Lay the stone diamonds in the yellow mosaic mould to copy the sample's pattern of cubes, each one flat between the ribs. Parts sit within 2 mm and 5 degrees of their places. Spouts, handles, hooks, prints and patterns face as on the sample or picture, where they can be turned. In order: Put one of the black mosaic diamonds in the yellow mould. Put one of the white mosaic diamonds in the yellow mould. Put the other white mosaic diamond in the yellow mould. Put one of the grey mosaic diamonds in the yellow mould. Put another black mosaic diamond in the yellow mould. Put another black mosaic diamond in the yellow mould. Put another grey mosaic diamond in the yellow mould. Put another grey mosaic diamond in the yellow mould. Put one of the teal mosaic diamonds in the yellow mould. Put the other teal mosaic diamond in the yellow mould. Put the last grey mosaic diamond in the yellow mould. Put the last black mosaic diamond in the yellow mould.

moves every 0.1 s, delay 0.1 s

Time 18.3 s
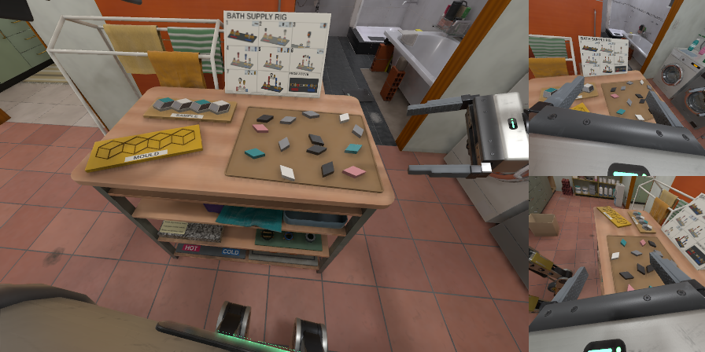C551 R560559316414538534520464591110e612569232 L445511333549532581586501448110e373545265 E511551

hold
R500503500 L500503500
R500510500e500509500 L500510500e500511500
R500518500e500518500 L500518500e500518500
R500522500e500522500 L500522500e500521500
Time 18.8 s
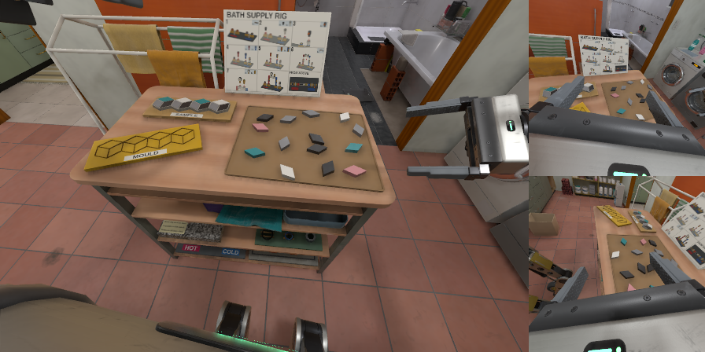C551 R560560316414538534520464591110e612568232 L445512333549532581586501448110e373545265 E511551

R500518500e500520501 L500519500e499517500
R500512500e500514501 L500512500e499511500
Le499503500
hold
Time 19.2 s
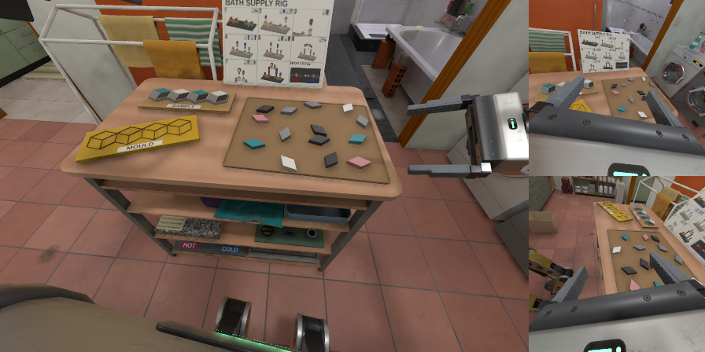C551 R560559316414538534520464591110e612569232 L446511333549532581586501448110e373544265 E511551

hold
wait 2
B500500497
B500500489
B500500476
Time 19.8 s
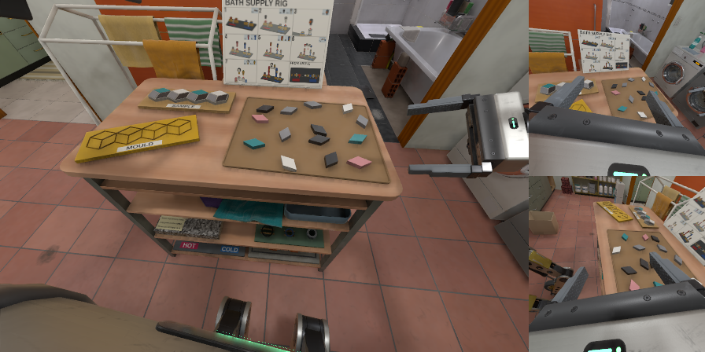C551 R560559316414538534520464591110e612569233 L445511333549532581586501448110e373544265 E511551

B500500462
R501500499 L501500500 B500500449
B500500440
L501500500 B500500432
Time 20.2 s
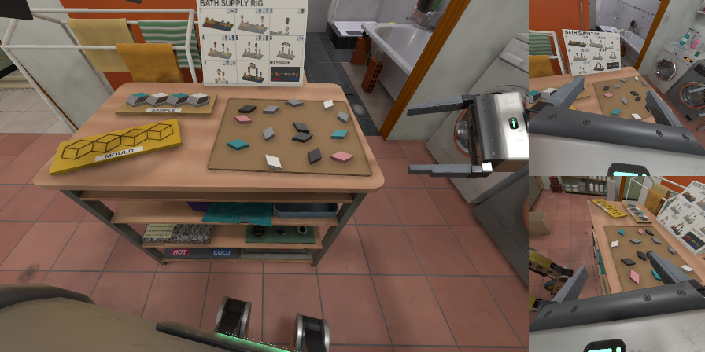C551 R560559316414539534520464591110e612569232 L446511333549532581586501448110e373544265 E511551

R501500500 B500500427
L501500500 B500500425
B500500425
B500500428
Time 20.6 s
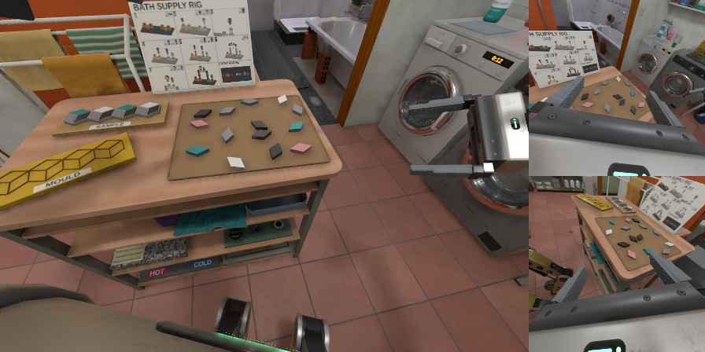C551 R561559316414538534520464591110e612569232 L446511333549532581586501448110e373544265 E511551

B500500433
B500500442
R499500500 L499500500 B500500452
B500500464
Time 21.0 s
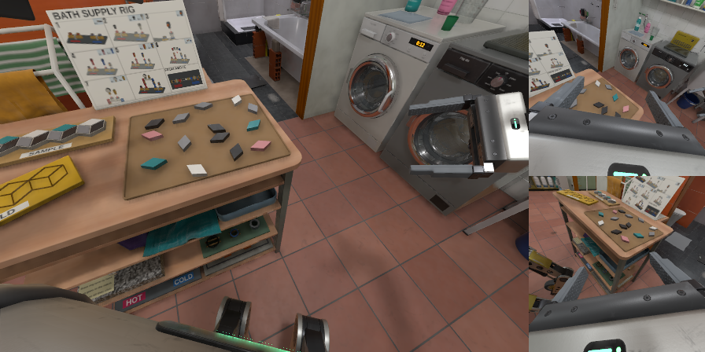C551 R561559316414538534520464591110e612569232 L446511333549532581586501448110e373544265 E511551

B500500477
R499500501 L499500500 B501500490
R498500501 B509500499
L499500500 B523500501
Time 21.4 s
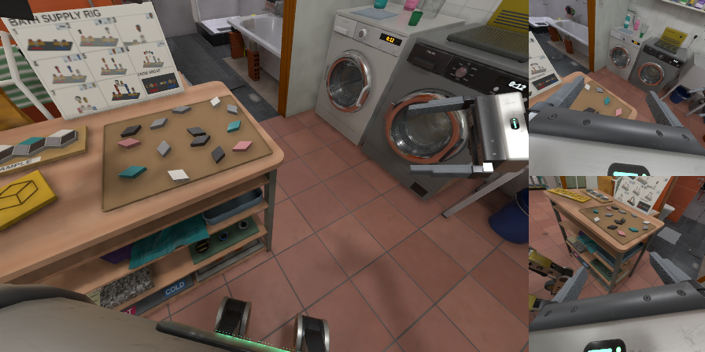C551 R560559316414538534520464591110e612569233 L446511333549532581586501448110e373544265 E511551

B533500501
B531500500
B518500500
hold
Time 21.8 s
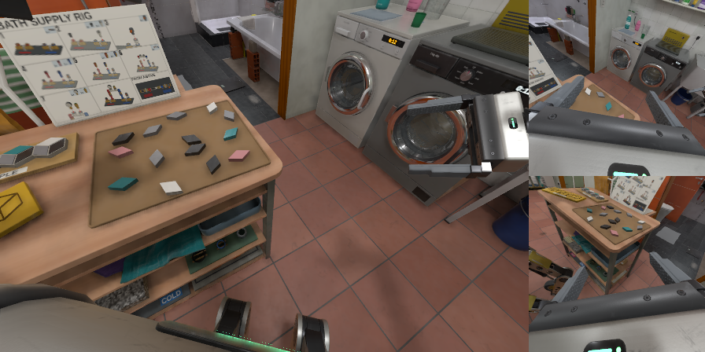C551 R560560316414539534520465591110e612569232 L445511333549532581586501448110e373544264 E511551

R500499498
hold
hold
hold
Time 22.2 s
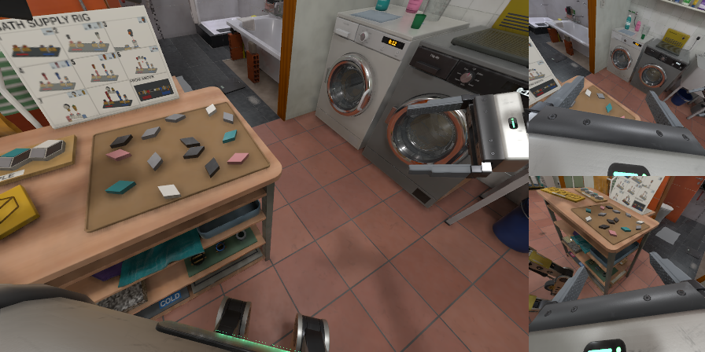C551 R560559316414538534520464591110e612569233 L445511333549532581586501448110e373544265 E511551

hold
E512496
E537486
E572473
E602461
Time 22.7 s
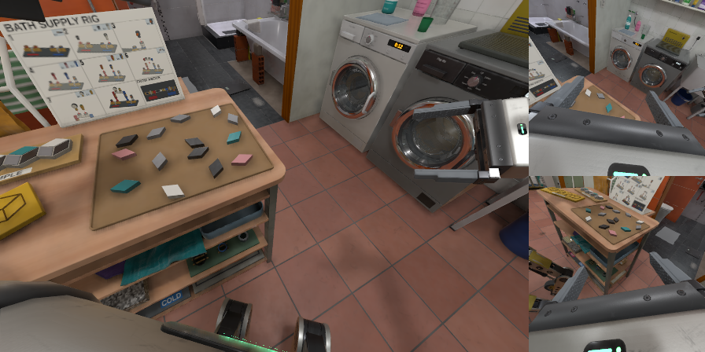C550 R564560313416538538524464590110e612570227 L450512335552532579583501444110e375545270 E514550

E621454
E622453
E605460
E573472
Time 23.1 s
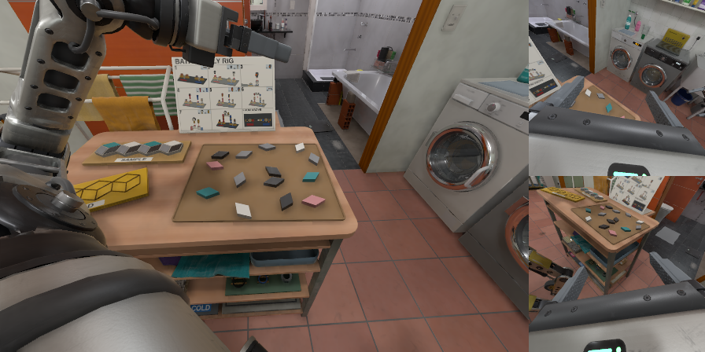C540 R595564271442538571562464570110e600574173 L504516342582532547549501413110e407549318 E540540

hold
hold
hold
hold
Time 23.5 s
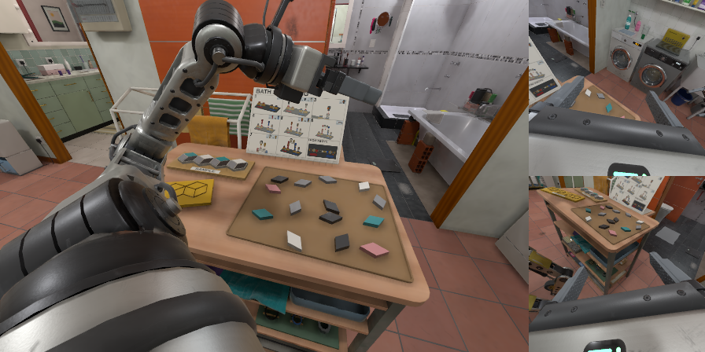C534 R604566244461538584577464553110e584576148 L532518336591532526527501404110e433551336 E555534

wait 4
L501501500
L503503500499500501500
L504505500498500501500e502499501
L506506501498501502500e505503503
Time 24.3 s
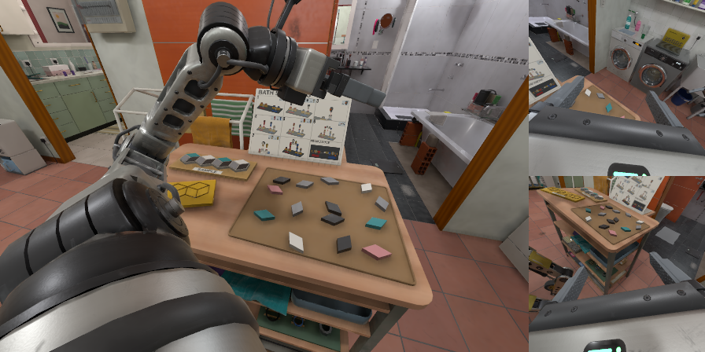C534 R604566244461538584578464552110e583576148 L534519336591532525526501403110e433551337 E555534

L507509501497501502500e506501502
L509511500496501503500e503498502
L510513500496500503500e506500503
L511515500496500504500e507500504
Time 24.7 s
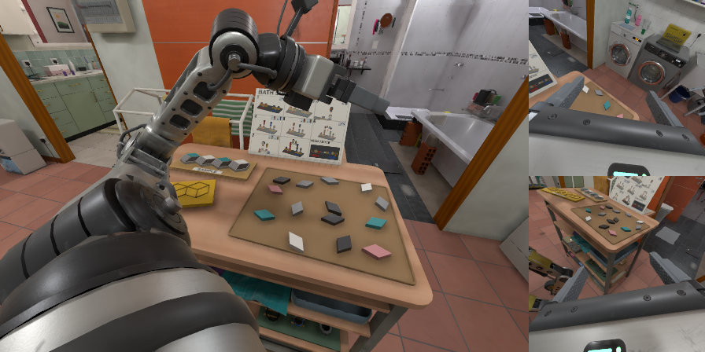C534 R604566244461538584577464552110e583576148 L537523336590536522525497403110e435551337 E555534

L512517500496501504500e507499503
L513518501496501505500
L514520500495500505500
L514522500495500506500e508496504
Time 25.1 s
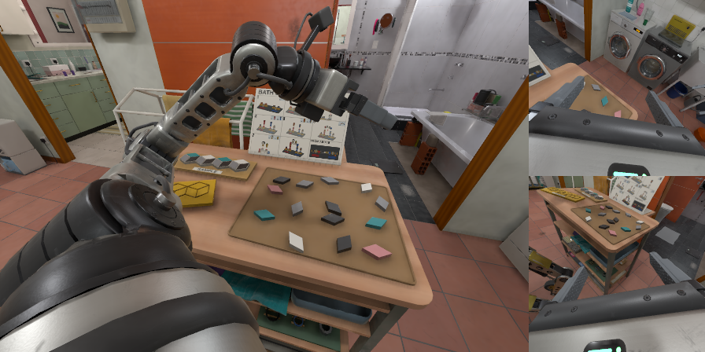C534 R604566244461538584577464552110e583576148 L542530336588543519524493403110e438550339 E555534

L513525500496500507500e506495504
L512526500496499507500e507493503
L511527500496499508500e507495504
L510527500496499508500e506493504
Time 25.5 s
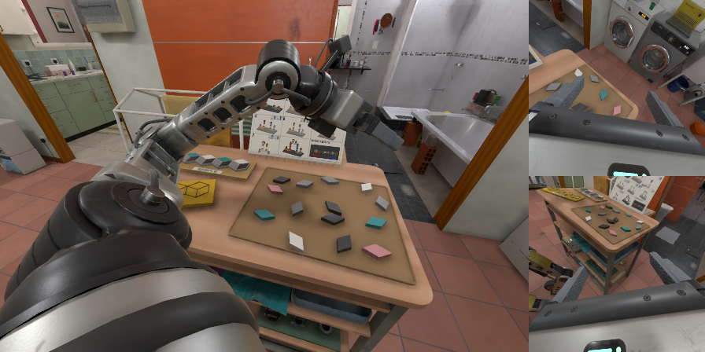C534 R604566244461539584578464552110e583576148 L547540336583553517526489404110e442549341 E555534

L509529502497499508500e508494503
L507529503498499508500e508493502
L505530502498498509500e506493503
L504530503498497509500e507492503
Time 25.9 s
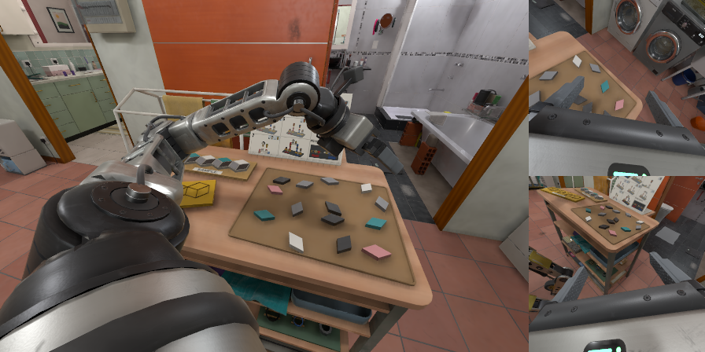C534 R604567244461539584577464552110e583576148 L551553337576563515529488405110e445546342 E555534

L502529504498497508500e507492502
L500528506499497508500e505492502
L498527507500497508500e504492502
L497525507500497508500e503492502
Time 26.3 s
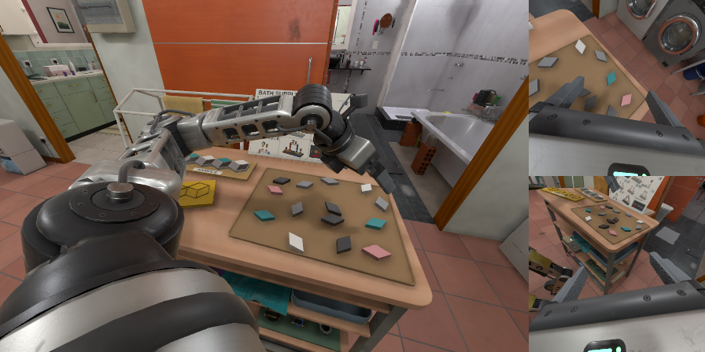C534 R604567244461538584578464552110e583576148 L552565339567572517534490407110e447543343 E555534

L495524507500497508500e502493502
L494522507500497507500e502493501
L494520508501497506500e501493501
L494518508501497506500e502494501
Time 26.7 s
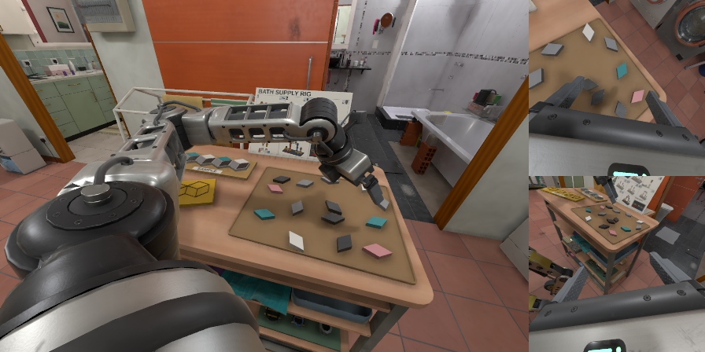C534 R604566244461539584578464552110e583576148 L551574342558579520539494408110e448539344 E555534

L494516507501498505500e501495501
L495512506501498504500e501495501
L495509505501498503500
L496507504500498503500
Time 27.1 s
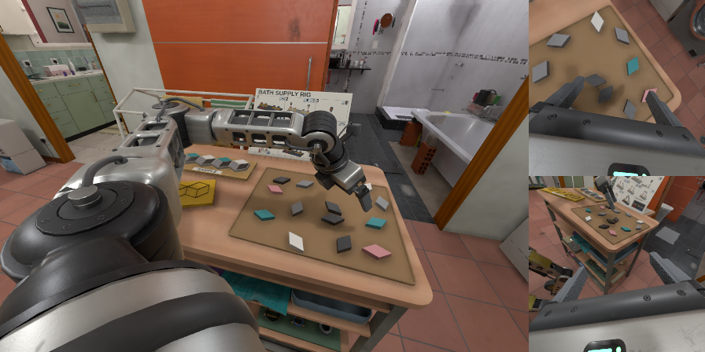C534 R604566244461538584578464552110e583576148 L548582345551583523543498410110e449537344 E555534

L497506503
L498503502
hold
L500500500
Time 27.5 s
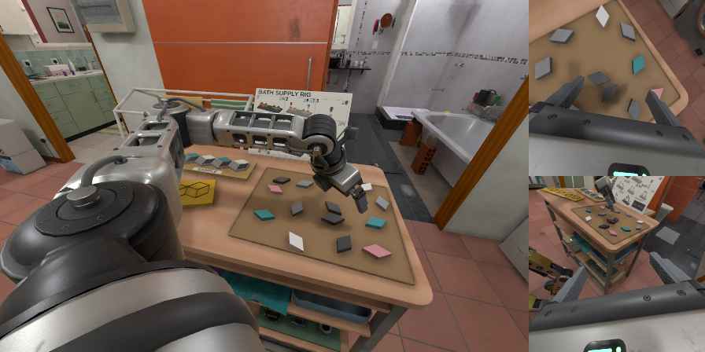C534 R604566244461538584578464552110e583576148 L547584346548584524545500411110e449537344 E555534

hold
hold
L500504500500500500460
L499509499500500500460
L499517499500500500460
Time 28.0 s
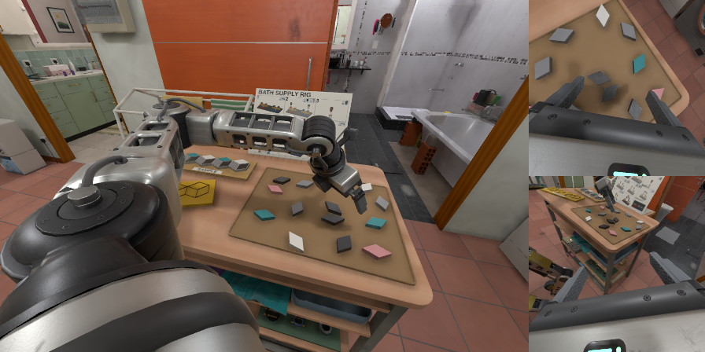C534 R604566244461538584578464552110e583576148 L547585346548584524545500411095e449537344 E555534

L499522499500500500465
L499522500
L499517500e502501500
L500510500
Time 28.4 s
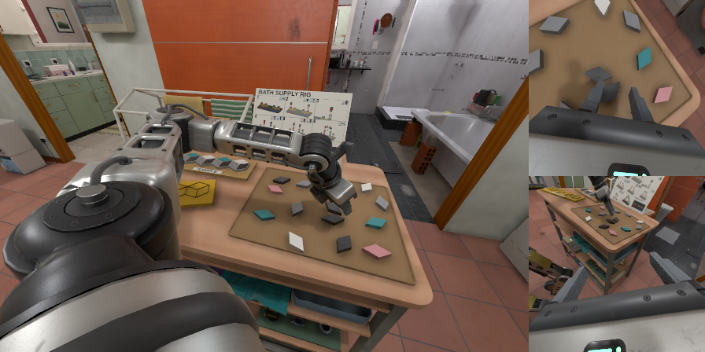C534 R604566244461538584578464552110e583576148 L546594346548584524545500411045e449539344 E555534

L500505500
hold
hold
hold
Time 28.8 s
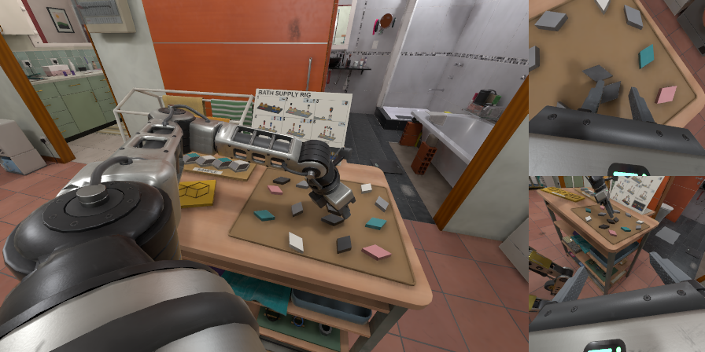C534 R604567244461538584578464552110e583576148 L546596346548584524545500411045e449540344 E555534

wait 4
L499506501
L499512502
L498517503
L498519503
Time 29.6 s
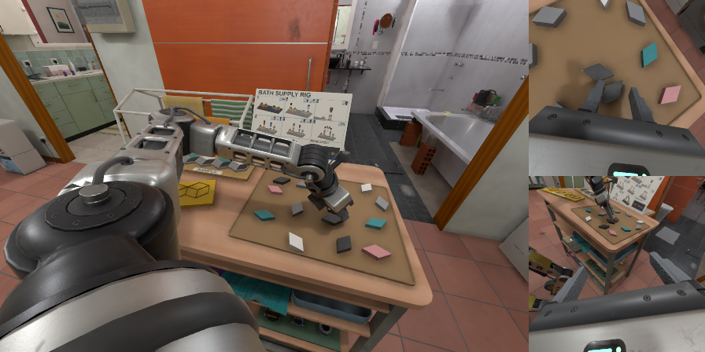C534 R604567244461538584578464552110e583576148 L546599347548584524545500411045e449540344 E555534

L499516501
L500509500
L500504500
hold
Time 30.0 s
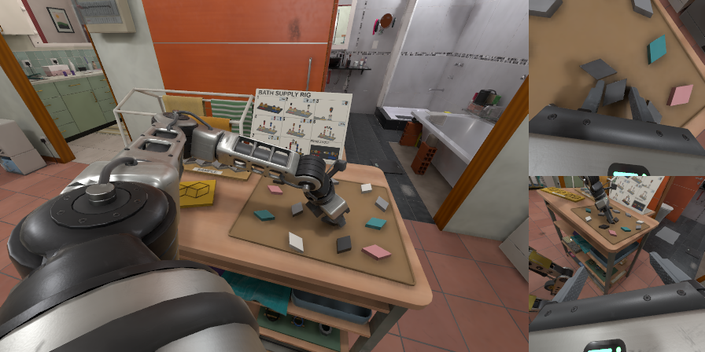C534 R604567244461538584578464552110e583576148 L546605347548584524545500411045e449542344 E555534

hold
hold
L500500500500500500460
L500500500500500500460
L500500500500500500490
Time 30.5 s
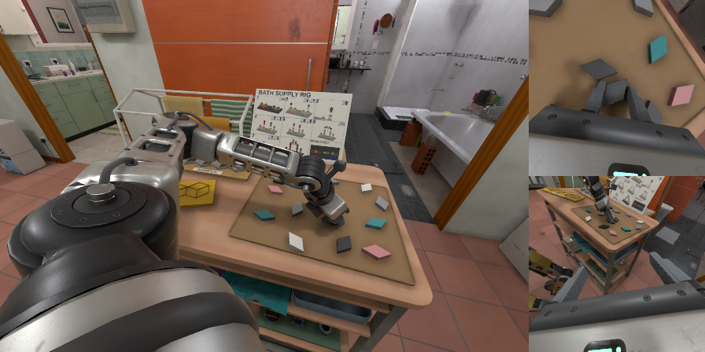C534 R604567244461538584578464552110e583576148 L546605347548584524545500411032e450542344 E555534

L500500500500500500490
L500497500500500500490
L500492500
L496483501500499500500
L490473503500497500500
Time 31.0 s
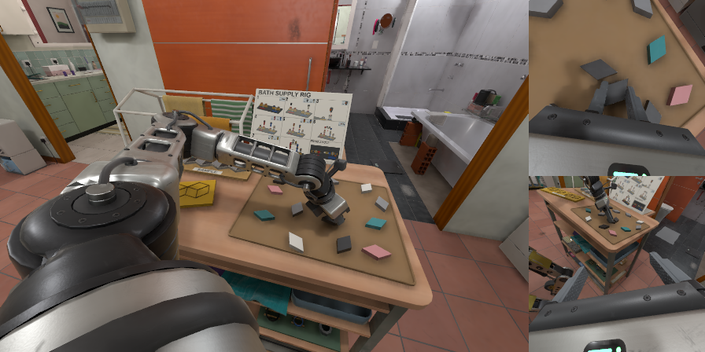C534 R604567244461538584578464552110e583576148 L546604347548584524545500411031e449542344 E555534

L479469506500494500500
L466472509500491500500
L455479512500489500500
L449486513500488500500
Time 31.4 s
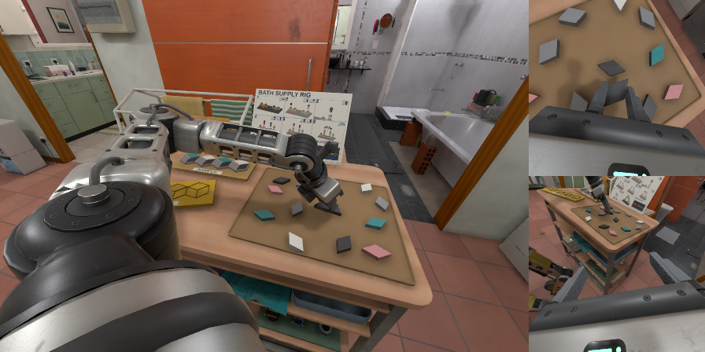C534 R604567244461538584578464552110e583576148 L537592349546584528552500415031e440538341 E555534

L447493513500488501500
L447497514500487501500
L446500514500486500500e460498470
L446500513500485500500e462500466
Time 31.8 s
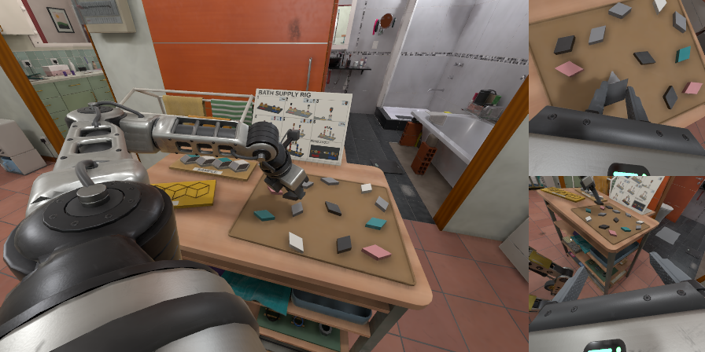C534 R604567244461538584578464552110e583576148 L515588355540584536567500425031e421536331 E555534

L446500512500485500500
L446500512500484501500
L446501512500484501500
L445500512500484500500
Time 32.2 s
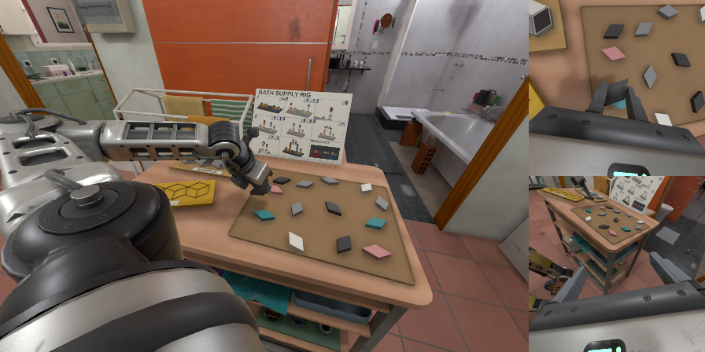C534 R604567244461538584578464552110e583576148 L491588361531584544582500442031e405535315 E555534

L444500511500484500500e479499461
L445500511500483500500e484501464
L446500511500484500500e487499467
L445500510500484501500e488498467
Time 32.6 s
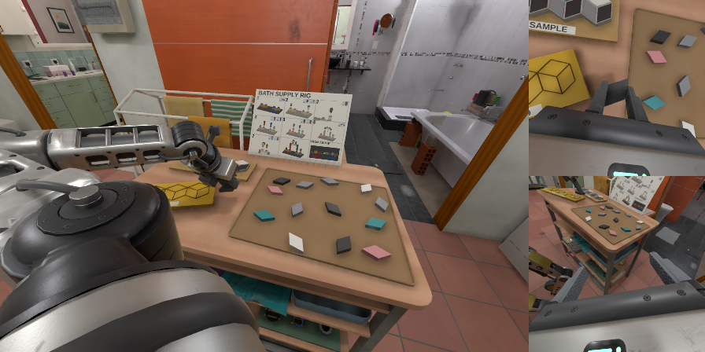C534 R604566244461538584577464552110e583576148 L468588365520584550593500464031e397534299 E555534

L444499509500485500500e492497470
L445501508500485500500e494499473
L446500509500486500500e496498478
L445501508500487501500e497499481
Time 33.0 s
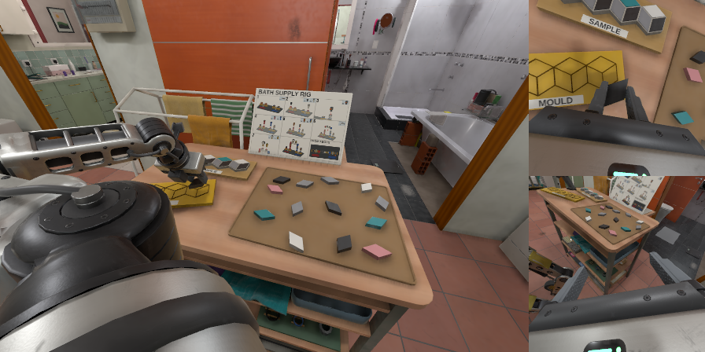C534 R604566244461538584578464552110e583576148 L444587369508584553599499486031e393533286 E555534

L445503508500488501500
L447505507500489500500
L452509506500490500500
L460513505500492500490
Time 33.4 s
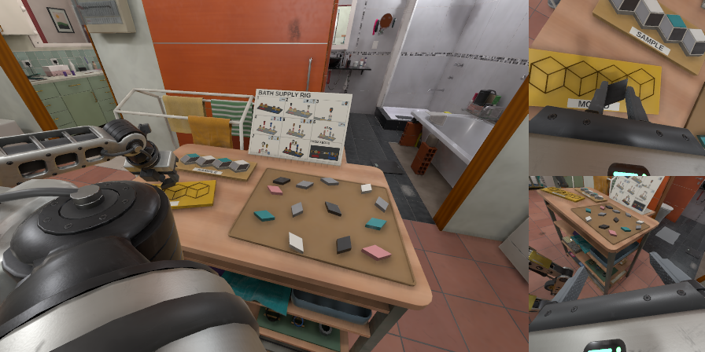C534 R604567244461538584578464552110e583576148 L421590373498584553600500504023e392533278 E555534

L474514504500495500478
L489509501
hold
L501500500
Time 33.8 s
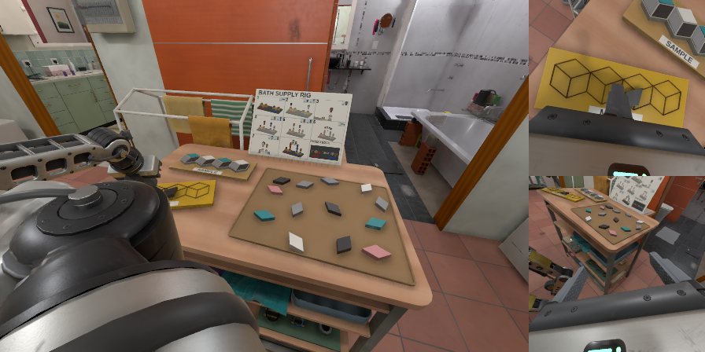C534 R604567244461538584578464552110e583576148 L409595374494585553599499512000e392534277 E555534

hold
L500500500500500500540
L505501499500501500540
L511501499500502500540
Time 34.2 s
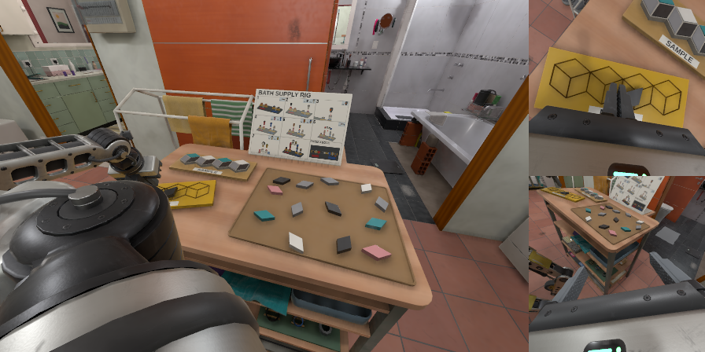C534 R604567244461538584578464552110e583576148 L409595374494584553599500512019e391534277 E555534

L519502500500503500511
L524503500501504501500
L521503500
L513502500500502500500
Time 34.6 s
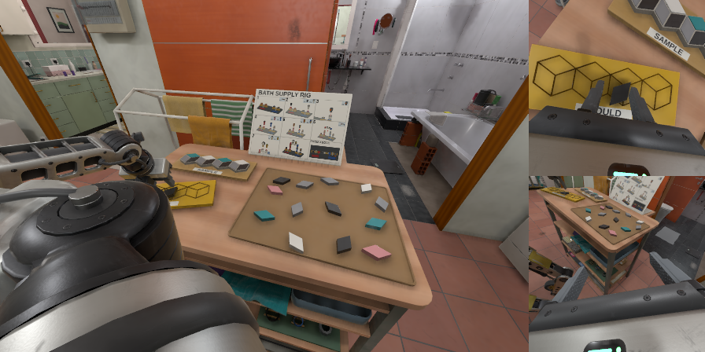C534 R604567244461538584578464552110e583576148 L417596374496584554600500507045e392534279 E555534

L506501500
hold
hold
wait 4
L499505500500501500500
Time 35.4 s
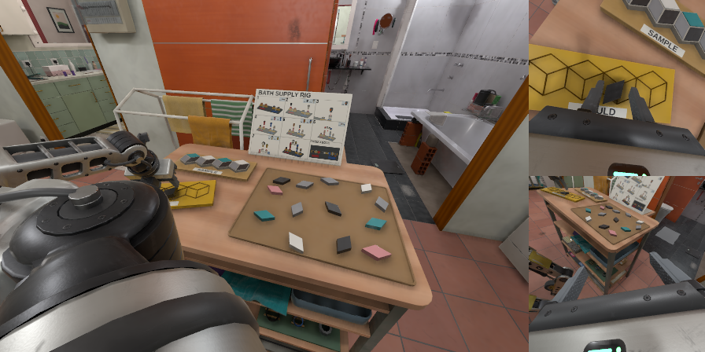C534 R604567244461538584578464552110e583576148 L419596374497584554600500506045e392534280 E555534

L498510501500502500500
L499512501
L500512500
L500509500
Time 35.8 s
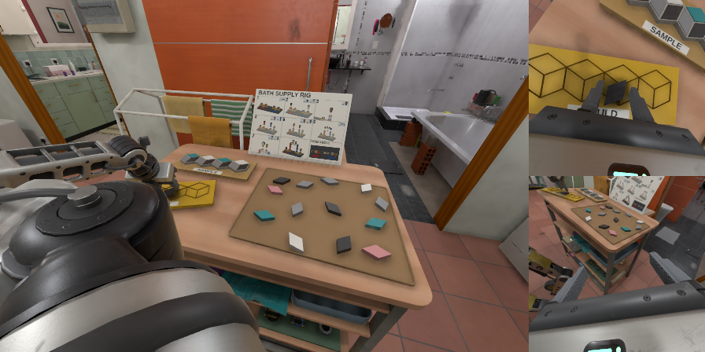C534 R604567244461538584578464552110e583576148 L419599374498584554600500504045e392535281 E555534

L500505500
hold
hold
hold
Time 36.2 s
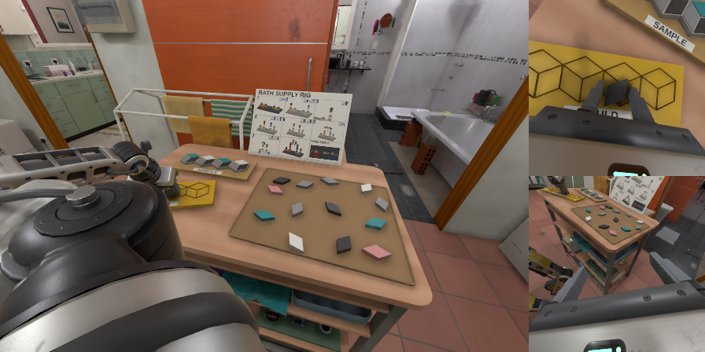C534 R604567244461538584578464552110e583576148 L419602374498584554600500504045e392536281 E555534

L500500500500500500460
L500500500500500500460
L500500500500500500468
hold
L499498500
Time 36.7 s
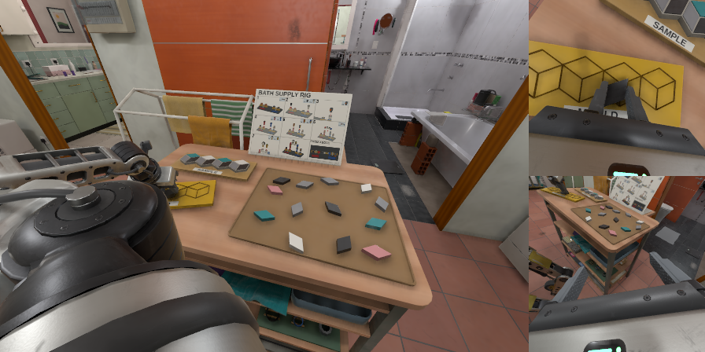C534 R604567244461538584578464552110e583576148 L419602374498584554600500504031e392536281 E555534

L500493500e499501497
L494490500500499500500
L483491500500497500500
L476494500500495500500
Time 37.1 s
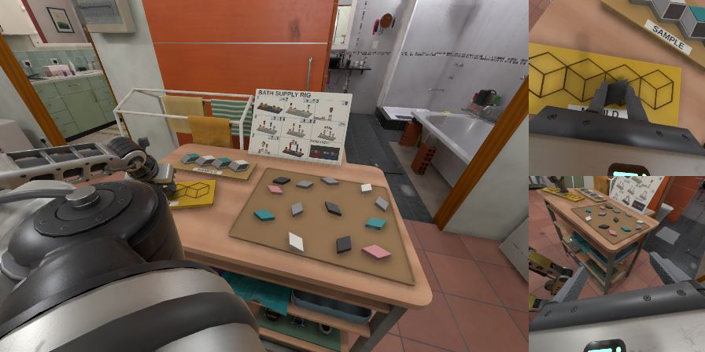C534 R604567244461538584578464552110e583576148 L417599374497584554600500505031e392536280 E555534

L477497500500495500500
L483499500500496500500
L490500500
L496500500500499500500
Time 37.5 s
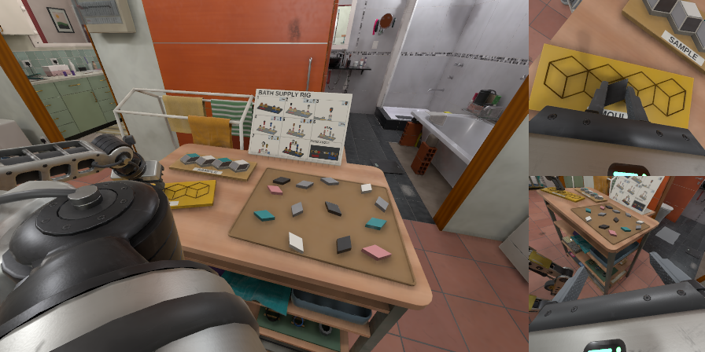C534 R604567244461538584578464552110e583576148 L409598374494584554599500511031e392535278 E555534

hold
hold
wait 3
L500505501
L499510501
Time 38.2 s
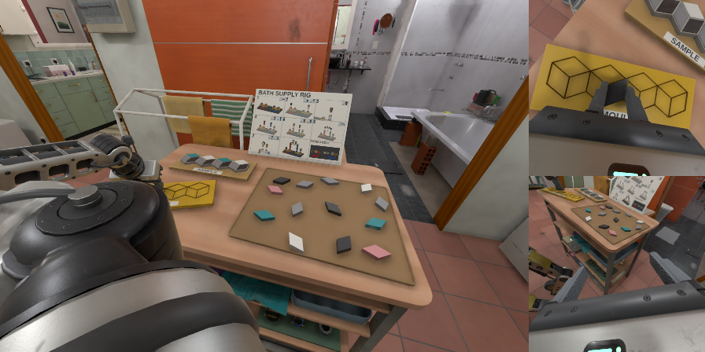C534 R604567244461538584578464552110e583576148 L408598374494584553599500512031e392535278 E555534

L499511501
L499508501
L500506500
L500504500e500497501
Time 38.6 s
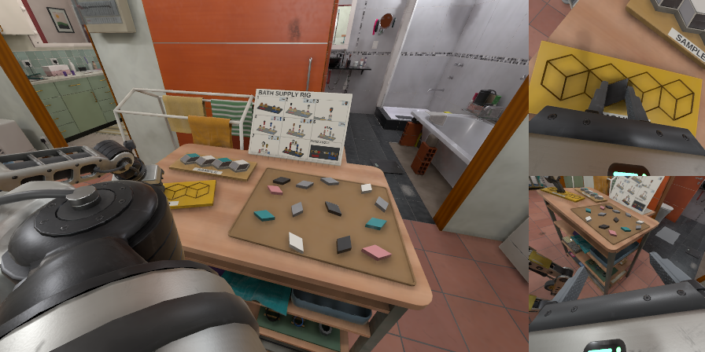C534 R604567244461538584578464552110e583576148 L408602375494584554599500512031e392536279 E555534

Le500496501
hold
L500501500500500500500
hold
L500501500500500500513
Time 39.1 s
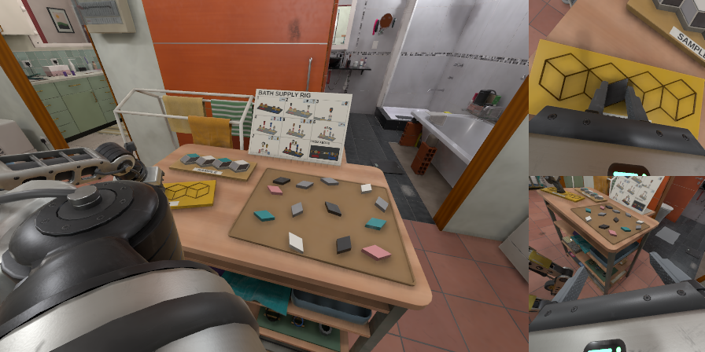C534 R604567244461538584578464552110e583576148 L408603375494584554599500512031e392535279 E555534

hold
hold
L500500500
L500499500
L500495500
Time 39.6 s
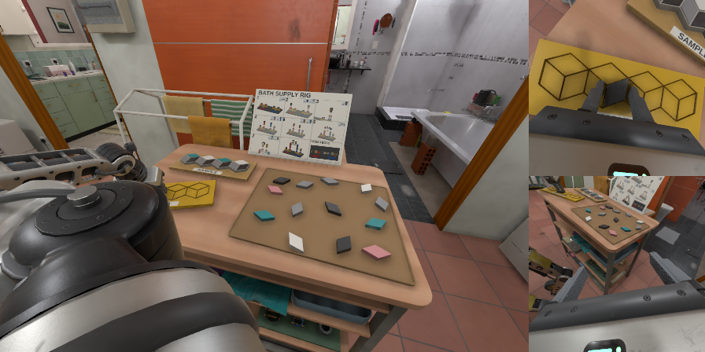C534 R604567244461538584578464552110e583576148 L408603375494584554599500512044e392535279 E555534

L502488500
L510480500500501500500
L521475500
L536478501500501500500
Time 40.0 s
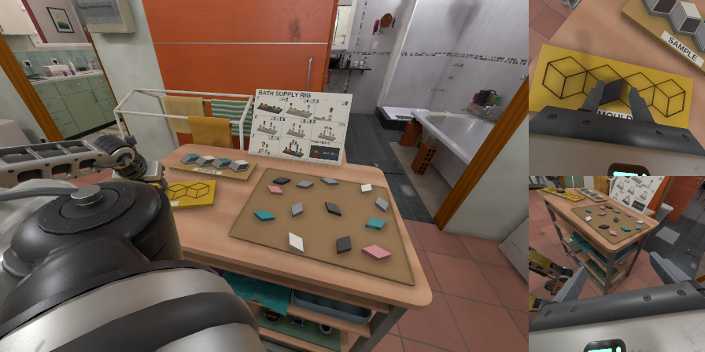C534 R604567244461538584578464552110e583576148 L411597375494584554599500511044e392533279 E555534

L548484502500502500500
L555490501499502500500
L556494499499502500500e505503528
L556497497499503500500e508506532
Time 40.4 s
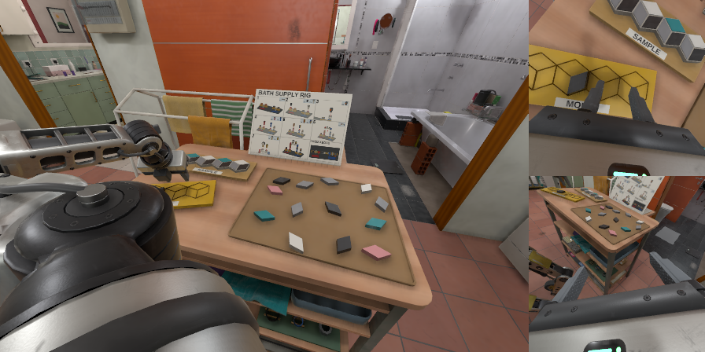C534 R604567244461538584578464552110e583576148 L431590375495585553600500509044e393530286 E555534

L555499495500503500500e510504533
L555500492500503500500e511503534
L554501488499503500500e514505535
L554500485499503499500
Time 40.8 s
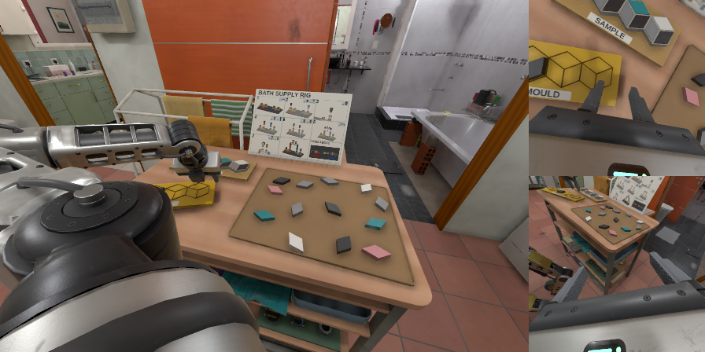C534 R604567244461539584577464552110e583577148 L455590372497585553600500504044e397533300 E555534

L553501481499503500500
L551500477499503500500
L549500474499503500500
L546500471499503500500
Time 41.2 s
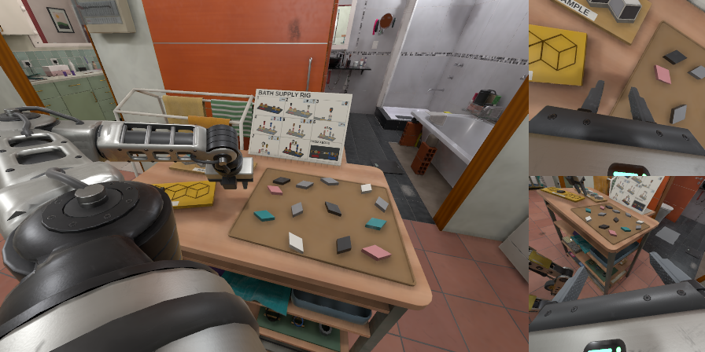C534 R604567244461539584578464552110e583576148 L477590363500585552600500500044e406534316 E555534

L545500468500503500500
L543501465500503500500
L542502463499503500500
L540504462
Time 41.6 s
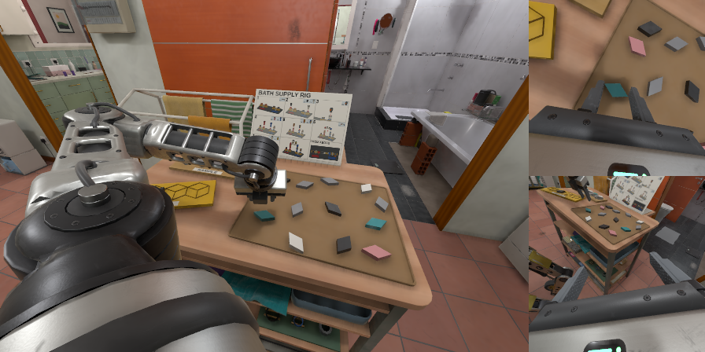C534 R604567244461539584578464552110e583576148 L496590349502585552600501496044e422536332 E555534

L538506461499502499500
L534510464e558507520
L528513469500502500500
L519515480
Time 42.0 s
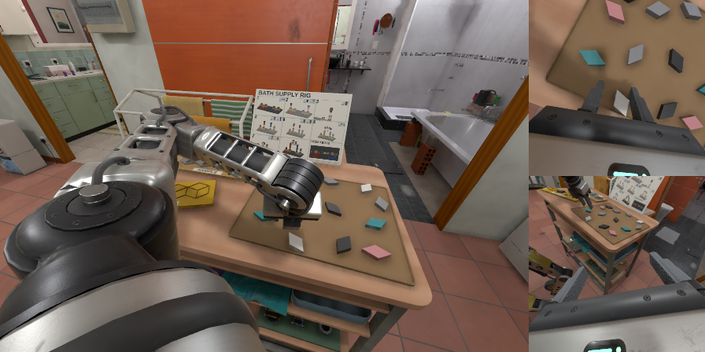C534 R604567244461539584578464552110e583576148 L512594333504586551600500493044e446540343 E555534

L510517488
L504512495
L501507499
hold
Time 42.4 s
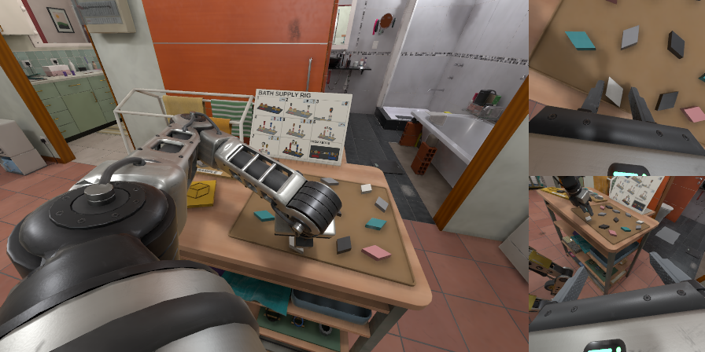C534 R604567244461539584578464552110e583576148 L516599329504586551600500492044e457543345 E555534

hold
hold
L500504500
L500509500
L500512500
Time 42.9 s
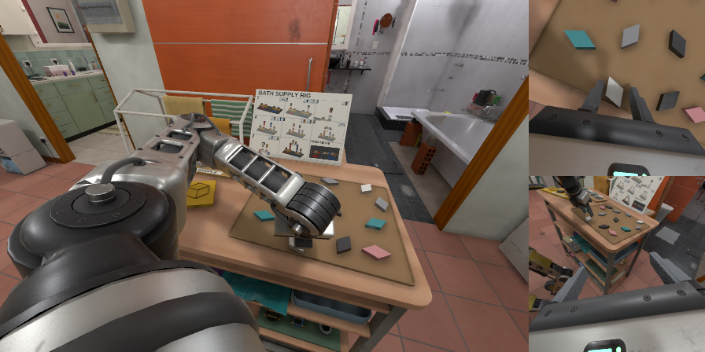C534 R604567244461538584578464552110e583576148 L516600329504586551600500492044e457544345 E555534

L500511500
L500508500
L500505500
hold
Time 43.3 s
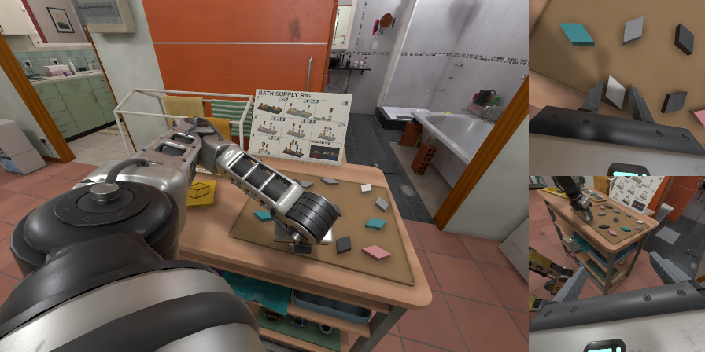C534 R604567244461538584578464552110e583576148 L516605329504586551600500492044e457546345 E555534

L500501500
hold
hold
L500500500499500500460
L500500500499500500460
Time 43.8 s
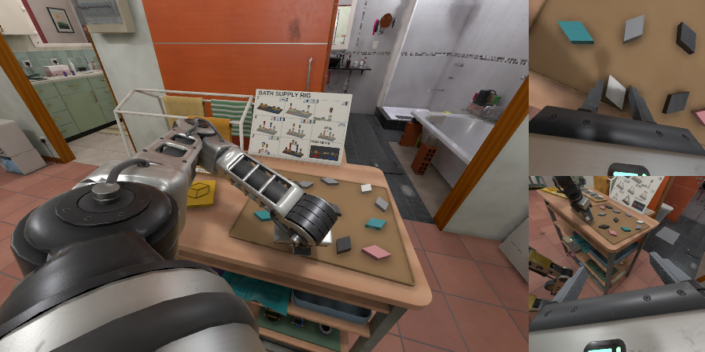C534 R604567244461538584578464552110e583576148 L516605329504586551600500492044e458546345 E555534

L500499500500500500464
hold
L500499500
L500495500
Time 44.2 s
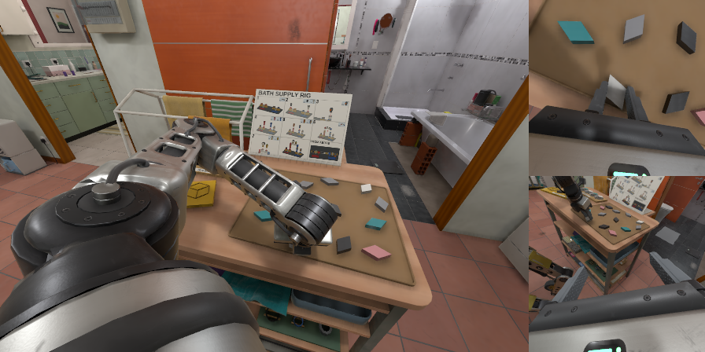C534 R604567244461538584578464552110e583576148 L516605329504586551600500492031e457546345 E555534

L499488501500499500500
L495478505500497500500
L488471510500495500500
L476471519500492500500
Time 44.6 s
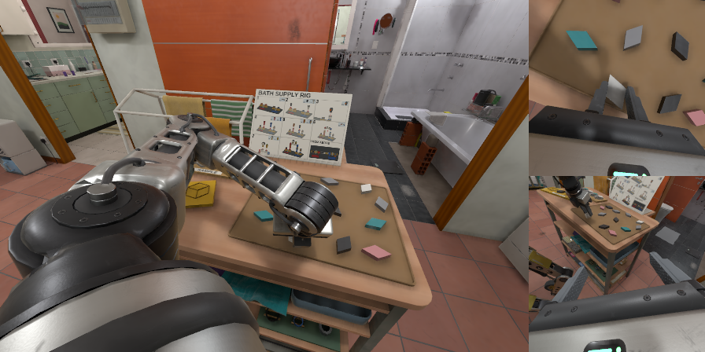C534 R604567244461538584578464552110e583576148 L514598330503586551600500495031e456544345 E555534

L466475527500489500500
L459483531500487500500
L457490532500486500500
L456495533501485500500
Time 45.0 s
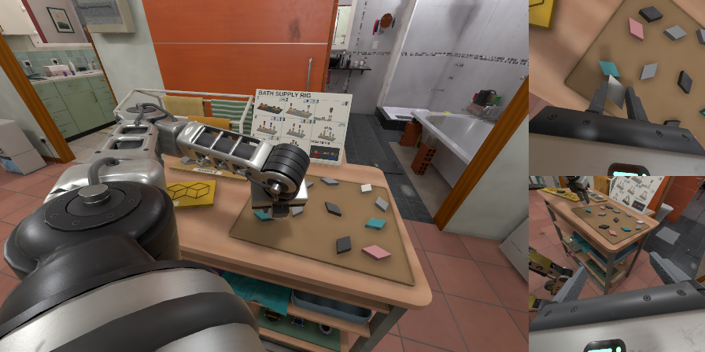C534 R604567244461538584578464552110e583577148 L499589342495586550599500511031e437538340 E555534

L454498532501484501500
L453499531500483501500e463497475
L453500529500483500500e467499474
L452500527500483500500e472500475
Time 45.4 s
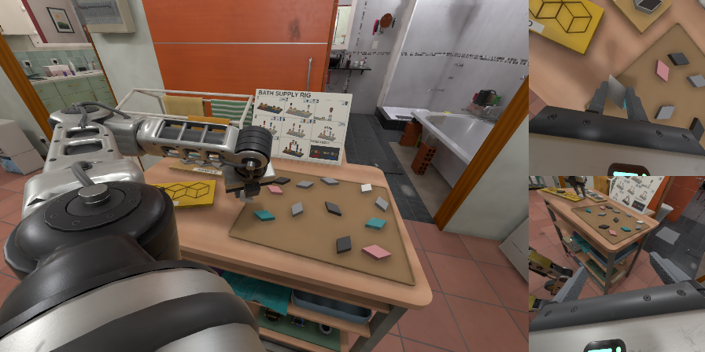C534 R604567244461538584578464552110e583576148 L479588355482586547594500535031e419535329 E555534

L451500525500482500500
L450500524501482500500
L449500522501482501500
L448499520500482501500
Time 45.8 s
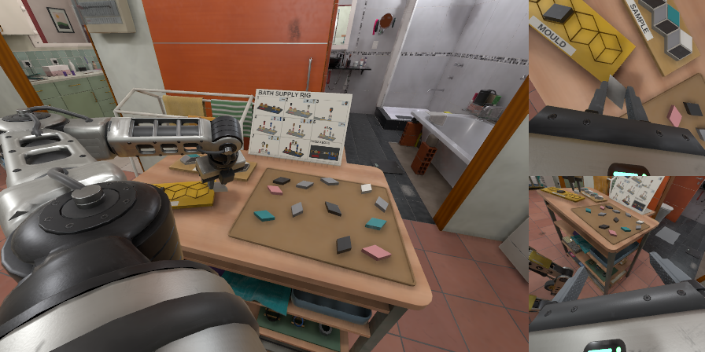C534 R604567244461538584578464552110e583576148 L458588366471586541581500558031e408535319 E555534

L448499518500483500500e488500482
L447500516500484500500e488502482
L447500515500484500500
L447501514501485500500
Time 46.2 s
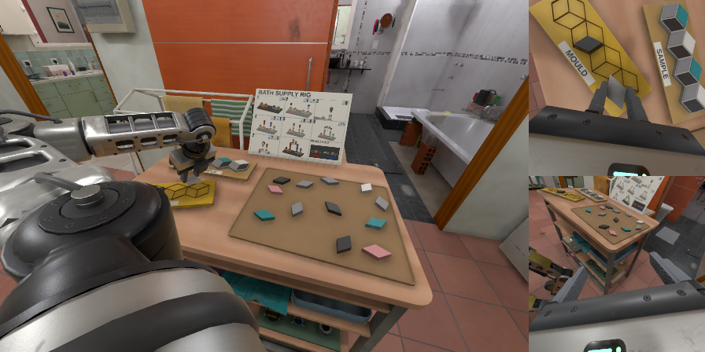C534 R604567244461538584578464552110e583577148 L435588374461586532564500577031e402534310 E555534

L447502512501486501500
L447504510500487501500
L450508510500488500500e496504493
L458512508500491500500
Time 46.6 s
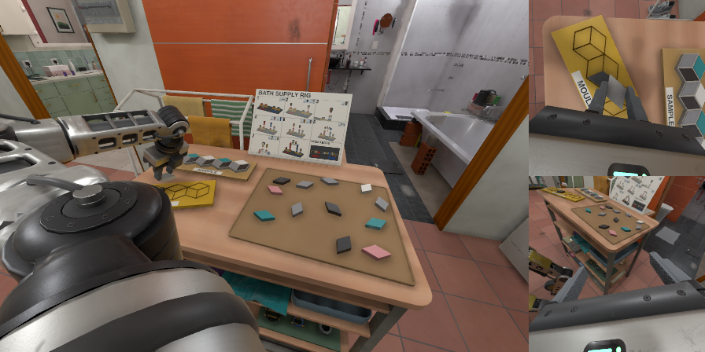C534 R604567244461538584578464552110e583576148 L413590379455586523547500588031e400533305 E555534

L468515506500493500500
L482515503
L493514502501499501500
L499510501
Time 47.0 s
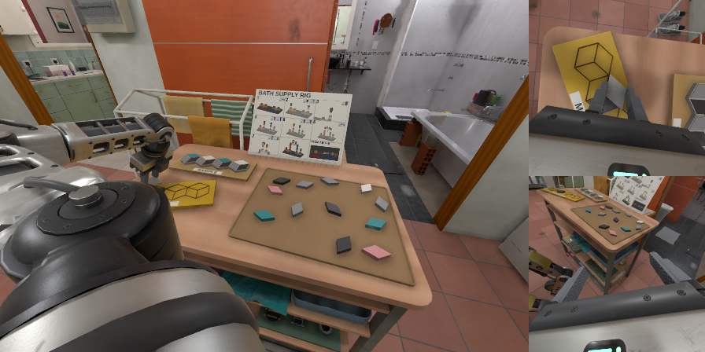C534 R604567244461538584578464552110e583576148 L401596381453586520539500592031e399535305 E555534

L500506500500500500500
hold
L501501500
hold
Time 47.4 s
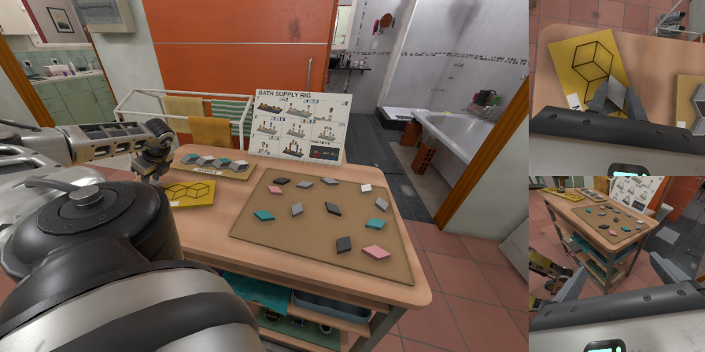C534 R604567244461538584578464552110e583576148 L401599381453586520539500592031e399535305 E555534

hold
hold
L500504499
L501508499
L501509500500501500500
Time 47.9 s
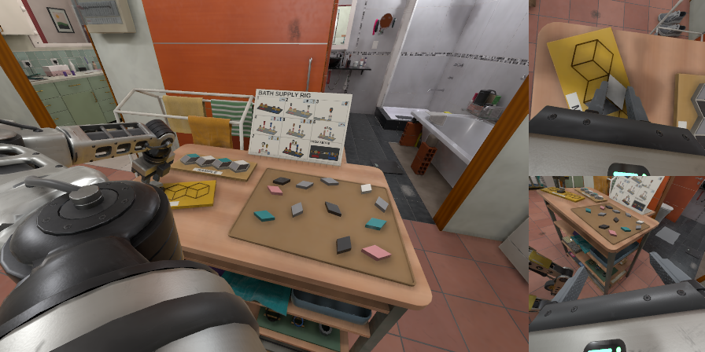C534 R604567244461538584578464552110e583576148 L401600381453586520539500592031e399535305 E555534

L501507501
L500505500
L500503500
hold
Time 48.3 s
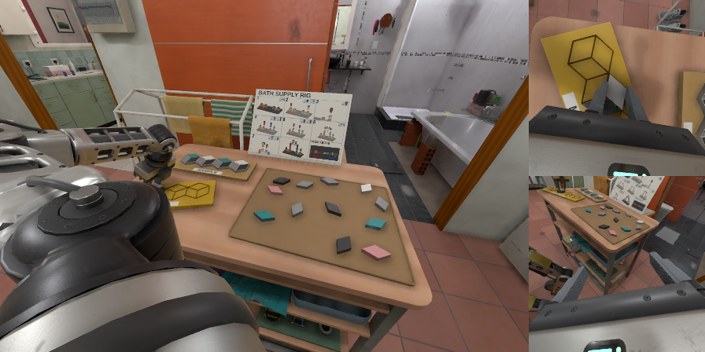C534 R604567244461538584578464552110e583576148 L401603381453586520540500592031e400535306 E555534

L500501500
hold
hold
L500501500500500500513
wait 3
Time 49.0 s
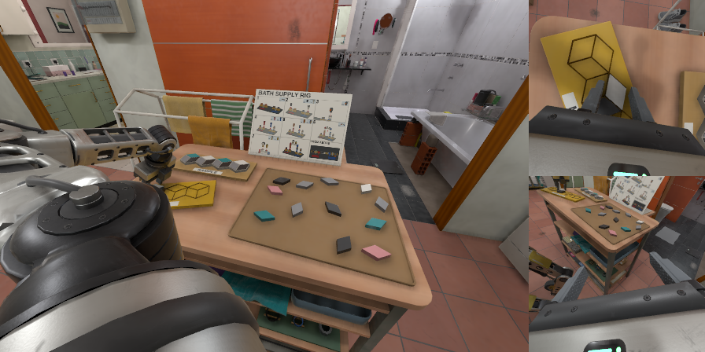C534 R604567244461538584578464552110e583576148 L401603381453586520540500592044e400535306 E555534

L500497500
L500492500
L505484500500501500500
L514477500500503500500e500501500
L528476501500505501500
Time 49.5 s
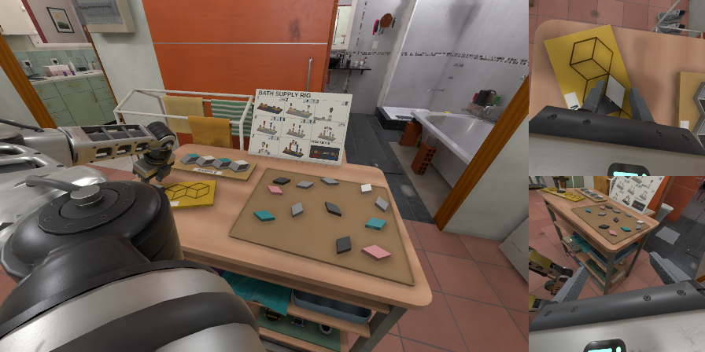C534 R604567244461538584578464552110e583576148 L402599381453586521540500591044e400535305 E555534

L542481502500507501500
L551488502500509501500
L554493501500510500500
L554496501500511500500
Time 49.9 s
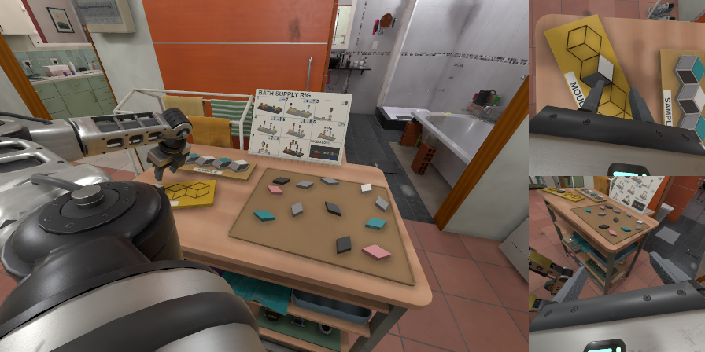C534 R604567244461538584578464552110e583576148 L418591381455586526550500587044e402534309 E555534

L555498502501512501500e516503523
L555500502501512501500e518505524
L555500501500512500500e521504525
L555500502500513500500e523503525
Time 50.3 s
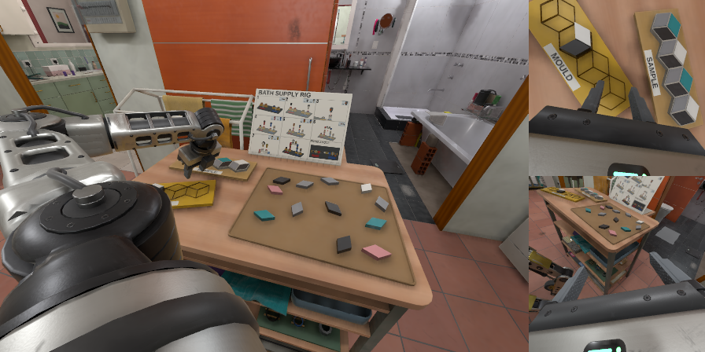C534 R604567244461539584578464552110e583576148 L442589382459585534564500577044e408535319 E555534

L556500502501514501500
L556500502501514501500
L556500501501514500500
L555500501501515500500
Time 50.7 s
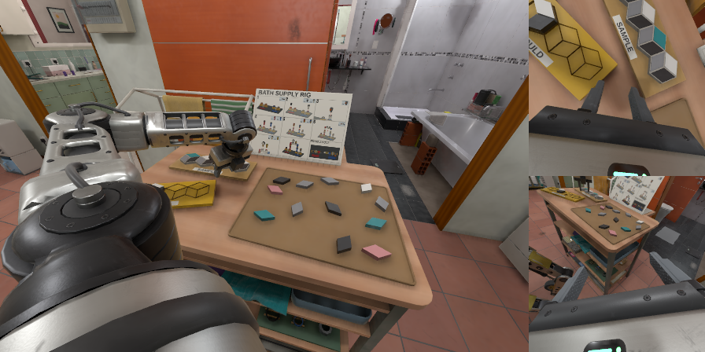C534 R604567244461539584578464552110e583576148 L466589383466584542578500563044e419536330 E555534

L555500502501515500500
L556501502501515500500
L556500501501515500500
L556500501501515501500e537500515
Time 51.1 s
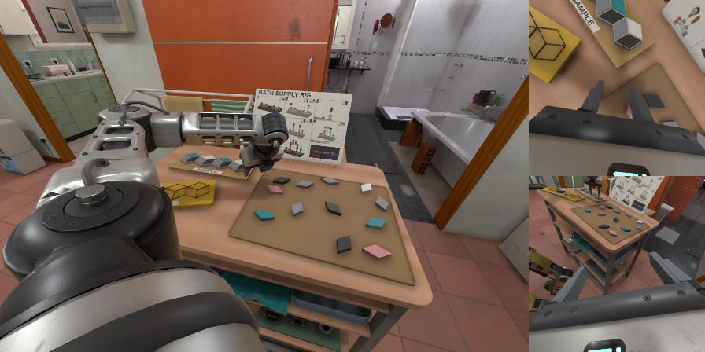C534 R604567244461539584578464552110e583576148 L490590383475583550589500545044e434537339 E555534

L556500501501515500500e538500513
L556500501501515500500e537501510
L556500501501515500500e538502508
L557499501501514500500e540500506
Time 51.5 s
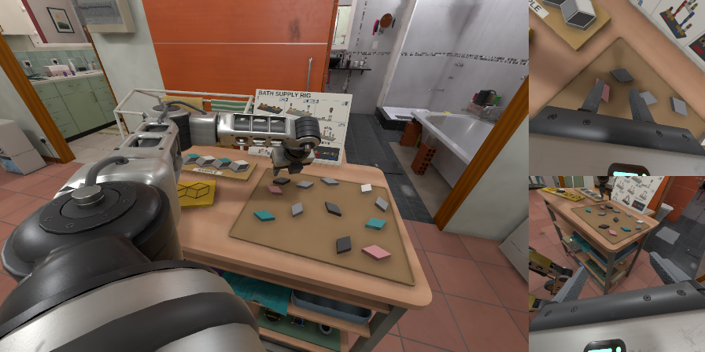C534 R604567244461539584578464552110e583576148 L514590384486582555597500524044e450538344 E555534

L556499501502514500500
L556500501501514500500
L556500501501513499500
L556500501501513499500
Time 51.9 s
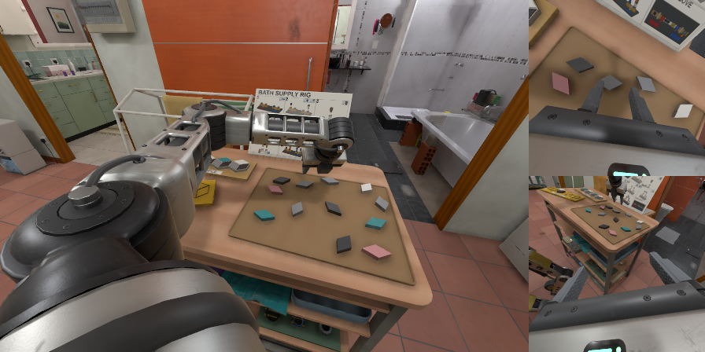C534 R604567244461539584578464552110e583576148 L538589384498582558600501503044e468539346 E555534

L556501501501512499500
L556503500501511500500
L555505500501511500500
L552508501501510499500
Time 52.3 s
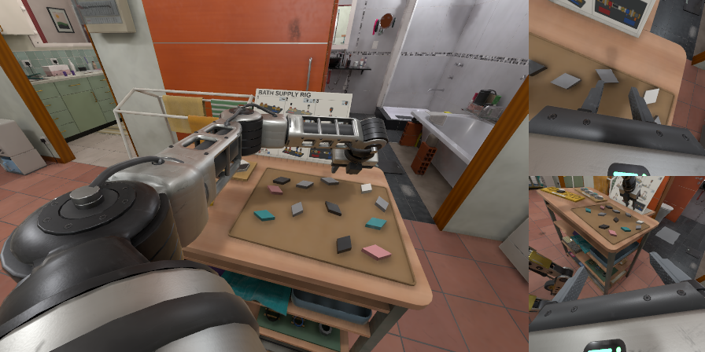C534 R604567244461539584578464552110e583576148 L562590385508581558599500486044e486540343 E555534

L545511501501508499500
L533515500501506499500
L520517500
L508515501
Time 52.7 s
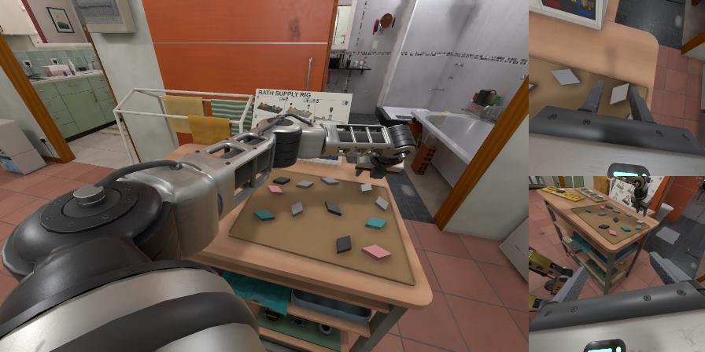C534 R604567244461539584578464552110e583576148 L581594384515580558596500474044e503543336 E555534

L502509501500501500500
L500504501
hold
L500501500
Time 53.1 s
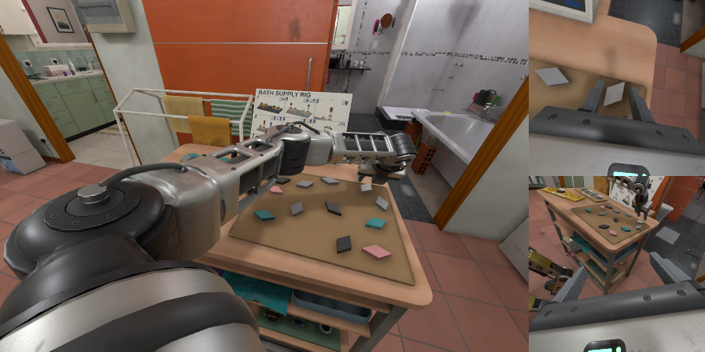C534 R604567244461539584578464552110e583576148 L584599385516580558596500472044e506545334 E555534

hold
hold
L500504500
L500509499
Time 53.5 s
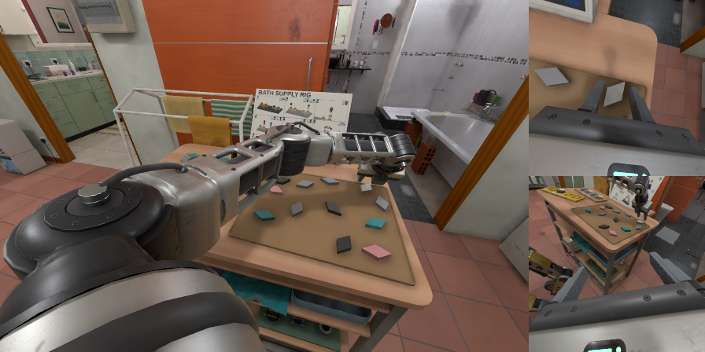C534 R604567244461538584578464552110e583576148 L584599385517580557596500472044e506545334 E555534

L500512499
L500512500
L500509500
L500505500
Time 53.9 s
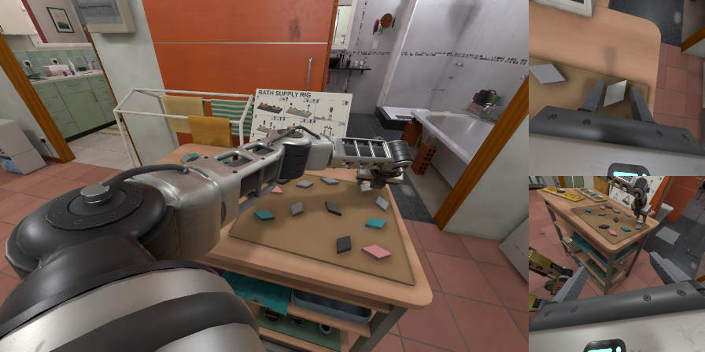C534 R604567244461538584578464552110e583576148 L583603385516580557596500472044e506547333 E555534

hold
L500500500500501500500
L500500500
hold
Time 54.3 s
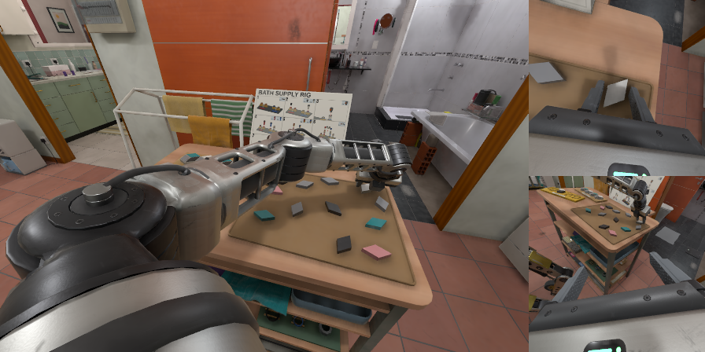C534 R604567244461538584578464552110e583576148 L583605385517580557596500472044e506548333 E555534

L500500500500500500460
L500500500500500500460
L500500500500500500461
hold
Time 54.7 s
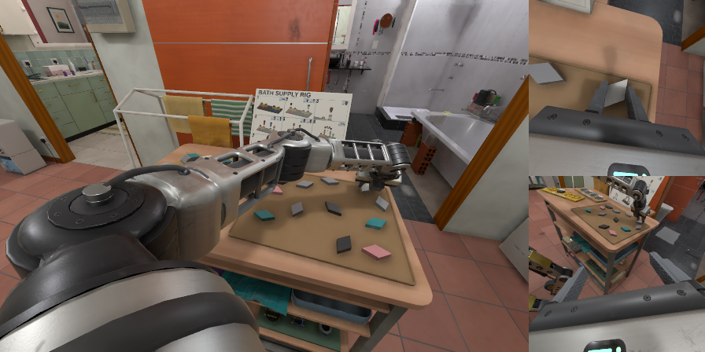C534 R604567244461538584578464552110e583576148 L583605385517580557596500471032e506548333 E555534

L500499500
L500494500
L499487500
L492476500500501500500
L483469500500502500500e473481516
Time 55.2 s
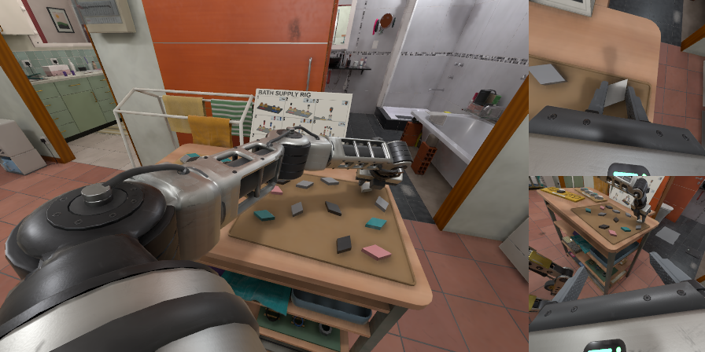C534 R604567244461538584578464552110e583576148 L583602385517580557596500471031e505547334 E555534

L468470501500504500500
L455477501500505500500
L447485501499506500500
L445491501499506500500
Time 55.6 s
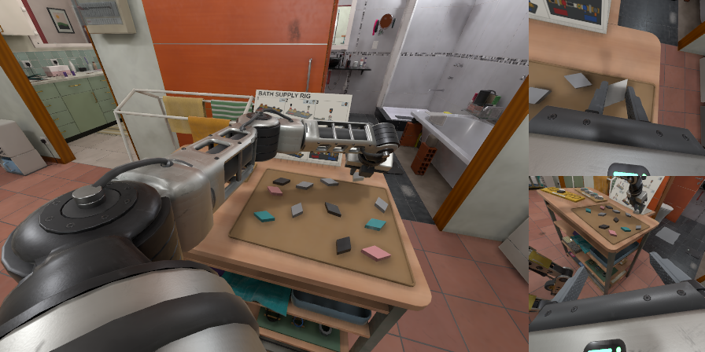C534 R604568244461538584577464552110e583577148 L571591385520580557594500466031e489541342 E555534

L445496501500507500500
L444499501500507500500
L444500501500507501500
L444501500500508501500
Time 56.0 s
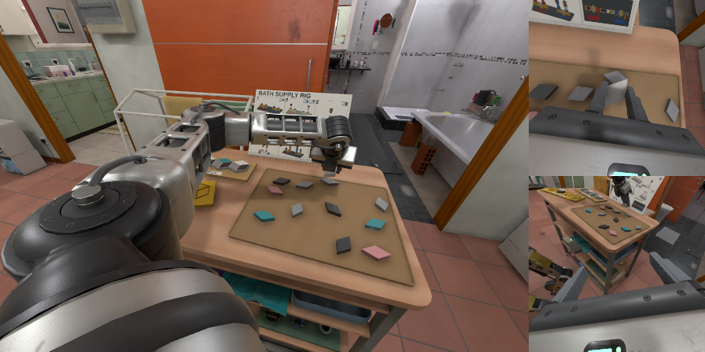C534 R604568244461538584578464552110e583577148 L547588385526580554590499457031e462539346 E555534

L445501500499508500500
L444500501499508500500
L445500501500508500500
L445500500500508500500
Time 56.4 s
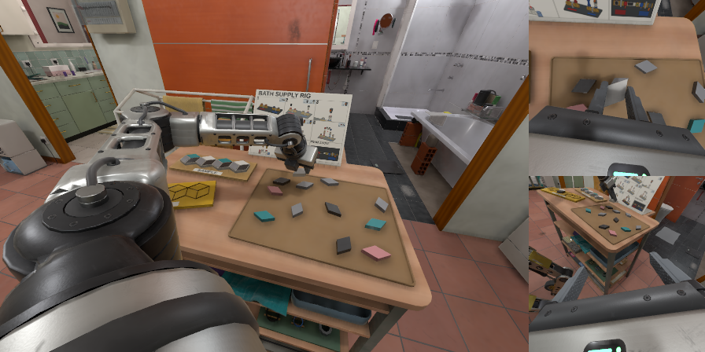C534 R604567244461538584578464552110e583577148 L523588385532580551585500447031e436538340 E555534

L445500500500508500500e452497469
L444500501500508500500e457499466
L444500501500508500500e461499464
L445500501500508501500e467498464
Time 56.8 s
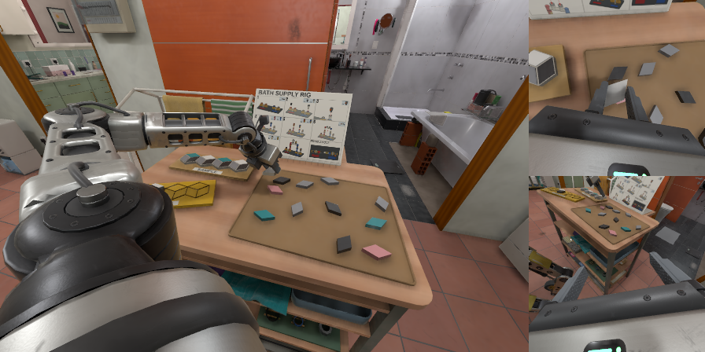C534 R604567244461538584578464552110e583576148 L500587385538580547578500437031e415535326 E555534

L445501501500508501500
L445501500500508500500
L444500500500507500500e480503468
L444501501500507500500e484507471
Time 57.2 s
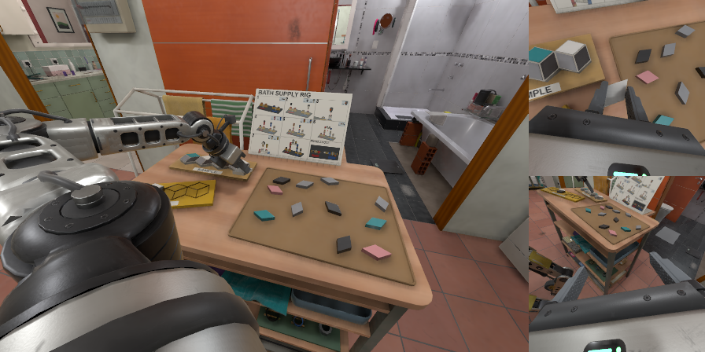C534 R604567244461538584578464552110e583576148 L476588385543580542570500429031e403534311 E555534

L445504501500507501500e488508476
L446507500500506501500e491511479
L452511500500505500500
L461515500500504500500
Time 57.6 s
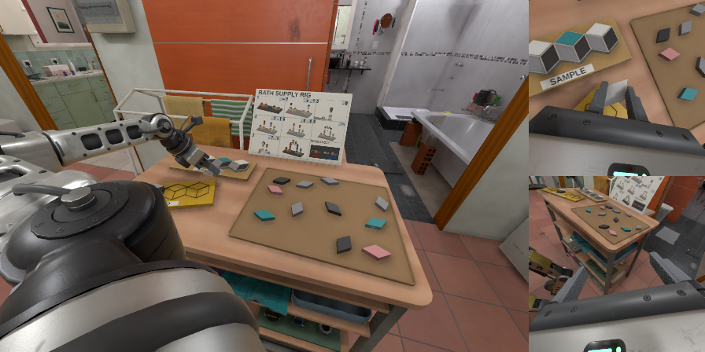C534 R604567244461538584578464552110e583576148 L452589386546580538563500423031e397538299 E555534

L476517500500503501500
L489516500
L496512500
L499507500
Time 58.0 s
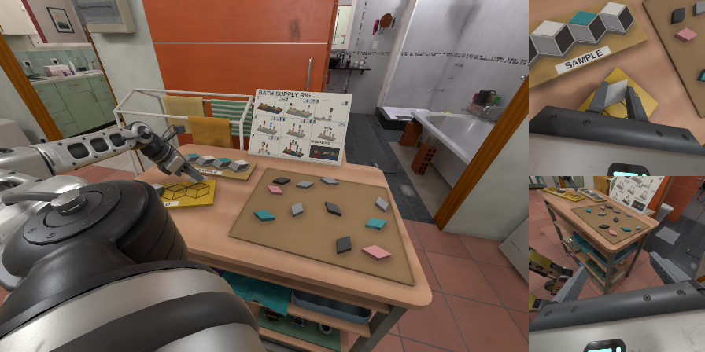C534 R604567244461538584578464552110e583576148 L441596386548580536560500420031e396542297 E555534

L500503501
hold
L500501500
hold
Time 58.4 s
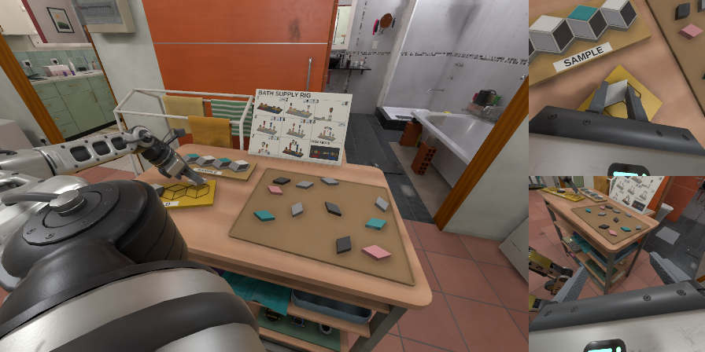C534 R604567244461538584578464552110e583576148 L440598386548580536560500420031e396542297 E555534

hold
hold
L500504499
L499508499
L499508499
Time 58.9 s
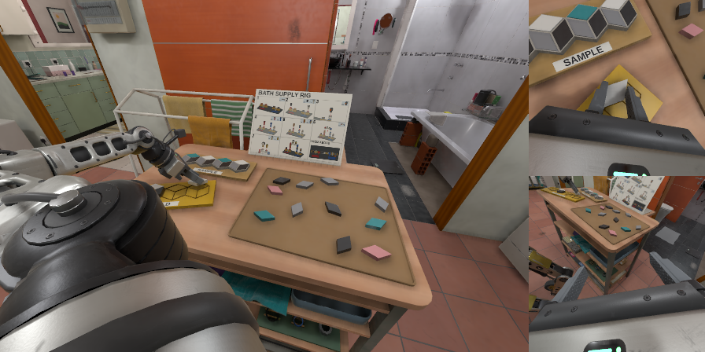C534 R604567244461538584578464552110e583576148 L440599386548580536560500420031e396543297 E555534

L500506500
L500505500500501500500
L500503500
hold
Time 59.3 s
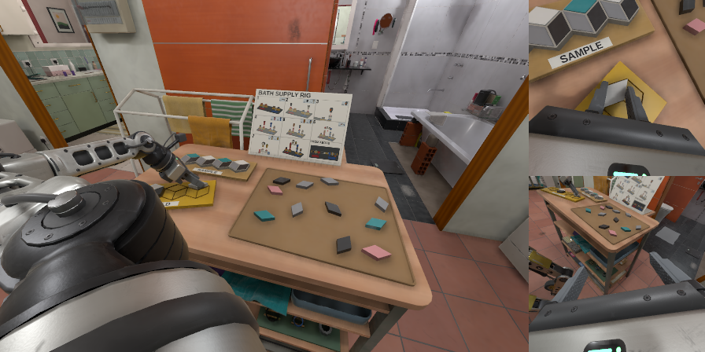C534 R604567244461538584578464552110e583576148 L440602385548580536560500420031e396543297 E555534

hold
L500501500500500500513
hold
hold
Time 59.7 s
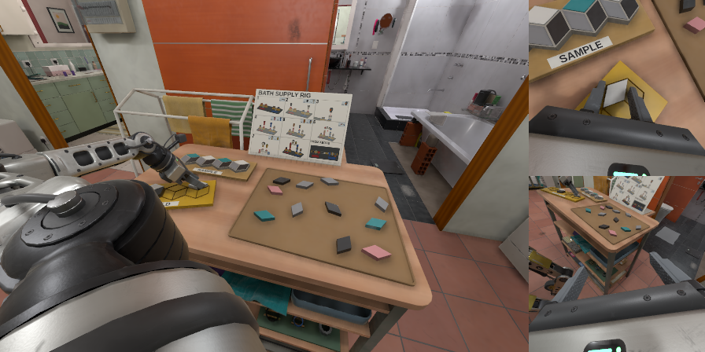C534 R604567244461538584578464552110e583576148 L440603385548580535559500419044e396544297 E555534

hold
L500497500
L500492500
L505485500e499497498
L514478500e500493502
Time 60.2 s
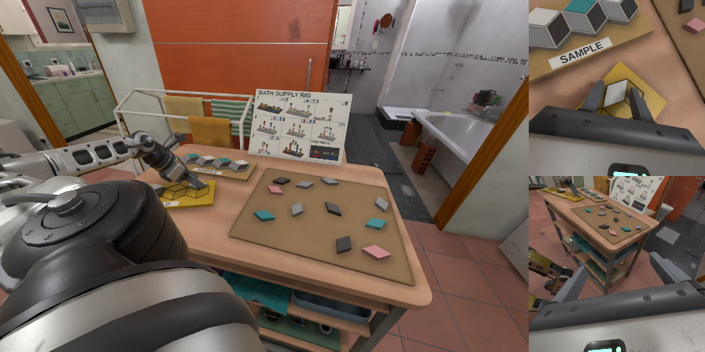C534 R604567244461538584578464552110e583576148 L440601385548580535559500419044e396543297 E555534

L526476501500499500500e502491507
L540481502e505490514
L549487503500499500500e508489520
L552493503499499501500e511489525
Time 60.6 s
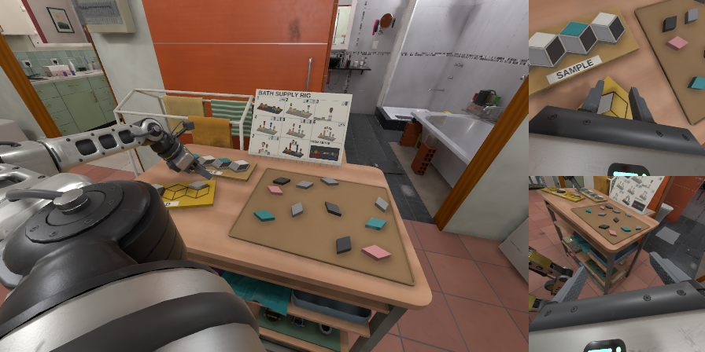C534 R604567244461538584577464552110e583576148 L451592386548580536560500420044e397540300 E555534

L552496502e514492527
L553498502500498500500e517495529
L553499503500498500500e520498531
L553500503500498501500
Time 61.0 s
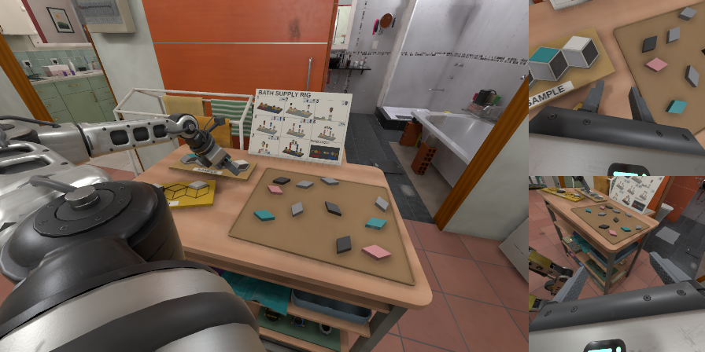C534 R604567244461538584578464552110e583576148 L473590387546581536561500421044e403536311 E555534

L552500502
L552500502499499500500
L552500502499498500500
L553501502
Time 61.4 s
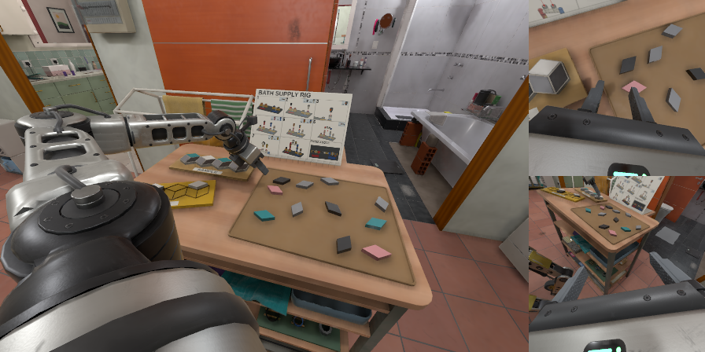C534 R604567244461539584578464552110e583576148 L496590388545582536563500422044e414535325 E555534

L553502503500499501500
L552505503500499501500
L548508502500498500500
L541512502
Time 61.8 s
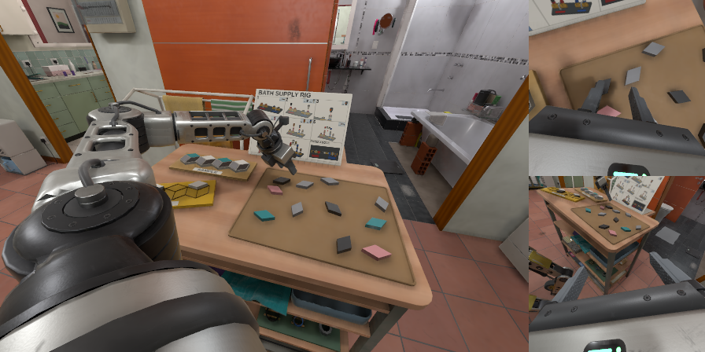C534 R604567244461539584578464552110e583576148 L519591389543582537564500424044e431537337 E555534

L530514501
L517516501500500500500
L507513500
L502509500e504498502
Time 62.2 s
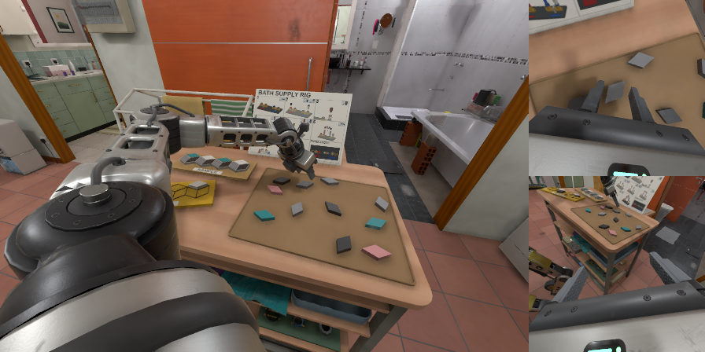C534 R604567244461539584578464552110e583576148 L532597390543583537565500424044e443539342 E555534

hold
hold
L500500500
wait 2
L500505500
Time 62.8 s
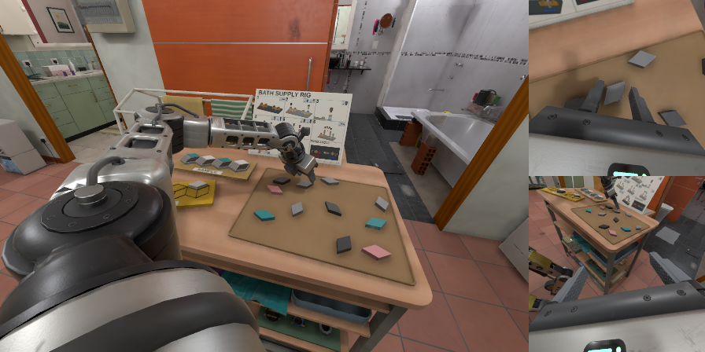C534 R604567244461538584578464552110e583576148 L533599390543582537566500424044e444539342 E555534

L500510500500501500500
L500512500
L500512499
L500509499
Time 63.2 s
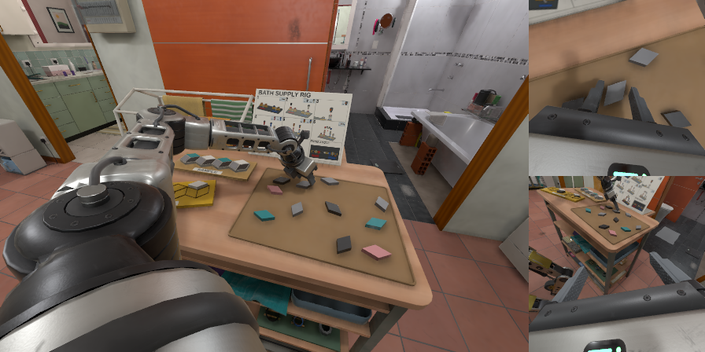C534 R604567244461538584578464552110e583576148 L533602390543582537565500424044e444540343 E555534

L500505500
hold
hold
hold
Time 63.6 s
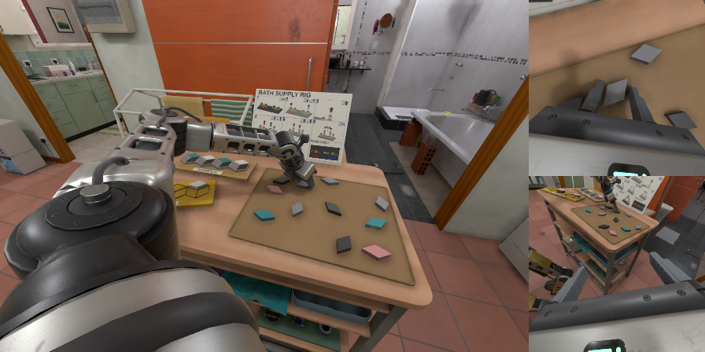C534 R604567244461538584578464552110e583576148 L533605390543582537565500424044e445540343 E555534

L500500500500500500460
L500500500500500500460
L500500500500500500468
hold
L500497500
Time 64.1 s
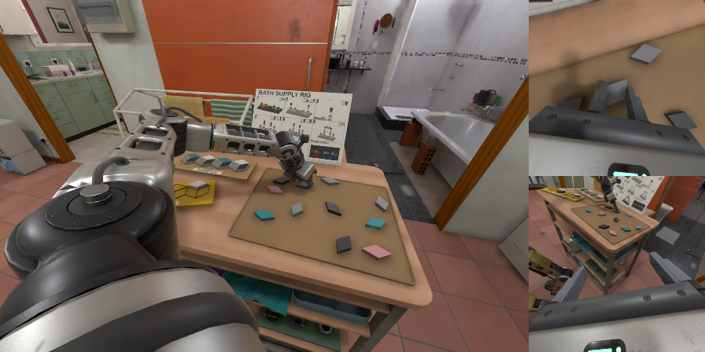C534 R604567244461538584578464552110e583576148 L533605390543582537565500424031e445540343 E555534

L500492500
L496482500500497500500
L489472499500493500500
L478469498500488500500
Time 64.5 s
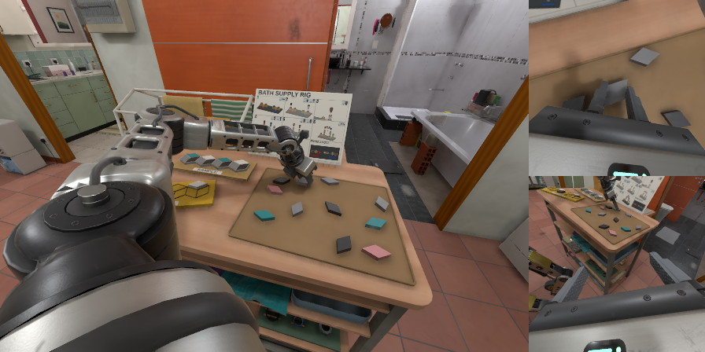C534 R604567244461538584578464552110e583576148 L531600389542582538567500426031e444540342 E555534

L466474497500484500500
L460481496500481500500
L458488496500481500500
L460493496500481500500
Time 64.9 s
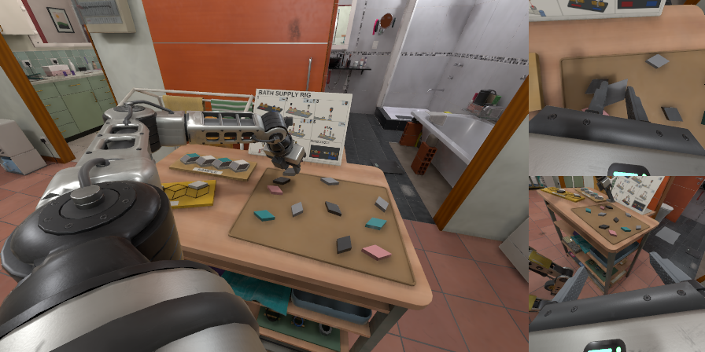C534 R604567244461538584578464552110e583576148 L517590388532582547583500444031e433537338 E555534

L461496496500481501500
L462498496500481501500
L463499496499481500500
L464500496499481500500
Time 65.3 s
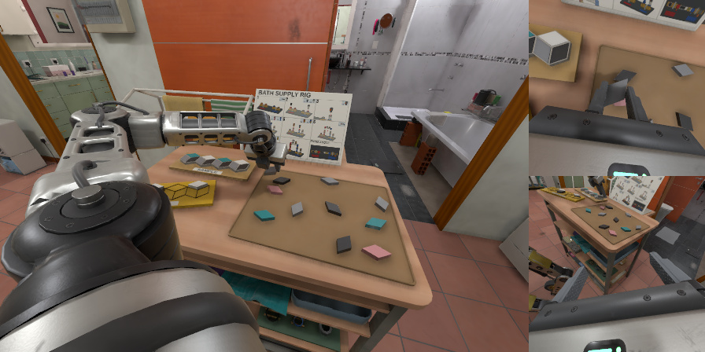C534 R604567244461538584578464552110e583576148 L500588386517582554595500469031e424536333 E555534

L465500496500481500500
L466501496500481500500
L466501495500481500500
L466500495500481501500
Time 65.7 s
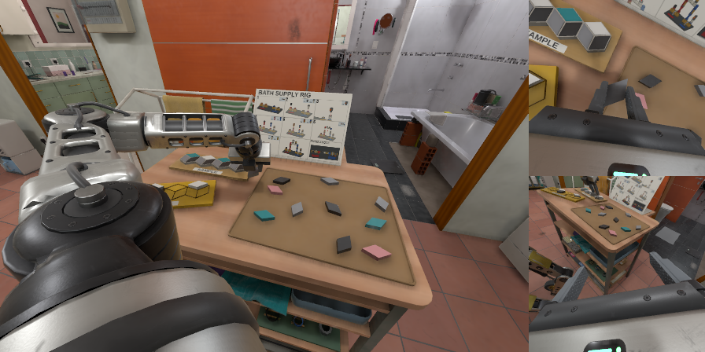C534 R604567244461538584578464552110e583576148 L485588384502583556600499497031e418535328 E555534

L466500496500481501500e490502492
L466500496500481500500e491502492
L466500495500481500500e491501491
L466500495500481500500e491500491
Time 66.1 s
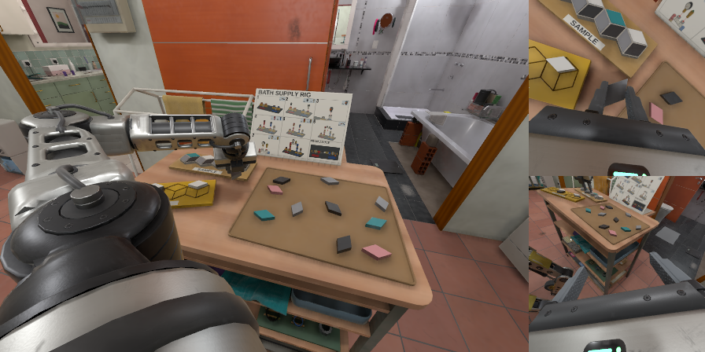C534 R604567244461538584577464552110e583577148 L470588382486582555597500526031e413536324 E555534

L466500495500481500500
L465500495500481500500
L464500495499481501500
L464500495499481501500
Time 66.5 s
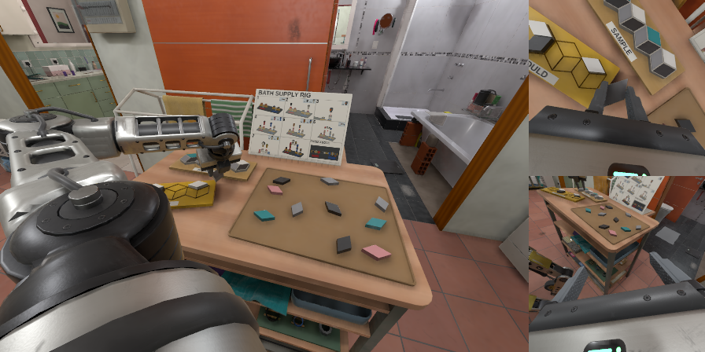C534 R604567244461538584578464552110e583576148 L456588380471582549586499552031e409535320 E555534

L463500495500481500500
L462500494500481500500
L460501494500481500500e490503487
L458503494500481500500
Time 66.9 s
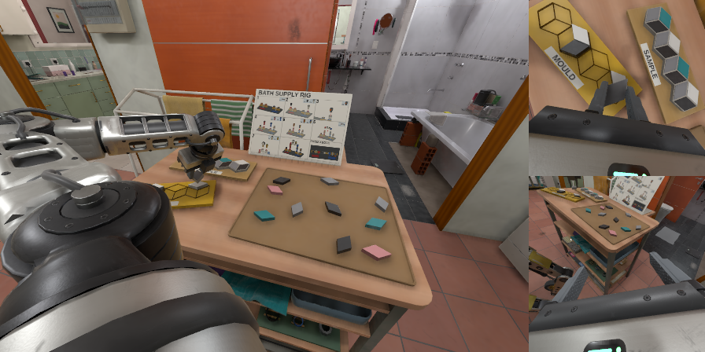C534 R604567244461538584578464552110e583576148 L439588378458583538568500574031e405535315 E555534

L456506493500481500500
L458509493500482501500
L463513495500485501500
L473516496500490500500
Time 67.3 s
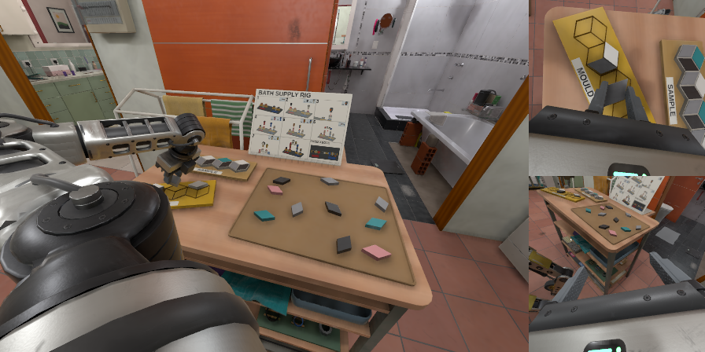C534 R604567244461538584578464552110e583576148 L421591375450582526545500589031e401535309 E555534

L486516498500495500500e497503496
L495512499
L500508500
L500504500
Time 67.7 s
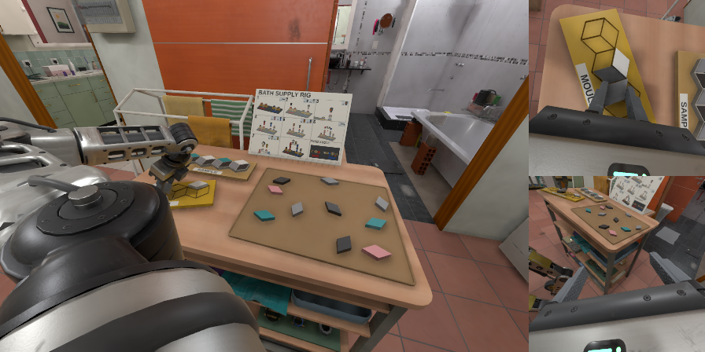C534 R604567244461538584578464552110e583576148 L416597374448582522539500592031e401535307 E555534

L500502500
hold
hold
hold
L500504500
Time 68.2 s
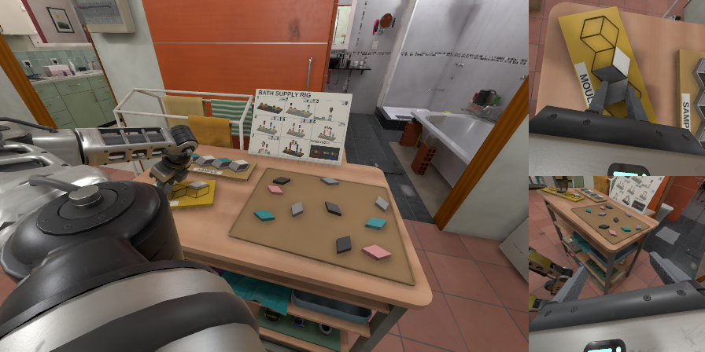C534 R604567244461538584578464552110e583576148 L416598374448582522539500592031e401535308 E555534

L500509501500501500500
L500509501
L500507500
L500505500
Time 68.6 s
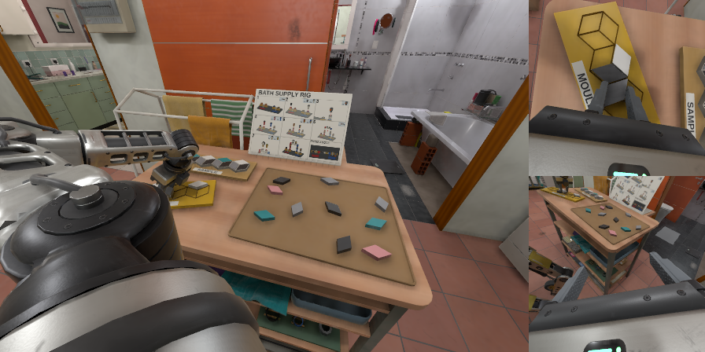C534 R604567244461538584578464552110e583576148 L416601375448582522540501592031e401535308 E555534

L500503500
hold
L500501500
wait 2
L500501500500500500513
hold
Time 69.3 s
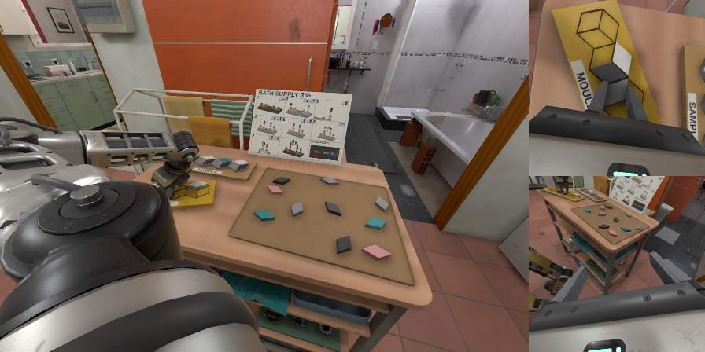C534 R604567244461538584578464552110e583576148 L416602375448582523540500592031e401535309 E555534

hold
hold
L500497500
L500491500
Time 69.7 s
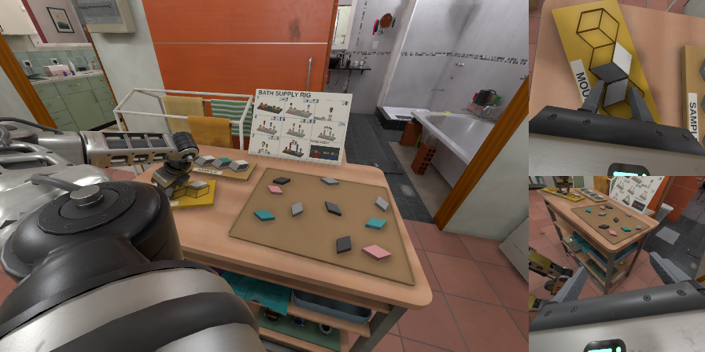C534 R604567244461538584578464552110e583576148 L416602375448582523540500592044e401535309 E555534

L506484499500501500500
L516477497500504499500
L530476495500507500500e501503503
L543481492500510500500
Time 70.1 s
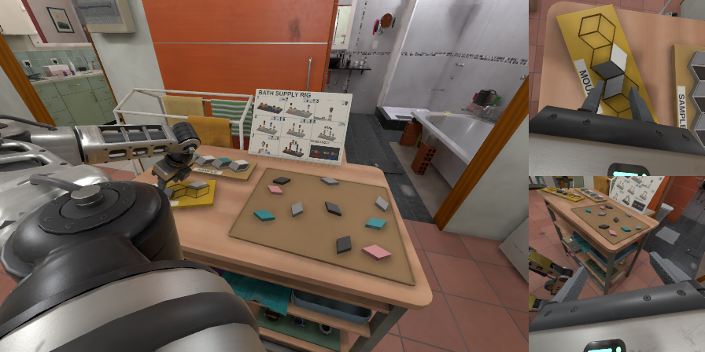C534 R604567244461538584578464552110e583576148 L420595374449583525544500590044e401535308 E555534

L552488491500513499500
L555493489499515499500
L556497489499516500500
L556499488499516500500
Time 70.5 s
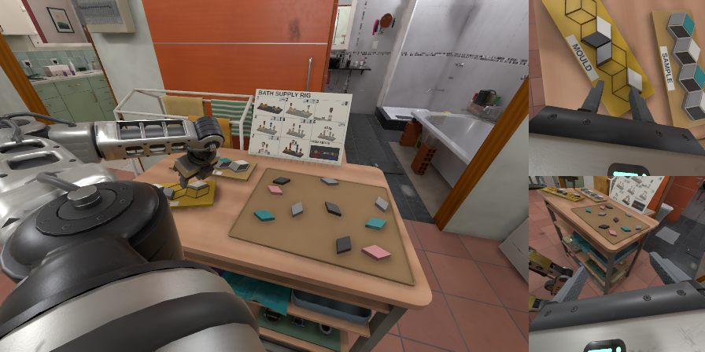C534 R604567244461538584578464552110e583576148 L442590370456583534560500580044e404536313 E555534

L555500487499517499500
L555500486499518499500
L555500485499519499500
L555501484499519499500
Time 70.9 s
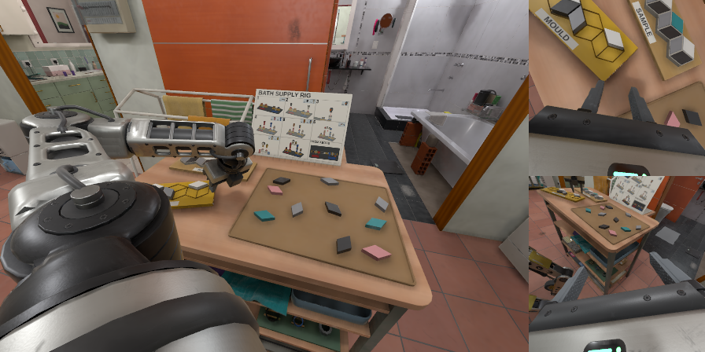C534 R604567244461539584578464552110e583576148 L466590364466584543579500561044e413536324 E555534

L554501483500519499500
L553500481500519499500
L553500480499519500500
L553500479499519500500
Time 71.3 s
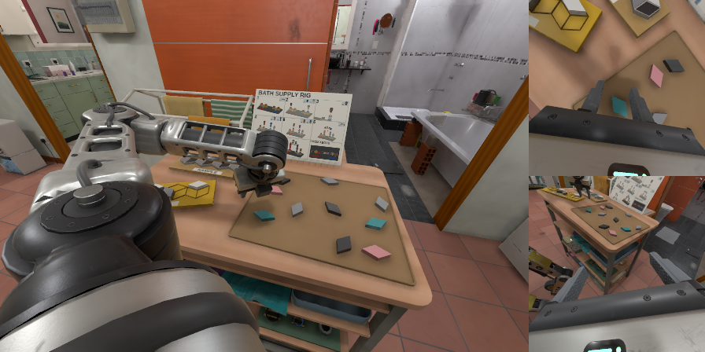C534 R604567244461539584578464552110e583576148 L489590356480584550593500537044e427537335 E555534

Re500500499 L553500477499519500500e543500518
L552500476499519499500
L552500475499518499500
L551501473499517500500
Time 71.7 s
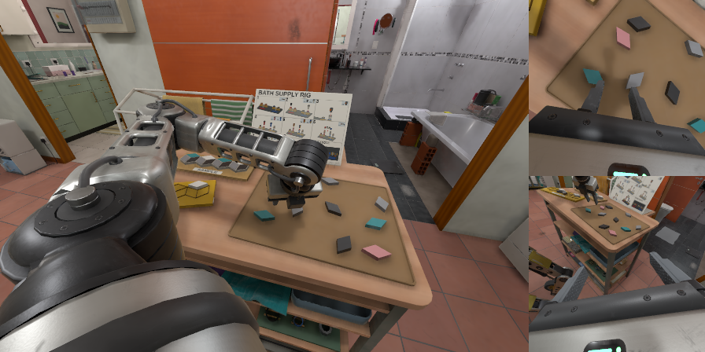C534 R604567244461538584578464552110e583576148 L512590346495585553600500509044e445537343 E555534

L551502473499516500500
L550504473499515500500e551501502
L547508474499513500500e548500499
L542511476499511499500
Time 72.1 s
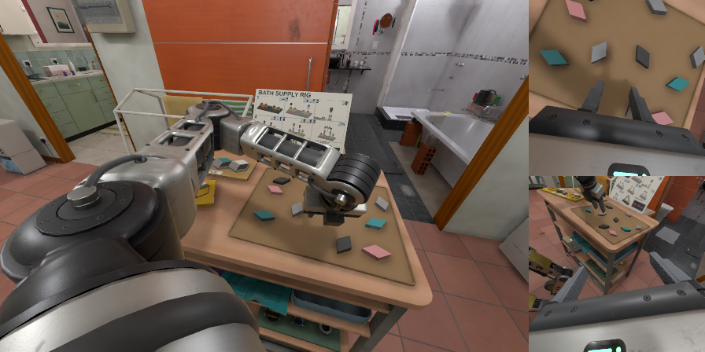C534 R604567244461539584578464552110e583576148 L534591334506585552599501486044e467538346 E555534

L531515482499508499500
L518517489500505500500
L509515495500502500500
L503509498
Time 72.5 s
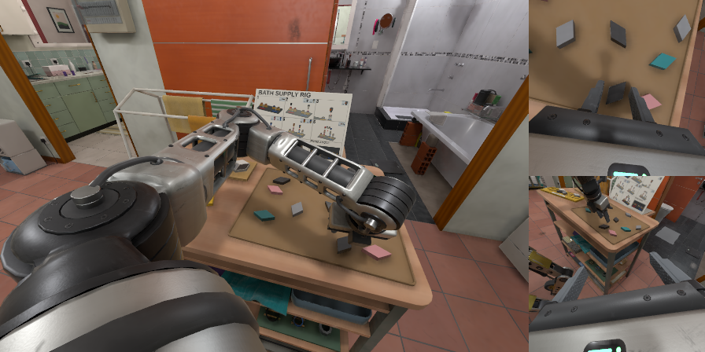C534 R604567244461539584578464552110e583576148 L545597328512586550597501476044e482541344 E555534

L500505500
hold
hold
hold
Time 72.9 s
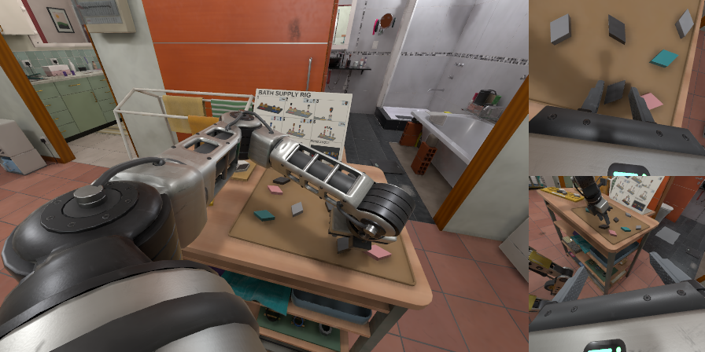C534 R604567244461538584578464552110e583576148 L546599327512586550597500476044e483542344 E555534

L500504500
L500508500
L500512500
L500512500
L500509499
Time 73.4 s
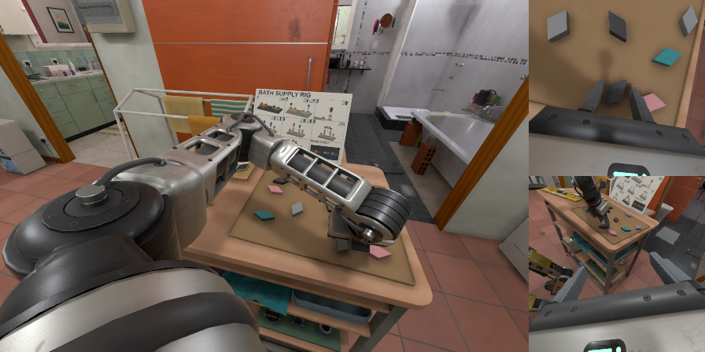C534 R604567244461538584578464552110e583576148 L546602328512586550597500477044e483543344 E555534

L500504500
L500502500
hold
hold
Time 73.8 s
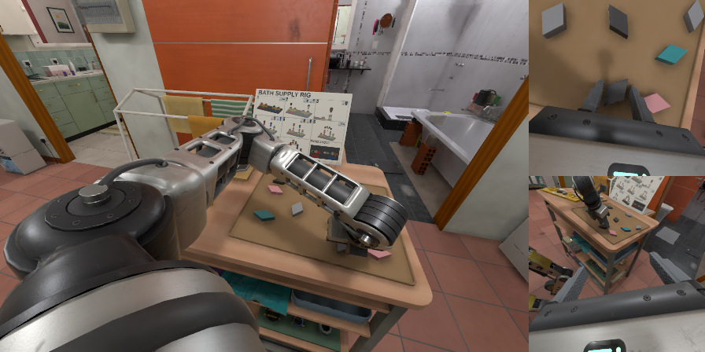C534 R604567244461538584578464552110e583576148 L545605327512586550597500476044e483545343 E555534

hold
L500499500500500500460
L500499500500500500460
L500500500500500500460
L500500500500500500490
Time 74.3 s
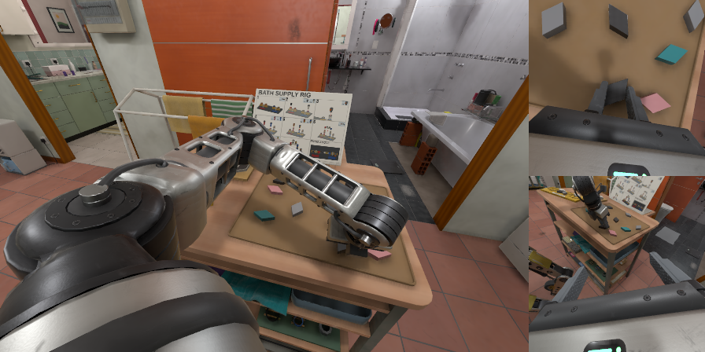C534 R604567244461538584578464552110e583576148 L545605327512586550597500476032e483545343 E555534

L500497500500500500490
L500492500500500500490
L497483502
L492474507500499500500
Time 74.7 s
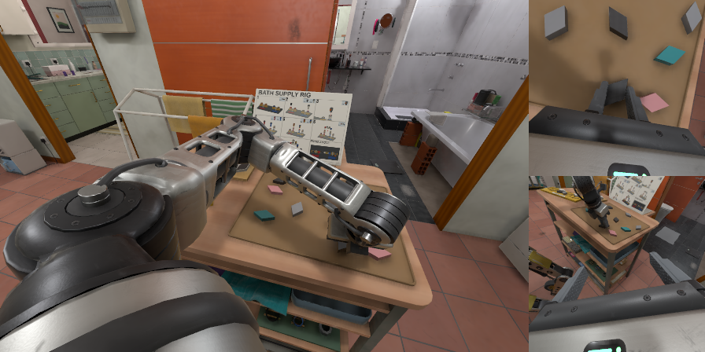C534 R604567244461538584578464552110e583576148 L545603327512586550597500476031e483544343 E555534

L482470514500498500500
L471472523500497500500
L462479529500496500500
L458487532500495500500e445491500
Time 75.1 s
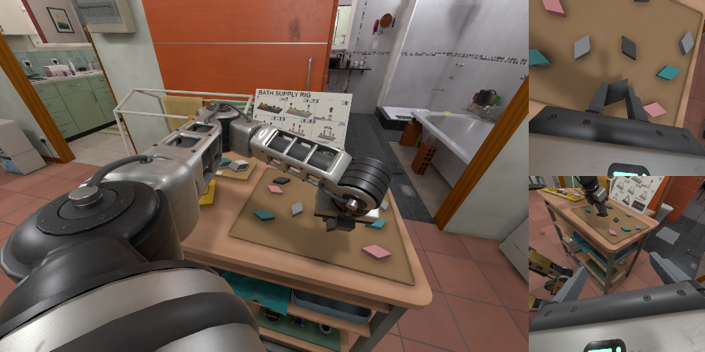C534 R604567244461538584578464552110e583576148 L536591335511586550598500480031e472539346 E555534

L457493532500495500500e444493495
L456497532500495500500
L454499531500495500500
L453500529501494501500
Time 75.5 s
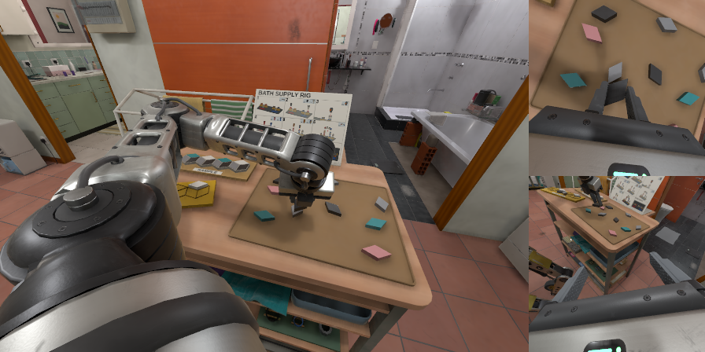C534 R604567244461538584578464552110e583576148 L517588349507586550599499487031e448537344 E555534

L453500528501494501500
L452500527500494500500
L451500525500494500500
L450500523500494500500
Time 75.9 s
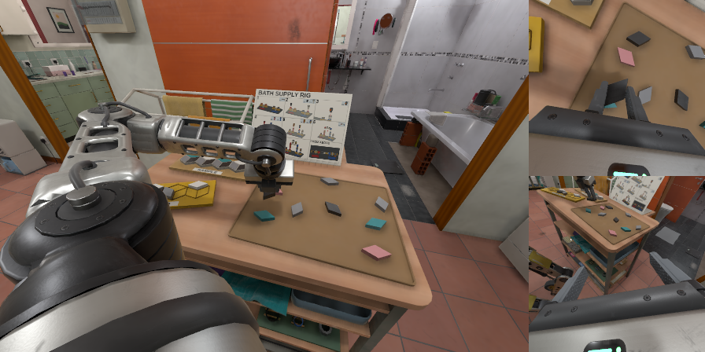C534 R604567244461538584578464552110e583576148 L497588360503586551600500495031e426536334 E555534

L450499522500495500500e462501467
L449500520500495500500e466503466
L449501518500495500500e471502466
L448501517501495500500e475500467
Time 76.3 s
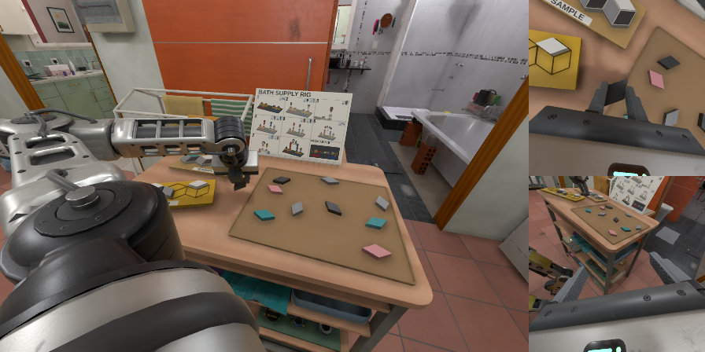C534 R604566244461538584578464552110e583576148 L475588369499586551600500503031e409536320 E555534

L448503516501495501500e478499468
L449506515500496501500e482499470
L454510513500496500500e487500475
L462514510500497500500e491500482
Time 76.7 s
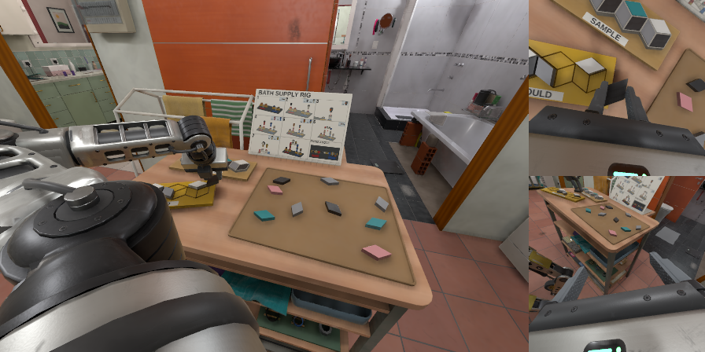C534 R604567244461538584578464552110e583576148 L453590376495586551600500510031e400536306 E555534

L475516507500498500500e494500489
L488515503e498500497
L496512501e500501501
L499508500e500501502
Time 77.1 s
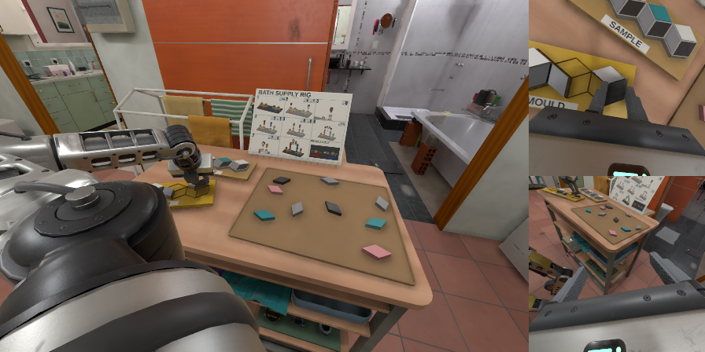C534 R604567244461538584578464552110e583576148 L444596379494586551599500512031e397536300 E555534

L500504500e501502500
L501502500
hold
hold
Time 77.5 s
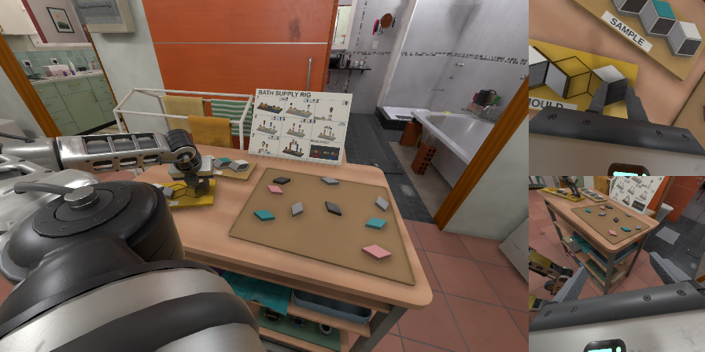C534 R604567244461538584577464552110e583576148 L444598379494586551599500512031e397537301 E555534

hold
L501504500
L501508500500501500500
L500508500
L500506500
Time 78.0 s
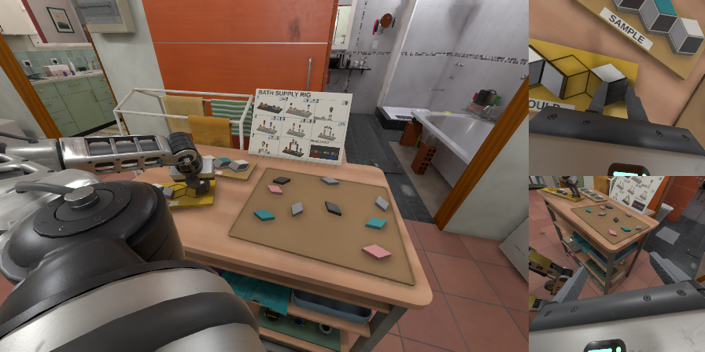C534 R604567244461538584578464552110e583576148 L444600379494586551599500511031e397537301 E555534

L500505500
L500504500
hold
hold
L500501500500500500513
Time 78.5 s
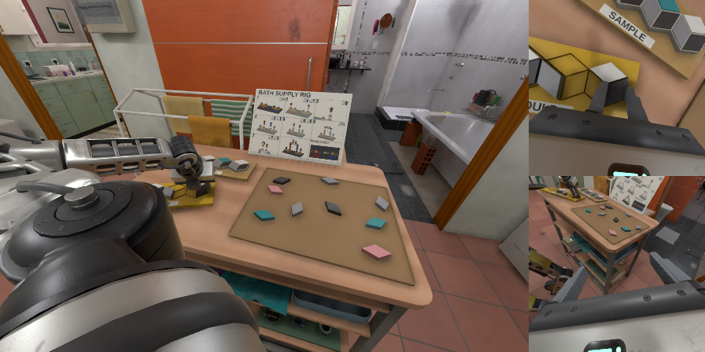C534 R604567244461538584578464552110e583576148 L444602379494586551599500511031e398537302 E555534

hold
L500501500
hold
L500497500
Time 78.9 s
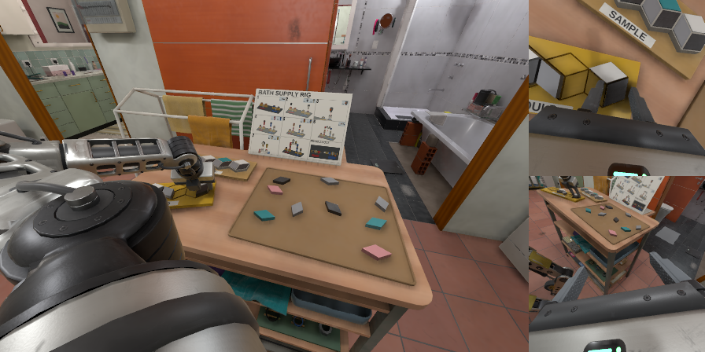C534 R604567244461538584578464552110e583576148 L444602379494586551599500511044e398537302 E555534

L500492500
L505485499
L513478497
L526477495500501500500
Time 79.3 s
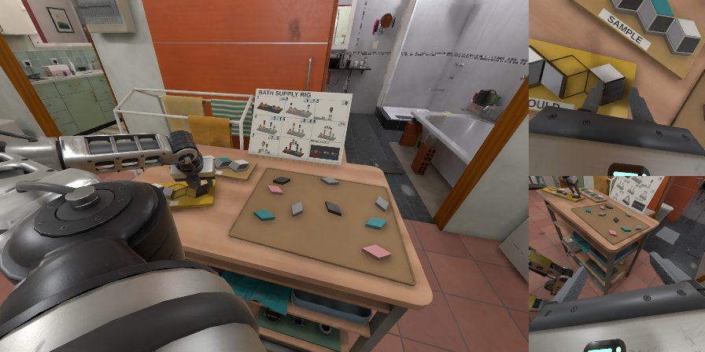C534 R604567244461538584578464552110e583576148 L446598379494586551599500511044e398536301 E555534

L540482493
L549488492500501500500
L552493491501502500500e522503536
L552496490501502500500e526503537
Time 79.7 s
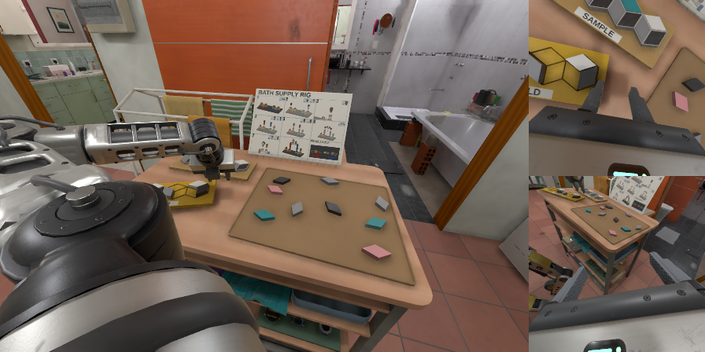C534 R604567244461538584578464552110e583576148 L463591375495586551600500510044e402536310 E555534

L553498490500502500500e531501537
L553499491500502500500e536499537
L552500491501502500500
L552500490501502500500
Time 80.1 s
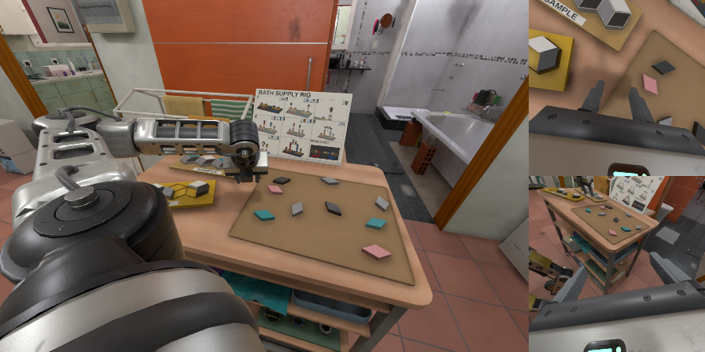C534 R604567244461539584577464552110e583576148 L486590371496585552600500507044e415537326 E555534

L553500490500502500500
L553500491500502500500
L553500491501502500500e551499523
L552501490501502500500e552498519
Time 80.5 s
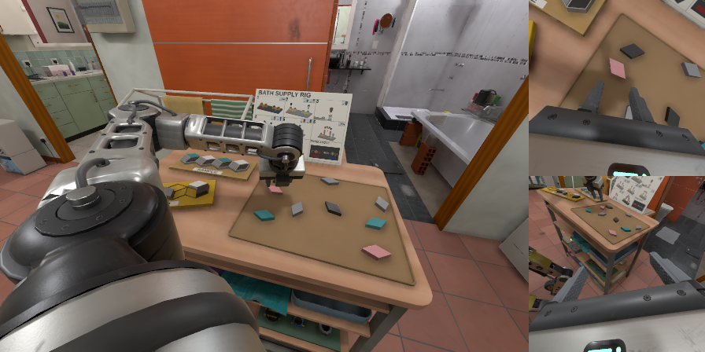C534 R604567244461539584578464552110e583576148 L508590367498585553600500504044e435537339 E555534

L552501490501502500500e552498514
L552503491500502500500e552501509
L552504491500502499500e552501505
L548508491500502499500
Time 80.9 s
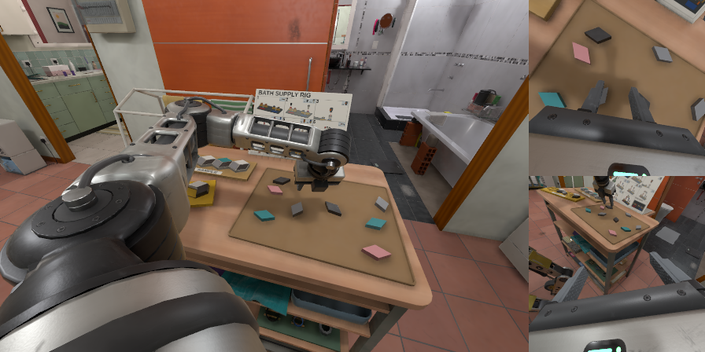C534 R604567244461539584578464552110e583576148 L531591363499584554600501502044e458536345 E555534

L542512492
L531515494501501500500
L518516496
L507513499
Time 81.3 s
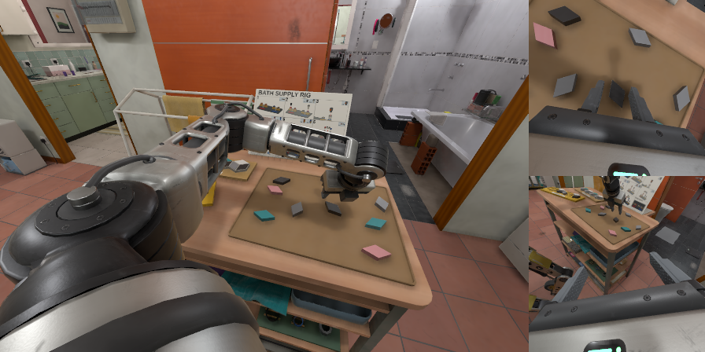C534 R604567244461539584578464552110e583576148 L547596360500584554600501500044e476539345 E555534

L502508500
L500504500
hold
hold
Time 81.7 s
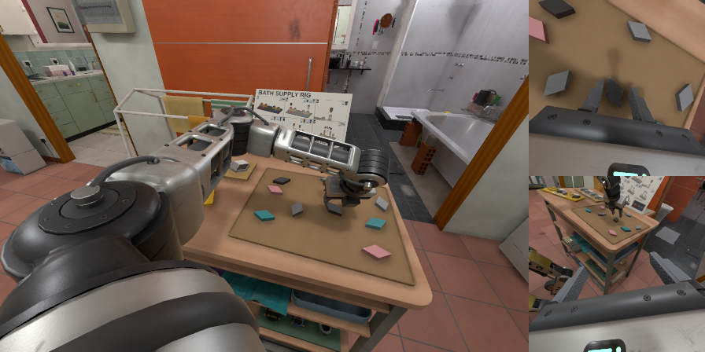C534 R604567244461538584578464552110e583576148 L548600360500584555600500500044e478540345 E555534

L500500500
hold
L500502500
L500507500
L500511500
L500512500
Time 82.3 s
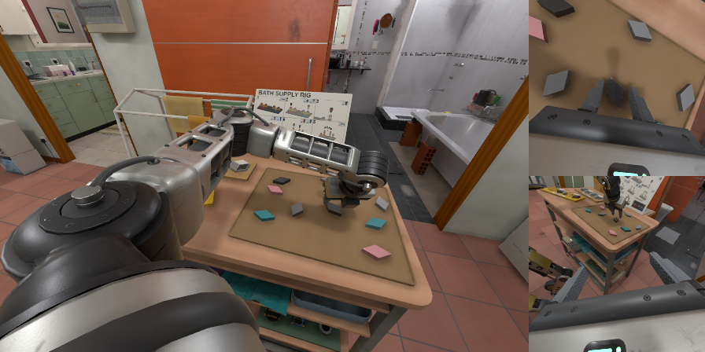C534 R604567244461538584578464552110e583576148 L548601360500584555600500500044e478541345 E555534

L500510500
L500507500
hold
L500501500
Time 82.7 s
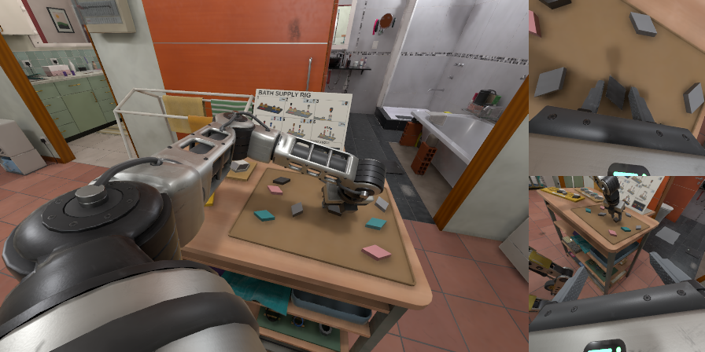C534 R604567244461538584578464552110e583576148 L548605360500584555600500500044e479543344 E555534

hold
hold
L500500500500500500460
L500500500500500500460
L500500500500500500460
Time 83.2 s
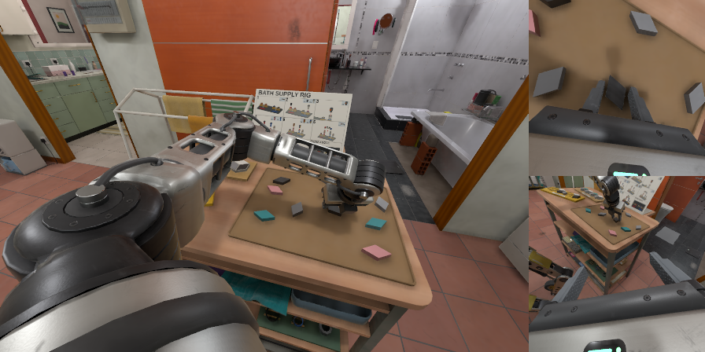C534 R604567244461538584578464552110e583576148 L548605360500584555600500500032e479543344 E555534

L500500500500500500490
L500497500500500500490
L500492500500500500490
L496483501500501500500
L490474501500502500500
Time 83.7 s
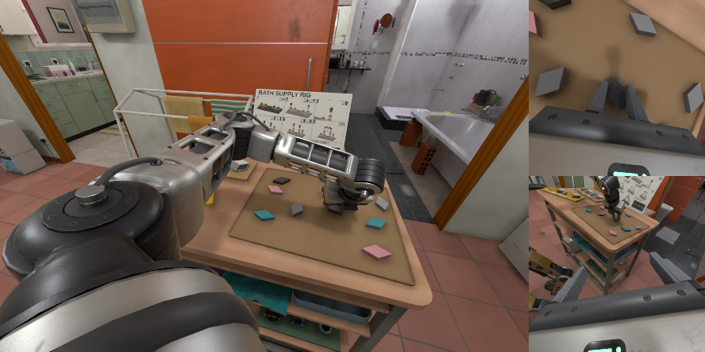C534 R604567244461538584578464552110e583576148 L548604360500584555600500500031e479542344 E555534

L479470503500505500500
L466472505500507500500
L455479507499509500500
L450487507500510500500
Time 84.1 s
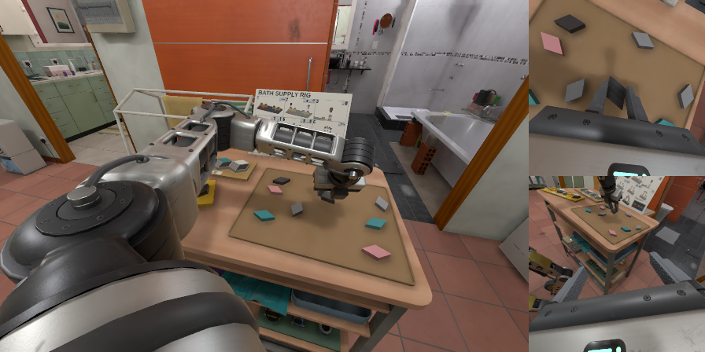C534 R604567244461538584578464552110e583576148 L539592361504584555600500493031e466538346 E555534

L449493507500511500500
L449496507500511500500
L448499507500511500500
L448500507500512501500
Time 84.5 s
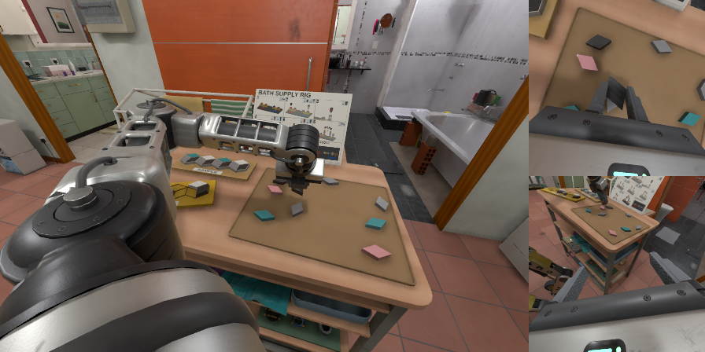C534 R604567244461538584578464552110e583576148 L517588364513584553597500477031e438537341 E555534

L448500508500513501500
Re500500500 L448500507500513500500e444503453
L447500507500513500500e451504449
L448500507500513500500e459503448
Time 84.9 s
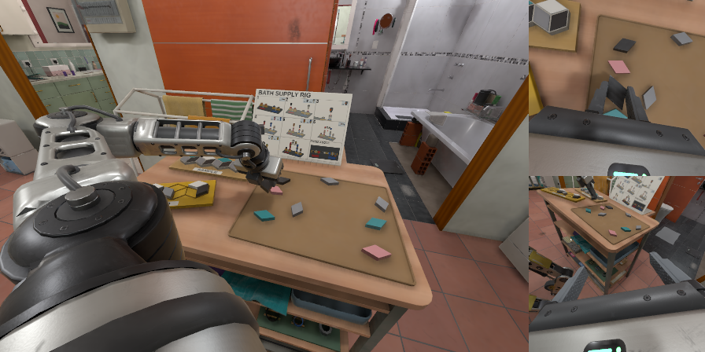C534 R604567244461538584578464552110e583576148 L495588367522584550591500459031e413537324 E555534

L448500508500513500500e467499450
L448500507500513500500e475498454
L447500507500513501500e481499459
L447500507500513501500e486503464
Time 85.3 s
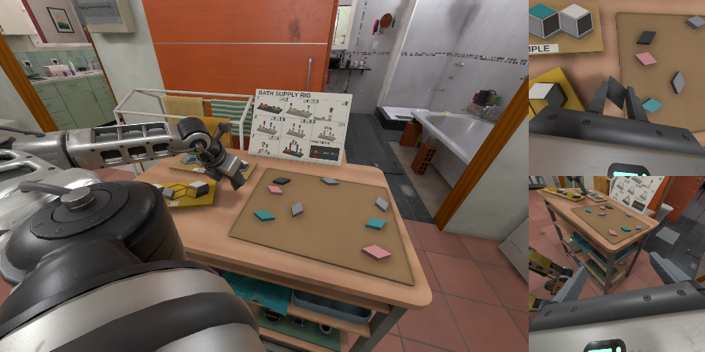C534 R604567244461538584578464552110e583576148 L473588370532584544582499443031e398537302 E555534

L448501507500512501500e491506472
L448502507500511500500e494507478
L449504507500511500500e496510483
L449506507500510501500e498510489
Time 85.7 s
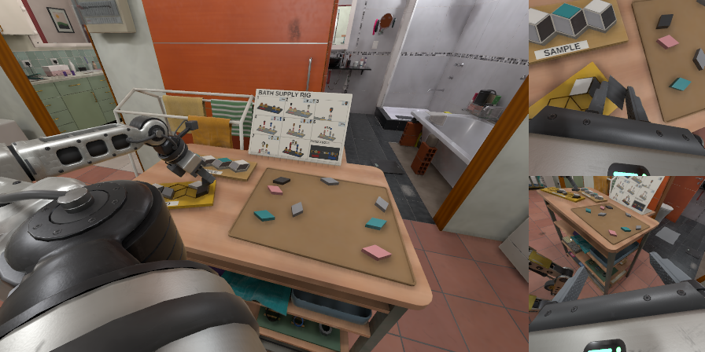C534 R604567244461538584578464552110e583576148 L450589373539584538571499430031e394539289 E555534

L454510506500509501500e500510496
L463514505501507501500e501511500
L476516503501505501500
L488515501
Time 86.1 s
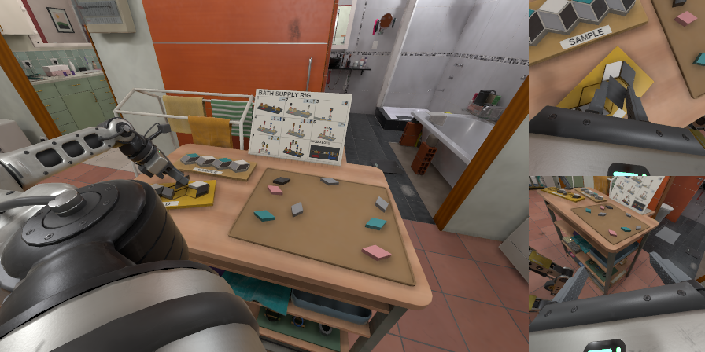C534 R604567244461538584578464552110e583576148 L431593376543584533561500421031e393544287 E555534

L496512500
L500508500
L500504501
L500502501
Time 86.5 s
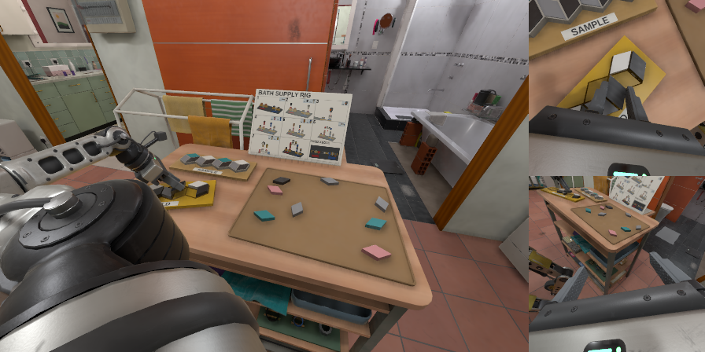C534 R604567244461538584578464552110e583576148 L428598376543584533560500420031e394546287 E555534

hold
hold
hold
L500504500
L499508500
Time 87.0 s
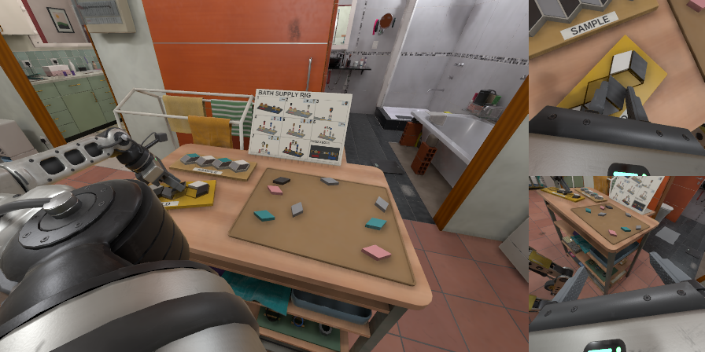C534 R604567244461538584578464552110e583576148 L428599376543584533560501420031e394546287 E555534

L499508500
L500506500
L500504500
L500503500
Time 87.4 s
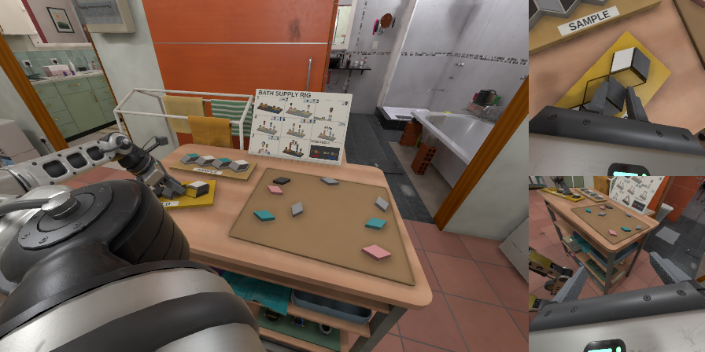C534 R604567244461538584578464552110e583576148 L427602376543584533560500420031e394547287 E555534

L500502500
hold
hold
L500501500500500500513
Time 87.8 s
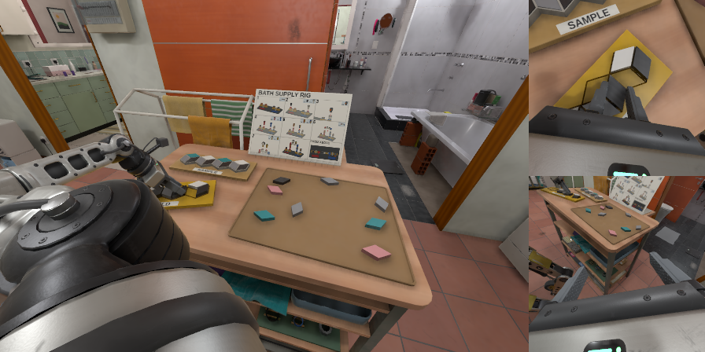C534 R604567244461538584578464552110e583576148 L427602376543584533560501420031e394547287 E555534

hold
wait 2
L500499500
L500494500
L502488500
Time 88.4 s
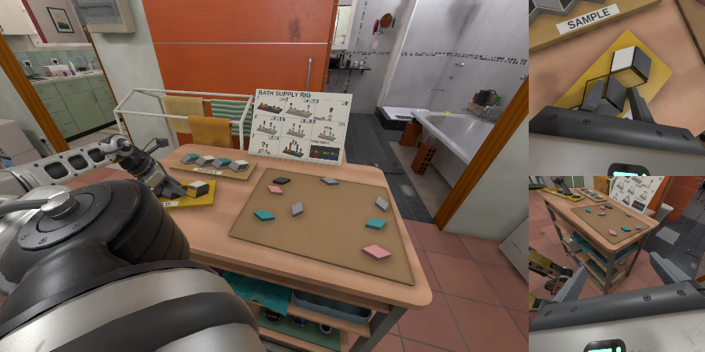C534 R604567244461538584578464552110e583576148 L427603376543584533560501420044e394547287 E555534

L510481501500501499500
L520476503500502499500e501494508
L534479505500504500500e503494515
L546485506500505500500e505493521
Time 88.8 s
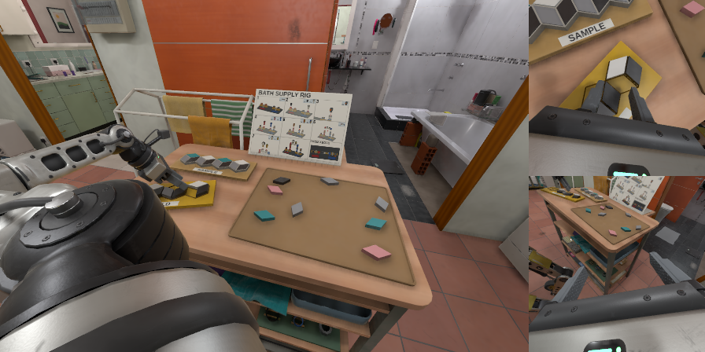C534 R604567244461538584578464552110e583576148 L432595377544584532559500419044e394545288 E555534

L553491507500505499500e507496524
L554494508500506499500
L554497508500506499500
L553499507501507500500
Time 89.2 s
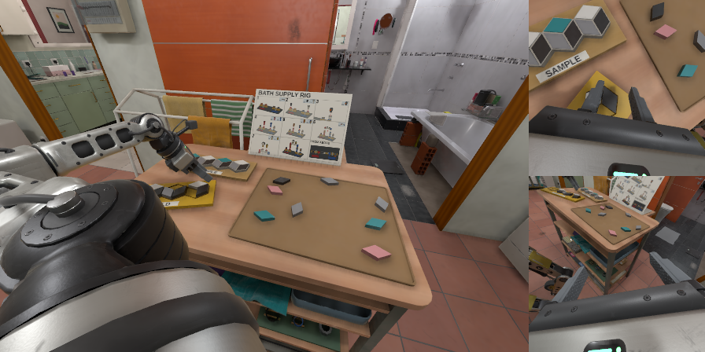C534 R604567244461539584577464552110e583576148 L453591380547583528552500415044e397543299 E555534

L553500507501507499500e516498531
L553500507500507499500e519499532
L554500508500507499500e523497534
L554500508501508499500e526495534
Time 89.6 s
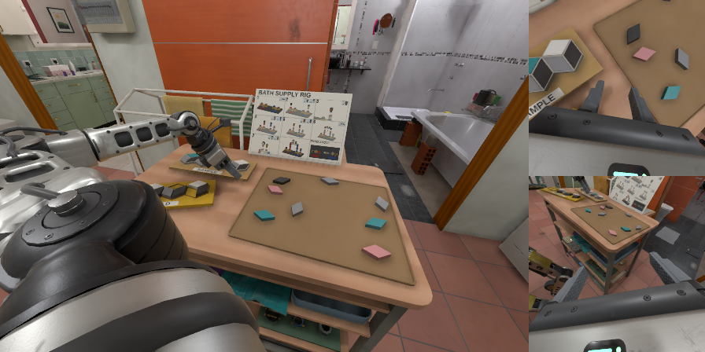C534 R604567244461538584578464552110e583576148 L476590383551583524543500410044e404541313 E555534

L553500507501508499500
L553499507500507499500
L553500507500507499500
L554500507501507499500
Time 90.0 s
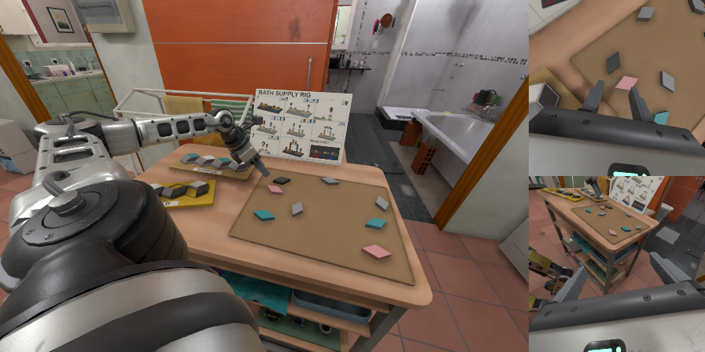C534 R604567244461538584578464552110e583576148 L499590386554582518533500405044e417538327 E555534

L553500507501507499500
L553499508500507499500
L553500508500507499500
L553501507501506499500e548495518
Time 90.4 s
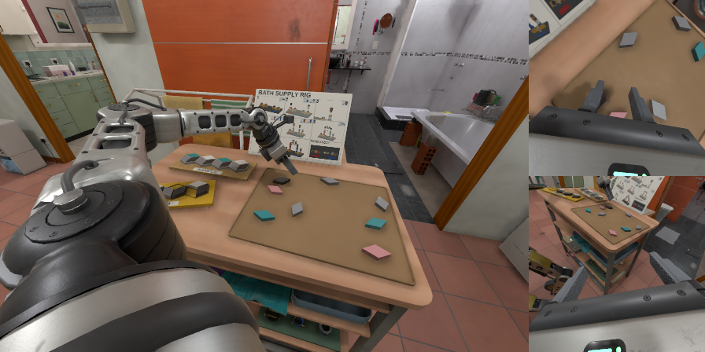C534 R604567244461539584578464552110e583576148 L522590389557581512522499403044e434536339 E555534

Re499497500 L553503507501505499500e550496514
L552505507501505499500e551501511
L546511506500505500500e549507506
L537514506500504500500e544507503
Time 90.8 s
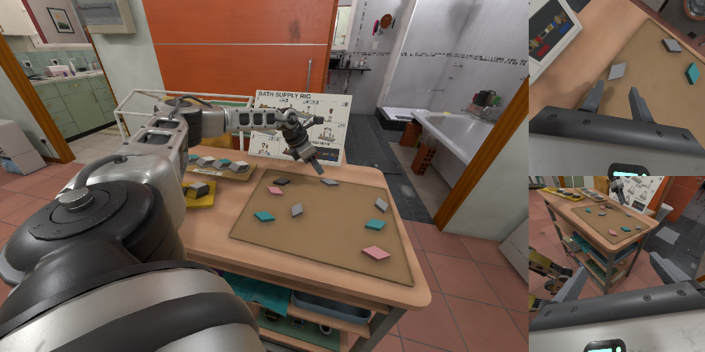C534 R604568244461539584578464552110e583577148 L545592392559581508514500401044e456536345 E555534

L524515504e529508500
L513515502e516507499
L504511501
L501506501
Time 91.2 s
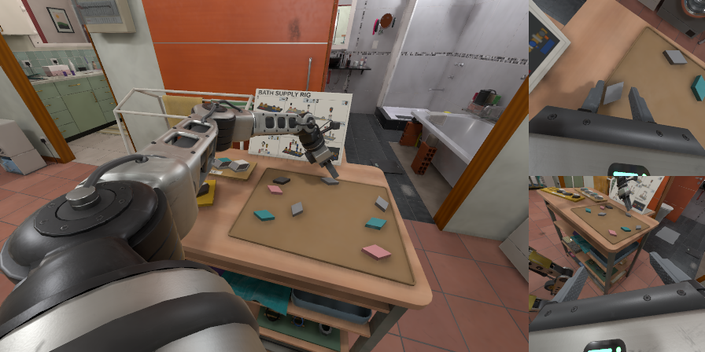C534 R604567244461539584578464552110e583576148 L556598394559581506510500401044e470539346 E555534

hold
hold
hold
L499504500500501500500
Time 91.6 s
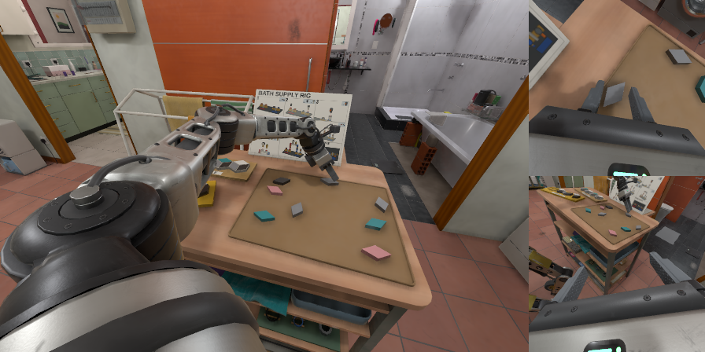C534 R604567244461538584578464552110e583576148 L557600394559581506510500401044e470540346 E555534

L499508500
L500511500500501500500
L500510500
L499508500
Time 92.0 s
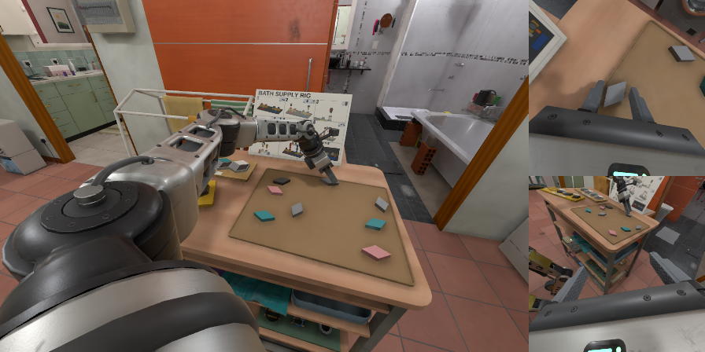C534 R604567244461538584578464552110e583576148 L556603394559581505509500400044e471541345 E555534

L500504500
hold
hold
hold
L500500500500500500460
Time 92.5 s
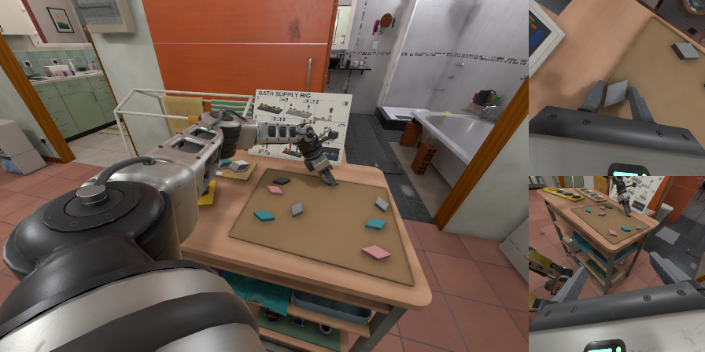C534 R604567244461538584578464552110e583576148 L556605394559581505509500400044e471543345 E555534

L500500500500500500460
L500500500500500500464
hold
L500497500
L500491500
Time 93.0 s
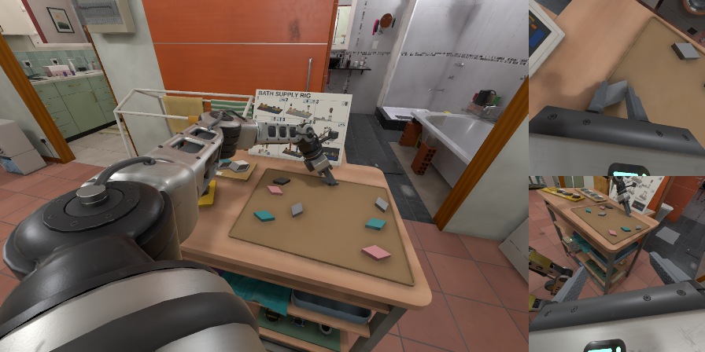C534 R604567244461538584578464552110e583576148 L556605394559581505509500400031e471543345 E555534

L495482500500498500500
L487472499500493500500
L474470498500488500500
L462474496500484500500
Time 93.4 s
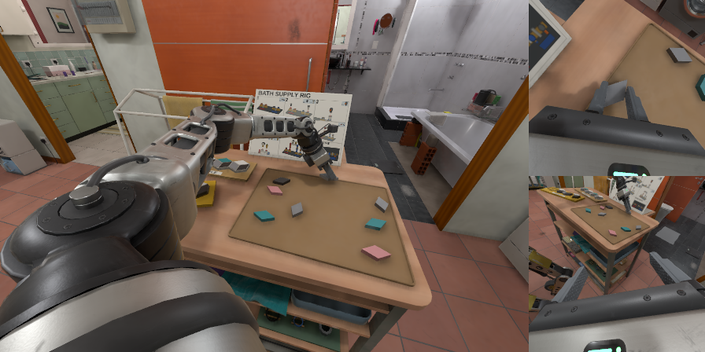C534 R604567244461538584578464552110e583576147 L554598394558581508513500401031e466538346 E555534

L455483495500481500500
L454490494499480500500
L456494494499481500500
L457497495500481500500
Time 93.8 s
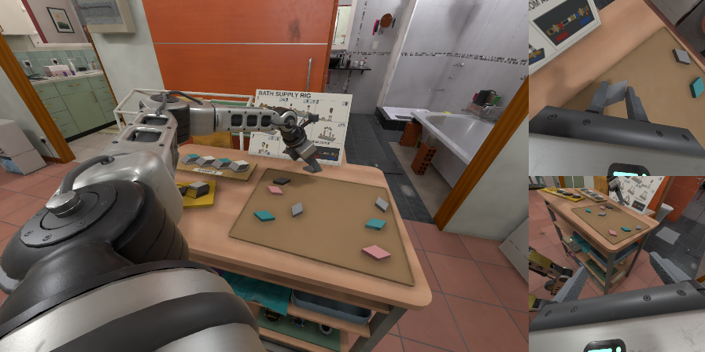C534 R604567244461538584578464552110e583576148 L536590392554581523539500408031e445534343 E555534

L459499495500480500500
L460500495500480500500
L461500496500480500500
L462500496499481500500
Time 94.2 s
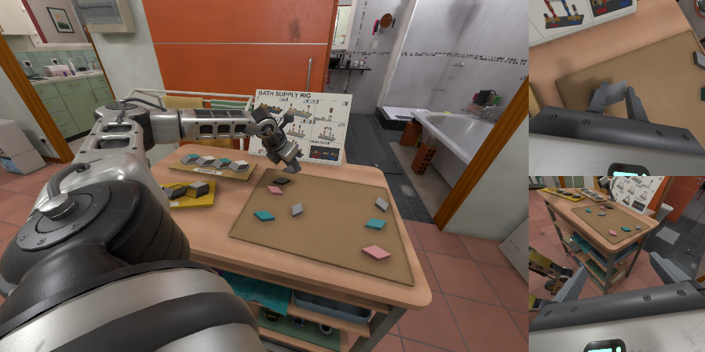C534 R604567244461538584578464552110e583576148 L518589390546580538563500423031e429536336 E555534

L463500496499481500500e478509483
L463500496500480500500e480510484
L464500496500480500500e482509485
L464501496500481500500
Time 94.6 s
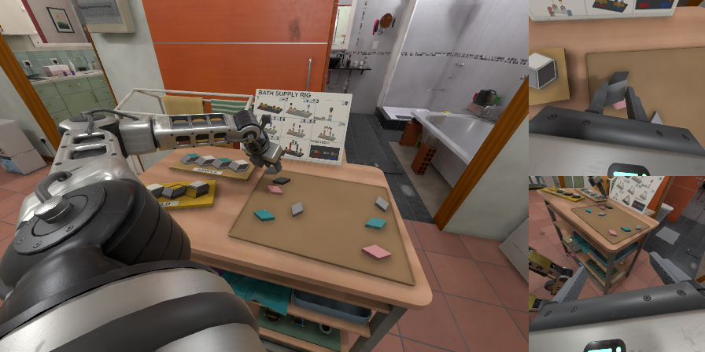C534 R604567244461538584578464552110e583576148 L502588388533580549583500444031e419539329 E555534

L464501496499481501500
L465500496500480501500
L465500495500480500500
L465500495500481500500
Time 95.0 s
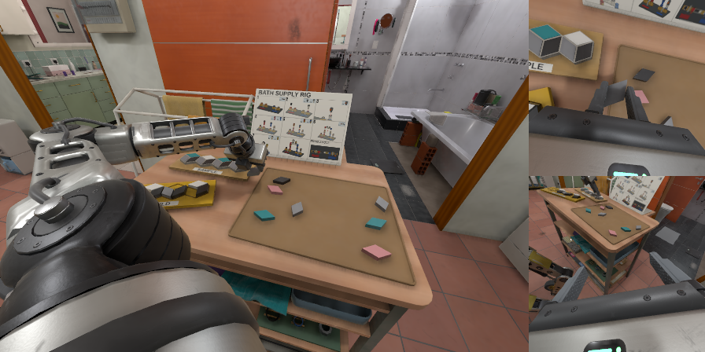C534 R604567244461538584578464552110e583576148 L487588386518581557595500470031e412541323 E555534

L465500496500481500500e490507487
L465500495500481500500
L465500495500481500500
L464500495499480501500
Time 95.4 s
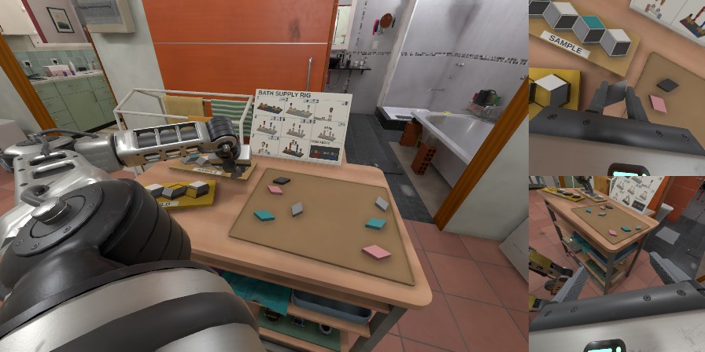C534 R604567244461539584577464552110e583576148 L471588384501580560600499498031e407544317 E555534

L464500495499480501500
L464500495500481500500e494505489
L463500495500481500500e492506487
L463500495500481500500e493504488
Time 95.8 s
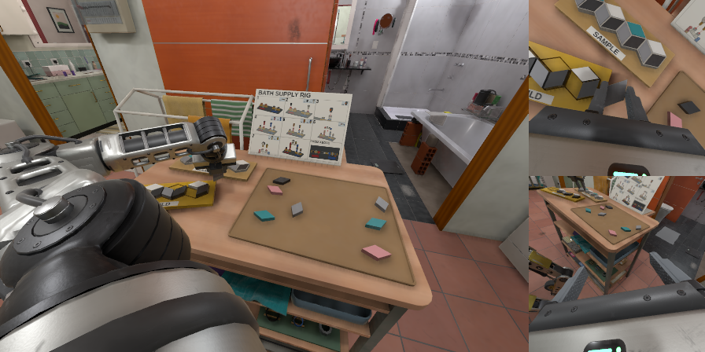C534 R604567244461538584578464552110e583576148 L456588382484581557596500527031e404545312 E555534

L462500494500480501500e494504489
L462500494500480501500
L461500494500481500500
L459500494500481500500
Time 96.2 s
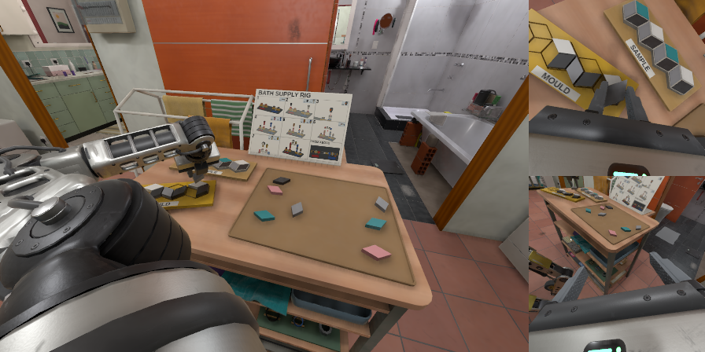C534 R604567244461538584577464552110e583576148 L440588379468581550584500554031e401547307 E555534

L457500493500480500500e494504487
L456501493500480500500e495506487
L455502493500481500500e495504487
L452504492500481501500e495502487
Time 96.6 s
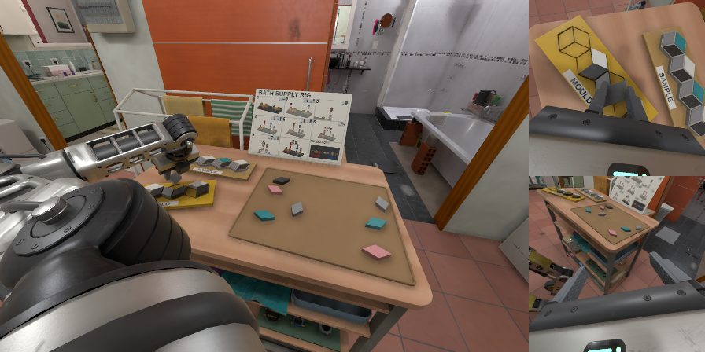C534 R604567244461538584578464552110e583576148 L422588377456581539565500576031e399549301 E555534

L453508492500482501500e495503487
L458512493500485500500e496503488
L469514495500490500500e498503492
L483515497500495500500
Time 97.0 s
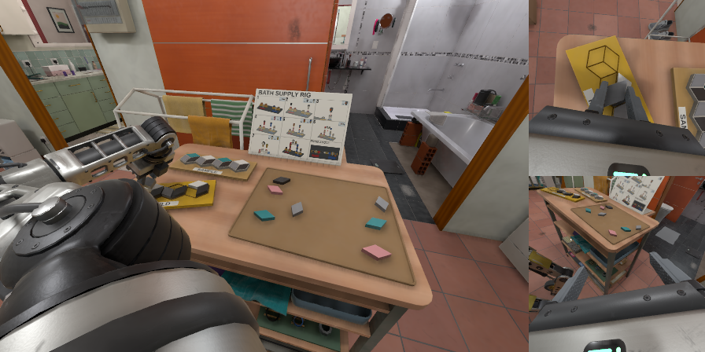C534 R604567244461538584578464552110e583576148 L402592373447581526544500590031e397550296 E555534

L494512499
L499508500
L500504500
L500502500
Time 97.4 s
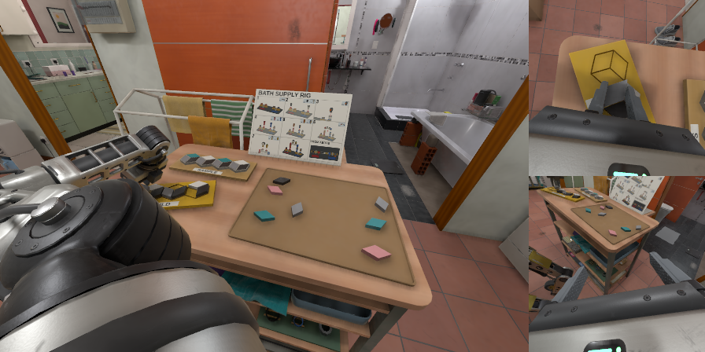C534 R604567244461538584578464552110e583576148 L397597373446581523540500592031e396551295 E555534

L501501500
hold
hold
hold
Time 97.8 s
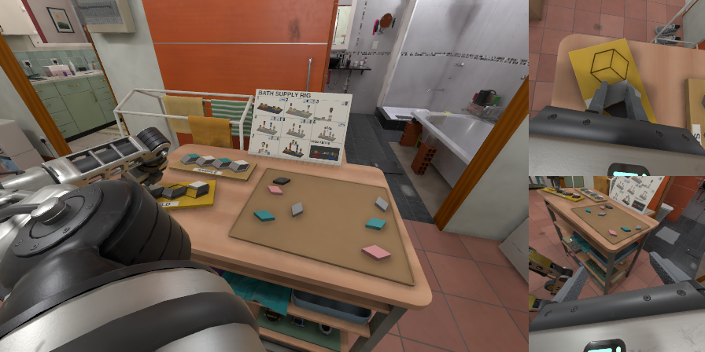C534 R604567244461538584578464552110e583576148 L397598373446581523540500592031e397551295 E555534

L500503500
L500506500500499500500
L500507500
L500505500
L500504500
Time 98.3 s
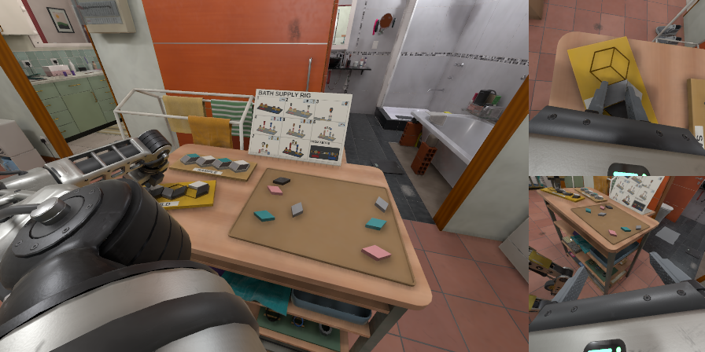C534 R604567244461538584578464552110e583576148 L397600373446581523539500592031e397551295 E555534

L500503500
hold
hold
hold
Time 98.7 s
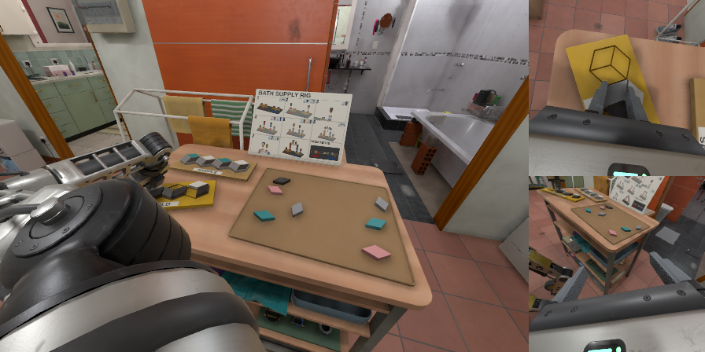C534 R604567244461538584578464552110e583576148 L397601373446581523539500592031e397551295 E555534

L500500500500500500510
L500500500500500500503
L500497500
L500492500
L507485500500502501500
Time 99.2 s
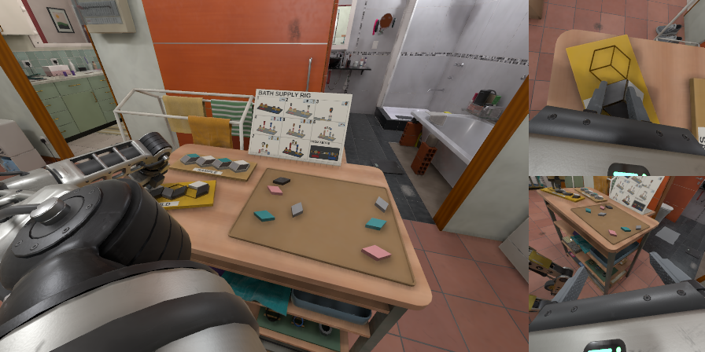C534 R604567244461538584578464552110e583576148 L397601373446581523539500592034e397551295 E555534

L518479499500504501500
L533479499500507500500e500488507
L546485498500510500500
L554491498500512500500
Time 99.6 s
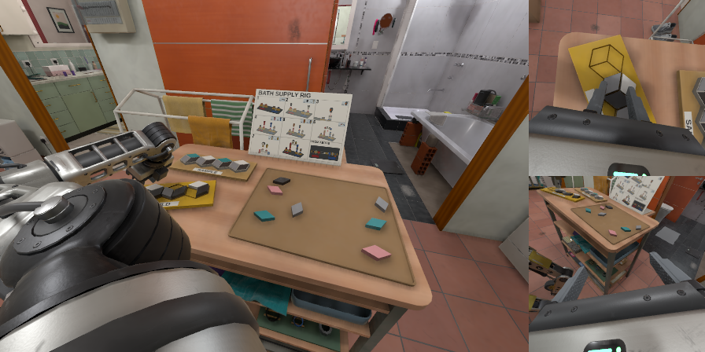C534 R604567244461538584578464552110e583576148 L405593372447581526544500590034e397548296 E555534

L556495499500513500500
L556498499500514500500e511499523
L557499498499515499500
L557500498499516499500
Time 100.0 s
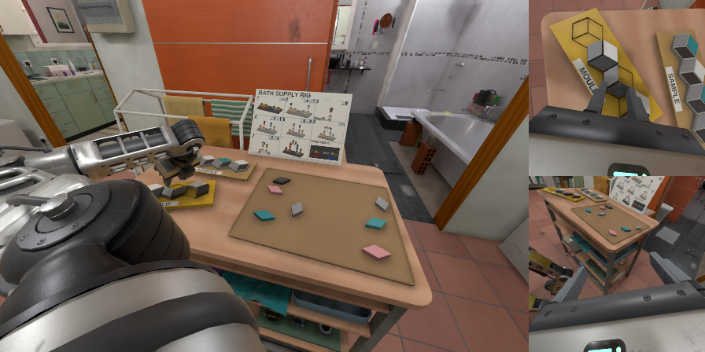C534 R604567244461539584578464552110e583576148 L429590372452580536561500579034e400546305 E555534

L557501498500516500500
L558500499500517500500
L558500499500518499500e524494530
L558500498499519499500e524495528
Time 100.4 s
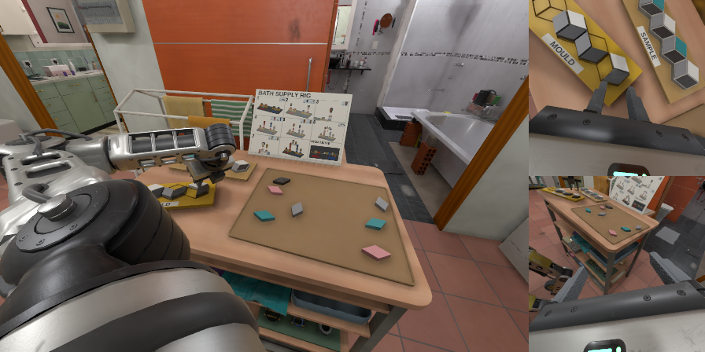C534 R604567244461539584578464552110e583576148 L453590371463580546578500563034e408542317 E555534

L558500498499519499500
L558500498500519500500
L557501498500519500500
L557500498500519500500
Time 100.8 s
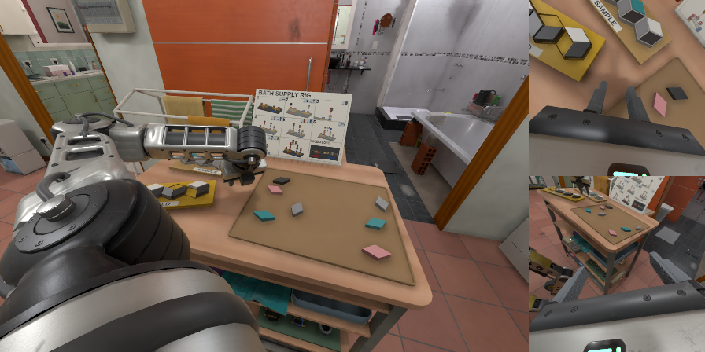C534 R604567244461539584578464552110e583576148 L478590370477581554592500539034e420539330 E555534

L557500498500519499500
L558500498500519499500
L558500498500519500500
L558499497500519500500e538491514
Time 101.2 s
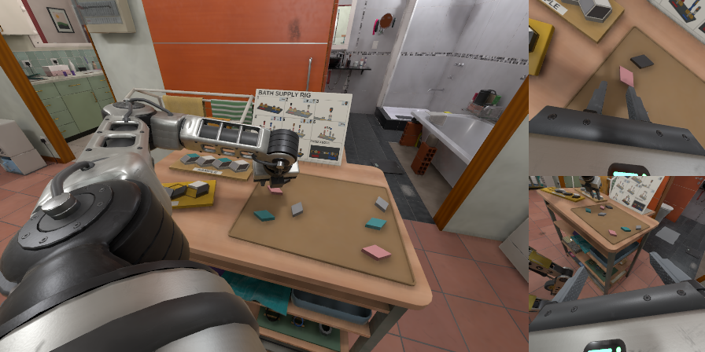C534 R604567244461539584578464552110e583576148 L503590369493581558599500512034e435535339 E555534

L558499497499519499500e537490511
L558500498499519499500e539490508
L558501498500519500500
L558499497500518500500
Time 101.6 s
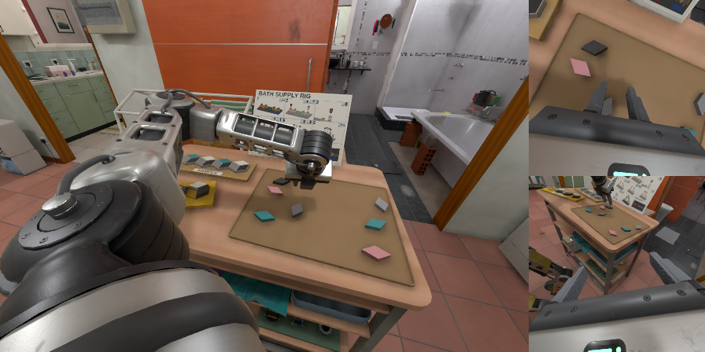C534 R604567244462539584578464552110e583576148 L528590368509582557599500483034e453531345 E555534

L558499496500517499500
L558500497500516499500
L558501497500516500500
L557502497500515500500
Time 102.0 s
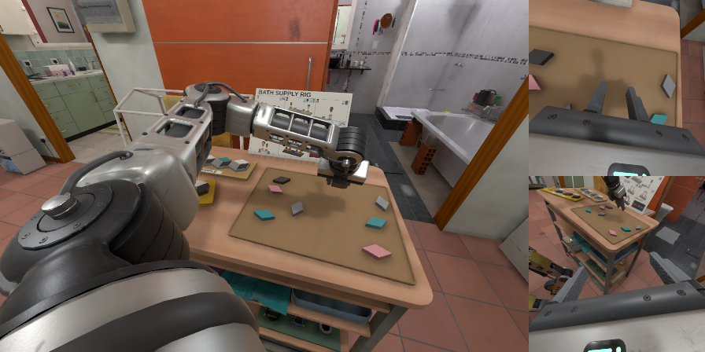C534 R604566244461539584578464552110e583576148 L553590367524581553591500459034e470529345 E555534

L557504497500514499500e542500492
L553507498500512499500e541503490
L547511498500510500500
L536516498500508500500
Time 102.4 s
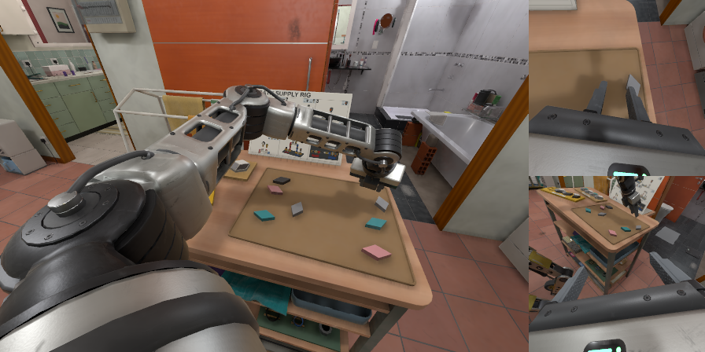C534 R604567244461539584578464552110e583576148 L577592365534581547581500441034e488531342 E555534

L522518499
L509515501500502499500
L502509501
L500505501
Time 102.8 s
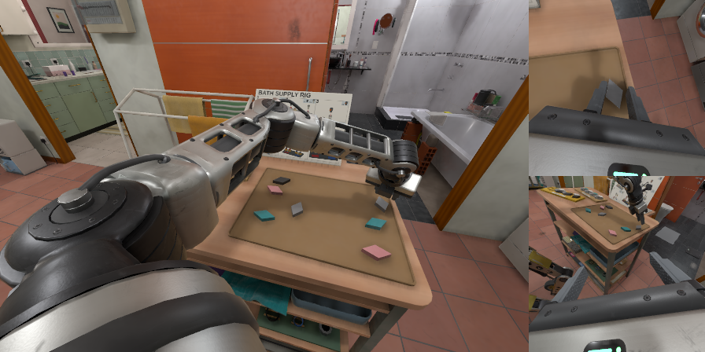C534 R604567244461539584578464552110e583576148 L588598365538581544576500435034e498535339 E555534

hold
hold
hold
L499503500500499500510
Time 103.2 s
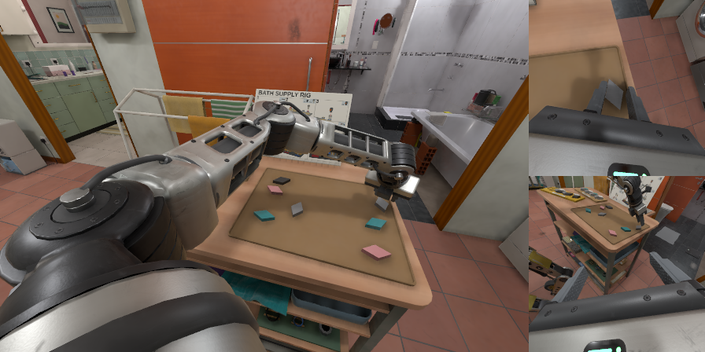C534 R604567244461538584578464552110e583576148 L588600365538581544576500435034e498536339 E555534

L499508499
L499511499500499500500
L500510500
L500507500
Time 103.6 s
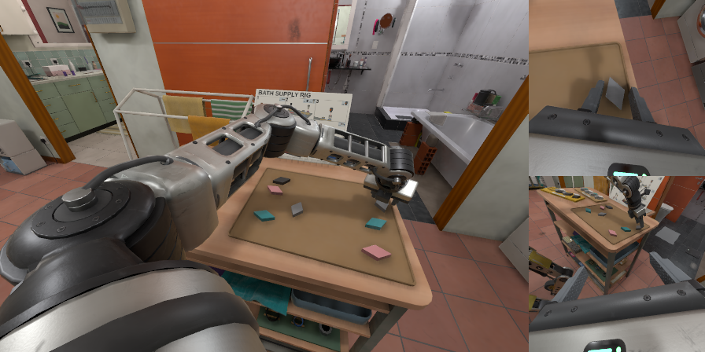C534 R604567244461538584578464552110e583576148 L588603365538581545577500436044e498537338 E555534

L500504500
hold
hold
hold
L500500500500500501460
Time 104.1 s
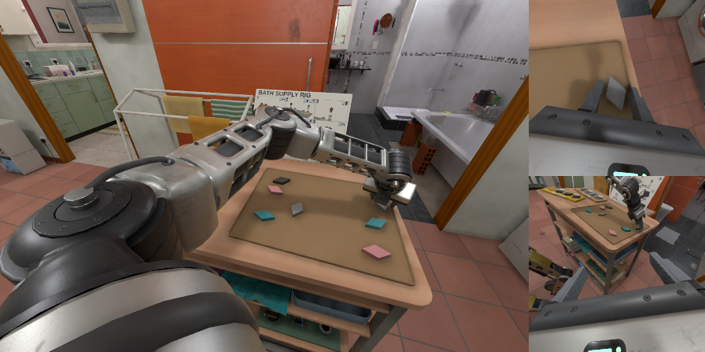C534 R604567244461538584578464552110e583576148 L588604365538581545577500436044e498538338 E555534

L500500500500500500460
L500500500500500500468
hold
L500497500
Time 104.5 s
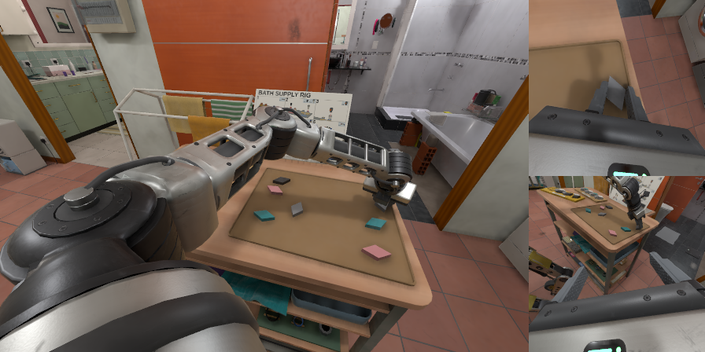C534 R604567244461538584578464552110e583576148 L588604365537581545577500436031e499538338 E555534

L500492500
L496483500500499500500
L489474501500498500500
L476471502500496500500
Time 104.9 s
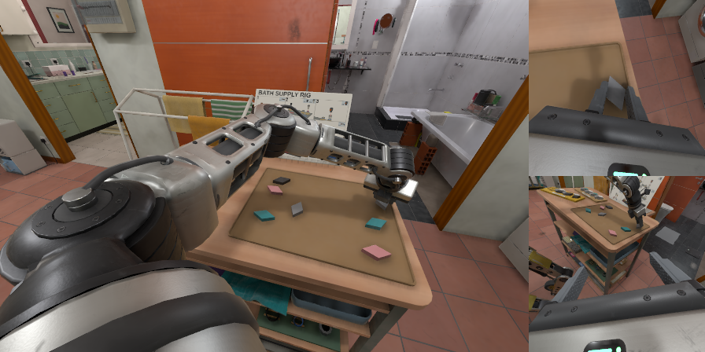C534 R604567244461538584578464552110e583576148 L587601365537581545577500436031e498537339 E555534

L462474504500495500500
L452481505500494500500e458485512
L447488505500493500500
L444494505500492500500
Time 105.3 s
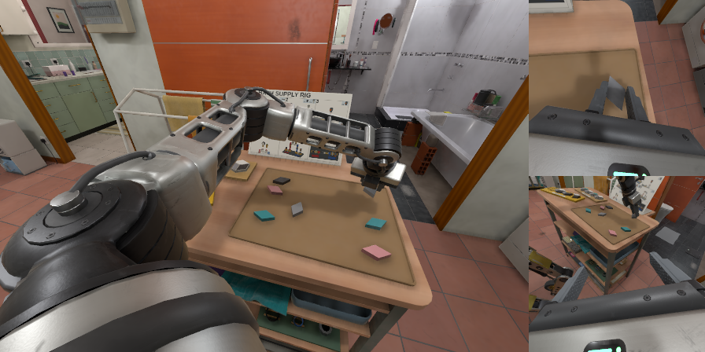C534 R604567244461538584578464552110e583576148 L573590366534581547581500442031e484530343 E555534

L444498506499491501500
L444500506499491501500
L444500505500491500500
L443501505500490500500
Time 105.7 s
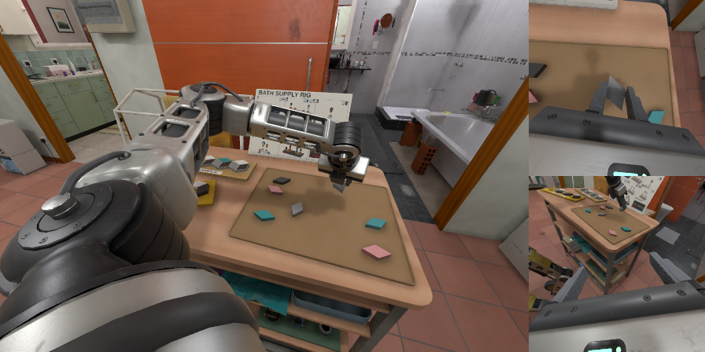C534 R604567244461538584578464552110e583576148 L549588368528581551588500452031e463530346 E555534

L444501505500490501500
L444501505500490501500
L444500505500490500500
L444500506500490500500
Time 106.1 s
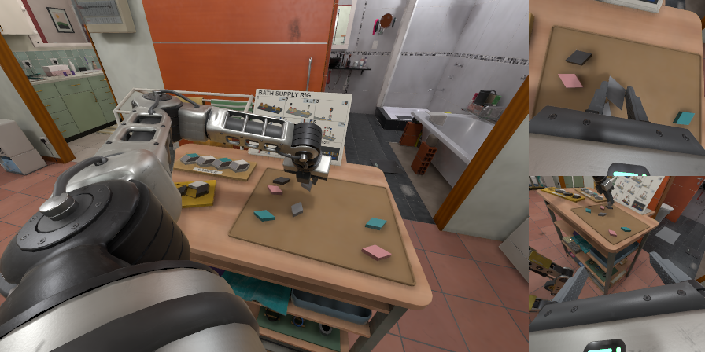C534 R604567244461538584578464552110e583576148 L525588370520581554594500465031e442533342 E555534

L445500505500490501500
L445500505500490501500
L445500505500490500500e459515469
L444500505500490500500e461514467
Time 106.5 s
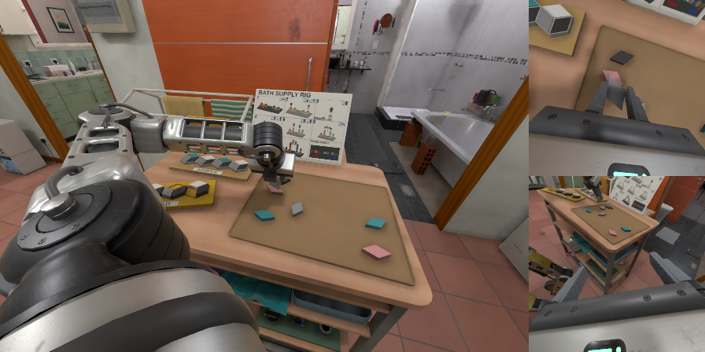C534 R604567244461538584578464552110e583576148 L501588372512581557598500479031e423538332 E555534

L445501505500491500500e464514464
L444501505500491501500e468511463
L445500505500491500500e471511461
L445500505500491500500e475509461
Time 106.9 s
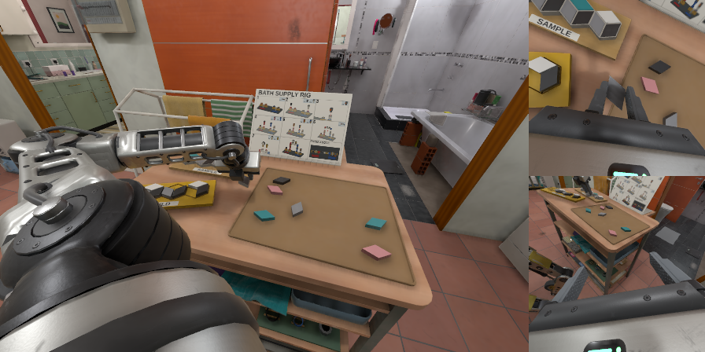C534 R604567244461538584578464552110e583576148 L477588375504581558600500493031e407544317 E555534

L445501505500492500500e480509462
L445503505500492501500e483507464
L446504505500493500500e486505465
L451508504500494500500e489504469
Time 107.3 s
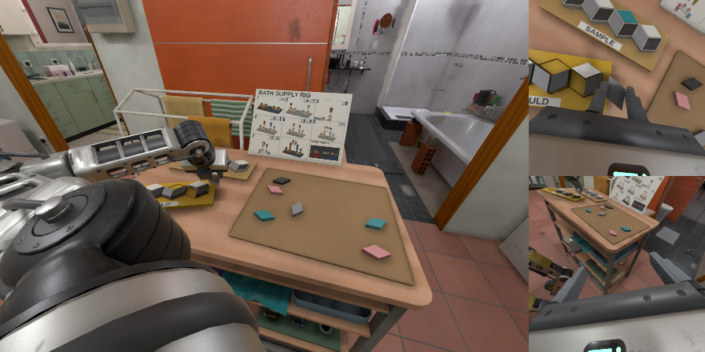C534 R604567244461538584578464552110e583576148 L454589377497581558600500505031e398548301 E555534

L459512503500495500500
L472514502
L486514501
L496512500
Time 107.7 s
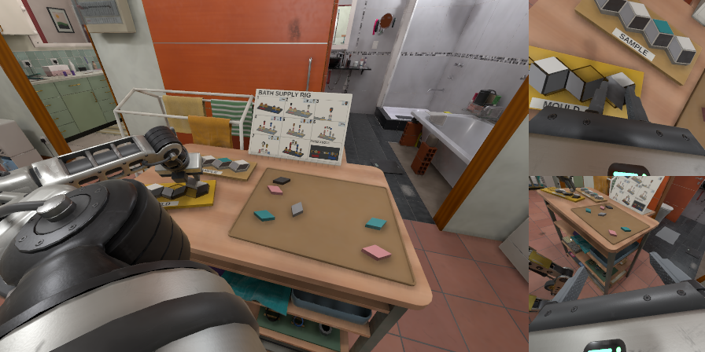C534 R604567244461538584578464552110e583576148 L436593378494582557599499512031e395549290 E555534

L500508500
L500504500
hold
L500501501
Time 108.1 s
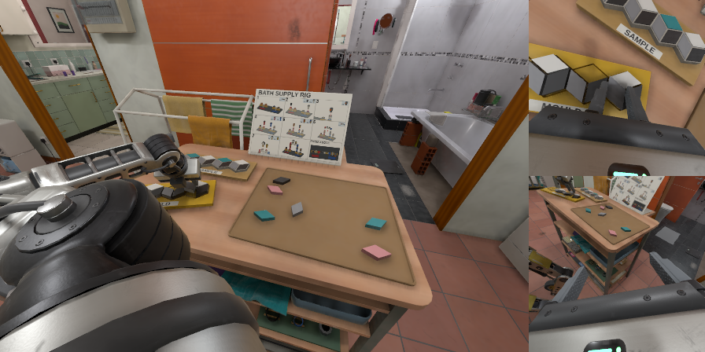C534 R604567244461538584578464552110e583576148 L435597378493582557599500512031e395549289 E555534

hold
L500500500
hold
hold
L501503500
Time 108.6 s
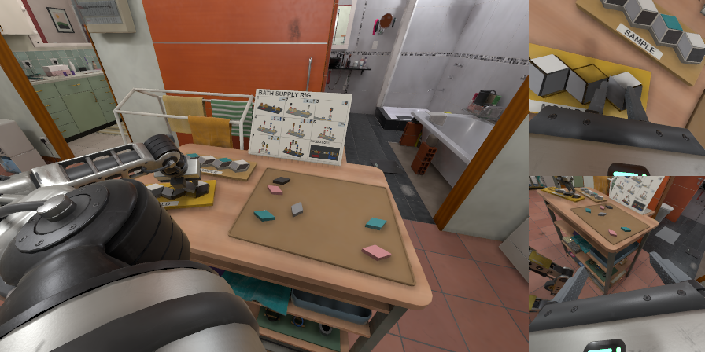C534 R604567244461538584578464552110e583576148 L435598378493582557599500512031e395549289 E555534

L501506499
L500507499
L500506500
L500504500
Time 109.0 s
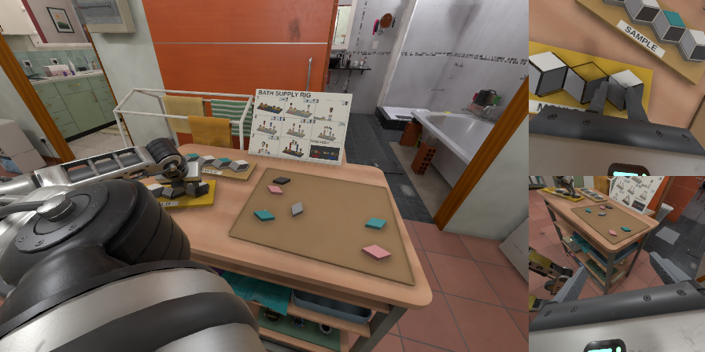C534 R604567244461538584578464552110e583576148 L435600378493582557599500512031e395549289 E555534

L500503500
hold
L500500500
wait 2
L500500500500500500510
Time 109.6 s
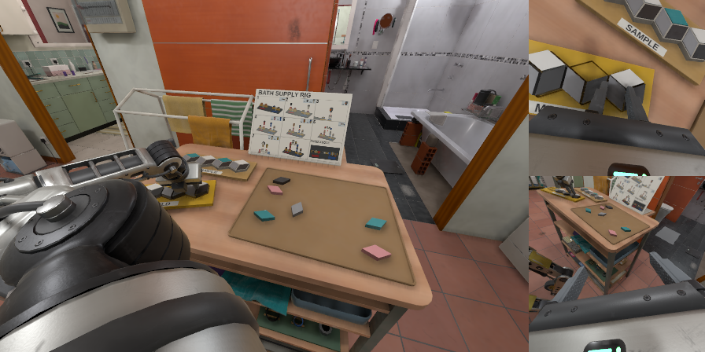C534 R604567244461538584578464552110e583576148 L435601378493582557599500512031e395549290 E555534

L500500500500500500503
L500497500
L501491500
L507485497500498500500e501501503
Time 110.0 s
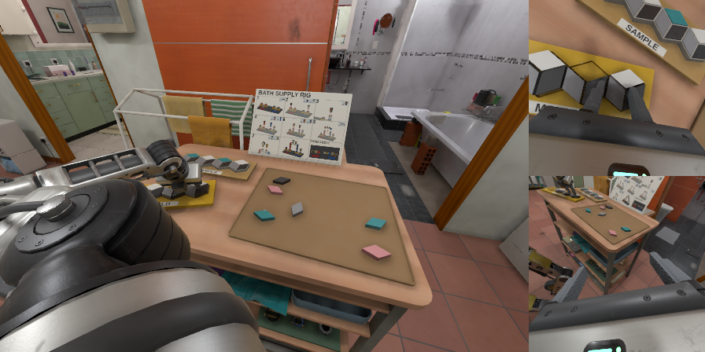C534 R604567244461538584578464552110e583576148 L435600378493582557599500512041e395549290 E555534

L517479493500496500500e503501509
L530480487499493500500e506499520
L542485482499489500500e512498534
L548492480499486500500
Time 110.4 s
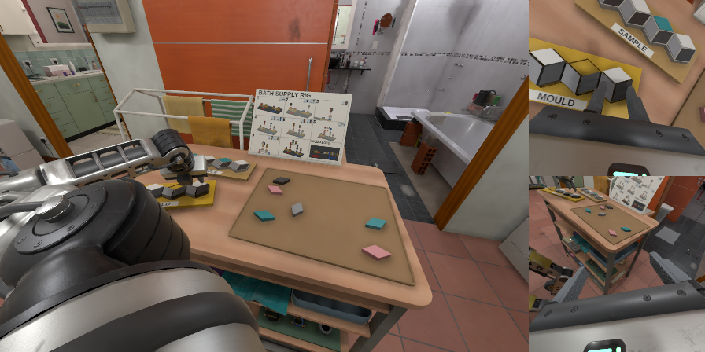C534 R604567244461538584578464552110e583576148 L442593375490582557598500517034e396549294 E555534

L550495479498485500500
L550498478498484500500
L551500478498483499500
L550502478498483499500
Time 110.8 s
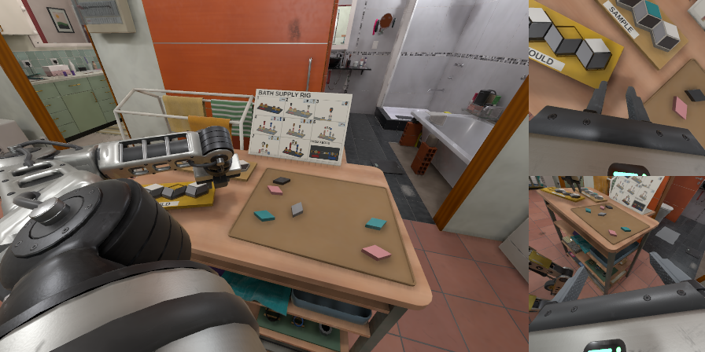C534 R604567244461539584578464552110e583576148 L463590366479583552593500538034e406545315 E555534

L550504478499484499500
L548507479499486499500
L543511480499488499500
L534515485499492499500
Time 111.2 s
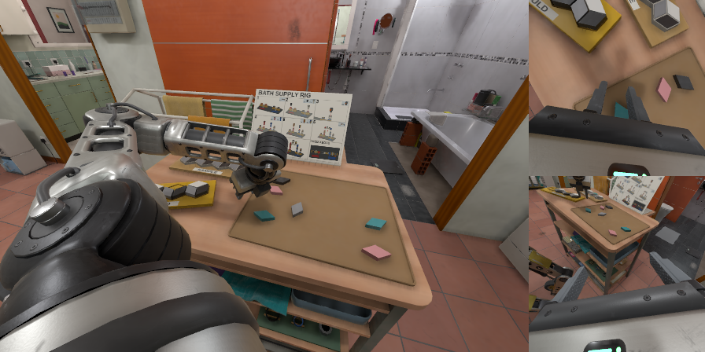C534 R604567244461539584578464552110e583576148 L484592357468584544581500558034e430536337 E555534

L521517491499495499500e530494511
L510515496e515496505
L504510498
L501505500
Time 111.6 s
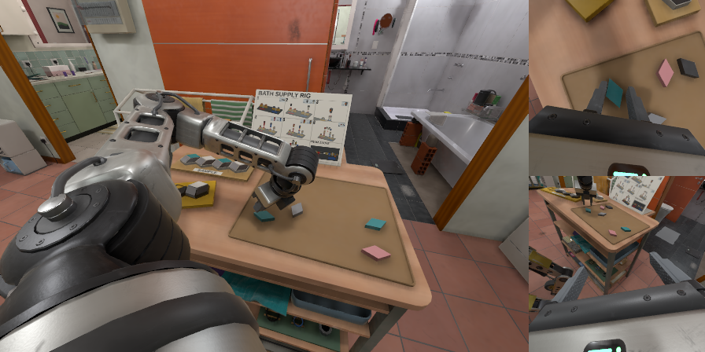C534 R604567244461539584577464552110e583576148 L494599352465585540576500565034e445533343 E555534

L500501500
hold
hold
hold
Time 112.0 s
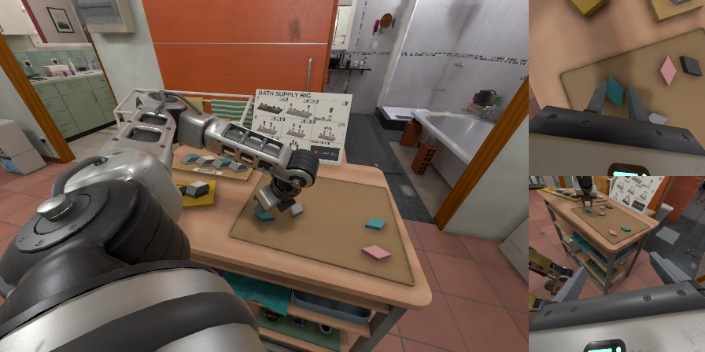C534 R604567244461538584578464552110e583576148 L495600352465585540576500565034e446533343 E555534

L500505501500500500510
L499509501
L499512500
L500512500
L500509500
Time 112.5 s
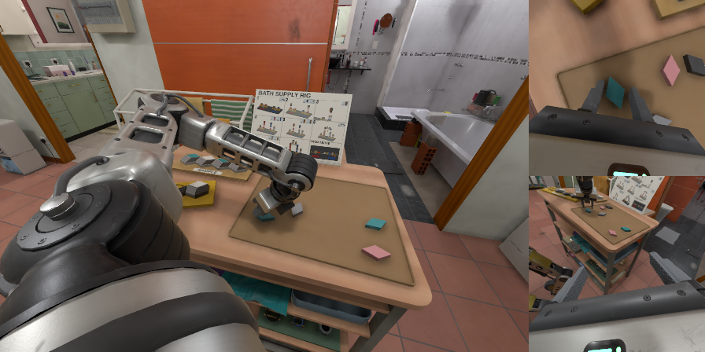C534 R604567244461538584578464552110e583576148 L494603352465585540576500565044e446534343 E555534

L500505500
hold
hold
hold
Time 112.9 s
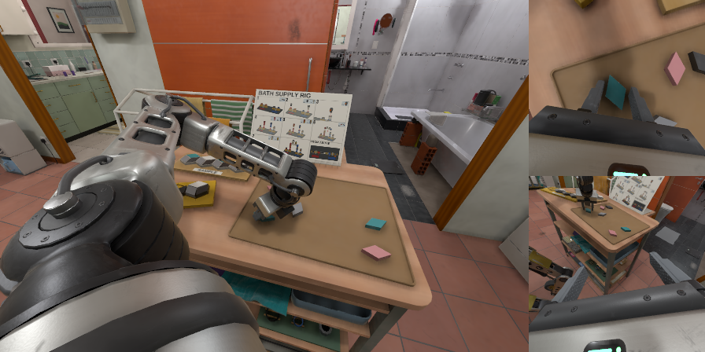C534 R604567244461538584578464552110e583576148 L494606352465585540576500565044e447534343 E555534

L500500500500499500460
L500500500500499500460
L500500500500500500460
L500500500500500500490
L500497500500500500490
L500492500500500500490
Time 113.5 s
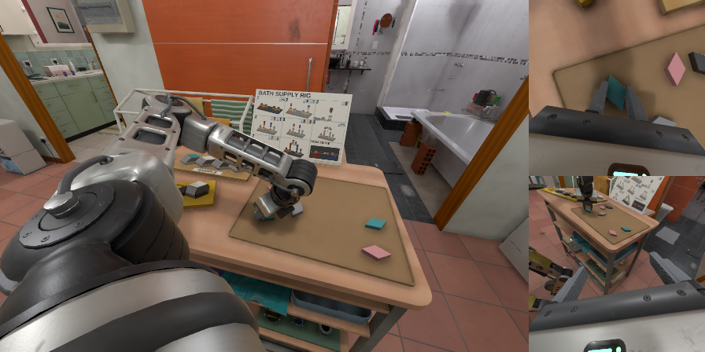C534 R604567244461538584578464552110e583576148 L494606352465585540576500566031e447534343 E555534

L496483501
L490473502500499500500
L479470505500497500500
L465473509500496500500
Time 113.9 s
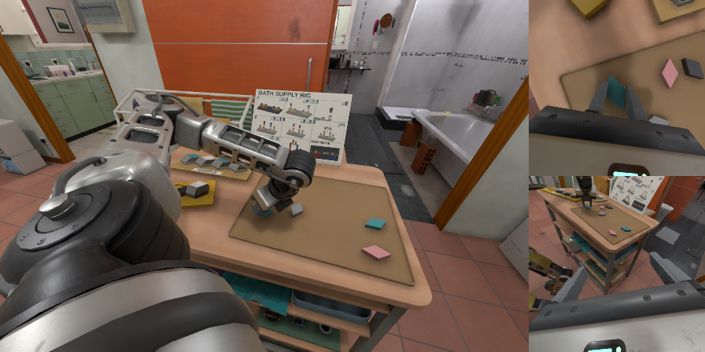C534 R604567244461538584578464552110e583576148 L492599353465585540575500566031e443533342 E555534

L454479512500495500500
L449486512500494500500
L447493512500494501500e456522467
L447498513500494501500e460520465
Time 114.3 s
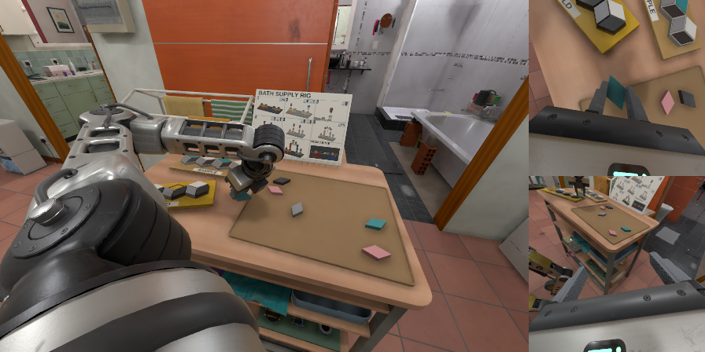C534 R604567244461538584578464552110e583576148 L475589357463585537570500571031e423538332 E555534

L447500513500493501500e465511465
L447500512501493501500e468498465
L447500512501493500500e472487466
L447499513501493500500e477487468
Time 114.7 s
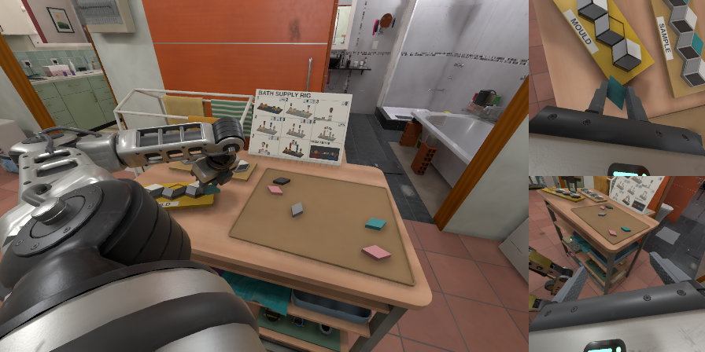C534 R604567244461538584578464552110e583576148 L452589362459585533563500578031e408543317 E555534

L447499514500493500500e482493471
L447499513500493501500
L447500512500493501500
L447500512500493500500
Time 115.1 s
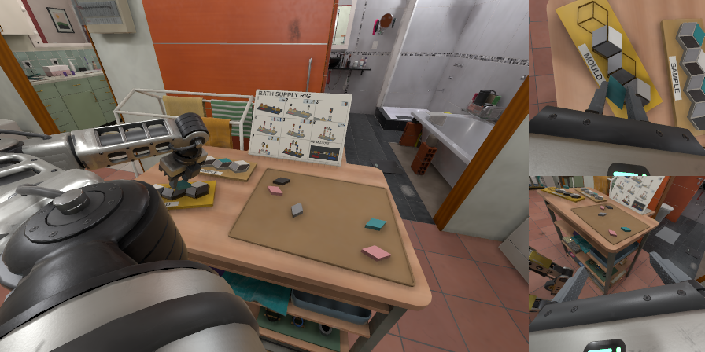C534 R604567244461538584577464552110e583576148 L429589368456585529555500584031e399540305 E555534

L447500513501493500500e492501482
L447501513501494500500e495503487
L448503512500495500500e497501492
L449506512500495500500e499500497
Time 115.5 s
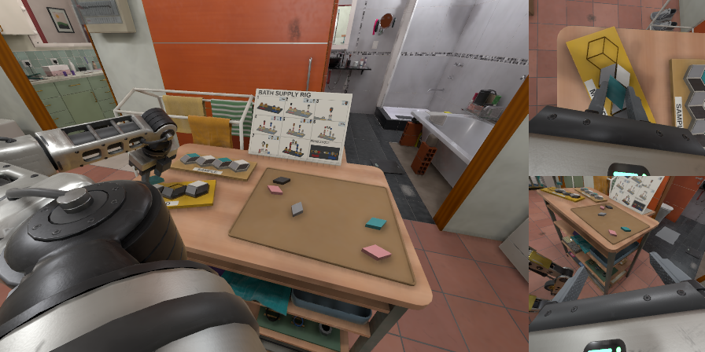C534 R604567244461538584578464552110e583576148 L406589373453585524546500589031e396539297 E555534

L454510511500495501500e500501500
L463514509e501504502
L476515507501498500500
L488515504501499500500
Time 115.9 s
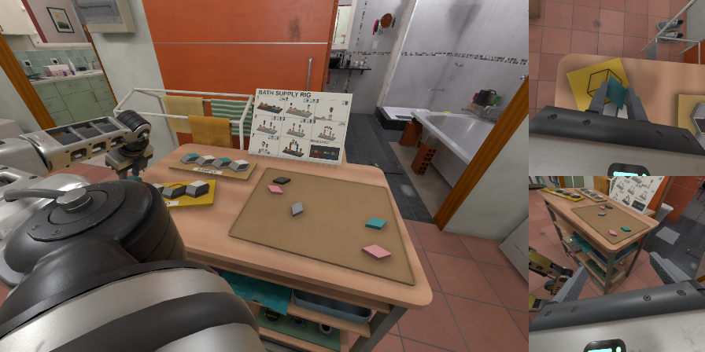C534 R604567244461538584578464552110e583576148 L386593378451585521540501591031e396540297 E555534

L497513501
L501508500
L501504500
hold
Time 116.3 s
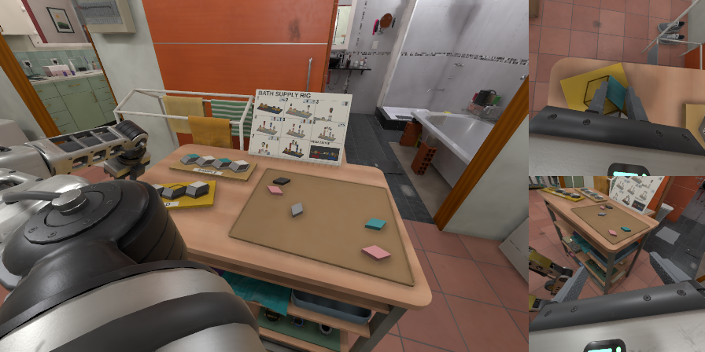C534 R604567244461538584578464552110e583576148 L383598379451585521540500592031e396541297 E555534

L500501500
hold
hold
hold
L500504500
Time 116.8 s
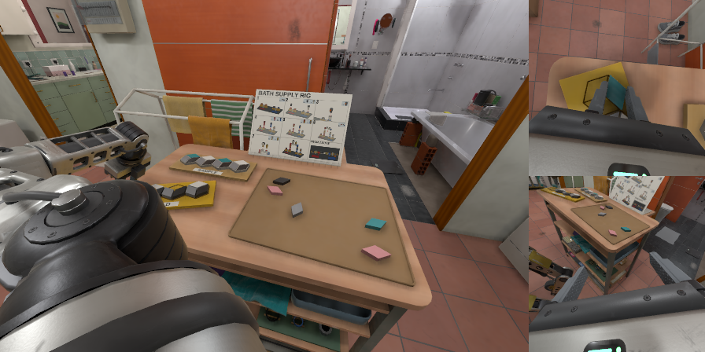C534 R604567244461538584578464552110e583576148 L383599379451585521540500592031e396541297 E555534

L500508499
L500509499
L500507500
L500505500
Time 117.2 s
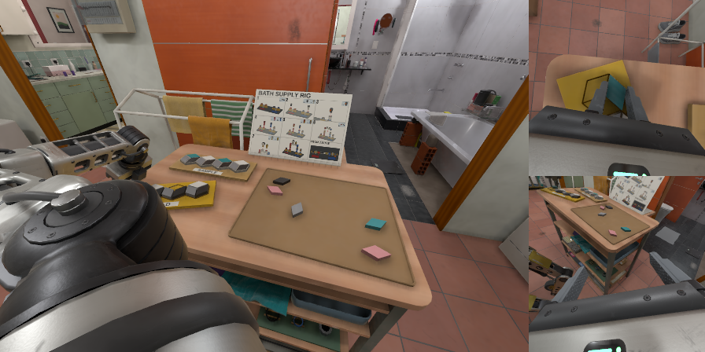C534 R604567244461538584578464552110e583576148 L383602379451585521539500592031e396542297 E555534

L500503500
hold
hold
L500501500500500500513
hold
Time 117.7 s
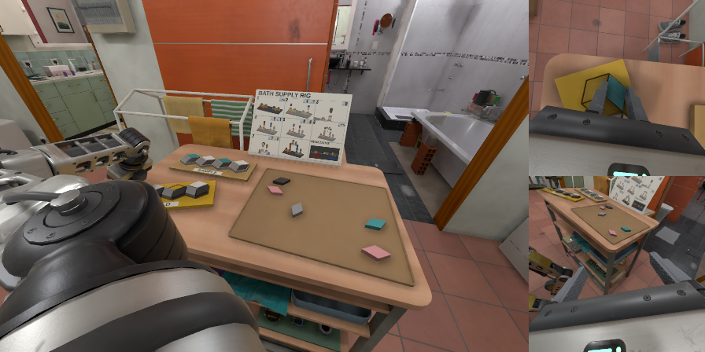C534 R604567244461538584578464552110e583576148 L383603379451585521540500592031e396542298 E555534

hold
hold
L500497500
L500491500
L505484499500501500500
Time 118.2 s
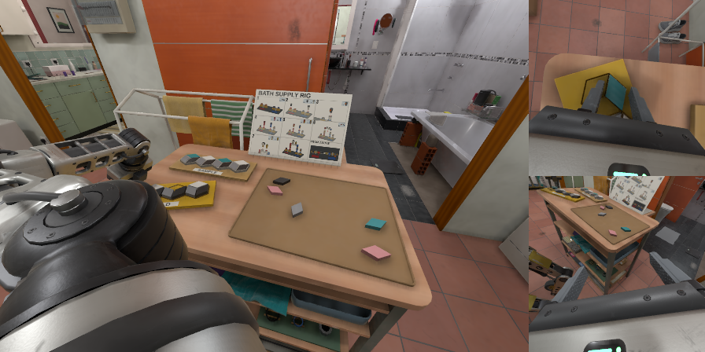C534 R604567244461538584578464552110e583576148 L383603379451585521540500592044e396542298 E555534

L515477498500503500500e498498495
L529477496500507500500
L542482495500510500500
L551488494500512500500
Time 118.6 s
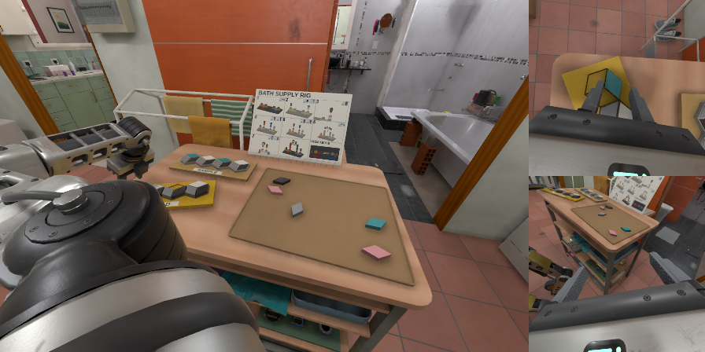C534 R604567244461538584578464552110e583576148 L389594378452585524544500590044e396540296 E555534

L554493494500513500500
L555497493500514500500e502499506
L555499493500515500500e504501510
L555500493499516500500e505501513
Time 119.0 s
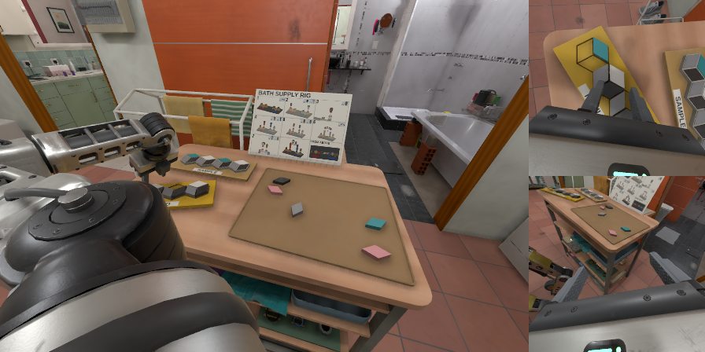C534 R604567244461538584578464552110e583576148 L412590375457584533561500579044e396539297 E555534

L555500493500517500500e506501514
L555501492500517500500e507499517
L556500492500518500500e510498521
L556501492500519500500e512500522
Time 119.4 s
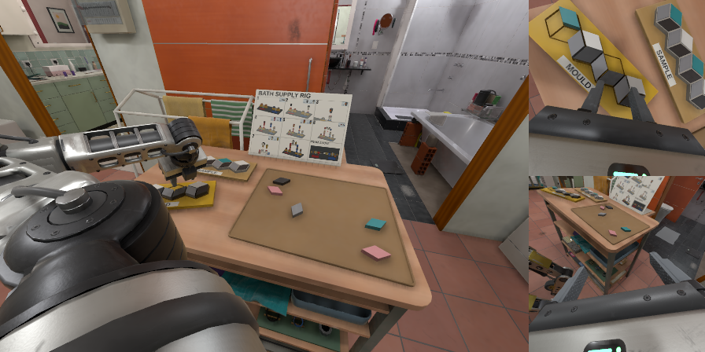C534 R604567244461538584577464552110e583576148 L436590372466584543578500562044e398539303 E555534

L555500492500519500500e514500524
L555500492500518500500
L554500492500518500500
L554500491500519500500
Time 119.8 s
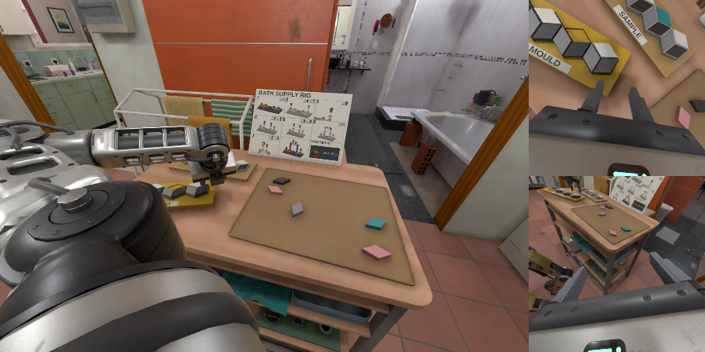C534 R604567244461539584577464552110e583576148 L460590368479584550592500539044e405538314 E555534

L553500491500519499500
L553500491500519499500
L553500491501519500500
L553500490501519500500
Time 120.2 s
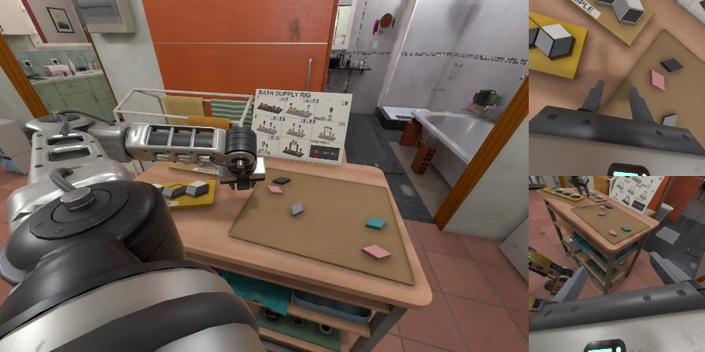C534 R604567244461539584578464552110e583576148 L482590364494584554599500512044e415537326 E555534

L554500490500519500500
L554500489500519499500
L555500489500519499500
L555500489500518500500
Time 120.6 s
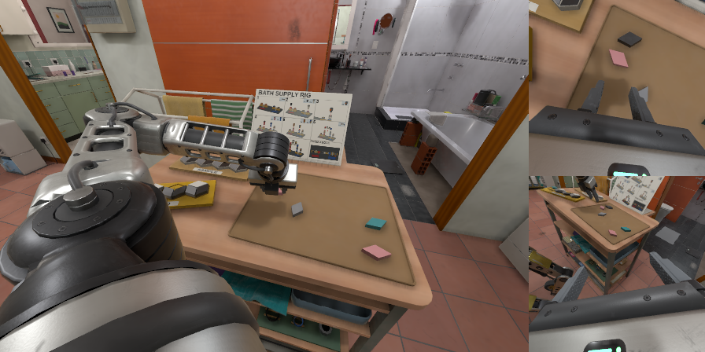C534 R604567244461539584578464552110e583576148 L506590360509583555599500483044e429537336 E555534

Re500500500 L556500488500518500500e541496516
L556500488501518499500
L555499488501517499500
L555500487500517500500
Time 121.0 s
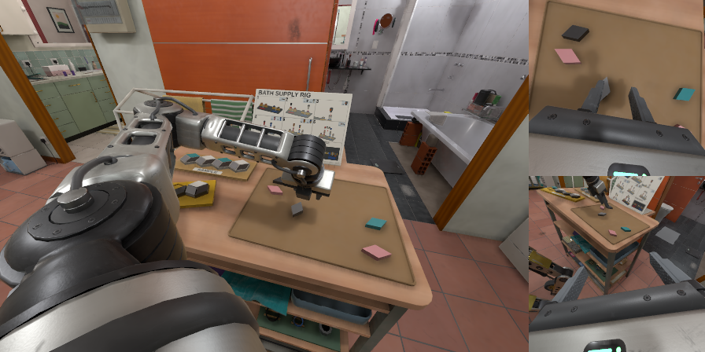C534 R604567244461539584578464552110e583576148 L530590355523583551591500458044e447536343 E555534

L555500487500516500500
L555502487500515499500
L555504487500514499500e543500501
L551507488500512499500e541501497
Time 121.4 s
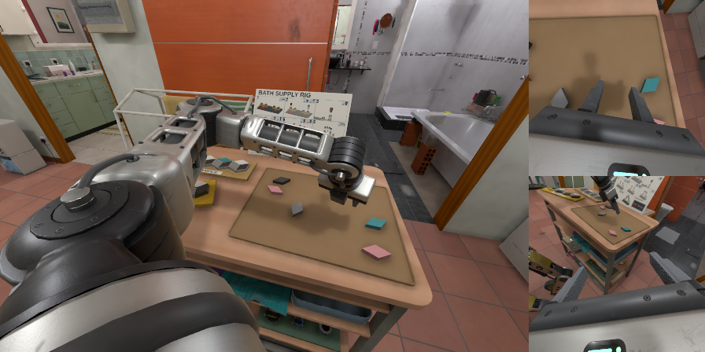C534 R604567244461539584578464552110e583576148 L553591349535583544578500438044e466536346 E555534

L545511490500510499500e535503496
L533515492500508499500e528505495
L519517496
L508514498500502500500
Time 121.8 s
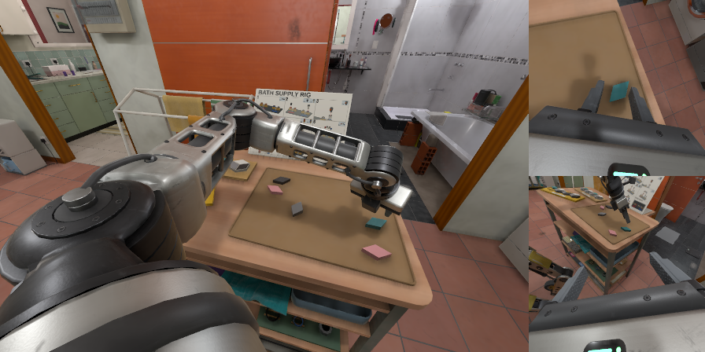C534 R604567244461539584578464552110e583576148 L572595345542583538568500426044e481537344 E555534

L502509500
L500504500
L500502500
hold
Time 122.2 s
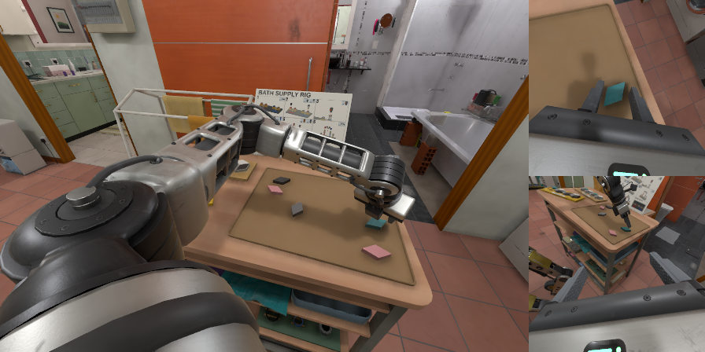C534 R604567244461538584578464552110e583576148 L575599344542583537566500425044e484539344 E555534

hold
hold
L499504500
L499508499
L499511499500501500500
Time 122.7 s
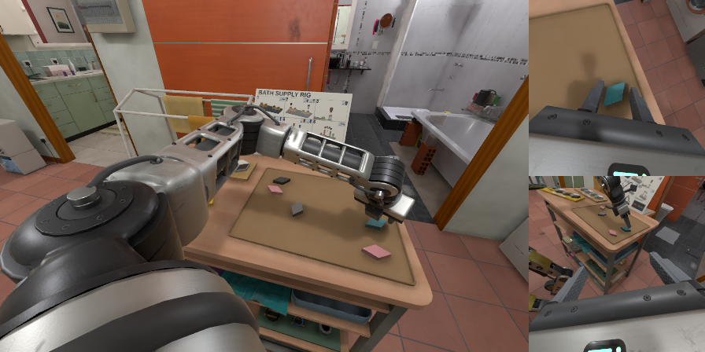C534 R604567244461538584578464552110e583576148 L575600344542583537566500425044e484539344 E555534

L500510500
L500508500
L500504500
hold
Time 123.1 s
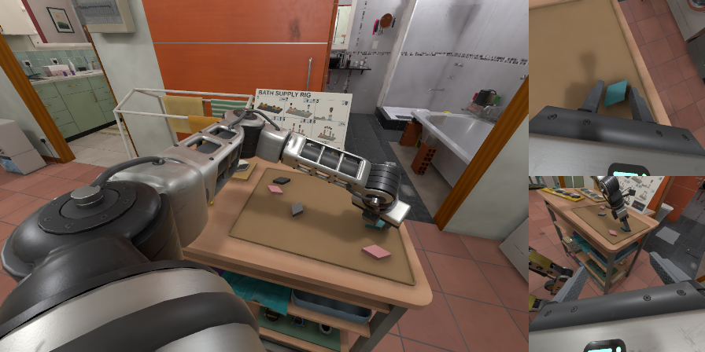C534 R604567244461538584578464552110e583576148 L574604344543583537566500424044e484541343 E555534

hold
L500500500500500500460
L500500500500500500460
L500500500500500500468
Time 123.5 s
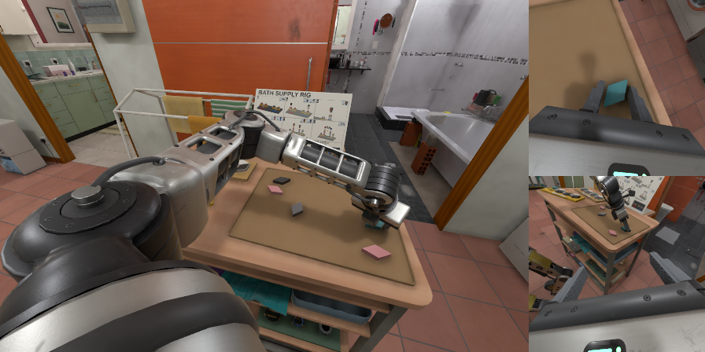C534 R604567244461538584578464552110e583576148 L574604344543583537566500424032e484541343 E555534

hold
L500499500
L500494500
L499487500
L492477502
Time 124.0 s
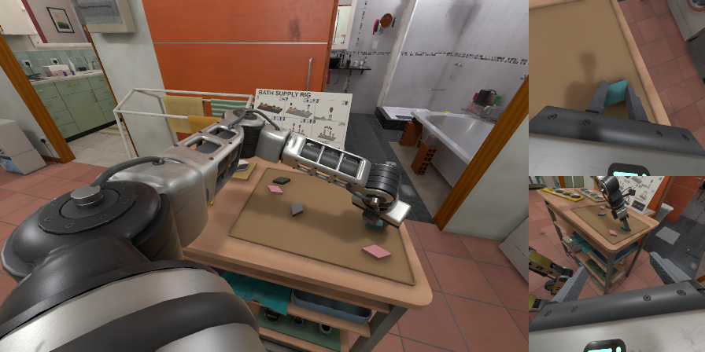C534 R604567244461538584578464552110e583576148 L574603344543583537566500424031e484541343 E555534

L482470505
L467471509
L455478511
L449486513500501500500
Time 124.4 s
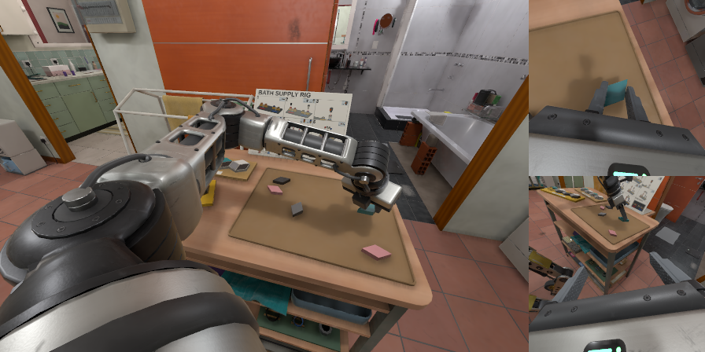C534 R604567244461538584578464552110e583576148 L564591347543582537565500424031e474537345 E555534

L447492514e441496496
L446496514e440498491
L445499514e441501486
L445501514500501500500
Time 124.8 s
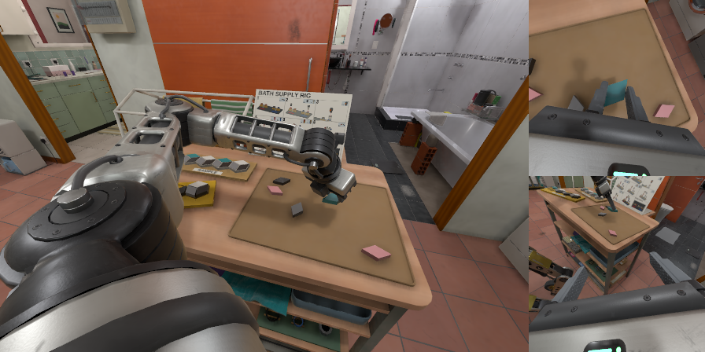C534 R604567244461538584577464552110e583576148 L541588353544582537565500424031e450535344 E555534

L446501514
L446500514500501501500
L445500515
L445500515500501500500e453504461
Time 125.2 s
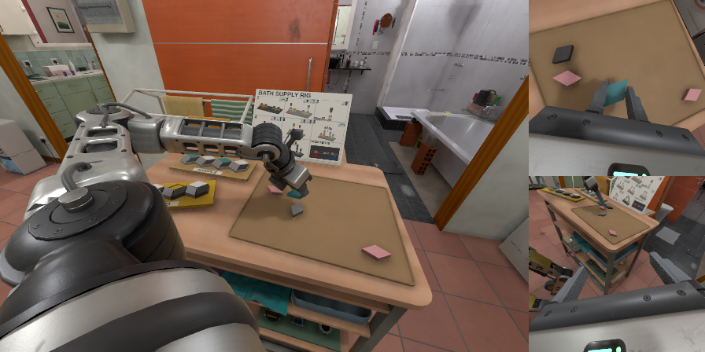C534 R604567244461538584578464552110e583576148 L518588359544582536563500423031e425537334 E555534

L446500514e457505459
L446500514500501500500e464505459
L445500514e471504460
L445500514e475503461
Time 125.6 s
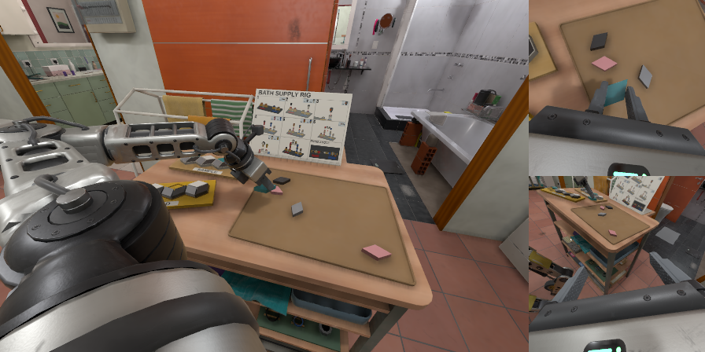C534 R604567244461538584578464552110e583576148 L494588365544582535563500422031e407538316 E555534

L446500514500501500500e480502464
L446500515e485502469
L446500515500501501500e488505472
L445501514500501501500
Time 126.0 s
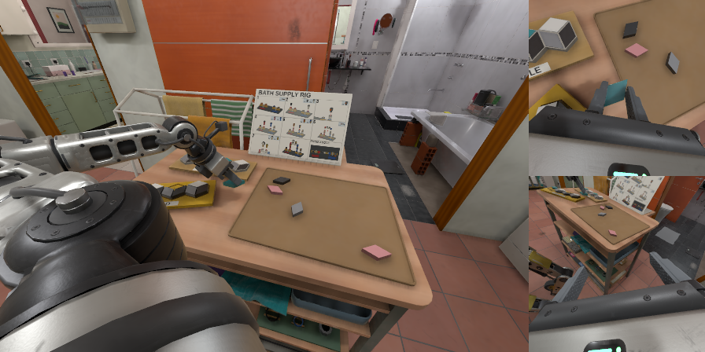C534 R604566244461538584578464552110e583576148 L471588371545582535562499422031e397539301 E555534

L445500514
L445501514500501500500
L446501514e498508491
L446504514501501501500e499509494
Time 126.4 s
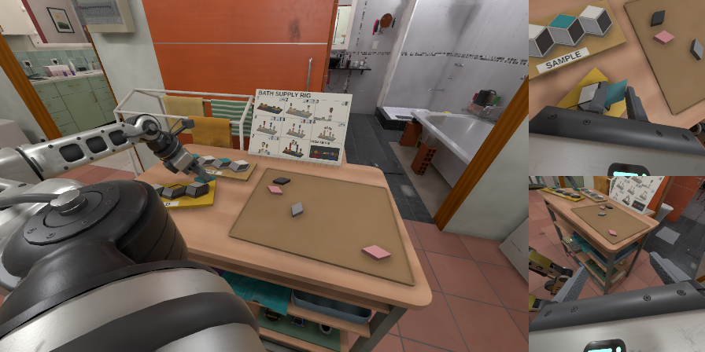C534 R604567244461538584578464552110e583576148 L447589377545582534561499421031e394542292 E555534

L448506514501501501500e501509500
L454509512
L463513509500501500500
L477515506
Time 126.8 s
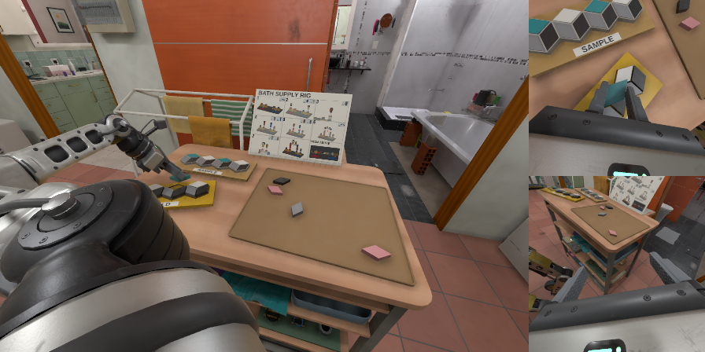C534 R604567244461538584577464552110e583576148 L426592382546582534560500420031e395546291 E555534

L490514503
L498511501
L499507500
L500503500
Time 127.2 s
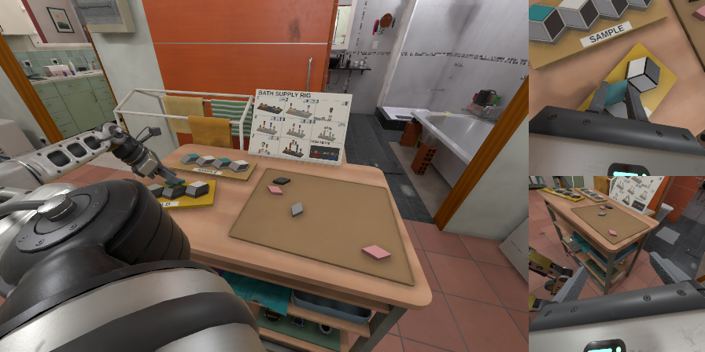C534 R604567244461538584578464552110e583576148 L422597383546582534560500420031e395548293 E555534

L500501500
hold
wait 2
L500503500
L501506500
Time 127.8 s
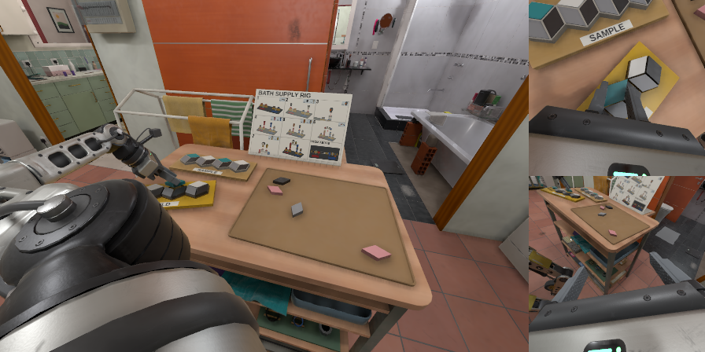C534 R604567244461538584578464552110e583576148 L422598383546582534560500420031e395548293 E555534

L501507500500499500500
L500506500
L499504500
L500503500
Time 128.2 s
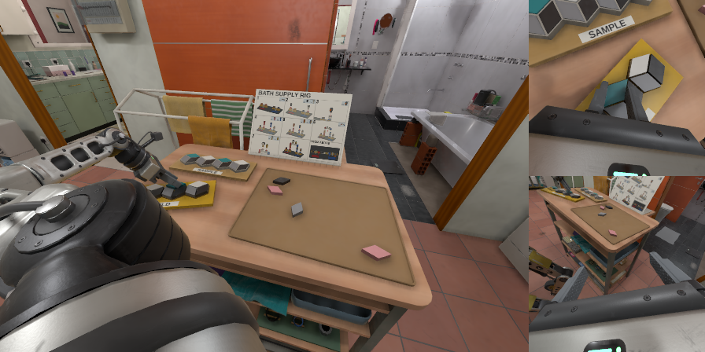C534 R604567244461538584578464552110e583576148 L422601383545582534560500420031e395549293 E555534

hold
hold
hold
L500500500500500500510
L500500500500500500503
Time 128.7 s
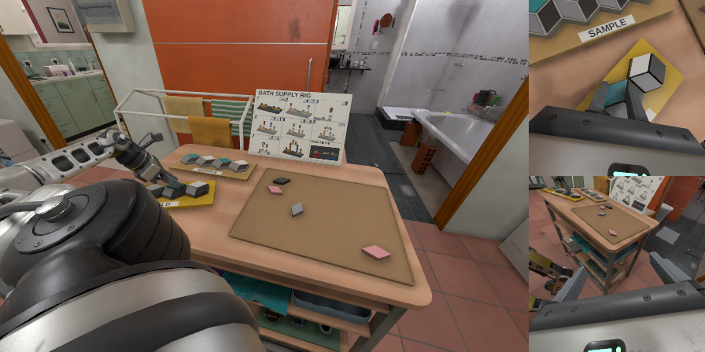C534 R604567244461538584578464552110e583576148 L422601383545582534560500420031e396549293 E555534

L500497500
L500491500
L507485498e499498499
L519479495500501500500
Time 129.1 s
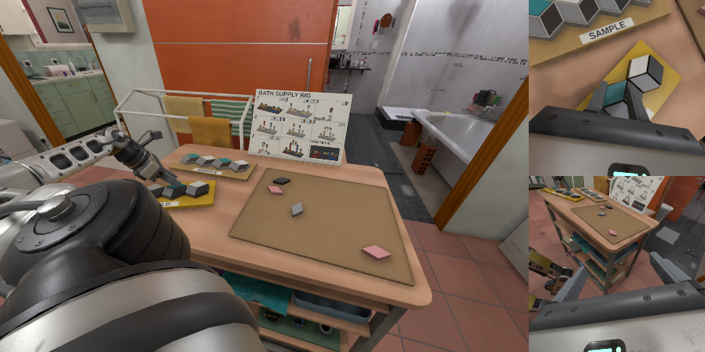C534 R604567244461538584578464552110e583576148 L422599383545582534560500420034e395548293 E555534

L532479492
L544485488499501501500
L552491487499502501500
L555495487500502500500e501494506
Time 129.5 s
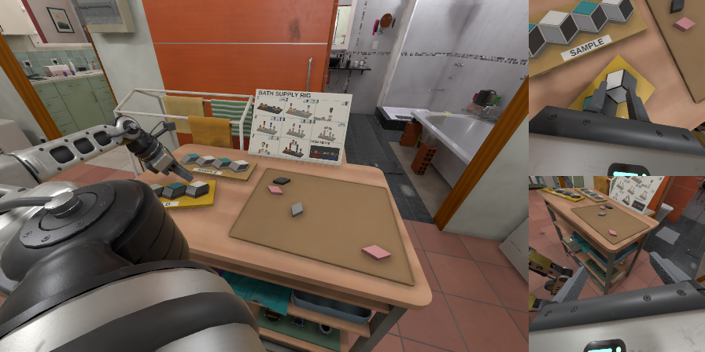C534 R604567244461538584578464552110e583576148 L438591379545583533559500419034e394545291 E555534

L555498486500502499500e502497508
L555499486500502500500e504495514
L555499486500502500500e507493520
L555500486500502500500e508494522
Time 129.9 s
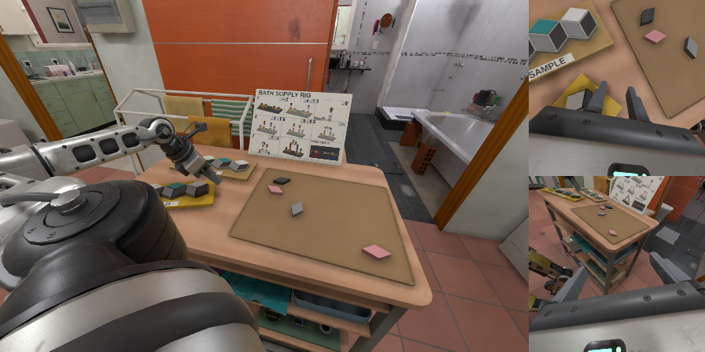C534 R604567244461538584578464552110e583576148 L461590374546583532557501418034e395541295 E555534

L555500486499502500500e512496528
L555500486499502500500
L555501486500502500500
L554501486500502500500
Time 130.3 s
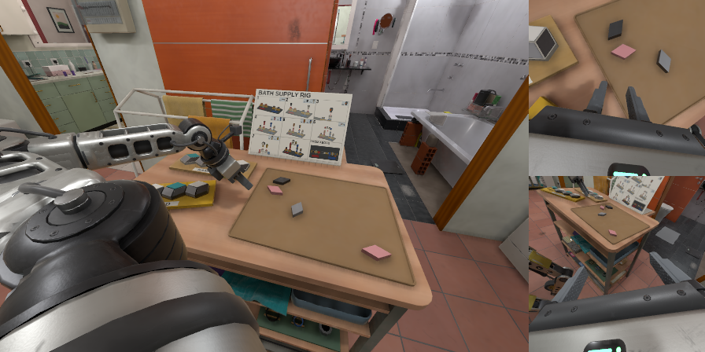C534 R604567244461539584578464552110e583576148 L485590367546583530554500416034e400539307 E555534

L554502487
L554503487499502500500
L551507487
L546511488500501500500
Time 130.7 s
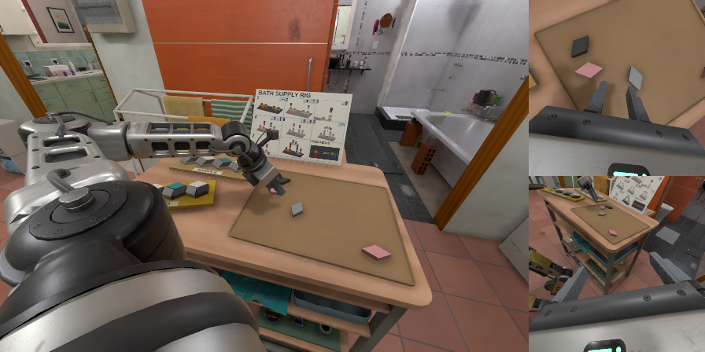C534 R604567244461539584578464552110e583576148 L508592362547584528552500414034e412537323 E555534

L535514491
L521517495
L509515498
L503509499
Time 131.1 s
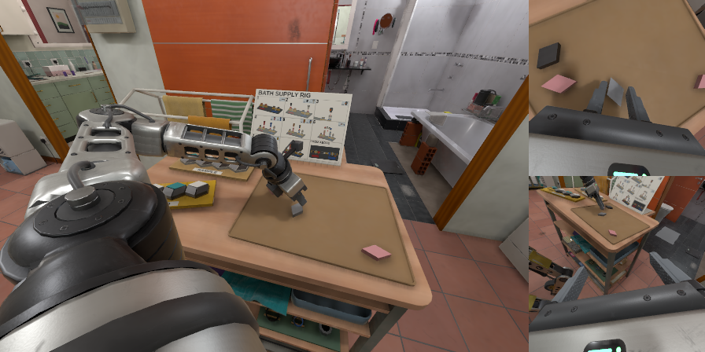C534 R604567244461539584578464552110e583576148 L521598358547584528551500414034e425537334 E555534

L501504500
hold
hold
L499500500
hold
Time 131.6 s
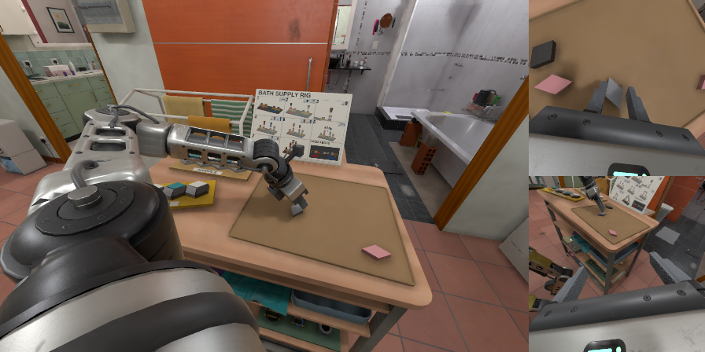C534 R604567244461538584578464552110e583576148 L522600358547584528551500414034e426537334 E555534

L500502500500501500510
L500507500
L499511500
L499512500
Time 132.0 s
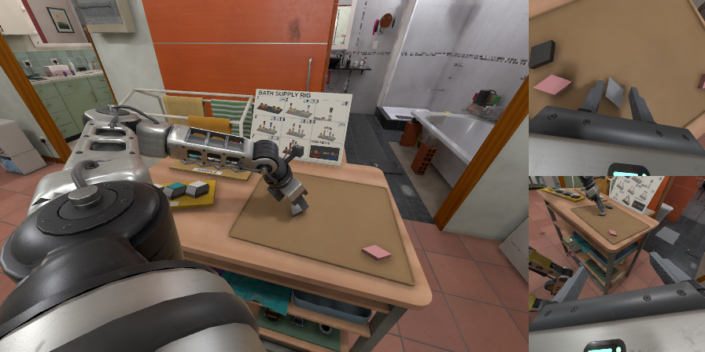C534 R604567244461538584578464552110e583576148 L522601358547584528550500414044e426537335 E555534

L500510500
L500507500
hold
L500501500
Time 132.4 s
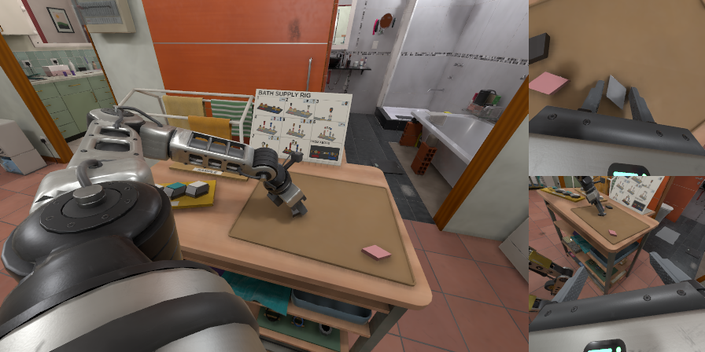C534 R604567244461538584578464552110e583576148 L521605358547584528550500414044e427538335 E555534

hold
hold
L500500500500500500460
L500500500500500500460
L500500500500500500468
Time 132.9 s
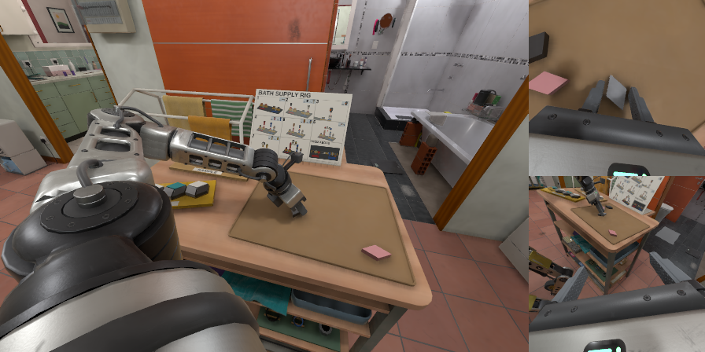C534 R604567244461538584578464552110e583576148 L521605358547584528550500414032e427538335 E555534

hold
L500497500
L500492500
L497483500500499500500
L490473500500497500500
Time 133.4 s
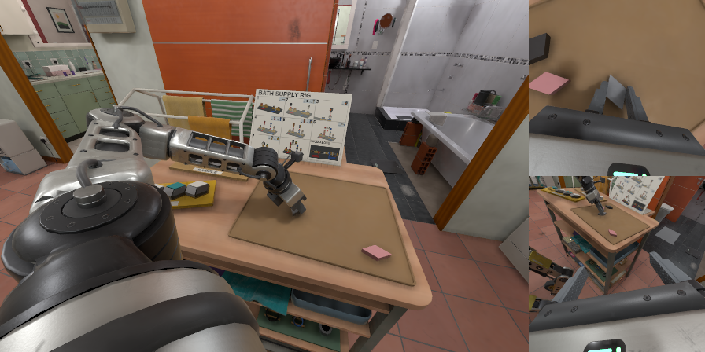C534 R604567244461538584578464552110e583576148 L521604358547584528550500414031e427538335 E555534

L477470502500494500500
L463472504500492500500e467501474
L453479505500490500500e463505466
L448487505500489500500e463507461
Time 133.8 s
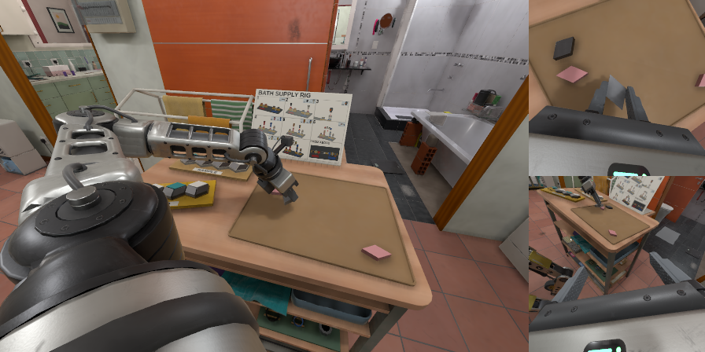C534 R604567244461538584578464552110e583576148 L512592359545584531557500418031e417537328 E555534

L446493505500488500500
L445497505500487500500
L444499506500486501500
L444500506500486501500
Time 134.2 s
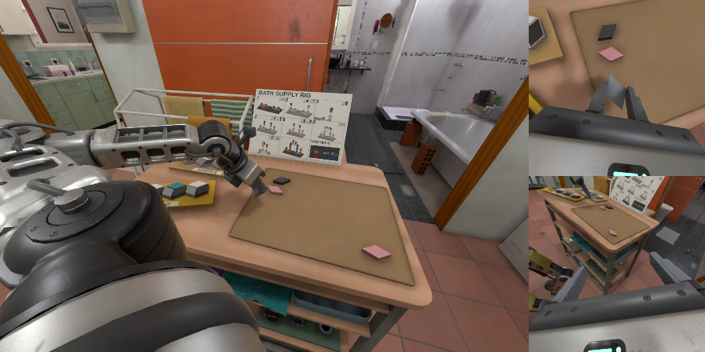C534 R604567244461538584577464552110e583576148 L489588361539583539571500429031e402539310 E555534

L445500505500485500500e482501457
L445500505500485500500e486502459
L444500506500485500500e489503460
L444500506500485500500
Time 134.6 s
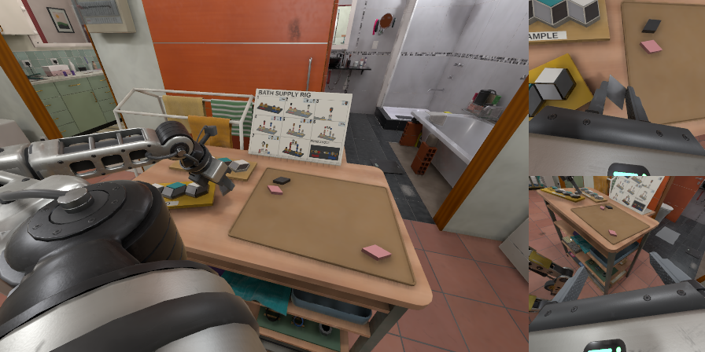C534 R604567244461538584578464552110e583576148 L465588364530584546584500446031e394539291 E555534

L444501505500485500500
L444501505500485501500
L452500504500487501500
L465500503500490500500e500474489
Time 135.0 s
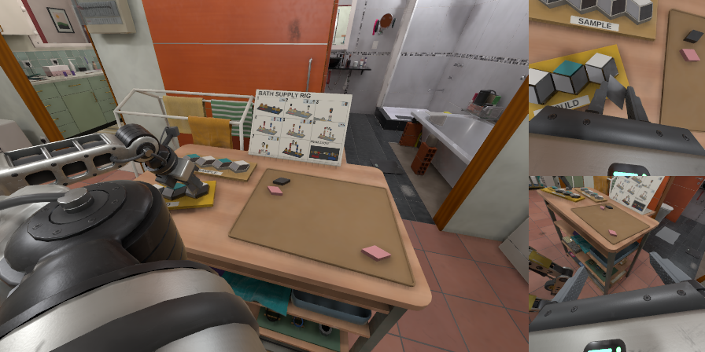C534 R604568244461538584578464552110e583576148 L441589366519584552594500466031e392539277 E555534

L475500502500493500500e504443499
L479500502500494500500e512426509
L479499502500495500500e519429514
L475500502500494500500e524438517
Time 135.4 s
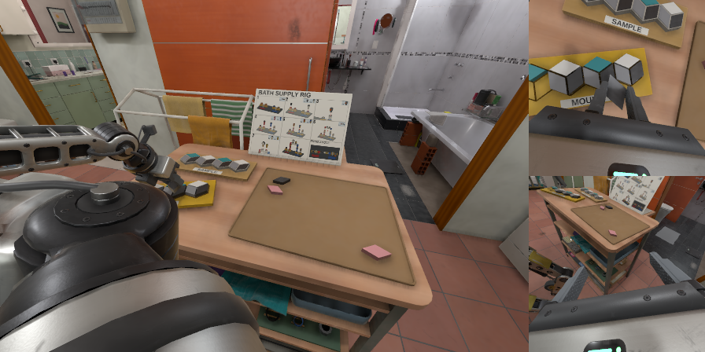C534 R604567244461538584578464552110e583576148 L428588367512584553598500478031e393518276 E555534

L464500503500491500500e525450518
L454500504500489500500e519469514
L447501505500488501500e505492503
L445502504500488501500e494510495
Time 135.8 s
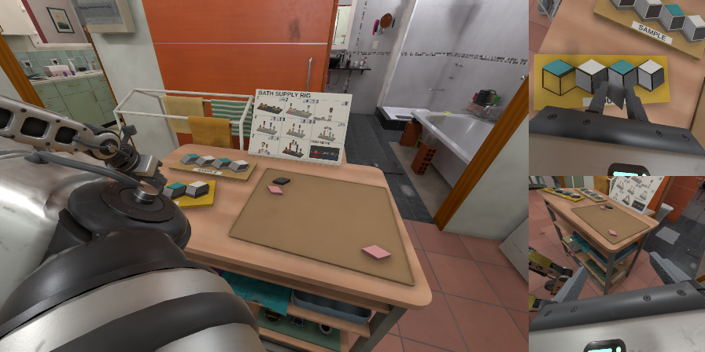C534 R604567244461538584578464552110e583576148 L414589368506584554599500490031e403498282 E555534

L445504504500489500500e489518493
L447507504500490500500e488523495
L456512504500492500500
L466515502500494501500
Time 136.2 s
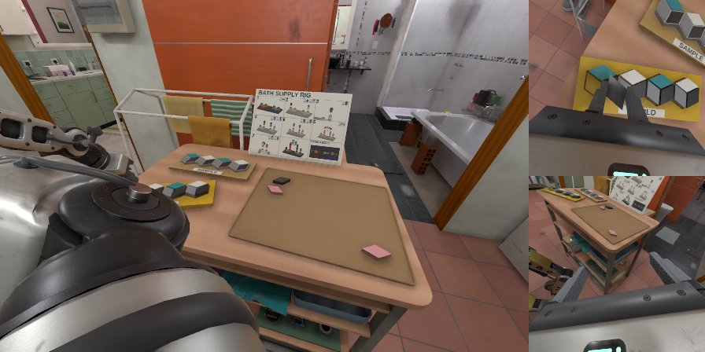C534 R604567244461538584578464552110e583576148 L390590370497584554600500506031e399505280 E555534

L481515501500496501500
L492514501
L498510500
L499506500
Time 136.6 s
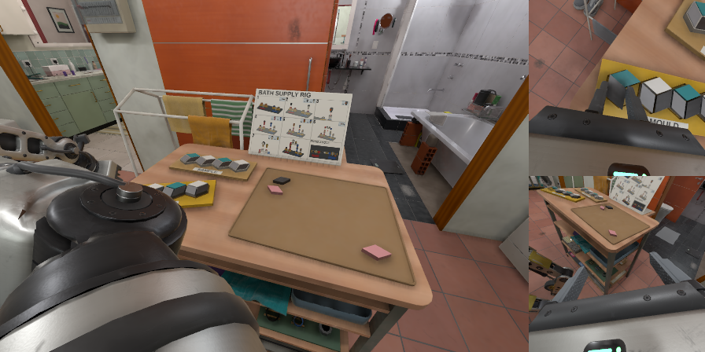C534 R604567244461538584578464552110e583576148 L381596371493584554599500512031e396511282 E555534

hold
L501501500
hold
hold
hold
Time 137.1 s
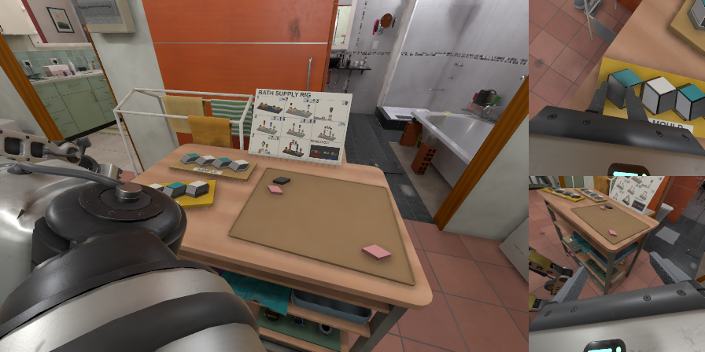C534 R604567244461538584578464552110e583576148 L381598371493584554599501512031e396512282 E555534

L500505500
L500509501
L500509501
L500507500
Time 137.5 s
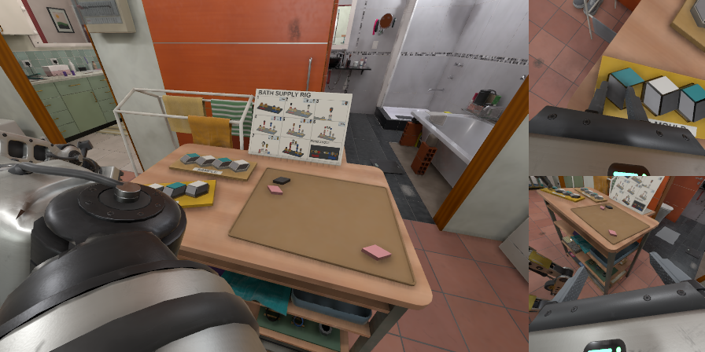C534 R604567244461538584578464552110e583576148 L381601371493584554599500512031e396513283 E555534

L499505499
L500503500
hold
hold
L500501500500500499513
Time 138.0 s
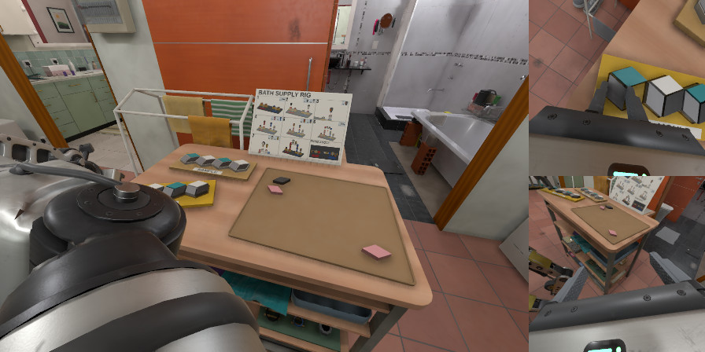C534 R604567244461538584578464552110e583576148 L381602371493584554599501512031e396514284 E555534

hold
L500501500500500500500
L500500500
L500497500
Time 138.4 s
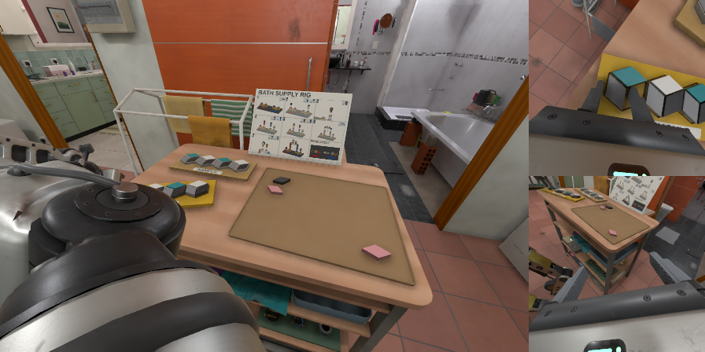C534 R604567244461538584578464552110e583576148 L381603371493584554599500512044e396514284 E555534

L500492500
L505484501500501500500
L515477503500503500500
L528476506500505500500
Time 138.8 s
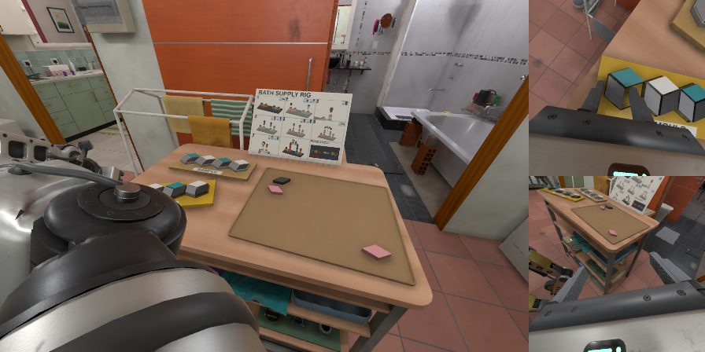C534 R604567244461538584578464552110e583576148 L382599371493584554599500512044e396512283 E555534

L542481508500507500500e509480505
L550488510500510500500e510482511
L554493511501511500500e512483516
L555497511501512500500e513485520
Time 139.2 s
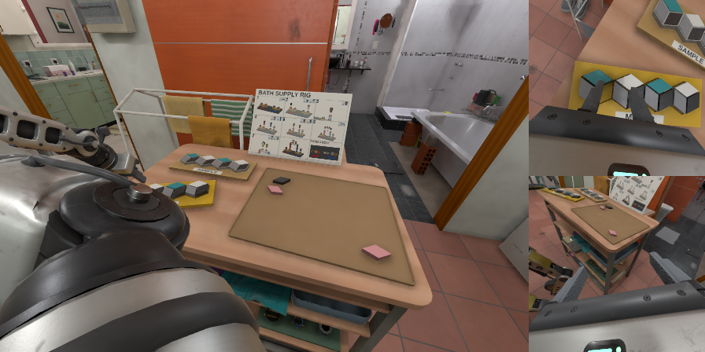C534 R604567244461539584578464552110e583576148 L398591374499584555600500501044e400504285 E555534

L556499510500512499500
L555499510500513499500
L555500510501513500500
L555500511501514500500
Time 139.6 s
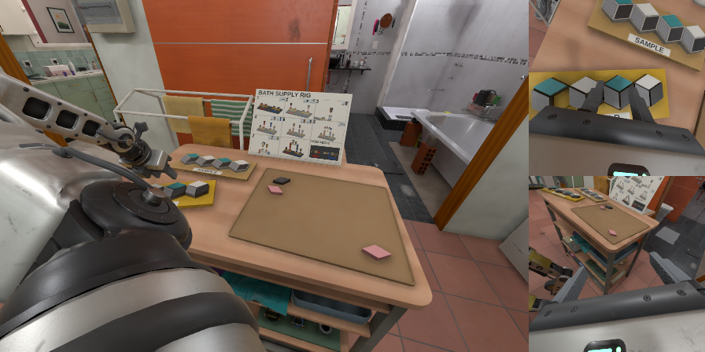C534 R604567244461539584578464552110e583576148 L421590379509583554599500484044e406498294 E555534

L556501510500514499500
L555500510500514499500e507508521
L555500510501514500500e506510521
L555500511501515500500e506513522
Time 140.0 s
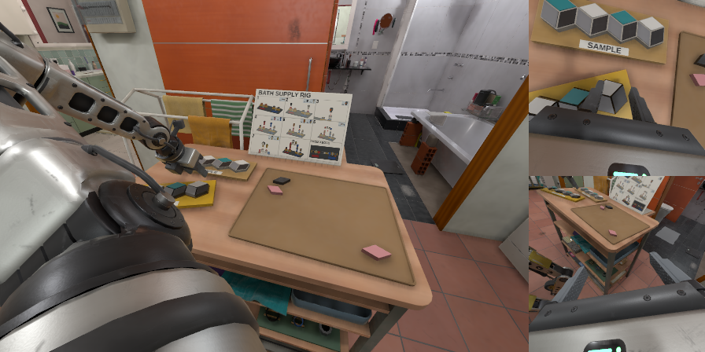C534 R604567244461539584578464552110e583576148 L445590383520583552593500464044e412497305 E555534

L555500510501515499500e507516524
L554500510500514499500e507519524
L554499510500513500500e508522525
L555500510500512500500
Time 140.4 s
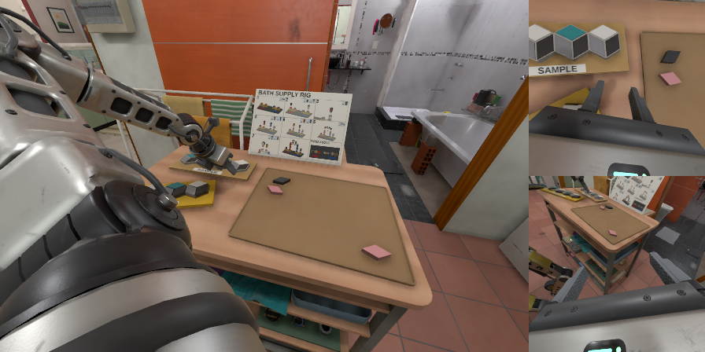C534 R604567244461538584578464552110e583576148 L469590388531583547583500445044e415504315 E555534

L555501510501512499500
L554503510501512499500
L553504510501511499500
L550507510500509499500
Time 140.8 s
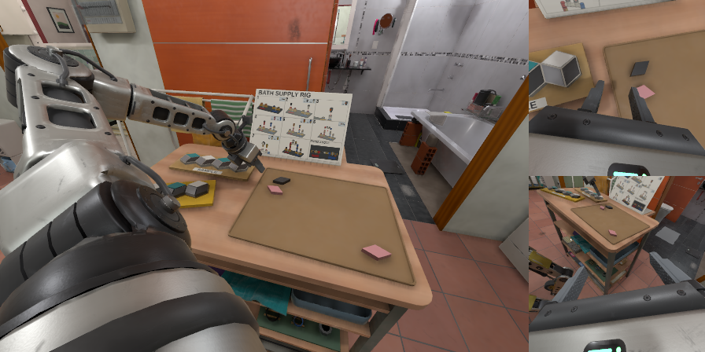C534 R604567244461539584578464552110e583576148 L492591392540582541572500430044e420517327 E555534

L544511508500508500500
L533515506501506500500
L520516504
L509513502
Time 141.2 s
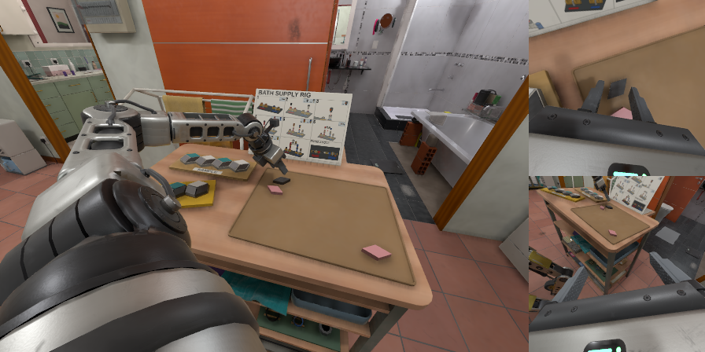C534 R604567244461539584578464552110e583576148 L510595395544582536563500422044e428538335 E555534

L502509500500500500500
L500505499
hold
L500500500
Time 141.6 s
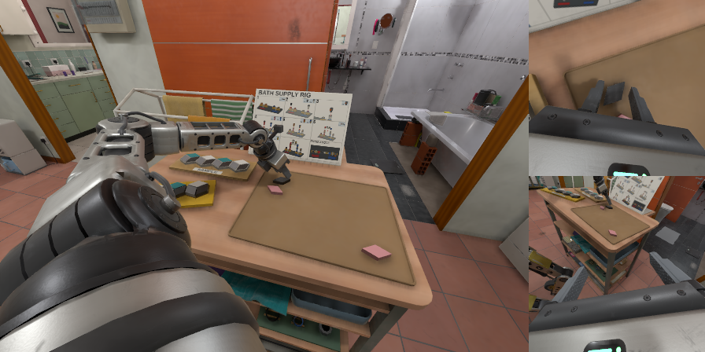C534 R604567244461539584578464552110e583576148 L513599396545582536563500422044e429542336 E555534

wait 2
L500504500500501500500
L500508500500502500500
L500511500
L500510500
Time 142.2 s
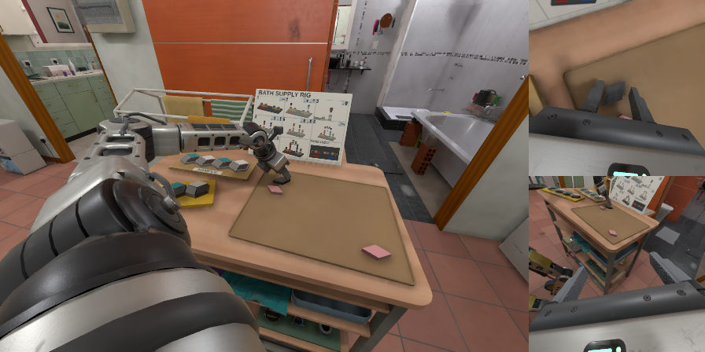C534 R604567244461538584578464552110e583576148 L513601396545582535561500421044e430542336 E555534

L500507500
L500504500
L500502500
hold
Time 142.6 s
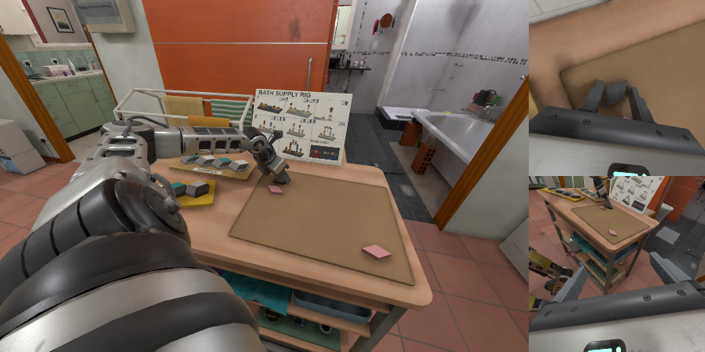C534 R604567244461538584578464552110e583576148 L513604396545582535561500421044e430543336 E555534

hold
hold
L500500500500500500460
L500500500500500500460
L500500500500500500468
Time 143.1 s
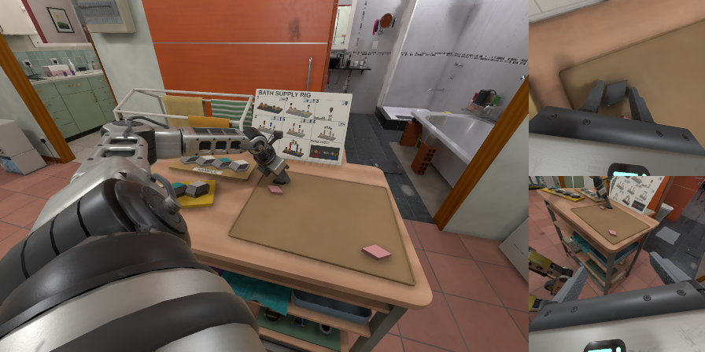C534 R604567244461538584578464552110e583576148 L513604396545582535561500421032e430544336 E555534

hold
L500497500
L500492500
L495482499500499500500
L487472497500497500500
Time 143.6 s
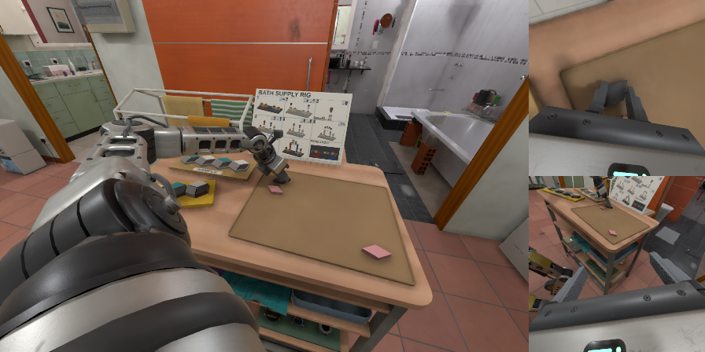C534 R604567244461538584578464552110e583576148 L513603396545582535561500421031e430543336 E555534

L474469495500494500500
L460474493500491500500
L449482491500489500500e479440474
L445489490500487500500e482449471
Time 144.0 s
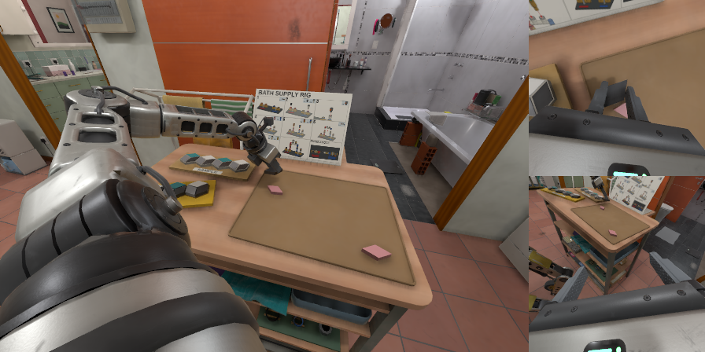C534 R604567244461538584578464552110e583576148 L502592394542582539568500426031e423526332 E555534

L444494490500486500500
L443498490499486500500
L443499489499486500500
L443500489500485500500
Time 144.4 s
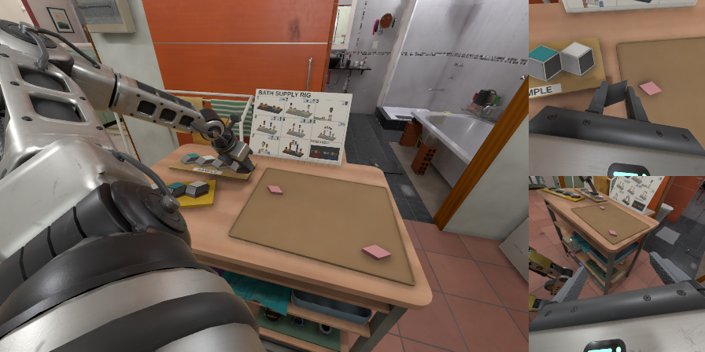C534 R604567244461538584578464552110e583576148 L478588390534582547581500441031e417507319 E555534

L443500489500484500500
L443500490500484501500
L442500490500484501500
L443500489500484500500
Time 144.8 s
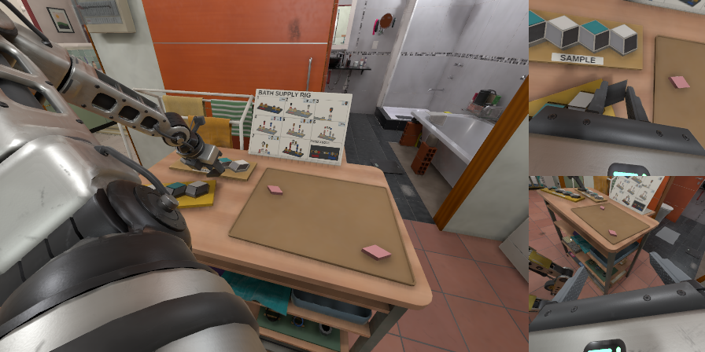C534 R604567244461538584578464552110e583576148 L454588385522582553592500461031e414496308 E555534

L443500489500485500500
L442500489500485500500
L442500490500485501500
L443500489499486501500
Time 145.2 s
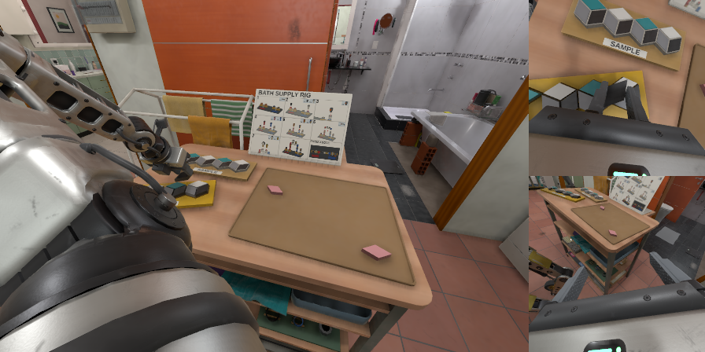C534 R604567244461538584578464552110e583576148 L429588380510581557599499484031e412492299 E555534

L443502490499487500500
L443504489500488500500
L447508490500490500500
L455511491500492501500
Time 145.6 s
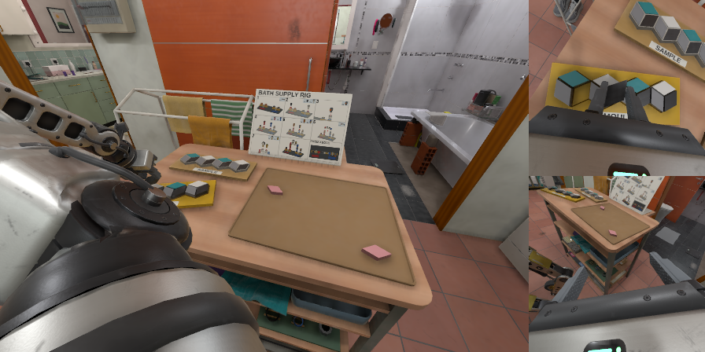C534 R604567244461538584577464552110e583576148 L405589376499582557600500503031e405497289 E555534

L468514494500494501500
L482514497
L493513499500499500500
L498509499
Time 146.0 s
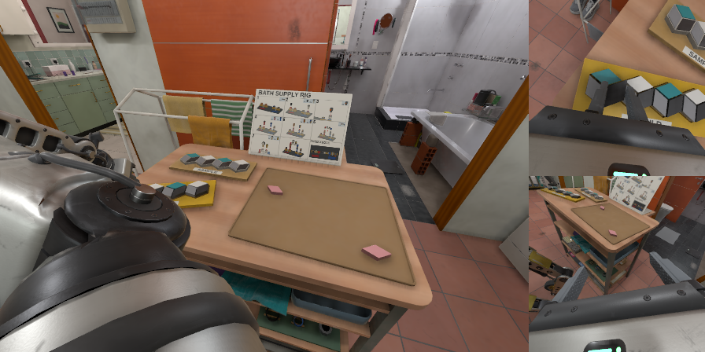C534 R604567244461538584578464552110e583576148 L390595373493582557599500512031e400504286 E555534

L500504500
L500502500
hold
hold
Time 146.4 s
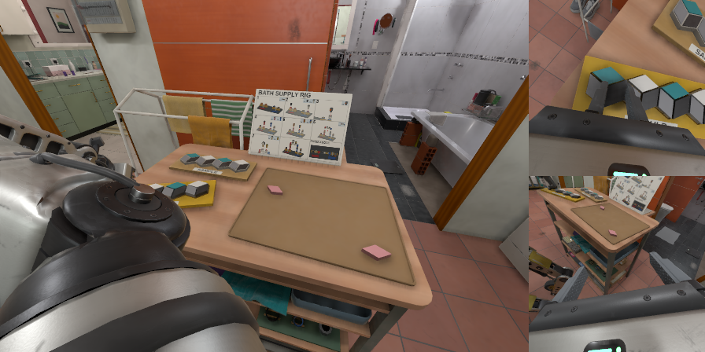C534 R604567244461538584578464552110e583576148 L390598373493582557599500512031e400505287 E555534

hold
L501503500
L500506501e498505501
L500507501e497507501
L500506500e499503502
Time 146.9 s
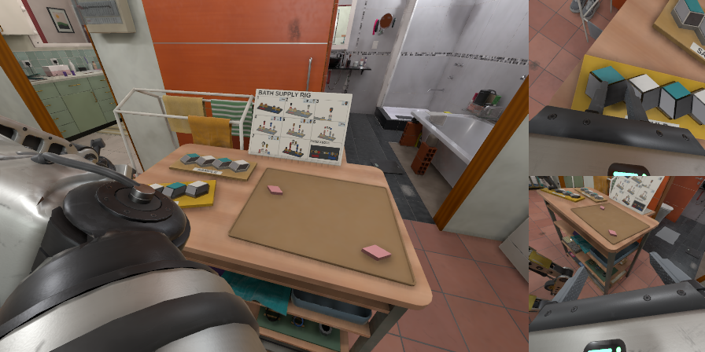C534 R604567244461538584578464552110e583576148 L390599373493582557599500512031e400506288 E555534

L500504499e501500503
L499502499e501499502
L500501500e500500501
Le500500501
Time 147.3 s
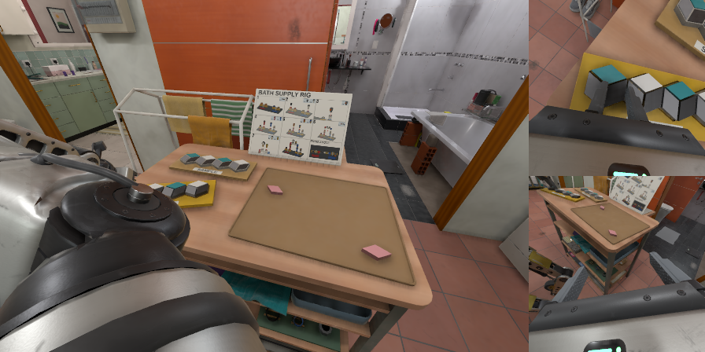C534 R604567244461538584578464552110e583576148 L390601373493582557599500512031e400506289 E555534

hold
hold
L499500500500501500500
hold
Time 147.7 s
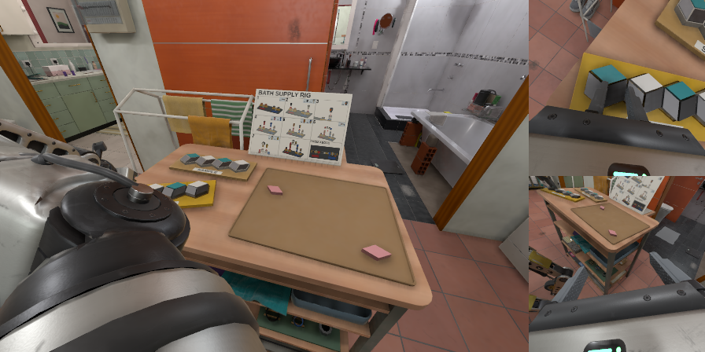C534 R604567244461538584578464552110e583576148 L390601373493582557599500512031e400507289 E555534

L499500499
hold
hold
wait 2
L500500500500500500510
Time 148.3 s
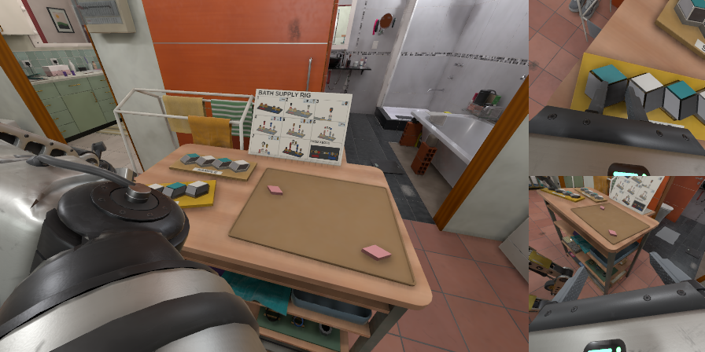C534 R604567244461538584578464552110e583576148 L389601373494582557599500511031e399508288 E555534

L500500500500500500503
L499499500
L500495500
L500490500
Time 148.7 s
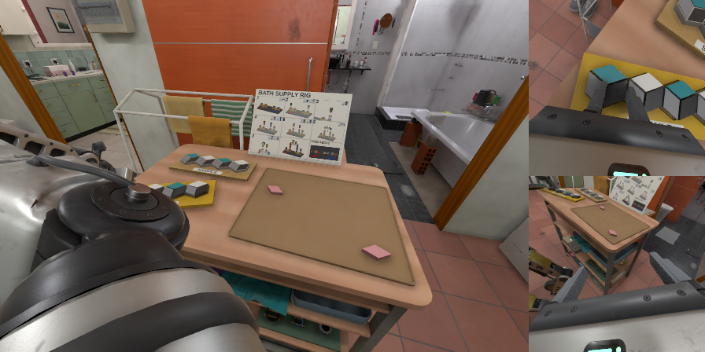C534 R604567244461538584578464552110e583576148 L389601372493582557599500511034e399508288 E555534

L500486500
L501488500
L500492500
L500497500
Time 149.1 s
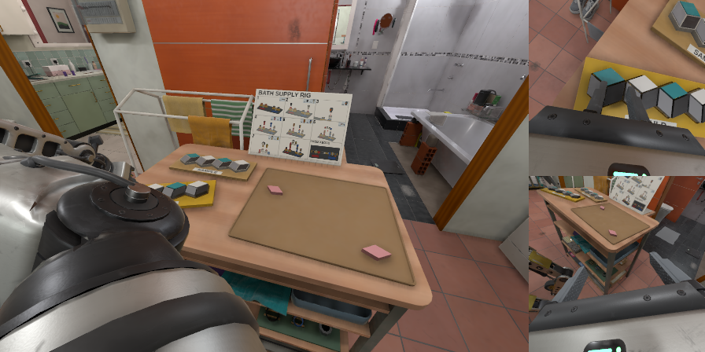C534 R604567244461538584578464552110e583576148 L389596373493582557599500511034e399506285 E555534

L500499501
hold
hold
hold
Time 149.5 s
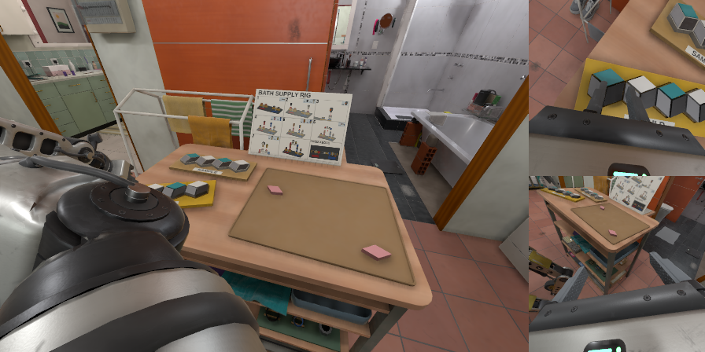C534 R604567244461538584578464552110e583576148 L389595373493582557599500511034e399506284 E555534

Le504494505
Le509487511
Le511485514
Le509488512
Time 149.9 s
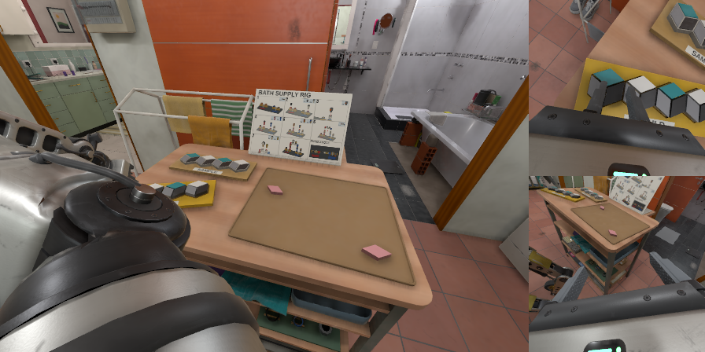C534 R604567244461538584578464552110e583576148 L389595373494582557599500511034e400504286 E555534

Le508490510
Le507492509
hold
Le505495506
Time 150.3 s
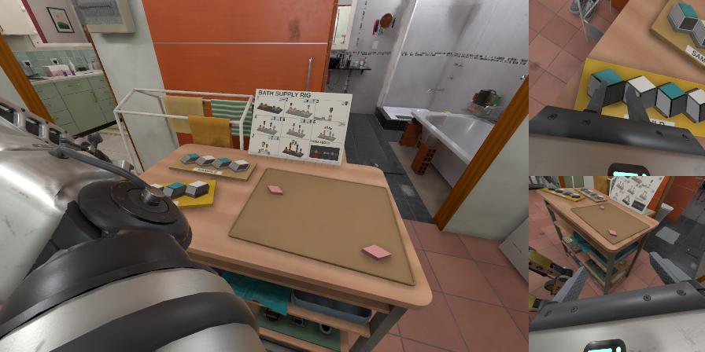C534 R604567244461539584578464552110e583576148 L389595373493582557599500511034e404499291 E555534

hold
Le505496506
hold
Le504497505
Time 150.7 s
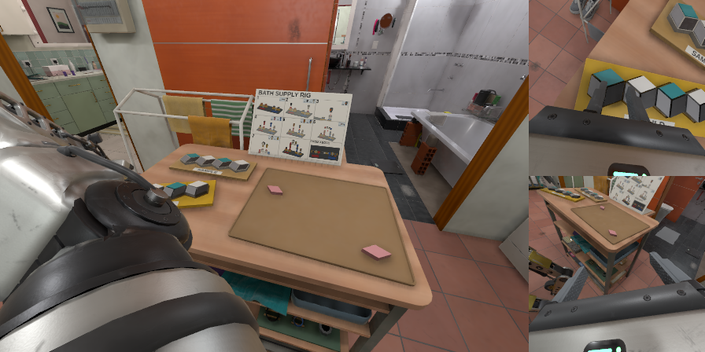C534 R604567244461538584578464552110e583576148 L389595373493582557599500511034e406498293 E555534

hold
Le504497505
hold
Le504497505
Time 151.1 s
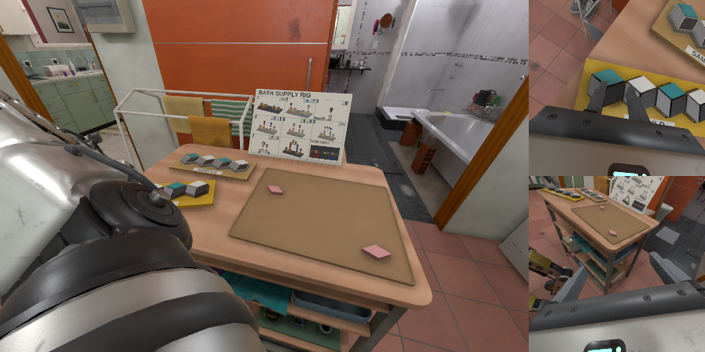C534 R604567244461538584578464552110e583576148 L389595373493582557599500511034e407496295 E555534

hold
Le504497505
hold
Le505497506
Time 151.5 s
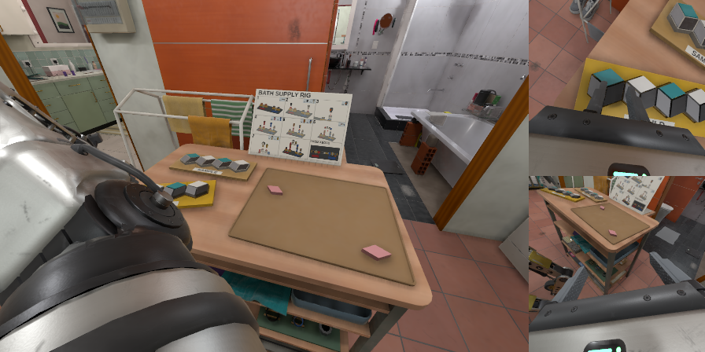C534 R604567244461538584578464552110e583576148 L389595373493582557599500511034e409495297 E555534

Le507496507
Le507496508
L501499500500500500540e507496507
L500494499500500500540e509492505
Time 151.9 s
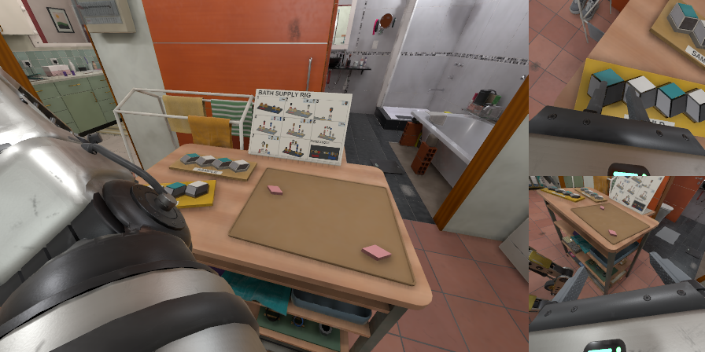C534 R604567244461538584578464552110e583576148 L389595373493582557599500511034e411494300 E555534

L501486497500500500540
L504475492500500500537
L508469487
L509474484
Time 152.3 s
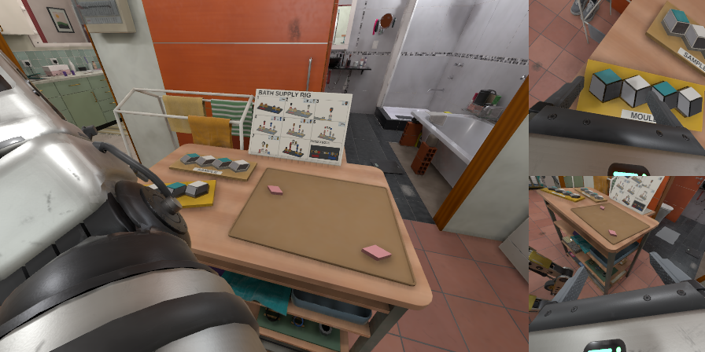C534 R604567244461539584578464552110e583576148 L391587370493582557599500511110e416488300 E555534

L509482484e522480497
L508487484499500499500e540481520
L507487485500500500500e553485534
L508486484e556493539
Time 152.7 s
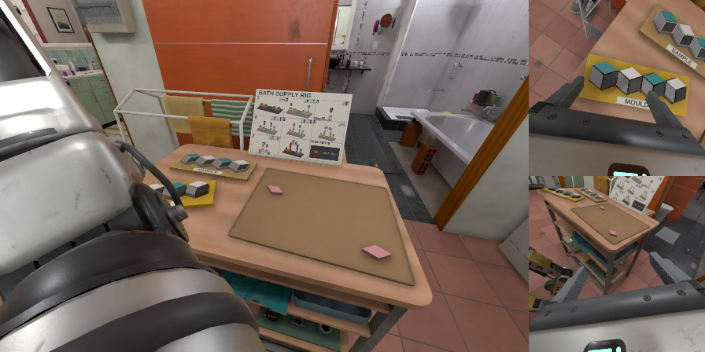C534 R604567244461539584578464552110e583576148 L394580363494582556599500511110e428479300 E555534

L509486480e557501539
L509488482e547506533
L506493488e528507520
L503497494e512504509
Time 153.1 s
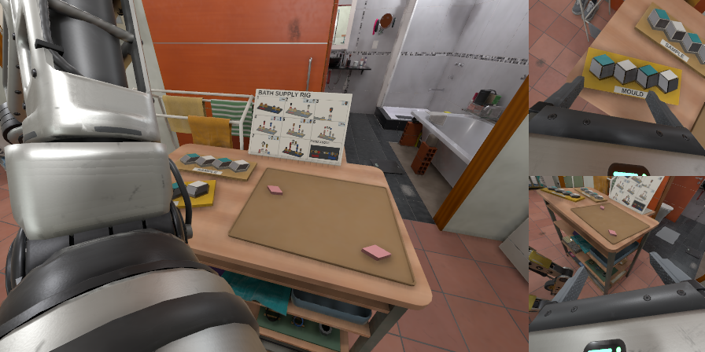C534 R604567244461539584578464552110e583576148 L398574356493582557599500511110e451478315 E555534

Le504502503
hold
hold
hold
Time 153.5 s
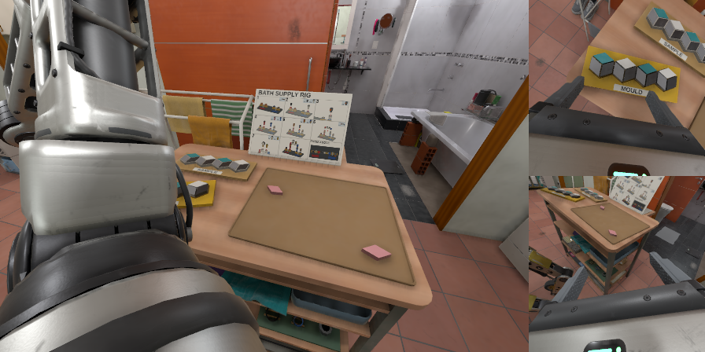C534 R604567244461539584578464552110e583576148 L399574355493582557599500511110e454479318 E555534

hold
hold
hold
hold
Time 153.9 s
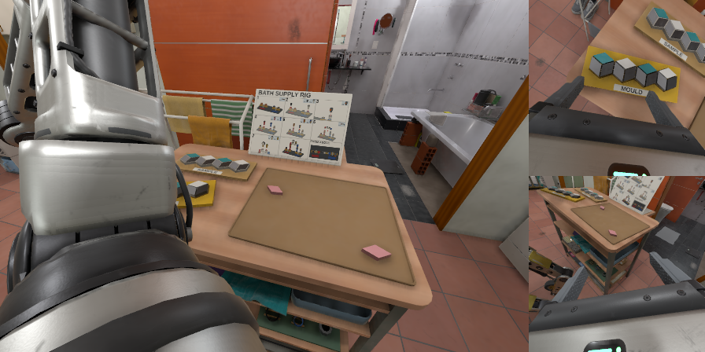C534 R604567244461538584578464552110e583576148 L399574355494582557599500511110e454479318 E555534

hold
hold
hold
hold
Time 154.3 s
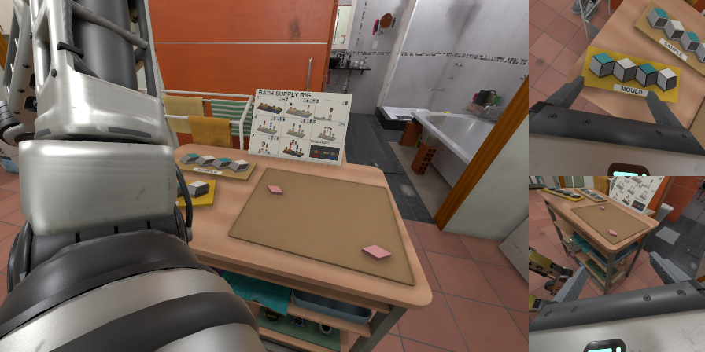C534 R604567244461538584578464552110e583576148 L399574355494582557599500511110e454479318 E555534

done
